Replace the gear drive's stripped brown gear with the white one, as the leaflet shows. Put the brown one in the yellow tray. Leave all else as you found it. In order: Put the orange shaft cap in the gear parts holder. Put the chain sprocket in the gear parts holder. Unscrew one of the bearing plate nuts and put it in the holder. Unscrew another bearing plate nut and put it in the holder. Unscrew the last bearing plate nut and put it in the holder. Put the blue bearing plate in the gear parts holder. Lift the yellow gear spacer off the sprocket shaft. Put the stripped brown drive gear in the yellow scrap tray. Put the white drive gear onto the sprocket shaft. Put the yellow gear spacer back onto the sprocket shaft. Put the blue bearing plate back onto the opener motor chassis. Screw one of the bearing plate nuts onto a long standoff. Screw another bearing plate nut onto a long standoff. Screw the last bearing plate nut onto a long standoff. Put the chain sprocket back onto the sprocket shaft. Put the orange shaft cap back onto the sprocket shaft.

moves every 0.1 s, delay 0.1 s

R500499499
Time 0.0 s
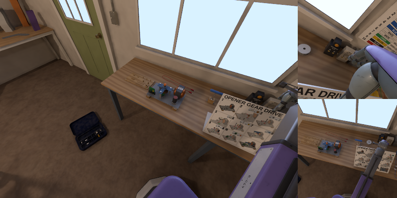C550 R672622341500600500575500566093t515490622i521603619m504605623r487605619l472601598e636580303 E549550

R500497499
R500491499e500491500
R499482499e500483500
R499475498e500476500
R500471498e500473500
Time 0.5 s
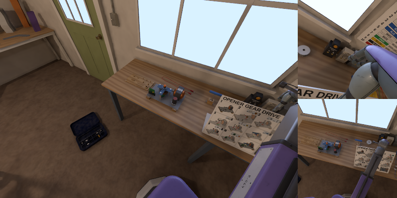C550 R672623341500600500575500566093t515490622i521603619m504605623r487605619l472601598e636581303 E549550

R500470499e501472500
R500473499e501474500
R500474499e500475500
R500480498e500481500
R500480499e500480500
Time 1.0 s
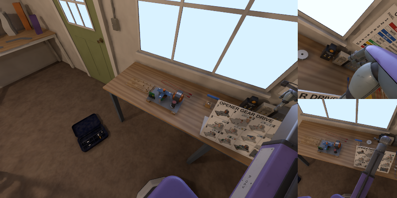C550 R672620341500600500575500566093t515490622i521603619m504605623r487605619l472601598e636579303 E549550

R499480499e500481500
R499484499e499484500
R500492498
hold
hold
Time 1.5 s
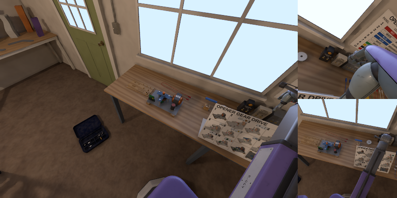C550 R672623341500600500575500566093t515490622i521603619m504605623r487605619l472601598e636580303 E549550

hold
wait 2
E492499
E469497
E436493
E405490
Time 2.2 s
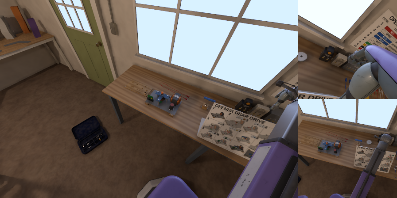C550 R668622347500600500573500569093t515490622i521603619m504605623r487605619l472601598e634579308 E547550

E386487
E386488
E404489
E437493
hold
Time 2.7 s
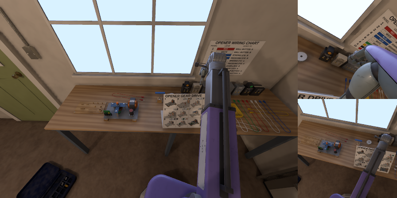C547 R591623413500600500531500595093t515490622i521603619m504605623r487605619l472601598e580581362 E518547

hold
hold
hold
hold
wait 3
Ri501500500m501500500r500487503l500496502
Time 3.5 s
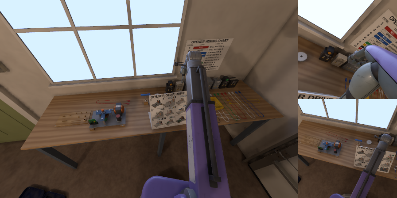C546 R560624425500600500515500599093t515490622i521603619m504605623r487605619l472601598e557581373 E509546

Ri502500500r500461499l501477507
Ri502500500m502500500r502436478l506450499
Rr503444462l509442479
Rr503467462l508456468
Rr501489477l505480475
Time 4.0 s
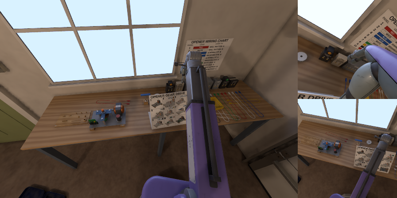C546 R560624425500600500515500599093t515490622i523603619m506605623r489543603l477553599e557581373 E509546

Rr501497491l502495490
Rr501499496l502499498
Rl502499497 B499503500
B497510500
B495519500
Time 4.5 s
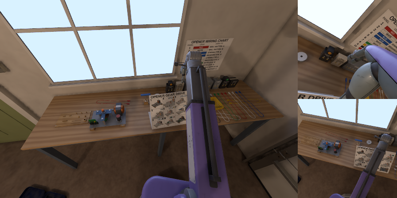C546 R560624425500600500515500599093t515490622i523603619m506605623r492532579l481533574e557581373 E509546

Rl501500498 B493527500
B491534499
B489541499
B488548500
B487552500
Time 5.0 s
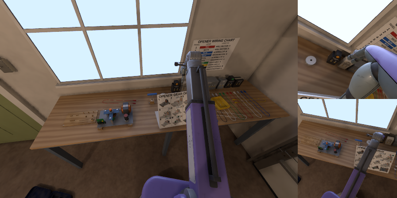C546 R560624425500600500515500599093t515490622i523603619m506605623r492532578l481532571e560581374 E509546

R499499499 B485557499
B484559499
B484562500
B484562500
B484561499
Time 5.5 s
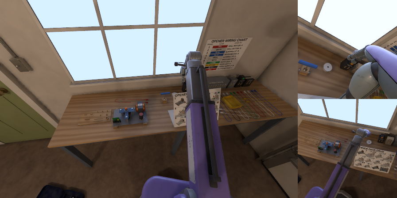C546 R560624425500600500515500599093t515490622i523603619m506605623r492532578l481532571e561581374 E509546

B484560499
B485557500
B486553500
B487547499
B489542499
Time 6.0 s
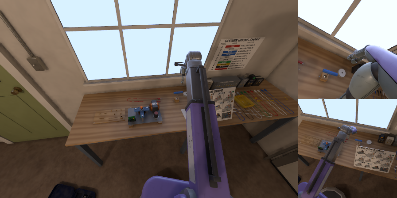C546 R560624425500600500515500599093t515490622i523603619m506605623r492532578l481532571e558581373 E509546

B491535500
B493527500
B495519500
B497511500
hold
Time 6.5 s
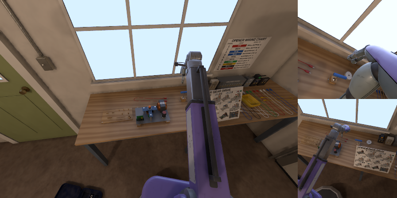C546 R561624425500600500516500599093t515490622i523603619m506605623r492532578l481532571e559581373 E509546

hold
hold
hold
R492507496500497500500t500502500i500499500m500499500
R483516494500495500500t500505500i500496501m500495500
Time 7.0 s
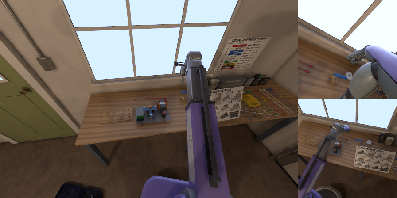C546 R560624425500600500515500599093t515490622i523603619m506605623r492532578l481532571e557581373 E509546

R473525491500492500500t500508500i500493502m500492500
R467530489500490500500t500510500i500491503m500490500
R464534488500488500500t500511500i500491503m500489500
R462534488500488501500t500511500i500491502m500489500
R462535488500488501500t500511500i500492501m500489500
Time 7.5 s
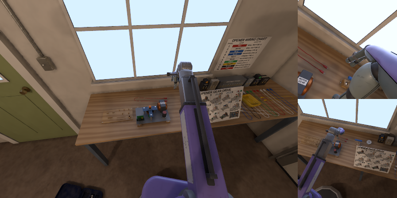C546 R544639421501600500499500600074t515503622i523592622m506592623r492532578l481532571e549592369 E509546

R461536488500488501500t500509500i500491501m500489500
R462535488501488500500t500507500i500490500m500489500
R462534488501488500500t500505500i500490500m500490500
R462535487500488501500t500505500i500492500m500495500
R462535488500488501500t500506500i500498500m500496500
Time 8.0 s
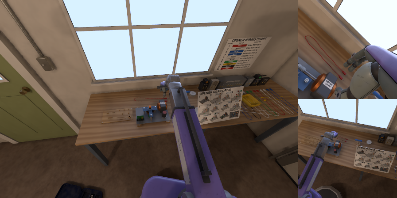C546 R524657415501600500478500597046t515515622i523577623m506575623r492532578l481532571e537608364 E509546

R464534489500489501500t500506500i500497500
R466531489500490501500t500504499i500493499m500494499r500499498l501500499
R473525491500491501500t500496500i500497500m501500500r500500499l501500500
R480518493500493500500t500498500m500501500
R489509496t500502500i500501500m500501500
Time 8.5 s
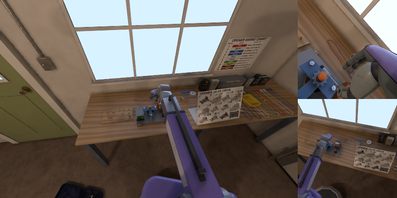C546 R508673410500600500461500592037t515519622i523571623m506571623r492531578l482532571e527622361 E509546

Rt500503500i500501500m500501500
R501499499500500501500
hold
hold
R496505496
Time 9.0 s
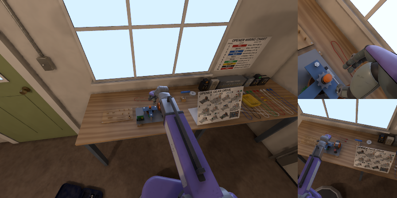C546 R505675410500600500459500591036t515522622i523573623m506573623r492532578l482532571e525624361 E509546

R492511492
R490514491
R492514492
R495511495
R498509497
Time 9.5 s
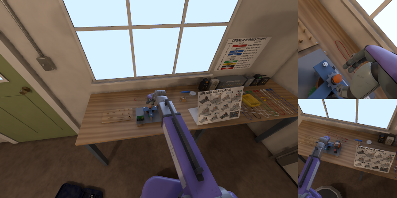C546 R501681407500600500459500591036t515522622i523573623m506573623r492532578l482532571e522629358 E509546

R499508498
R500508498t500502500i500497500m500498500
R500507499t500505500i500494500m500495500
R501507499i500494500
Rt500505500i500494500m500495500
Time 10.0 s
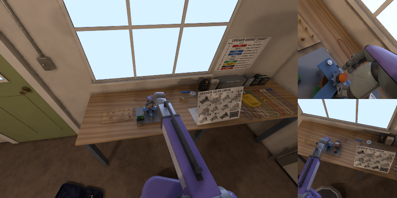C546 R501685406500600500459500591030t515524622i523569623m506570623r492532578l482532571e521633358 E509546

Rt499504500i500494499m500495500
Rt499504500i500493499m500495500
Rt500504500m500495500
Rt500505500m500495500
Rt500505500i500503501m500495500
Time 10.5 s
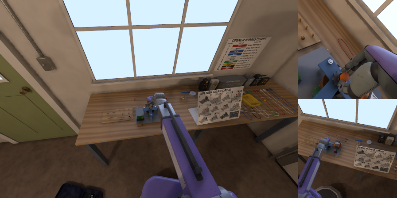C546 R501686406500600500459500591017t515530622i523561622m506563623r492532578l482532571e521634358 E509546

Rt500501499i500502500m500499499
Rt502515494i499494498m499493496r500499498l501500498
Rt503526488i498486496m499487493r500499496l501499496
R501499500t502518493i499491498m499490496l502499496
Rt502519492i499491498m500489495r500499496l502499496
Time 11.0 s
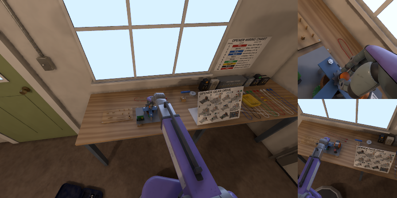C546 R501686406500600500459500591012t516534621i523560622m506561622r492531575l482532568e521634358 E509546

Rt502522490i498489497m500487494r500499496l502500496
Rt502524489i498488497m500486494r500499496l501499496
R501497498t502525488m499486493r500499496l501499496
Ri498488496m498485493r500499496l501499496
Rt503526487r500499496
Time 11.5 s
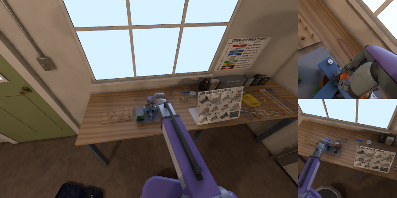C546 R501686406500600500459500591011t515534621i524559622m507561622r492529570l483530562e521634358 E509546

Rr500499496l501500498
Rt503525488r499499496l500501498
hold
R501497499
R501495499i497488496r500501497l500501499
R501493499
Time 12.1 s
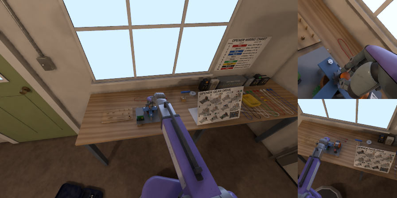C546 R501686406500600500459500591010t516535621i524559622m505561622r492528566l483530557e521633357 E509546

R501492498
R501491498t502526487i497487496m500484492
R501489499t503529485i497484495m500482491l501500501
R497486499t503532482i497482493m500480489
R490485499500501500500
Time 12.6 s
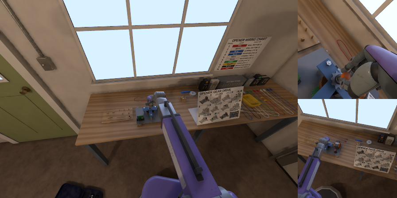C546 R501683406500600500459500591010t516536621i523560622m504560622r492529564l483531556e521631357 E509546

R478487498500503500500
R464493497500504500500i497483494m498481490
R454499497500505500500
R448501497500505501500
R446502497500506501500
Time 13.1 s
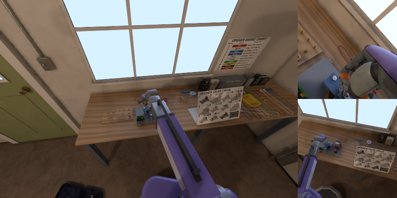C546 R487679405500600500464500593010t515535621i522559622m506561622r492529564l483531556e508627357 E509546

R446503496500506501500
R447507496500506500500
R448512497500505500500
R450519497501505500500
R453525497501505501500
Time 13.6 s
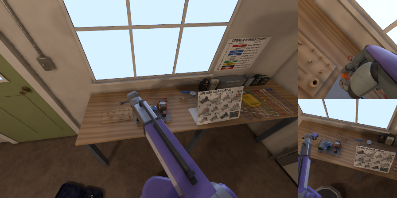C546 R459682404500600500474501596010t515535621i522559622m506561622r492529564l483531556e483630356 E509546

R454529497500505501500
R456530497500504500500
R458530497500504500500
R462528497500504501500
R467524498500504501500
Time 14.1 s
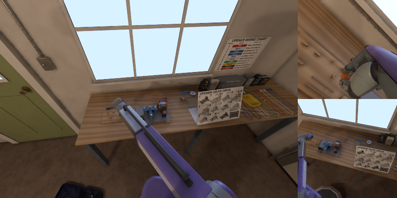C546 R436697403500600500482500598010t515535621i522559622m506561622r492529564l483531556e460643356 E509546

R474518498
R484511498
R494504499501501500500
hold
hold
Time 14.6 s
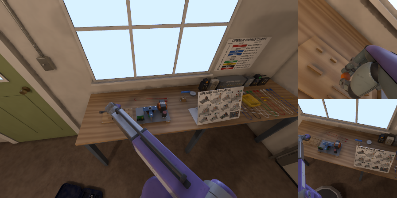C546 R424706402500600500486500599010t515535621i522559622m506561622r492529564l483531556e449650356 E509546

R501499499
R500500499
R495507500
R490514501t503532483m499480489
R489517502
R491514502
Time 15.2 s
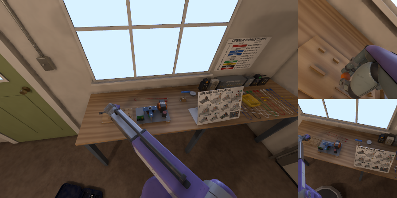C546 R422709402500600500486500599010t515535621i522559622m506561622r492529564l483531556e446653357 E509546

R495510501
R498507499
R501506499
R501505499t502525488i499487495m500485492
R501504500t500509497i500496499m500495498
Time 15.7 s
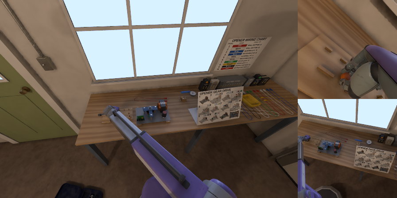C546 R419715403500600500486500599010t515535621i522559622m506561622r492529564l483531556e444658357 E509546

Rt500499500i500501500m499500500r500501500l501500500
Rm499500500r500500499l500500499
Ri499501500m500501500r500500499l499500500
Rt500499500r500499500l500500501
Rt500498500i499502500m500503500l500500501
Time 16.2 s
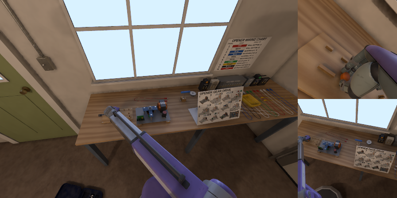C546 R419716403500600500486500599014t514533621i523561622m505562623r492529564l482531556e444659358 E509546

Rt500492500i500507500m500508500r500500503l501500504
Rt501488500i500512500m501512500r500499505l500500505
R501492499t501488501i501509500m501512500r499501509l500500507
R501481500t501491501i501503500m501509500r499501506l500501509
R509469500500499500500t500499501m500501500r499502507
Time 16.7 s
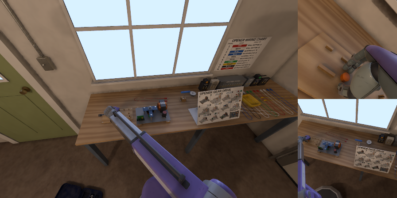C546 R420715403500600500486500599035t515523621i522572623m506573622r492528570l482531561e444659357 E509546

R521463500499498500500t500503500m500496500r500502505l500502504
R534463501500497500500l500501502
R542466501500496500500l500501502
R548467501500495500500l500500503
R549468501500495500500
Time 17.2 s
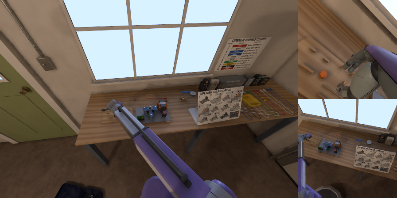C546 R431698403500600500482500598034t515523622i523571623m506572622r492531577l482532568e456644357 E509546

R550469502500495500500l500500501
R550471502500495500500l500500501
R552474502500495500500
R554479501500495500500
R555485501499495500500
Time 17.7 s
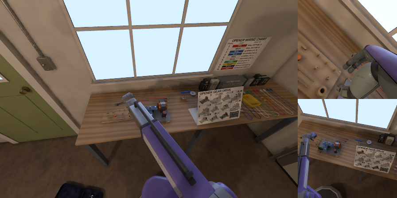C546 R457684404499600500473499596034t515523622i523571623m506572622r492531578l482532570e481632357 E509546

R556491502499494500500
R558495502500494499500
R558496502500494499500
R557497502500495500500
R553498502500495500500
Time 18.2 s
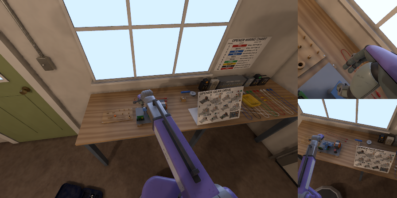C546 R485679406500600500463500593034t515523622i523571623m506572622r492531578l482532570e507628357 E509546

R545498501500496500500
R534498500500497500500
R520499500500498499500
R509499499
hold
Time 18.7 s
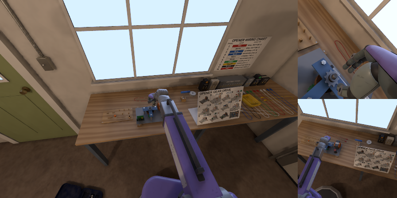C546 R504679406499600500457500590034t515523622i523571623m506572622r492531578l482532570e524627358 E509546

hold
hold
R495506499
R490513499
R490516499
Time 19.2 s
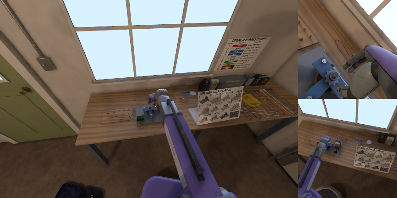C546 R504680406500600500457500590034t515523622i523571623m506572622r492531578l482532570e524628358 E509546

R493514498
R497511498
R499509499t500501500i500501500
R500509499t500504500i500498500m500496500
R500508499
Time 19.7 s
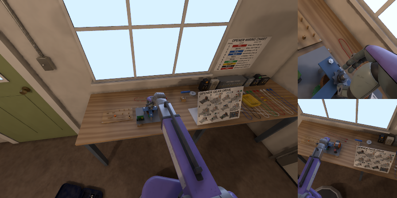C546 R501687406500600500457500590034t515523622i523572623m506572622r492531578l482532570e521634358 E509546

R501504499t499504500m500496500
Rt499503500i500498500m500496500
Rt500503500i500498500m500496500
Rt500503500i500498500m500496500
Rt500503500i500498500m500496500
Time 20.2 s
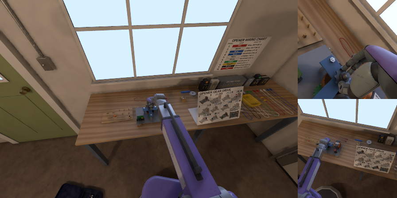C546 R501689406500600500457500590023t515529622i523568623m506565623r492531578l482532570e521636358 E509546

Rt500499500i500498500m500501500
R501500499i500498500
Ri500497500
hold
Ri500497500
Ri500497500
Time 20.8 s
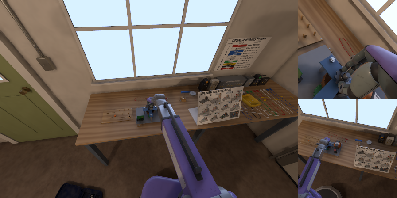C546 R501689406500600500457500590022t515528622i523564623m506565622r492531578l482532570e521636358 E509546

Ri500498500
Rt501505499i500499500m500499500l501500500
R501500499t501511497i500497499m500496499r500499496l501499497
Rt502515495i499494498m500494498l502499496
Rt501510497i499496499m500496499r500499496
R501500500t501510497i499494499m500494498r500499496l502499496
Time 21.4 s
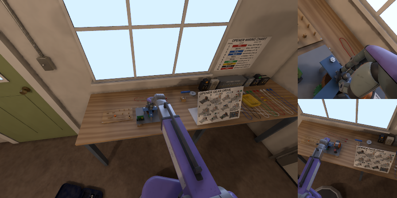C546 R501689406500600500457500590017t515531621i524563623m506564622r492530576l482531568e521636358 E509546

Rt501511497r500499496l501499496
Rt501513496i499493498m500493498r500499496l501499496
R501498499r500499496l501500496
R501493499r500499496
R501489499r500499496l501500498
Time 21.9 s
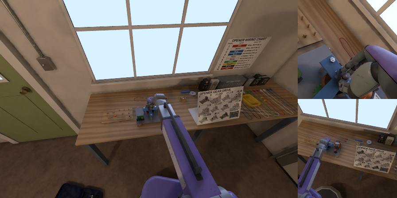C546 R501689406500600500457500590017t515531621i523562623m507564622r492529571l484530562e521636358 E509546

R501486499r500499496l500500498
R501486499
R501487499
R498485499r499500497l500501499
R493481498500501501500
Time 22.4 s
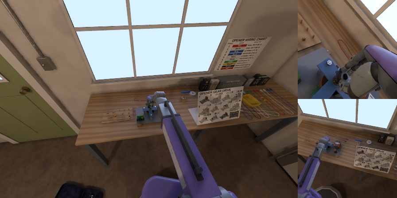C546 R501683406500600500457500590017t515531621i523562622m507564622r492528566l483530558e521631358 E509546

R481484496500503501500
R466492493500505500500
R453499492500506500500m499493497r500501498
R446502491500507500500
R445504490500507500500
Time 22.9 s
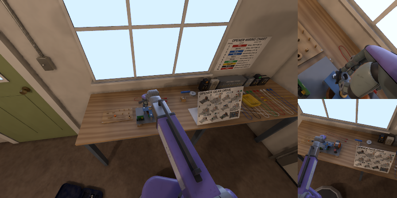C546 R488678404500600500463500593017t515531621i523562622m506564622r492528565l483531557e509627356 E509546

R444506490501507500500
R446510490501507501500
R447517491500507501500
R450525491500506501500
R454531492500506500500
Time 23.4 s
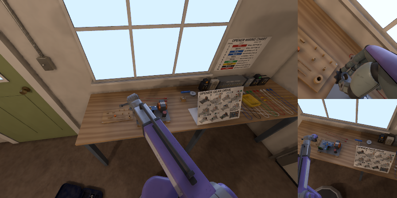C546 R460684399500600500475500597016t515531621i523562622m506563622r492529564l483531557e483631352 E509546

R458534492500505500500
R462533493500505500500
R468529494500504501500
R476522495500503501500
R486513497
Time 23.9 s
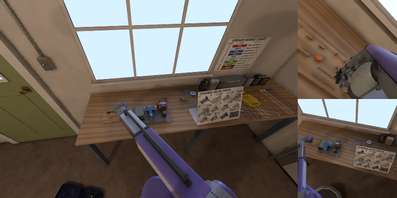C546 R438700396500600500484500599016t515531621i523562622m506563622r492529564l483531557e462645350 E509546

R494505498500501500500
hold
hold
hold
hold
hold
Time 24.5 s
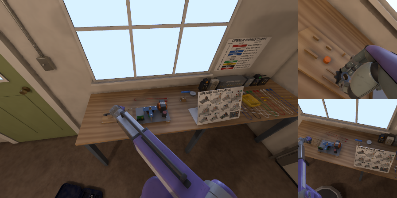C546 R435704395500600500486500599016t515531621i523562622m506563622r492529564l483531557e458649349 E509546

R501498500
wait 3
R495506501
R490514502
R489517502
R492513502
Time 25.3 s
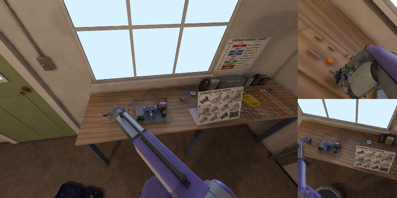C546 R432708396500600500486500599016t515531621i523562622m506563622r492529564l483531557e456651350 E509546

R496509501
R499507500
R500506499
R500505499t500510497i499495499m500495498
R501503500t500503499i500498500m500498499r500500499
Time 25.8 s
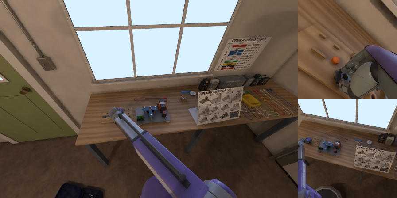C546 R430713396500600499486501599017t515531621i523562622m506563622r492529564l483531557e454656351 E509546

R501501500t500499500i500501500m500501500r500500501l501500500
Rr499500500l499500500
Rt500499500i500501500m500501500r500500499l499500500
Rt500499500i500501500m500501500r500500499l500500501
Rt500497500i500503500m500503500l501500500
Rt500494500i500505500m500506500r500500503l501500504
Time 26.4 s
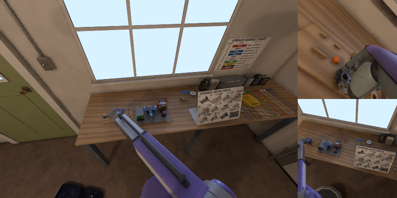C546 R430714396500600500486500599021t515529621i524564623m506565622r492529564l482531557e454657351 E509546

Rt500494500i500505500m500508500
R501497500t500496501i500504500m500507501r499501509l500501509
R501489499m500502501r500501506l500500505
R502479499501502500500t500502500i500499500r499503509l500502510
R508469501501509500500t500506500i500497500m500495500
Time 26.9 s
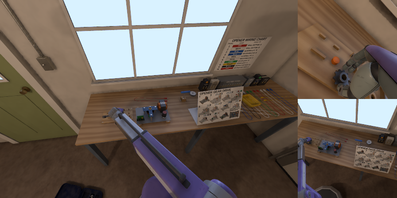C546 R430711396500600500486500599034t515523622i524570623m506573623r492529573l482531564e454656351 E509546

R517464502500518501500m500495500
R527464504500530501500t500504500i500497500m500495500
R535467505500540501500t501500500i500501500m500499500l500500501
R539468506501545500500t501505499i500498500m500497499r500499498l500500499
R540468506501546500500t500501500i500500501m500498500r500499499l500500501
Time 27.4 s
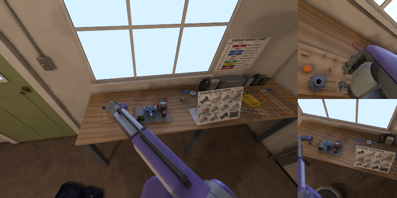C546 R442695398498600501533500595024t515529622i524568623m506568623r491532579l482532570e454642351 E509546

R541472506501546500500i500501500m500499500
R541476506500545500500t500506498i500497499m500496499r500499498l501500500
R541482506500545500500t500499500i500498499m500499500r500500499l501500501
R540487506500546501500
R539494506499547501500t500497501
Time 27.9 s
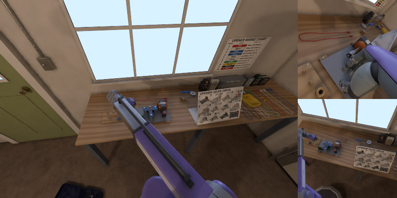C546 R462683402498600504590500543017t515532621i524565623m506564622r491531578l482532570e455631362 E509546

R539498506499546501500
R539501506499545501500
R537502505500542502500
R531503505500535501500
R523502503499526501500
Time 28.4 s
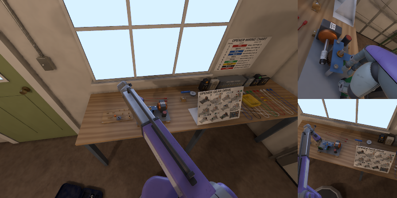C546 R480683405498600506595504468020t515530622i524565622m506565623r491531578l482532570e465630383 E509546

R512501501499514501500
hold
R501499499500501500500
hold
hold
R504503502499500499500
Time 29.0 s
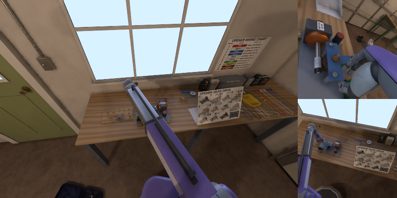C546 R485683405498600506587504451020t515530622i524565622m506565623r491531578l482532570e471630390 E509546

R508510505497500499500
R509515506496500499500
R508514504497500499500
R505512502498500499500
R503510500i500501500
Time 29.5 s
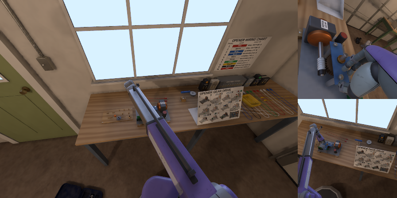C546 R488689408500600501587501451020t515530622i524565622m506565623r491531578l482532570e473636394 E509546

R501508500500499500500t500503500i500499500m500497500
Rt500505500i500498500m500496500
R501501499500498500500m500496500
R501500499t500499500i500498500m500496500
R501500499500498500500i500498500m500496500
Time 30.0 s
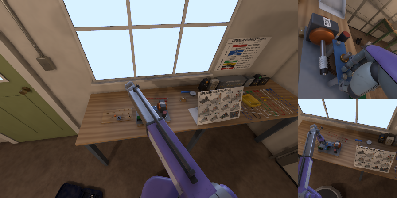C546 R488692408500600500588500453015t515532622i524564622m506561623r491531578l482532570e473639395 E509546

Ri500498500
R500500499500498500500i500498500m500501500
Ri500498500
R500500499500498500500i500498500
Ri500497499
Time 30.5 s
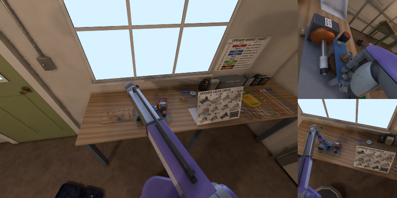C546 R488692408500600500589500455014t515531622i524561623m506559622r491531578l482532570e472639394 E509546

R501499499500494501500t500501500i500499500
R501499499500486501500t500507498i500499499m500498499l500500499
R501499499501472500500t501512496i499496499m500495498r500499496l501500497
R501500499501457500500t501514495i499494499m500494498l502499496
R501499498501447500500r500499496l502500496
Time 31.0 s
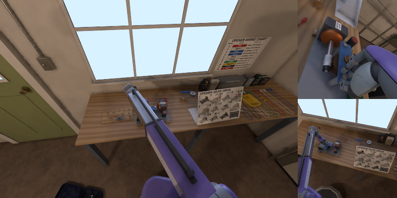C546 R488692408500600500598500482008t515535621i523558622m506558622r491531576l482532568e472639389 E509546

R501499498501444500500i499494498r500499496l502500496
R501499499501444500500t501511497i499493498m500495498r500499496l501499496
R501499499501444500500t500510497r500499496l501499496
R501499499501443500500r500499496l501499496
R502499499501444500500r500499496
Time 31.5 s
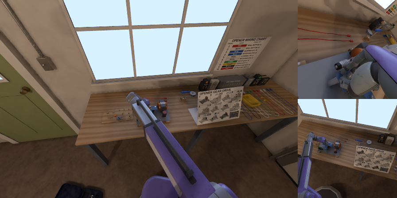C546 R488692408500600499570501572003t516538620i524557622m506555621r491529571l484530561e481639365 E509546

R502499499501447501500t499511496i498493498m500494498r500499496l500500498
R502499500501452501500r500499496l500500498
R502499500501456501500
R501500500501460501500m500495498r500500496l500501499
R501500500500462502500
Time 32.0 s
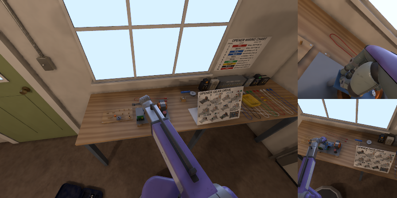C546 R488692407501600500490501599003t516538621i523556622m506555622r492528567l483530557e501638357 E509546

R502500500500463502500
R502500500500461501500
R502500500500459501500r500501497
R501500500499454501500
R501500500499449501500
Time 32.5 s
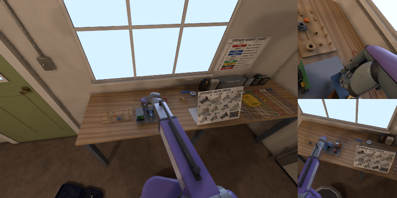C546 R488692407501600500429501570003t516538621i523556622m506555622r492529565l483531557e515638365 E509546

R501500500499446501500
R501499500499445501500
R501499500499444501500
R501500500499443501500
R501500500498444501500
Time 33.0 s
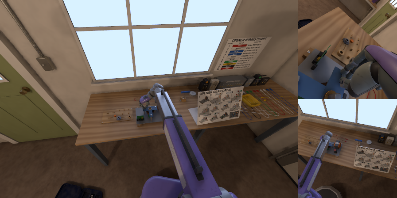C546 R488692408501600501402501482003t516538621i523556622m506555622r492529564l483531556e520639388 E509546

R501499501498444500500
R501499500499443499500
R501499500501444500500t498511496
R500499499502454500500
R501499499503469500500
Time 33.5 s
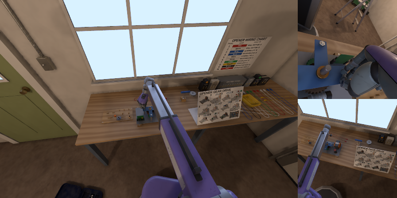C546 R488692408499600503460502408003t516538621i523557622m506555622r492529564l483531556e505639408 E509546

R501499499503484500500
hold
R501500499501498499500
hold
R501499500500500500500
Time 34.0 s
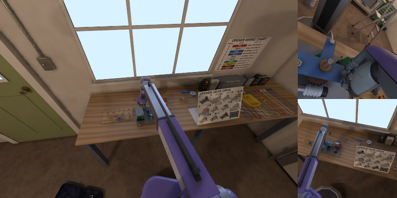C546 R488692408498600506480506402003t515538621i523556622m506555622r492529564l483531556e498638409 E509546

Rt499508497i499495498m500496498r500500499
R501498500499501500500t500502499i500499499m500499499l501500500
R501498499499503500500t500499500i500499500m500500499r499500500l499500500
R501498500497510499500t500499500i499500500m500501500r499500500l499500500
R501498500495521499500t500499500i499500500r500500499l500500501
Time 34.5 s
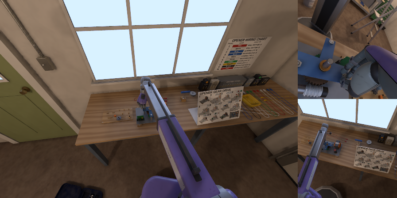C546 R488692408498600505477504403005t515537621i524558622m506557622r492529564l482531556e499638409 E509546

R501497500496537500500t500499500i499501500m500501500r501500500l501500500
R501495499498551501500t500496500i500502501m500503500
R501493498499559501500t500494501i500506501m500506500r500500503l501499504
R501493498500561501500i500507501r499501507l500500508
R501495498500561501500i500504500r499501505l500499508
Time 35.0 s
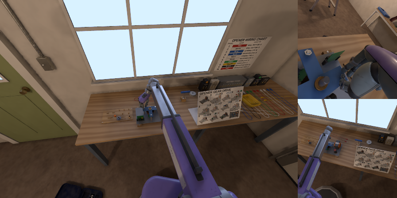C546 R488690408501600500416500446015t515532621i523563623m506562622r492529566l483530558e512637404 E509546

R501497498501561501500r500500506l500501508
R501498498501560500500t500499500m501501500r500500505
R501498497501560500500r500500504l500502505
R501498497502560500500r500501503l500502504
R501498498502559500500l500501502
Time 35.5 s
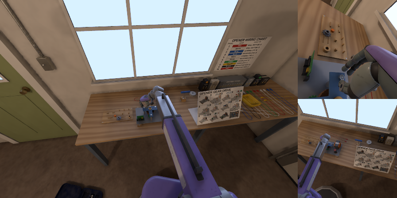C546 R488690408501600498412502547020t515530622i523565623m507565622r492530576l482531568e520636377 E509546

R500498498502555500500r499501501l500501502
R499498499502551500500r499501501
R499498499502550499500
R500498499501550499500
R500498499501553499500
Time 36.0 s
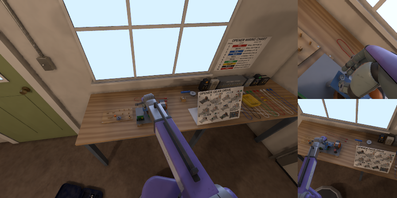C546 R488690407499600498486501599020t515530622i523565623m507565622r491531578l482533570e507636358 E509546

R500498500501556499500
R499498500501559498500
R499498500501561498500
R500499500500561498500
R500500500500560499500
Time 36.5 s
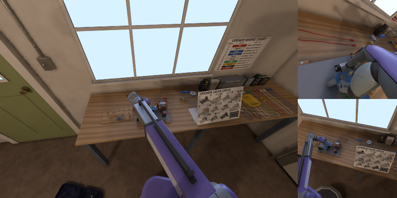C546 R488690407499600500576501565020t515530622i523565623m507565622r491531578l482533570e484636363 E509546

R500503500499560499500
R500505500499561499500
R501504500500561500500
R501501500501557501500t500501500m500499500
R501500499502542502500t500504500i500497500m500496500
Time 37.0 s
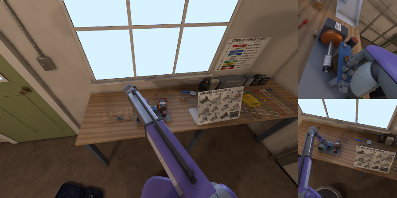C546 R488692408499600503594502466020t515530622i523565623m507565622r491531578l482533570e472638387 E509546

R501500499502525502500
Rt500504500i500497500m500496500
R501500499500503501500t500504501i500497500m500496501
Rt500503500i500497499
Rt500503500i500497499m500501500
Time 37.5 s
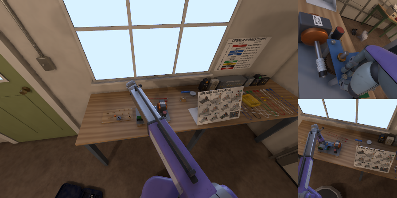C546 R488692408498600505578505438010t515535622i523561623m507560623r491531578l482533570e475638397 E509546

Rt500500499
Ri500501501
R500501499500499500500
R500500499500498500500
R500500500500498500500i500498500
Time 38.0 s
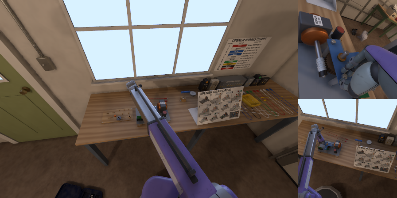C546 R488692408498600505579505439010t515535622i523560622m507561622r491531578l482533570e475638397 E509546

R501500500498493499500t500502500i500499500m499500500
R501501500496486498500t501508497i500497499m499497499r500499497l501499499
R500501500496472498500t501513495i499495499m499494498r501499496l501499496
R500500499498458499500t501513495i499495499m500494498l502499496
R501500498500448499500i499495499r500499496l502500496
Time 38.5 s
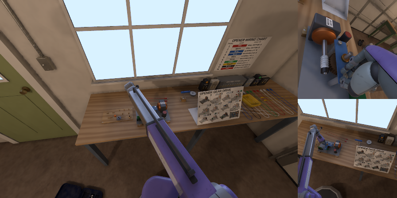C546 R488692408499600500593501463005t516539620i523558622m505559622r492531576l482532567e473639394 E509546

R501500498501444500500t499510496r500499496l502500496
R501500498501444500500r500499496l501499496
R502500498501444500500r500499496l501499496
R502500498501444499500r500499496l500499496
R502500498501444500500
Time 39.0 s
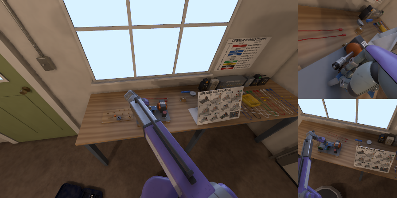C546 R488692408499600499583501555005t517538621i523557622m506559622r492529571l484531561e477639370 E509546

R502500498501445500500t498511496r500499496l500500498
R503500499501448501500t497511496r500499496l500501498
R503500499501451501500
R503500499501455501500
R503500500501460500500r500501498
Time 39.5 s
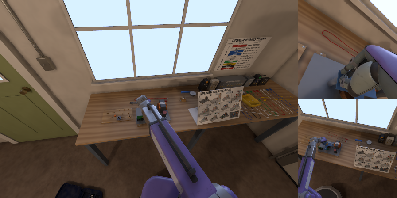C546 R488692407500600499508501600005t516538621i523557622m506559622r492528566l483531557e497638357 E509546

R503500500501462501500
R503500500501462501500
R503500501501462501500i499497499r500501497
R502500501500459501500
R502500501500456501500
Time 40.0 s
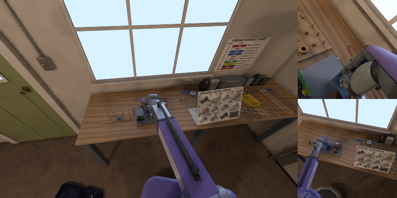C546 R488692407501600500444501583005t516538621i523557622m506559622r492529564l483531557e512638361 E509546

R502500501500452501500
R502500502500448501500
R502500502500445501500t497510496
R501500502500444501500
R501500502499444501500
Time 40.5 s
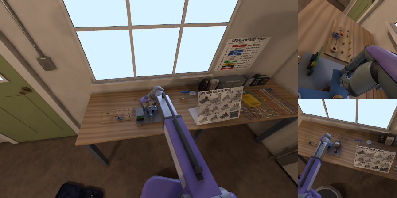C546 R488692407501600501400501509005t516538621i523557622m506559622r492529564l483531557e520639381 E509546

R501500502499444500500
R500500502499445500500
R499500501499444500500
R499500501502444500500
R499499500505444500500
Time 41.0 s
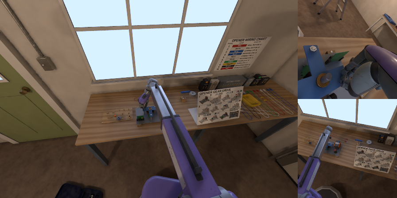C546 R488692408500600501436501423005t516538621i523557622m506559622r492529564l483531557e511639405 E509546

R499499499506454500500t496510496m500494497
R499499499505469499500
R500499499503483500500
R500499499502493500500
hold
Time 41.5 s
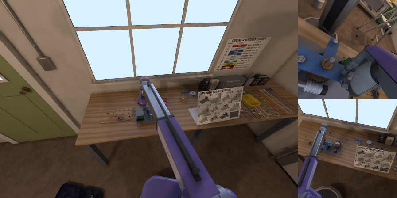C546 R488692408497600508489508401005t515538621i523557622m506560622r492529564l483531557e497637408 E509546

hold
R499498499t498507497i500498499m500495498r500500499
R499497499499502500500t499502500i500499500m500499500r500500499
R499497500497509500500t500499500i500501500m500501500r499500500
R500498500495519500500r499500500
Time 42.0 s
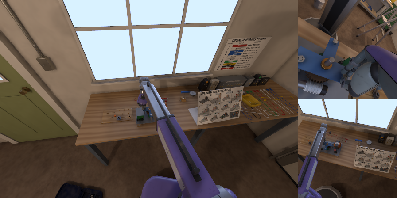C546 R488692408498600508487507401007t515537621i523558622m507560622r493529564l483531557e496637408 E509546

R500497500494535500500t500499499i499501500m500501499r500500499
R501495500495548500500m500501500r500500499
R502493499497556500500t500497500i499503500m500504500
R502493499499558501500m500503500
R501495498500558501500t500497500i500503500m500501500r500500501l500500501
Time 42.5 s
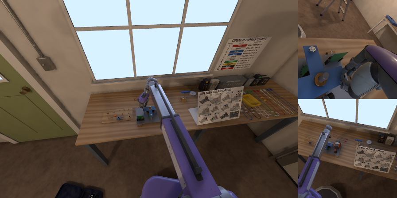C546 R488690408501600500424501435012t514535621i522561623m507563622r492529564l483531557e510637406 E509546

R501497498501558501500t500497500i501503500r499501505l500499505
R501498497501558501500t500497501m500500501r499501506l500500509
R502498497501557501500m500501501l500500506
R502499498501558500500r500500506l500501508
R501499498502557500500t501499500r500500505l500501506
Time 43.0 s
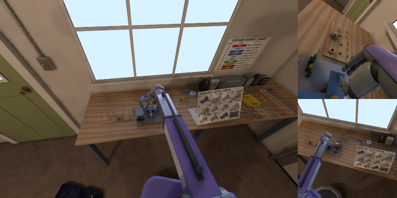C546 R488689408500600498405501530019t514531622i523564623m507564623r492530571l482531563e521636382 E509546

R500499498502556500500r500501504l500501506
R501498498502553500500r500501502l500501502
R500498499502550499500r500501502l500501502
R500498499501547499500
R499498499501547499500
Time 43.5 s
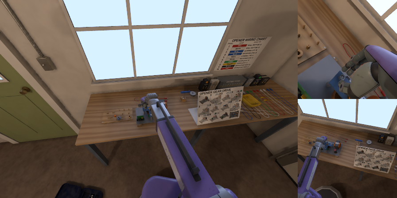C546 R488690407499600499468501595020t515530622i523564623m507565623r492531578l482532570e510636360 E509546

R500498499501550498500
R500498499501553498500
R500498500501556498500
R500498501500557498500
R500498501500558498500
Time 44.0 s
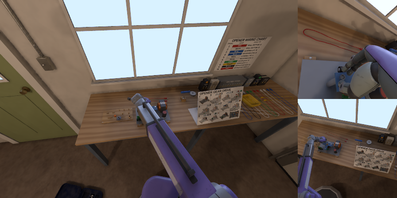C546 R488690407498600500556501583020t515530622i523564623m507565623r492531578l482532570e490636359 E509546

R500499500500558498500
R501501500499558498500
R501503500499558499500
R501505500499558500500
R501503500501558501500
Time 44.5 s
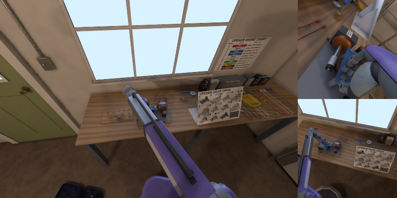C546 R488691408499600501600501496020t515530622i523564623m507565623r492531578l482532570e473637379 E509546

R501500499503554503500t500501500m500498500
R501499498504541503500t500504500i501497500m500495500
R502501498503526503500
Rt500504500i500497500m500495500
R501501500500504501500t500504500i500497499m500496500
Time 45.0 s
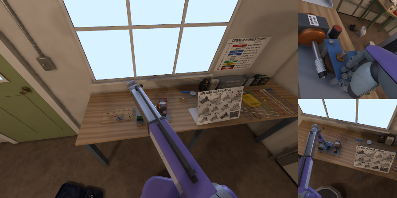C546 R488692408497600509573508432013t515533622i524562623m507560622r492531578l482532570e476637397 E509546

Ri500497499m500501500
Rt500503500
Rt500498500i500500501
R501500500500499500500
R501500500500498500500m500501501
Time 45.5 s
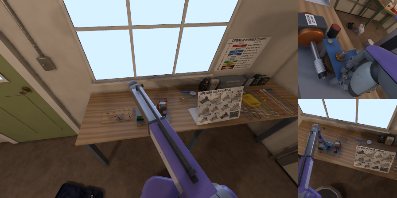C546 R488692408497600508571508430010t515535622i524560622m507560622r492531578l482532570e477637397 E509546

R501500500500497500500i500498500
Rt500504499i499499500m499500500r500500499
R501501500499494499500t501510497i499496499m500497499r500499497l501500498
R501501500497486498500t501515495i499494499m500495498r500499496l502499496
R500501500495473497500t501513495i499494498m500494498r500499496
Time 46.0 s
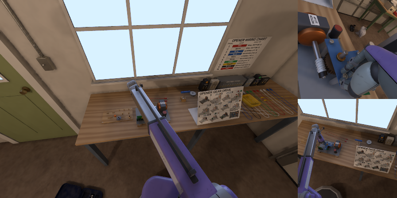C546 R488692408498600507576506435007t516537621i523558622m506559622r492531577l482532569e477638397 E509546

R500501500495457497500i499494498r500499496l502499496
R500500499497447497500m500494498r500499496l501499496
R501500499499443498500r500499496l501499496
R501500499500442499500r500499496l501499496
R501500499501442499500r500499496l501500497
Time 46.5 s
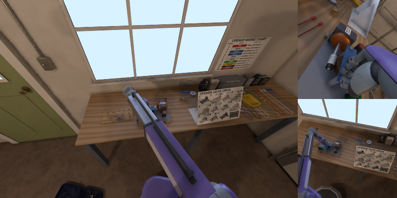C546 R488692408499600500600501509005t516538621i523557622m506559622r492529571l484530562e472639382 E509546

R501500498501442499500r500499496l501500497
R502500498501442500500r500499496
R502500499501443500500
R502500499501444500500t499512496r500500496l500501499
R502500499501448500500
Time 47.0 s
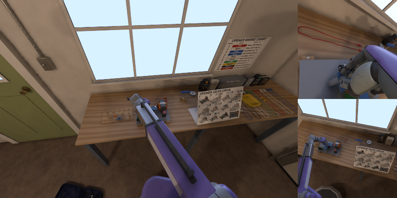C546 R488692408500600499547501588005t517538621i523557621m506558622r492528567l484530558e487638361 E509546

R502500499501452500500
R503500500501456500500
R503500500501459500500
R503500500501461501500
R502500500501461501500t498512495i499496499r499501498
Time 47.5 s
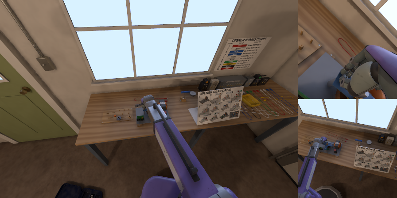C546 R488692407500600499471501596005t517538621i523557621m506558622r492528565l483531557e506638358 E509546

R502500501501458500500
R502500501501454500500
R502500501500450500500
R502500501500446501500
R502500501500442501500
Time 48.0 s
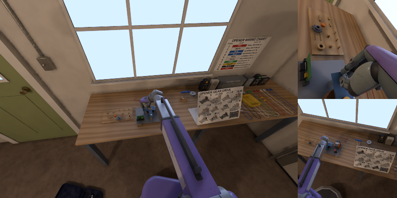C546 R488692407501600500417501556005t517538621i523557622m507558622r492529565l483531557e518638371 E509546

R501500502500442501500
R501500502500441500500t497512495m499494497r500500498
R501500502500442500500
R500500502499442500500
R500500501499442500500
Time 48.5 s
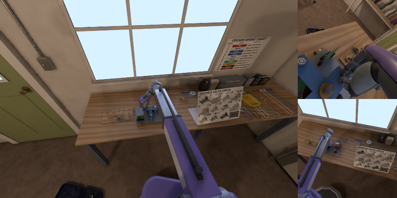C546 R488692408500600501412500452005t516538621i523557622m506559622r492529565l483531557e517639397 E509546

R500500501502442499500
R500500499506442499500
R499499499508451500500
R499499499506466500500
R500499499504481500500
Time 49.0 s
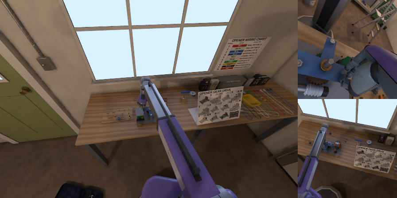C546 R488692408497600508485508401005t516538621i523557622m506559622r492529565l483531557e499637408 E509546

hold
hold
hold
R500498499t499506498i500498499m500496498r500500499l500500501
R500497499500502500500t500499500i500499500m500501500r500500501l501500500
R500497499498509500500i500501500r499500500l501500500
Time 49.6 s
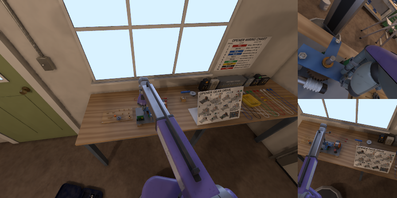C546 R488692408497599510495510401005t516538621i524557622m506559622r492529565l483531557e495637407 E509546

R500497500496518500500m500501500r500500499l501500500
R501497500494534500500t500500499i500501500m500501500r500500499l499500500
R501496500492549500500t500499500i500501500l500500501
R502494499494557501500t500497500i500505500m500503500l500500501
R501493499498558501500i500506500m500502500l501500500
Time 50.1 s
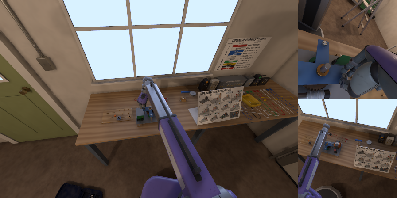C546 R488691408500600502451502413009t516536621i524560622m506561622r492529565l483531557e505638408 E509546

R501495498500559501500t500497500i500502499r500500502l500500502
R502497498501559501500t500497500i500500499m500501500r500500503
R502499498501559501500t499497501i499500500m500502501r499502509l500500509
R501499498501559501500i500501501l500500506
R501499497501559500500r500501505l500501509
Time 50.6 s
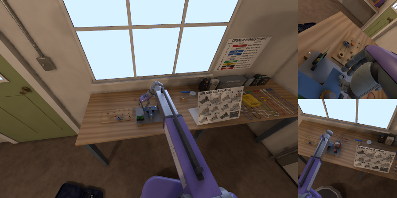C546 R488689408501600499400500497017t516532621i524564622m506564622r492529569l483531560e520636388 E509546

R501498497502558500500t500499500r500501503
R501498498502556499500m501500500r500501503l500501505
R501498498502555499500r499501503
R500499498502551499500i500501500l500501502
R500498499502548499500l500501502
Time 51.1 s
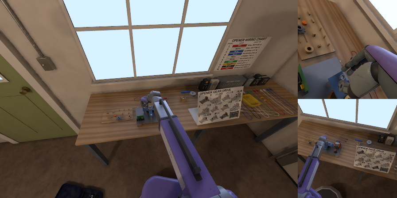C546 R488690408500600498444502583020t515530622i524564623m506565623r491531577l482531569e514636363 E509546

R500498499501549499500
R499498499501551499500
R499499500501554498500
R500498500501557498500
R500498501500559498500
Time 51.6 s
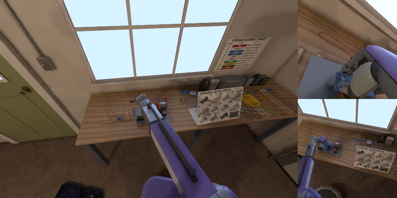C546 R488690407498600499530502595020t515530622i524565623m507565623r491532579l482532570e495636357 E509546

R500498500500559498500
R500499500499560498500
R501500500499559498500
R501503500499559498500
R501505500499559499500
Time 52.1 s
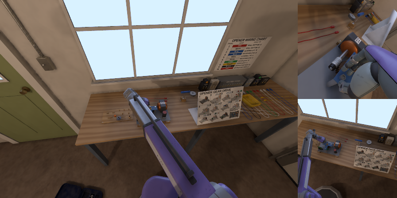C546 R488690408498600501597501522020t515530622i524565623m507565623r491532579l482532570e475637375 E509546

R501503500502559502500
R502500499505556504500t500501500i500498500m500498500
R502500498505541504500t500505500i500495499m500495500
R502501498503525503500i500495499m500495500
R501501499501511502500t500504500i500496499m500495500
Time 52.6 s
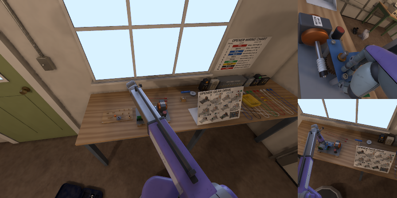C546 R488692408498600509575508434017t515531622i524563623m507562623r491532579l482532570e476637396 E509546

Rt500504500i500499500m500501500
hold
R500501500500500500500t500501500
Rt500499500i500499500
hold
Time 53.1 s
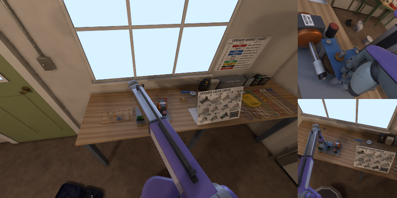C546 R488692408497599510567509427010t515536622i524560622m507561622r491532579l482532570e478637398 E509546

hold
R501501499500498500500t500501500
Rt501507498i499498500m499499500r500499498l500500499
R500501500500498500500t501512496i499495499m499496499r501499496l501499497
R500500500499493499500t502515494i499494498m499494498l502499496
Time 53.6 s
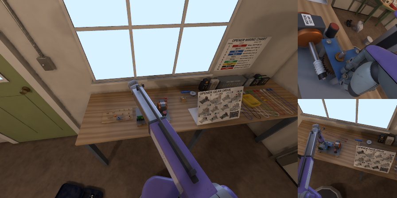C546 R488692408497599510568509427008t515536622i523558622m506560622r491531578l482532569e478637398 E509546

R500500500497486498500r500499496l502500496
R500500500495473497500t501513495i499494498m500494498r500499496l502500496
R501500500494457496500r500499496l501499496
R501500499496447496500r500499496l501499496
R501500498498443497500r500499496l500499496
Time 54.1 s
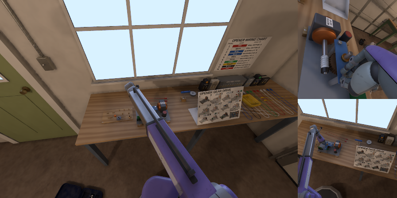C546 R488692408499600501594502465004t515539621i524557622m506558622r492530572l484531563e473638393 E509546

R501500498500442499500r500499496
R502500499500442500500r500499496l500500498
R502500499501442500500r500499496l500501498
R502500499501442500500
R502500499501442500500t500512495r500500496l500501499
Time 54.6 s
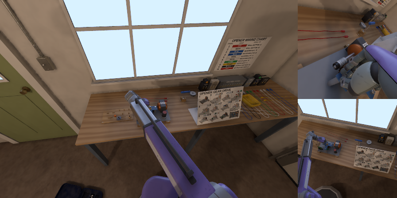C546 R488692408499600499580501560004t516539621i524557621m506558622r492528567l483531558e478639369 E509546

R502500499501444500500
R502500499502447500500
R503499500502452501500
R503499500501456501500
R502499501501460501500
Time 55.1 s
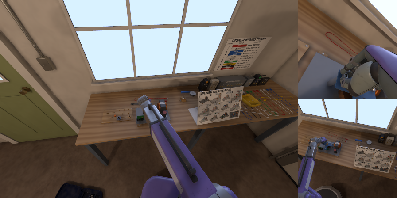C546 R488692407501600499500501600004t515539621i524557621m506558622r492528565l483531557e499638357 E509546

R502499501501461501500
R502499501500461501500
R502499501500459501500
R502500501500455501500
R501500501500451501500
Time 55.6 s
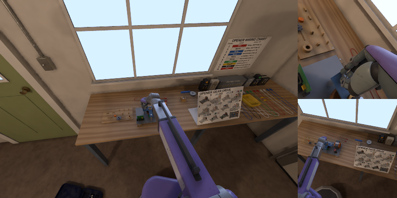C546 R488692407501600500435501576004t515539621i524557621m506558622r492528565l483531557e514638363 E509546

R501499501500446501500
R501499501499443501500
R501499501499442501500
R500499501499443501500t499512496r500501498
R500499501499442500500
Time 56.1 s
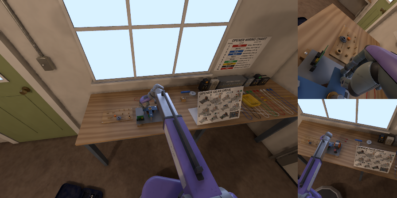C546 R488692407500600501400501490004t515539621i524557621m506558622r492528565l483531557e520639386 E509546

R500499501499442500500
R500499501499441500500
R499499500501442500500
R499499498506443499500m500494497
R500499498508452499500
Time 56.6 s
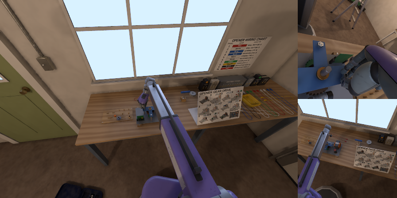C546 R488692408499600503455502411004t514539621i524557622m506558622r492529564l483531557e506639408 E509546

R500499498506466499500
R500499498503481499500
hold
hold
hold
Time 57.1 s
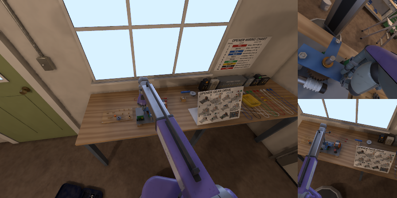C546 R488692408497599510496510401004t514538622i524556621m506558621r492529564l483531557e495637407 E509546

R500498499t500506498i499497500m500497499r500500499
R500497499500503501500t500499500i500499500m499500500r500500501l500500501
R501497499498510501500i500501500m500501500r499500500l499500500
R501498499496519500500i500501500r500500499l500500499
R501497500493535500500t500500499m501501500r500500499l501500500
R501495500492549500500t500499500i500501500m500501500l501500500
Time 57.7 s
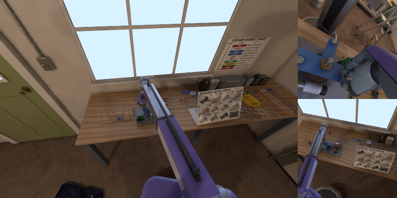C546 R488691408498600508483507402007t514536622i524558622m506559622r492529565l482531556e498637408 E509546

R501493500494556501500t500497500i500504500m500504500
R501493499498559501500t500497500i500503499
R502494498500560501500t500496500i500503500r500500503l500500502
R502497497501560501500t501496500i500503501m500501501l500500508
R501499497501559501500m500501501r499501509l500500510
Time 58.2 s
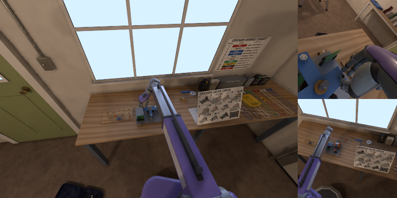C546 R488689408501600500410501457015t514533622i524562622m506563622r492529565l483531557e516636399 E509546

R501499498501559501500m500501501l500500505
R502499498501559501500r499501504l500500505
R501498498502559500500m500501500r500501503l500500504
R501498498502557500500r500501503l500500504
R500498498502554500500r500501503l500501502
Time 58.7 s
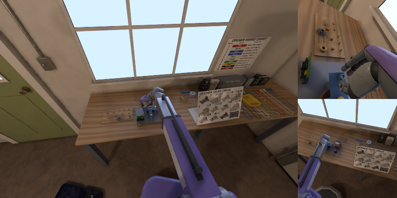C546 R488689408500600498417501556019t515530622i524565623m506564623r491530574l482531566e519636371 E509546

R500498498501551500500l500501502
R500498498501549499500l500501502
R500498499501549499500r500500501l500501502
R499499500501552498500
R500498500501555498500
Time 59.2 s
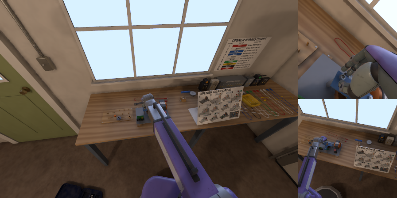C546 R488689407499600498493502600020t515530622i524565623m506565623r491531578l482532570e503636357 E509546

R500498500501558498500
R500498500501559498500
R500498500500559498500
R501499500500559498500
R501501501499559499500
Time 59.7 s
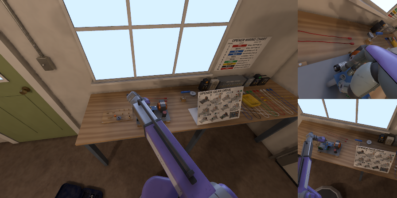C546 R488689407498600500580501560020t515530622i524565623m506565623r491531578l482532570e481636366 E509546

R500503501499559499500
R501505500499559500500
R502504499502559502500
R502501498505556504500t500501500i499499500m500499500
R502500498505542504500t500505500i499495499m500496500
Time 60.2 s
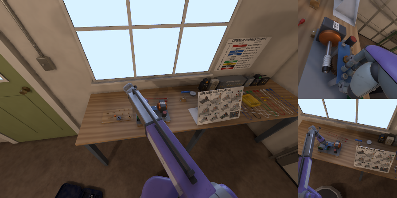C546 R488691408498600504592503461020t515530622i524565623m506565623r491531578l482532570e473638391 E509546

R502500499503526503500
R501500499501512502500t500504500m500496500
Rt500504500m500496500
Rm500496500
Rt500499500
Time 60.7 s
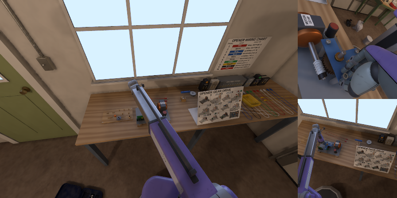C546 R488692408497599510567509427010t515535622i523560622m506560622r491531578l482532570e478637397 E509546

hold
Ri500501501
R501500500501499500500t501507498i500502501m500497499r500500499
R500500500500498500500t501513496i500499500m500495498r500499496l501499497
R500500499500498500500t502516494i499496499m500493497l502499496
R501500499499494499500t501512496i499497499r500499496
R501500500497486498500t501512496i499497499m500493497r500499496l502500496
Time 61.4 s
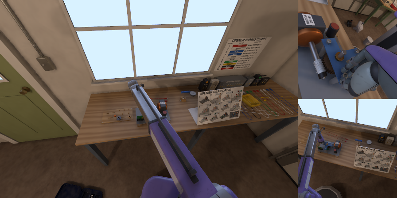C546 R488692408497599510569509428006t515538621i523561622m506558622r492530576l482531568e478637397 E509546

R501499500496473497500t501513495i500496499r500499496l501500496
R501499500494458496500r500499496l501499496
R501499500495447496500r500499496l501499496
R501499499498442497500r500499496l501500496
R502499499500442499500i499497499r500499496
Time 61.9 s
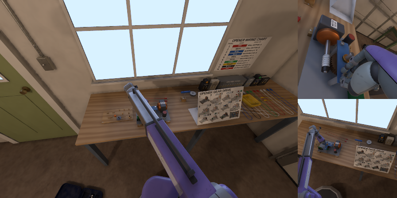C546 R488692408499600500597501476005t516539621i524560622m506557622r492529571l484530561e472638388 E509546

R502499499501442500500r500499496l500500498
R502499499501442500500
R502499500501441500500r500500497l500500499
R502499500501442500500
R502499500501444501500
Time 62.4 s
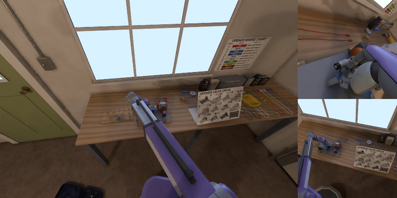C546 R488692407500600499571501571005t516538621i523560622m506556622r492528566l483530557e483638364 E509546

R501499500502453501500t499513495m499496498r500501498
R501499500502468502500
R501499501501483502500
hold
hold
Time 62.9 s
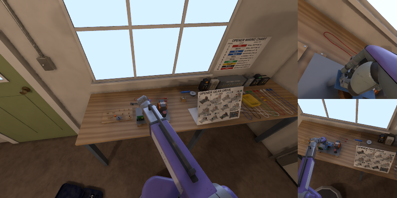C546 R488692407501600500508500600004t516539621i523560622m505556622r492529565l483531557e499638356 E509546

hold
Rt499506498i500499500m500498499
R501498501500503501500t500499500i500499500m501500500r500500501
R501498501500510501500i500501500m500501500r500500501
R500498500500520501500m500501500r500500499
R500496500499535500500t500500499i500502500m499502500r500500499
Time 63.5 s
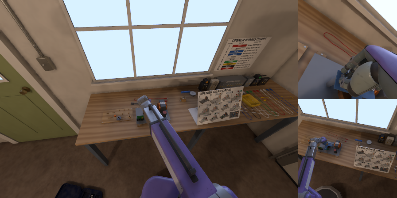C546 R488692407500600501512499599007t517536622i523560622m506556622r492529566l483531557e498638356 E509546

R499494500499549500500
R499493500500558500500t500497499i500504500m500504500
R500493500500560500500i500502500m500503500
R500496500500559500500t500496500m500504500r500500502l500500502
R500499500499559500500t499497501i500501501m501504501r499501505l499500505
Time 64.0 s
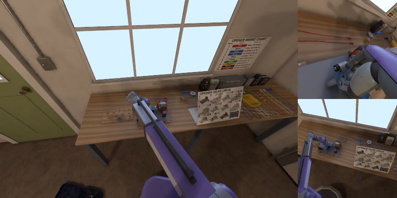C546 R488689407499600500581500559014t516534621i523564622m505560622r492529566l483531557e480636366 E509546

R500504500499559500500r499501505l499501510
R500506500499560500500m501502501
R501505500502559503500r500501503l500501504
R502502499505556505500t500502500i500497500m500498500r500502506l500501506
R502500498505542504500t500505500i500494499m500495500l500501505
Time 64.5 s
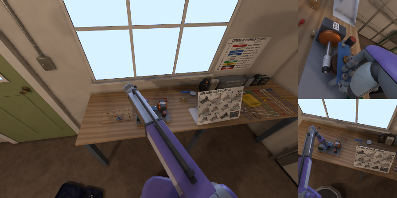C546 R488691408498600504592503462019t515531622i523565623m506564623r492530572l482531565e473638390 E509546

R501500498503526503500m500495500
R500500498501512502500t500505500i500496499m500495500
Rt500504500i500497499m501500500
R500500500500501501500t500499500i500499500m500501500
Rt500504498i500502500m500498499
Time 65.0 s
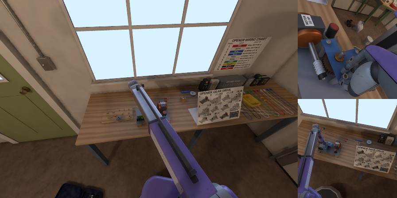C546 R488692408497599510568509427009t516535622i524559622m506559623r492532578l482532570e478637397 E509546

Rt501510496i499499500m499494498r500499496l501500497
Rt501515494i499495499m499492497l502499496
R501499499500499500500t501513495r500499496
R501499499500498500500t501509497i500497499m500495498r500499496l502500496
Rr500499496l502500496
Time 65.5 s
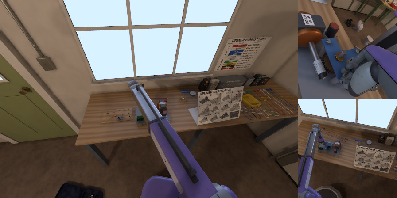C546 R488692408497599510568510427005t515538621i523559622m505557622r492531574l483531566e478637397 E509546

R501499499499494499500r500499496
R501499500497487498500r500499496l501499496
R501499500495474497500
R501499500494458496500t500508497r500499496l500500497
R501499499495447496500t499509496r500499496l500500498
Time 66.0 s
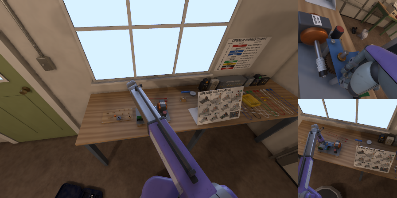C546 R488692408497600505581505442005t516538621i524558622m506557622r492529569l484530560e475638395 E509546

R501499499498443497500t499510496i499497499m500494498r500499496l500500498
R501498499500443499500t500512495i499496499r500500496l500501498
R501498499501443500500t500513495m500494497
R502498499501443500500
R502498499501442500500m500494497r499500498
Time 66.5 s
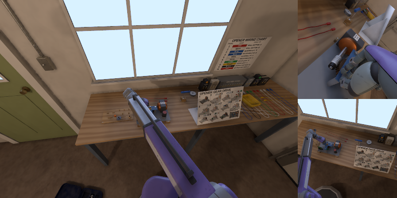C546 R488692408500600499594501534004t516538621i523558622m506556622r492529565l483531557e476638373 E509546

R502498499501443501500
R502498499502445501500
R502498499502448501500
R502498500501452501500
R502498500501457502500
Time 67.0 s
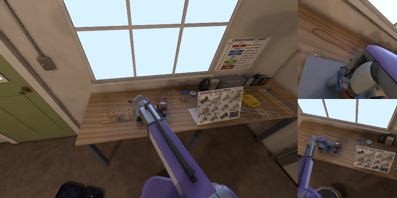C546 R488692407501600499523500597004t516538621i523558622m506556622r492529564l483531556e495638357 E509546

R502498500501460502500t498512495
R501498500501461501500
R501498501500461501500
R501498501500459502500
R501498501499456502500
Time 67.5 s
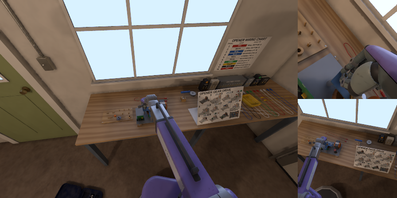C546 R488692407502600500453500588004t516538621i523558622m506556622r492529564l483531556e511638360 E509546

R501498501499452501500
R501498501499447501500
R500498500499443502500
R500497501499443502500
R500497501499443501500
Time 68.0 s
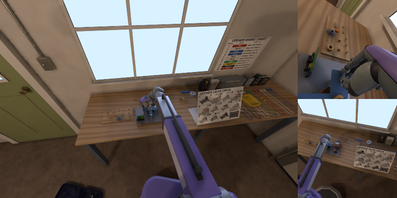C546 R488692407501600501402501520004t516539621i523558622m506557622r492529564l483531556e520638380 E509546

R500497501499442500500
R500498500499442500500
R500498500498442500500
R500497499501443500500
R500497498506443499500t499511496i499496499m500493497
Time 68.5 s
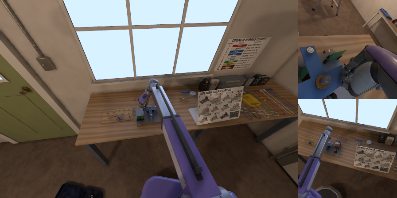C546 R488692408500600502431501428004t515539621i523558622m506557622r492529564l483531556e510638405 E509546

R500497497508451499500t499512496i499495499m500491497
R500497498506467499500
R500497498503483499500
Rt499511496i499496499m500493497
R501497499500498500500t498505498i499499500m500495498
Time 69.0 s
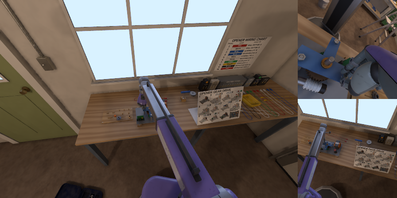C546 R488691408496599511495511401004t515538622i524557622m506556623r492529564l483531556e496636406 E509546

R501496499t499504498m500496498r500501499l501500502
R501494499501500500500t499504499i499500500m500497498r500501501l501500503
R501493499r500501502l501500504
R501493499t500506498i500499500m500496498l501500504
Rt501508497r500500499l501500502
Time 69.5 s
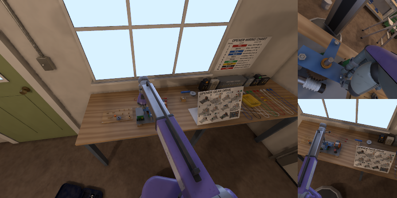C546 R488689408496599512496512401006t514537622i523559622m506557623r492529566l483531558e495634406 E509546

Ri500497499m500495498
Rr500500497l501500500
Ri499496499m500494498
R500499499501500501500t500509497i499495499m500493497r500500497l500500499
hold
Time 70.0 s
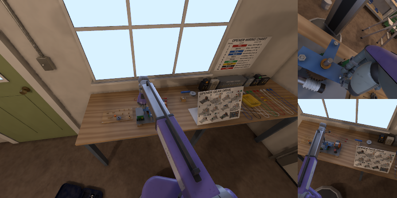C546 R488689408496599512496512401005t515538622i524559622m506557623r492529566l483531558e495633406 E509546

R499493498t500508497i499496499m499494497r500500497
R497483498501500500500t500507498m499495498
R490479499501510501500t500506498i499498499
R479483501498529502500r499500500l501500502
R469489502496543504500m500496498
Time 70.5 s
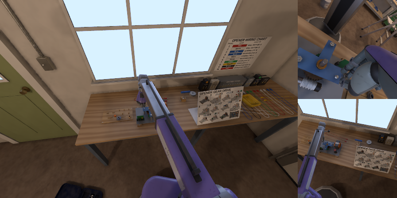C546 R486684408496599513491513401005t515537622i524558622m506556623r492529564l483531557e495629405 E509546

R463493502495549505500i499498500r499500501l501500503
R461496501496549506500t500508497l501500502
R461499501497549506500r500500499l501500501
R460503501498550505500t500509497i500497499m500495498r500500497l501500500
R460506501498550505500l501500499
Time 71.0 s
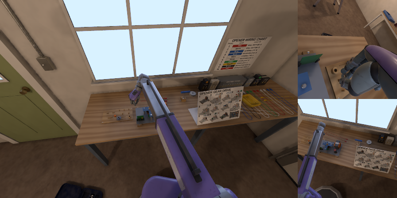C546 R468681409499600509422504437005t515538622i523559622m506556623r492529566l483531559e496628401 E509546

R460510501498550504500i499496499
R459514502499550503500m500494497
R458518501499550503500
R459521501499550503500l501500500
R460522501500550502500
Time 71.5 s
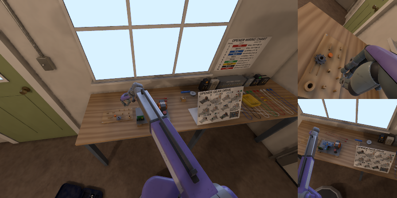C546 R447688410501600504402500520005t515538622i524559622m507556623r492529565l483531557e485635383 E509546

R459524501500550502500
R459523501500549502500
R459523502500549502500
R463519502500544501500
R471515501500535501500
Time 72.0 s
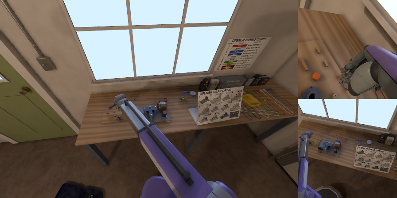C546 R427700411500600500452500588005t515538622i524559622m507556622r492529564l483531557e458645368 E509546

R482510500501524500500
R492504500
R498500500501503500500
R501499500t500505498i499497499m499496498
Rl501500502
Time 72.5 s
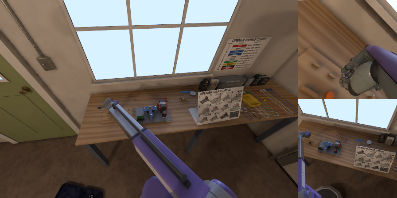C546 R418705412500600500486500599005t516538622i524559622m507556622r492529564l483531557e442650366 E509546

R500500499t500506498r499500501l501500503
R496507500m500497499
R491514501
R491515501
R494513500
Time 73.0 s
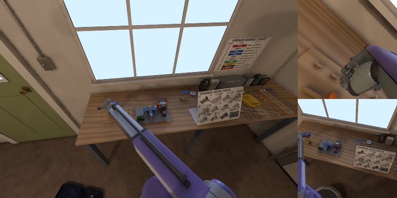C546 R416708412500600500486500599005t516537622i523559622m506556623r492529566l483531559e441653366 E509546

R497509500500500500500
R499506500
R500505500
R500505499t499504499i500498500r500501500l500500501
R501504499t500501500i500499500m500499500r500501500
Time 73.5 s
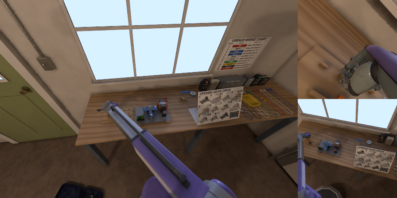C546 R414713413500600500486500599005t516538622i523559622m506556623r492529566l483531559e439657367 E509546

R501502499t500499500i500501500m500501500r500500499l501500500
Rr500499500l501500500
Rt500499500i500502500m500502500
Ri500503500
Rt500497499i500507500m500504500r500500499
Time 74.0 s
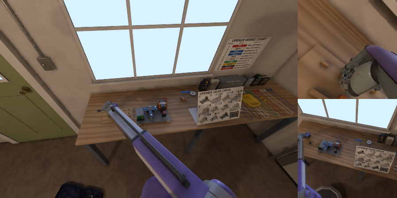C546 R414714413500600500486499599008t516536622i524561623m506557622r492529567l483530559e438658367 E509546

Rt500493500m500509500r500501503l500500502
Ri500505500m500510500r499501506l500501506
Rm500506500r499501506l500501505
R501493500m500501500r499502507l500500505
R501482499i500499500r500501503l500500505
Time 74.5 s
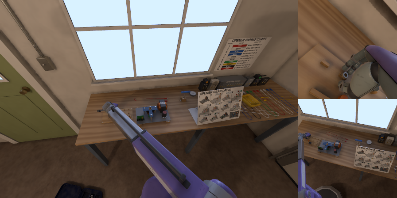C546 R414715413500600500486500599024t516529622i524568623m506567623r491530573l482531564e439658367 E509546

R507472499500504500500t499501499m500498500r500501504l500502506
R518465499500512500500i500497500
R533464498500523500500t500502499i500501500m501500500l500501503
R546465497501532501500t501506499i499500500m500498500r500500498l500500499
R554467497501538501500t500500501i500499500m500499500r500500499l500500501
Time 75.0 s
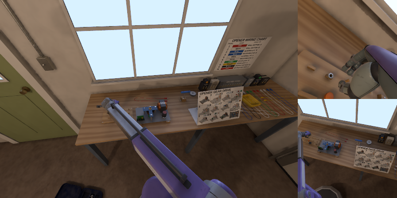C546 R421702412500600500502500600021t515530621i524567623m506566623r491531579l482532570e441647365 E509546

R558468498501541500500t500501500i500499500
R558470498500541500500t500504499i500497500m500497499r500499497l501500499
R559470498500542500500t500498500i500499500m500501500r500500501l500500501
R561475498500543500500r500500501
R563481498500544500500m500502501r500500501
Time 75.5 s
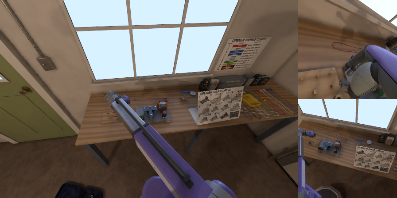C546 R449686411498600502565500576015t515534621i523565623m506563622r491531577l482532569e450634367 E509546

R565489497500546500500
R566495497500547501500
R566500498500547501500
R565503498499546501500
R562503497499544501500
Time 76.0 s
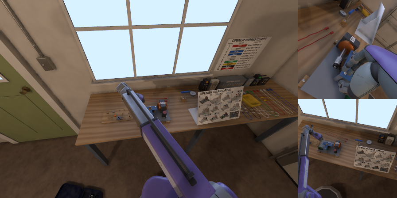C546 R481681410498600505600502506020t515530622i523565623m506565623r491531579l482532570e468629380 E509546

R557503497499540501500
R548502498500534501500
R537502499500526501500
R524501499500516500500
R512500499499507500500
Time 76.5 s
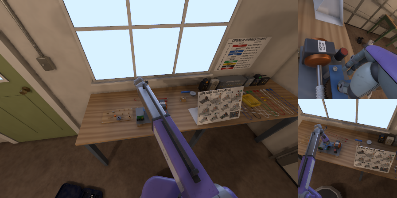C546 R506683409498600506584505446020t515530622i523565623m506565623r491531579l482532570e491630395 E509546

hold
hold
hold
R505506502498500500500
R509513505496500499500
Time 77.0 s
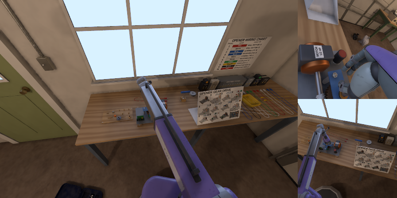C546 R509683409499600505580504440020t515530622i523565623m506565623r491531579l482532570e494631396 E509546

R510515505496500499500
R507513502
R503511500499500500500
R501509499t500501500m500498500
R501506499t500505500i500497500m500494500
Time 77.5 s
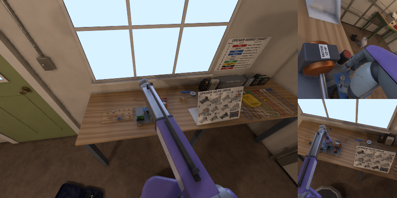C546 R513690411500600500580500440020t515530622i523565623m506565623r491531579l482532570e496637401 E509546

R501503499500499500500
R501500499500498500500t500504500i500497500m500494500
Rt500503501i500497500m500496500
R500500500501498500500t500503501i500497500
Rt500499500i500496499m500500499
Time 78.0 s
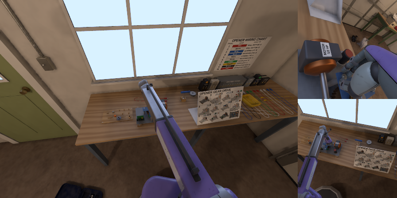C546 R513692411500600500581500442011t515535622i523562623m506559623r491531579l482532570e496639401 E509546

R501501499500498500500t500502499i501500500m500497499
Rt500507498i500498500m500494498r500500498l501500499
R501500499500498500500t501513495i499496499m500492497r500499496l502499497
R500500500500497500500t501516494i499494498m499491496l502499496
R500500500500491500500r500499496l502499496
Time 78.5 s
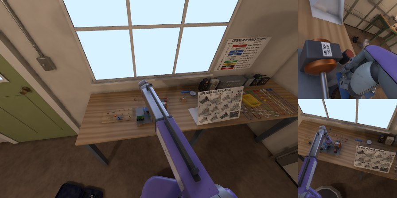C546 R513692411500600500583500444006t516537622i523558622m507558623r491531577l482532569e495639400 E509546

R501500499500481500500i499496499m499490496r500499496l502499496
R501500498501466500500r500499496l501499496
R501500498501452500500r500499496l501499496
R501500498500445500500r500499496l501500497
R501500498500443500500t498513495m500493497r500499496l501500497
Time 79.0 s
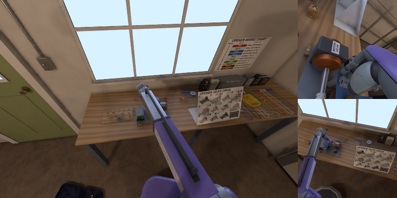C546 R513692411500600500599500485004t518538622i523557622m505556623r492529572l484530562e493639388 E509546

R501501499501443500500t497512495r500499496
R501501499501443500500m500495498r500499496
R501501498501444500500t496511496r500500496l500501499
R502501498501445500500
R502501499501449500500t496511496r500500497l500501499
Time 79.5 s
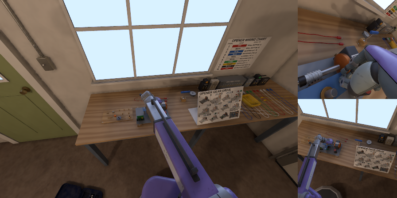C546 R512692411500600499566501575004t518538621i523557622m505556623r492528568l484530558e505638365 E509546

R502501499501453500500
R502501499501458501500t495510496i500497499r500500497
R502501499501460501500
R502501500501462501500t495509496
R502500500501462501500t497511496i499495499m500493497r500501498
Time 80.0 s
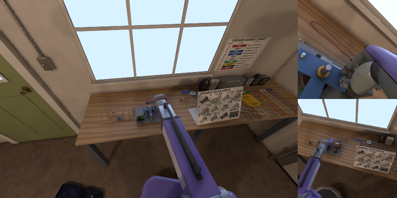C546 R513692411500600499493501600004t515538621i524558622m505556623r492528565l483531557e523638359 E509546

R502500500500460501500t501512496i498494499
R501500500500456501500t502512496
R501500500500451501500t502510496
R501501500500448501500t502509497i499496499m501495498
R501501501500444501500t502508497m501496498
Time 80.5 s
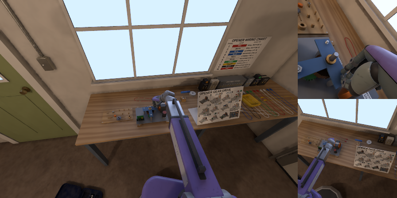C546 R513692411501600500428500569003t513539621i523558622m505555623r492529565l483531557e537638370 E509546

R501501500500444501500t501507497i500497499m500497498
R501500500499443500500t500507498m500497499
R501500500499443500500i499495499
R500500500499442500500t500509497m500497499
R500500499500443500500t500508497i499496499
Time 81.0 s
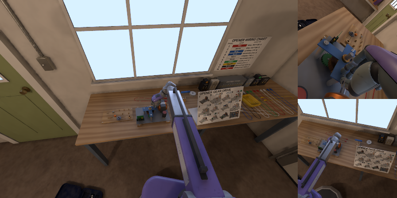C546 R513692411501600501402501479004t514538621i524558622m506555623r492529565l483531557e540639395 E509546

R500500499501443500500t500507498m500498499
R500500499502446499500t500506498i499497499
R501500499503459499500
R501500498503475499500t500505498l500500501
R501500498502488500500i499496499l500500502
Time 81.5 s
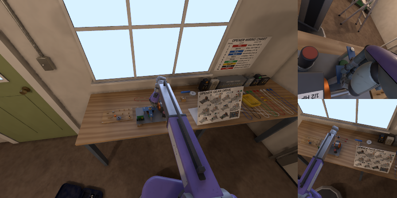C546 R513692412499600505457504410004t514538622i524559622m506555623r492529565l483531557e525638411 E509546

Ri499495499
Rt501507498l501500501
Rt501508497i499495498
Rl501500500
R501499499t500504499i499497500m500499500r500500499
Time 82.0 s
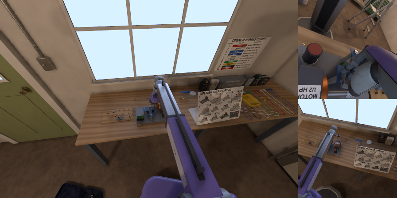C546 R513692411498600506467505406004t515538621i524558622m506555623r492529564l483531557e523638411 E509546

R501498499t500499500i500499500m500499500r500500501l500500501
R501498499499505500500i500500501m500501500r499500500
R502499500496513499500t500499500r499500500
R502498500495528500500t500499500i500501500m500502500r500500499
R502496499496544501500t500498500
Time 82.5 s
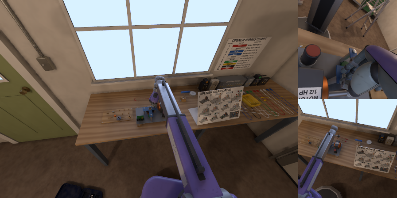C546 R513692412500600504459503409006t515537622i524559622m506556623r492529565l483531558e524638412 E509546

R502494498498555501500t500495500i499505500m500505499r501500500
R501492498500560501500t500495500i499506500m500508499r499501504l500500506
R501493498500561501500t500496500i500504500r499501506l500500505
R501496498500561501500m500504500l500501509
R501498498501561501500r500501503
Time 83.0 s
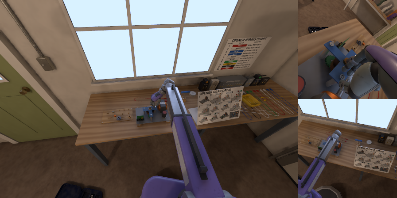C546 R513689411501600500403501476019t514531622i523565623m506565622r492530569l482530561e540637397 E509546

R500498497501561500500t501499500r500501503
R500498497501560500500m500499500r500501503l500502504
R500498498502560500500r499501503l500501502
R500498499502558500500r499500502l500501502
R500498499502554500500r500500502l500500502
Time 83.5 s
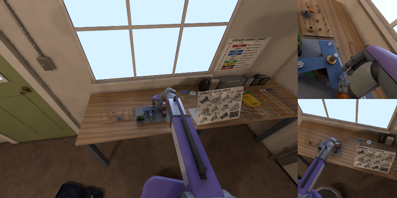C546 R513690411500600498432502573020t515530622i524565623m506565622r492531575l482532568e536636369 E509546

R500498499502551500500
R499498499502549499500r500500501
R499498499501551499500
R499498500501554499500
R500498500501558499500
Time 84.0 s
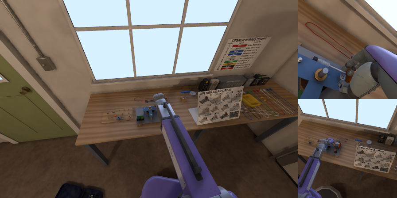C546 R513690411499600499515501599020t515530622i524565623m506565622r491531578l481532570e519636359 E509546

R500498501500560499500
R500498501500560499500
R500499501500561498500
R500501500499561499500
R500504500499560499500
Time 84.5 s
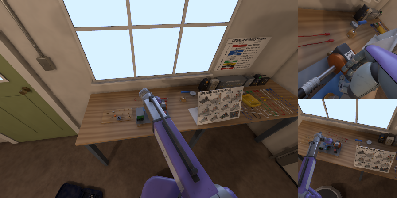C546 R513690411499600501593501537020t515530622i524565623m506565622r491531578l481532570e498636374 E509546

R501505500499560500500
R501503500500560501500
R501500500501551501500t500502500i500499500m501498500
R501500499502534501500t500504500i500497500m501496500
R501500498502518501500
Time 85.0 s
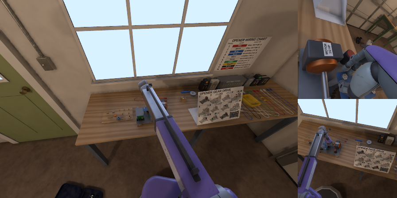C546 R513692411499600503580502441019t515530622i524565623m506564622r491531578l481532570e496638399 E509546

R501500498502508501500t500504501i500497500m500496501
Rt500503501i500497500m500496501
Rt500504500i500497499m500496500
Ri500496499m499500500
Rt500504498i499500500m499497499
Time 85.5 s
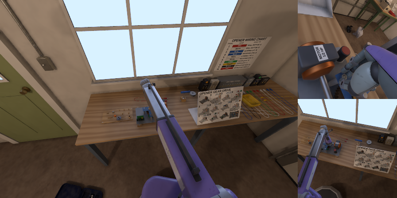C546 R513692411499600506569505428009t515535623i524559622m507559623r491531578l481532570e498638402 E509546

R500501500500499500500t500509497i499498500m499494498r500499497l501500498
R500501500499498500500t501514495i499496499m500491497r500499496l502499496
Rt501514494i499494498m500491496r500499496
R501501500499497500500t501514494r500499496l502500496
R501501500497490500500r500499496l502500496
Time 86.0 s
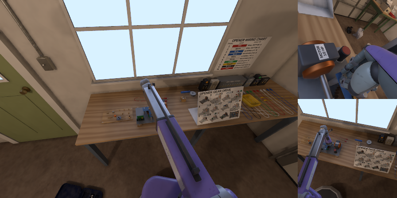C546 R512692411499600505570504429005t516539621i523558622m506558623r491530574l483531566e498638402 E509546

R501500500496481499500i499494499r500499496l501500496
R501500500497466499500t500513495r500499496l501499496
R501500499499453499500r500499496l501500496
R501500499500446499500r500499496
R501500499501444499500r500499496l500500498
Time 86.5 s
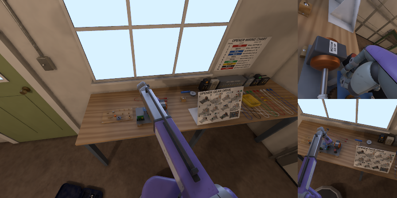C546 R512692411499600500594501466004t516539621i523558622m506557622r492529569l484530560e494639394 E509546

R501500499501443500500r500500496l500500498
R501500499501444500500
R502500499501444500500
R502500499501444500500r500500497
R501500499501446500500
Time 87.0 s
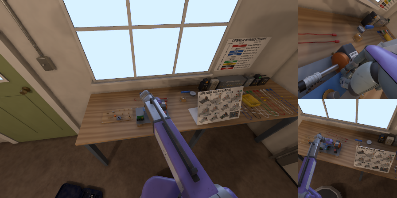C546 R513692411499600499575501566004t515538622i523557622m506557622r492528565l483531557e501638369 E509546

R502500499501448500500
R502500499502453500500
R502500500502457500500
R502500500501461500500
R502500500501462501500t501513495i499496499m500494498r500501498
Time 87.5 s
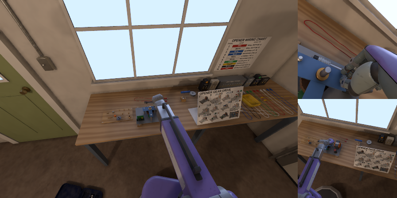C546 R513692411500600500502500600004t515538622i523557622m506557622r492528564l483531556e519638359 E509546

R502500500500462501500
R502500500500461501500
R501501500500458500500
R501501500501454500500t500512496
R501501500500449501500t500511496
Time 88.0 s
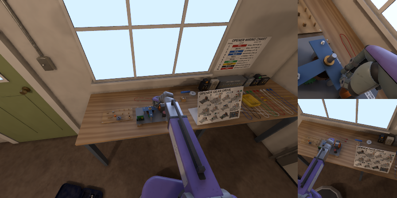C546 R513692411501600500438501579004t516538622i523558622m507557623r492529564l483531556e534638365 E509546

R501501500500446501500
R501500501500445501500m499495498
R501500500500444501500
R501501500499443500500
R500501501499443500500t500510496
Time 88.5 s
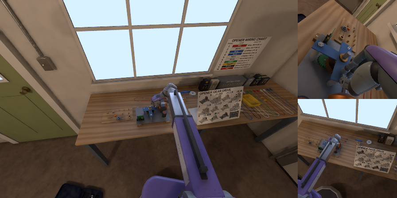C546 R513692411500600501400500496004t516538622i523558622m506557623r492529564l483531556e541639388 E509546

R500500501499444500500
R500500500500444500500t500511496
R500500499503444499500
R500500499506446499500i499495499m500495498
R500499498506460499500t499511496
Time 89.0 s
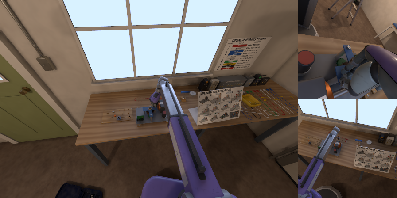C546 R513692411499600504447503415004t516538621i523558622m506557623r492529564l483531556e530638409 E509546

R500499499504475499500
R500500499503488499500
hold
hold
R501498499t499508497i500497499m500496498
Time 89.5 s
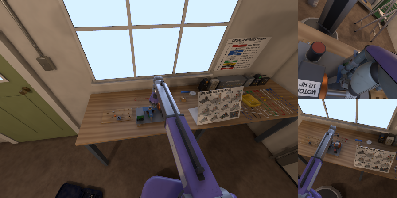C546 R513692411498600509476509403004t515538622i523557622m505556623r492529564l483531556e520637410 E509546

R501497499499502500500t500503499i500499499m500499499r500500499
R501498500497509500500t500499500i500501500m500501500r500501500l500500501
R501498500495519501500r499500500l499500500
R501497500494535501500t500499500i499501500r500500499l501500500
R501495500494549501500t500499500m500501500r500500499l501500500
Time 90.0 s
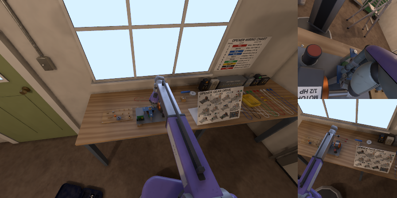C546 R513691411499600505459504409008t515537622i523559622m505558623r492529564l482531556e523637411 E509546

R501494499496556501500t500497500i499502501m500503500l501500500
R501493498499557501500t500494500i500506501m500506500r500500503l500499504
R501495498501558501500i501505501r499500507l500500509
R501497498501559501500m501504500r499500506l500500507
R502498497501558501500l500502509
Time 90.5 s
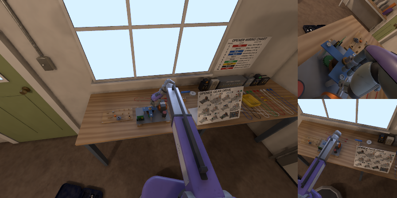C546 R513689412501600500401501483018t515531622i523565623m505564623r492529569l483530561e539636398 E509546

R501499497501558500500r500501503
R501499498501558500500r500501503
R500499498501558500500r500501503l500501505
R500498498502556500500r499501503l500501502
R500498498502553499500r499501503l500501502
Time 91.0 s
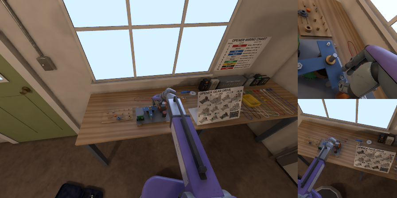C546 R513690411500600498434501575020t515530622i524565623m506565623r492531576l482531569e538636371 E509546

R500498498502550499500
R499498499502548499500
R499498499501548499500l501500501
R500498500501550499500
R500498500501553498500
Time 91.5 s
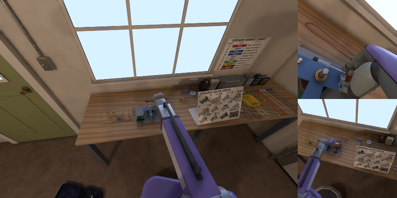C546 R513689411498600499516501599020t515530622i524565623m506565623r491531578l482532570e521636359 E509546

R500498500500556498500
R500498500500558498500
R501498501500558499500
R500499501500558499500
R500501500499558499500
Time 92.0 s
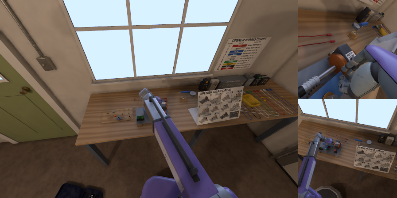C546 R513689411498600501591501541020t515530622i524565623m506565623r491531578l482532570e500636370 E509546

R500504500498558499500
R501505500499558499500
R501503499502558501500
R501500498504556503500t500501500i500496499m500498500
R502500498504542503500t500505500i500493499m500495500
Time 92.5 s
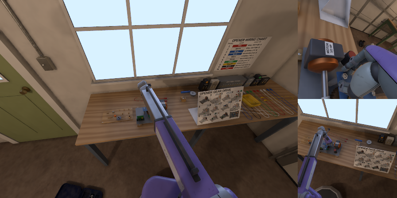C546 R512692411499600505583503444020t515530622i524565623m506565623r491531578l482532570e495638396 E509546

R502501499503525502500m500495500
R501501499502511502500t500504500i500498500m500495500
Rt500504500i500498499m500496500
Rm500501500
Rt500503498m500498499r500500499
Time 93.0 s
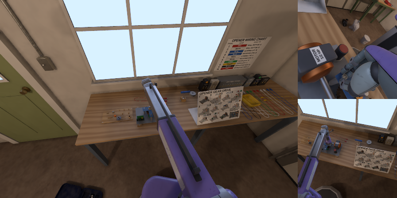C546 R513692411498600509560508421008t515536622i524558622m507559623r491531578l482532570e501637403 E509546

Rt501509496i499496499m499495498r500499496l501500497
Rt501513494i499493498m499492497l502499496
R500500499500499500500t501512495r500499496
R501500499500498500500m500495498r500499496l502500496
R501500499500498500500r500499496l501499496
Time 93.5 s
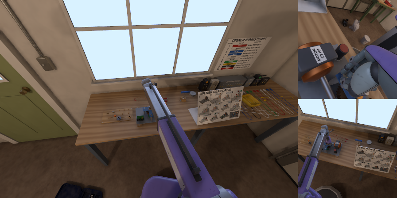C546 R513692411498600509561508421004t515538620i524557621m506557622r491531575l483531566e501637402 E509546

R501500499498494499500i498495499r500499496l501499496
R501500500496487498500r500499496l501499496
R500500500495473497500r500499496l501500497
R500500500495458498500t501510496i499494498r500499496l501500497
R500500499496447498500r500499496
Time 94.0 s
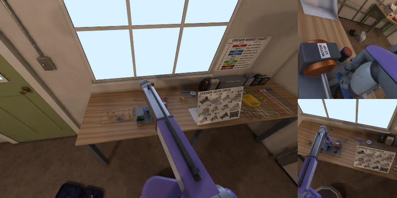C546 R512692412499600503580503440004t516538620i523557622m506557622r492529570l484530560e497638401 E509546

R501500499498442498500t500511496i499493498m500494498r500500496l500501498
R501500499500441499500
R501500499501442500500r500500497l500501499
R501500499501443500500r500500497
R501500499501442500500
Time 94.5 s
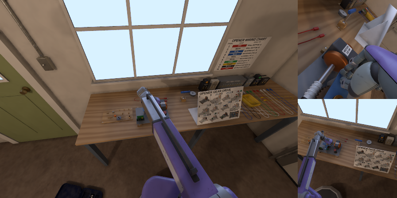C546 R512692411499600499594501534003t515538621i524555621m506557622r492528566l483531557e496639378 E509546

R502500499501443500500
R502500498501444500500
R502500499502448500500
R502500499502452500500
R502500499501457500500
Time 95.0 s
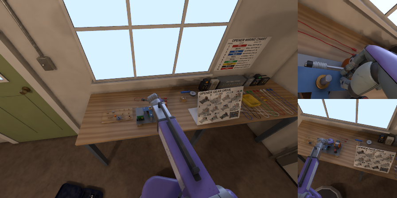C546 R512692411500600499527501596003t515537621i524555621m506556622r492529565l483531556e513638360 E509546

R502500500501460501500
R502500500501461501500
R502500500501461501500t501511496i499496499m500496498r500500498
R502500500500458500500
R502500500500455500500
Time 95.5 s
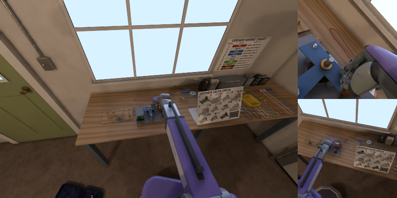C546 R513692411500600500459500591003t515538621i524555621m506556622r492529565l483531556e529638362 E509546

R502500500500450501500
R502500501500446501500
R501500501500443501500i498495498
R501500501500442501500
R501500501499442500500
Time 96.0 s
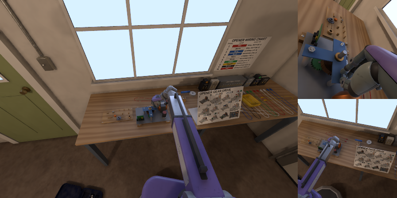C546 R513692411501600501403500524004t516538621i524556621m506556622r492528564l483531556e541639380 E509546

R501500501499442500500t500512496i498494498
R500500501499442500500
R500500501499442500500i499493498m500495498
R500499500502442499500i499492498
R500499499506442499500
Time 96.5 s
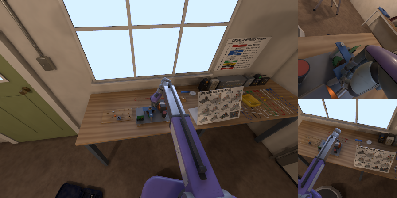C546 R513692412500600501428501430003t516539621i524557622m506557622r492528564l483531556e534639406 E509546

R500499498508451499500
R500500498506467499500
R500500499504482499500t499510496i498494498m500495498
R501499499502492499500t499510496m500496498
Rt499509497i499495499m500497499
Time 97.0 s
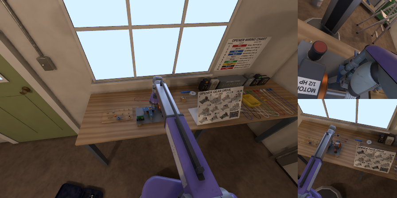C546 R513692411498599511481510402003t515538621i524556621m506557622r492528564l483531556e520637409 E509546

hold
R500500500t500509496
Rt500507497i499497499m500497499
R500498499500501500500t500502499i499499499m500499499r500500499
R501497499499503500500t500499500i499500500m500501500r500500501
R501497500498509501500i500501500r499500500
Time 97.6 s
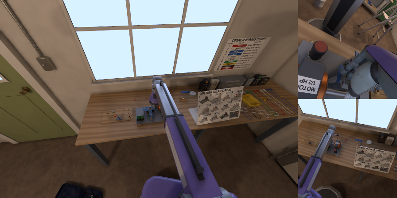C546 R513692411498599511482510402005t515537621i524556621m506557622r492528564l483531556e519636409 E509546

R501498500496518501500t500499500m500501500r500500499
R501497500493535501500t500499500i500501500m500501500r500500499
R501495500492550501500t500497500i499502500m500503499
R501494500495557502500t500494500i500507501m500507500r500500503l500499504
R502494499498559501500i500508501m500506500r500501506l500500505
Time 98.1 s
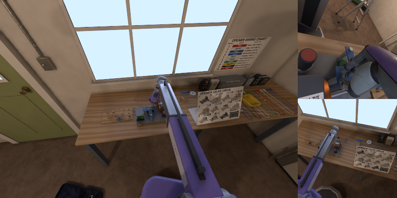C546 R513691411501600502440502420010t515535621i524559622m506560622r492528565l483531556e529637410 E509546

R502495497500560501500i500506501m500503501l500501509
R501497497501559501500i500502500l500501506
R501498497501559501500i500499500r500501503l500500506
R501499498501559501500t500500501m501500500r499501503l500500505
R501499497501560500500r499501503
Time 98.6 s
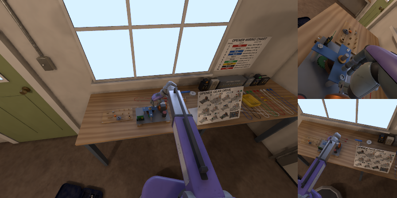C546 R513689411501600499401501511021t515530621i524566623m506565623r492530572l483531565e541636388 E509546

R501499497502559500500r499501503
R500499497502557499500r500501503l500501502
R500498498502555499500l500501502
R500498499502551499500l500501502
R500498499502548499500
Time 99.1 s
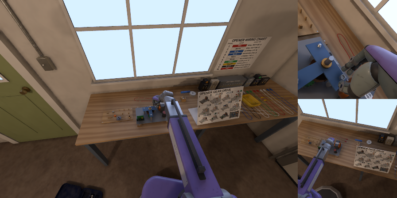C546 R513690411499600498457501590020t515530622i524565623m507565623r491531578l482532569e531636363 E509546

R500499499501548499500
R500499499500551499500
R500498500500555498500
R501498500500558498500
R501498500500559498500
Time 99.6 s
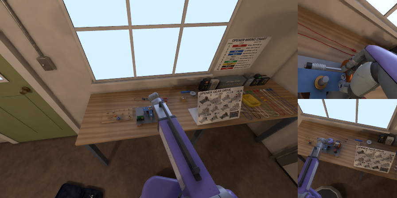C546 R512690411498600499544502590020t515530622i524565623m507565623r491532578l482532570e512636361 E509546

R501498500500559498500
R501499501499559498500
R500500500499559498500
R500503500498560499500
R501505500499559500500
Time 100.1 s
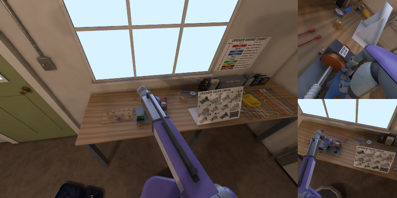C546 R512690411499600501600501507020t515530622i524565623m507565623r491532578l482532570e495637381 E509546

R502504499502559502500
R502501498506556503500t500503500i500496499m500498500
R502499498505542503500t500506500i500493499m500495500
R502501498503526503500
R501501498501512502500t500505500i500498500m500495500
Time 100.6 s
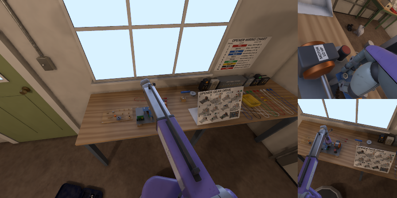C546 R513692411499600509564508424015t515533622i524561623m507563623r491532578l482532570e500637402 E509546

Rt500504499i500498499m500496500
Rt501505498i499498500m499499500r500500499
Rt501510496i499495499m499496498r500499496l501500497
Rt502515494i498494499m499493497l502499496
Ri499493498m500495497r500499496
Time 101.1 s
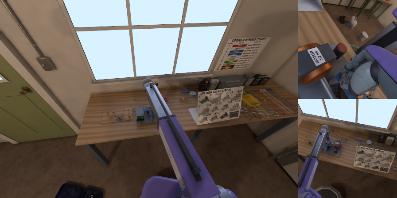C546 R513692411498599510555509417007t515537622i524558622m506559622r491531577l482532569e502637403 E509546

R501500499500499500500t502514495i498492498m500495498r500499496l502499496
R501500499500498500500r500499496l501499496
Rr500499496l501499496
R501500499499494499500r500499496l501499496
R501500500497486498500r500499496l501500497
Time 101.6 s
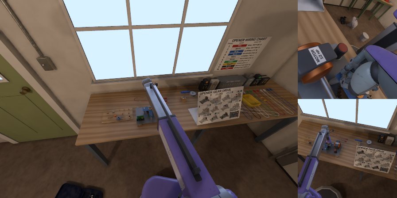C546 R513692411498599510557509418004t515538622i523557622m506557621r492530572l483530563e501637403 E509546

R500500500495473498500t501514494r500499496
R500500500494457497500r500499496l500501498
R500500499495447497500
R501500499497442497500t501513495r500500496l500501499
R501500499499441499500
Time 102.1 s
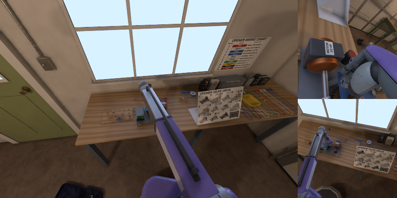C546 R512692412499600501591502459004t515539621i523557622m506558622r492528567l483530558e494639395 E509546

R501500498500441499500
R501500498501441499500
R502500499501441500500t500513495i499494498m500495498r500500497
R502500499501442500500
R502500499501443500500
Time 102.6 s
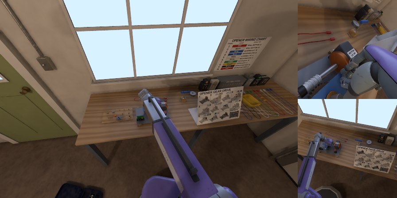C546 R512692411499600499583501556004t515538621i523556622m506558622r492528565l483531557e501638370 E509546

R502500499502446500500
R502500499502450500500
R502499500502456500500t501512495i499495498
R502499500501459500500t501511496
R502499500501461500500i499496499
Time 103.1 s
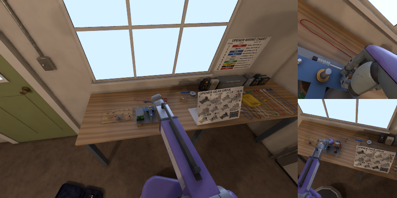C546 R512692411500600499507501600004t514538621i524556621m506558622r492528564l483531557e520638359 E509546

R502499500501461501500m500496499
R502500500500458501500t501511496
R502500501500455500500
R502500501500450500500t501510496
R501500501500445501500i499496499m500497498
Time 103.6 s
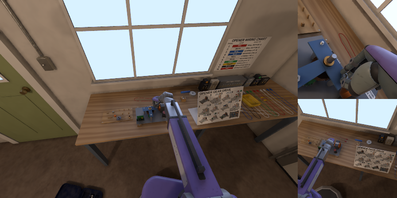C546 R513692411501600500440501580004t514538621i524556622m506557622r492528564l483531557e534638366 E509546

R501500501500443501500t500509497
R501499501500442501500i499497499
R501499501500442501500t500511496i499496499
R501499501499441500500t500512496
R500499501499441500500i499495499m500496499
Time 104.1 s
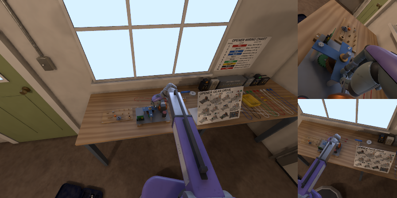C546 R513692411500600501400500495004t515538622i524556622m506557622r492528564l483531557e541639391 E509546

R500499501499441500500
R500499500502442499500
R500499499506442499500t500509496i499496499
R500499498508450499500t500508497m500497498
R500499498506466499500t500507497i499497499
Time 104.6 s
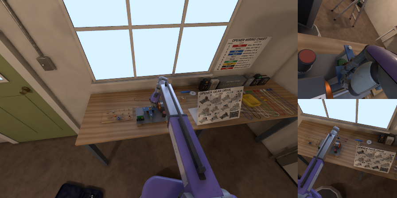C546 R513692411499600505451504413004t514538622i524557622m506558622r492528564l483531557e527638410 E509546

R500499498504482498500t500506498
R500499499502492499500t500508497
Rt500510497i499496499
Rt500511496i499495499m500496499
Rt500511496m500495499
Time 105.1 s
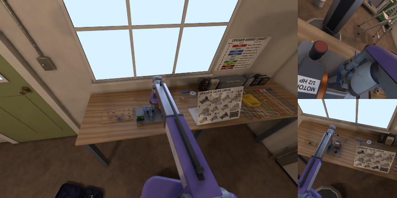C546 R513692411498599511483510402004t514538622i524557622m506558622r492528564l483531557e519636409 E509546

Rt500509497m500496499r500500499l501500500
R501498499500501500500t500503499i499499500m500499499l501500500
R501498499500503500500t500499500i500501500m500501499r499500500l500500501
R501498500498509500500r499500500l500500501
R501498500496519501500t500499500i500501500m500501500r500500499
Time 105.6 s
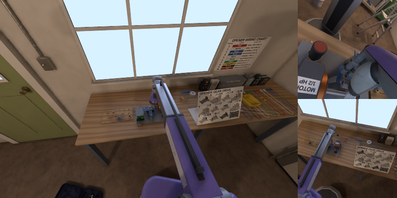C546 R513692411498599510480510403007t514537622i524558622m506559622r492528565l483531557e519636409 E509546

R501497500493535501500t500499500m500501500r500500499
R501495500492549501500t500497500i499503501m500503500
R501493499494557502500t500494500i500508501m500507500r500500503l500500503
R502493498498559502500i499508501l500500505
R502495497500559501500i500504500m500504501r499502508l500501510
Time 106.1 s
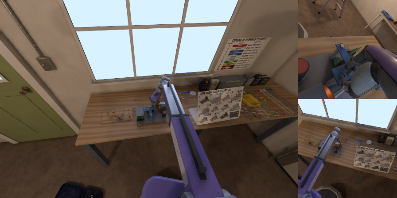C546 R513690411501600500419501442017t514532622i524564623m506564622r492528566l483531558e533637407 E509546

R502497498501559501500m500500501r499501506l500501506
R502498498501560501500t501499500i500499500
R501499497501560501500i500499500r500501503l500501502
R501499497501559500500r500501503l500501503
R501499498502559499500r500501503
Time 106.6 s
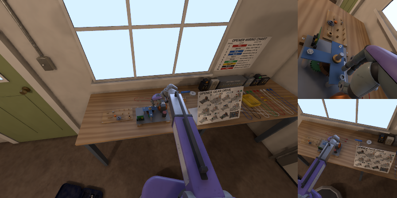C546 R513689411500600498409500541021t515530622i524565623m506566623r492530575l482532566e541636382 E509546

R500498498502557499500r500501503l500501502
R500498498502554500500l500500503
R500498498502552499500l500500503
R500499499501549499500
R500499499501549499500
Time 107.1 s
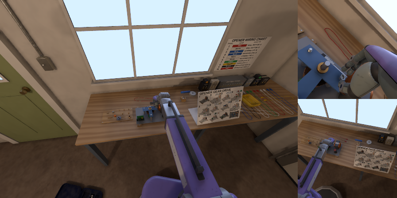C546 R513689411499600499482501598020t515530622i524565623m506565623r492531578l482532570e528636361 E509546

R500499499501551498500
R500498499501555498500
R500498500500558498500
R501498501500560498500
R501498501500560498500
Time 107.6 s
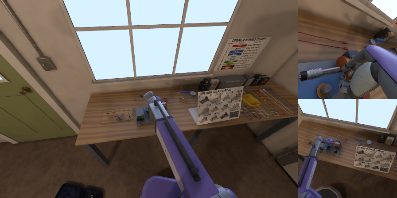C546 R512689411498600500569501572021t515530622i524565623m506565623r492531579l482532570e507636363 E509546

R501499500499559498500
R500500500499559499500
R501503500498559499500
R502505500499559500500
R502504499502559502500
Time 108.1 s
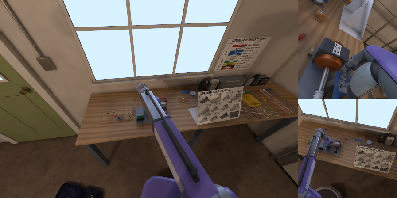C546 R512690411499600502597501476021t515530622i524565623m506565623r492531579l482532570e494637387 E509546

R502501498506556503500t500502500i500498500m500498500
R502500498506542503500t500505500i500495499m500495500
R502500498504525503500i500495499m500495500
R501500498501512502500t500505500i500496499m500495500
Rt500504500i500499500m500496500
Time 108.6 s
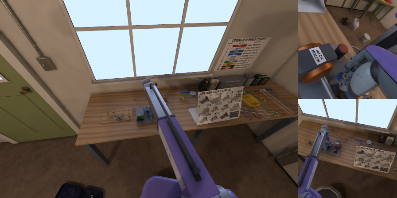C546 R513692411499599511557510418011t515534622i524560622m506560623r492531579l482532570e501637402 E509546

Rt500504500m500497500
Rt500499500m500501500
Ri500499500m500501500
Ri500498499
R501500500500499500500i500497499
R501500500500498500500t500507498i499499500m500498499r500500498
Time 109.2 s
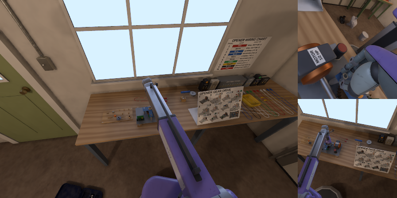C546 R513692411498599510555510417009t515535622i524559622m506559623r492531579l482532570e502637403 E509546

R501500500500498500500t501513495i499497499m500495498r500499496l501499497
R501500500499494500500t502516494i498495499m500493497l501499496
R500500500497487499500i499494498r500499496l502499496
R500499500495474497500r500499496l502500496
R501499500494458496500t501513495r500499496l501500496
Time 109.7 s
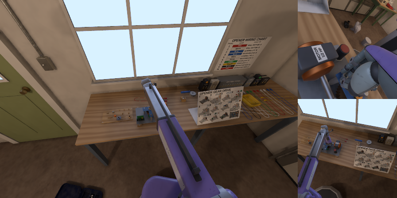C546 R512692412498600507567506426005t516538621i524558622m506558622r492530575l483531566e500637402 E509546

R501499499495447497500i499495499r500499496l501499496
R501499499497443498500r500499496l500499496
R501499499500443499500r500499496l500500496
R501499499501443499500r500499496
R502499499501443500500i499497499r500499496l500500498
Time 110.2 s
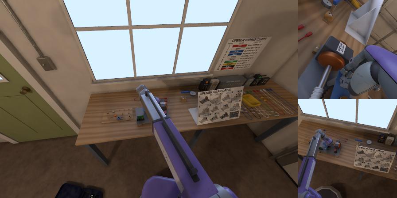C546 R512692411499600499600501509004t516539621i524557622m506558622r492529569l483531559e494639385 E509546

R502499499501443500500r500500496l500500498
R502499499501443500500
R502499499501444501500
R502499500501453501500t501514494r500500497
R502499500502469501500
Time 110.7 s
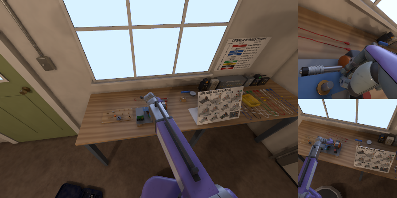C546 R513692411501600499547501588004t516538621i524558622m506557622r492528565l483531557e508638363 E509546

R501499500502483501500
R501499500501493501500
hold
hold
Rt499510496i499497499m500497499
R501498501500503501500t500503499i500499500m500499500r500500499
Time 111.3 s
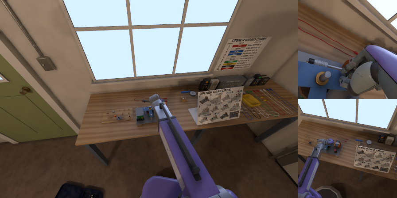C546 R513692411501600500526499597004t517538621i524558622m506557622r492528564l483531556e515638359 E509546

R501498501500511501500t500499500i500499500m500501500r500500501
R500498501500520501500i500501500r499500500
R500496500500535501500r500500499
R500495500500548501500t500500499i500501500m500501499r500500499
R500493500500557501500t500498500i500503501m500503500
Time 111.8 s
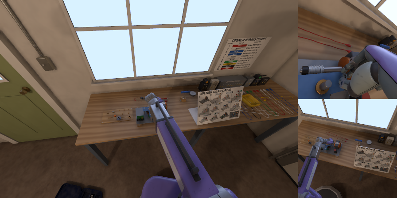C546 R513691411500600500558500582009t517535622i524560622m506558622r492528564l483531556e509638361 E509546

R500493501500558500500t500495499i500506500m500506500r500500503l500500503
R500496501499558500500t499495500m500505501l500500505
R500500500499559500500i500503500r499502508l500501510
R500503500499559500500r499501506l500500506
R501505500499558500500
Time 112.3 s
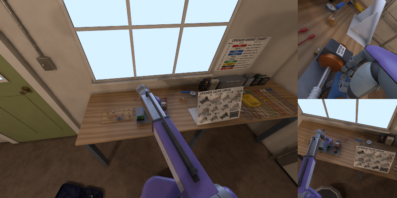C546 R513690411499600501600501495019t516530621i524565623m506564622r492529571l482531563e494636382 E509546

R501504499503558502500m500501500r500501503l500500505
R501502498507555504500t499501500i500499500m500499500r500502505l500502506
R501500498506542504500t499504501i500496500m500496501
R501500498504526504500
R501500499501512502500t500504500i500496499m500495500
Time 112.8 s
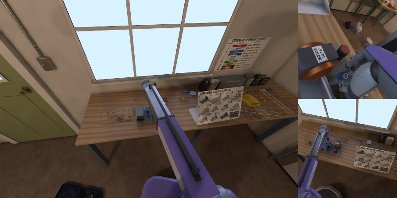C546 R513692411499599510561509421015t515532622i524563623m506562623r492531578l482532570e500637401 E509546

Rt500505500i500496499m500496500
R500500500500501501500t500505500m500498500
Ri500500501m500499500
Rt500499499
Rt500499499
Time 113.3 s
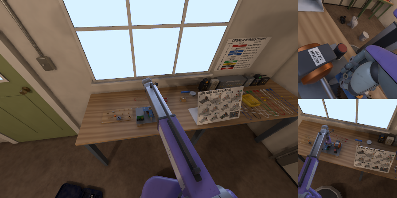C546 R513691411498599511556510418009t515536623i524560622m507560624r491531578l482532570e502636403 E509546

R500501499500500500500i500497499
R500501499500499500500t501507498i499498499m499496498r500500499
Rt501513496i499496499m499493497r500499496l501499497
R500501500499494500500t502517494i499494499m499491496l501499496
R501500500497487499500t501513496m500494498r500499496l502499496
R501499500495474497500t501513495i498493498m500494498r500499496l502500496
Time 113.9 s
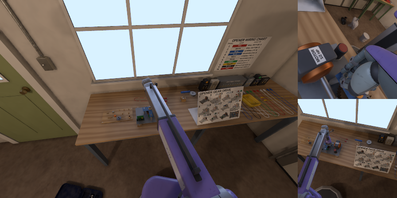C546 R512692411498599510559509420005t515538621i524558622m506558622r492531576l482532567e501637402 E509546

R501499500493458497500t501513495r500499496l501500496
R500499499494447497500t500512495i499495498r500499496l501499496
R501499499498443498500r500499496l500499496
R501499498500442499500t500513495i499494498r500499496l500500496
R501499498501443499500r500499496
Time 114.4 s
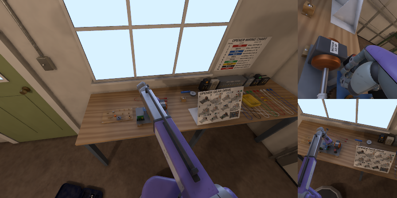C546 R512692411499600500598501480004t515539621i524557622m506557623r492529571l484531561e494638390 E509546

R501499499501442499500r500499496l500500498
R502499499501443500500r500500496l501500498
R502499499501443501500
R502499499501443501500
R502499499502447501500i499495499r500500497
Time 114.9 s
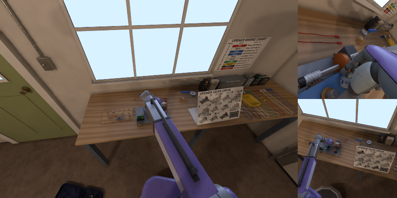C546 R512692411500600499569501572004t515538622i524557621m506557623r492528565l484531557e504638366 E509546

R502499500502452501500
R502498500501456501500
R502498501501459501500
R502499501501461502500t499511496i499497499m500496498l500500501
R502499500500462502500t499509496i499498499m500497498
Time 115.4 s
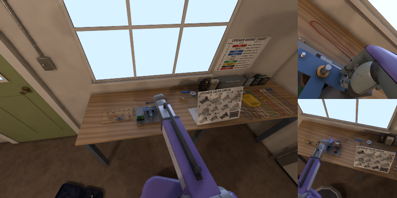C546 R513692411502600500493501600004t515538622i524557622m506557623r492528564l484531556e523638359 E509546

R502499501500459502500t498508497i499499500m500498499
R501498501500456502500t498507497
R501498501500451502500t499509497i499496499m500497499
R501499501500446501500t499511496i499495499m500495498
R501498501499444501500
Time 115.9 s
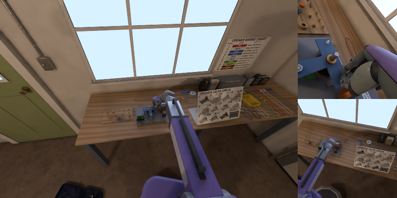C546 R513692411501600500426501568005t514538621i523558622m506558623r492528564l483531556e537638370 E509546

R501498501499443501500
R500498501499442501500t500510496
R500498501499441501500t501509496m500495498
R500498501498442501500t501509497i499497499m500496498
R500498501498443500500
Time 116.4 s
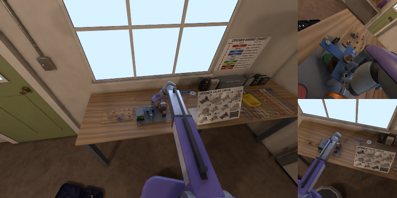C546 R513692411501600502403501474004t514539621i523557622m506558623r492528564l483531556e540638396 E509546

R499497500501442499500
R499497499506442499500
R499497498508451499500
R500498497506467498500
R500497498503482498500
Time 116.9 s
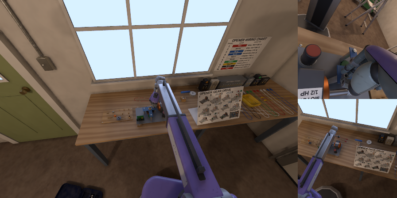C546 R513691412498600509467508406004t514539622i523558622m506558623r492528564l483531556e523637409 E509546

R500497499501493499500
R500496499
R500496499t500506498i500498500m500497500
R500494498501500500500r499501499l501500502
R501493498t500505498m500497499r499501500l501500503
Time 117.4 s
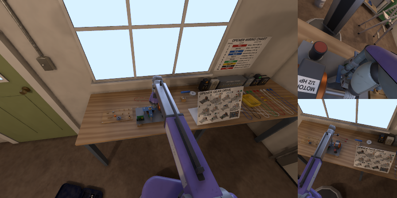C546 R513691411498599511482511402005t514539622i523557622m506559623r492528564l483531556e519635409 E509546

R501493499501500501500t500504498i499499499
Rt500503499i499500500m501498499r500501501l500500504
Ri499499500r500500502l500500504
Rt500505498i499497499m500497498
Rt501506498m500496498r500500499
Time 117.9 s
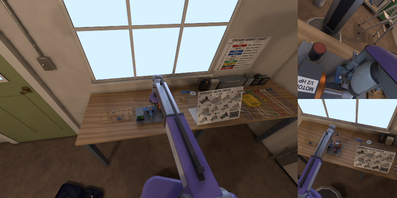C546 R513689411497599513483512402006t514538622i523558622m506559624r492529567l483531559e519633408 E509546

Rr500500497l501500500
Rt501508497i499496499m500495498l501500499
R501499498t501509497r500500496l501500498
Ri499495499
Rl501500499
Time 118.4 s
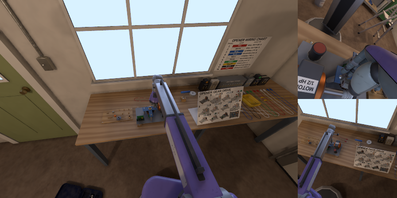C546 R513689411497599512482512402005t514539621i523558622m506559623r492529566l483531559e519633408 E509546

hold
hold
R498489498501500500500t500507497i499497499m500496498r499500498
R494481498502503500500t500506498m500496499
R479480498500515501500r499500499
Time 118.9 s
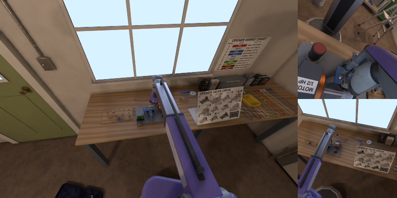C546 R512688411497599513482512402005t514539622i523557622m506559623r492529565l483530557e519632407 E509546

R464485499497529503500t501505498i500498499l501500501
R450491500497539504500t501506498m500496498l501500502
R443495499497545505500t501507497i499497499
R439496498498547505500l501501501
R440497498498547506500m500496498
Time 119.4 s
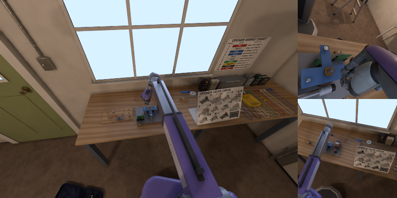C546 R493681411500599511437509423005t514538622i524558622m506558623r492529565l483530558e513628405 E509546

R439498498498547506500i499496499r500500498l501500500
R440500498498547506500t501507498
R439504498498547505500
R440509498499546504500
R441515498500545503500
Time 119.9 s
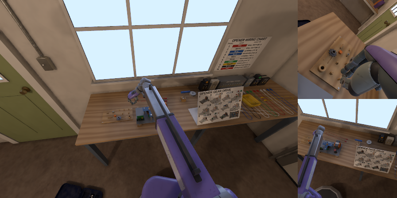C546 R465681411501600506401501486005t514539621i523558622m506559623r492529564l483531557e497630389 E509546

R442519498500544503500
R444523498500543502500
R443524498500543502500
R444525498500542502500
R444524499500542502500
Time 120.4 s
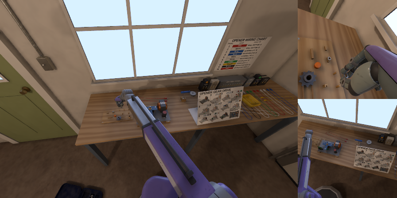C546 R433692410501600502424500565005t515539622i523558622m506558623r492529564l483530557e469639372 E509546

R449522499500538501500
R454519499500534501500
R465514499501527501500
R475510499501520500500
R487505499501511500500
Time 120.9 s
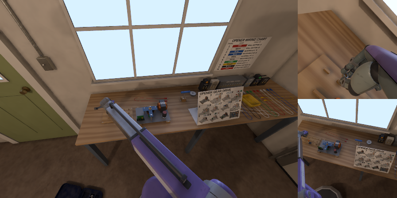C546 R409703410500600500476500597005t515539622i523558622m506558623r492529564l483530557e436648365 E509546

hold
hold
R501499500t500504498i499497499m500498499
Rr499501500l501500502
Rr499501501l501500503
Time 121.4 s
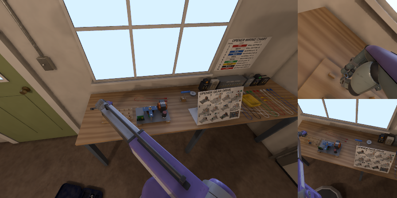C546 R405705410500600501486499599005t515538622i523558622m506559623r492529564l483530557e431650364 E509546

R500500499
R495507500
R491513501
R490515502499500500500
R493512501
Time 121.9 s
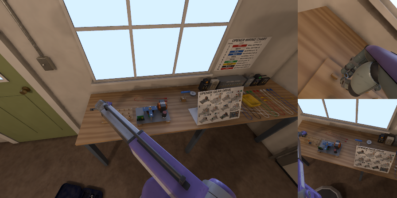C546 R403708410500600501485499599005t514538621i523558622m506559623r492530566l483530559e429653365 E509546

R496509500
R499507499
R500505499
R500505500t500503499i500498499r500499500
R500503500t500501500i500499500m500499500r500499500l500500501
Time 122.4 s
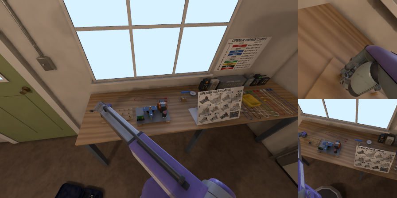C546 R401713410500600500485500599005t514538621i523558622m506559623r492530566l483530559e426657366 E509546

R501501500t500499500i500501500m500501500r500500499l500500499
R501500499r500501499l500500499
Rt500499500i500501500m500501500
Rt500499500i500501500m500501500l501500501
Rt500497500i500503500m500504500
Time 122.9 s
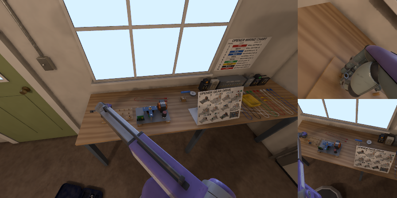C546 R401714411500600500485500599009t514536621i524560622m506560623r492530566l482530558e426658366 E509546

Rt500496500i500505500m500506500
Rt500496500r500500501l500500502
Rt501496500i500504501r500500505l500501506
R501492499t501497500r499501507l500501505
R501481499r499501507l501500506
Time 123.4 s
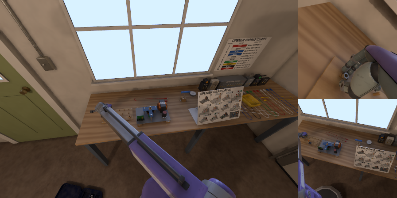C546 R401715411500600500485500599019t514532622i524565622m506566623r492530569l482530561e426659366 E509546

R509471498501505500500i500499500m500499500l500501506
R522467495501515500500r500501503l500501506
R538467490500525501500r500500502l500502504
R552470487500533501500l500501502
R559474485500538500500r500500501l500501502
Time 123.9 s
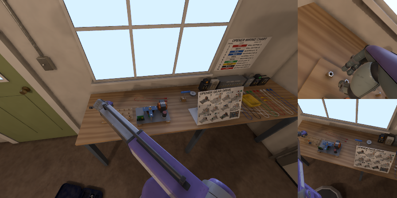C546 R409702409499600500504500600020t515530621i524565623m506565623r491531577l482531569e430647363 E509546

R562474485500541500500
R563474485500541500500
R563475485500541500500
R562476485500541499500
R563478485500541499500
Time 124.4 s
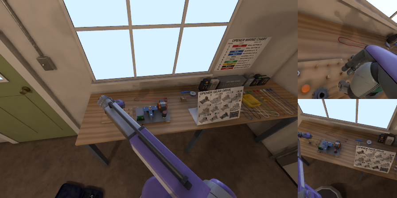C546 R439689401497600502567500575020t515530621i524565623m506565623r491532579l482532571e442636358 E509546

R564481485500542500500
R566487484500543501500
R565494484499543501500
R566499484499544501500
R563502485499542501500
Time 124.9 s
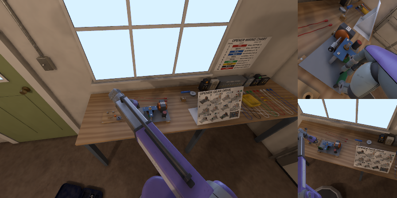C546 R471681394497600505599502511020t515530621i524565623m506565623r491532579l482532571e460629364 E509546

R559504486499539501500
R548504488499531501500
R538503491500524500500
R524501494500515500500
R512500497499508500500
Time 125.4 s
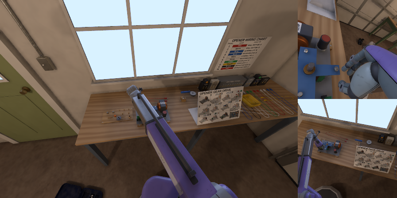C546 R497683388498600506588505453020t515530621i524565623m506565623r491532579l482532571e483630372 E509546

hold
hold
hold
R505507503498500499500
R509514506496500499500
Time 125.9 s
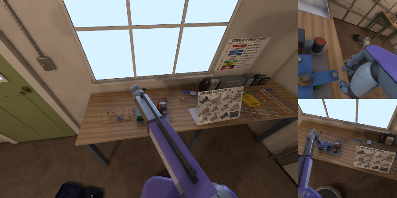C546 R500683387498600505584504446020t515530621i524565623m506565623r491532579l482532571e486630373 E509546

R509516506496500499500
R507513503497499499500
R503511501
R502509500i500499500m500498500
R501506499t500504501i500496500m500495500
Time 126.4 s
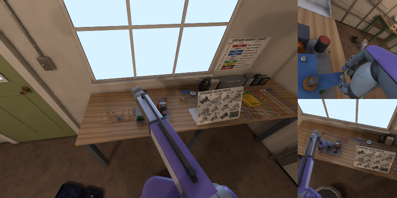C546 R503690389500600500585500447020t515530621i524565623m506565623r491532579l482532571e488637378 E509546

R501503499500499500500m500495500
Rt500504500i500496499m500495500
R501501499500498500500t500506500i500496499m500495500
R501501499500498500500
R501501499500498500500i500499500m500500499
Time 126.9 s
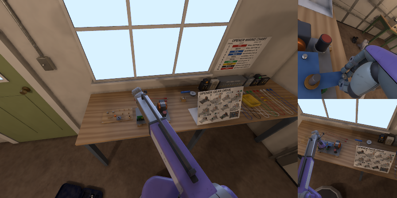C546 R503692389500600500586500448012t515533622i524560622m506559623r491532579l482532571e488639378 E509546

R501501500500498500500t500504499i500501500
hold
R501501499500498500500t500501499
R501501499500497500500
R501501499500491500500
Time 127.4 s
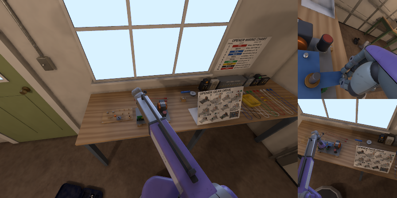C546 R503692389500600500587500451009t516536622i524560622m506560623r491532579l482532571e487639377 E509546

R501501499500481500500t499500500m500501500
R501501499500465500500
R501500498500452500500
R500500498500444499500t499503499i500503501m500498500r500500499l501500500
R501500498501442499500t499509497i499500500m500495498r500499496l501499497
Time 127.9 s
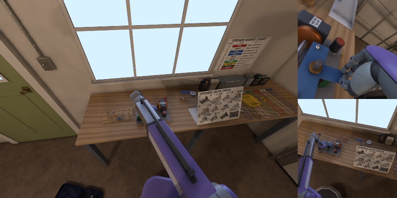C546 R503692389499600500600501494009t517536621i524560622m506560622r491532579l482532571e487638365 E509546

R501500498501442500500t500514495i499497499m500493497l502499496
R501500498501442500500r500499496
R502500498501442500500i500497499r500499496l502500496
R502500499501444500500t497510496m500494498r500499496l501499496
R502500499501449500500t496509496r500499496l501499496
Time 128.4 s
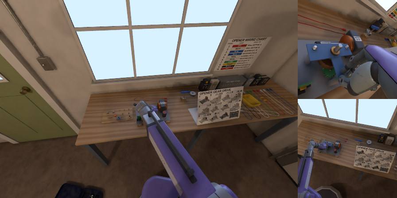C546 R503692389500600499559501581004t519540621i523559622m506558622r492530574l483531566e500638342 E509546

R502500500501454501500r500499496l501499496
R502500500501458501500t495509496r500499496l501500497
R502500500501461501500r500499496l501500497
R502500500501463501500r500499496
R502500500501462501500
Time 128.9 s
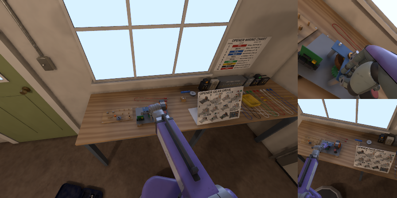C546 R503692389501600499483501599004t519540621i523559622m506558622r492529569l484530560e518638339 E509546

R502500501500460501500r500500496l500501499
R502500501500457501500
R502500501500452501500
R502500501500447501500
R501500502500444501500t495510496r500500497
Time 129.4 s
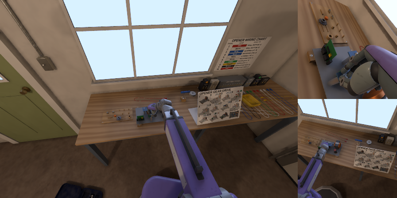C546 R503692389501600500422501562004t519540621i523559621m506558622r492528566l483531557e530638350 E509546

R501500502500442501500
R501500501499442501500
R500500501499441500500
R500500501499442500500
R500500501499442500500
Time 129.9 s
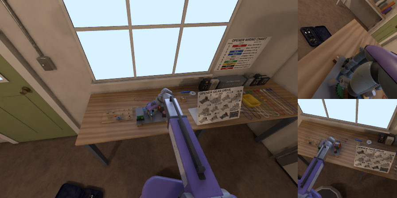C546 R504692389501600501405501469004t518539621i523558621m506559622r492528564l483531557e531638376 E509546

R499500501500442500500
R499500500502444500500
R499500499503458500500
R499500499504474500500t494510496i499499500
R500500499503488500500
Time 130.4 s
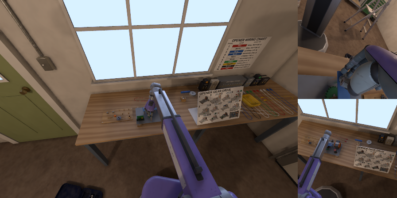C546 R504692389499600504468503405004t518539621i523558621m506559622r492528564l483531557e515638390 E509546

hold
R499500499
R499500499
hold
R499499499t497505498i500499500m500496498r500500499l501500500
R499498499500501500500t501500500i500499500m499500500r500500501l499500500
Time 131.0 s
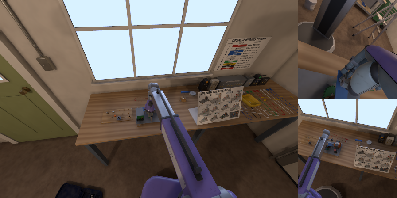C546 R504692389498600506478506403005t517539621i523559622m506559622r492528564l483531557e512637390 E509546

R499498499498505500500t500499500i500501500m500501500r499500500l500500501
R500499500496513500500r500500499l500500501
R501499500495526500500t499499500i500502500m500501500r500500499l501500500
R501496499496541500500m500502500
R502494499498552500500t499497500i500503500m500503500
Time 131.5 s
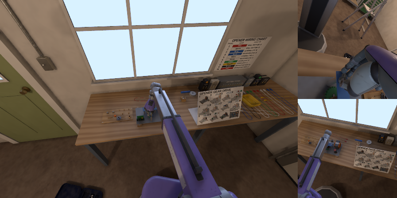C546 R503692389500600501454501411009t518537621i523561622m506560623r492528565l483531557e516638391 E509546

R502492498500556501500
R502493498501557501500t499496500m500503500r500500503l500500504
R501496498501557501500t499496500i500502500r500499505l500500508
R501498498501557501500t498497500r499502508l500500506
R501499498501557501500i501501501r499501506l499501509
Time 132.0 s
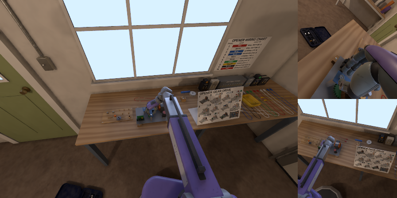C546 R503690389501600499401501490017t516532621i523564622m506565623r492528569l483530561e532636374 E509546

R501498498501556500500t499499501
R501499498501557500500r500501503
R501499498502555500500r500501502
R501499498502553500500r500501502l501501502
R500498498502549499500r500501502l501501502
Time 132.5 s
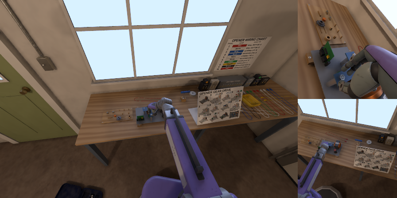C546 R504690389500600499436501577019t515531622i524565623m506565623r492530576l482531568e530636348 E509546

R500498499501545499500
R500498499501544499500
R500499500501546499500
R500499500501549499500
R500498500501552499500
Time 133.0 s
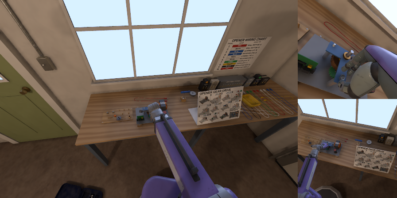C546 R503690389499600499513501599019t515531622i524565623m506565623r492531578l482532570e514636338 E509546

R500498500501555498500
R500498500500557498500
R500499501499557498500
R501500501499557499500
R501502501499556499500
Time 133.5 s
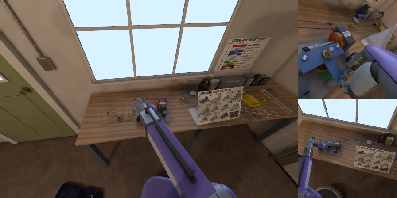C546 R503690389499600500589501546019t515531622i524565623m506565623r492531578l482532570e494636348 E509546

R500505500499557499500
R500505500499557499500
R501502500500557500500
R502500500501548501500t500504500i500496500m500497501
R502500499502532502500t500506499i500495499m500496500
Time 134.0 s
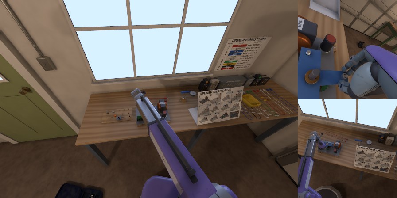C546 R503692389499600503587502451019t515531622i524565623m506565623r492531578l482532570e487638373 E509546

R501500499503518502500t501501499i500495499m500495500
R501501499t501499500m500495500
Rm499500500
R500501500m500501500
Rm500501500
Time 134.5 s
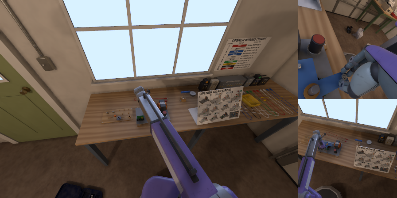C546 R503692389499600506573505432013t515532622i524559622m506561623r492531578l482532570e490638379 E509546

hold
hold
R501501500500499500500t500505499i500503501m500498500
R500501500499498500500t501509497i499501500m500496498r500499497l501500498
Rm500497499r500499496l501499497
R500501500499497500500t500506498r500499496l501499496
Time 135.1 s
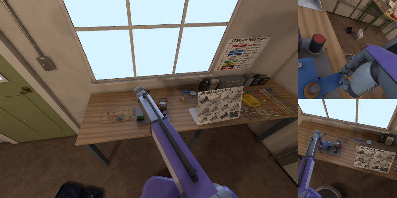C546 R503692389499600505574504433011t516536621i523561622m507562623r492531577l482532569e490638379 E509546

R501501500498490499500m499496499r500499496
R501501501496481499500r500499496l501500497
R501501500497465499500
R501500499499452499500t500505498i500499500r500500497
R501500498500445499500t500506498i500498499m500498499r500500497l501500499
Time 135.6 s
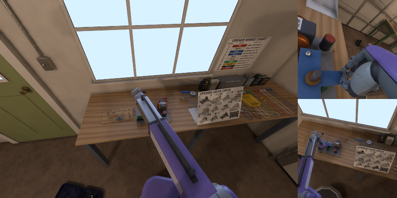C546 R503692389499600500593501463007t516538620i523561622m506559622r492529572l483531564e487639376 E509546

R501500498500443499500t499507498i500496499r500500497l501500498
R501500498500442500500m500498499r499500496l501500497
R502500499501442500500t499508497m500497499
R502500499501442500500t499509497i499497500m500496499r500500496l501500497
R502500499501443500500
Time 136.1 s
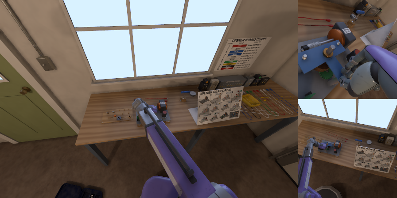C546 R503692389499600499582501558005t517539620i523559622m505558621r492529568l483531560e492638351 E509546

R502500499501445500500t498510496i499496499r500500496l501500498
R502500500502448500500
R502500500502453500500t498511496i499495499m501495499r499500497l500500499
R502500500502457500500
R502500501501461500500
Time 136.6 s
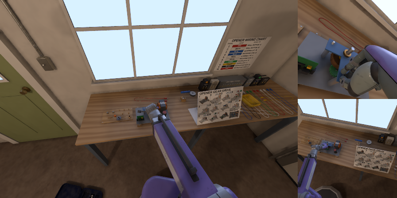C546 R503692389500600499507501600004t517539620i523558622m506557622r492529564l483531557e511638338 E509546

R502500501501463500500
R501500500500463500500
R501500500500461500500
R501500500500458501500
R501500500500453501500
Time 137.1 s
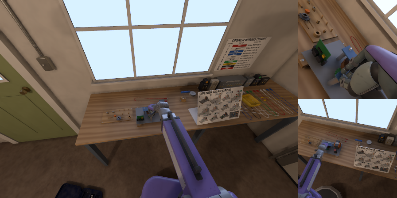C546 R503692389501600499444501583004t517538621i523558622m506557622r492529564l482531557e525638343 E509546

R501501501500448501500
R501501501500445501500t498512495m500496498
R501500501500443501500
R500500501500442500500
R500500500500442500500
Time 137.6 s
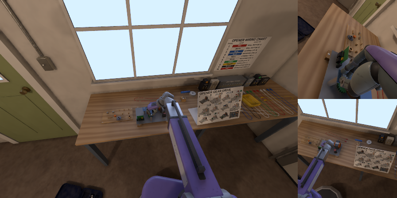C546 R504692389500600500400500505004t516538621i523558622m506557622r492529564l482531557e534638364 E509546

R500500500500442500500
R500500500499442500500
R500500500500442500500
R500500499503442500500
R500500498506445500500
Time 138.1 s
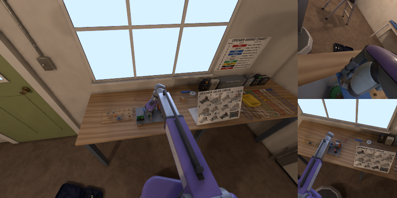C546 R504692389500600502442501419004t516538621i523558622m506557622r492529564l482531557e523639387 E509546

R500499498506459499500
R500499498505474499500
R500500499503488499500
R500500499501495500500
hold
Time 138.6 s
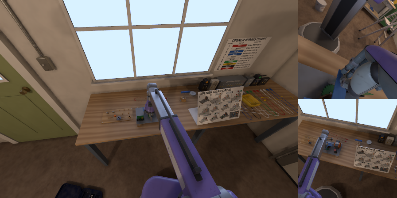C546 R503692389498600509490509401004t516538621i523558622m506557622r492529564l482531557e510637388 E509546

hold
R501498499500500500500t498509497i500497500m500497499r500500499
R501497499500502500500t499503499i500499500m500499500
R501498499498509500500t500499500i500501500m500501500r499500500l500500501
R501498499496519500500r499500500l500500501
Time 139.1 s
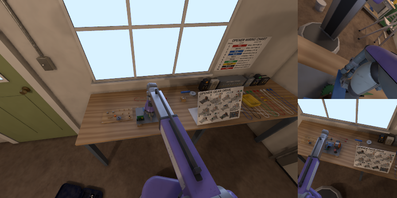C546 R503692389498600509488508401006t515538621i524559622m506558622r492529564l482531557e510637388 E509546

R501497500494535500500i499501500m500501499r500501500l501500500
R501495500493549501500t501499499r500500499l501500500
R502494500495558501500t501497500i499503501m500503500r500500499
R502493499498560501500t500496500i500504500m500504500
R501495498500559501500t500496501m500504501r500500506l500500506
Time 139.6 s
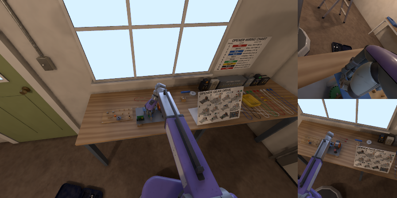C546 R503690389501600500423501436011t516535621i522562623m506560622r492529564l482531557e524637387 E509546

R501497497501560501500t499497501i501502500m500503501r500501506l500500505
R501499498501560501500t499498501i501501500m500502501l500501509
R501498498501560500500t500498500m500502500r500501503l500501504
R501498498502560500500t500499500r500501503
R501499498502559500500m500501500r499501503l501501502
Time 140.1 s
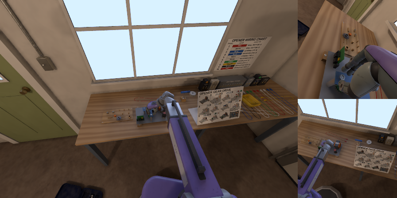C546 R503690389500600498406501534019t515531622i524564623m506565623r492530572l482531565e534636362 E509546

R501499498502557500500r499501503l501501503
R500499498502553499500r500501503
R499498498502550499500r500501502l500501502
R499498499502547499500r500500502l500501502
R500498500501547499500
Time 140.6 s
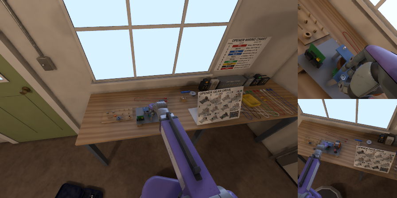C546 R503690389499600499474501596020t515530622i524564623m506565623r492532576l482532568e523636340 E509546

R500498500501549499500
R500498500501553499500r500500501l500500501
R500498500501557498500
R500498501500559498500
R500499501500559498500l501500502
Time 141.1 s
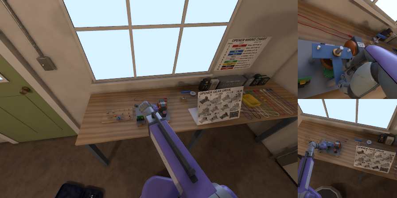C546 R503690389498600500561501579020t515530622i524564623m506565623r491532578l482533569e503636341 E509546

R500500500499559498500
R501501500499560499500
R501503500499560499500
R501504501499560500500
R501503500502559502500
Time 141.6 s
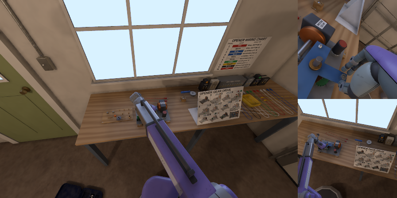C546 R503691389499600501599501487020t515530622i524564623m506565623r491532579l482532571e487637363 E509546

R501500499505557503500t500502500i500497499m500499500
R502500498504542503500t500505500i500494499m500495500
R501501499502525503500i500495499
R501501499501511502500t500504500i500498500m500496500
R500501500t500504500i500499500m500501500
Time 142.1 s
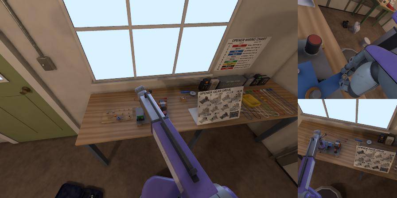C546 R503692389498600509564508424012t515534622i524559622m507562623r491532579l482532571e492637380 E509546

Rt500499500i500498500
Rt500502499i500501500m500498500
R500501500500500500500t501507497i499498500m499495499r500499497l500500498
Rr500499496l501499497
Rr500499496l501499496
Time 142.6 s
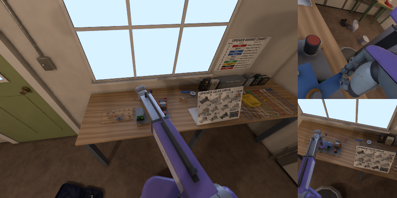C546 R503692389498600509563508423010t515536621i523559622m506563623r491531578l482532569e493637381 E509546

Rr500499496l501499496
R500501499500498501500r500499496
R500501499t501506498m500496499r500499496l501500498
R500501499500498500500t501507498i500496499r500499496l501500498
R500501500499494499500t501509497i499495499r500499496l501500498
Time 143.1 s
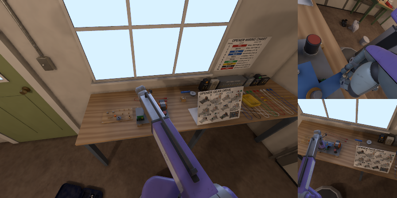C546 R503692389498600509564508424007t515537621i523559622m506559622r492530572l483531564e493637380 E509546

R500501500497486499500
R500501500495473498500t501511496i499494498m500498499r500499496l501500498
R500501500495457497500
R500501499496445497500t500512496i499492498m500497500r500500496l501500497
R501500498498440498500
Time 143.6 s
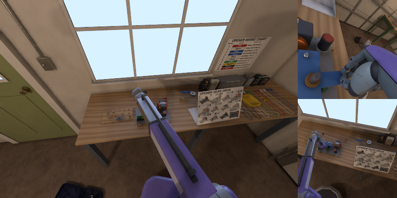C546 R503692390499600501591502459004t516539620i524558622m506558621r492529568l483531560e488638376 E509546

R501500498500440499500r500500496l500500498
R501501499501440499500
R502501499501440499500
R502501499501440500500
R502501499501441500500
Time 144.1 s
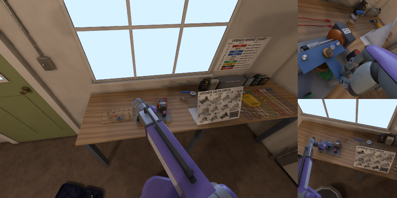C546 R503692389499600499587501549003t516539621i524556622m506557622r492528565l483531558e492638351 E509546

R502501499501443500500
R501501500501447500500
R502501500502452500500
R502501500502457500500
R502501500501460500500t499512495i499496499r500500498l501500499
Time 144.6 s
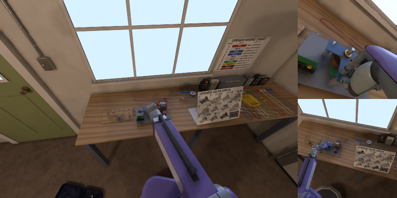C546 R503692389500600499504501600003t516539621i524556622m506557622r492528565l483531558e512638338 E509546

R501501501501461500500
R501501501501461500500
R502501501500458500500
R501501501500455501500
R501501501500450501500
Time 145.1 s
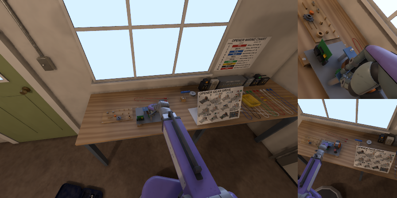C546 R503692389501600499439501579004t515538621i524556622m506557622r492528564l483531556e526638344 E509546

R501501501500444501500
R501501501500441501500
R500501501500440501500
R500501501500440500500
R500501501500440500500
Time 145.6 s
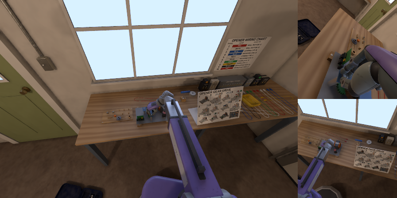C546 R503692389500600500400500493004t515538621i524556622m506558622r492528564l483531556e534638367 E509546

R499501501500441500500
R499500501499440500500
R499500500502440499500
R499500499506440499500
R499500498508449499500
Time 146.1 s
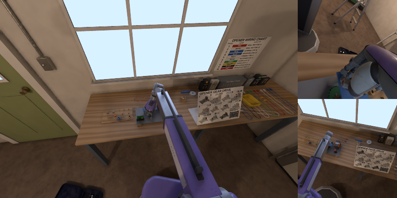C546 R503692389499600503454503411004t515539621i524557622m506558622r492528564l483531556e520638389 E509546

R499500498506465499500
R500500498504481499500
Rt502512495m500496498
hold
R500500499500499500500
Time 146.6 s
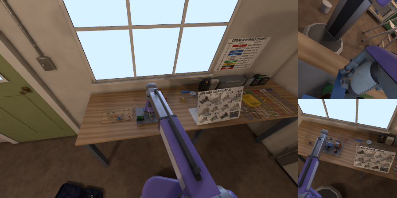C546 R503692389497599511496510401004t515538621i524557622m506557622r492528564l483531556e509636388 E509546

hold
Rt500509496i499497499m500497498
R500499499500500500500t500503499i500499500m500499500
R500497499500502500500t500499500i500501500m500501500r500500501
R500497499498509501500r500500499
R501498499496519501500t500499500i500501500m500501500r500500499
R501498500493536501500m500501500r500500499
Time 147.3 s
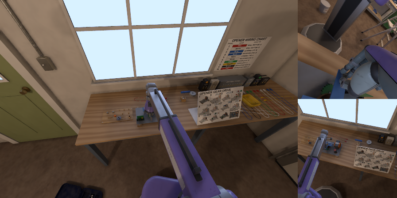C546 R503692389498600509491509401007t516536621i524558622m506558622r493528564l483531556e509636388 E509546

R501496501492551501500t500498500i499502501m500503500
R501494500494558501500t500494500i500507501m500506500r500500503l500500503
R502493499498560501500t500494500i499507501r499501506l500500508
R502495498500561501500t500496500i500504500l500500506
R502497498501561501500m500501501r499502509l500501509
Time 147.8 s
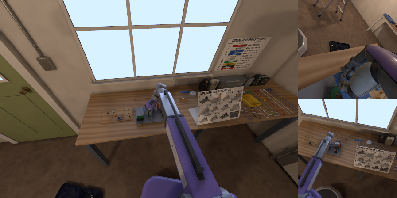C546 R503690389501600500420501441018t516531622i524565623m506564622r493528567l483531559e526637384 E509546

R501498498501561501500
R502498498501561501500r499502506l500501505
R501499498501561500500
R501499497501560500500l500501502
R501499498502558500500l500501502
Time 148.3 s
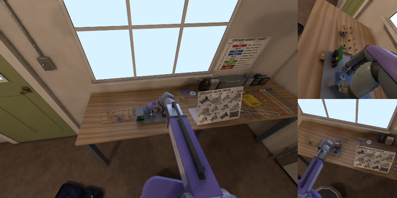C546 R503690389500600498409501542020t515530621i524565623m506565623r491531577l482531568e533636357 E509546

R501498498502555500500l500501502
R500498499502551499500
R499498499502548499500
R499498499501548499500
R500498499501550499500
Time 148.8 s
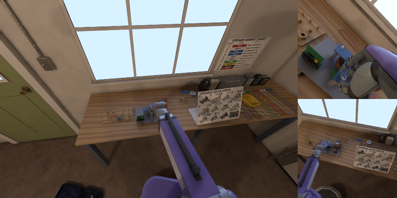C546 R503690389499600499482501598021t515530621i524565623m506565623r491532578l482532570e519636339 E509546

R501498500501555498500
R501499501500558498500
R500498501500561498500
R500498501500561498500
R500499501500562498500
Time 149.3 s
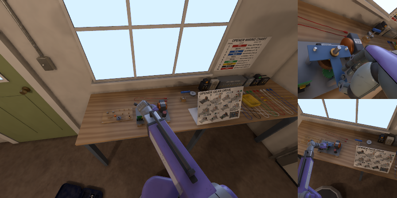C546 R503690389498600500570502571021t515530621i524565623m506565623r491532578l482532570e498636344 E509546

R501500501499561499500
R501503500499561499500
R501505500499561500500
R501503500502561502500
R502500499506558504500m501498500
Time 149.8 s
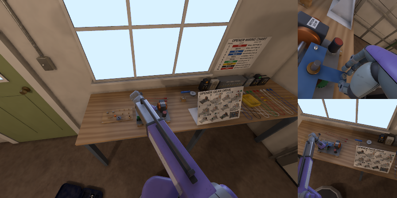C546 R503691389499600502596502472021t515530621i524565623m506565623r491532578l482532570e487638370 E509546

R503500498506544504500t500504500i500497500m501495500
R502501498503526503500m500495500
R501501499501512502500i500497500m500501500
Rt499503501i500497500
Rt499503501i500497500m500501500
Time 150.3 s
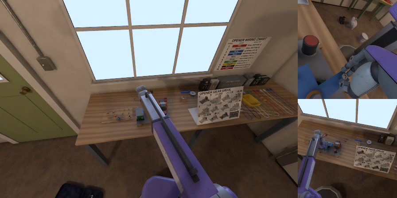C546 R503692389498599511559510420014t516533621i524563623m506562623r491532578l482532570e494637380 E509546

Rt500504500i500496499
R501500500t500502500i500498500
Rt501505498i499498500m500497499
Rt501510496i499496499m499494498r501499496l501499498
R501500500500499501500t502515494i499493499m499492497l501499496
R501500500500498500500r500499496l502499496
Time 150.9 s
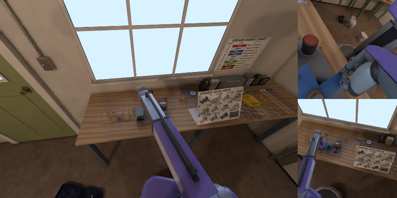C546 R503692389498599510558510419010t515537622i524560622m506563623r491531578l482532569e494637381 E509546

R501500500500498500500t502512495r500499496l502500496
R501500500500498500500t502513495m500492497r500499496l501500496
R501500500499492499500r500499496l501499496
R500500500497483498500r500499496l501499496
R500500501495467497500r500499496l501500496
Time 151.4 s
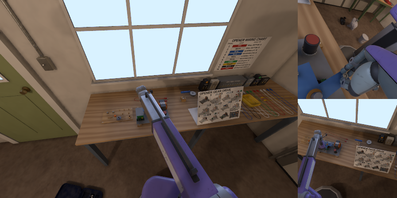C546 R503692389497600509563509423008t514537622i524558622m506562623r492530572l483531562e493637380 E509546

R500500501493454496500
R501500500496447497500t501513495r500499496l500500498
R501500500499445498500
R502499501501444499500t496510496i498492498r500500496l500500499
R503499502501443499500
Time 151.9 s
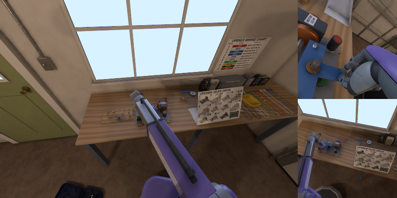C546 R503692389499600499599501487005t521540621i525560622m504560623r492528567l484530557e487639367 E509546

R503500503501443500500t493510496i497492498m503498499
R502500502501444500500t495510496i498492498m501499499r500500497
R502500500502444500500
R502500500502445500500t501512495i499496499m500497498
R502500500501448500500
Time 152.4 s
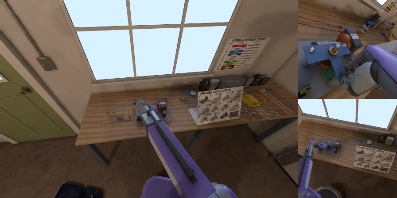C546 R503692389500600499566501575004t514539621i524557622m505557621r492528565l483531556e499638344 E509546

R502500500501453500500
R502499500501458501500
R502499501501461501500
R502499501501463501500
R501499501501464501500
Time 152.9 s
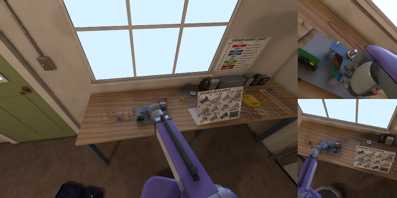C546 R503692389501600499491501600004t515539621i523558622m505557621r492528564l483531556e516638338 E509546

R501499501501464501500
R501499501500462501500
R501500501500457501500
R501499501500452501500t502512495
R500499501500448501500
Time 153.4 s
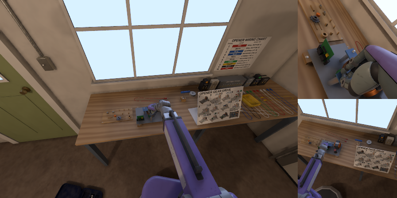C546 R503692389501600500431501573004t515539621i523558622m505557621r492528564l483531556e529638347 E509546

R500499501499446501500
R500499501499444501500
R500499501499444501500
R499499500499445501500
R499499500499444501500
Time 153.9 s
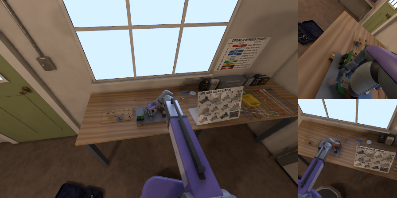C546 R504692389501600501401501487004t516539621i523558622m505557620r492528564l483531556e533638371 E509546

R499499500499444500500
R499499500500444500500
R499499498504445499500
R499499497508447499500
R500498497508458499500
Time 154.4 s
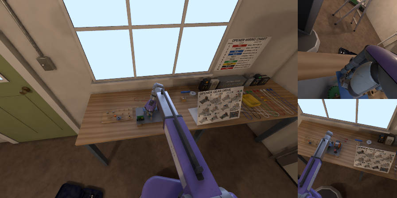C546 R503692390499600503455502411004t516539621i523558622m505557620r492528564l483531556e518638390 E509546

R500498497505474499500
R500499498502487499500
Rt502512496m500499500
hold
hold
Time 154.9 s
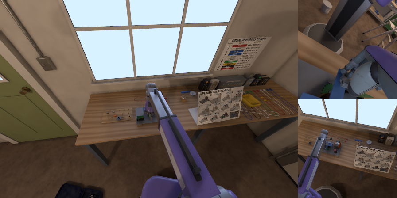C546 R503692390497599510496510401004t516539621i523558622m505557620r492528564l483531556e508636388 E509546

hold
R501498498t501507497i500497499r500500499
R501497498500502501500t500501500i500499500m500499500r500500499l500500501
R501498498498510501500t500499500i500501500m500501500r499500500l500500499
R501498499496519501500r499500500l501500500
R501496500493536500500t500500499i499501500m500502500r500500499l501500500
R501494500492551500500t500500499i500501500m500502500r501500500l500500501
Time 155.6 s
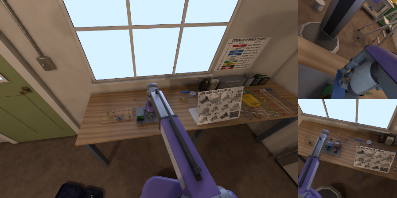C546 R503692389498600508483508402008t516536622i524560622m505558621r492528565l483531556e511637389 E509546

R501493500494559501500t500496499i500504500m500505500
R502494499497561502500t500494500i500505500m500506501r500500504l500500506
R502495498500561502500t499495500m501505501r499502509l500501510
R501497498500561501500t499497501
R501498498501561501500m501501501r499501504l499500504
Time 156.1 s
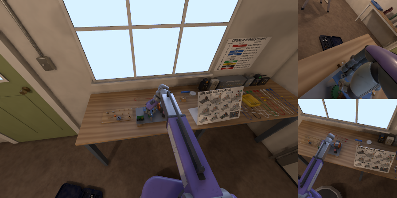C546 R503689389501600500409500459018t516531621i524565623m505564622r492529569l483531561e530636380 E509546

R501499498501562501500r499501503l499500502
R501498497501562500500i500499500r500501503l500500502
R501498498501560500500r500501503
R501498498502558500500r500501502l500501505
R500499498502556500500
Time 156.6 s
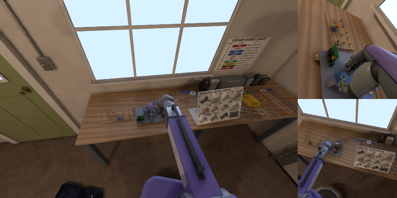C546 R503689389500600498420501560020t515530622i524565623m506565623r492531576l482531567e531636352 E509546

R499498499502551499500r500500501l500501502
R499498499501548499500l500501501
R500498499501549499500
R500499500501551499500
R500498501501555498500l500500501
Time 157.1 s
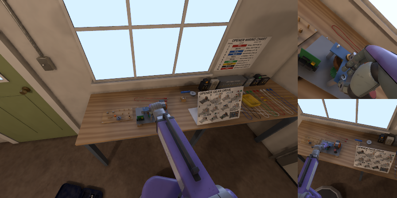C546 R503689389499600498498502600020t515530622i524565623m506565623r491531578l482532570e516635338 E509546

R500498501501559498500
R500498500501561498500
R500499500500561499500
R500499500499561499500
R501500501499560499500
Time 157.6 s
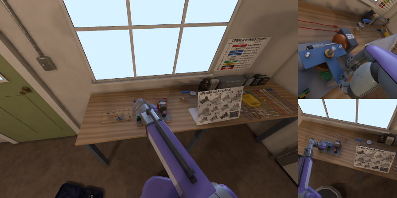C546 R503689389498600501584501554020t515530622i524565623m506565623r491531578l482532570e494636348 E509546

R500503501499561499500
R501505501499561500500
R501504500502561503500
R502501499506558504500t500502500i500501500m500499500
R502499498505543504500t500505500i500498500m500496500
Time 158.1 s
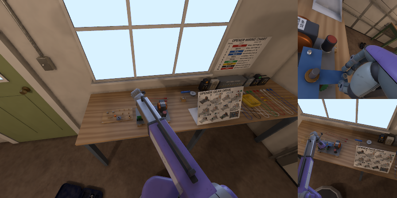C546 R503692389498600504588504452020t515530622i524565623m506565623r491531578l482532570e488638374 E509546

R502500498503526503500m500496500
R501500499501512502500t500505500m500496500
Rt500504500i500497500m500496501
Rt500504500m500496501
Rt500499500i500497500m500501501
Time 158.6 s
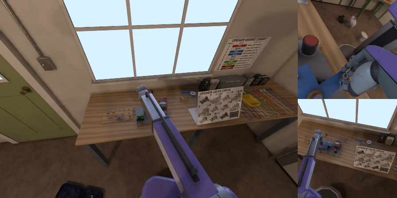C546 R503692389497599511558510419011t515536622i524562623m506560623r491531578l482532570e494636381 E509546

Ri500497499m500502499
R500501500500499500500t500504499i500499500m500497499
Rt501510496i499498499m500494498r500499497l501500499
R501500499500498500500t501515495i499495499m499491498r500499496l502499496
R501500500500498500500t501516494i499493498m499492497r500499496
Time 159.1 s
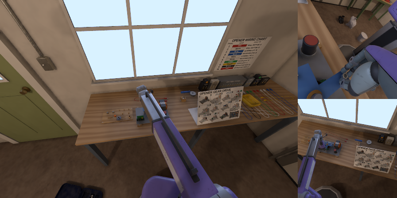C546 R503692389497599510559510420008t515537622i524560622m507558623r491531578l482532570e494636381 E509546

R501500500499494499500r500499496l502499496
R501500500498487498500r500499496l501499496
R501500500496476497500r500499496l501499496
R500500500494464497500r500499496l501499496
R500500500494455497500r500499496l501500497
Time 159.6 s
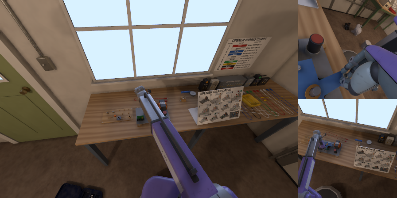C546 R503692389498600506573506432004t516538622i524558622m506556622r492529572l483530563e491637379 E509546

R501499499497452498500r500499496l501500497
R501499499500452499500m500493497r500499496
R502499499501453499500r500499496l500501498
R502499499501452499500
R502499499501452500500
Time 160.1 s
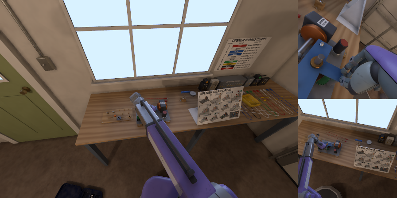C546 R503692389499600500600501507003t516539622i524558622m506556622r492528568l484530558e487638362 E509546

R502499500501452500500m500494497r500500497l500500499
R501499500501453500500
R501499500501459500500
R501499500501471500500
R501499500501484501500
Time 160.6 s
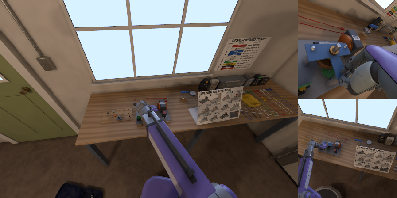C546 R503692389500600499564501577003t517539622i524558622m506555622r492528565l483531556e499638343 E509546

R501499501501493501500
hold
hold
R501499501500502500500t499510496i499496499m500496498r500501499
R501499501500504500500t500504499i500499500m500499500r500500499
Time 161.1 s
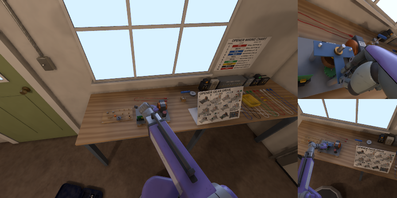C546 R503692389500600500551500586003t517539622i524558622m506556622r492528565l483531556e502638341 E509546

R501498501500510501500t500499500i500501500m500501500r500499500
R500498501500519501500i500501500r500499500
R500496501500536500500i500501500m500501500
R500494501500551500500t500500499i500503500
R500494500500559500500t501498499m500503499
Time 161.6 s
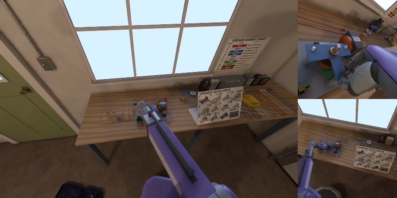C546 R503691389500600500573501568008t516536622i524560622m506558623r492527565l483531556e497637345 E509546

R501495500500561500500t500494499i500506500m500507499r500500502l500500503
R500500500499562500500t499494500i500505500m500507500r499502507l500500508
R500504500499561500500l500500506
R501504500502561502500m500501501l499501509
R502501499506558504500t499502500i500501500r499503507l499502509
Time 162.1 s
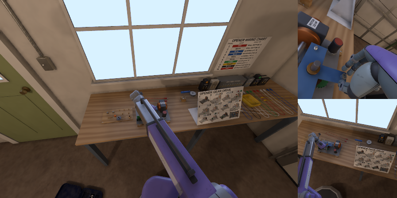C546 R503691389499600501596502472021t516530622i524566622m506565622r492529571l483530562e487637370 E509546

R502499498506544504500t499505500i500499500m501495500
R501500498503527503500
R501500498501513502500t500504501m500499500
Rt500503500i500498500
R501499500t500504500
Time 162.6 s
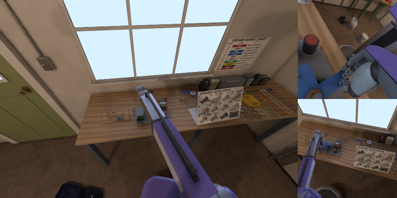C546 R503692389497599511559510420015t515535622i524566622m507563623r491532579l482532571e494637380 E509546

hold
Rt500499500i500498501
Rt500499500
Ri500497500
Ri500495499
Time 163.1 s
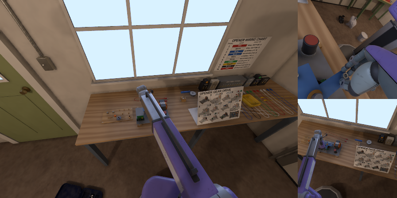C546 R503692389497599510559510420013t515535622i524563623m506564623r491532579l482532571e494637381 E509546

R501499499500499500500i500495499
Rt501503499i500499500m500498499l501500500
R501499499500498500500t501508497i499499500m500495498r500499497l501500499
R501499499500496500500t501511496i499497500m500494498r501499496l502499496
R500499499498489498500m500494498
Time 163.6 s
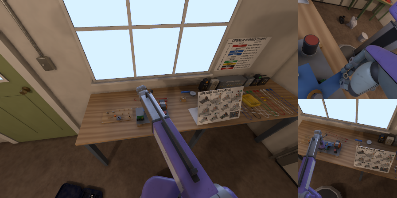C546 R503692389497599510560510421010t515537622i524559622m506563623r491532578l482532570e494637380 E509546

R500499500496478497500t501510496i499496499m500493497r500499496l502499496
R500499500494462496500i499497499r500499496l502499496
R501499500494449496500t500509497r500499496l501499496
R501498500496442497500m500494498r500499496l501499496
R502498500499441499500t498509497i499494499m501494498r500499496
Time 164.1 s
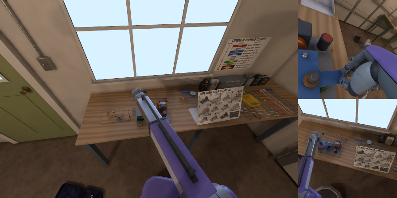C546 R503692389499600501591502458008t517538621i523560622m505562622r492530573l484530563e487638374 E509546

R502499499501441500500t498511496i499493499r500499496l501500497
R501498498502441500500t500513495m500495498r500499496
R501499498502441500500r500499496l500501499
R502499498501441500500i500497499r500500496l500501499
R502498499501442500500r500500496l500501499
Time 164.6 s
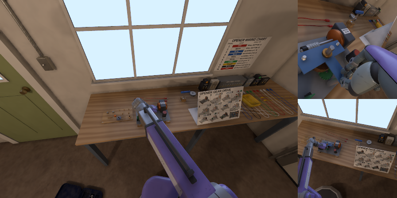C546 R503692389500600499582501557005t515538622i523557622m506559622r492528568l484530559e494638348 E509546

R502498499501445501500l500501499
R502498499502450502500
R502498500502456502500
R502498500501460501500r500500498
R502498500501461501500
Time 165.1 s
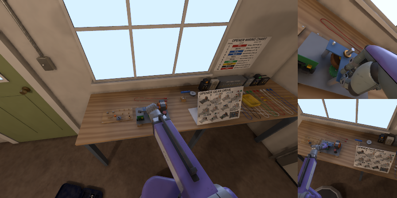C546 R503692389501600499503501600005t515538621i524557622m506559622r492528565l483531557e514637338 E509546

R501498501500462502500
R501499501500461502500
R501498501500458502500
R501498501500453502500
R501498501500448501500
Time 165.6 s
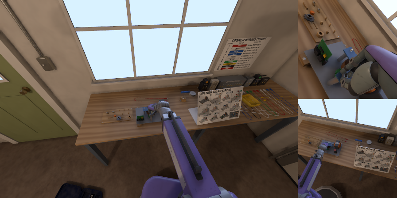C546 R503692389501600500438501578005t514539621i524557622m506559621r492528564l483531557e527637345 E509546

R500498501499444501500
R500498501499442501500
R500498501499441502500t502514495i499495499m500494498
R499498501499441501500
R499498501498441501500
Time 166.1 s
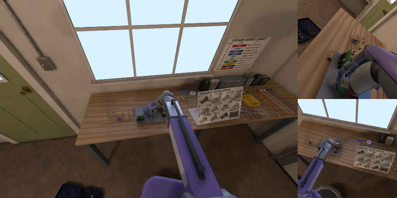C546 R504692389501600502400501492004t514539621i524557622m506558621r492528564l483531557e533638369 E509546

R499498500498441500500
R499498500500441500500t502512496m500496499
R499498498504441499500t502510496i499497499
R499497498507446499500t502509496m500497498
R500497497507461499500t502508497i499498499m500497498
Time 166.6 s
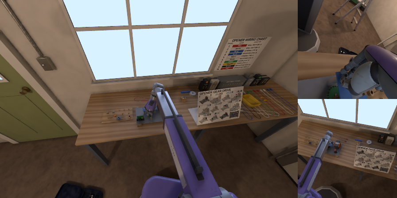C546 R503692389499600504456503410004t514539622i524557622m506558622r492528564l483531557e518638389 E509546

R500498498504478499500t502507497m500498499
R500498498502491499500t502509497i499497499m500497499
Rt502510496
R501496498500500500500t501509497
R501495498t501511496i499495499m500496499
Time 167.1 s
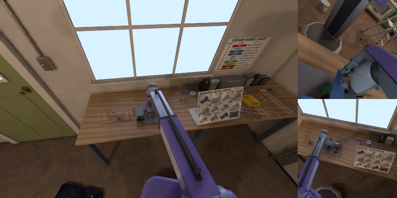C546 R503691389497599511493511401005t515538622i524558622m506558622r492528564l483531556e509636387 E509546

R501493499501500500500t501511496
R501493499t501508497m500496498
R501495499501500500500t501507498
Rt501506498i498496499
Ri499497499m500497499
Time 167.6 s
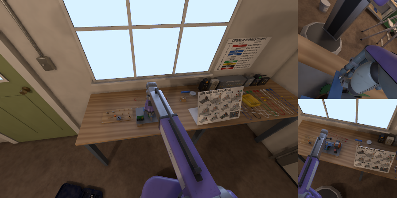C546 R503689389497599512493511401004t515539622i524558622m506558622r492528564l483531557e509633387 E509546

Ri499498499m500498499r499501499l501500501
R500498499l501500502
R499491499501500501500t502506498
R496482499502501501500t501505498r500501500l500500503
R483480500501514502500
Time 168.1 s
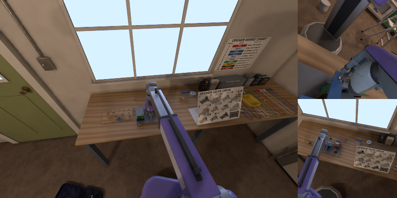C546 R503688389497599512493512401005t515539622i524559622m505559622r492529565l483531557e509632386 E509546

R467485502497533503500
R455490504496545504500i499496499
R450494504496550505500t501506498m500497499l501500501
R448496504497550505500t501507498i499495499m500496499r500500498l501500500
R448497504497551506500r500499497l501500499
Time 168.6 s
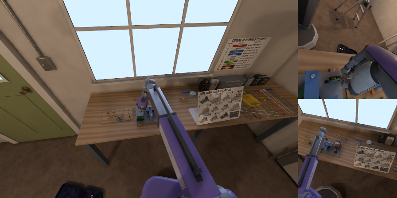C546 R486681391500599511442508419005t515539622i524559622m505558622r492530566l483531559e506628386 E509546

R448500504498550506500
R448504503498550506500
R448510503498550505500
R447515504499551504500
R446520504499551503500
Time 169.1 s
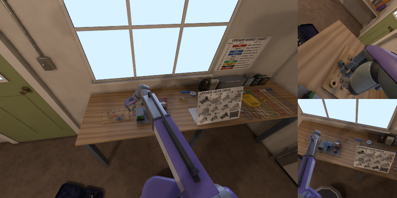C546 R459683393500600505400500493004t515539622i524558622m505558622r492529564l483531557e496631373 E509546

R447523503500550502500
R447525503500550502500
R448525503500549502500
R450524504500546502500
R452523504500544501500
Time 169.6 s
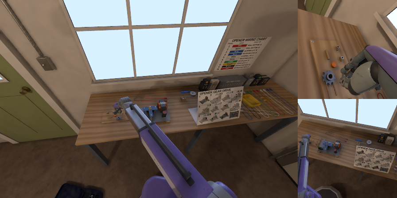C546 R433695395501600501431500573004t515539622i524558622m505558622r492529564l483531557e468641357 E509546

R459520503501539501500
R468515502501530501500
R480509501501519501500
R492503500501509500500
hold
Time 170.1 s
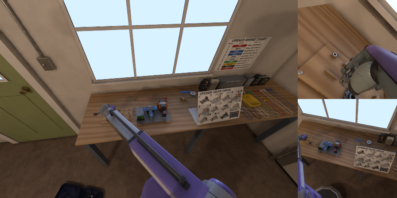C546 R414704397499600500483500599004t515539622i524558622m505558622r492529564l483531557e440649352 E509546

Rt501505498i499497499
Rr499501500l501500502
R499501500r499501501l501500503
R495508501m501498499
R491514502
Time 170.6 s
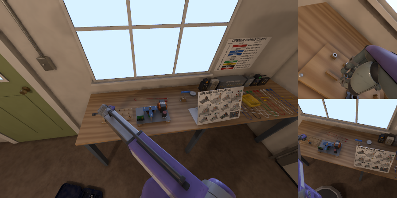C546 R413705397500600500486499599005t515539622i524558622m505558622r492529565l483531558e439650352 E509546

R491516502
R493513501
R497508500
R499506500
R500506500
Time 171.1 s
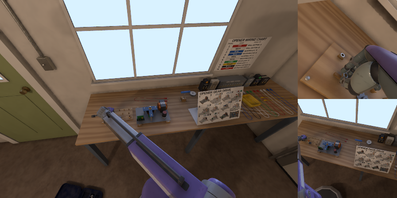C546 R410712398500600500486499599005t515539622i524559622m506558622r492530566l483531559e435656353 E509546

R501506499t500503499i499498500r499500500
R501504499t500501500i500499500m500499500r499500500l500500501
Rt500499500i500500499m500501500r500500499l500500499
Ri500501500r500500499l500500499
Rt500499500i500502500m500502500l501500500
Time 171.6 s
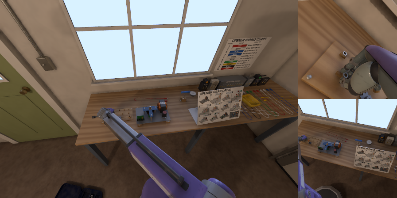C546 R409714398500600501486499599006t515538622i524559622m506559622r492530567l482531559e435658353 E509546

Rt500499500i500503500
Rt500496500i500503500m500504500
Rt500493500i500507500m500507500r500500503l500500502
Rt500493500m500505500l500501505
Rr500500503l500500505
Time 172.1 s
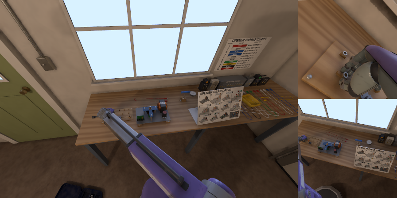C546 R409714398500600500486499599015t515534622i524564623m506564622r492530567l482531559e435658353 E509546

Rr500501503l501500506
R501492500i499499501r500501503l500500505
R501481500t500499500m500501501r500501503l500501505
R510470500499497500500t500495500i500503500m500504501r499501503
R523465501499492500500t500492500i500507500m500508501r499501503
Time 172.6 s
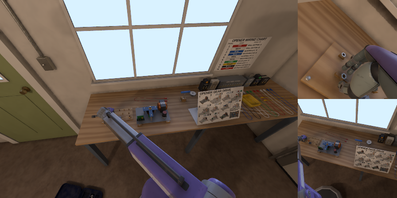C546 R409711398500600501486499599023t515529622i524568623m506566623r492531574l482531567e435656353 E509546

R539464503500486500500t500490500i500511500m500510500l500501502
R552467504500482500500t500489499i500511499m500511499r500500502l500501502
R558470505500479500500t500489500i500511499m500511500l501501502
R560470506500478500500t500488500i500511499m500511500l501501502
R561470506500478500500t500488500i500511499m500511500
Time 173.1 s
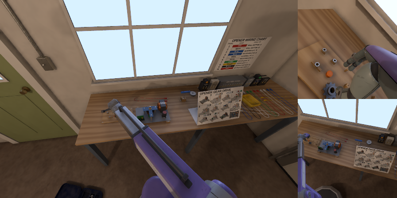C546 R429695400500600500462500592051t515515622i524581623m506581623r491532578l482532570e459641356 E509546

R562472505500479500500t500488500i500511499m500511500
R563475505500478500500t500489500i500510498m500511500
R564481506500477500500t500489500i500510498m500511500
R566488506500476500500t500491500i500507498m500509500
R567496506499476499500
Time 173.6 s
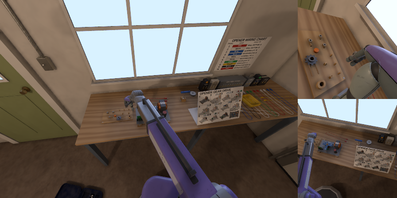C546 R460682403499600501429499571086t515497622i524598621m506598623r491532578l482532570e493630362 E509546

R564500506499477499500t500498500
R557502505499480500500
R547503504500483500500
R536503503500487499500
R522501502499492499500
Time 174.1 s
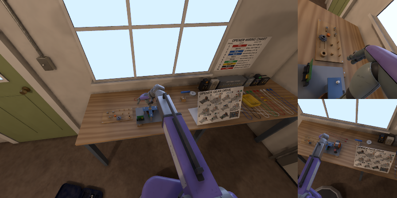C546 R490681406499600501408499540093t515492622i524602620m506603623r491532578l482532570e522630373 E509546

R510500500
hold
hold
R501501499
R501508499
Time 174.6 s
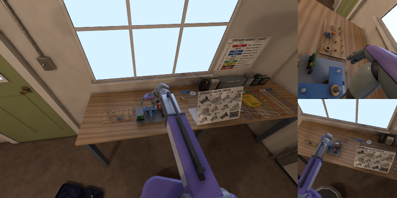C546 R495682406500600500406500533093t515492622i524602620m506603623r491532578l482532570e527630375 E509546

R501516499
R501520499
R501518499
R501514499
R501510499
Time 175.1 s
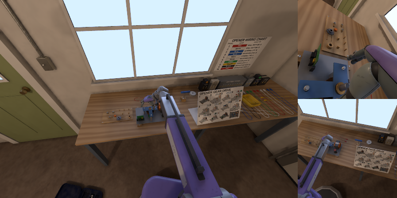C546 R495690406500600500406500533093t515492622i524602620m506603623r491532578l482532570e527637376 E509546

R501508499
R501507499t500501500i500498501m500499500
R501507499t500505500i500495502m500496500
R501506499t500508500i500492502m500493500
R501503499t500510500i500491502m500490500
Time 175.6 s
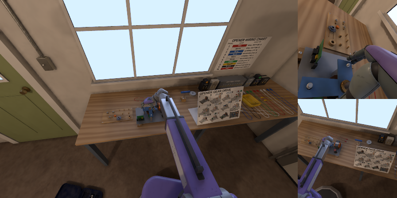C546 R495695406500600500406500533092t515494622i524600620m506602623r491532578l482532570e527641376 E509546

Rt500510500i500501500m500490500
Rt500507501i499498501m500499500r500499498l500500499
Rt500515501i499492502m500497500r500499496l501499496
Rt500522501i498485503m501494501l502499496
Rt500521500i498486503m501492501r500499496l502500496
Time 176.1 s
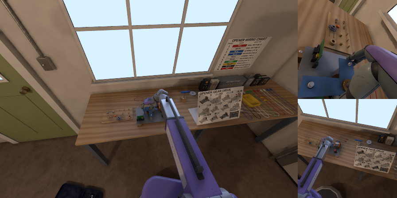C546 R496696406500600500406500534082t516500622i524599621m506595623r491531577l482532569e527642376 E509546

Rt500523499i498485503m501490500r500499496l502500496
Rm501491499r500499496l501499496
Rt500524498m501492499r500499496l501499496
Rm501494499r500499496l500499496
hold
Ri497485502m502495500r500499496l500500497
Rr500499496
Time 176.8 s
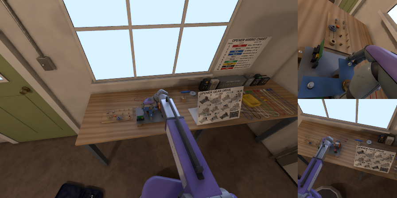C546 R495696406499600500406499534078t515501622i525597621m505592623r492529569l483530559e527642376 E509546

hold
Rt500523499m502494500r500500497
R500498499
R500496499
R501494500
R501492500r500501497
R501492500
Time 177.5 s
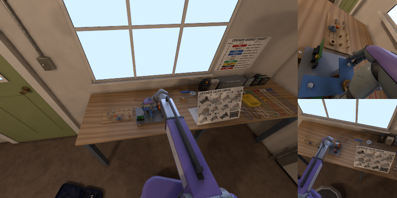C546 R495695406499600500406500534078t516502622i525597621m505592623r492528566l483530557e527641375 E509546

R501492499
R501491499
R501488499
R501487499
R501486499
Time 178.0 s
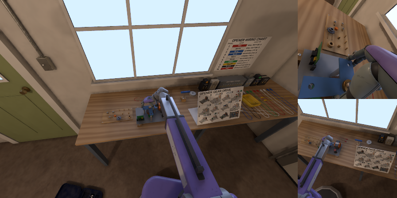C546 R495691406500600500406500534078t515502622i525597621m505592623r492529564l483530557e527638375 E509546

R501486499
R501485499
R501485499
R500483499
R494483499500499500500i496484503m503493500
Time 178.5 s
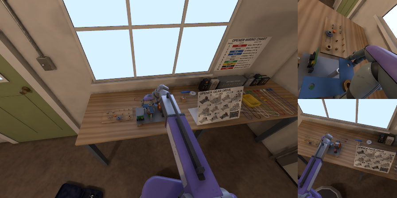C546 R495684406500600500406500534078t514502622i525597621m505592623r492529564l483530557e527633375 E509546

R484485499500497500500
R471490499500494500500
R459496500500491500500
R451500500500489500500t503523499m502494500
R447503500500488500500
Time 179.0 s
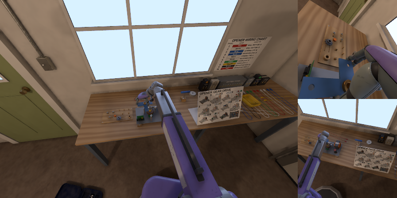C546 R482680406500600500403500524078t514501622i525597621m506592623r492529564l483530557e518628378 E509546

R448507499500488500500
R449513499500489500500
R453521499501490501500
R458529499501491501500
R464534499500492501500
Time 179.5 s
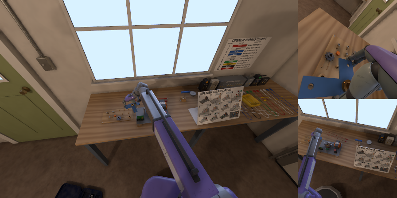C546 R458686406500600500400500506078t515501622i525597621m506592624r492529564l483530557e495634385 E509546

R469534499500494500500
R475529499500495500500
R482522499500496500500
R489512499
R496505499501499501500
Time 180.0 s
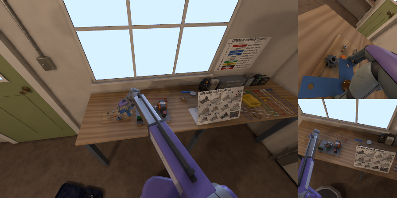C546 R442703406501600499400500495078t515501622i525597621m506592624r492529564l483530557e481648389 E509546

hold
hold
hold
hold
R500506499502501500500
R500514498503501501500
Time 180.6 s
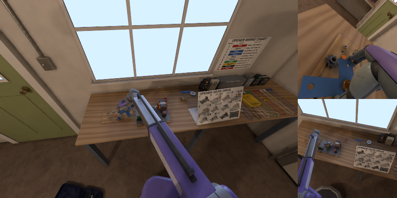C546 R442704406500600500400500494078t515501622i525597621m506592624r492529564l483530557e480649389 E509546

R500516498503501501500
R501512498502500501500
R501507499
R501505499
R501504499
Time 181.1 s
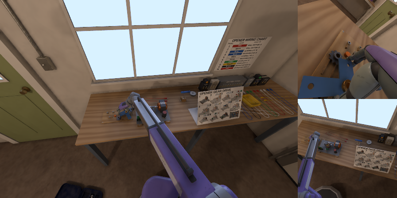C546 R441711406498600504400498495078t515501622i525597621m506592624r492529564l483530557e480656387 E509546

R501505499t501518500i497488502m502496500
R501503499t500506500i499496501m501499500r500500499l501500500
R500501499t500499500i500501500m500501500r499500500l499500500
R500499499r499500500l500500501
Rm500501500r500500499l500500501
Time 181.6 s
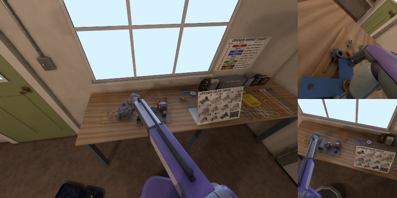C546 R441714406498600504400498495081t515500622i525598621m506592624r492529564l483530556e480658387 E509546

Rt500499500i499501500m500501500r501500500l501500500
Rt500498500i499503499m500504500
Rt500493500i499506498m501510500r500500503l501500504
Rt500492500m501510499r499501506l500500505
R501491499t500495500i499502499m501506499l500501510
R501481499t499500500i499499500r499502510l499502511
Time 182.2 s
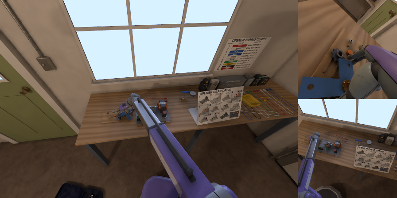C546 R441714406498600504400498495093t515491622i524604619m506603623r492529569l483530560e480658387 E509546

R506469499500504500500t500505500i500496502m500496500
R513459499500509500500t500509500i500493502m500493500
R524453499500515501500t500510500i500491503m500490500
R534451499499521501500t500511500i500492502m500489500
R544455498499527501500t500511500i500493502m500489500
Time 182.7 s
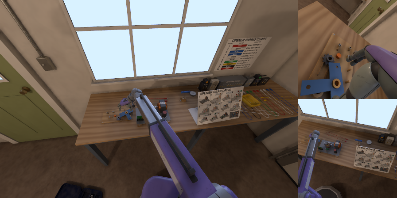C546 R448696406498600504401498510080t515500622i524596621m506595623r491531578l481532570e485644383 E509546

R551461498499532500500t500510500i500492501m500489500
R556472498499536500500t500508500i500491501m500489500
R561482499498541500500t500506500i500490500m500489500
R563491498498543500500t500505500i500490500m500495500
R564496498499543499500t500505500i500489500m500495500
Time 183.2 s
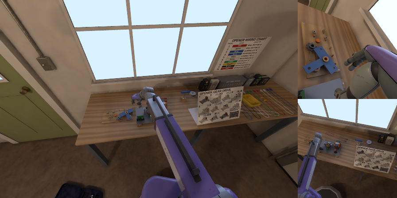C546 R475681406499600501425498567051t515514622i524582623m506578623r491531578l481532570e505630367 E509546

R560498498500540499500t500506500i500495500m500496500
R554499499499536499500t500501500i500499500m500499500
R544499499499529499500t500503499i500497500m500495499r500500499l501500500
R533499499500522499500t500497500i500498500m500499500r500501500l501500501
R520500499500513499500t500501500r500501500
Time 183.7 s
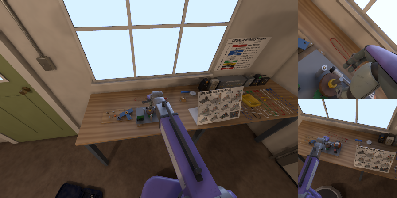C546 R501680405499600500478500597039t515519622i524574623m506573623r491531578l482532570e518628355 E509546

Rr499500500
Rt500509498i500496499m500496499r500499498l501500499
R501499499500500499500t500503500i500501500m500501500r500499499l500501500
R501499499i500501500m500501500
hold
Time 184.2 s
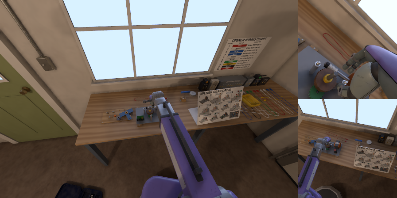C546 R505680405500600500486500599034t515523622i524572623m506572623r491531578l482532570e519628354 E509546

R500502500
R497511500
R494520501
R492526501
R492524501
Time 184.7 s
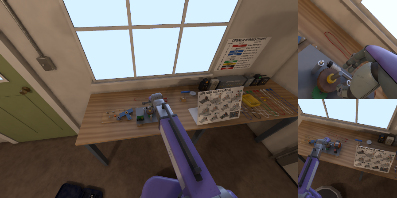C546 R503686406500600500486500599036t515522622i524573623m506573623r491531578l481533570e517632354 E509546

R495520500
R498514499
R500510499
R500509499t500503500i500499500m500498500
R501509499t500506500i500496500m500495500
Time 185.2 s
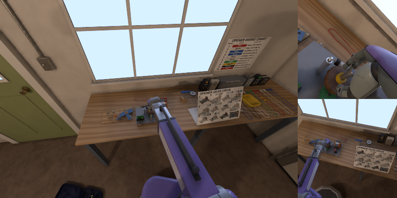C546 R501695406500600500485500599036t515522622i524573623m506573623r491531578l481533570e515640355 E509546

R501508499
R501504500t500505500i500496500m500495500
Rt500505500i500496500m500495500
Ri500496500m500495500
Rt500505500i500496500m500495500
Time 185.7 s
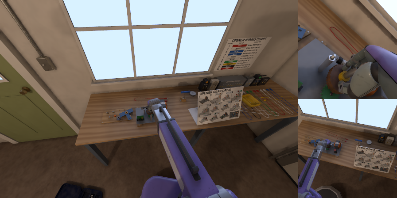C546 R501698406500600500485500599022t515530622i524567623m506565623r491531578l481533570e515643355 E509546

Rt499500500i500496500m500501500
Ri500496500m500501500
Rt500503499i500499500m500498499
Rt501509497i499498499m500495498r500500498l501500499
Rt501512496i499497499m500494498r500499496l502499496
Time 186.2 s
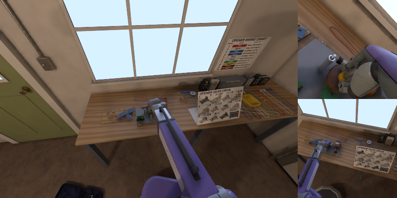C546 R501698406500600500485500599019t515530622i524564623m506565623r491531578l481533570e515643355 E509546

Rt501512496i499495499m500494498
Ri499494499m499493498r500499496l502499496
R501494499t501511497r500499496l501499496
R501487499r500499496l501499496
R501482499t501512497r500499496l501500496
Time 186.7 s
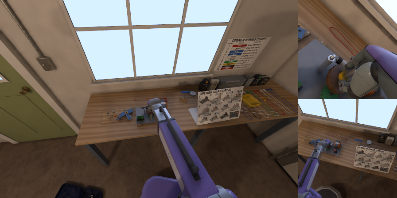C546 R501697406500600500486500599017t515532622i523564623m506563623r492530573l483531564e515642355 E509546

R500482499t501512496r500499496l501500496
R500482499t501513496r500499496
R501481500i499494498r500499496l500500497
R501481500i499493498m500493497r500500496
R501481500r500500496
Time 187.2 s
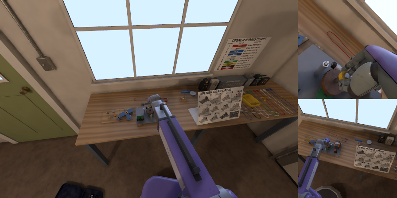C546 R501688406500600500486500599017t516532622i523564623m506563623r492528567l483531558e515635355 E509546

R499481500t500513495
R497479500t500514495r500500497
R488483505l501500500
R476491510m500492497
R463498515t501515495
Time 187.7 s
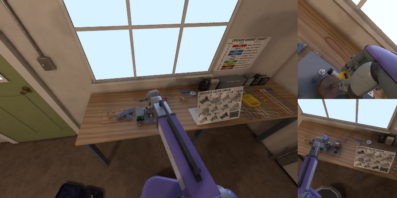C546 R497679408500600500486500599016t515532622i523563623m506563623r492528565l483531557e513628356 E509546

R456502517
R458512516
R466524513
R480534508
R492539503
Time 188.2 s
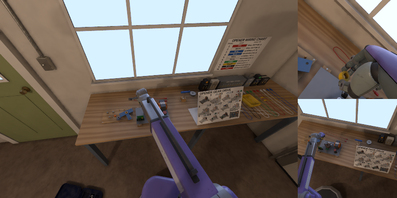C546 R478686416500600500486500599016t515532622i523563623m506563623r492528565l483531556e496631365 E509546

R500535499
R501525498
R501514499
hold
R501500499
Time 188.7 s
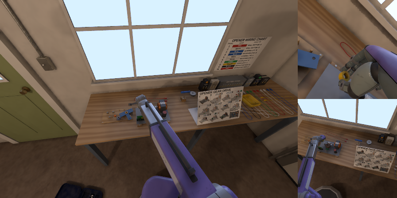C546 R477700416500600500485500599016t515532622i523563623m506563623r492528565l483531556e494645366 E509546

hold
hold
R497506500t500514495
R494514501
R491519502
R491519501
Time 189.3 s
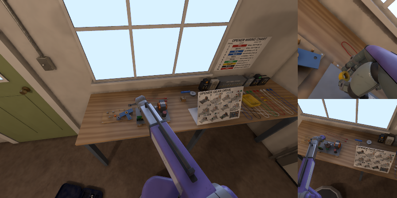C546 R475702416500600500485500599016t515532622i523563623m506563623r492528565l483531556e493647366 E509546

R494514500
R498509500
R500506500
R500505499
R500505499
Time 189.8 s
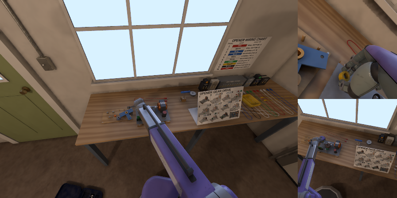C546 R473710417500600500485500599016t515532622i523563623m506563623r492528565l483531556e490653367 E509546

R501504499t500511497i499494499m500494498
R501503500t500504499i500498500m500498499r500500499
Rt500499500i500501500m500501500r500500501
Rr499500500
Ri500501500m500501500r500500499
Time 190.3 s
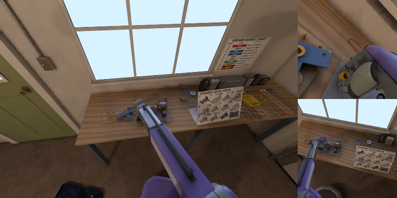C546 R472712417500600500485500599018t515531622i524564623m506564623r492528565l483531556e490655368 E509546

Rt500499500i500501500m500501500r500500499
Rt500497500i500503500m500503500
Rt500492500i500507500m500507500r500500503l500500502
Rm500505500r499501506l499500508
Rt500495500i500504500l499500507
R501498499t500499500i500501500l499501509
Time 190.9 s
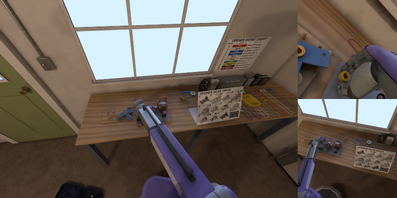C546 R472712417500600500485500599032t515524622i524571623m506571623r492528568l483530559e490655368 E509546

R501489499r500501503
R501478499r500501503l500501506
R500466499r500501503
R500458499r500501503
R501453499r500501502l501501502
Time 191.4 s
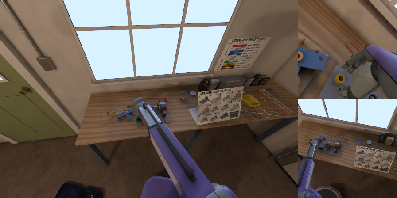C546 R472704417500600500486500599034t515523622i524572623m506571623r492530575l482531569e491649367 E509546

R502453499500499500500t500499500i500501500m500502500
R506462498500489500500t500496500i500504500m500505500
R512473496500477500500t500492500i500507500m500508500
R517484495500464500500t500490500i500510500m500510500
R520492494500456500500t500489500i500511500m500511500
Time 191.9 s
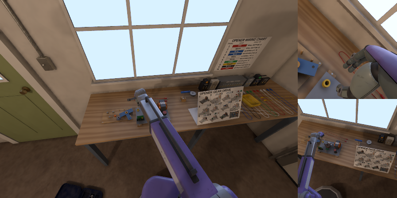C546 R475685416500600500471500596041t515520622i524576623m506576623r492531578l482532570e496632367 E509546

R521497494500452501500t500489500i500511500m500511500
R522498494500451501500t500488500i500511499m500511500
R521498494499452501500i500507499
R522499494499451501500
R522499493499451501500
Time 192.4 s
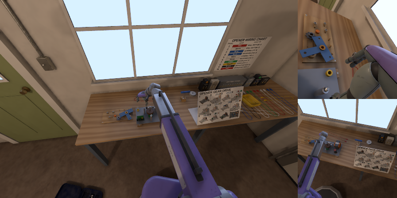C546 R484682413501600501411500545075t515503622i524592622m506592623r492532578l482532570e516630379 E509546

R522499493499451500500
R522499493499452500500
R522499494499452500500
R521498494499453500500
R519498494499458499500
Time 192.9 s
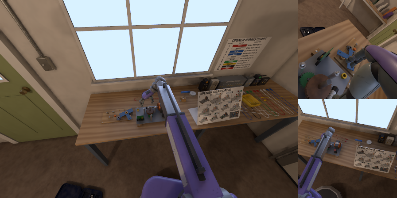C546 R495682410500600501408500462078t515501622i524593622m506593623r492532578l482532570e523630398 E509546

R513499496499472499500
R506499498499488499500
hold
hold
R501509497
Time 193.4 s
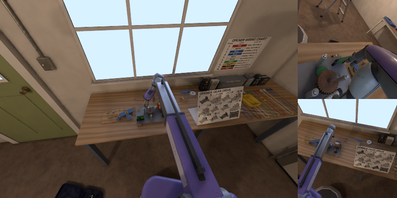C546 R500682409500600501430500428078t515501622i524593622m506593623r492532578l482532570e521630406 E509546

R502518494
R503523493
R503523494
R502519495
R501514497
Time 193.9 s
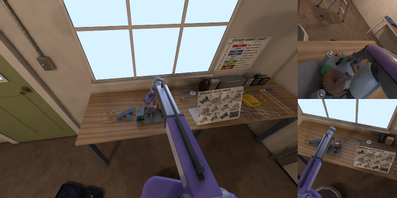C546 R501690407500600500430500428078t515501622i524593622m506593623r492532578l482532570e521637404 E509546

R501512498
R501511499
R501511499
R501511499t500502500i500498501m500499500
R501511499t500506500i500495501m500495500
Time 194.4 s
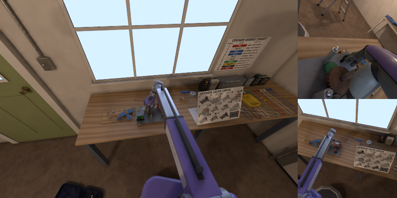C546 R501697406500600500430500428078t515501622i524593622m506593623r492532578l482532570e521644404 E509546

R500510499t500509500i500492501m500492500
R500506499t500511500i500490501m500490500
Rt500509500i500489500m500489500
Rt500500499i500501500m501500500
Rt500508499i499499500m500498499r500499497l501500498
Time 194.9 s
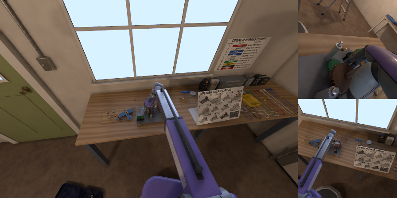C546 R501702406500600500430500428062t515508622i524584623m506585623r492532578l482532570e521647404 E509546

Rt501516499i499496501m500495499r500499496l501499496
Rt501516499i499493501m500493499r500499496l502499496
Rt501518498i499489500m500489499r500499496l502499496
Rr500499496l502500496
Rr500499496l501499496
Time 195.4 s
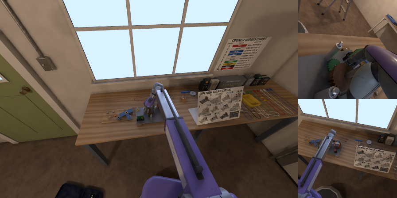C546 R501702406500600500430500428061t515509622i523585623m506585623r492530574l483531566e521647404 E509546

Ri500491500r500499496l501499496
Rr500499496l500500497
R501498499r500499496
R501496499r500499496l500501498
R501494499r500500496l500501498
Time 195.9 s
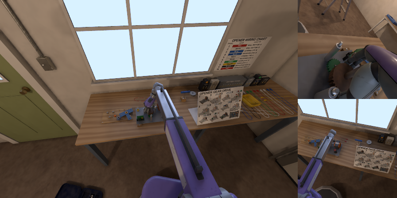C546 R501702406500600500430500428060t515509622i524584623m506584623r492529568l483530560e521647404 E509546

R501493499
R500491499
R500487499r500500497
R501483499
R501480499
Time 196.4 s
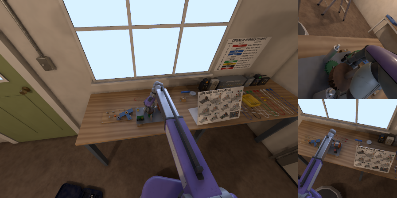C546 R501698406500600500430500428060t515509622i524584623m506584623r492529565l483531557e521644404 E509546

R501479499
R501479499
R501479499
R501480499
R500479499
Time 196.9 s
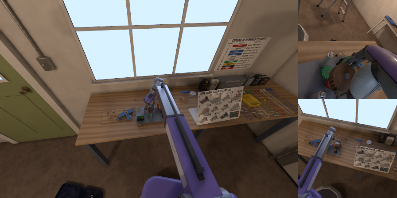C546 R501688406500600500430500428060t515509622i524584623m506584623r492529564l483531557e521636404 E509546

R500478499
R501479499
R501480499
R501485499
hold
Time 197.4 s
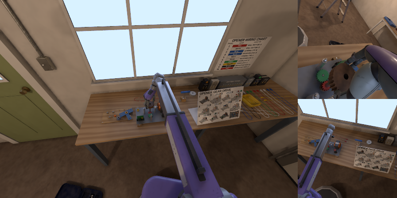C546 R501678406500600500430500428060t515509622i524584623m506584623r492529564l483531557e521627403 E509546

R501497499
hold
hold
B501498500
B504493500
B509485500
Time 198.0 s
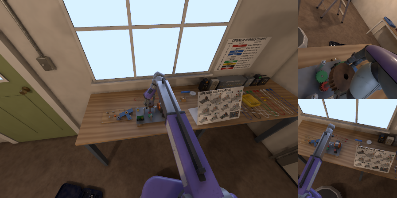C546 R501677406500600500430500428060t515509622i524584623m506584623r492529564l483531557e522626404 E509546

B514476500
R502499500 B518469500
Rt502519498i499491500l501500500 B523462500
B526456500
B529451501
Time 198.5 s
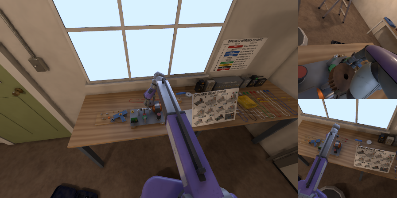C546 R501676406500600500430500428060t515509622i524584623m506584623r492529564l483531557e522625404 E509546

B532446501
B534443500
B534442500
B535440500
B534441500
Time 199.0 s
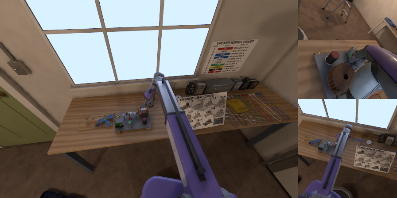C546 R501677406500600500430500428060t516509622i524584623m506584623r492529564l483531556e522626404 E509546

B534442500
B532446500
B530450500
B527455500
B524460501
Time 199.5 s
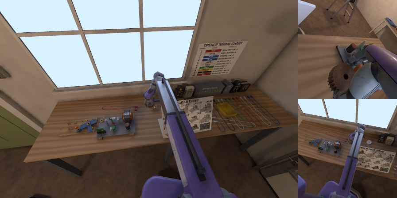C546 R500677406500600500430500428060t516509622i524584623m506584623r492529564l483531556e521626403 E509546

B519467501
B515474500
B510482500
B505491500
Rt500519497
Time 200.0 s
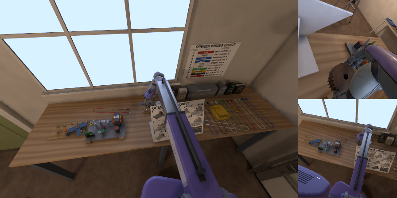C546 R500677406500600500430500428060t516509622i524584623m506584623r492529564l483531556e520626403 E509546

hold
hold
hold
R501487499
R501474499
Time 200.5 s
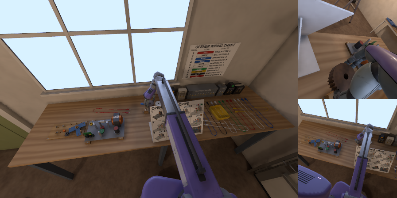C546 R500677406500600500430500428060t516509622i524584623m506584623r492529564l483531556e521626404 E509546

R501462498
R501456498
R501453498503500500500
R502453498506500501500
R505454497508501501500
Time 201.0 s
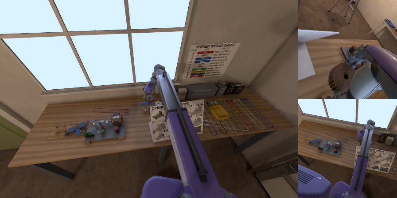C546 R500659406500600502430501428060t516509622i524584623m506584623r492529564l483531556e521610403 E509546

R512457498507503501500
R531471499506511501500
R550485501504519502500
R562494501504524502500
R564497501504524502500
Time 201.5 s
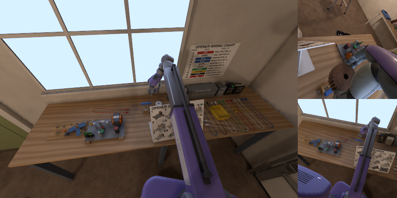C546 R512642407500599513421508440060t516509622i524584623m506584623r492529564l483531556e534594395 E509546

R565498500504524502500
R565498501503524502500
R565498501503524502500
R565498501503525501500
R565498501503524501500
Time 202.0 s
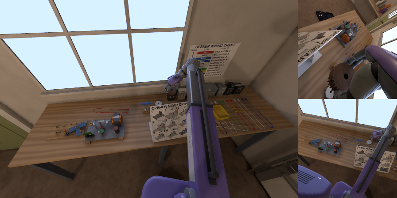C546 R544641408502598518402506479060t516509622i524584623m506584623r492529564l483531556e566594384 E509546

R564498501502524502500
R565498501502524502500
R564498501501524502500
R564498502501524502500
R565498502500525502500
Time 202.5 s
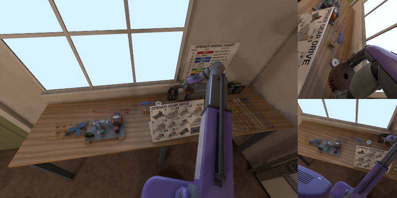C546 R577641409506598519402502522060t516509622i524584623m506584623r492529564l483531556e593595374 E509546

R565498502500525502500
R565499502499525503500
R565499503499524504500
R565498503497524504500
R564498503495524505500
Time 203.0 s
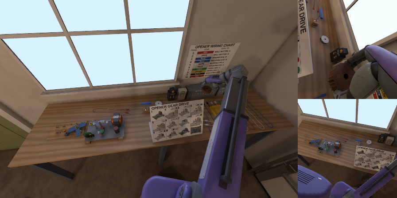C546 R610640411508599515421497561060t516509622i524584623m506584623r492529564l483531556e618595368 E509546

R564498503493524506500
R565499504493525506500
R565502504493525505500
R560514502496524503500
R553527502499521500500
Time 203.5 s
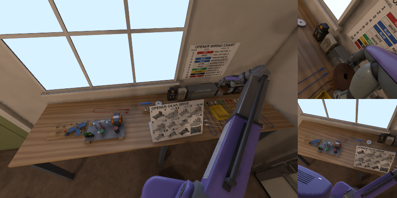C546 R643641412500600501454499589060t516509622i524584623m506584623r492529564l483531556e644595369 E509546

R540543501500515499500
R528554501500510499500
R519561501500507499500
R516561501500506499500
R514556500500506499500
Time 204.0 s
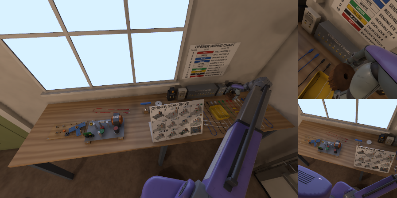C546 R662660413499600500477500597060t516509622i524584623m506584623r492529564l483531556e656614368 E509546

R512549500500505499500
R508539500500504499500
R506527500
R503513499
R500504499500501500500
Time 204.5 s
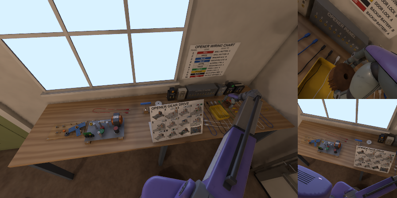C546 R669686413500600500486500599060t516509622i524584623m506584623r492529564l483531556e659634368 E509546

R499499499
hold
hold
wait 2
R498498500
hold
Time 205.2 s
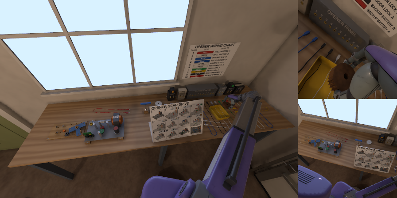C546 R669687413500600500487500599060t516509622i524584623m506584623r492529564l483531556e660635368 E509546

hold
hold
R497507499
R495517500
R493525501
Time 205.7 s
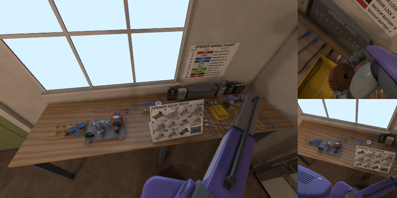C546 R668690414500600500487500599060t516509622i524584623m506584623r492529564l483531556e659636368 E509546

R493528501
R494527500
R495523499
R496518499
R497515500
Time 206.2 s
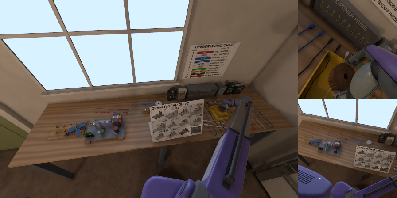C546 R665703414500600500487500599060t516509622i524584623m506584623r492529564l483531556e657648369 E509546

R499514500
R499513499
R499513499
R499513499
R500513499
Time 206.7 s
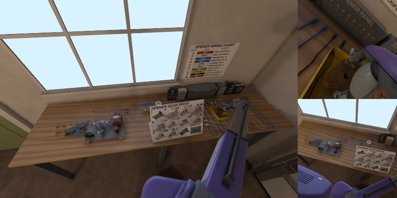C546 R665711414500600500487500599060t516509622i524584623m506584623r492529564l483531556e656655369 E509546

R500512499t500514498i500493500m500493499
R500507499t500505500i500498500m500498500r500500499
R499503499t500499500i500501500m500501500r500500501
Rr499500500
Rt500499500m500501500r500500499
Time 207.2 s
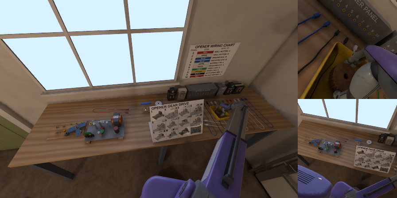C546 R665715414500600500487500599063t515508622i524586623m506586623r493529564l483531556e656659369 E509546

Rt500499500i500501500r500500499
Rt500497500i500503500m500503500
Rt500494500i500507499m500507500r500500503l500499503
Rr500499505l500500505
Rr499501509l499501510
R500497500r499501506
R500489499r499501504l500500503
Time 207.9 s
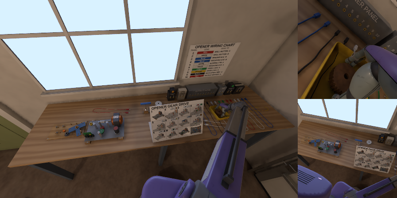C546 R665716414500600500487500599077t515501622i524593622m506593623r492528570l483531562e656660369 E509546

R500479499r500501503l500501502
R500467499r500501503l500501502
R499459500t500499500i500502500m500502500
R498455500500503500500t500497500i500504499m500504500r499502502l500501504
R497455500500507500500
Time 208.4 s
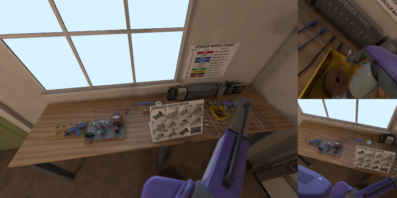C546 R665704414500600500487500599078t515501622i524593622m506594623r492530576l482532567e656649369 E509546

R495456501500518500500r500501501
R492458503500530500500
R490459504501537500500
R489459504501540499500
R489460504500540499500
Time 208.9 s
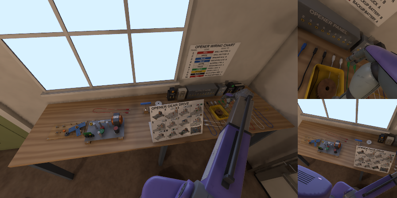C546 R662682416499600500524500597084t515498622i524597621m506597623r491532578l482533570e644631368 E509546

R489460504500540499500
R490459504500539499500
R490460504500539500500
R490460505500540500500
R490461505499539499500
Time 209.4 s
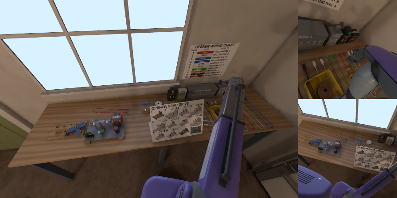C546 R657662418499600501581500559084t515498622i524597621m506597623r492532578l482533570e624613376 E509546

R491466504499533499500
R493473503499526500500
R496484501499516500500
R498493500
hold
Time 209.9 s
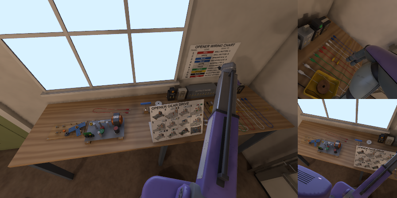C546 R653647420500600501599500512084t515498622i524597621m506597623r492532578l482533570e615600390 E509546

hold
hold
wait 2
R501500498
hold
hold
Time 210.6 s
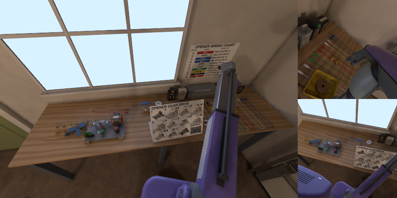C546 R653647420500600500599500511084t515498622i524597621m506597623r492532578l482533570e615600390 E509546

hold
B500501500
B500506500
B500515500
B500524500
B499531500
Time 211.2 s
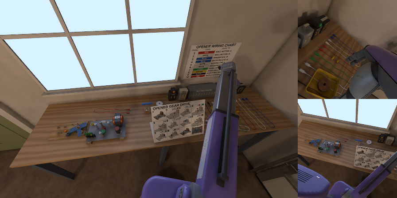C546 R653648420500600500599500511084t515498622i524597621m506597623r492532578l482533570e614600390 E509546

B499538500
B499545500
B499552500
B499557501
B499561501
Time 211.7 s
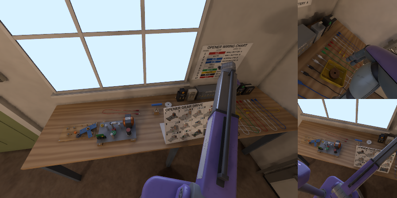C546 R653648420500600500599500511084t515498622i524597621m506597623r492532578l482533570e618600390 E509546

B499565500
B499568500
B499570500
B498571501
B498569501
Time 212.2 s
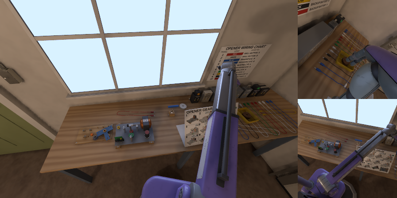C546 R654647420500600500599500511084t515498622i524597621m506597623r492532578l482533570e619600390 E509546

B499569500
B499566500
B499563500
B499560500
B499555501
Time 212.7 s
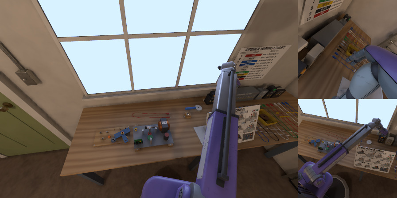C546 R654647420500600500599500511084t515498622i524597621m506597623r492532578l482533570e619600390 E509546

B499549501
B499542500
B499534500
B499527500
B500519500
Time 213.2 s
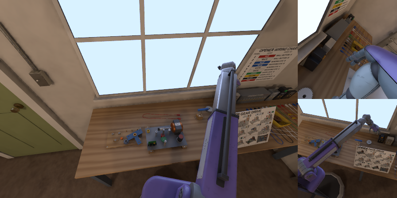C546 R654647419500600500599500511084t515498622i524597621m506597623r492532578l482533570e617600390 E509546

B500511500
hold
hold
hold
hold
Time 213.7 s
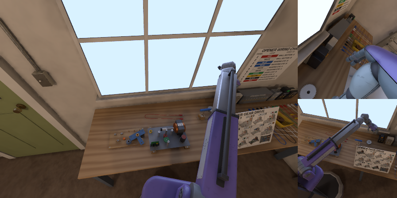C546 R654647420500600500599500511084t515498622i524597621m506597623r492532578l482533570e615600390 E509546

R499510499500499500500
R499523499500497500500
R499536499500495500500
R499543499500494500500
R499550499500493500500
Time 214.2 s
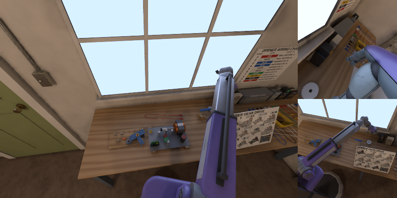C546 R653658420500600500599500515084t515498622i524597621m506597623r492532578l482533570e615608389 E509546

R499552500501493500500
R499553500501493500500
R498552500500493500500
R498549500500493500500
R498545500501494500500
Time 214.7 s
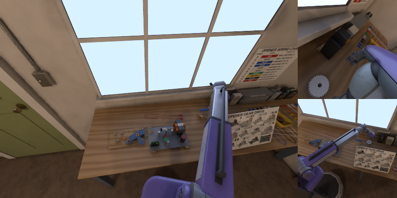C546 R653685420500600499596500528084t515498622i524597621m506597623r492532578l482533570e616631387 E509546

R499535499501495500500
R499525499500496500500
R499513499
hold
R500499499
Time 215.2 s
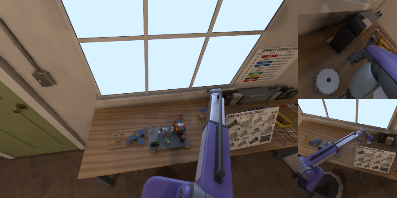C546 R652700420500600500594500534084t515498622i524597621m506597623r492532578l482533570e616646385 E509546

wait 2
R499507502
R498516506
R498521508
R498521506
R498517504
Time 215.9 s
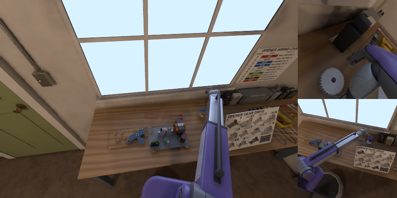C546 R652705422500600500594500534084t515498622i524597621m506597623r492532578l482533570e616651387 E509546

R499514501
R500512500
R500511499i500498501
R500511499t500504499i500495501m500496499
R500510499t500507500i500492502m500493500
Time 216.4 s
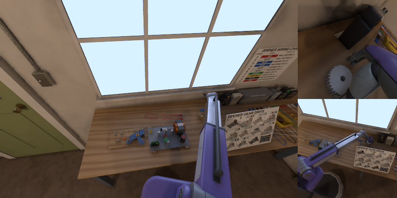C546 R651713424500600500594500534084t515498622i524597621m506597623r492532578l482533570e615657389 E509546

R500506499t500510500i500490501m500490500
Rt500511500i500490501m500489500
R500499499t500509500i500490500m500489500
Rt500503500i499500500m500498500
Rt500503500i499497500m500499499r500499498l501499499
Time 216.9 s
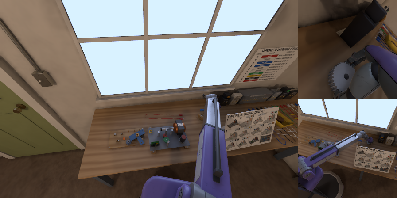C546 R651717424500600500594500534062t515508622i524585623m506585623r492532578l482533570e615660389 E509546

Rt500512499i499494500m500496499r500499496l501499497
Rt501516499i499491501m500493499l502499496
Ri499491500m500493499r500499496l502499496
Rt501519498i499487500m500489499r500499496l502500496
Ri499487499r500499496l501499496
Rt501520497r500499496l501499496
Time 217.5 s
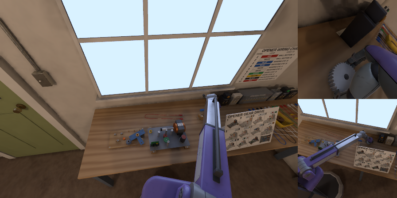C546 R651717424500600500594500534061t515508622i524584623m506584623r492530574l483531565e616660389 E509546

Rt501520497i499489499r500499496l500499496
Rr500499496
Rr500499496l500500498
Rr500499496l500501498
hold
Rr500500497
hold
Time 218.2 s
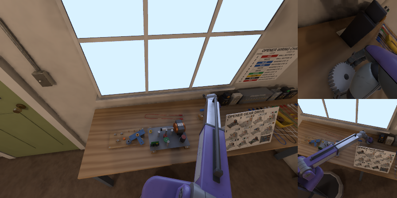C546 R651717424500600500594500534060t515509622i524583623m506584623r492528567l483530558e616660389 E509546

hold
R499487499r500501498l501500500
R499474499
R500461499
R500454499
R500451499
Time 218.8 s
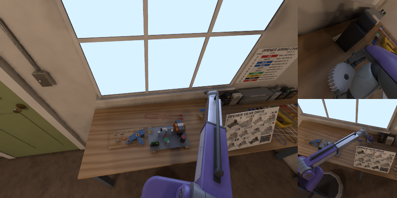C546 R651705424500600500594500534060t515509622i524583623m506584623r492529565l483531557e615653389 E509546

R499449499
R499449499
R495451498500499500500
R482459496500491500500
R467468493500481500500
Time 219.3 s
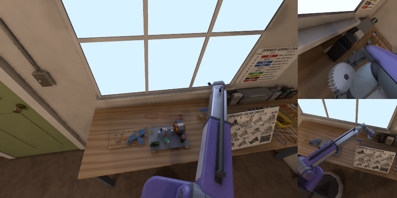C546 R649681423500600500593500536060t515509622i524583623m506584623r492529565l483531557e614631388 E509546

R452481491500472500500
R441492489500467500500
R436498488501465500500
R435500488501464501500
R436500488500464501500
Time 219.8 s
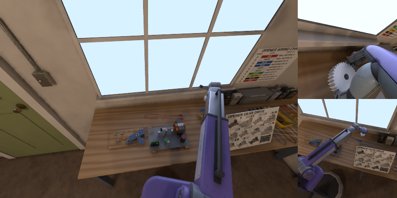C546 R623674419501600500563499578060t515509622i524583623m506584623r492529565l483531557e600624373 E509546

R437500489500465501500
R436499489500464501500
R435500489500464501500
R435500489500464501500
R435501490500464502500
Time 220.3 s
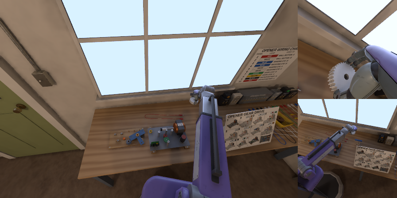C546 R590675414502600500506500600060t515509622i524583623m506584623r492529565l483531557e585624362 E509546

R436501491500464502500
R436501491499463501500
R435501491499464501500
R435501492500464501500
R436501492500464502500
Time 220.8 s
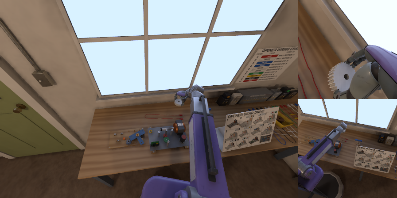C546 R558675409502600500446501584060t515509622i524583623m506584623r492529565l483531557e571624362 E509546

R436501492499464502500
R440501492499466501500
R447501493499469501500
R458501494499476501500
R470500496500483501500
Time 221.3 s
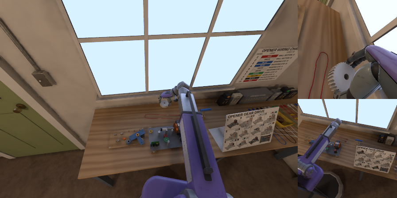C546 R528676406501600501408501540060t515509622i524583623m506584623r492529565l483531557e554625371 E509546

R483500497500490501500
hold
hold
hold
hold
hold
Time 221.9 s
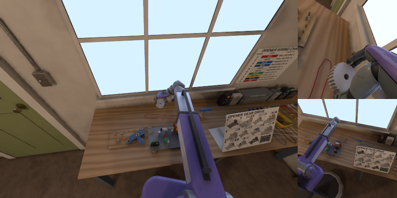C546 R522677405500600500404500529060t515509622i524583623m506584623r492529565l483531557e549625375 E509546

R501499499
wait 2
B498499500
B491493500
B481486500
B471479500
B462473500
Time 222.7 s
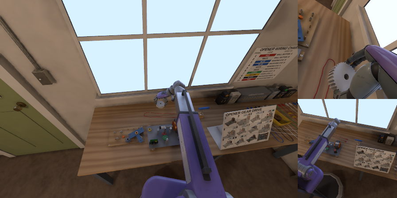C546 R522677404500600500404500529060t515509622i524583623m506584623r492529565l483531557e548625376 E509546

B456468500
B452465500
B450464500
B448463500
B451465500
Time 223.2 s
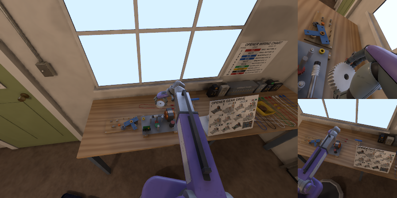C546 R522676405500600500404500529060t515509622i524583623m506584623r492529565l483531557e547625378 E509546

B455467500
Rt501519497i498488500r499500498 B461471500
B469477500
B478484500
R500500501 B488492500
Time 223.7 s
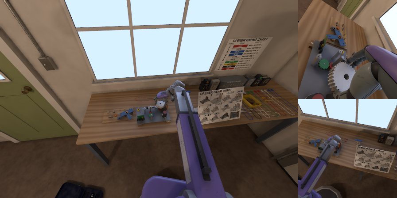C546 R522676405500600501404500529060t516509622i524583623m506584623r492529564l483531556e548626377 E509546

hold
hold
hold
hold
hold
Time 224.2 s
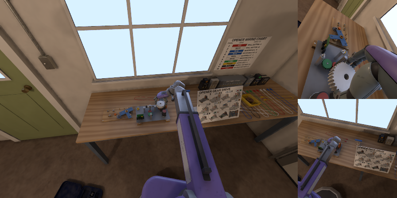C546 R522677405500600500404500529060t516509622i524583623m506584623r492529564l483531556e549625375 E509546

R493498502500489500500
R484498505500477500500
R478499508500470500500
R477499508500468500500
R477498508500467500500
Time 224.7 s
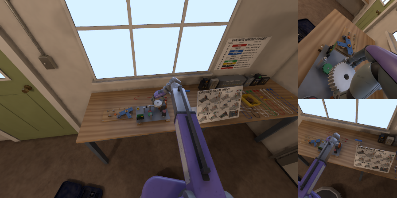C546 R515677407500600501400500498060t516509622i524583623m506584623r492529564l483531556e544625384 E509546

R477497509500466500500
R477498509499467500500
R477498508499468500500
R480498507500471500500
R483498505500475500500
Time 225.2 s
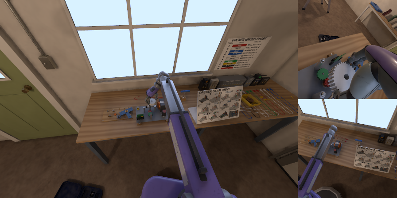C546 R503676412500600500418500443060t516509622i524583623m506584623r492529564l483531556e529625404 E509546

R490498503500485500500
hold
hold
hold
hold
R503504494
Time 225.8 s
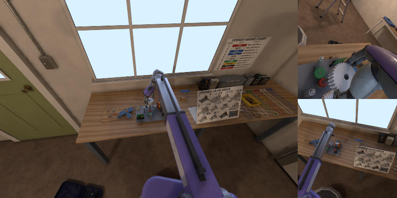C546 R499676413500600500430500429060t516509622i524583623m506584623r492529564l483531556e520625410 E509546

R504510489
R504511489
R503509493
R502507496
R501505498
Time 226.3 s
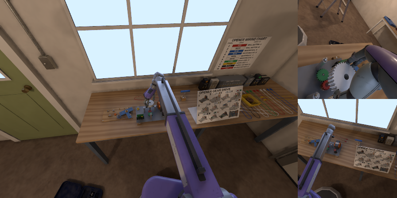C546 R501680410500600500429500429060t516509622i524583623m506584623r492529564l483531556e521629407 E509546

R501503499t500519497m501490498l500500501
R501502499
R501502499
R501502499
hold
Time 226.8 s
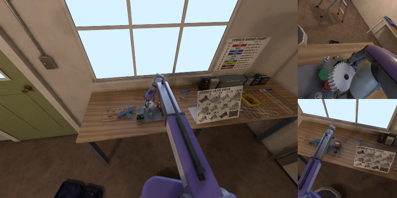C546 R501683410500600500430500429060t515509622i524583623m506584623r492529564l483531556e521631407 E509546

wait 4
R501498498
hold
hold
hold
R501507499
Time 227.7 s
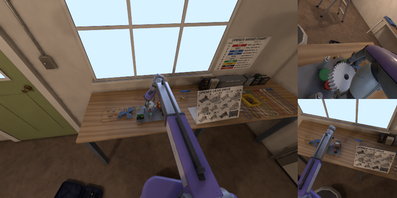C546 R501683409500600500429500429060t515509622i524583623m506584623r492529564l483531556e521631407 E509546

R501515499
R501519499
R501519499
R501519499500500501500
R501519499
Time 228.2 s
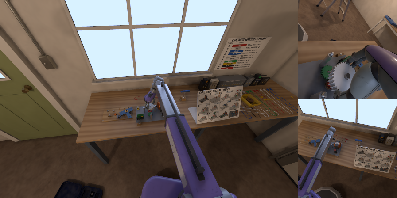C546 R501690409500600500429500429060t515509622i524583623m506584623r492529564l483531556e521638407 E509546

R501518498
R501516498
R501513499
R500509499t501514498i498490500m500492499r500500499
R500504499t500505500i499497500m500497500
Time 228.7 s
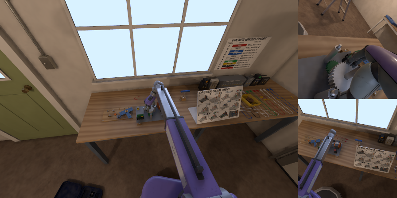C546 R501700409499600500429500429060t515509622i524583623m506584623r492529564l483531556e522646407 E509546

R501501499t500499500i500501500m500501500r499500500l500500499
R501500499r499500500l499500500
Rt500499500i500501500m500501500r500500499l500500501
Rm500501500r501500500l501500501
Rt500497500i500503500m500503500l501500500
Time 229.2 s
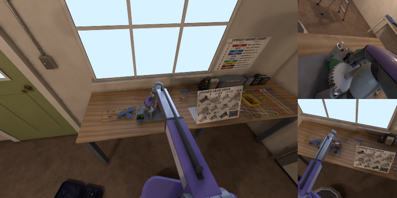C546 R501702409499600500429500429064t515507623i524585623m506586623r491529564l482531556e522648407 E509546

Rt500494499i500507499m500507500r500500503l500500502
Ri500507499m500507500r500499505l500500508
R501497499t500497500r499502509l500500506
R501487499l500501509
R501476499r500501504l500501505
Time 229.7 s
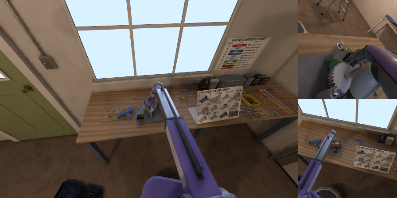C546 R501702409500600500429500429077t515501622i524593622m506593623r492528570l482531562e522647407 E509546

R501468499t500501500r500501503l500501506
R500465499500501500500t500502500i499493501m500499500r500501504l500501505
R497467500500508500500t500505500i499489501m500495500
R493474502500516500500t500508500i500487501m500492500
R489488504500530500500t500511500i500488500m500490500
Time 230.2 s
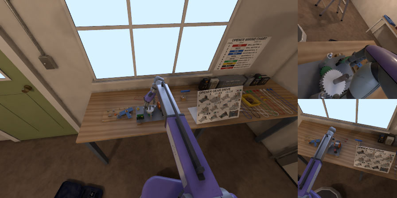C546 R500687410500600500427500432072t515503622i524587623m506592623r491531578l482532570e522635406 E509546

R486501506500543500500t500509500i500490500m500489500
R484509506500550500500t500507500i500497500m500489500r500500499
R482512506500551501500t500506500i500497500m500495500
R481513506501551501500t500507500m500495500
R482513507501551500500t500497500i500497500m500498500
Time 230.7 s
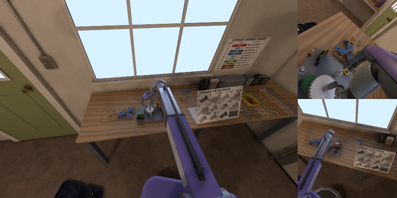C546 R493688413501600499400501496045t515516622i524575623m506577623r491531578l482532570e524635393 E509546

R482513506501551500500t500503499i500495500m500494499r500499498l501500499
R482513506502551500500t501510497i499493499m500491498r500499496l501499497
R481513506502551500500t501518496i499491498m500490497l502499496
R481513506502550500500i499492499m500491498r500499496l502499496
R479514506502548500500t506502502i501507501m500506502r500501502l500501502
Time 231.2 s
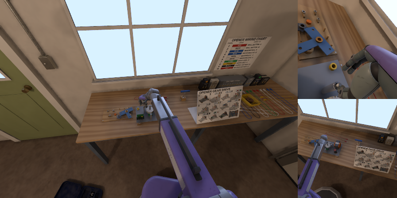C546 R484694417500600498435502576032t509520621i523566622m506567621r492531576l482531568e511640375 E509546

R480513505502543500500t508494503m500509502l500501503
R489506503502528500500t503491503
R496502501l500501502
Rt501498500
Rl500501502
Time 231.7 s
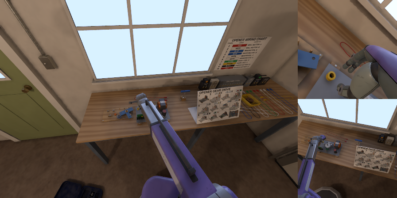C546 R477699420499600499487500599036t515523622i524573623m506573623r492532578l483532569e494644370 E509546

hold
Rl500500501
R500500499
R497506500
R493512501
R491515502
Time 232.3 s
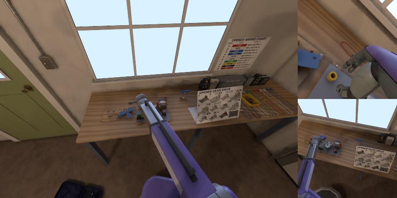C546 R476701420500600500487500599037t515522622i524573623m506573623r492532578l482532570e493646370 E509546

R492515501
R495513501
R498509500
R499507500
R500507499t500502500i500496500m500499500
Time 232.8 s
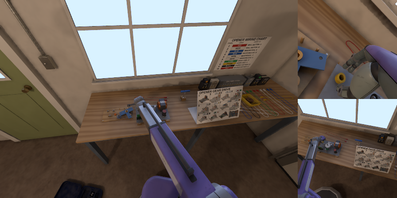C546 R473708421500600500487500599037t515522622i524573623m506573623r492532578l482532570e490652371 E509546

R500508499t500505500i500493500m500496500
R501508499i500493500
Rt500504500i500493499m500496500
Rt500504500i500493499m500496500
Rt500504500m500496500
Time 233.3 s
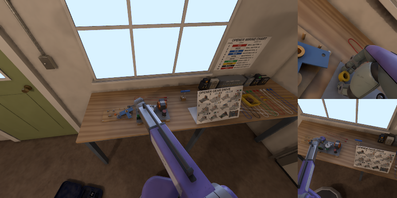C546 R472712421500600500487500599025t515527622i524564623m506569623r492532578l482532570e490655371 E509546

Rt500504500m500496500
Rt500504500i499500500m500496500
Rt500499500i500503500m500496500
Rt500502499i500502500m501500500
Rt500508498i500498500m500498499r500499498l500500499
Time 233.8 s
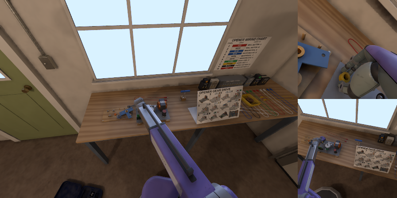C546 R472712421500600500487500599020t515529622i524563623m506564623r492532578l482532570e490655371 E509546

Rt501513496i499495499m500496498r500499496l501499496
Rt500507498i499497499m499497498l502499496
Rt500507498i499497499m499495498r500499496l502500496
R501493499t500509497i499495499m500494498r500499496l502500496
R501482499m500494498r500499496l501499496
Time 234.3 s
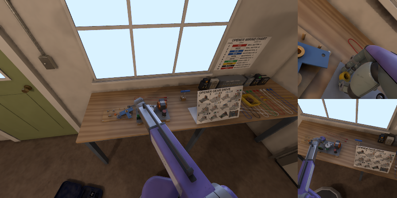C546 R472712421500600500487500599017t515532622i523563622m506565622r492530574l483531565e490655371 E509546

R501469499r500499496l501499496
R501459499r500499496l500499496
R500453499t501510497m500494498r500499496
R501452499r500499496l500500498
R508456496t501512496i499494498m500493497r500499496l500501498
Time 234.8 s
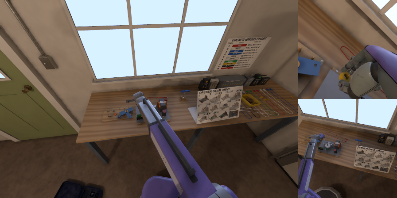C546 R472694421500600500487500599017t515532622i523562623m506564622r492529569l483530559e490642371 E509546

R522464492t501513495m500492497r500500496
R536475486
R547485482r500500497
R551491480t501513496r500500497
R550494481
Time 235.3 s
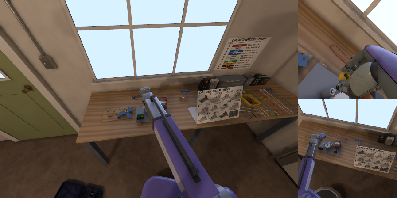C546 R488680415499600500487500599016t515532621i523562622m507564622r492528565l483531557e501629365 E509546

R542495484
R532496488
R520497492
R510498496
hold
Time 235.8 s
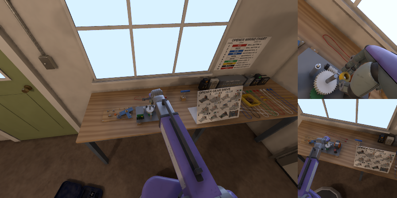C546 R504678409499600500487500599016t515532621i523562622m507564622r492528564l483531557e517627357 E509546

hold
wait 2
R494504500
R488509501
R489511501
R495509500
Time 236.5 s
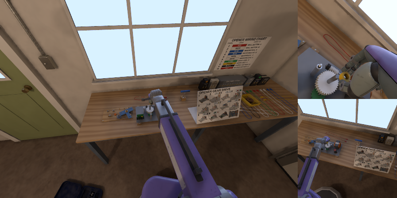C546 R502680409500600500487500599016t515532621i523562622m507564622r492528564l483531557e516628358 E509546

R499507500
R500505500
R501503499
R501502499
R501501499
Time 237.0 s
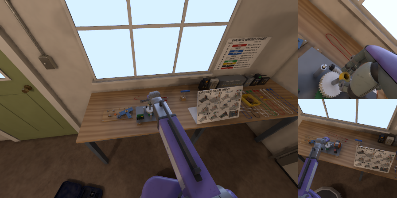C546 R500684409500600500487500599016t515532621i523562622m507564622r492528564l483531557e514632358 E509546

hold
hold
R501506499
R501514499
R501519499
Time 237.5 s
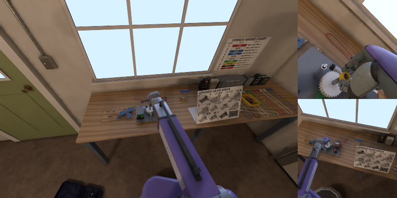C546 R500685409500600500487500599016t515532621i523562622m507564622r492528564l483531557e514633358 E509546

R501518499
R501517499
R501516499
R501511499
R501508499t501510497i500496499m499494498
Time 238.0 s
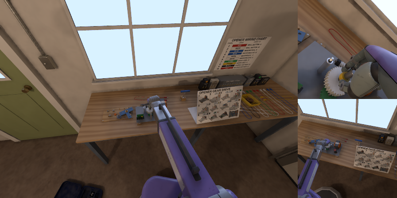C546 R500695409500600500487500599016t515532621i523562622m507564622r492528564l483531557e514641358 E509546

R501504499t500503499i500499500m500498499r500500499
R501502499t500499500i500501500m500501500r500500501l500500501
Rr499500500l500500499
Rt500499500i500501500m500501500r500500499l501500500
Rt500499500r500500499l501500500
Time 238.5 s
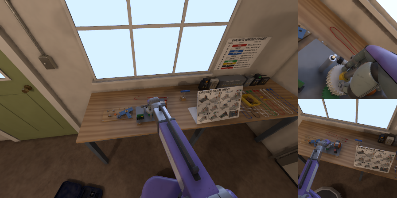C546 R500698409500600500487500599020t515530622i524564622m506566623r492528565l483531557e514643358 E509546

Rt500497500i500503500m500503500
Rt500493500i500508500m500507500r500500503l500499504
Rt500493500i500508500m500507500r500499505l499500508
R500491500m500504500r499502508l500500506
R500480500r499501506l500502509
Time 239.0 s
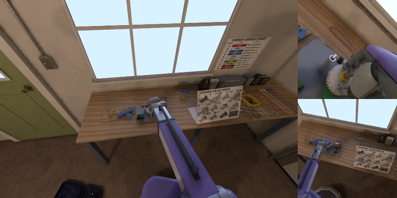C546 R500698409500600500487500599032t515524622i524571622m506572623r492528568l483530560e514643358 E509546

R499469499
R496462499t500499500i500501500m500501500r500501503l500501505
R481466499500488500500t500495500i500505500m500504500r500501503l500501503
R462478500500470500500t500492500i500508500m500507500
R447489501500458500500t500489500i500510500m500510500r500501502l500501502
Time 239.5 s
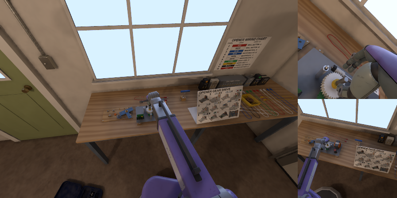C546 R497684409500600500482500598038t515521622i524574622m506575623r492530576l482532568e513631359 E509546

R440494502500454500500t500489500i500510500m500511500
R437499501500452501500t500489500i500508500m500511500
R437504501500452501500t500489500i500509499m500511500l500500501
R440513501500455502500t500488500i500512498m500511500
R444523501500460502500t500488500i500512498m500511500
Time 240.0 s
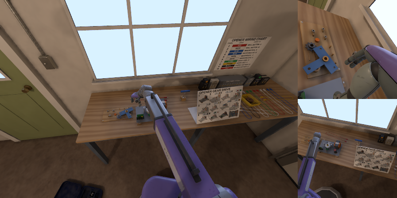C546 R467682410502600500418501557070t515505622i524588622m506591623r492531578l482532570e500629373 E509546

R452531501499466502500t500491500i500510498m500509500
R461533501499472501500i500505499
R471528500500478501500
R479521499500484501500
R488512499500491501500
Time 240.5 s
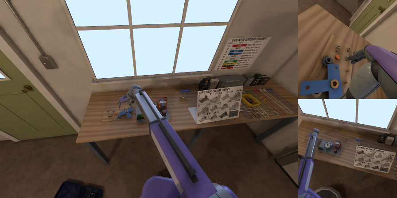C546 R445695411501600500400501504093t515493622i524602620m507603623r492531578l482532570e483642390 E509546

R495505499
hold
hold
R501508499500500500500
R501518499500499500500
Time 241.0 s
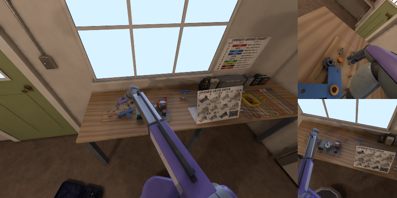C546 R441699411500600500400500496093t515493622i524602620m507603623r492531578l482532570e479645393 E509546

R501523499
R501521499500499500500
R501516498
R500511499
R500508499
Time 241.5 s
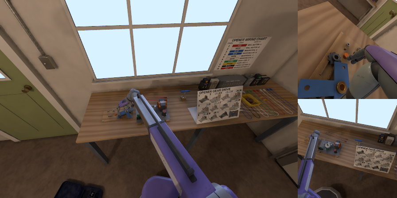C546 R441709410500600500400500494093t515493622i524602620m507603623r492531578l482532570e479653393 E509546

R501507499t500502500i500499500m500498500
R501507499t500506500i500495501m500495500
R501506499t500509500i500492502m500491500
R501504499t500510500i500493502m500490500
R501501499t500505500i500505499m500495500
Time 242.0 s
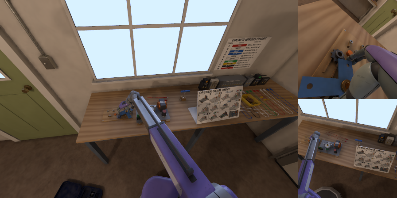C546 R441713410500600500400500495086t515498622i524599620m506598623r492531578l482532570e479657393 E509546

Rt500499500m500495500
Rm500495500
Rm500495500
Rt500509500i499496501r500500498l501500499
Rt500519500i499492502m500494500r500499496l501499496
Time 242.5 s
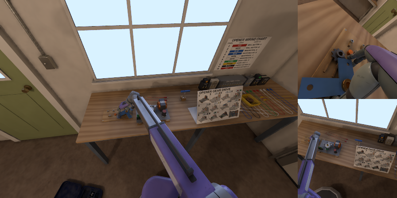C546 R441714410500600500400500495084t515498622i524603619m506592623r492531578l482532570e479658393 E509546

Rt501526499i499488503m500490499l502499496
Rt501523499m500490499r500499496l502499496
Rt501523498i499485503m501489499r500499496l502500496
Ri498484504r500499496l501499496
Rr500499496l501499496
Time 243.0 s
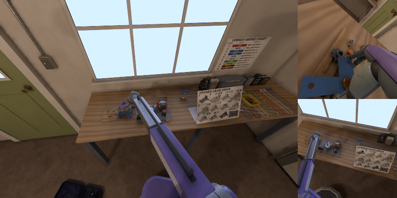C546 R441714410500600500400500495076t515505622i525603619m505587623r492530574l483531565e479658393 E509546

Rm501493500r500499496l500499496
Ri496485503r500499496
Ri496486503r500499496l500500498
R501496499r500499496l500501498
R501493500
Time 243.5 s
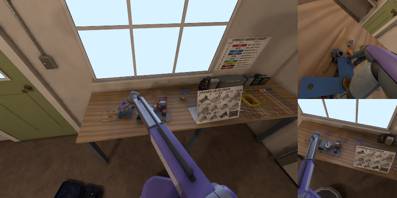C546 R441714410500600500400500494075t515504622i525602620m505586623r492528568l483530559e479658393 E509546

R501488500
R501485499m502493499r500500497
R501478499
R503468499
R511460499500502500500
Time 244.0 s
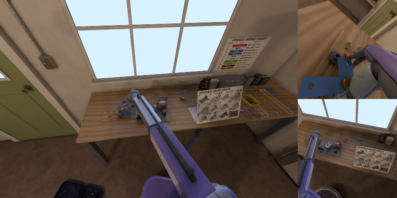C546 R442708410500600500400500494075t515504622i525602620m505586623r492528565l483531557e479653393 E509546

R523456498500505500500
R533456498500507500500
R539457498500508500500
R544464498500509500500
R550472498500511500500
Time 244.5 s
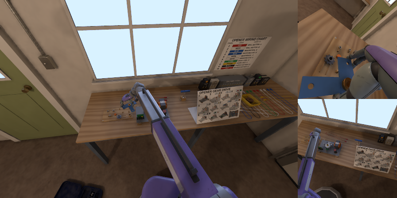C546 R453688410500600500400500503075t515504622i525602620m505586623r492528565l483531557e491635389 E509546

R554482498500512499500
R557491498500513499500t502522499i495485504r499501498l501500500
R556497498500512499500
R553499498500511500500
R545499498500510500500
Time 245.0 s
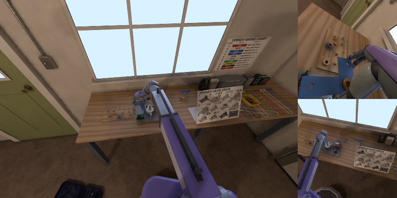C546 R480680410500600500403500524075t516504622i524601620m505586623r492528564l483531556e514629382 E509546

R535499498500508499500
R522499498500505499500
R510499499
Rt500524498i496487503m502494499l500500501
hold
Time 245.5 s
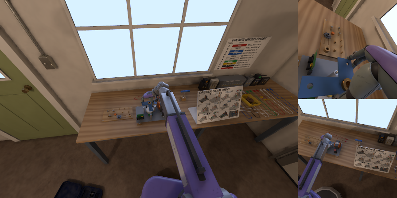C546 R495681409500600500406499535075t516503622i524601620m505586623r492528564l483531556e526629378 E509546

hold
R502503499500502500500
R503508500500504501500
R503510500
R502507499
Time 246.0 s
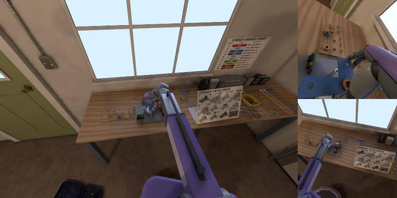C546 R496683410499600500407499538075t516503622i524601620m505586623r492529564l482531557e527631377 E509546

R501504499
R500503499t499524498m503494499
R500502499
R501502499
hold
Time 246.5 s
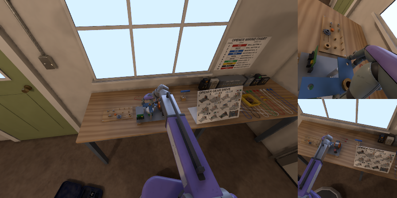C546 R496686410499600500408499539076t515503622i524601620m506586623r492529564l482531557e527634377 E509546

hold
hold
R501503499
R501507499
R500509499
R500508499
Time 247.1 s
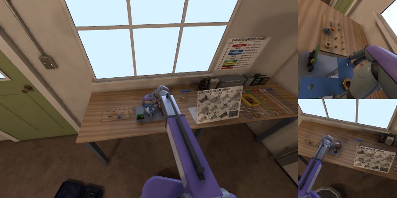C546 R496689410499600500408499538076t515503622i524601620m506586623r492529564l482531557e527636377 E509546

R501504499
hold
hold
hold
R500500499500501500500
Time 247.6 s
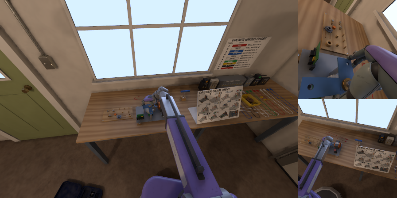C546 R496691410499600500408499538076t515503622i524601620m506586623r492529564l482531557e527638377 E509546

R500501499500501499500
R500502499
R500502499
R500502498
R501502498
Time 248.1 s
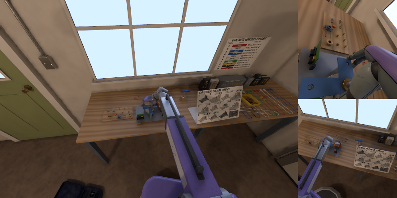C546 R496693410500600500408500539076t515503622i524601620m506586623r492529564l482531557e526639377 E509546

R501502499
R501502499
Rt502523498
hold
hold
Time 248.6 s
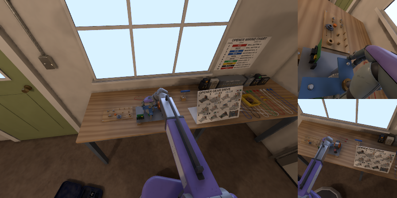C546 R496695410500600500408500539076t515503622i524601620m506586623r492529564l482531557e526641377 E509546

R501499499
R501500499
R501501499
R501502499
R501502499
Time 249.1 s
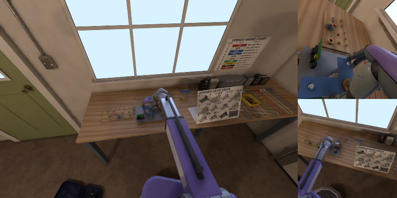C546 R496695410500600500408500539076t516503622i524601620m506586623r492529564l482531557e527641377 E509546

R501501499
hold
hold
Rt500512500i497494502m501497500r500500499
Rt500501500i500501500m500501500r500500499l500500499
Rt500499500r499500500l499500500
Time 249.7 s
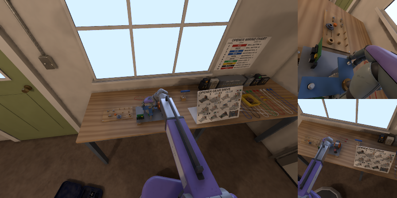C546 R496696410499600500408499539076t516503622i524602620m506586623r492529564l482531557e527642377 E509546

R500499499r499500500l500500501
Rt500499500i499500500m501501500r500500501l501500501
Rt500499500r501500500l501500500
Rt500495500m501506500r501500500l501500501
Rt500490500m501514500r500500504l500500506
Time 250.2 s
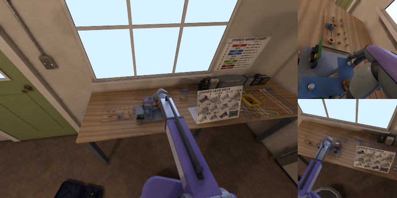C546 R496696410500600500408500539081t516500622i524604619m506588623r492528565l482531557e526642377 E509546

Rt499490500m501519499r499502509l501499507
Rt499495500m500511500l500500506
R502496499t499500500m500503500r500501504l501500506
R502486499t500502500m500498500r500501503
R500474499500501500500t500502500i500498501m500498500r500501505l500502507
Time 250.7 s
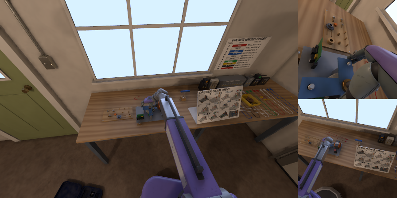C546 R496695410500600500408500539093t515491622i524604619m506605623r492530574l483530565e526642377 E509546

R494465500500503500500t500505500i500495502m500495500
R483465501500506500500t500507500i500492502m500492500
R464476502500514500500t500510500i500490503m500490500l500501501
R447488503500520500500t500511500i500490502m500489500
R438495504500524500500t500511500i500493502m500489500
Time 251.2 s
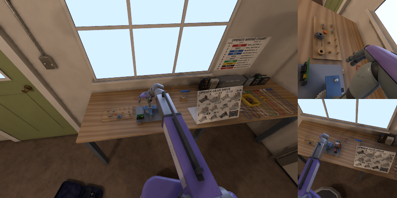C546 R485681411500600500414500552079t515500622i524594622m506595623r491531579l482532570e519630376 E509546

R436499505501525501500t500510500i500492501m500489500
R436505504501525501500t500508500i500491500m500489500
R437512504501524501500t500506500i500490500m500489500
R439520504501523500500t500505500i500490500m500489500
R441527504501522500500t500506500i500490500m500489500
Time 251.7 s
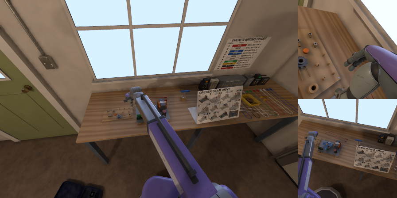C546 R454684413500600499444501583050t515514622i524580623m506577623r491531579l482532570e487631370 E509546

R443530504501521500500t500506500i500489500m500495500
R446531504501520500500t500507500i500494500m500494500
R450529503501519500500t500507500i500495500
R457525502501517500500t500508500i500497500
R467518502501513501500t500505500
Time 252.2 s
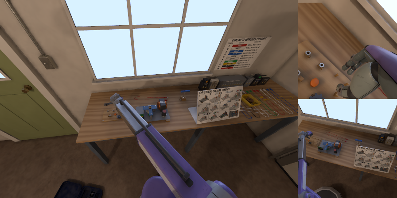C546 R426699415501600499476501597029t515523622i524568623m506566623r491531579l482532570e454644370 E509546

R478512501501509501500t500502499
R490506500t500503500
R497501499500501500500t500502500
hold
hold
R495507501500501500500
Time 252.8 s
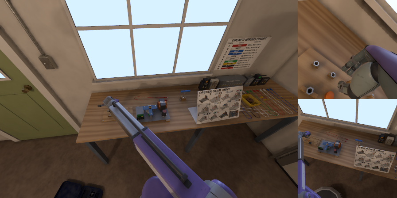C546 R418704416500600500487500599022t515529622i524566623m506566623r491531579l482532570e441649370 E509546

R490514502500503500500
R490516502500503500500
R494512502500502500500
R497510501
R499508500t500502500i500497500m500498500
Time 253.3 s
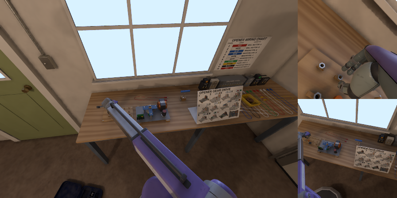C546 R414710417500600500491500600022t515529622i524566623m506566623r491531579l482532570e437654371 E509546

R500507499t500506500i500494499m500494500
R501506499i500494499
Rt500505500i500496499m500494500
Rt500505500m500495500
Rm500497500
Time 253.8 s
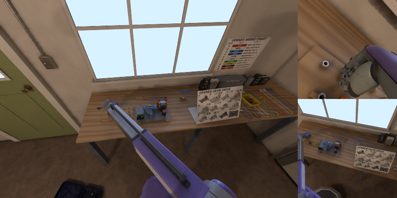C546 R414714417500600500491500600011t516534622i524560622m506560623r491531579l482532570e436658371 E509546

Rt499500499
Rt500505497i499502500m500497498r500500499
Rt501514494i499497499m500492496r500499496l501500497
Rt503521491i498492498m499489495l501499496
Ri498489497r500499496
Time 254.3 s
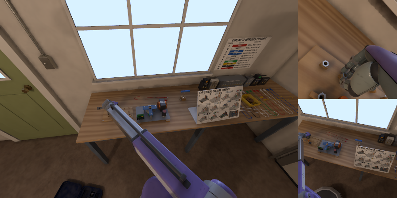C546 R414714417500600500491500600006t516538621i524561622m506556622r492531578l482532569e437658371 E509546

Rt501517492i498487496r500499496l501499496
Rt499514494i498486496m500494497r500499496l502500496
Rt498509496m500496498r500499496
Rt498511495i497485495m500495497r500499496l501500496
Rr500499496l500499496
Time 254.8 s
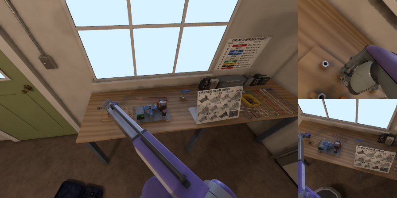C546 R414714417500600500491500600000t518544619i525562623m505552621r492530573l484531563e437658371 E509546

Rt498511495r500499496l500499496
Ri497486496r500499496l500500497
R501496499r500500496
R501492499500501500500
R500486499
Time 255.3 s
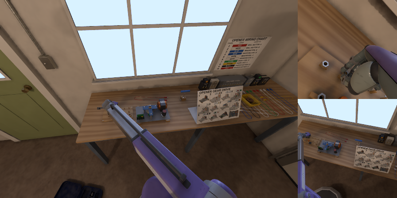C546 R414714417500600500491500600000t517544619i525562623m505552621r492528567l483531558e437658371 E509546

R500481499t497511495m501497499r500500497
R504475499500496500500
R510469498500491500500
R521466498501480500500t496510496i497490497m500499500
R534471498501465500500
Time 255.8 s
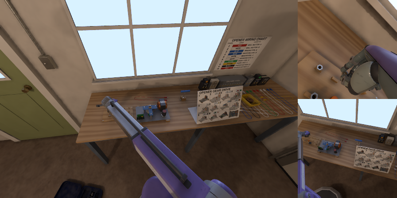C546 R415703417500600500486500599000t517543620i525561623m506551621r492528565l483531556e439649371 E509546

R543475497500455500500t496509496m501500500r500501498
R547477498500452500500t497508497i497489497m501500500
R548478498500451500500t497507497i497490497
R547477498500451501500t497507497m500501500
R547478497500451501500t501507497i497487496m499496498
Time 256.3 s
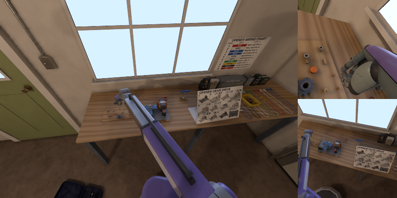C546 R435691416502600501423500564000t514542620i525562623m506551621r492529564l483531556e471638378 E509546

R548480497500450500500i497487497
R548484497500450500500
R548489497499450500500t501509497
R547495497499451499500t501509497i499491497
R547500498499451498500t501508497i499492498m500499500
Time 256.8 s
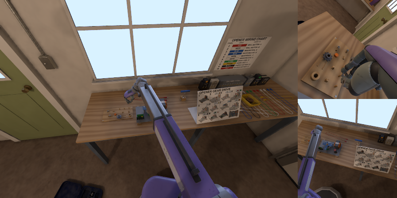C546 R459682415499600503401500483000t513540621i523560622m505548620r492529564l483531556e494631397 E509546

R546504498500451498500t501507498i499494499m500501501
R545507497500453498500t502505499i499495499
R540507497499458498500t502504499i499496499m501502501
R533506498499466498500t502503499i499497499r499500499l501500502
R521504498499478498500i499498499m501503501r499501501l501500503
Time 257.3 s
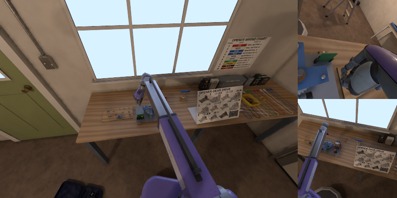C546 R481685413498600504445502417001t514539622i524561623m506549620r492529564l483531556e501632412 E509546

R510502498t501502499i499498499m500504501r499501503l500500505
R503500499r500501504l500500506
Rt501503499i499495499m500501501
Rt502507498i499492499m500497500
R501500498t502512495i499489497m500494497r500499497l501500500
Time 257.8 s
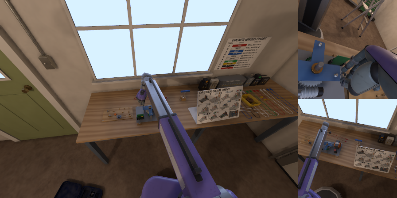C546 R486686413499600503462502408003t515539622i523562623m506552621r492530569l483531562e500633415 E509546

R503505497499499499500t502514495i498489497m499494497r500499496l501500498
R505511496498500499500t502511496i499493498m500498499l501500497
R504511496498502499500t502509497i499493498m500500501r500500496l501500497
R503507497499506500500t503508497r499500496
R502503499499509500500t502507498i499493499
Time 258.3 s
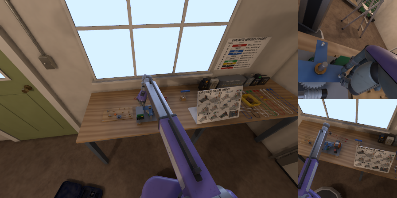C546 R487689412500600501462501408000t515540622i524561623m506549620r492529567l483530559e501637415 E509546

R502502499500512500500t502506498i498494499m500500499
R501501499500514500500t501505499m500501500
R501501499500514500500t501504499i499495499
R501500499500509501500t501504499i500497499m500502501r500501500l501501502
R501500499t501503499i500498500m500503501r500500502l501501504
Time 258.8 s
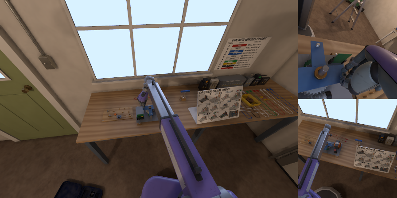C546 R487691412501600500443500418002t515539622i523561623m506550621r492529565l483530557e506638413 E509546

R501500499r500500504l501501506
Rt501502499i499499500r499500505l500500506
Rr499501504l500500505
R501499499500504500500m500501501r499501503l500501505
R501499499500512500500t502503499i500497499
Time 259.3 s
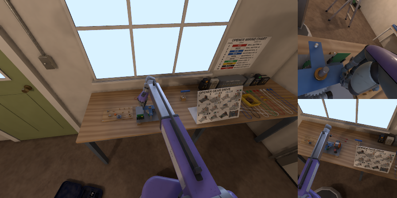C546 R488692412500600500441500419004t514538622i524562623m506552622r492530571l482531563e507639412 E509546

R502499499500526500500t502504499i500496499m500499500l501501501
R503499498501541500500t502505499m500498499r500499498l501500499
R504499498501551500500t502507498i499493499m500497499r500499496l501500497
R503499497500555500500t503508497l502500496
R503499497500556501500i498493498r500499496l501500496
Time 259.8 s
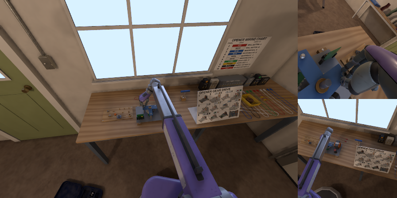C546 R488692412501600500408501460002t514539622i524561623m506551622r491530572l482531564e516638402 E509546

R503498497501556501500t503506498i499496499m500501500r500499496l501500496
R503498496502555500500t503504498i499497499r500500496l501500499
R502499496501555500500t503504499m500502500l501500501
R501499496501552500500t503505499i499494499m500501500r500501499
R500498496502547500500t503507498i498491498m500498499r500500498
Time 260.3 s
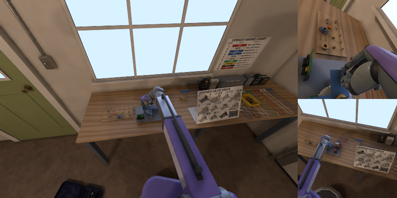C546 R489692411500600499415501553002t515540622i524562623m506552622r492529568l483531559e519638376 E509546

R500498497502542500500t503509497i498490498m500497499r500500496l501500499
R500499497501539500500t503508497i499493498
R500499497501538499500t503506498i499495499m500500501
R500499497501538499500t503504498i499496499r500500498l500500501
R499499497501540499500t502503499i499497499m500501500r500500501l500500503
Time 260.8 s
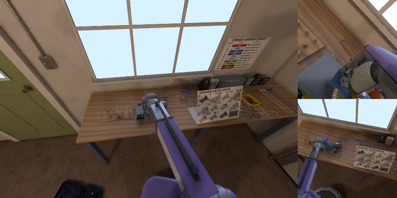C546 R489692411499600499474501597001t515540622i524561623m506550621r492529566l483531558e508638361 E509546

R499499498500543499500t501502499i499497499m500502500r500500503l500500505
R499499498500547499500i499497500r500501504l500500506
R499499499500552499500t501501500m500502501r499501504l500500505
R498499499500555499500t502505499i499493499m500499500
R498499499500555499500t502506498i499492498m500497499r500500497l501500499
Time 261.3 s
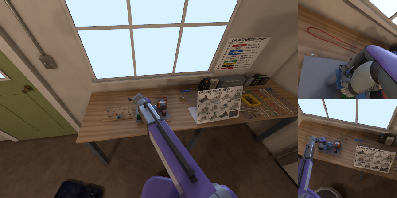C546 R488692410499600500550501587003t515539622i524563623m506553622r492530571l482531563e489638362 E509546

R498499500500555499500i499495499m500498499r500499496l501500497
R498499500499556499500t502504499r500499496
R498498501499557499500t502503499i499496499m500501500l501500500
R499498501499556499500i499496499r500500499l501500502
R500499501501556501500t501502499i499497499r500501501l501501503
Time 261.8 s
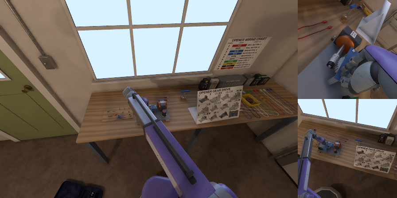C546 R487692410499600501600501507002t515539622i524562623m506551621r492529569l483531561e472639382 E509546

R500499501504555504500m500501501r500501502l500501504
R501498500506547504500r500501502
R501498499504533504500
R501498499502518503500t502504499
hold
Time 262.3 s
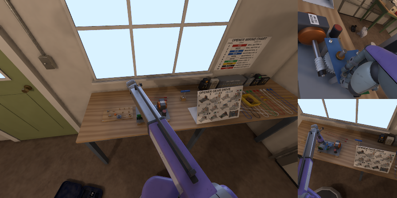C546 R487692411498600510572508431004t515539622i523562623m506552622r492530572l482531564e476637399 E509546

Rt502504499
Rt501503499l501500501
hold
Rt501502500i500498500r499500500
R503498500t500501500i500499500r499500500l500501500
R504497500500498500500t501500500i500501500r500500499l500500499
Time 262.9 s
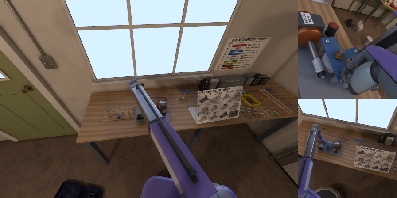C546 R487692411497599510568509427004t514538622i524562623m506552622r492531573l482531565e477637401 E509546

R504497500499491498500t501500499m500501500r501500499
R503498500497481497500t501499499i500502500m500502500
R502496501494465496500i500502500m500503500l500500501
R502494501493451496500t501497500i500504500m500505500l500500501
R501492500496443496500t501493500i500506500m500511500r499500502l500500502
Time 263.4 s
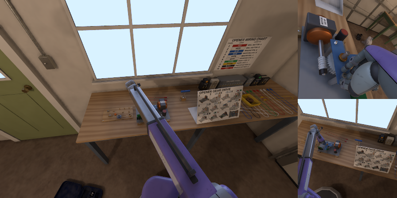C546 R488691411498600503589503455009t514536622i524564623m506555622r493531572l482531564e474637398 E509546

R501493499499441498500i500504500m501513500r499501503l500501502
R500495498500441499500t500496500r499500504l500501502
R501498497501441500500t500499500i500499500m500503501r499501503l500501502
R501499497501441500500i500498500m500498501r500500502l500501502
R501499498501442500500i500497500r500500502l500500504
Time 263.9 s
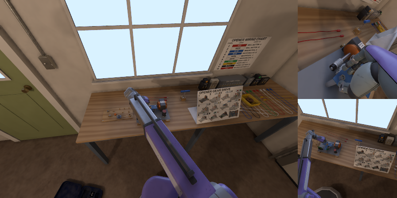C546 R488689411500600499584501554023t515530622i524568623m506567623r491531576l482532567e477636374 E509546

R501499498501442501500m500499500
R501499498501442502500l500500501
R502499499501444502500l500500501
R502498499501447501500
R502498500501450502500
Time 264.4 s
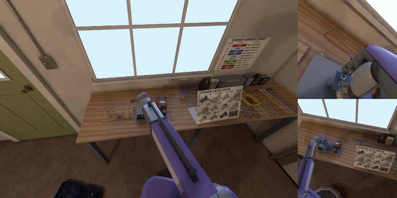C546 R488689411501600499500501600021t515530622i524565623m506565623r491531578l482532570e498636360 E509546

R502498500501451502500
R502499500500450502500
R502499500500447502500
R501498501499443502500
R501498501499442502500
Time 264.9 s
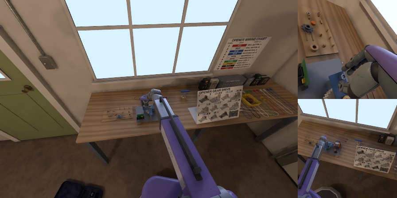C546 R488689411502600500421501562021t515530622i524565623m506565623r491531578l481532570e516636370 E509546

R500498500499442502500
R500498500499440501500
R501499500498441501500
R501501500498441500500
R501503500498441500500
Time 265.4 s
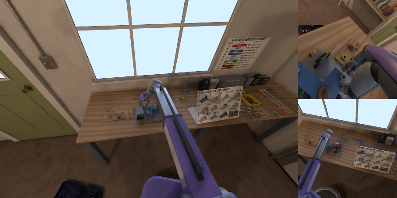C546 R488689411501600502407501464021t515530622i524565623m506565623r491531578l481532570e518636396 E509546

R500505500499441500500
R500503499503441499500
R500501498507444499500t500502500i500496500m500497500
R500499497507457499500t500505500i500493499m500494500
R500500498504474499500t500505500
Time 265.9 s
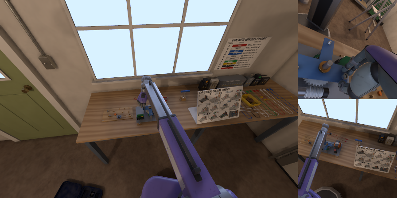C546 R488692411497600508480508402018t515531622i524563623m506564623r491531578l481532570e500637411 E509546

R500500498502488499500t500505500i500495499m500494500
Rt500504500
Rt500500499i500499500m500499499
Rt501506497i499498499m500497498r500500498l501500499
Rt501512495i499495499m500494497r500499496l502499496
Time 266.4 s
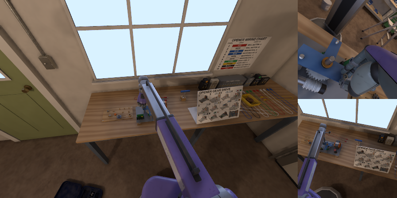C546 R488692411497599511496510401009t515535622i524558622m506559623r491531578l481532570e495636410 E509546

Rt501514495i499493498m500493497
Rr500499496l502500496
R501498499500501500500i499493498m499493497r500499496l502500496
R501498499500502500500t501513495r500499496l501500496
Rr500499496l501499496
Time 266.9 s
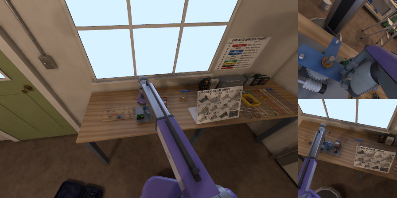C546 R488692411497599510495510401004t515537621i524556621m506557622r492530573l484531564e495637410 E509546

R501498499499503501500r500499496l500499496
R500498499497509501500t502512496i498496499m500495498r500499496
R500498500495519500500t502511496r500499496l500500498
R500499500494534500500t502510496r500499496l501501498
R501499500493548500500t501506498i499497499m500497499r500500496
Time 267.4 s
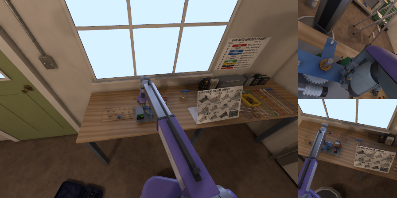C546 R488692411499600506476505403004t515537621i523556622m506557622r492528568l483530559e498637412 E509546

R501499499495556501500t500507498i499496499l500501499
R501499499498557501500t501510497i499495499m500495498
R501499498500558501500t501512495i499494498m500494497r500501497
R501499498500558501500
R501499498501557501500
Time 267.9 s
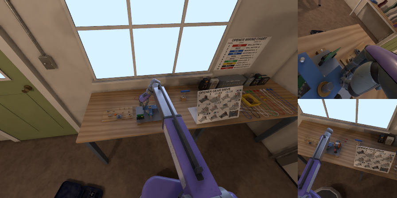C546 R488692411501600500406501466004t515538621i524556622m506556622r492529565l483531557e516639402 E509546

R501498498501557500500
R501498498501557500500
R501499498501556500500
R500499498502552500500
R500498498502548500500
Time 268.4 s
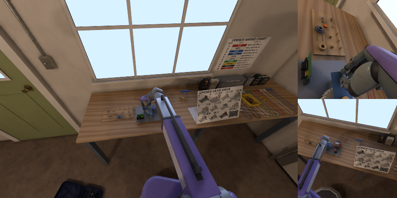C546 R488692411500600498421501561004t515538621i524556621m506556622r492529564l483531557e519638376 E509546

R500498498502543500500
R500499499501541499500
R500499499501539499500
R500498499501539499500
R500499499501540499500t502512495i498493498m500493497
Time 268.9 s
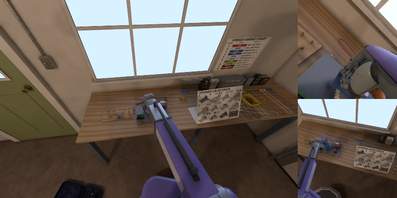C546 R488692411499600499483500599004t515538621i524556621m506557622r492529564l483531557e507638361 E509546

R500499499500544498500
R500499499500549498500
R500499500500553499500
R500499500500556499500
R501499500500557498500
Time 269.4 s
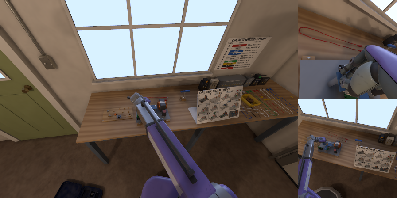C546 R488692411498600500562501579004t516538621i524557622m506556622r492529564l483531557e488638363 E509546

R500499500499558498500
R501499500499557499500
R501499500499558499500
R501499500499558500500
R501499499502557502500
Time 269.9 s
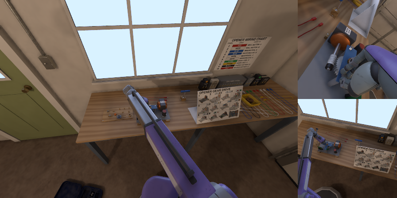C546 R488692411499600501599501489004t516538621i524556622m506556622r492529564l483531557e472639385 E509546

R501499498506555504500
R502499498506541504500
R501499498504525503500m500495498
R501499499501511502500
hold
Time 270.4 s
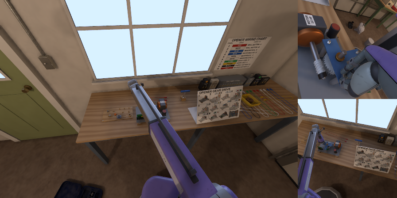C546 R488692411498599510568509427004t516537621i523556621m506555621r492529564l483531557e477637400 E509546

hold
R500497499t501510496i499495499m500497499
R500496499500498500500t500504499i500498500m500499500r500500499
R500496499499491499500t500499500i500501500m500500499r500500499l501500500
R501497499497481497500m500500499r499500500l499500500
R500496500495465496500t500499500i499500500m500500499r499500500l499500500
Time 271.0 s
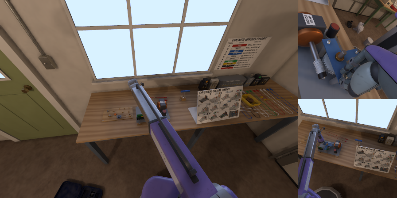C546 R488692411497600509571508430006t516536621i524557622m506557622r492529564l483531556e477637400 E509546

R500495500494451496500t500499500i499500500m500501500r500501500l500500501
R500493499496443497500t500497500i500502501m500502500r501500500l501500500
R501494498498441498500t500495500i500507501m500506500r500500503l501500504
R501495498500441499500t499496500i500507501r499500507l501499506
R501497498501441499500m500505501l500500506
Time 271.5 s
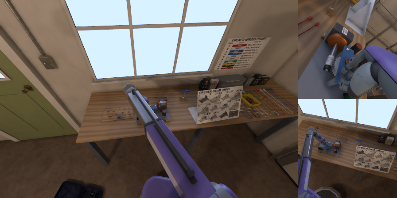C546 R488690411499600499600501504013t516533621i524561622m506560622r492529565l483531557e472637384 E509546

R501499498502441500500l500501508
R502499498501440500500r500501503
R502499498501441501500r500501503l500501505
R502499498501442501500r500501503
R502499499501444501500r500501503
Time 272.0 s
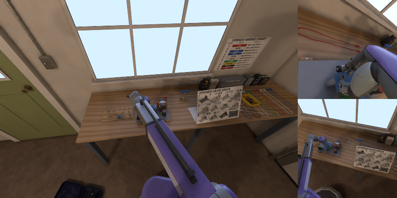C546 R488689411501600498547501588020t515530621i523565623m506565623r492530574l482531566e488636363 E509546

R502498499501447501500l500501502
R502498500501450502500l500501502
R503498500501451502500r500500501l500501502
R503498500500449502500
R502498500500446502500
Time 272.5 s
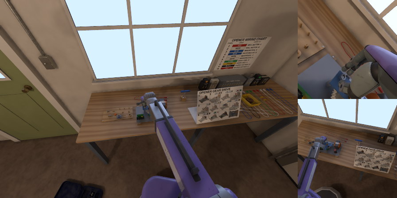C546 R488689411502600500458501591020t515530621i523565623m506565623r492531578l482532569e509636363 E509546

R501498501500444502500l500500501
R501498501499442502500
R501498501499441501500
R501499500499441501500
R501500500498441501500
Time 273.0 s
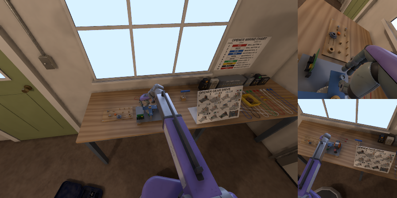C546 R488689411501600501401501515020t515530621i523565623m506565623r492531578l482533570e520636385 E509546

R501500500498441501500
R501503501498441500500
R501505500499441499500
R500503499503441499500
R500500497507444500500i500496499m500498500
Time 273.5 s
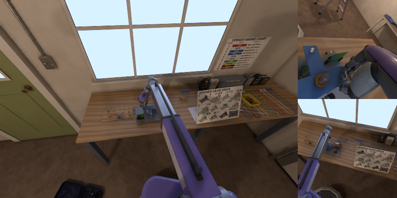C546 R488691411500600502437501422020t515530621i523565623m506565623r492531578l482533570e508638410 E509546

R500499497507458500500t500504501i500493499m500495500
R501500498505475499500
R501501499503489499500t500504500i500497500m500495500
R501500499501496499500t500505500i500498500m500496500
Rt500502499i500499500m500499500
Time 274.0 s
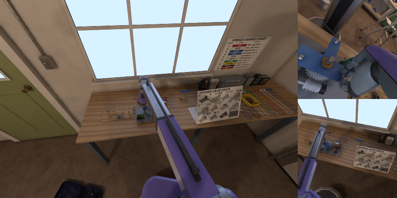C546 R488692411496599511495510401011t515534622i523559622m506560623r492531578l482533570e495637410 E509546

Rt501507497i500497499m500498498r500500497l501499499
Rt501512495i499495499m500495497r500499496l501499496
Rt501514495i499494499m500494497r500499496l502499496
R501499499500501500500t501512495r500499496l502499496
R501499499500502500500t501513495i499494498m499493497r500499496l502500496
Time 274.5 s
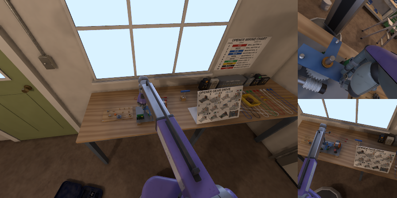C546 R488692411497599510496510401006t515537621i523557622m506558622r492530575l483531567e495637410 E509546

R501499499500502500500r500499496l501499496
R501499499498506500500t501510496m499494498r500499496l501499496
R501499499496513501500i499495499r500499496l500499496
R501499500494526500500t501508497i499496499m500498499r500499496
R501499500493542500500t501510497m501497499r500499496
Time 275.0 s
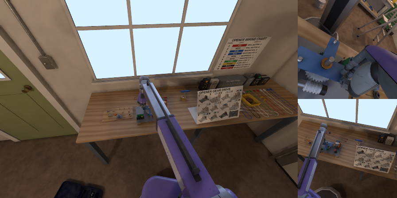C546 R488692411498600508486507401004t515537621i524557622m505556622r492529570l484530560e497637411 E509546

R501499499494553500500t502512496i499495499m500495499r500499496l500501498
R501499499497556501500t502513495i499494498m500494498r500500496
R501499498499557501500
R501499498500558501500i498493498m500493497
R501499498501557501500t503513495r500501498
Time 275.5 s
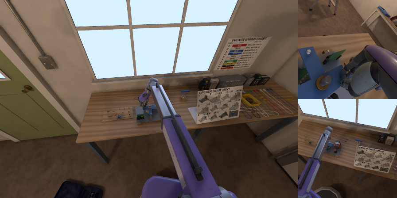C546 R488692411501600500415501447004t514538621i524557622m506556622r492528565l483531557e514639405 E509546

R500499498501557501500
R500499498501558501500
R500499498501557501500
R500499498501555500500
R500500498501551500500t502511496i499494498m500495498r500500498
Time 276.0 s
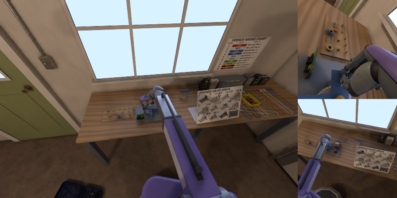C546 R488692411500600499410501543003t515538621i524557622m506556622r492529565l483531557e519639379 E509546

R500499498502547500500
R500499498502543500500
R500500498501540500500
R500500499501539500500t502512496m500494497
R500500499501540499500t503513495i498493498
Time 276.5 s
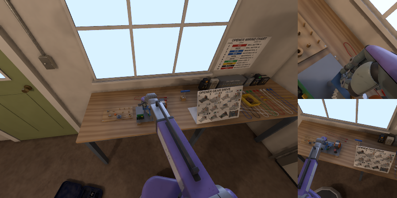C546 R488692411500600499468501595004t515538621i524557622m506556622r492529564l483531557e508638362 E509546

R500500499501542499500m499493497
R499500499500545499500
R499500500500551500500t503511496i498494498
R500500500500555499500t503510496m500495497
R500500500500556499500t502509497m500495498
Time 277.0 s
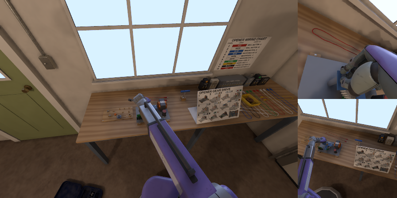C546 R488692411499600499543501590003t515539621i524557622m505556622r492529564l483531557e490638362 E509546

R500500500500557499500t502511496i498492498
R501500500500557499500t502513495i498491497m500494497
R501500500500558499500
R501500500499558499500
R502499500500558501500
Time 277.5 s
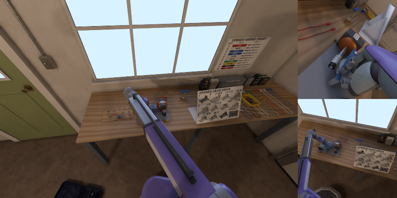C546 R488692411499600501599501513003t514539621i524557622m505555622r492529564l483531557e473639381 E509546

R502499499503557503500
R502499498505548503500
R502499498504533503500
R501498498503518502500
hold
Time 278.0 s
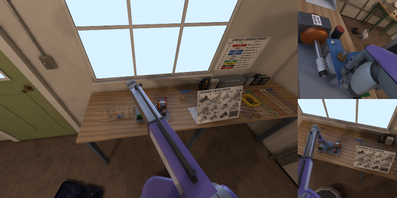C546 R488692411498600508575507434003t515538621i524556621m505555621r492529564l483531557e476638400 E509546

hold
hold
R501497499t501507497i499497499m500498499r500500499
R501496499500498500500t500499500i500499500m500500499r500500499
R501496499498491499500i500501500m500501500r499500500
R501497499496481498500r499500500
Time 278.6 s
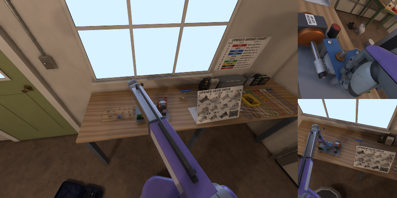C546 R488692411498600509572508431005t515536622i525557622m505556621r493529564l483531557e477637400 E509546

R500497500495465497500t500499500i500501500m500501500r500500499
R500495500495451496500i500501500r500500499
R500493499497444497500t500496500i500504500m500504500
R501494498499442498500t500497500i500503500m500504500
R501495497500442499500t500496500i500504501m500505501r500500504l500500502
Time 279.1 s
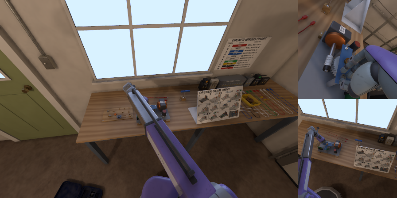C546 R488690411499600500600501497011t515534622i524560622m505559621r492529564l483531557e472637389 E509546

R501497498501442500500i500504501m501504501r500499506l500500509
R501499498501442500500t500498500i499503501m501503501r499501509l500500507
R501499498502442500500m501502501l500501509
R502499498501442501500l500501506
R501499498501443502500m500501500r500501503l500501505
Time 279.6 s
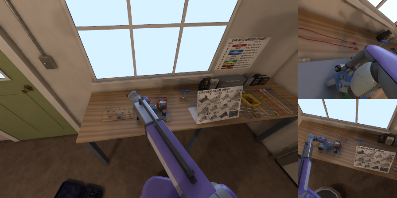C546 R488689411501600499555500584019t515531622i524565623m506564623r492530574l482531566e484636365 E509546

R502499499501445502500m500501500r500501502
R502498499501448502500r500501502
R502498500501451502500l500501502
R502498500501453502500
R502498501500451502500
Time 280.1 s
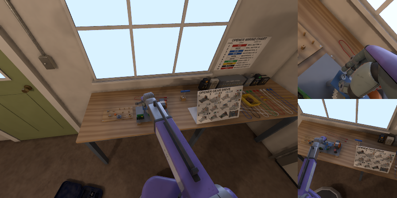C546 R488690411502600499466501594020t515530622i524565623m507565623r492531578l482532570e506636361 E509546

R502498501500448502500
R501498501500445502500
R501498500499442502500
R501498500499442501500
R501498501499442501500
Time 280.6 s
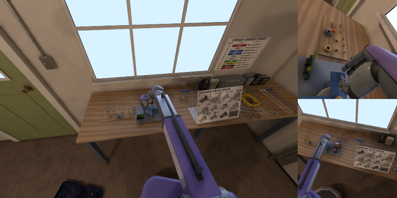C546 R488689411502600501404501526020t515530622i524565623m507565623r492531578l482532570e519636379 E509546

R501499501498442501500
R501500501498442501500
R500503500498442500500
R500505499499442500500
R500503499502442499500
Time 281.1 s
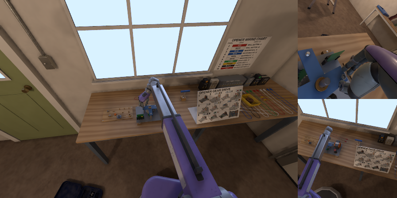C546 R488690411500600502420501440020t515530622i524565623m507565623r492531578l482532570e513637405 E509546

R500500498506444499500t500501500i500498500m500499500
R500500498506459499500t500505500i500495499m500495500
R500501498504475499500i500495499
R501500499502489500500t500504500i500496499m500495500
R501499499501496500500t500504500i500499500m500496500
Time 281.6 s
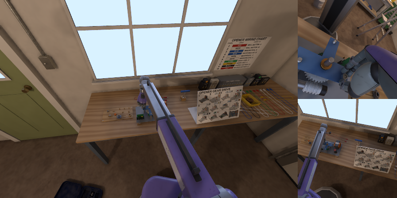C546 R488692411497600509490509401011t515534622i524560622m506560622r492531578l482532570e496637411 E509546

hold
Rt500499500m500501500
Ri500499500
R500500499i500497500
R500500499500501500500t500504499i500501500m500498500
R500500499500502500500t501510497i499499500m500496499r500500497l501500499
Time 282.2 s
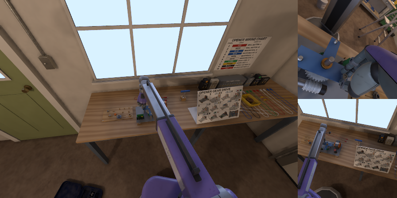C546 R488692411497600509491509401010t515534622i524558622m506559622r492531578l482532570e496637410 E509546

Rt502515495i499496499m499493498r500499496l501499496
R501500500498506500500t502515494i499494498m499493497r500499496l502499496
R501499500496513500500t501515494r500499496l502499496
R501499500494526500500i499494498r500499496l501500496
R501500499494541500500r500499496l501499496
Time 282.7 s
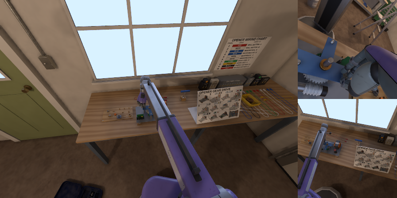C546 R488692411499600506477505403004t515538621i523558622m506556622r492530574l483531565e497638412 E509546

R501500498495551500500t502513495r500499496l501499496
R501500498497555501500m500495498r500499496l501500496
R501500498499555501500
R501500497500556501500r500499496
R501500497501556501500r500499496l500500498
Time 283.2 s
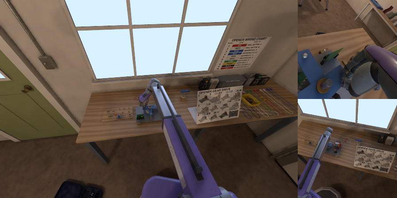C546 R488692412501600500410501457004t513539621i524558622m506556622r492529569l484531559e514639405 E509546

R500500497501556501500
R500500497501556501500
R500500498501555500500t505513495i498493498r500500497
R500500498501554500500
R500500498501550500500
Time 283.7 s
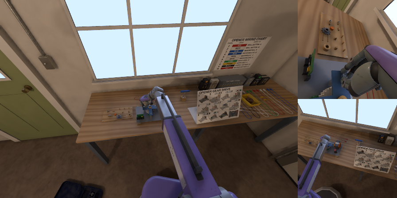C546 R488692411501600499413501550004t514538621i523558622m506556622r492528565l484531557e519639379 E509546

R500500498502546500500
R499500499502541500500
R499500499501538500500
R500500499501537500500
R500500499501538499500
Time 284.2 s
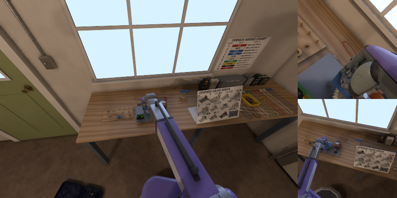C546 R488692411499600499472501596004t515539621i523559622m506556622r492528565l484531556e509638363 E509546

R499500499501539499500t503512496i499492498r500501498
R499500500501543499500
R500500500500548499500
R500500500500552499500
R500500500500555499500
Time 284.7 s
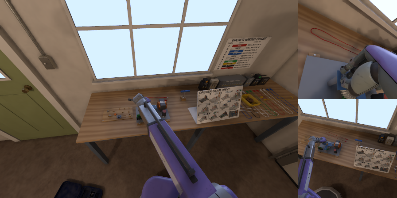C546 R488692411499600499545501589003t514539621i524558622m506556622r492529564l483531556e492638361 E509546

R500500500500556499500
R501500500500556499500t503510496
R501500500500555499500i498494498
R501500500499555499500t503510497m500495498
R501500500499556499500i498493498
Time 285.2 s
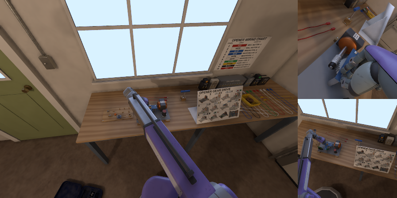C546 R487692411499600501599501513004t514539621i524559622m506556622r492529564l483531556e474639378 E509546

R502500500500556500500t503511496i498491498
R502500499502548501500t503512496
R502499499503532502500t503512495
R502499498503517502500i498494498
R501499498501507501500t503511496
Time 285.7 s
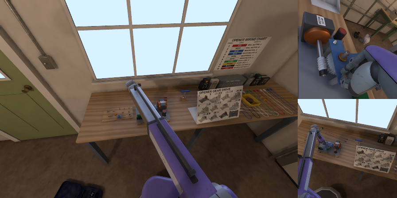C546 R488692411498600505580504440004t515538622i523557622m506555622r492529564l483531556e474638399 E509546

R501499499t502507498i499497499m500499500
Rt502509497i499496499
Rt501508497
Rt501506498i500497499
R501498499t500502499i500499500r500500499
R501497499500498499500t500499500i499500500m500501500r500500499l500500499
R501497499497491499500i499500500r499500500l499500500
R501498500495481498500t500499500i500501500m500501500r499500500l500500501
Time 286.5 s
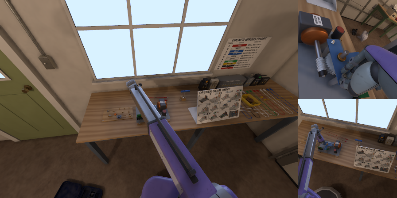C546 R488692411499600505579504438007t515536622i523559622m506556622r493529564l483531556e475638400 E509546

R500497500496464498500t500499500i500501500m500501500r500500501l500500501
R500495499499449499500t500497500i500503501m500503500r501500500l501500500
R501493498500442499500t500495500i500505501m500507500r500500503l500500502
R501493498501440499500m501508500r499501506l500501506
R500495498501440500500i501502500m501505501l500501510
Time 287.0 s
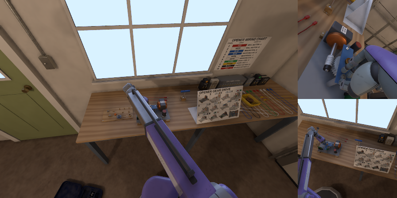C546 R488690411500600499600500500014t515533622i523562623m506560622r493528565l483530557e472637385 E509546

R501497498501440500500l500501507
R501498498501440501500r500501503
R502499498501440501500i500501500r500501503l500500502
R502499498501441501500r500501503l500501502
R502498499502443501500r500501503l500501502
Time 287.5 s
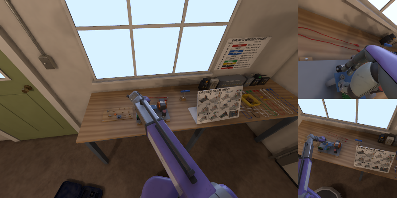C546 R488690411501600498548501588020t515530622i524565623m507565623r492530574l482531565e488636363 E509546

R502498499501447502500r500501503l500501502
R502498500501450502500l500501505
R502498500500450502500l500500504
R502498501500450502500l500500502
R501498501500446502500l500500501
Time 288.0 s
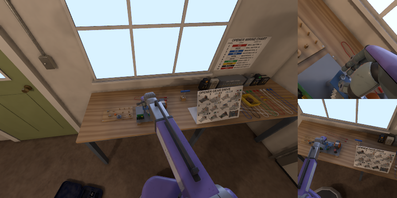C546 R488690411502600499458501591020t515530622i524565623m507565623r492531578l482532570e509636363 E509546

R501498501500442502500
R501498501499440502500
R501498501499440502500
R501498500498440501500
R501500500498439501500
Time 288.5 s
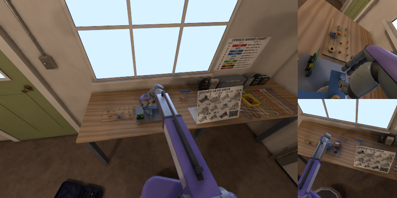C546 R488690411501600501401501513020t515530622i524565623m507565623r492531578l482532570e520636385 E509546

R501503500498439500500
R500505500498440500500
R500503500500440500500
R500501500501443500500t500502500i500499500m500498500
R500500499503457499500t500506500i500495500m500494500
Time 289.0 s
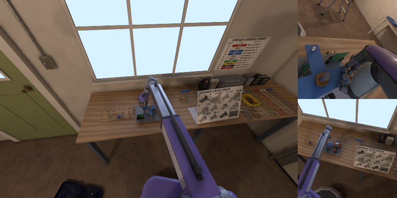C546 R488692411500600502440502420020t515530622i524565623m507565623r492531578l482532570e508638410 E509546

R500500498503474499500
R501500498502489500500t500505500i500496499m500495500
Rt500504500i500496499m500497500
Rt500499500i500498500m499500500
R500500500500500499500
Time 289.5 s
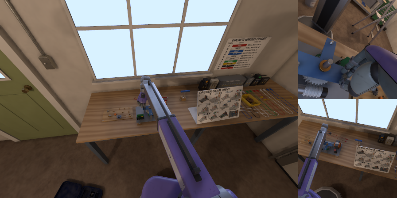C546 R488692411498600506479506402009t515535623i524559622m506558623r492531578l482532570e498638412 E509546

hold
Ri500498499m501500500
R501500499500501500500t501508497m501498499r500500499l501500500
Rt501513495i499496499m500495498r500499496l501499497
R501499499500502500500t502517494i498494499m499493498l501499496
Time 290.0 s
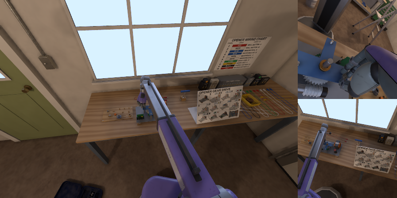C546 R488692411498600506480506402008t515535622i524558622m506558622r492531578l482532570e498638412 E509546

R501499499499502500500t502515495m499494498r500499496l502499496
R500499499498506500500t502514495i499494498r500499496l502500496
R500500500495513499500m500495497r500499496l501500496
R501500500495527499500r500499496l501499496
R501500499497542500500t502513495r500499496l500499496
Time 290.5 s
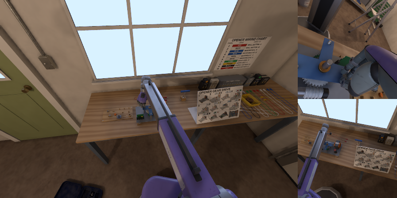C546 R488692411500600503470503405004t515538621i524557622m505556622r492530573l484531563e499638413 E509546

R501500498499553501500i498493498r500499496l500500496
R501500497500557501500r500499496
R501500497500558501500t502511496i498492498r500499496
R500500498500558501500r500500496l500500498
R500500498501558501500
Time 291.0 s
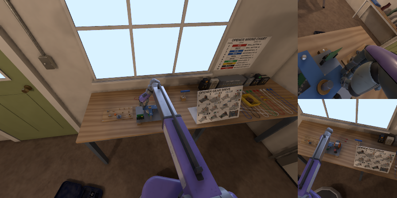C546 R488692411501600500408501461004t514538621i524558622m505556622r492528567l483531558e516639401 E509546

R500500498501558501500
R500500498501558501500t504513495i499494498r500500497
R500500498501556501500
R500500498502552500500
R500500499502548500500t504511496
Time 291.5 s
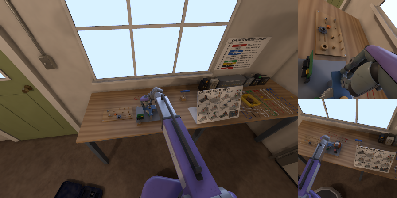C546 R488692411501600499417501556003t513538621i524557622m505557622r492528564l483531556e518638375 E509546

R500500499502543500500
R500500499501540501500
R500500499501539500500t504510496m500495498
R500500499501540500500
R500500499501542500500t504509497
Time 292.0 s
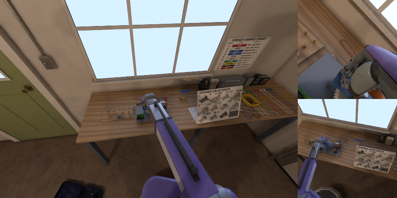C546 R488692411500600499479501598003t514539621i524557622m505557622r492528564l483531556e506638361 E509546

R500500500501546500500
R500500500500550499500t504511497i498493498m500493498
R500500500500554499500
R500500500500557499500
R500500500500558499500t503506498i498496499m500497499l501501500
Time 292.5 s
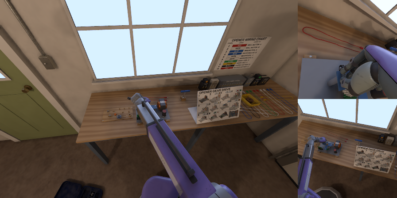C546 R488692411499600499557501582003t515539621i524557622m506556622r492528564l483531556e487638364 E509546

R500500500500558499500t502503499i499498499m501499499r499501500l501500502
R501500500500558499500t501501500i499500500m501500500r499501503l501500505
R501500500499558499500t500503499i499498499m500499499r499501505l500500507
R501501500499558499500t501507498i499495499m500497499r500501503l500500505
R501500500500549500500t501510496i499493498m500496498r500500498l501500501
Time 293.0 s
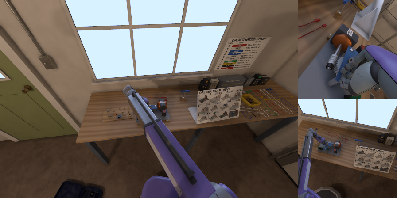C546 R488692411499600501600501495006t515537622i524559622m506557623r492529567l483531560e472639386 E509546

R501500500501533501500t503515495i499492498m500495498r500500496l501500498
R501500500501518501500t506515494l501500497
Rt508514495r500500496
Rt509512496i498496499m499496499l501500499
Rt509509497i499497499m500497499
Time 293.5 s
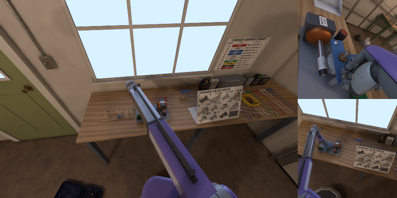C546 R488692411500600502584502446005t510536622i524557622m506556622r492529566l483531558e473639399 E509546

Rt508507498i499498500m500499500l501500501
Rt506505499r499500500l500500502
R501499500t501502500i500499500r499500500l500500501
R501498500500498500500t499500500i500499500m499500500r500500499l500500499
R501498500499491500500t500499500i500501500m500501500r500500499l501500499
R500498500498481499500
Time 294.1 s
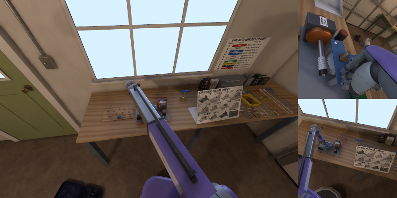C546 R488692411499600502586501448007t510536623i524558622m506557623r492529565l482530557e473639399 E509546

R500497499499465499500t500498499i500501500m500501499
R500494498500452500500t500496500i500503501m500503500
R501492498501445500500t501494500i500507501m500507500r500500503l500500504
R501493498501443500500t503495500i500506501m500507500r500501505l500501508
R501495498501441500500t503498500i500503500m500504500r500501506l500500506
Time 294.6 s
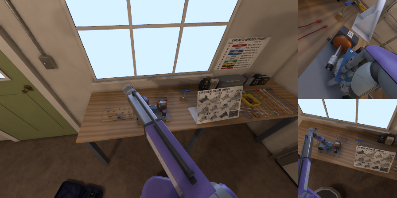C546 R487690411500600499598501518018t511531622i524564623m506563623r492529567l483530559e472637383 E509546

R501497498501441500500t503500500l500502509
R502498498501442500500r499501503
R502499498501442500500r499501503
R502499498502443501500r499501503
R502498499501445502500r500500502l500501502
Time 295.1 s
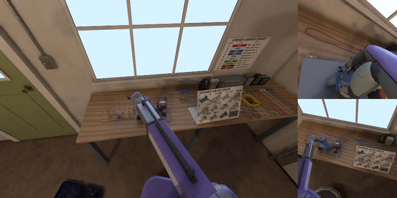C546 R487690411501600498535501594020t515530622i524565623m506565623r492531575l482532568e489636363 E509546

R503497499501449502500r500500502
R503497500501452501500r500500502
R502498500501452501500l501500501
R502498500500451502500
R502498500500448502500
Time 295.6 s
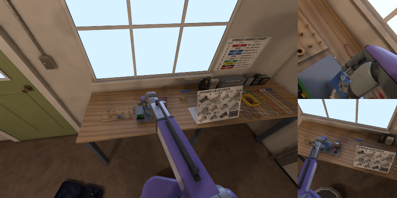C546 R488690411502600500450501587020t515530622i524565623m506565623r491531578l481532570e509636363 E509546

R502498501500444502500
R501498501499442502500
R501498501499441501500
R501499501499441501500
R501501500499442501500
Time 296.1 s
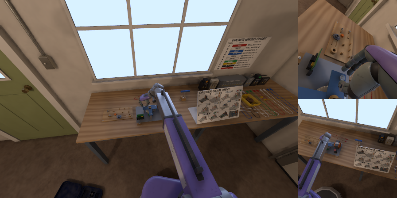C546 R488690411501600501400501506020t515530622i524565623m506565623r491531578l482532570e520636385 E509546

R501503500498442501500
R501505500498442500500
R501504500499442500500
R500501500499445500500t500503500m500499500
R500499499500459499500t500506500i500496500m500496500
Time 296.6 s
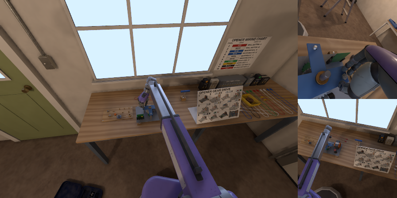C546 R488692411500600502435501424020t515530622i524565623m506565623r491531578l482532570e509639409 E509546

R500500499502475499500
R501500498502488500500t500505500i500496500m500496501
Rt500500499i500496499m500496500
Ri500496499m500496500
Rt501507498i499498500m500499499r500500499
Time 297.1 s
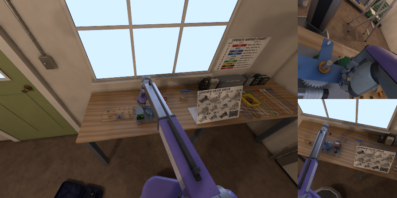C546 R488692411499600503472503404011t514534622i524559622m506559623r491531578l482532570e499638413 E509546

Rt502513496i499497499m500497498r500499496l501499497
Rt501510497i499499500m500499499
R501500499500501500500r500499496l502499496
R500500499499502500500r500499496l501500497
R500500499499502500500t501507498r500499496l501500497
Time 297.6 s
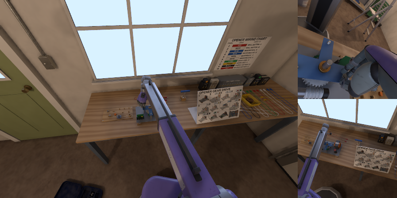C546 R488692411499600504471503404008t514536622i523559622m506559622r492530574l482531566e499638413 E509546

R501500499499506500500
R501500498498514499500
R501500498497527500500
R501500498498542500500
R501500498499552501500
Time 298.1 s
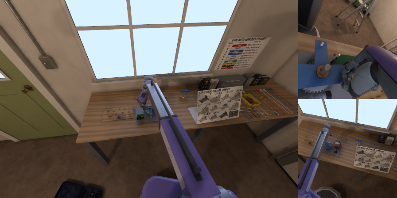C546 R488692412501600501447501415008t511536622i523559622m506559622r492530571l482531564e504639413 E509546

R502500497500557501500t506508498i500497500m500498500r500500498
R501500497500558501500t504508498i500496499m500497499l501500499
R501500497500557501500t504509497i499496499m500497499r500500497
R500500498500557501500t504511497i499495499m500495498r500500496l501500498
R500500498501558501500t506512496l501500498
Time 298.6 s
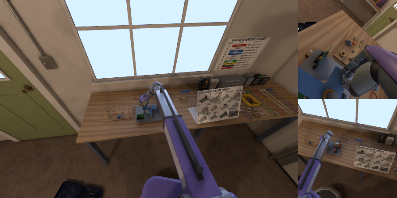C546 R488692411501600500400501496004t510539621i524558622m506558622r492530570l483531563e519639394 E509546

R500500498501557501500t506512496i499494499m500494498r500500496l501500497
R501500497501554501500t507511497i499495499m500495498r500500496
R500500497501550501500t507507498i499497499m500496498r499500496l501500498
R500500497501546500500t508506498m500498499l501500498
R499500498501542500500t509504499i499498499
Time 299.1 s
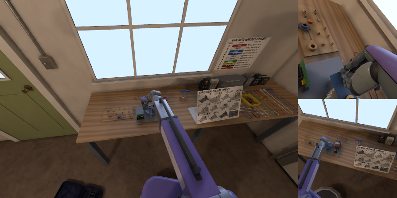C546 R488692411500600499437501578001t508541620i524557622m507556622r492529565l483531558e516638370 E509546

R499499498501540500500t509501500i499498500m499500500r500500499l501500501
R499499498501539500500t507503500m500499500l501500502
R499500499501540500500t506506498
R500500500501542500500t502510496i499497499m500496498l501500501
R500500500501546500500t502509497r499500498l501500500
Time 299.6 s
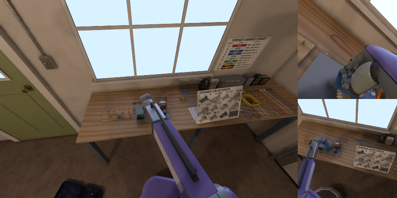C546 R488692411500600499502501600005t511539621i524558622m507559623r492529565l483531558e502638360 E509546

R500501500500551500500t503509497m499495498l501500499
R499500500500554500500t504512496i499495499m499493498
R499500500500556499500i499494499m500494498
R500500501500557499500t508512496i498493498
R500500501500558499500t508509497i498494498
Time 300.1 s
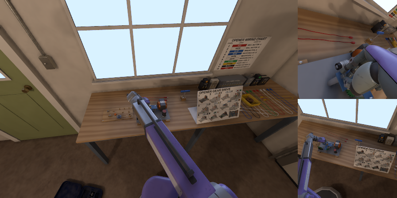C546 R488692411499600500580500560000t508543620i525558622m506557622r492529564l483530557e482639367 E509546

R500501501500558500500t508503499i498496499m500498498
R500502501500557500500t506500500i499499499m500499499l501500501
R500502501499557500500i500499500r500501500l501500502
R501502501499549500500t506502500i500498500m500498500
R501502501501533501500l501500502
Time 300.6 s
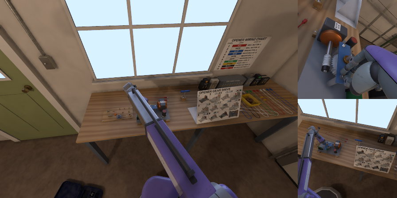C546 R487692411500600501594500467000t509545619i523557622m507557622r492529565l483530558e471639391 E509546

R501502501501518501500t506501500r499500501l501501502
R501502501501508501500t507500501m499498499r499500502l501501503
R501502501
hold
Ri499499500m500498499r500500498l501500500
Rt506499501r500500498l501500500
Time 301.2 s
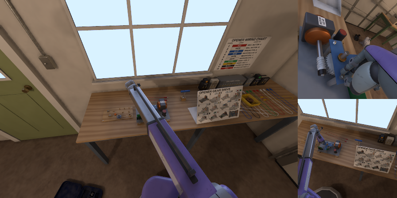C546 R487692411499600503584502446000t509546619i523557622m506557622r492530567l483531560e473638399 E509546

R501501501t506495502i500501500m500501500r500500501l500500502
R501498501t506488503i500506501m500505500r500501507l500501506
R501489501501500501500t506484503i500509501m500508500r499501506l500500507
R499481500502498501500t504485503m500507501r499502505l500501508
R487474500501489500500t501492501r500501503
R471475500499478499500r500501503l500501502
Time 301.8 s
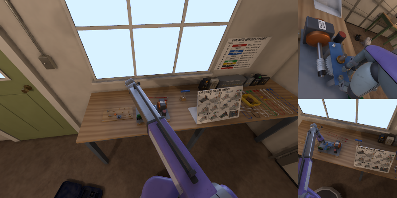C546 R487686411498600504585503448020t515530622i523565623m506565623r491531575l482531568e473635398 E509546

R455483501499465498500t500499500l500501502
R445492502500456498500r500500501
R440500501500452499500
R440506501500452499500r500499501
R440513501500451500500
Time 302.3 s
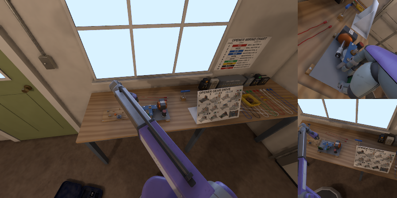C546 R462682412500600501599500513022t515529622i523566623m506566623r492532578l481532570e452630386 E509546

R440519502501452500500
R440523502501452500500
R441525502501452501500
R441526501500453501500
R443526501500454501500
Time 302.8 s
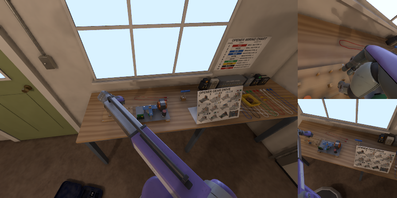C546 R431692414501600500556500583022t515529622i523566623m506566623r491531578l482532570e436638371 E509546

R447523501500457501500
R454520501501462502500
R464516501501470502500
R474511501500478502500
R486506500500488502500
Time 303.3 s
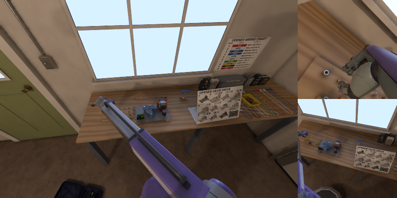C546 R408703415501600500494500600022t515529622i523566623m506566623r491531578l482532570e430648368 E509546

R495502500
R500500499500499501500
hold
hold
R495506500500497500500
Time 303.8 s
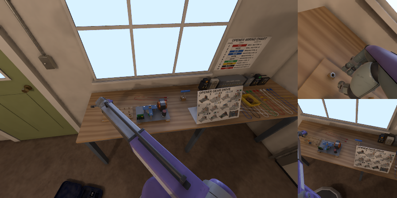C546 R405704415500600500487500599022t515529622i523566623m506566623r491531578l482532570e429650369 E509546

R490513501500494500500
R489515501500493500500
R493512501500495501500
R497509500
R499508500t500502500i500495499m500497500
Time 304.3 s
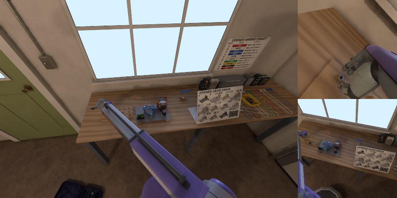C546 R401710415500600500479500598022t515529622i523566623m506566623r491531578l482532570e428654371 E509546

R500507499t500505500i500492499m500494500
R501506499
R501503499t500505500i500497500m500494500
Rt500504500i500498500
Rt500504500
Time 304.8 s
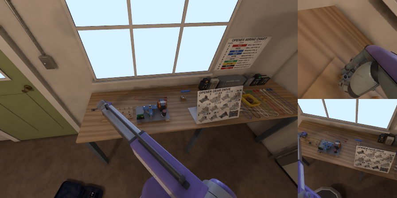C546 R401714415500600500478500598010t515534622i523558622m506559623r491531578l482532570e428658371 E509546

Rt500502499m500498499
Rt500507497i500497499m500495497r500500497l501500498
Rt501511496i499495499m500493497r500499496l502499496
Rt501511496i499495499r500499496
Rt501512495i498493498m500494497r500499496l502499496
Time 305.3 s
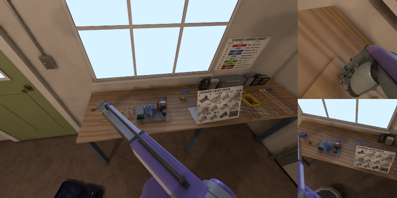C546 R401714415500600500479500598005t516537621i524558622m506556622r492531576l483532567e428658371 E509546

Ri498492497r500499496l501499496
Rt500512495i499492497m500494497r500499496l501499496
Rt500512496r500499496l501499496
Rt500513495i499491497r500499496l501500496
Rt501514495i498492498r500499496
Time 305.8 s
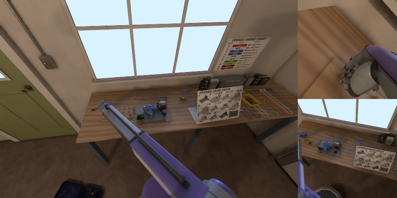C546 R401714415500600500479500598003t516537621i524556621m506555622r492529571l484530561e428658371 E509546

Rm499494498r500499496
Rr500500496l500501498
R501496500t500511496i498493498r500500496
R501492500t500509496i498495498m500496498
R501486499t500506498i499496499m501498499r500500497
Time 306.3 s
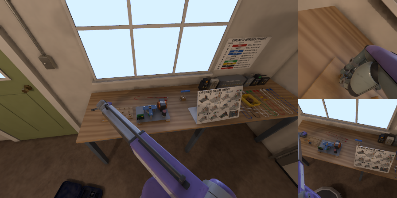C546 R401713415500600500479500598002t516538621i524556622m505554622r492528566l483531557e428658371 E509546

R501481499t499504499i499496499m501499500r500501498
R505475499500497500500t499506498i498493498m500498499l500500502
R514468500500492500500l500500501
R529466500500483500500t500506498i499496499m500497499
R546470500500472500500l501500501
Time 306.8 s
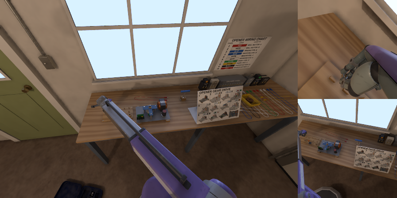C546 R404701415500600500471500596004t515537622i524557622m506555623r492529565l483531557e431649371 E509546

R558475500501464500500
R563477500501462500500
R563477500500462500500t500505498m500498499
R562476500500461500500t500504498i499497499r499500499l500500502
R564477501500460500500m500499499r499500501l500500503
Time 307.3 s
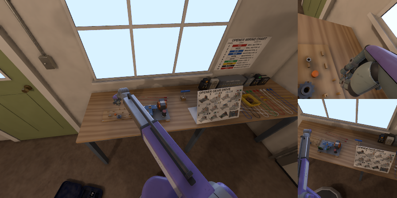C546 R433689415501600502421500561004t515537622i524557622m506555623r492529565l483531557e466637377 E509546

R564480501500461500500t500503499r499500502l500500504
R566484501499460500500t500505499i499496499
R567490500499459499500t501507498i498494499m500497499r500500498l501500501
R568496500499458499500t501508497l501500499
R567501500499459499500i498495499r500500496l501500498
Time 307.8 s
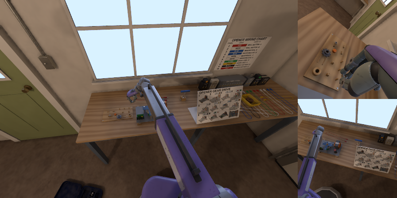C546 R465682416500600503400500495004t515537622i524556621m506555623r492529567l483531559e498630393 E509546

R567505501500459498500t501507498i499496499
R567507501500458498500r500500497
R564507500499460498500
R558506500499464497500
R549505500500470497500t500505498m500499500l501500501
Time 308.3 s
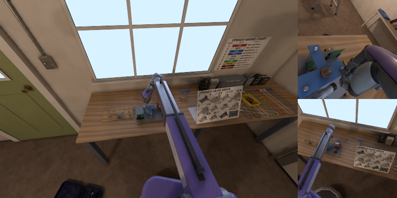C546 R498684416498600504427502432004t516537622i524556622m506555623r492529565l483531557e519632410 E509546

R538503500500477498500i499497499r500501500l501500502
R525502499499485498500t500504498r500501501l501500503
R511501499t500503499i499498500r499500502l501500504
R504500499499498499500m501499499r499500502l500500504
Rr499500502l500500504
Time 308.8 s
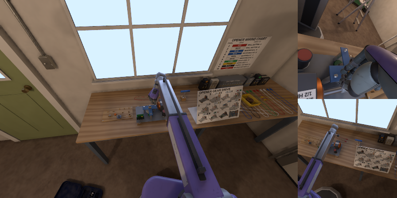C546 R511686417499600504450503414005t515536622i524556622m506555623r492529567l483531560e525633415 E509546

hold
R501500498t501505498i499497499
R503505495499500499500r500500498l501500501
R506510493498500499500i499496499l501500500
R506511494498502500500t500507497i499494498m500497499r500500496l501500499
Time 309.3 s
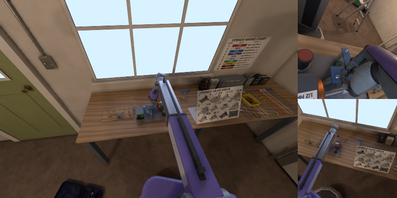C546 R511688416500600502450502413005t516537621i524557622m506556623r492530570l483531562e525634415 E509546

R504507496498505500500t500511496i498491497m500495498l501500498
R501504498499509500500r500500496l501500497
R501502499500513500500i498493498r500500496
R501502499500514500500t501514495i498491498m499494498r500500496
R501502498500514500500t502516494i498490497m499493497
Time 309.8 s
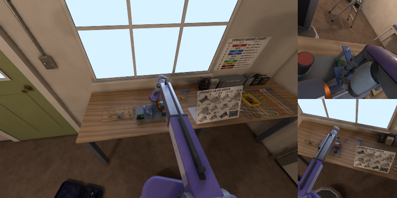C546 R513691415500600500438500421004t515537621i524556622m507555623r492529566l483530558e529638414 E509546

R501501498500509500500l501501500
Rt502513495i498494498m500496498
Rt502510497i498496499m500498499l501500500
Rt502507498i499497499m501499500
Rt502506498i499498499m501500500r500500499l501500502
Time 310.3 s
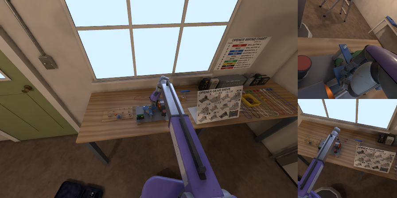C546 R512692415500600500430500428004t515536622i524555621m506554622r492529564l483531557e531639412 E509546

R501499499500504500500t501505498r500500502l501500504
R501499499500512500500t501504499i499499500r499500503l500500506
R502499498500526500500m500499500r499500504l500500506
R502499498500541500500t501505499
R502499498501552500500t502507498i499497499m500498499
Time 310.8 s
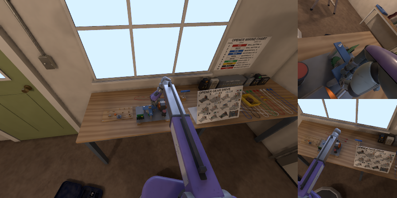C546 R513692415501600500415500448005t515536622i524556622m506556623r492529570l482530562e534639409 E509546

R502499498501556500500r500500498l501501501
R501499498501556501500t502506498l501501500
R501499497501556501500t501507498i499495499m500496499r500500497
R501499497501556500500t501511496i499493498m499495498r500500496l501500498
R501499497501555500500t502513495i498492497m499493497l501500497
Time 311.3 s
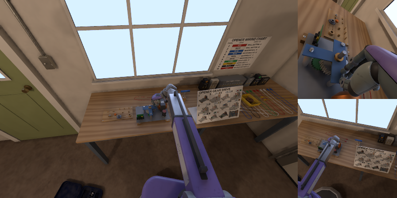C546 R513692414500600499409501541005t516537622i524557622m506556623r492530569l483531562e541638385 E509546

R500499498501552500500t502510496i498493498m500494497r500500496l501500497
R500499498501547500500t502507498i498495499m500496499r500500496
R500499498501543500500
R500499498501539499500t500506498
R500500498501538499500t500505498i499495499l501500501
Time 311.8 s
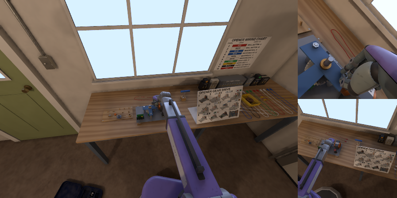C546 R513692414499600499470501595004t516538622i524557622m506555623r492529565l483531558e530638365 E509546

R500500498501538499500t500503499i499496499m500497499r499500500l501500503
R500500498501540499500t500502499m501498499r500500502l501500504
R500500499500543499500i499497499m501499499r500500504l501500505
R500500499500547499500t500501499r500500504l500501505
R500500499500551499500t500502499m500498499r499500503l500501505
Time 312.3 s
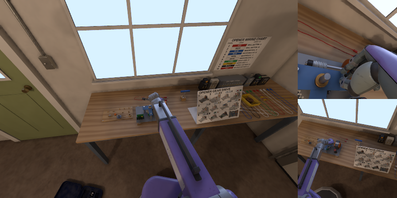C546 R512692414499600500539500592005t516537622i524557622m507556623r492529569l483531561e514638362 E509546

R500499499500554499500t500505499i499496499m500497499
R500499499499556499500t501508498i499494498m499495498r500500498l501500500
R500499499499556499500t501509497i498493498r500499496l501500497
R500499499499556499500t500508497i498494498l501500496
R501499499499556499500t500507498i499495499m500498499r500499496l501500497
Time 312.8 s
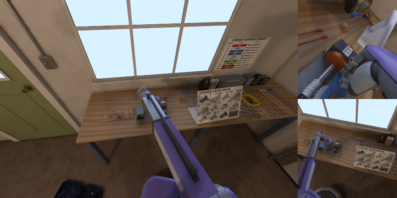C546 R512692414499600501598501521004t517537622i524557622m506554623r492529570l483531562e496638378 E509546

R501499499499556500500t500506498r500500497
R501499499501555501500t500506498i499496499m501499500l501500500
R501499498505555503500t500505498i499497499m501500500r500501499l501500502
R501499498507547504500t500504499i499498499r500501501l500500503
R501499498506532503500t500503499r500501502l500500504
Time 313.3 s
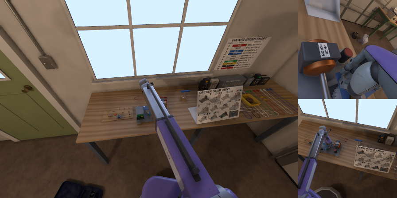C546 R512692414499600506572505431005t516536622i524556622m507555623r492529568l483531560e496638402 E509546

R501500498504517502500t499503499i499499500m500499500r499501503l500500505
Rr499500503l500501505
Rt499503499r499500503
R501500500500500501500t500504499r500500502l500501503
Rt500505499
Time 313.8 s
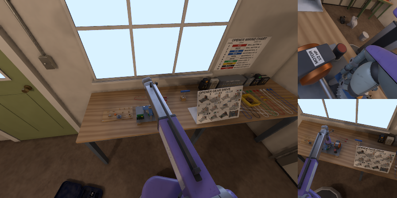C546 R512692414499599511555510417006t516534623i524557622m507554623r491530573l482531565e501637405 E509546

Rt500506498r500500499l501500501
Rt500504499l501500500
R500498500t500501500i500499500r500500499
R500498500500497500500t500499500i500501500r500500501l499500500
R501498500498490499500t500499500m500501500r500500501
R501498500496481498500t500498500i500501500r499500500
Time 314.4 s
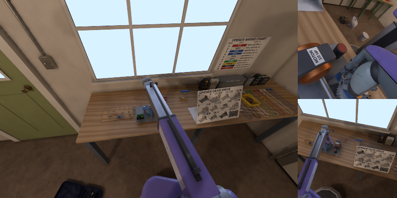C546 R512692414498599510557509418008t516534623i524558622m507555623r492530574l482531566e501637406 E509546

R501496501494465497500t500498500m500502500r500500499l501500500
R500495501493450496500t500496500i500503501m500503500l501500500
R500493499496443497500t500494500i500507501m500509499r500500501l501500501
R500493498499441498500t500497500i499507501m500510499r500501502l500501502
R501495498501441499500t500500499i500504500m500507499r500501503l500501502
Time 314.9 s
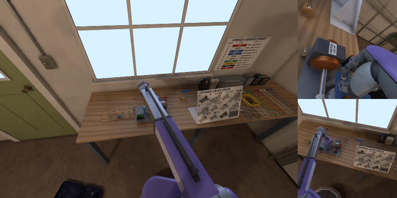C546 R512690415499600500595501469016t515530623i524562623m507560623r491530574l482531566e494637396 E509546

R501497498501441500500m500501500l500501502
R501498498501441500500l500501502
R501499498501441500500l500500503
R501499497501441501500
R501499498501441501500i500499500
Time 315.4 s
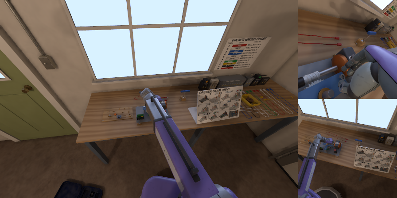C546 R512689414501600498568501574021t516530622i524566623m507565623r491531578l482532570e502636370 E509546

R501498498502444501500
R502498499502447502500
R502498499501450502500
R502498500501451502500
R502498500500450502500
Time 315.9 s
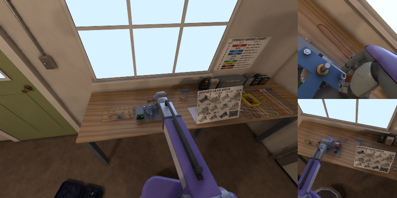C546 R512689414502600499479501598020t515530622i524565623m507565623r492531578l481532571e523636363 E509546

R502498500500447502500
R501498501500444502500
R501498501500442502500
R501498501499441502500
R501498500498441502500
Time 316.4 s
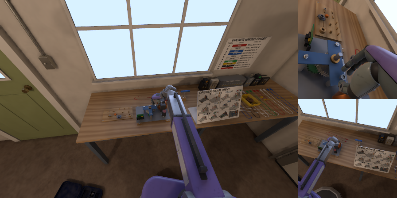C546 R513689414502600501408501539020t515530622i524565623m507565623r492531578l481532571e539636379 E509546

R501499500498441501500
R501501500499441501500
R500503500498441501500
R500505500499441500500
R500504499503441498500
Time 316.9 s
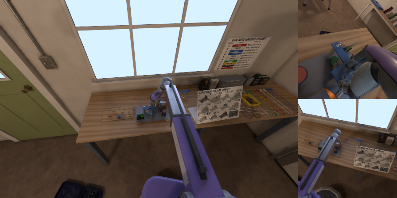C546 R513691414500600502420501440020t515530622i524565623m507565623r492531578l481532571e536637406 E509546

R500501498507444498500t499501500m500499500
R500499497507458498500t500504500i500497500m500495500
R500499498505474499500t500504500
R500500498502489499500t500504500i500496499m500495500
Rt500504500i500496499m500495500
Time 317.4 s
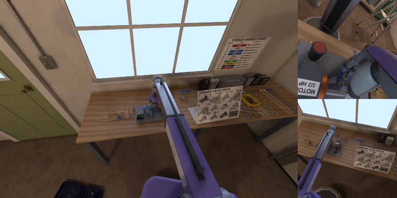C546 R513692414498599511481510402013t515533622i524562623m507561623r492531578l481532571e520636412 E509546

R501499499
R501499500500500500500t500499500i499500500m500501500
Rm500501500
hold
hold
Ri501500500
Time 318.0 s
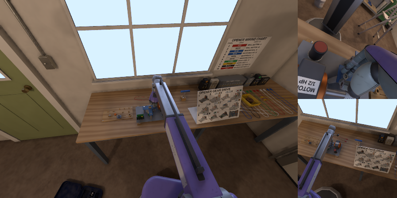C546 R513692415498599511482510402011t515533622i523560622m507559623r492531578l481532571e519636412 E509546

Rt500505499i500502501m500498499l501500500
Rt501511497i500499500m499495498r500499496l501500497
Rt501515494i499496499m499492497l502499496
R501499499500501500500t501509497i500498499m500495498r500499496
R501499498500502500500r500499496l502500496
R501498498499504500500t501510496i500498499m500496498r500499496l502500496
R501498498497510500500t501512496m500495498r500499496l501499496
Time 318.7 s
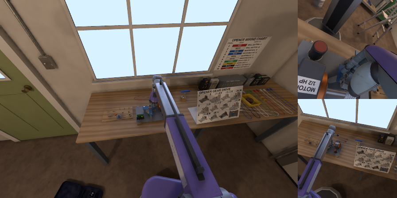C546 R513692415498599511480510402006t516537621i523560622m506557622r492530574l483531566e519637412 E509546

R501499499495520501500t501512495i499497500r500499496l501499496
R501499499493536501500t501513495m500494498r500499496l500499496
R502499499493550501500r500499496
R502499498495557502500t502513495i499496499m499493497r500499496l500500498
R502499498498558502500r500500496l501501498
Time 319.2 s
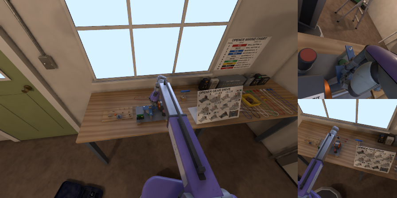C546 R513692415501600502438503421005t515538621i523559622m507557622r492528568l483530559e529638412 E509546

R501499497500559501500
R501499497500558501500
R501499497501558501500r500500497
R500499497501558501500
R500499497501558500500
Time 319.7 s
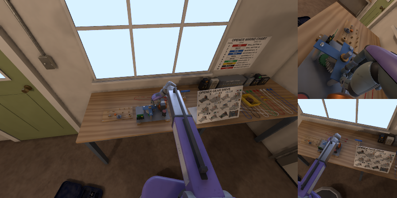C546 R513692415501600499401501511005t516538621i523559622m506556622r492528565l484531557e541639390 E509546

R500499497501557500500
R500499498501552500500
R500499498502548500500
R499499498502544500500t500512495i499494498r499501498l500500501
R499499499502541500500
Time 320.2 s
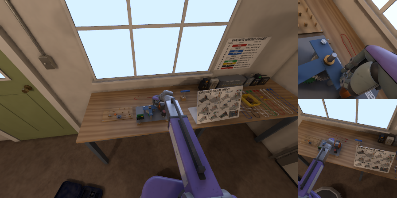C546 R513692414500600499451501587004t516539621i523560622m506556622r492528564l484531556e532638368 E509546

R499499499501539500500
R500499499501539500500
R500499499500542500500
R500499500500545499500
R500499500500550499500
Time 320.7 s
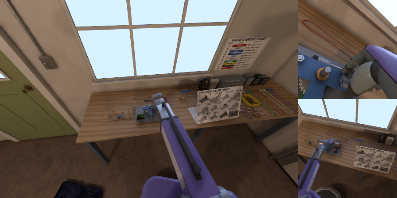C546 R512692414499600500520501598004t516539621i523560622m506556622r492529564l483531556e517638362 E509546

R500499500500555499500
R501499500500557499500
R501499500500558499500
R501499500500559499500
R501499500500558499500
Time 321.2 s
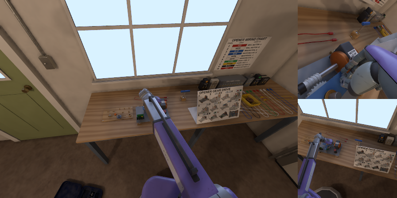C546 R512692414499600500591501542004t516539621i523560622m506556622r492529564l483531556e498639375 E509546

R502499500499559500500
R502499500500559501500
R502499499503559502500
R503499498506554503500
R503499497506540503500
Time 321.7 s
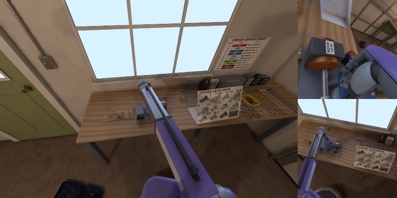C546 R512692415499600504583503445004t516538621i523559622m506555622r492529564l483531556e495638401 E509546

R502499497504524503500
R501499498502511502500
Ri499496499m500497499
hold
hold
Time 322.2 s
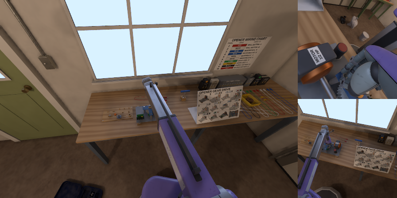C546 R512692415498599511555510417004t516538621i523559622m506555621r492529564l483531556e501637406 E509546

R502498498t500510496i500497499m500497499r500500499
R502496498500498500500t500503499i500499500m500499500l501500500
R501496499498491499500t500499500i500501500m500501500r499500500l499500500
R501497499496481498500r499500500l499500500
R501497499494465497500i500501500m500501500r500500499l500500501
R500496500493451496500t500499500i500501500m500501500r501500500l501500500
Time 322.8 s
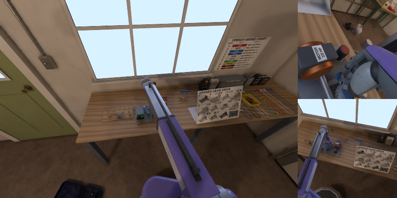C546 R512691414498600506570506429008t516535622i523560622m506556622r491529564l482531556e499637405 E509546

R500494499495443497500t500497500i500504500m500504500
R501493498499441498500i500503500
R501495498501440499500t500497500m500504500r500500501l500500502
R500497498501441500500t500497500i500502501m500504501r499500503l501499505
R500499498501441500500m501504501r499501509l500500506
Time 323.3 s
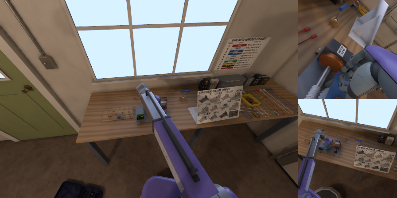C546 R512689415500600499598500521015t516532622i523563622m506561622r492529565l482531557e494636385 E509546

R501499498501441500500t499499500l500501510
R501499498502440500500
R501498498502441501500m500501500r500501503l500501503
R502498498501444501500r500501503l500501502
R502498499501447501500m500501500r500501503l500501502
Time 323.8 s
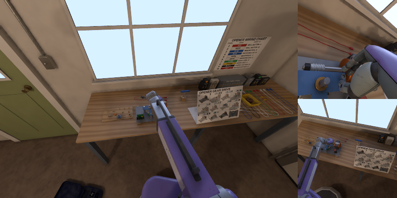C546 R512690414501600499532501595019t515530622i523565623m506564623r492530575l482531566e511636364 E509546

R502498499501450502500
R502498500501452502500l500501503
R502498500501450502500
R502498500500447502500
R502498500500443502500
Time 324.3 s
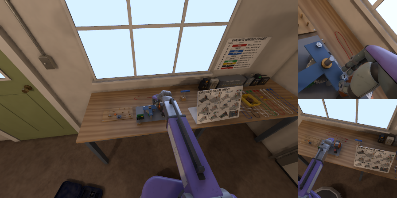C546 R513690414502600500447501585020t515531622i523565623m506565623r492531578l482532570e531636366 E509546

R501498501500441502500l500500501
R501498501499440502500
R501498501499440501500
R501499501499440501500
R500501500498441501500
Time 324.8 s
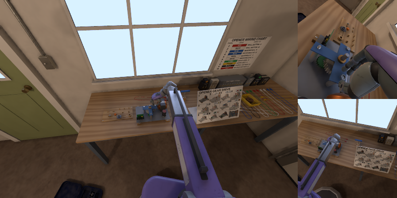C546 R513690414501600502400501498020t515531622i523565623m506565623r492531578l482532570e541636390 E509546

R500503500498441500500
R500505500499440499500
R500503499503441499500
R500500498507443499500t500501500i500498500m500498500
R500499497507458499500t500505500i500495499m500495500
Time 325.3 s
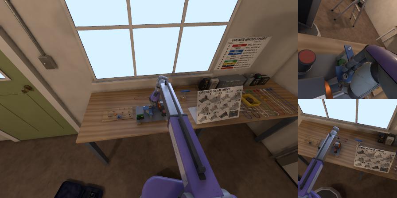C546 R513692414499600505451504413020t515531622i523565623m506565623r492531578l482532570e528638412 E509546

R500500498504475498500i500495499
R501500499502488498500t500504500i500496499m500495500
R501500499501496499500t500504500i500499500m500496500
Rt500498500m500499500
Rt500498500m500501500
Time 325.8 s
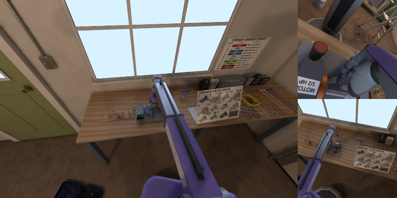C546 R513692414498599511482510402010t515535622i523560622m506559623r492531578l482532570e519637412 E509546

Ri500499500
Ri500498500
R500500500500501500500t500502499i500501500
R500500500500502500500t501508498i500499500m500498499r500500498l501500499
Rt502513496i499497499m500495498r500499496l501499496
R501500499498506501500t502515495i499494499m499493498l502499496
R501500499496513501500t501513495m499493498r500499496l502499496
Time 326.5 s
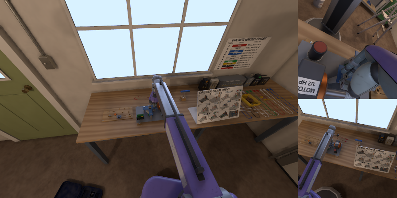C546 R513692415499599511480510402007t515536621i523558622m506559622r492531577l482532569e519637412 E509546

R501499500494527501500t501513495r500499496l502500496
R502499500493542501500t501513495i499495499r500499496l501499496
R502499499494553501500t502514495i499494498m500495498r500499496l501499496
R501499498496557501500r500499496l500499496
R501499497499558501500
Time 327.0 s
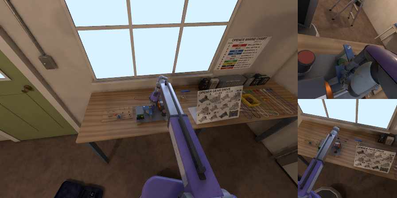C546 R513692415501600502432502426004t514538621i523558622m506556622r492529571l484530562e531639412 E509546

R501500497500558501500r500499496
R501500497501557501500r500499496l500501498
R500500497501557501500
R500500497501557501500
R500500498501558501500m500494497r500500497
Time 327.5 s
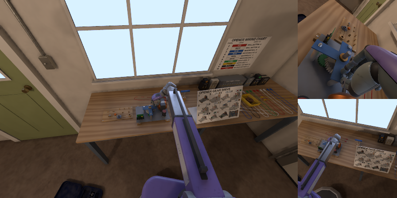C546 R513692415501600500402501517004t513538621i524557622m506556622r492528566l483531557e541639389 E509546

R500500498501556500500
R500500498501552500500
R500500498501546500500
R500500499501542500500
R500500499501540500500
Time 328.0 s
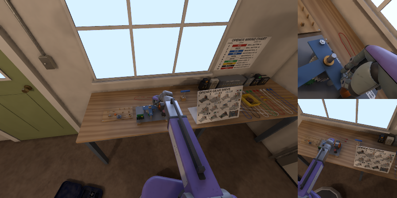C546 R513692414500600499455501589004t514539621i524558622m506557622r492528565l483531557e531638367 E509546

R500500499501539500500
R500500499501540500500
R500500499501542500500t504511496i498492498m500493497r500501498
R500500500501546499500
R500500500500551499500
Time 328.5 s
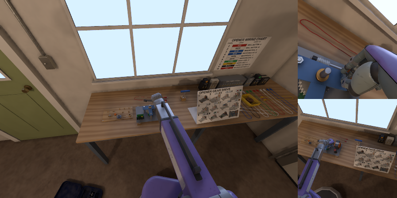C546 R512692414499600500523501597003t514539621i524558622m506557622r492528565l483531557e516638362 E509546

R500500500500555499500
R501500500500556499500
R501500500500557499500
R501500500500557499500
R501500500500558499500t502511496m500495498
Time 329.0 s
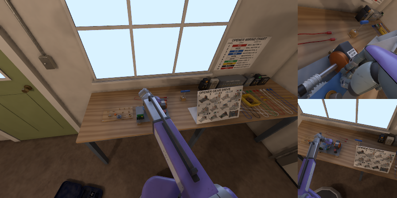C546 R512692414499600500592501539003t515539621i524558622m506556622r492529564l483531557e497639376 E509546

R501500500499558500500
R502500500501558501500
R502500499504558502500t503511496i498494498
R502500498505549503500
R502499498504533503500m500496499
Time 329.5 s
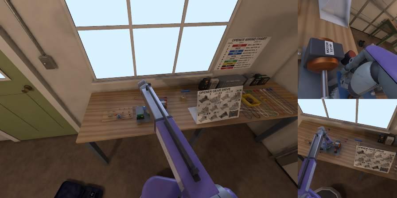C546 R512692415499600504582503443004t515538622i524557622m506555622r492529564l483531557e496638401 E509546

R502499498503519502500m500497499
hold
hold
hold
R501498499t500506498i500498499m500499500r500500499
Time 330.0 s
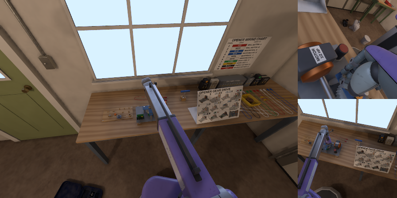C546 R512692414499600509560508420004t516537622i523557622m506554621r492529564l483531557e500637405 E509546

R501497499500498500500t500501500i500501500m500500501r500500501
R501497499498491499500t500499500m500501500r499500500
R501497500496481498500r500500499
R500496500495465497500t500499499i499500500m500501499r500500499
R500495500495451497500i500501500m500501499
R500494499497444498500t500496500i500504501m500505500r500500501
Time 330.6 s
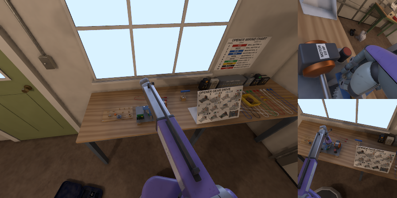C546 R512691415499600504579503439008t516535622i523559622m506557622r493528564l483531557e496638402 E509546

R500494498499442499500t500495500i500506501m500508500r499501506l500500502
R501495498500442499500m500507501l500500509
R501497498501442499500i500502500l499500506
R501498498501442500500t499499500r500502507l500500505
R501499497501442500500r500502506l500500505
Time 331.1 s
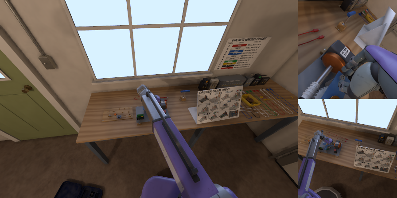C546 R512690415500600499594500535020t516530622i523565623m506565622r492529571l483531563e496636378 E509546

R501499497502442501500r500501505l500500505
R501499498502443501500r499501503l500502506
R501498499501446501500
R502498499501449501500l500501502
R502498499501452502500
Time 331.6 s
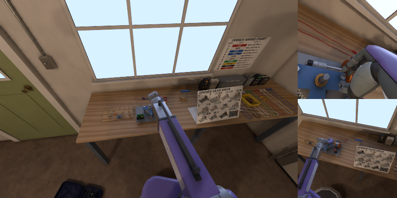C546 R512690414502600499521501598020t515530622i523565623m506565622r491532578l482532570e516636362 E509546

R502498500501452502500
R501498500500451502500
R501498500500448502500
R501498501500444502500
R501498501499442502500
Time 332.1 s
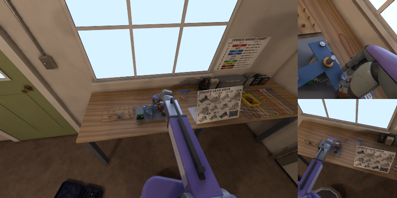C546 R513690414502600500447501585020t515530622i523565623m506565622r491532579l482532570e534636369 E509546

R501498501499442502500
R501498500499442502500
R501499500499441501500
R501500500498441501500
R500503500498442500500
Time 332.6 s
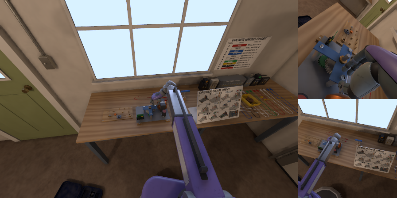C546 R513690414501600502401501489020t515530622i523565623m506565622r491532579l482532570e540637395 E509546

R500505500499442500500
R500503499503442499500
R500500498506445499500t500501500i501499500m500499500
R500499498506459498500t500505500i501496499m500496500
R500500498504475498500
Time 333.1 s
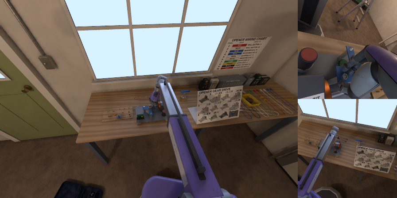C546 R513692414499600506456505410020t515530622i523565623m506565622r491532579l482532570e525637413 E509546

R500500499502488499500t500504500m500496500
R501500499t500504500i500499500m500496500
Rt500504500i500500501
Rt500499500m500497501
Ri500499500m500501500
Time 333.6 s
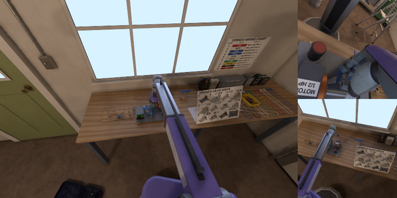C546 R513692414498599510478509403010t515535622i524560622m506559622r491532579l482532570e520637412 E509546

Ri500498499
R501500500500501500500t500503499i499500500m500499499
R501500500499502500500t501509498i499498500m500495499r500499497l501500499
Rt502514495i499496499m500493498r501499496l501499497
R501500499499506500500t502515494i499494498m499492497l502499496
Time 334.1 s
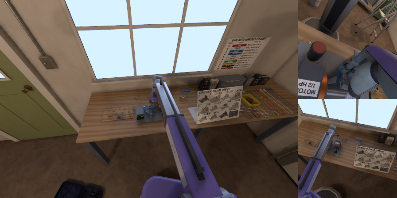C546 R513692415499600509477508403007t515536622i523559622m506557622r491531578l482532569e520637413 E509546

R501500499497514500500r500499496l502499496
R501500499494527501500t501513495i499495499r500499496l502500496
R501500499493541501500i499496499r500499496l501499496
R501500499495551501500i499495499r500499496l501499496
R501500498498555501500t502513495r500499496l500500497
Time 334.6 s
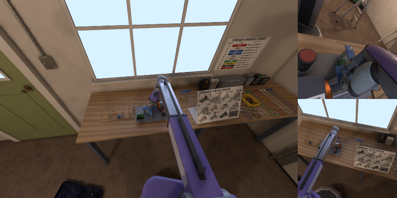C546 R513692415501600502438502422004t514538621i523558622m505555622r492530572l484530562e527639414 E509546

R501500497499557501500r500499496l500500498
R501500497500557501500r500499496l500500498
R501500497501557501500r500499496l500501498
R500500497501556501500
R500500498501556501500t504514495i499494498m501493497r500500496l500501499
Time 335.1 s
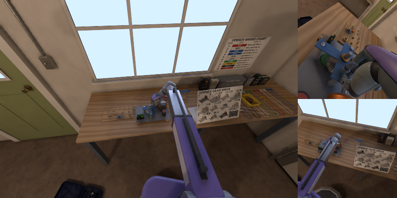C546 R513692415501600500400501509004t513538621i523558622m505556622r492528567l483530558e541639394 E509546

R500500498501556501500
R500500498501554501500
R500500497501550500500
R499500498501546500500
R499500498501542500500
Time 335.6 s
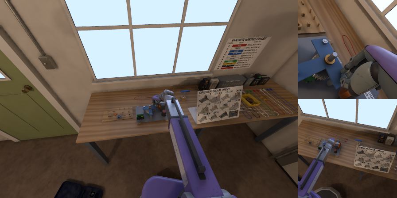C546 R513692414501600499447501585004t515539621i524559622m507556622r492528565l483531557e534638370 E509546

R499500498501539500500
R499500499501538500500
R499500499501538500500
R499500499501540500500
R499500499500544500500
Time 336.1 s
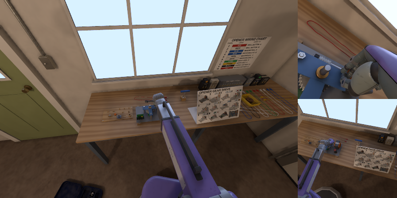C546 R513692414500600500512500599004t515539621i524559622m507556622r492528565l483531557e520638362 E509546

R499500500500549500500
R499500500500552499500
R500500500500555499500
R500500501500556499500
R500500501500557499500
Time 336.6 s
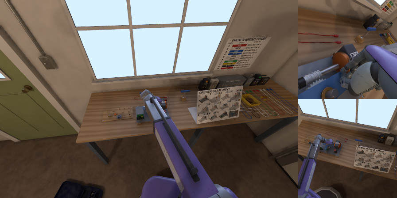C546 R512692414499600500584501554004t516539621i524559622m507556622r492528565l483531557e502639370 E509546

R501500501500556499500
R501500501500556500500
R502500500500556501500
R502500500501556501500
R502500499502548501500
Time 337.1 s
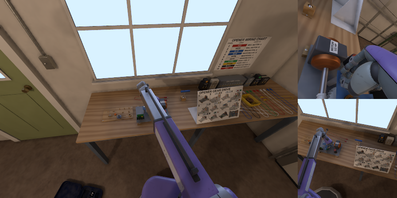C546 R512692414499600501595501470004t515538621i524559622m507555622r492528565l483531557e493639395 E509546

R502500499503533501500
R502499499503519501500
R502499499502508501500t501514494i499495499m499495498r500500498
hold
hold
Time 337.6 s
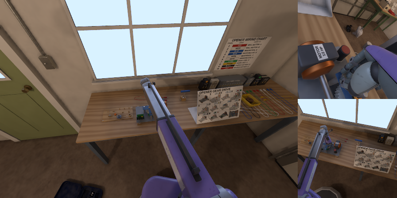C546 R512692415499600506568505427004t515538622i524558622m506555622r492528565l483531557e498638405 E509546

R501498499t501508497i499498499m500497499r500500499
R501497499499498500500t501500500i500501500m501500500r500500501
R501497499497491499500t500499500m500501500
R501498500495481498500t500499500i500501500
R501497500496464498500i500502500m500501500
R501495499498450499500t500499499i500503500r500500499
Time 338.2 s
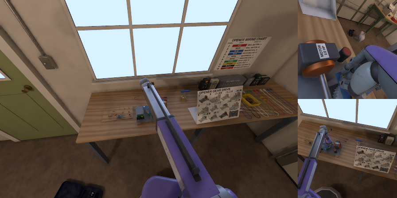C546 R512692415500600502577502436007t515536622i524559622m506556622r492528566l483531557e496638404 E509546

R501493498500442500500t500496500i500504500m501504500
R500493498500439500500i500502500m501505499
R500495498501440499500t500496500i500502500m500506500r500500503l500500503
R500497498501440500500i500502500r499501506l500500505
R501498497501440500500t500498500l499501510
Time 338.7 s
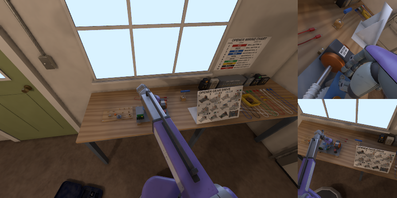C546 R512690415500600499596500528016t515532622i524563622m507562622r492528566l483531557e496636380 E509546

R501499498501440501500i500501501m500501501l499501506
R501499498501440501500m500501501r500501503
R502498498502443502500r500501503l500501502
R502498499502446502500r500501503l500501503
R502498500501449502500r500501503
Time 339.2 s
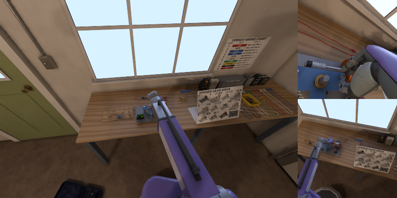C546 R512690414501600498524501597020t515530622i524565623m507565623r492530574l482532565e515636363 E509546

R502498500500450502500r500501503
R502498500500450502500l500500502
R501498500500446502500l501500503
R501498500500443502500
R501498501500441502500
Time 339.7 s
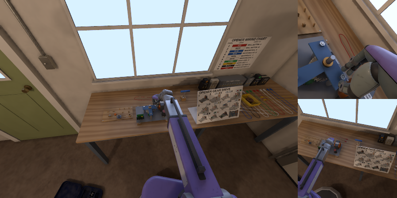C546 R513690414502600500438502578020t515530622i524565623m507565623r492531577l482532569e534636370 E509546

R501498501499439502500l500500501
R501499501498439502500
R501500500498439501500
R500502500498440501500
R500504500498439501500
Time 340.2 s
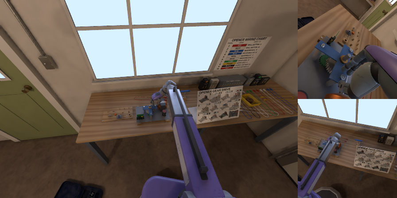C546 R513690414501600501401502485020t515530622i524565623m507565623r492531578l482532570e540637396 E509546

R500504500500439500500
R500502499502443499500t500501500i500496499m500497499
R499500498503458499500t500504501i500493499m500494500
R500500498503474499500t500504500i500495499
R501500498502488499500t500505500m500496501
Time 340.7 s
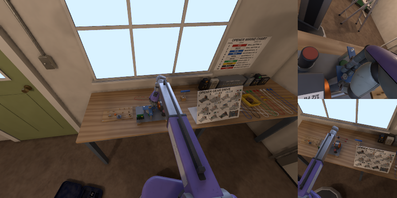C546 R513692415499600505457504410015t515531622i524561622m507562622r492531578l482532570e525638414 E509546

Rt500505499i500498499m500497500
Rt500502500m500501500
Rt500505498i499497499m500498499r500500499
Rt501510496i499495499m499495498r500499496l501499497
Rt501514494i498493498m499492497l502499496
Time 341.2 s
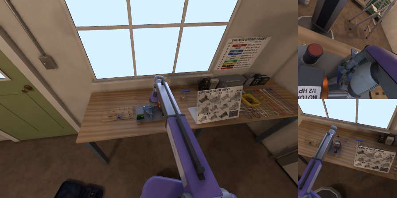C546 R513692414499600507467506406008t515534622i524557621m506558622r492531578l482532570e522638414 E509546

R500500500499501500500r500499496
R500500500499502500500t502514495i498493498r500499496l502500496
Rt501513495r500499496l501499496
R501499499498506500500r500499496l501499496
R501500500495514500500r500499496l501499496
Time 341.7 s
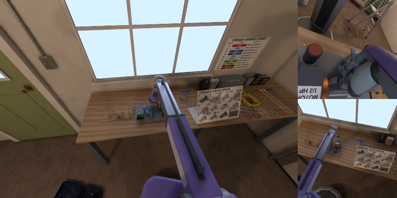C546 R513692415499600506466505406004t516537621i523556622m506556622r492530573l483531564e522638414 E509546

R501500500495527500500r500499496
R501500499497542500500r500499496l500500498
R501500499499553501500r500499496l500501498
R501500499500558501500
R501500498500559501500t500512496r500500496l500501498
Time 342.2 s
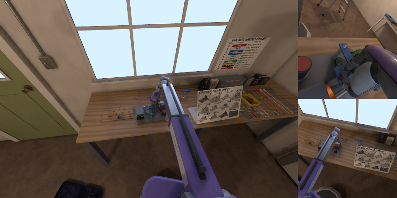C546 R513692415501600500422501438004t516537621i523556621m506556622r492528568l483530559e533639410 E509546

R501500498501559501500
R501500499501558500500
R501500499501558500500
R501500498501558500500
R501500498501556501500t507513495i499494498m500495498r499501498
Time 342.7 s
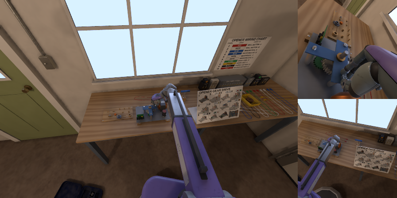C546 R513692415501600499406501534005t510536621i523556621m506555622r492528565l483531557e540639384 E509546

R501500498501553501500t508512496
R501499497501548500500t509510497i499495498m500496499
R500499497501543500500t510507498
R499499497501540500500t510505499i498495498m500499500r500500499
R499499497501539500500i498494498l501500501
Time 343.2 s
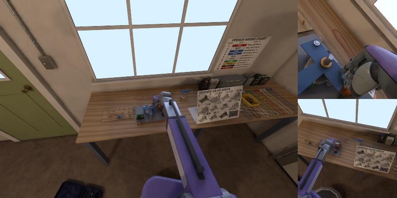C546 R513692414500600499466501594000t509541620i524558622m506553621r492529564l483531556e529638365 E509546

R498499498500540500500t506508497i498491497m500497498
R498499499500542500500t506509497
R498499499501546499500i498490497
R498499499501550499500m500498499
R498499500500555499500
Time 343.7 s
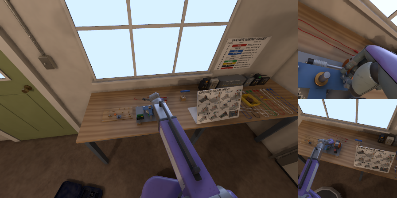C546 R513692414499600499537501593000t509541619i524558622m506552620r492529564l483531556e513639363 E509546

R499499500500558499500
R499499501500559499500
R499499501500558499500
R499499501500558500500t505508497m500499500
R500499501499558500500
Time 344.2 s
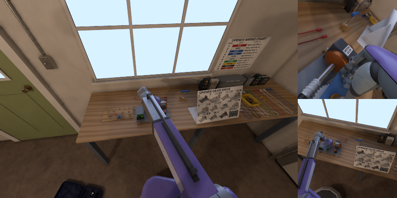C546 R512692414500600500598500520000t509541619i524558622m506551620r492529564l483531556e495639381 E509546

R501499502499558500500
R501499501500549500500
R501499500501533500500
R501499500502518501500t509508497m500497498
R501499500501508501500
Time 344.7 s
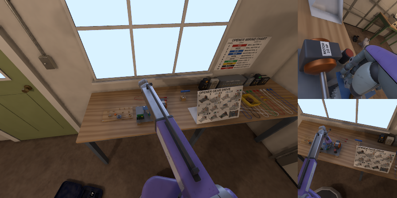C546 R512692414500600502579501439000t507542619i524557622m506552621r492529564l483531556e496639404 E509546

hold
Rt507503499i498493498m500498499
Rt506498502i499496499m500501501r500501500l501500502
Rr500501501l501500503
R501500501500499500500t506495502i499499499m500504501r500500503l501500506
R501499501500497500500t506490503i500504501m500508502r499501507l501499507
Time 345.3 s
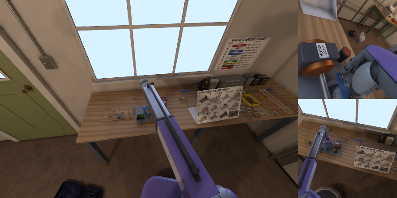C546 R512692414499600503575502433000t510544618i524557622m506553621r492529565l483531557e497638405 E509546

R501499501499491499500t505487503i500507501m500511501l499501510
R501500500498482499500t503487503i500507501m500509501
R500498499498466499500t501491502r500501503l499502506
R500494498499451500500t500497501r500501503l500501504
R500492497500443500500r500501503
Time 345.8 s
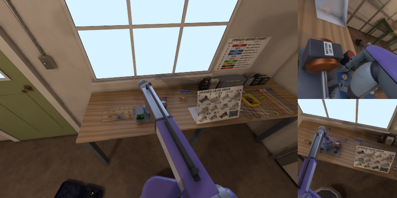C546 R512692415500600500589500455019t515530622i524565623m506565623r492531574l482531568e494638400 E509546

R501492498501442500500
R501495498501442500500r500500501
R501497498501442500500
R501498498501441500500
R501498498502441501500
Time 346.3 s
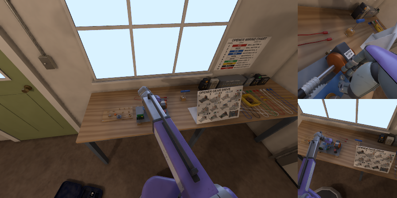C546 R512690415500600498586501551021t515530622i524565623m506565623r492532578l482532570e499636374 E509546

R502498498502443501500
R502498498501445501500
R502498499501448501500
R502498499501452501500
R502498500501452502500
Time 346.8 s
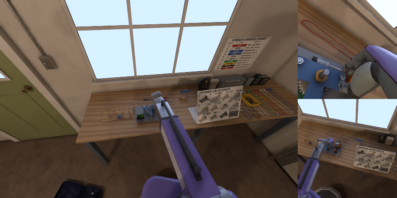C546 R512690414501600498505502600021t515530622i524565623m506565623r492532578l482532570e520636362 E509546

R502498500501451502500
R502498500500448502500
R501498500500445502500
R501497501500442502500
R501497501500442502500
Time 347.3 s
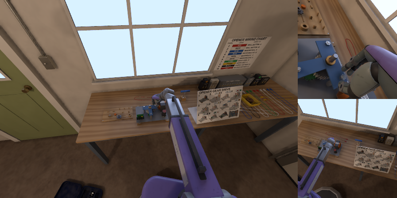C546 R513690414502600500425502566021t515530622i524565623m506565623r492532578l482532570e537636373 E509546

R502499501499442501500
R501501500499442501500
R501503500498442501500
R500504500498442500500
R500503500499441500500
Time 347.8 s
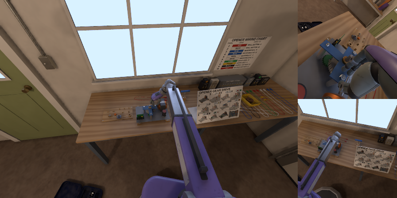C546 R513691414501600501404501472021t515530622i524565623m506565623r492532578l482532570e539637400 E509546

R500501500499444500500t500503500i500496500m500498500
R500500499500458500500t500506500i500493499m500495500
R500500499501475500500
R501500498501488500500t500501500i500495499m500495500
R501500499501496499500t501502499i500499500m501500500
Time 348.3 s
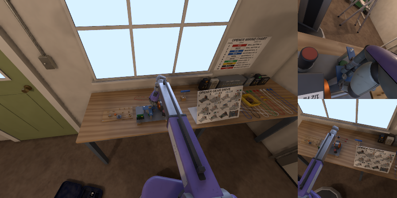C546 R513692415499600502454502411012t515533623i524559622m506561623r492532578l482532570e525639415 E509546

Rt501508497i499497499m500499499r500499499l501500499
Rt502514495i499495499m500497498r500499496l501499497
Rt502516494i499493498m499495498l502499496
Rr500499496l502500496
R501499498499501500500r500499496l502500496
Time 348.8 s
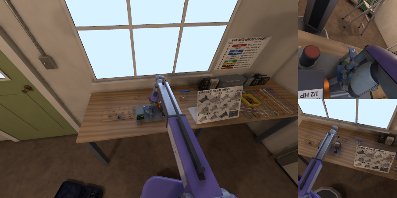C546 R513692415500600503458503409008t514535622i524558622m506558621r492531575l482531567e524639415 E509546

R501499498499502500500t503515495i498493498m500496499r500499496l501500496
Rt504516494i498493498r500499496l501499496
R501499499499506500500r500499496l501499496
R501499499498514500500m500496498r500499496l501500496
R501499499498527500500r500499496
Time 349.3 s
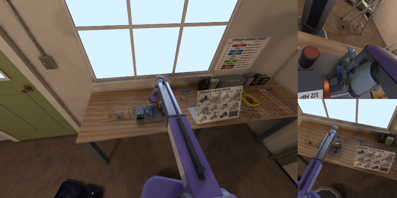C546 R513692415500600502454502411007t512535622i524558622m506556622r492529570l484530561e525639415 E509546

R502499498499542501500r500499496
R502499498500552501500r500500496l500501499
R502499497500557501500
R502499497500557500500t510514495i498492497m500496499
R502498497500558500500t512513496r499500498
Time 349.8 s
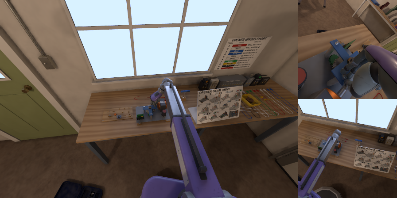C546 R512693415501600500407501463002t504538620i524556622m506554620r492529565l483531557e538639403 E509546

R502498497501558500500t514510498i498494498m500497500
R502500497501557500500t511509498i499493498m500495498
R502501497501556500500t509505500m500495498
R501501497501554500500t509504499
R500501497501550500500t509501500i499496499m500495498
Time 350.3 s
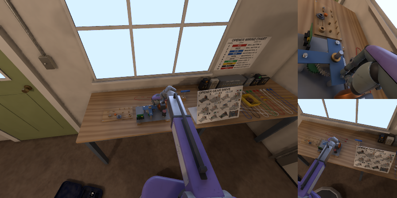C546 R513692415501600499418501558000t507548617i524554621m506557622r492528565l483531557e538638377 E509546

R500502498501545500500t508500501
R500502498501541500500t508498502i499500500m500497499r500501499l501500502
R499502497501538499500t507496503i500501501m500497500r500501500l501500503
R499502497501538499500t507495503i500502501m500498500r500501502l500500505
R499502498500539499500t507494503r500501504l500500506
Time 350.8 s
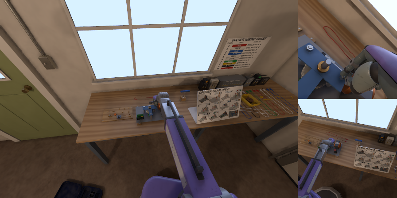C546 R513692415499600499483501599000t508548618i523551620m507557623r492529565l483531557e525638363 E509546

R499503498500542499500r500500504l500500506
R499503499500546499500m500498499r500500504l500500506
R499503500500550499500t505496502i500501500r499500503
R499503501500554499500r499501503l500501504
R499504501500556499500t504495503
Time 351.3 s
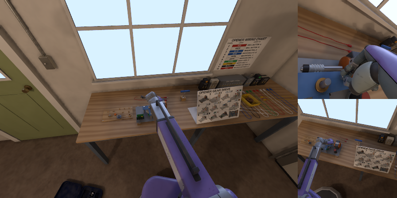C546 R512691414499600500556501583000t511545619i523553621m507557624r492530573l482531565e508638366 E509546

R499504501500557499500r500501501l500501503
R500504501499557499500r500500501
R500504501499557500500
R500503502499557500500
R501504502499557500500
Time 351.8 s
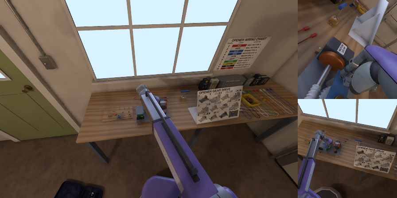C546 R512691414500600501600500499000t511545619i523552620m507557623r491531576l482532568e493638387 E509546

R501504502499548500500l501500501
R502503501501533501500
R502503501501517501500
R502503500501507500500
R501503501500502500500
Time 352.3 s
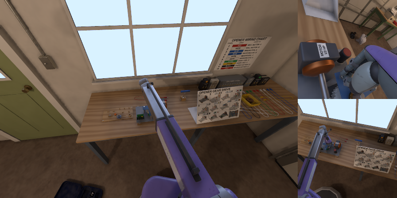C546 R512691415500600503576502435000t511544620i523552620m507557623r491531576l482532568e496638405 E509546

hold
hold
R502502500t504496502r500501500
R502499500t504493502i501504501m500502500r500500501l500501501
R502490500502500501500t504489502i501510502m500506500r500500501l500501502
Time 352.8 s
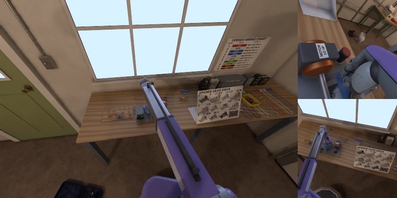C546 R512691415500600503575502433000t511544620i523553621m507556623r491531577l482532569e496638405 E509546

R499480500503498501500t503487502i501512502m500509500r500500501
R484475497501488500500t501490501
R467476495498476498500i500505500
R450485492498465498500t500498500
R441492491499458499500
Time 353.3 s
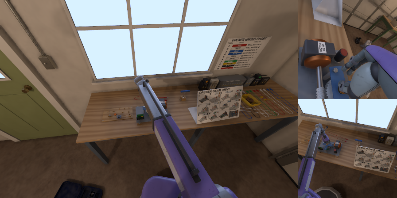C546 R503682414500600503588502452021t515529622i524565623m507565623r491531578l482532570e489631400 E509546

R437496490500455499500
R436497491500454499500
R435498490500454499500
R435501490500454500500
R437508490500455500500
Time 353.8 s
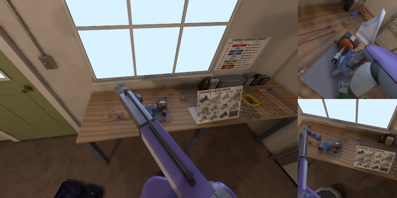C546 R471681409500600501596499529022t515529622i524566623m507566623r491531578l482532570e461629378 E509546

R438515491500455500500
R439522491501457501500
R441526491500458501500
R442528492500459501500
R444529492500459501500
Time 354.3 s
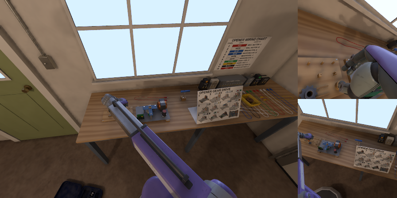C546 R439691405502600500549499587022t515529622i524566623m507566623r491531578l482532570e446637361 E509546

R447527492500462502500
R454524493500467502500
R464518495500474502500
R474513496500481502500
R487507498500489502500
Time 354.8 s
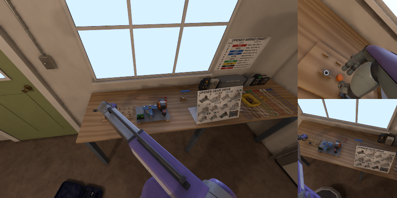C546 R416703402501600500493500600022t515529622i524566623m507566623r491531578l482532570e439647356 E509546

hold
R501500500
hold
R501499500
R501499500500500500500
R500500500
R495506501500502500500
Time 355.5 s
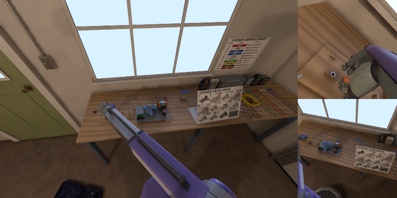C546 R413704402500600500487500599022t515529622i524566623m507566623r491531578l482532570e438649356 E509546

R490512502500503500500
R489515502500503500500
R492513501500502500500
R496510500
R499507500t500503500m500498500
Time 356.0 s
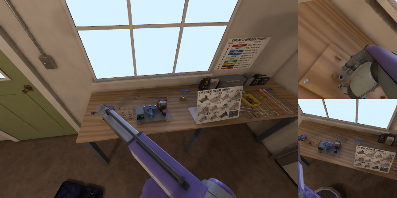C546 R409711402500600500491500600022t515529622i524566623m507566623r491531578l482532570e433654358 E509546

R500506500t500506500i500497500m500495500
R500506500t500506500m500495500
R501504499t500505500i500497500m500494500
R501501499t500504500i500497500m500495500
Rt500503500i500497500
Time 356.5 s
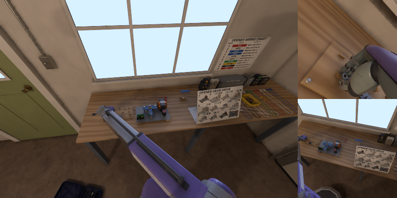C546 R409714403500600500491500600011t515536622i524563623m507559623r491531578l482532570e433658358 E509546

Ri500497500
Rt500500499i500499500
Rt501508497i499497500m499495498r500500498
Rt502516493i498494498m499492496r500499496l501499496
Rt502518493i498492498m499491496l502499496
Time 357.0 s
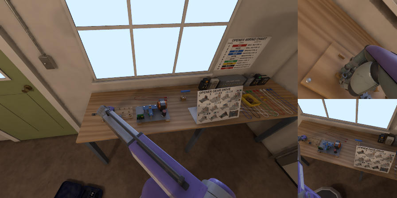C546 R409714403500600500491500600006t515538622i524561623m506556623r491531578l482532570e433658358 E509546

Rt502515494i498490498m500493497r500499496
Rt503514494i498485496r500499496l502500496
Rt503512495r500499496l501499496
Rt504510496i498490498m499498499r500499496l501499496
Rt504508497i498492498m499499499r500499496l500499496
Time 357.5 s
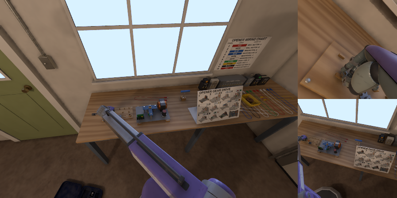C546 R409714403500600500491500600000t513543620i525562623m506552621r492530572l484531563e433658358 E509546

Rt505505498i498493498m500501500r500499496
Rt505503499i498494499r500499496l500500498
R501496499t504503499i498495499m500502501r500499496l501501498
R501492500i498493498r500500496
R501486500t502506498i499492498m500501501l500501499
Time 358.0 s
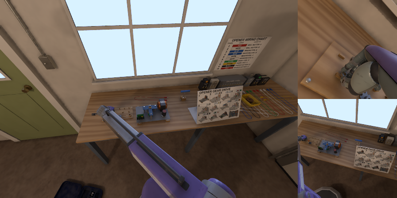C546 R409713402500600500491500600003t515540621i523562623m506553621r492528567l484531558e433657358 E509546

R501481500t502507497r500500497
R505474499500497500500t502510496i499491498m500498500r500500497
R512468498500491500500i498490498m500498499
R527466497500479500500t503510496i498489497m500497499
R544468496500465500500t503509497i498492498m500496498
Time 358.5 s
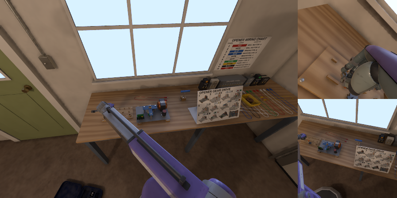C546 R412701402501600500482500598001t514541621i524561623m506552622r492528564l483531557e436649357 E509546

R557473495500455500500t503508497m500497499
R562474495500451500500t503507498m500499500
R563475495500450500500i499493498m500502501
R561475495500450501500t503506498m500503501
R561477495500450501500t503505498
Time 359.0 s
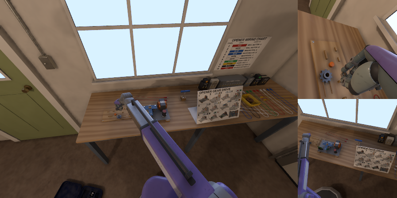C546 R440688400502600501417500556000t514541621i524562623m506550621r492528564l483531557e473636363 E509546

R563481495500450501500i499492498r500501499l501500501
R563487495500450500500t503507498i498491498m500499500
R562494494499450499500t503509497i498490498m500498499
R562500495499449498500t503510496
R562505495499450498500t503509497i499492498m500498499
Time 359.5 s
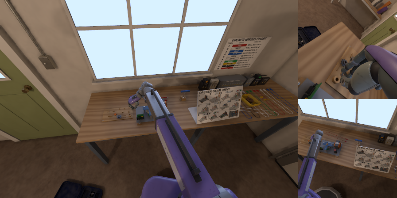C546 R470682397499600504404500473001t515540622i524561623m506551621r492529565l483531557e502630380 E509546

R560507495499452498500t503507498i499494499m500499500r499500498
R555507495499456497500t503505499i499495499m500501501r499500499
R547506496500462497500t502504499i499496499m500502501r499500500l500500503
R536505496500471498500t501503499i499497500r500501502l500500504
R523503497499482498500t501503499m500502501r500501504l500500506
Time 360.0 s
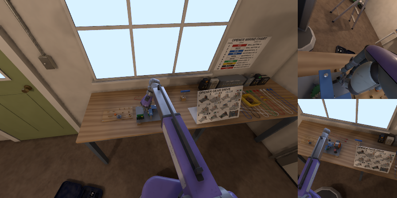C546 R497685395498600505449503414002t515539622i524561623m506551621r492529565l483531558e514632393 E509546

R511501498499492498500t501502499i500498500r500501504l501500506
Rm500502501r500500504l501500506
Rr499500503
Ri500499500r499500503l500501504
R502500499
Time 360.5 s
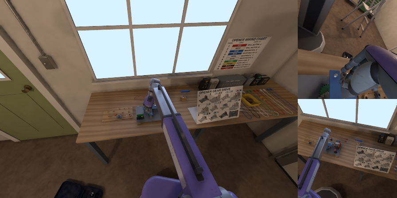C546 R501686395499600504459503409004t515538622i524561623m506553622r492530573l483531565e515633395 E509546

R503506497498499499500r500500501l500501503
R504511496497500499500m500499499
R504511496497502499500i499497499r500500499
R503507497498506500500t501503499r500500498l501500500
R502504498500509500500t501504498i499496499m500498499r500500497l501500499
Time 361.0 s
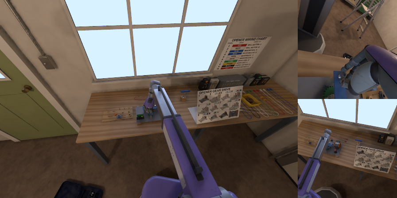C546 R502690394501600500457500410004t515538622i524562623m506552622r491530575l482532567e515637396 E509546

R501502499500512500500t501509497i499494499m500497499r500499496l501500497
R501501499500514500500t501511496i499493498m500496498r500499496l501499496
R501502500500514500500t502511496i499492498m500496498r500499496l501500496
R501501499500509501500m500499500r500499496l501500496
Ri498492498r500499496l501500496
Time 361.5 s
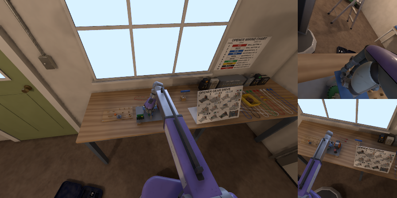C546 R502692394501600500439500421000t513540621i524561622m506548619r492529571l483531562e520638394 E509546

Rr500499496l501500497
Rt504508497i498494498m500501500r500500496l500500497
Rt504507498i499495499r500500496
R501498499500504500500t504506498m500502501
R501498499500512500500r500501498l501500501
R502498499501526500500i499495499
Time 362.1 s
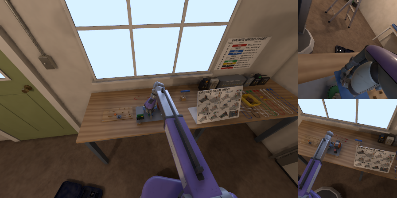C546 R502692394500600499436500423001t514539622i524561623m506549621r492528565l483531557e521639393 E509546

R503499499501542500500t503504498i499496499m500502500r500501500l501500503
R503499498501553500500t502503499i499497500m500502501r500501501l501500504
R503498498500557500500r499500503l500500505
R503498498500557500500r499500503l500500505
R503499497501557500500t503505499
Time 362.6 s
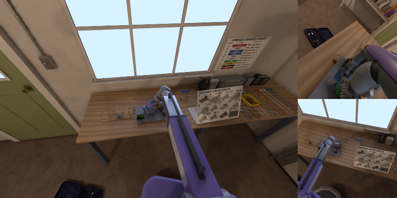C546 R503692394501600499401501484003t514538622i524561622m506552622r492530568l483531560e532638377 E509546

R503499497502557500500r500500501
R502499496502556500500t502504499l501501502
R501499496502552500500t502503499i500498500l501501503
R501499497502547500500m500501500r500500501
R501499498501542500500t502502499r500501501l500500503
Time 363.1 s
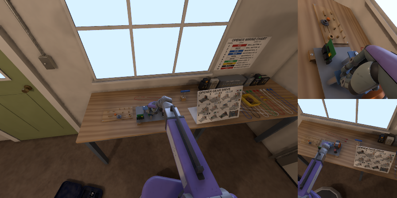C546 R504692393501600499431501573003t514539622i524561623m506552622r492530571l483531563e529637351 E509546

R500499498501539500500r500501502l500500503
R500499498501538499500l500500503
R500499497501537499500t502504499
R500499498501539499500t503505498i499496499m500499499r500499498l501500500
R499499498501542499500t503506498m500498499r500499496l501500498
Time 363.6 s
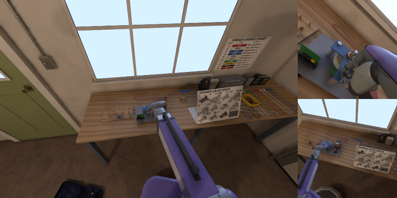C546 R504692392499600499494501600004t514538622i524561623m506553622r492531574l483531566e517637341 E509546

R499499498500547499500i499495499
R499499499500553499500t503508497i499493498m500497499r500499496l501500498
R499499500500556498500t503511496i498491498m500496499r500499496l501500497
R498499500500557498500t503510496m500497499r500499496l501500497
R498499500500557499500r500499496l501500497
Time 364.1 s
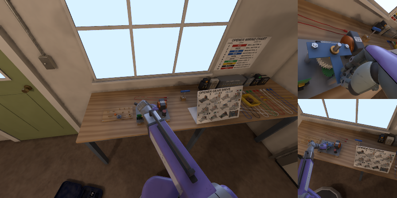C546 R503692392499600500571501570001t514540622i524561623m506550621r492529571l483531563e497638347 E509546

R499499500499557499500t503508497i499494498m500501500r500499496l500500497
R499499501499558499500t503506498i499495499r500500496
R499499501499558499500t503505499i499496499m500503501
R500498501501558501500t503504499r499501499l501500502
R500498500505557504500t503504499r499501501l501500503
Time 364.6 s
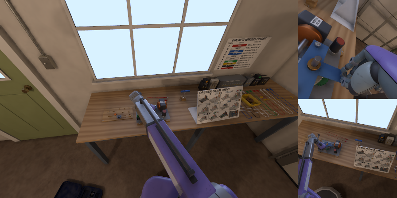C546 R502692392500600501598500478001t514539622i524561623m506550621r492529566l483531558e485638371 E509546

R501499500506549505500r499501502l501500504
R501499499505534504500t502503499i500497499m500501501r500501502l500501504
R501499499502518502500r500500502l500501504
Rr500500502
Rm500501500l501500503
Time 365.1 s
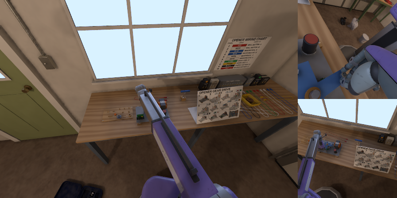C546 R502692392498599511559510420004t515538622i524561623m506552622r492530570l483531562e492637383 E509546

R501499499500500501500t501503499i499498499r499500501l501500503
Rr499500502
R501498500t501502499i500499499r500500501l500500502
R502497500500499500500t501501500r500500499l500501500
R504497501500497500500t501500500i501500500l500500499
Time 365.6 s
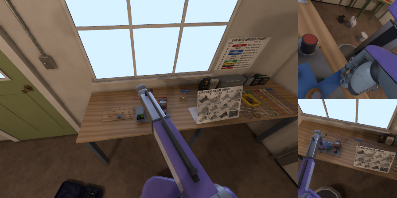C546 R502692392497599511558510419004t514538622i524561623m506553622r492530573l482531565e493636384 E509546

R504498500499491499500t500499500i500501500m500501500r500500498
R503498500497482497500
R502497501494464496500t501499499i500502500m500502500
R501494501492449496500t501497499i500503500m500504500
R501493500495441496500t501493499i500506500m500511500r500500502l500500502
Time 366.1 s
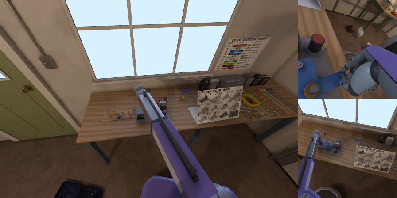C546 R503691393498600505578505438008t514536622i524562623m506555622r492530572l482531564e489637381 E509546

R501493499499439498500t500494500m501512500r500501503l500500504
R500496498500439499500i500502500m501509500
R500497498501439500500t500499500i500499500m500502500r500501503l501501503
R501499498501440500500i499497500r500501503l501501502
R501499498501440501500l500501502
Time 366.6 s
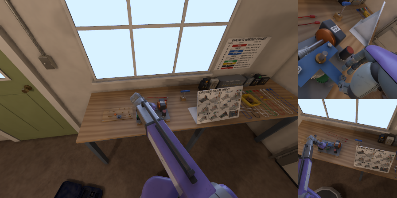C546 R503689393500600498593501537023t515530622i524567623m506567622r492531575l482531568e490636357 E509546

R501499498501440501500l500501502
R501499498501440501500l500501502
R502498499502443501500
R502498499501448502500
R502498500501451502500
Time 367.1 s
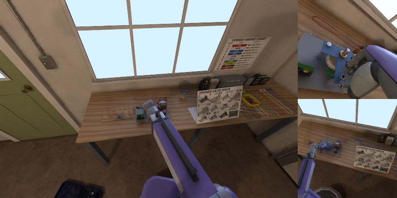C546 R503689392502600498514501599021t515530622i523565623m506566622r492532578l482532570e510635342 E509546

R501499500500452502500
R501499500500450502500
R501499500500446502500
R501498501499443503500
R501498501499441502500
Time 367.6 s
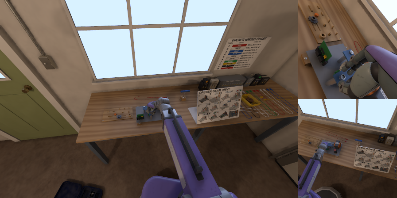C546 R503689392503600500432502573021t515530622i523565623m506566622r492532578l482532570e528635350 E509546

R501498501499440502500
R501499500498439502500
R501499501498439501500
R500500501498439501500
R500502500498439501500
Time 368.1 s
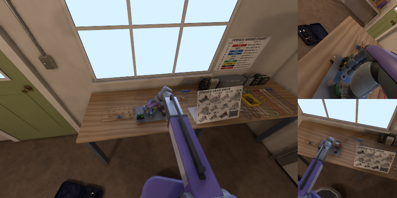C546 R503689393501600501403502477021t515530622i523565623m506566622r492532578l482532570e532636377 E509546

R500505500499439500500
R499504499503439499500
R499501498507442499500t500501500i500499500
R500500497507456499500t500504501i500496500m500496501
R501500498505474498500
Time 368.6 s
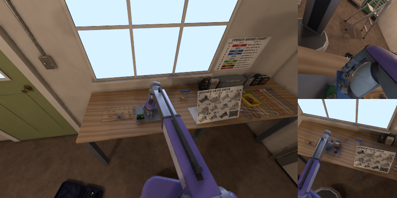C546 R503691393498600507472506404021t515530622i523565623m506566622r492532578l482532570e513637393 E509546

R500500499502489499500t500504500i500496499m500496500
R500499499t500505500i500496499m501495500
Rt500505500m501495500
Rt500500499i500503501m500500499
Rt501504497i500501500m499498498r500499498l500500499
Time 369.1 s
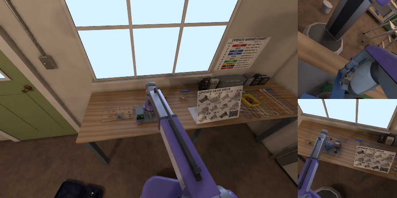C546 R503692393497599510496510401010t515535622i523560622m506560623r492532578l482532570e508636391 E509546

Rt501510495i499498499m499496497r500499496l501499496
Rt502513495i499495499m500494498
R501499499500501500500m500495498r500499496l502499496
R501499498500502500500t501511496i499495499r500499496l502500496
R501499498499506500500t501512496i499494499m500495499r500499496l501500496
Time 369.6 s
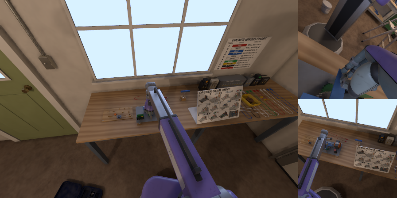C546 R503692393497599510495510401006t516538621i523560622m506558622r492531574l483531566e508636391 E509546

R501499499497513500500r500499496l501499496
R501499500494526501500t501513495r500499496l500499496
R501499500492541501500m500496498r500499496l500500496
R501499500493551500500r500499496
R501499499496554500500r500499496
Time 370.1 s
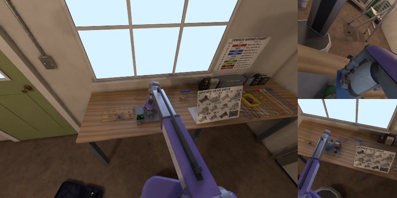C546 R503692393500600503460503408005t515538621i523559622m506557622r492529569l483530559e516638394 E509546

R501499498499556501500
R501499498501556501500r500500497l501500499
R501499498501556501500
R500499498501556501500
R500499498501555501500
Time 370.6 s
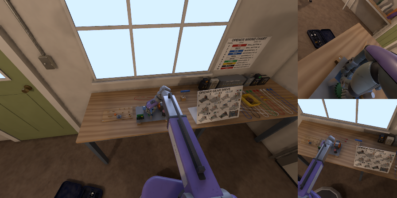C546 R503692393501600499402501480005t515538621i523559622m506557622r492528565l484531557e532638378 E509546

R500499498501556500500
R500499498501554500500
R500499498502552500500
R499499499502547500500
R499499499502543499500
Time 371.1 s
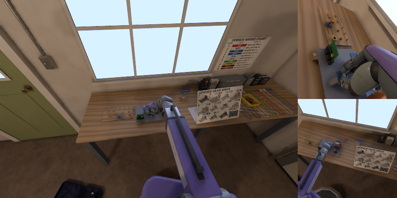C546 R503692392500600498427501568005t515538621i523559622m506557622r493528565l484531556e530638353 E509546

R499499499501539499500
R500499499501537499500
R500499500501536500500
R500499500501536499500
R500499500501539499500
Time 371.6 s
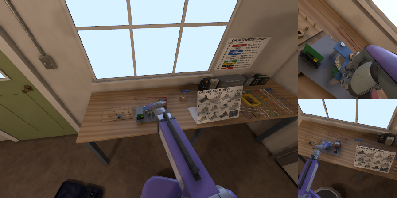C546 R503692392500600499487501599005t514539621i523559622m506557622r493528565l484531556e517638342 E509546

R500499500501543499500
R500499500501547499500
R500499501500551499500t503511496m499494498r499501498
R501499501500554499500
R501499501500556499500
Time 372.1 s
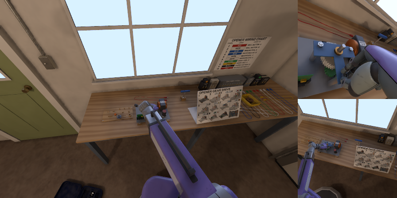C546 R503692392499600500560501580004t515539621i523559622m506557622r492528565l484531556e500638345 E509546

R501499501500555499500
R501499501499555499500t502512495m501497498l500500501
R501499500499556499500
R501499500499556499500
R502499500501555501500
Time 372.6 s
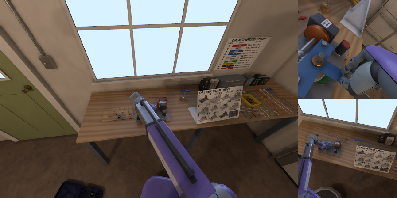C546 R503692393499600501600501495004t515538621i523559622m506556622r492529564l483531556e486638367 E509546

R502499499505555503500
R503499498507548504500
R502499499505533504500
R502499499503517503500
R502499499501507501500
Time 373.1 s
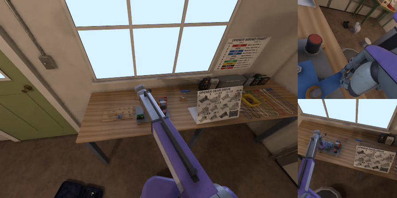C546 R503692393498600509563509423005t515538621i523558622m506556621r492529564l483531556e492637384 E509546

hold
hold
R501497499500499500500t501510496i500497499m500498499r500500499
R501496499500497500500t500503499i500499500m500499500
R501497499499490499500t500499500i500501500m500500499r499500500l499500500
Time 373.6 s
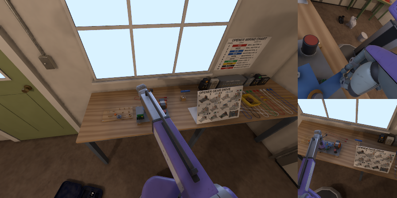C546 R503692393498599510558510419005t515538621i523559622m506556621r492529564l483531556e494637384 E509546

R501497499497481498500m500500499r499500500l499500500
R501496500494464496500t500499500i499501500m500501500r500500499l501500500
R500495501492449496500m500501500r501500500l501500500
R500494500495442496500t500497500i500503501m500503500
R500494499498440498500t500496500i500504501m500504500
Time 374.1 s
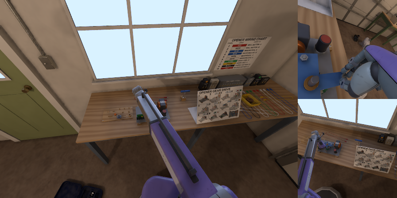C546 R503691393499600502589502455009t515536621i523560622m506559622r492529564l482531556e487637378 E509546

R501495498500439499500r500500502l500500502
R501497498501439500500t500497500i500502500m500503501r499501507l500499505
R501499498501439501500i501501500m500502501r499501506l500501509
R501499498501438501500i501501500m500502501l500501506
R501498498501439501500t500499501r500501503l500500506
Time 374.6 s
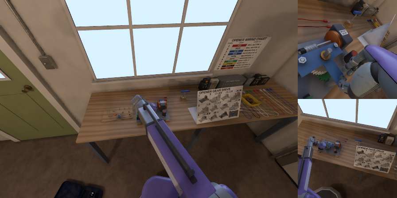C546 R503690393500600498583501556018t515531621i523564623m506563622r492529570l482530561e493636353 E509546

R501498498502441501500r500501503l500501507
R502499498502444502500m500501500r500501503
R502499499501447502500r500501503
R502498500501451502500r500501502
R502498500501452502500r500500502
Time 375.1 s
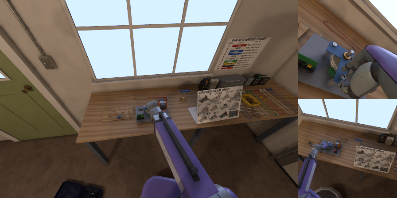C546 R503690392501600499496501600020t515530622i524565623m506565623r492531576l482531569e515636341 E509546

R502498500500450502500
R501499501500446502500
R501499501500442502500
R501498501500440502500l500501501
R501498501499440502500
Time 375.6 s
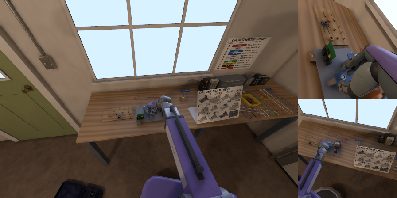C546 R503690392502600500418501558020t515530622i524565623m506565623r492531578l482532570e530636354 E509546

R501498501498439501500
R501499500498439501500
R501500500498439501500
R500503500498439501500
R500504501499439500500
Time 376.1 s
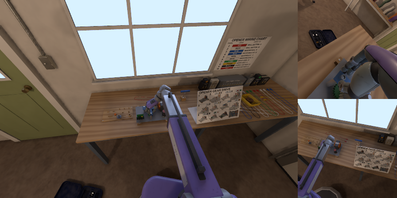C546 R503690392501600501410501457020t515530622i524565623m506565623r492531578l481533571e529637382 E509546

R500503499504439499500
R500500498508442499500t500503499i500496499m500499500
R500499497507457499500t500506500i500493499m500496501
R500500498504474498500i500495499m500496500
R500501499502488499500t500504500m500495500
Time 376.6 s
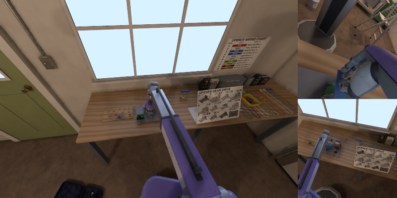C546 R503692393498600509485509401015t515533622i524561622m506564623r492531578l481533571e511636392 E509546

Rt500504500i500498500m500495500
Rt500504499m500499500l501500500
Rt501509496i499496499m500497498r500499496l501499497
Rt501514494i499494499m500495497l502499496
Rr500499496
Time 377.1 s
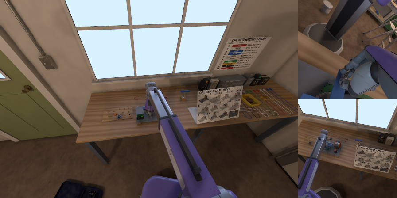C546 R503692393497599510496510401007t515536622i524558622m506559623r492531577l482532570e508636391 E509546

R501499499500501500500t500510497i499496499r500499496l502500496
R501499499500502500500r500499496l501499496
Rr500499496l501499496
R500500499499506500500r500499496l501499496
R500500500497513500500r500499496l501500496
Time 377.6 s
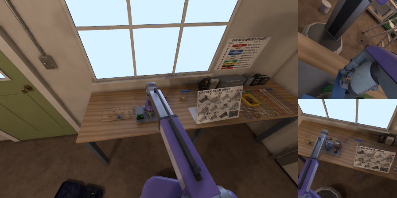C546 R503692393498599510494510401006t515537622i523557622m506559622r492529572l483531563e508636391 E509546

R501500500494526501500t501511496i499496499r500499496
R501500500492543501500t501512495i499495498m499494498r500499496l500500498
R501500500493554501500t502513494i499494498r500500496l500500498
R501500499496558501500t503514494
R501500498499559501500t504513495r499500497
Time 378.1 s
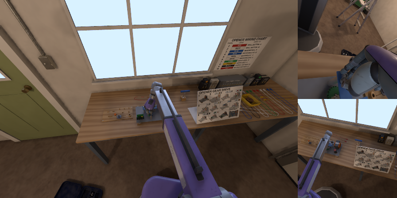C546 R503692393501600501442501418004t513538621i524557622m506557622r492528566l483530558e520639392 E509546

R501499498500559501500t504512496i498493498r499501497
R500499498501559501500
R500500498501559501500
R500500498501559500500
R500500498501559500500
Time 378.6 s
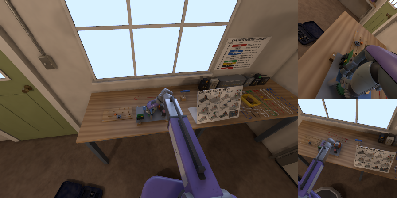C546 R503692393501600499400501507003t514538621i524557622m506557622r492529564l483531557e533638370 E509546

R499500499502556500500
R500500499502552500500t505511496
R500500499502546500500
R500500500502542500500t505510496m500496498
R500500500501539500500
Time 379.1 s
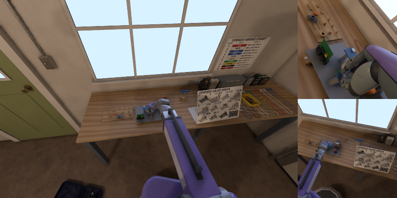C546 R503692392501600499441502581003t513539621i524557622m505557622r492529564l483531557e525638347 E509546

R500500500501538500500
R500500500501539500500
R500500500501542499500t505512496i498492498m500495498
R500500500501546499500
R500500501501551499500t506512496i498491497m500494498
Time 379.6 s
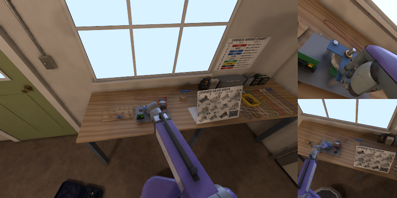C546 R503692392499600499514501599003t513539621i524557622m505557622r492529564l483531557e511638341 E509546

R501500501501555499500
R501500501500558499500
R501500501500559499500t505511496i498493498m500495498
R501500501500559499500t505510496m500496498
R501500501499559499500i498492497
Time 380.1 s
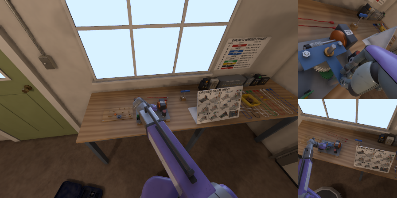C546 R503692393499600500589501545003t514539621i524557622m506556622r492529564l483531557e491638354 E509546

R502500501499559499500t505509497i498493498m500497499
R502500500501559500500
R502500499504559502500t505511496i498492497m500496498
R502500499505550503500
R502499499504534503500t503511496i498492498m500498499
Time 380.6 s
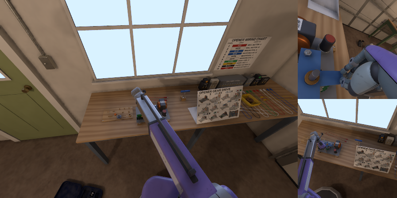C546 R503692393499600504585503447004t516538622i524557622m505556622r492529564l483531557e488638379 E509546

R502499499503518502500t503513495
R501499499501507501500t502514494i498491497m500497499
Rt502514495
Rt502512496i498492498m501498500
hold
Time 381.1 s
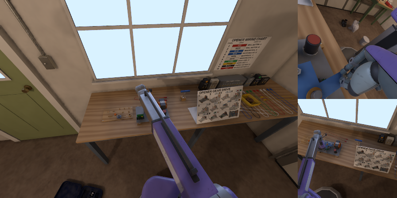C546 R503692393498600509563508423003t516538622i524556621m505556621r492529564l483531557e492637384 E509546

Rt501509497i498495498m500499500r500500499
R501498499t500503499i500498500
R501497499500498500500t500500499i501500500m500501500r499500500l499500500
R501497499499491499500m500501500r499500500l499500500
R501497500497481498500t500500499i500501500m500501499r500500499l501500500
R500497500495465497500t500499500i499501500m500501499r501500500l501500500
R500495500494450497500t500497500i500503501m500503500
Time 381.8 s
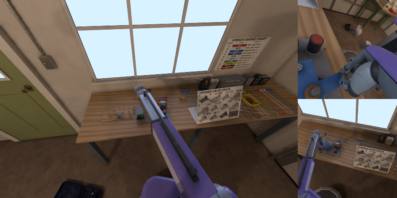C546 R503692393498600506573506432006t516536622i525557622m506557622r491529564l482530557e490637382 E509546

R500494499496443497500t500494500i499508501m500507500r500500503l500500502
R500493498499441498500t499495500m500508501l500501508
R501495498501440499500m501505501r499501509l500500506
R501497498501439500500i500501500m501501501l500501509
R501499498501440500500l500501505
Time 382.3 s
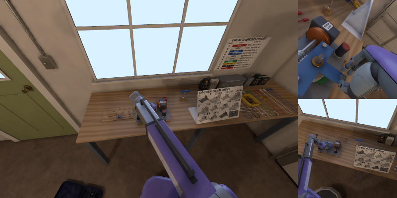C546 R503689393500600499598500520020t515530622i524565623m506565622r492529569l482531562e488636361 E509546

R501499498501441501500r500501503l500502504
R502499498501441501500r500501503l500501502
R501499499501442501500r500501503l500501502
R502498499501445501500l500501502
R502498499501448502500l500500503
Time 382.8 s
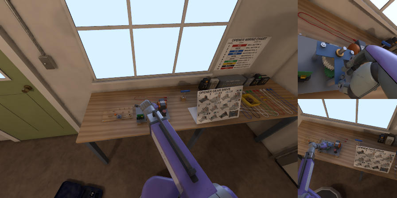C546 R503690392501600498541501591020t515530622i524565623m507565623r492530576l482532567e506636342 E509546

R502498500501452502500
R502499500501453502500
R502499500500451502500
R502499500500448502500
R501498501500445502500
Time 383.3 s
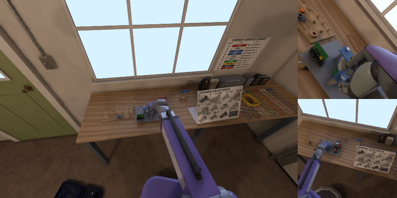C546 R503690392502600499447502585020t515530622i524565623m507565623r492531578l481532570e525636346 E509546

R501498501499442502500
R501498501499440502500
R501498501499441502500
R501499501499441501500
R501500501498441500500
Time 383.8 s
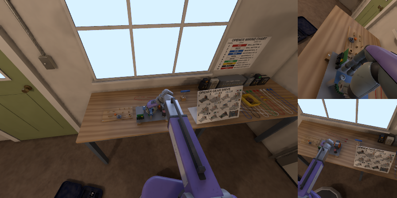C546 R503690392501600501400501501020t515530622i524565623m507565623r492531578l481532570e533636370 E509546

R500503500498441500500
R500505500499441500500
R500504499502441499500
R501501499506443499500t500501500i500498500m500499500
R500499498506458499500t500504500i500495499m500495500
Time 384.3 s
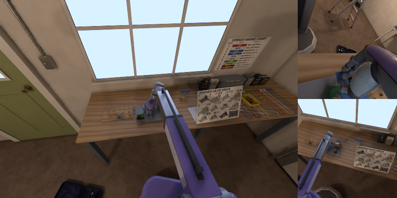C546 R503692393500600503449503414020t515530622i524565623m507565623r492531578l481532570e519638392 E509546

R500500498504474499500i500495499
R500500498502488499500t500504500i500496499m500496500
R501500499t500504500m500496500
hold
Rt500499500m500501500
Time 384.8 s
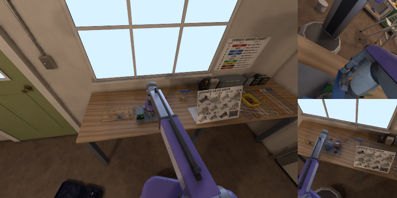C546 R503692393498600510490509401010t515534622i524559622m506559622r492531578l481532570e509637391 E509546

hold
Ri500501500
R501500500499501500500t500505499i499503501m500498500l501500500
R501500500499502500500t501510497i499501500m500495499r500499497l501500498
R501500500500502500500t501515495i499497499m499493498r500499496l502499496
R501500499499506500500i499495499m499492497r500499496
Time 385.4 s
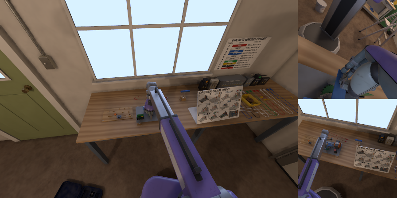C546 R503692393498600508489508401008t515537621i523561622m507559622r492531577l482532569e509637392 E509546

R501500500497513500500r500499496l502500496
R501500500495526500500t501513495r500499496l502500496
R501500499494542500500t501513495i499496499r500499496l501499496
R501500499495553501500i499494499m500494498r500499496l501499496
R501500498497556501500r500499496l500499496
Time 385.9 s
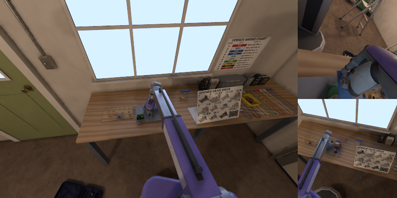C546 R503692393501600502447502415004t515539621i523559622m506556622r492529571l484531562e517638393 E509546

R501500498499557501500r500499496
R501500498500557501500r500499496l500500498
R501500498501558501500
R500500498501557501500r500500497l501501499
R500500498501557501500
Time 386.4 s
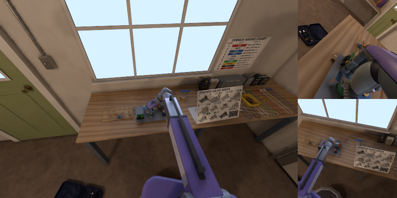C546 R503692393501600499400501498004t514538621i523559622m506555622r492528567l483530558e532638375 E509546

R500500498501557500500
R500500498501554500500
R500500498501551500500t503513495r500501498
R499500499501546500500
R499500499501542500500
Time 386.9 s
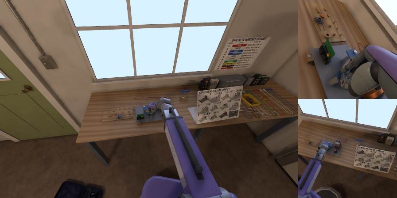C546 R503692393501600499439502579004t515538621i523559622m506555622r492528565l484531557e528638351 E509546

R499500499502539500500
R500500499502537500500
R500500500501538500500
R500500500500539500500
R499500500500543500500
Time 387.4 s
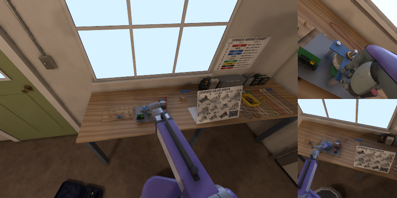C546 R503692392500600499502501600004t514538621i523559622m506556622r492529565l484531557e515638341 E509546

R499500500501548500500
R500500500501553499500
R500500501500556499500
R500500501500557499500
R500500501500557499500
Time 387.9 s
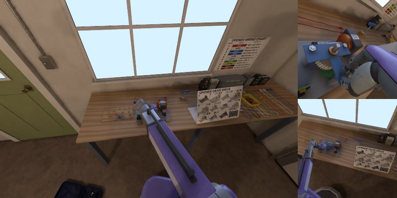C546 R503692392500600500578501562004t515538621i523559622m506556622r492529565l484531557e497638348 E509546

R501500501500557499500
R501500501500557500500
R501500501500557500500
R502500500501558501500
R502500500502549501500
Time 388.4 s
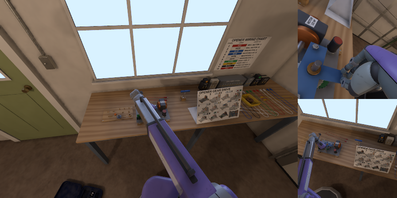C546 R503692393500600501595501468004t514538621i523558622m506556622r492529565l484531557e486639372 E509546

R502500499503533502500
R501500499503518502500
R501500499502508501500
hold
hold
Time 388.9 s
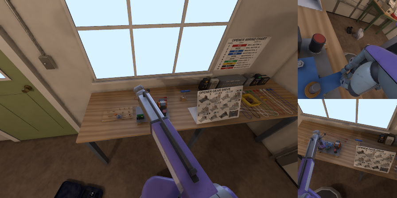C546 R503692393499600506573505432004t515538621i523558622m506555622r492529565l484531557e490638383 E509546

R501498499500499500500t502510497i499496499m500496499
R501497499499497500500t501503499i500499500m500499500r500500499
R501498500497491499500t500499500i500501500m500501500r500500501
R501498500496482498500r499500500
R501496500497465498500i500501500m500501499r500500499
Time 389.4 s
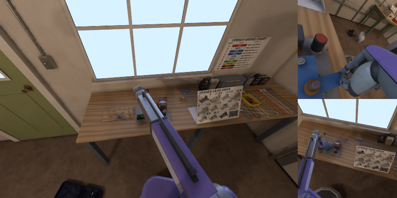C546 R503692393499600502579502439007t515536622i523559622m506556622r493529566l484531557e489638383 E509546

R501494499498449499500t500499499i500501500m500501499r500500499
R501493498499440500500t500497500i500503501m500503500
R501493498500439500500t500495500i500505500m500507500r500500503l500500502
R500495498501439500500r499501506l499500505
R500497498501439500500t500497500m501504500l499501510
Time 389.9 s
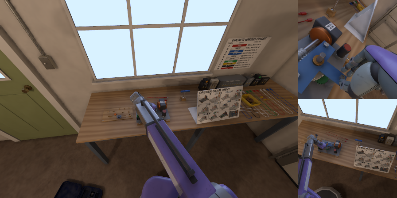C546 R503690393500600498597500526015t515533622i523563623m506562622r493529567l484531558e487637363 E509546

R501499498501439501500m501502501r499500505l499501506
R502499499501439501500r500501503
R501499499501440502500r500501503l500501502
R501499499501443502500r500502504l500501503
R502499499502447502500l500501505
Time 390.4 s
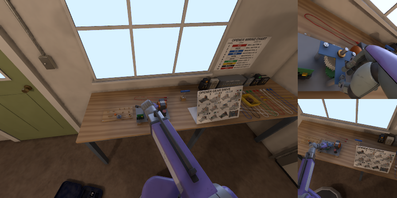C546 R503689392501600498524502597019t515531621i523565623m507565623r492530575l482532566e506636343 E509546

R502499499501451502500
R502499500501452502500l500500502
R502499500500451502500l500500501
R502499500500447502500l500500501
R501498501499442502500
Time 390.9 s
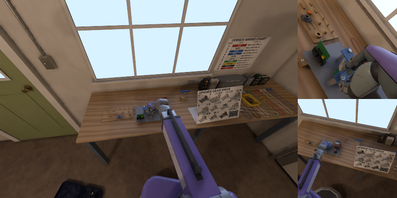C546 R503690392502600500440501580019t515531621i523565623m507565623r492531578l482532570e525636346 E509546

R501498501499439502500
R501498501499439502500
R501499501498439502500
R501500501498439501500
R500503501498439501500
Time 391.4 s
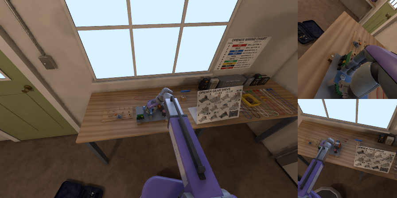C546 R503690393501600501401501487019t515531621i523565623m507565623r492531578l482532570e533636371 E509546

R500505500498439500500
R500504500500439500500
R500501499501442500500t500500501i500496500m500498500
R500500499502457500500t500504501i500493499m500495500
R500500499503474499500m500495500
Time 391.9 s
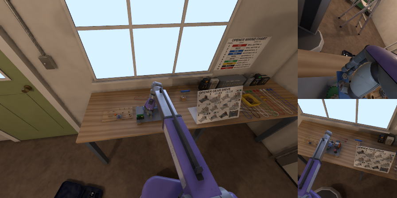C546 R503692393499600503461503408018t515531622i523563623m507564623r492531578l482532570e518638393 E509546

R501500499502488499500t500506500i500496499m500495500
Rt500505499i500501500m500496500
Rt501504498i500498499m500499499
R500500499t501509496i499495499m499497498r500499496l501499497
Rt502513494i499491498m499494497
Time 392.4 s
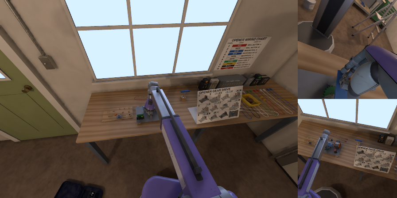C546 R503692393499600506476505403008t515536622i524559622m507559623r492531578l482532570e512638394 E509546

Rt501508497i499495499m500497499r500499496l502499496
R500499499500501500500r500499496l502500496
R500499499500502500500r500499496l502500496
R501500499500502500500r500499496l501499496
R501500499498506500500r500499496l500499496
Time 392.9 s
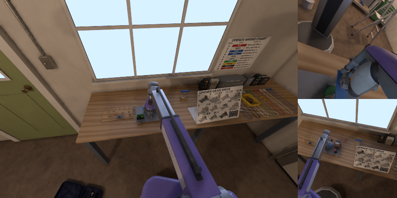C546 R503692393499600505475505403006t515537621i524558622m506557622r492530572l484531563e512638393 E509546

R501500500495513500500
R501500500495527500500t502510497i499494499m500497499r500499496l500500497
R501500500497543500500t502511495r500499496
R501500499499554500500t503512496i498493498m499496498r500499496l501501498
R502500498500558501500t504513496i498492498m499494498r500500496
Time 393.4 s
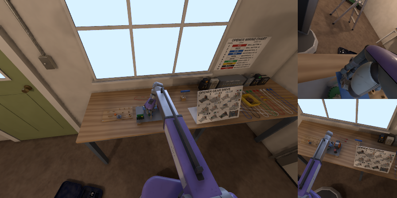C546 R503692393501600500435500424006t513537621i524558622m507557622r492528567l483530558e520639393 E509546

R501500498501559501500l500501499
R501500498501560501500
R501500498501560501500
R501501498501559501500
R501501498501558500500t507513495m500496498r499501498
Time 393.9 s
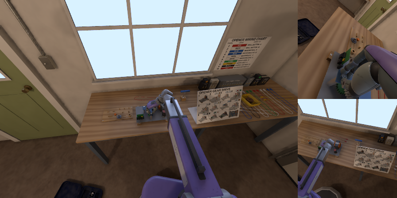C546 R503692393501600499401501517004t512538621i523557622m506556622r492528565l483531556e533638370 E509546

R500501498501557500500
R500500498501553501500
R500500498501547501500
R500500498501542500500
R499500498501539500500t508512496i498491498r500500499
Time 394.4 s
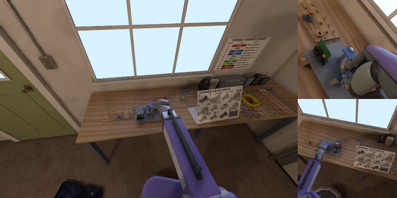C546 R503692393500600499452501588004t512538621i524558622m506556622r492529564l483531556e526638347 E509546

R499500499501538500500
R499500499501539500500
R499500499501542499500
R499501499501546499500
R499501499501550499500
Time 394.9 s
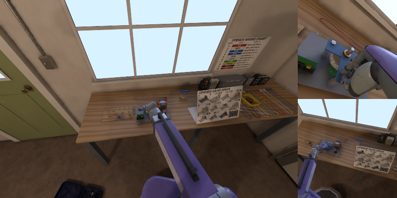C546 R503692392500600499520501598004t513538621i523558622m506556622r492529564l483531556e511638341 E509546

R499500500500555499500
R499500500500558499500
R499500501500559499500
R499501501500559499500
R500501501500559499500
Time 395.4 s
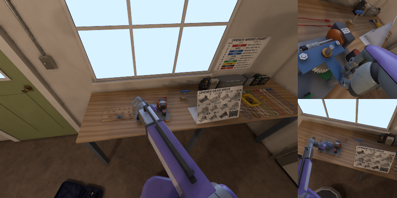C546 R503692393499600500592501539004t513538621i523558622m506556622r492529564l483531556e492638354 E509546

R500501501500559499500
R501500501499559500500t508512495i498489496
R501500501500550500500
R501500501501534500500
R502500500501518501500
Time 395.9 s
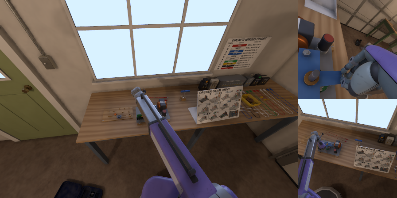C546 R502692393500600501586501448004t515538621i524559622m506555621r492529564l483531556e486639379 E509546

hold
R502500500500502500500
hold
Rt505512496m500498500
Rt504509497i498491498m500499500
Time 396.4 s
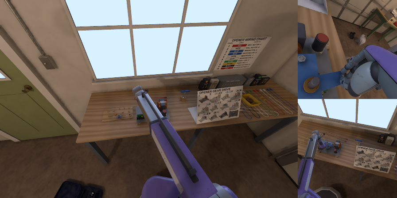C546 R503692393500600502580502440004t516538621i524559622m506555621r492529564l483531556e488639382 E509546

R501499500t501503499i499497499
R501498501500498500500t500499500i500501500m500500499r500499500
R501498501499491500500m500501500r500500501
R501498500498481500500i500501500r500501500
R501497499498465499500t501499500m500501500r500501499
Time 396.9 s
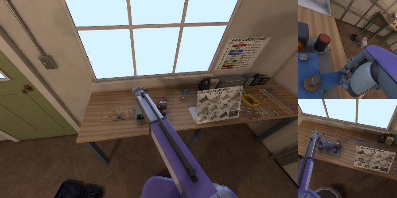C546 R503692393500600501585501447007t515536621i524560622m506556622r492529565l483531557e488638381 E509546

R501494499499451499500t500497500i500505500m500504500r499500500
R501493499500443500500t500496500m500505499r500499500
R501493498501441500500t500496500i500502500m500505500r500500502l500500502
R501495498501441500500t500497500i500501500m500504501r500500503l500500508
R501497498501440500500t500498500r499502506l500500505
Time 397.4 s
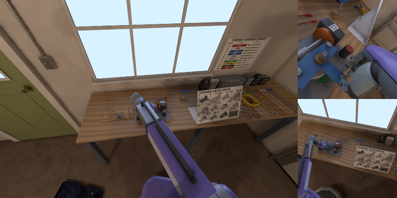C546 R503690393500600499595500532016t515532621i524564623m506562621r492529566l483531558e488637361 E509546

R501498498501441501500m501502501r499501508l500500506
R502499498501441501500r500501506
R502499498501443501500m500501500r500500505l500500506
R502499498501445501500m500501500r500501504l500501506
R502498499501449502500l500501505
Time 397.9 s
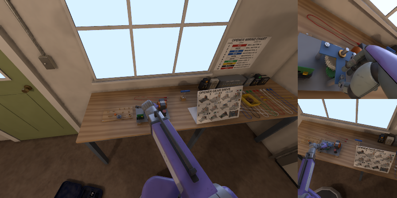C546 R503690392501600498522501598019t515531621i524565623m506564623r492530576l482531567e506636342 E509546

R502498500501452502500r500501501
R502499500501454502500
R502499500500452502500
R502499500500448502500
R502499501500444502500
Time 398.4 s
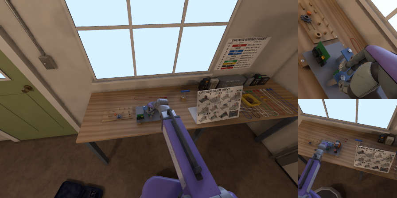C546 R503689392502600499440502580019t515531621i524565623m506565623r491531578l482532570e525636346 E509546

R502499501500442502500
R501499501499441501500
R501499500499441501500
R501500500498441501500
R501503500498441501500
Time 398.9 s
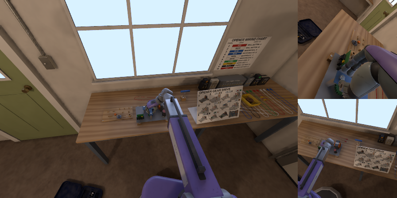C546 R503690392501600501400501491019t515531621i524565623m506565623r491531578l482532570e533636370 E509546

R500505501498441500500
R501504500498441500500
R500501500499444500500i500499500m500499500
R500500500500458500500t500504501i500496500m500496501
R500500499502474500500m500496501
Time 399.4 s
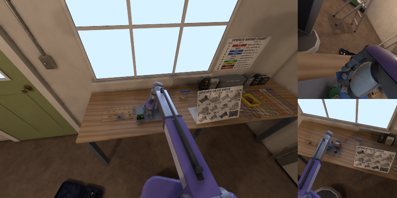C546 R503692393499600501454501411019t515531621i524564623m506564623r491531578l482532570e519639393 E509546

R501500498502488500500i500496499m500495500
Rt500505500i500496500m500495500
hold
Ri500499500
Rt500501499i500498499m500499499
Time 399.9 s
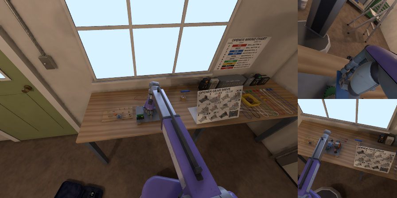C546 R503692393499600504469503405009t515535623i524559622m506558623r491531578l482532570e514638394 E509546

Rt500507497m500496498r500500499
R501501499499501500500t501512495i499496499m499494497r500499496l501500497
R501501499499502499500t501517494i499494499m499492497l501499496
R501500499499502500500t502516494r500499496
R501500499498506500500i499494498r500499496l501499496
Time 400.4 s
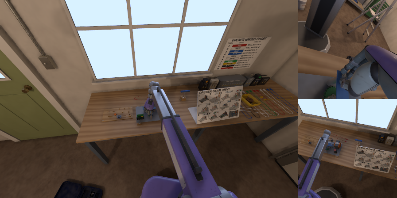C546 R503692393500600503467503405005t515537622i524558622m506556622r492530575l483531567e514638394 E509546

R501501499497514500500t502513496m500495498r500499496l501500496
R502501499498527500500t502512495m500496498r500499496l501500496
R502501498499543500500t503513495r500499496l501500496
R502501497499553500500t504514494i498493498r500499496l501500496
R501500497499558501500m500497499r500499496
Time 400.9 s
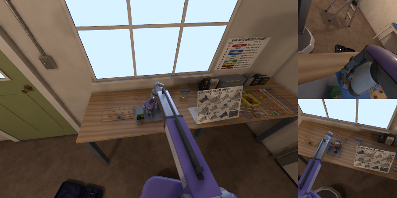C546 R503692393501600500429501429003t513538621i524558622m506554622r492529570l484531560e521639392 E509546

R501500497500559501500r500499496l500500498
R500501497500559501500
R500501497500558501500t505513495m500496498r500500497l500500499
R500500498501558500500
R500501498501558500500t504514495i499496499m500493497r500500497
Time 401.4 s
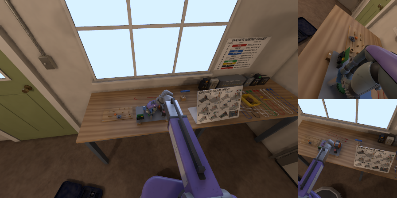C546 R503692393501600499401501512003t513538621i523557622m506555622r492528566l483531557e533638369 E509546

R500501498501555501500
R500501499501551501500
R500501499501546500500t506511496m500492496r500501498
R499501498501541500500t506506498i499498499m500495497
R498501498501539500500t506503499m500500499r500501499l500500503
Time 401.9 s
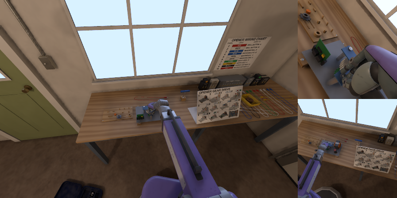C546 R503692393501600499455501589000t511541620i524558622m506553621r492528565l483531556e525638347 E509546

R498502499501538500500t505504499r499501500
R499502499500538500500i499498500m500499500r499501502l500500504
R499503500500541500500t503504499m500498500l501500504
R500503500500546500500t503504499i500497500m500496499
R500503500500551500500t502501500i500498499m500498499
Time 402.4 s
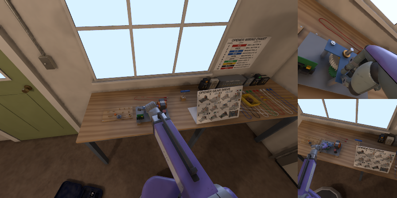C546 R503691393500600499522501598000t514544619i523558622m506555622r492529568l483531560e511637342 E509546

R499503500500555500500t502501500m500497499r500500501l500500503
R499503501500558499500t503502500i499498500r500500499l500500502
R499503501500558499500t503503499i499497499m500496499r500500498l501500501
R500504501500558499500t503504499r500500496l501500498
R500504501500559500500t503503500i500499500
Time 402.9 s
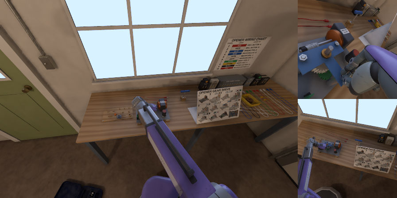C546 R503691393500600500592500538000t513544619i523554621m506554622r492529569l483530561e491638354 E509546

R500504502499559500500t503502500m500497499r500500496l501500498
R501504502499559500500t503501500i500501500r500500496
R502504501499550500500t503499501i500502501m500498500r500500498
R502504501501534500500t503498502i500503501m499499500r499500500l501501502
R502504501501518501500t503496502i501504501r499500503l500501504
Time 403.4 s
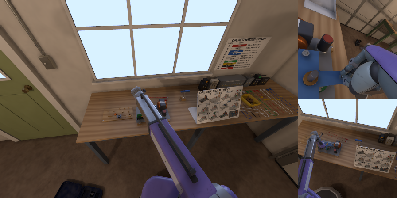C546 R502691393500600501586500448000t512545619i523553621m507555623r492529565l483530558e486638379 E509546

R502504501501508501500m500500499r499500504l500501506
Rt503495502i501504501r500501504l500500506
Rr500501504l501500505
Rt503495502r500501503l501501504
Rt503496502
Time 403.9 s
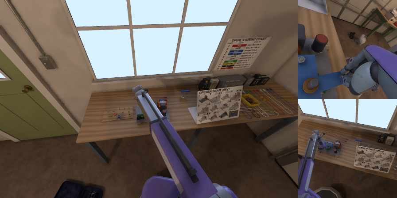C546 R502691393500600502580502440000t512544619i524558622m506555622r492530573l483531565e488638383 E509546

R501502501t503492503i500503501m500503501r500500501l500501502
R501499501t503485503i500509501m500511501r500500502l500501502
R501491500502500500500t502480503i500513501m500514500r500501503l500500504
R499481499503498501500t501484501i500510500m500512500l500500504
R489475500501488500500t500492500i500506500m500507500r500500502l500501502
R476476502498476499500i500502499l500501502
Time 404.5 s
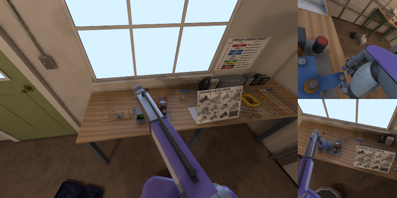C546 R502688393499600504580503441028t515526622i524570624m507569623r492531577l482532569e488634381 E509546

R463485503498464498500
R455493504499455499500
R451496504500451499500
R451497503500451499500
R452499503501451499500
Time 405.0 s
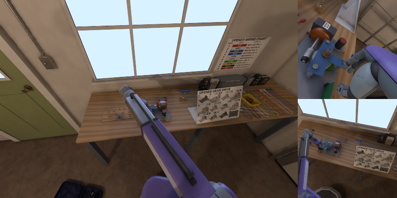C546 R486681395499600501600501492033t515523622i524572623m507572623r492531579l482532570e470629369 E509546

R452502504501450500500
R452509504500450501500
R451516504500450501500
R451525504500451501500
R451533504501452501500
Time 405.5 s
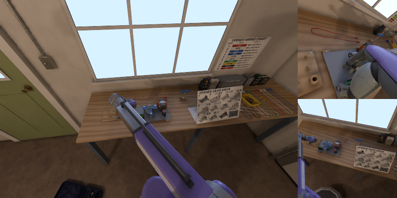C546 R459684397501600499564500577033t515523622i524572623m507572623r492531579l482532570e459632354 E509546

R455535504501456501500
R462532503500461502500
R471525502500470502500
R480518501500479502500
R489510500500488502500
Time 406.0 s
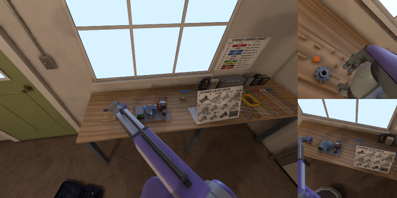C546 R437700399502600499497501600033t515523622i524572623m507572623r492531579l482532570e457645352 E509546

R497503500
hold
hold
hold
hold
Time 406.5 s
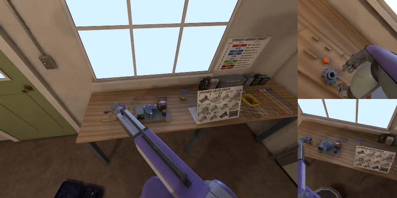C546 R434703399500600500487500599033t515523622i524572623m507572623r492531579l482532570e458648353 E509546

R501500500
hold
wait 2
R495506501
R490513502
R489516502
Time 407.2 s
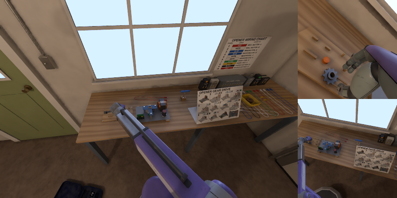C546 R434704400500600500487501599033t515523622i524572623m507572623r492531579l482532570e457649354 E509546

R492514501
R496511501
R499509500t500502500m500498500
R500509499t500505500i500497500m500494500
R500508499t500505500
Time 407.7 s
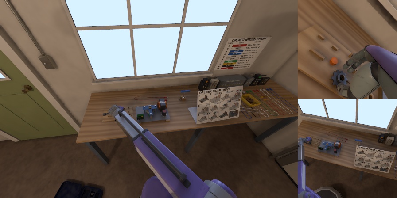C546 R430711401500600499487501599033t515524622i524572623m506571623r492531579l482532570e453655355 E509546

R501505500t500504500i500497500m500494500
R501501500t500504500i500497500m500494500
Rt500504500i500497500
Rt500499500i500497500
Ri500497500m500499499
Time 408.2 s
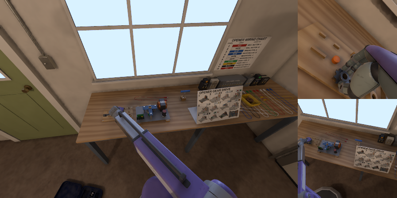C546 R430714401500600500487500599022t515529622i524567623m507564624r492531579l482532570e453657355 E509546

Ri500497500
R501500499500500500500i500497500
Ri500497500
Ri500496499
Rt500501500i500501500
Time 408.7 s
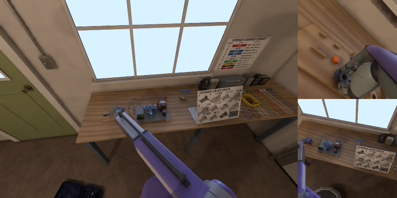C546 R430714401500600500487500599021t515528622i524563623m507563622r492531579l482532570e453657355 E509546

Rt501507498i499498499m500498499r500500498l500500499
R501493500t501513496i499496499m499495498r500499496l501499496
R501482500t502517495i499493499m499493498
R507470500500499500500t501514496r500499496l502499496
R517461501500498500500i499492498m500493497r500499496l502500496
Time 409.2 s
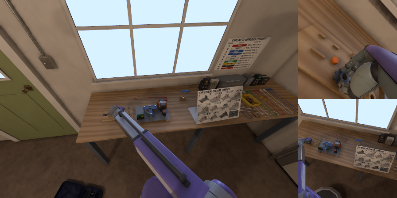C546 R430711401500600500487500599017t515531621i524563623m506562622r492530576l482531567e453655355 E509546

R529458503500497500500i498491498m500492497r500499496l501500496
R539459504500496500500r500499496l501499496
R545462505500495500500r500499496l500499496
R546463506500495500500r500499496l500500496
R548467506500495500500t501514495i499493498m500494497r500499496
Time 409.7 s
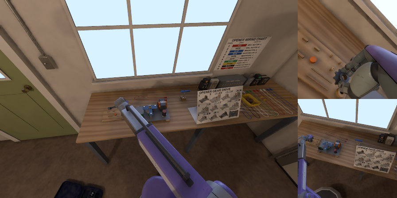C546 R442693402500600500482500598016t515530622i523561623m506561622r492529571l484531562e468638355 E509546

R551472506500494500500r500499496l500500498
R555478506500494500500
R557486506500494500500m500494498r500500497
R558492507500493500500
R558496507500493500500
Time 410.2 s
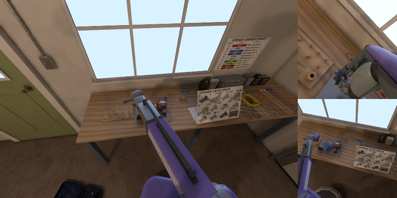C546 R471679406500600500471500596016t514530622i523561623m506561622r492528566l483530557e493627357 E509546

R557497507500494499500
R555498506500494499500
R548498505500495500500
R537499503500496500500
R523499502
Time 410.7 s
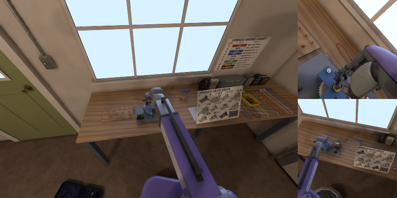C546 R498678410500600500460500592016t514530622i523561623m506562622r492528565l483530557e519627361 E509546

R511499500500499499500
hold
hold
hold
R495504500
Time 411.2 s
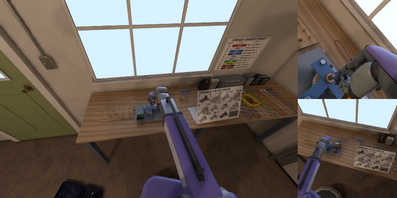C546 R504678410501600500458500591016t514530622i523561623m506562622r492528565l483530557e524626362 E509546

R489509500
R489510499
R495508499
R500506499
R501504499500500501500
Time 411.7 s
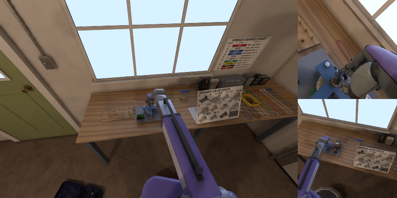C546 R500682410501600500458500591016t514530622i523561623m506562622r492528565l483530557e520630362 E509546

R501503499t503514495m499493497r500501498l501501500
R501503499
hold
hold
hold
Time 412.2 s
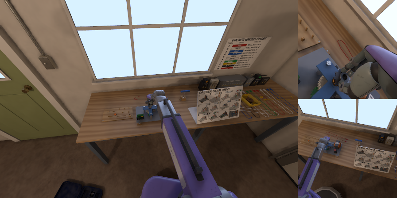C546 R500684410500600500458500591016t515530622i523561623m505561622r493529564l484531556e521632362 E509546

hold
R501505499
R501510499
R501511500
R501508500t501510497i499495499m500495498
R501505499t500504499i500498499m500498499
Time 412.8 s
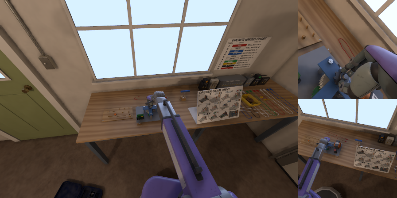C546 R500688410500600500458500591016t515530622i523561623m505561622r493529564l484531556e521635362 E509546

Rt500499500i500501500m500501500r500500499
Rr500500499
Rt500499500i500501500m500501500r499500500
Ri500501500m500501500r499500500
Rt500497500i500503500m500503500r500500499
Rt501493500i500508500m500507500r500500503l500499504
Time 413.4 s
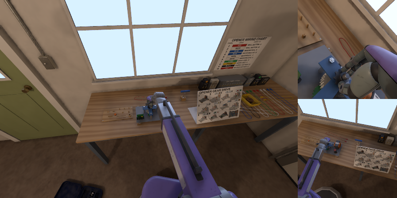C546 R500689410500600500458500591020t514528622i523563623m505563622r492529565l484531557e521636362 E509546

Rm500507500r500501507l499500505
R501497499t500497500m501505500r499501505l499501510
R501490499t500501500r499500503
R499482499r499501503l500501504
R494477499500501500500r500501503l500501502
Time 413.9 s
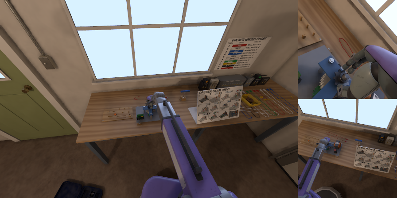C546 R500688410500600500458500591034t515522622i523571623m506571622r492529572l482531565e521635362 E509546

R484479499500502500500r500501503l500501502
R467486498500504500500m500501500r500501503l500501502
R451493497500505500500r500501503l500500502
R441495496500506500500l500500504
R437497496501507500500
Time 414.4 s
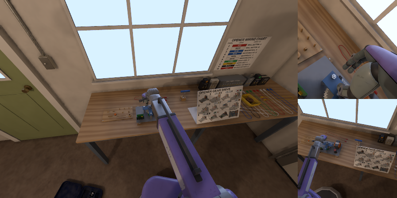C546 R488680410500600499463501593033t515524622i523571623m506572622r492531577l482533568e509628361 E509546

R436502496501508500500
R437508496500507501500
R440517496500507501500
R442526496500506501500
R445533496500506500500
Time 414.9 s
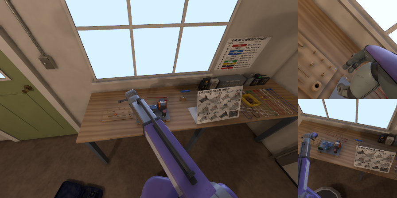C546 R456683408500600499475501597033t515524622i523571623m506572622r492531578l482532571e479631361 E509546

R448535497501506500500
R454534497501505501500
R460530497500504501500
R470522497500503500500
R479515498500502500500
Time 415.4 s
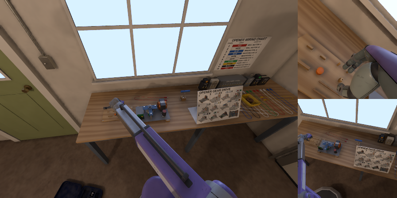C546 R430700407500600500485500599033t515524622i523571623m506572622r492531578l482532571e454646361 E509546

R489507499
R497501499
hold
hold
R500500500
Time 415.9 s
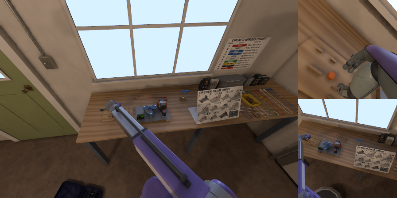C546 R424705406500600500486500599033t515524622i523571623m506572622r492531578l482532571e448650360 E509546

R495506501
R491513502
R491515502
R493514501
R496511500501501501500
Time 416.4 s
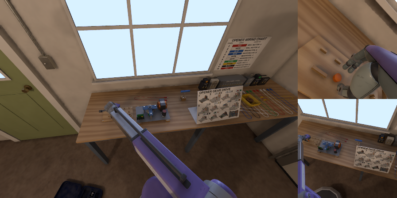C546 R421710407501600499486501599033t515524622i523571623m506572622r492531578l482532571e445653362 E509546

R499509500t500501500
R500509499500500500500t500505500i500496500m500496500
R501508499
R501505499t500504500i500496500
Rt500504500i500496500m500496500
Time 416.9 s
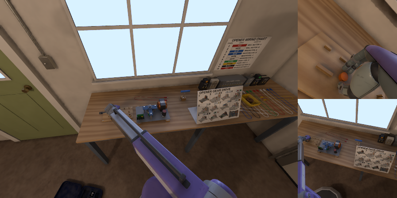C546 R420715407500600500487500599025t515528622i523568623m506568622r492531578l482532571e444659362 E509546

Rt500504500i500496500
Ri500496500m500496500
Rt500504500i500496499m500496500
Rt500504500i500496499m500496500
Rt500499500i500501500m500496500
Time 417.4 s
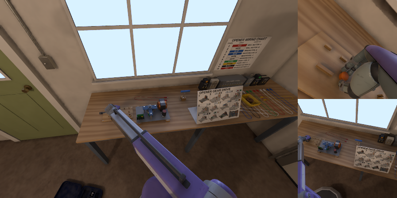C546 R420715407500600500487500599016t515532622i524563623m506563622r492531578l482532571e444659362 E509546

Rm500496501
Rt500506498i499500500m500499499l501500500
Rt501518494i499494499m499495497r500499496l501499497
Rt502519493i499493498m499494496l502499496
R500493500t501513495r500499496
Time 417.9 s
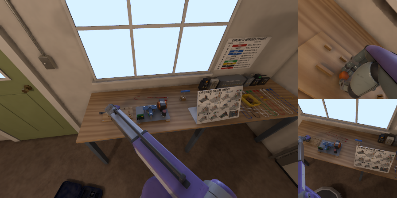C546 R420715407500600500487500599013t515535621i523564623m506561622r492531576l482532569e444659362 E509546

R500482500t501514494i499490497m500492496r500499496l502500496
R507471500t502517493i499489497m500490496r500499496l501499496
R518464499500498500500r500499496l501499496
R530462500500497500500r500499496l501499496
R540464501500496500500m500493497r500499496l501500496
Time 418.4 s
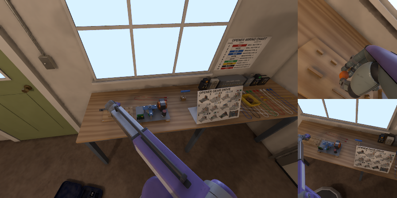C546 R424704407500600500485500599010t515536621i524563622m506559621r492529571l483530562e447650361 E509546

R546466501500495500500t502520492i497488497m500492497r500499496
R549467501500495500500t503523490i497486496m500490496r500499496l500500498
R549468501500495500500t503525488i497484495m500489494r500500496l500501498
R549470501500495500500
R550473501500495500500r500500497
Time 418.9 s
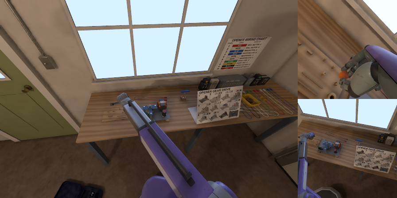C546 R447687408500600500477500597010t515536621i524563623m506559622r492528566l483531557e469636361 E509546

R553477501500495500500m499489495r499500497
R555484501500495500500
R556491501500495500500
R557495501500495499500
R558498502500494499500
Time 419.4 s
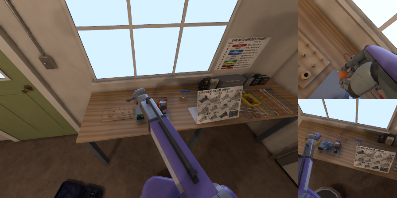C546 R475679409500600500468500595010t515536621i524563623m506559621r492528564l483531557e495628360 E509546

R556499501500494500500
R554500501500495500500
R546499501500496500500
R535499501500497499500
R523499500500498499500
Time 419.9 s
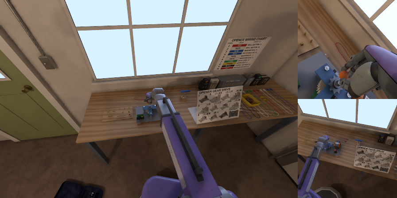C546 R500679410500600500459499591010t515536621i524563623m506559621r492528564l483531557e519627361 E509546

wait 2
R501499499
hold
R500500499
R496504498
R492508497
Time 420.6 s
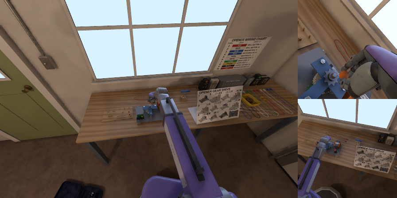C546 R504679410500600500458500591010t515536621i524563623m506559621r492528564l483531557e524627362 E509546

R492510497
R496509498t504524488i497483494m499490495
R500506499
R501503499
R501502499
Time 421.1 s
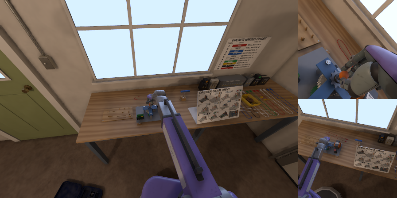C546 R501683410500600500458500591009t515536621i525563622m505559621r492528564l483531557e521631361 E509546

R501502499
R501502499
R501502499
hold
Rt504523489i496482494
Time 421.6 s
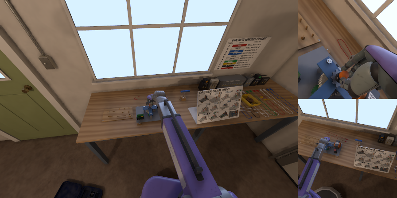C546 R501685409500600500458500591009t515537621i525563622m505558621r492528564l483531557e521633361 E509546

hold
hold
R501501499
R501502500
R501502500
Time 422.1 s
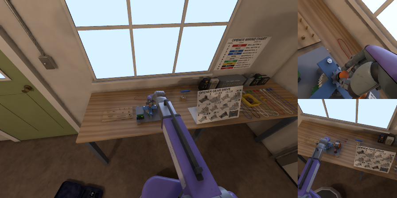C546 R501686409500600500458500591009t516537621i524563622m505558621r492528564l483531557e521633361 E509546

R501502499
R501503499
R501503499
R501504499
R501505499t503523489i496481494m501491497
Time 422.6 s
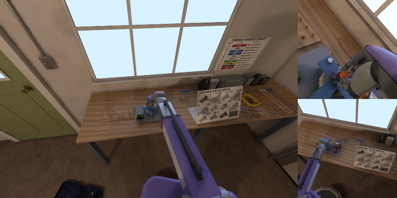C546 R501687410500600501458500591009t516537621i524563622m505558621r492528564l483531557e521634361 E509546

R501505499499499500500
hold
hold
R501502499
R501501499
R501500499
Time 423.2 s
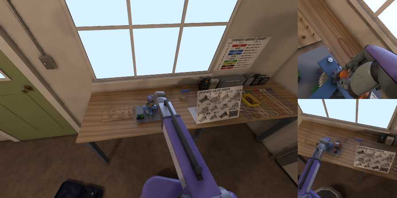C546 R501687410500600500458500591010t516536621i522564623m506558622r492528564l483531557e521634362 E509546

R500499499
R500497499
R501497499
R501497499t501520492i499482495m500494497
Rt500517493i499484495m500496498l501500500
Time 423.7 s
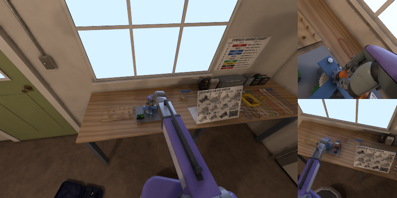C546 R501686409500600500458500591010t516536621i522564623m506558622r492528564l483531557e521633361 E509546

Rt500519492i498482494m500495497
Rt501523490i497482494m499493496
Rt503524489i497482494m499491496
hold
R501499499t505524489m500491496
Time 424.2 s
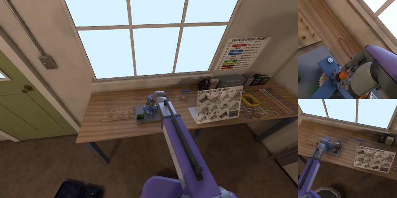C546 R501686409500600500458501591010t513536621i524562622m506559622r492528564l483531556e521633361 E509546

R501500499
R501500499
R501500499t504520492i497486496m500493497l500500501
Rt501508498i499494499m500497499r500500499
Rt500499500i501500500m500501500r500500501l501500500
Ri500500499r501500500l501500500
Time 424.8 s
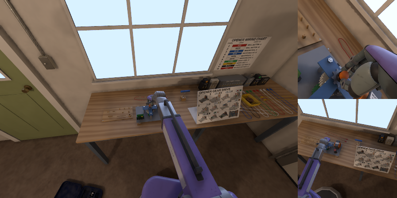C546 R501687410500600500458500591011t513535621i524563623m506559622r492528564l482531556e522634361 E509546

Rt500499500i500501500m500501500r500500499
Rm500501500r500500499
Rt500498500i500502500m500503500
Rt500492500i499507500m500508500r499500503l500500502
Rt501489500i500512500m500513500l500500505
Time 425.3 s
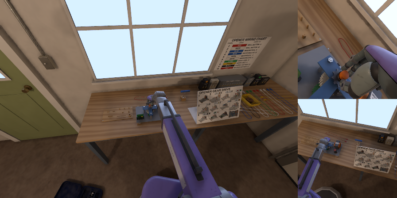C546 R501687409500600500458500591016t513533622i524566623m506562622r492528564l483531556e521634361 E509546

Ri499510500r499501509l500501510
Rt501495500i500504500m501505501r500501506l500500506
Rt501498500i500499500r500501504l500500506
Ri500497500r500501503l500500505
Rr500501503
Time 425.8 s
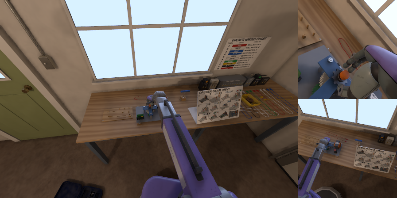C546 R501687409500600500458500591037t514522622i524575623m507573623r492529573l482531565e521634361 E509546

Rr500501503l500501503
Rr500501502l500501502
Rl500501502
Rr500501501l500501502
R501496499
R501489499
R501483498t500497500i500503500m500503500
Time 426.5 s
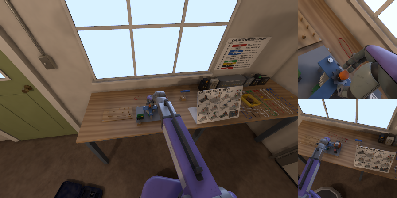C546 R501686409500600500458500591036t515522622i524573623m507573623r492532578l482532570e521634361 E509546

R502481496t500493500i500507500m500507500
R504479492t500490500i500510500m500510500
R507475484t500489500i500511500m500511500
R509471478t500488500i500510500m500511500
R511468474t500488500i500510499m500511500
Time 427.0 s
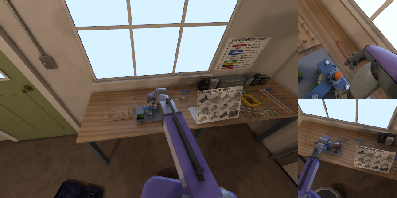C546 R503675405500600500458500591059t515511622i524585623m507585623r492532578l482532570e523625358 E509546

R511470474t500491500i500508499m500509500
R509476479
R506484486
R503492494
R501497498
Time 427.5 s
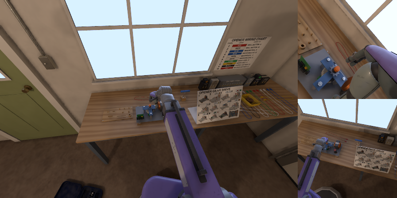C546 R507664395500600500458500591080t515500622i524594622m507595623r492532578l482532570e526615347 E509546

hold
hold
hold
hold
hold
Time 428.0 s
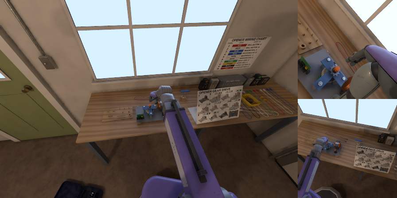C546 R507663395500600500458500591080t515500622i524595622m507595623r492532578l482532570e526615347 E509546

hold
hold
hold
hold
hold
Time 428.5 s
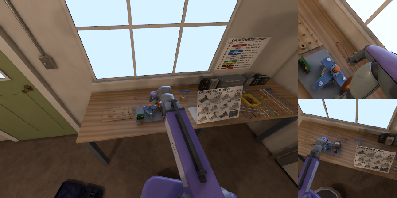C546 R507663395500600500458500591080t515500622i524595622m507595623r492532578l482532570e526615347 E509546

done
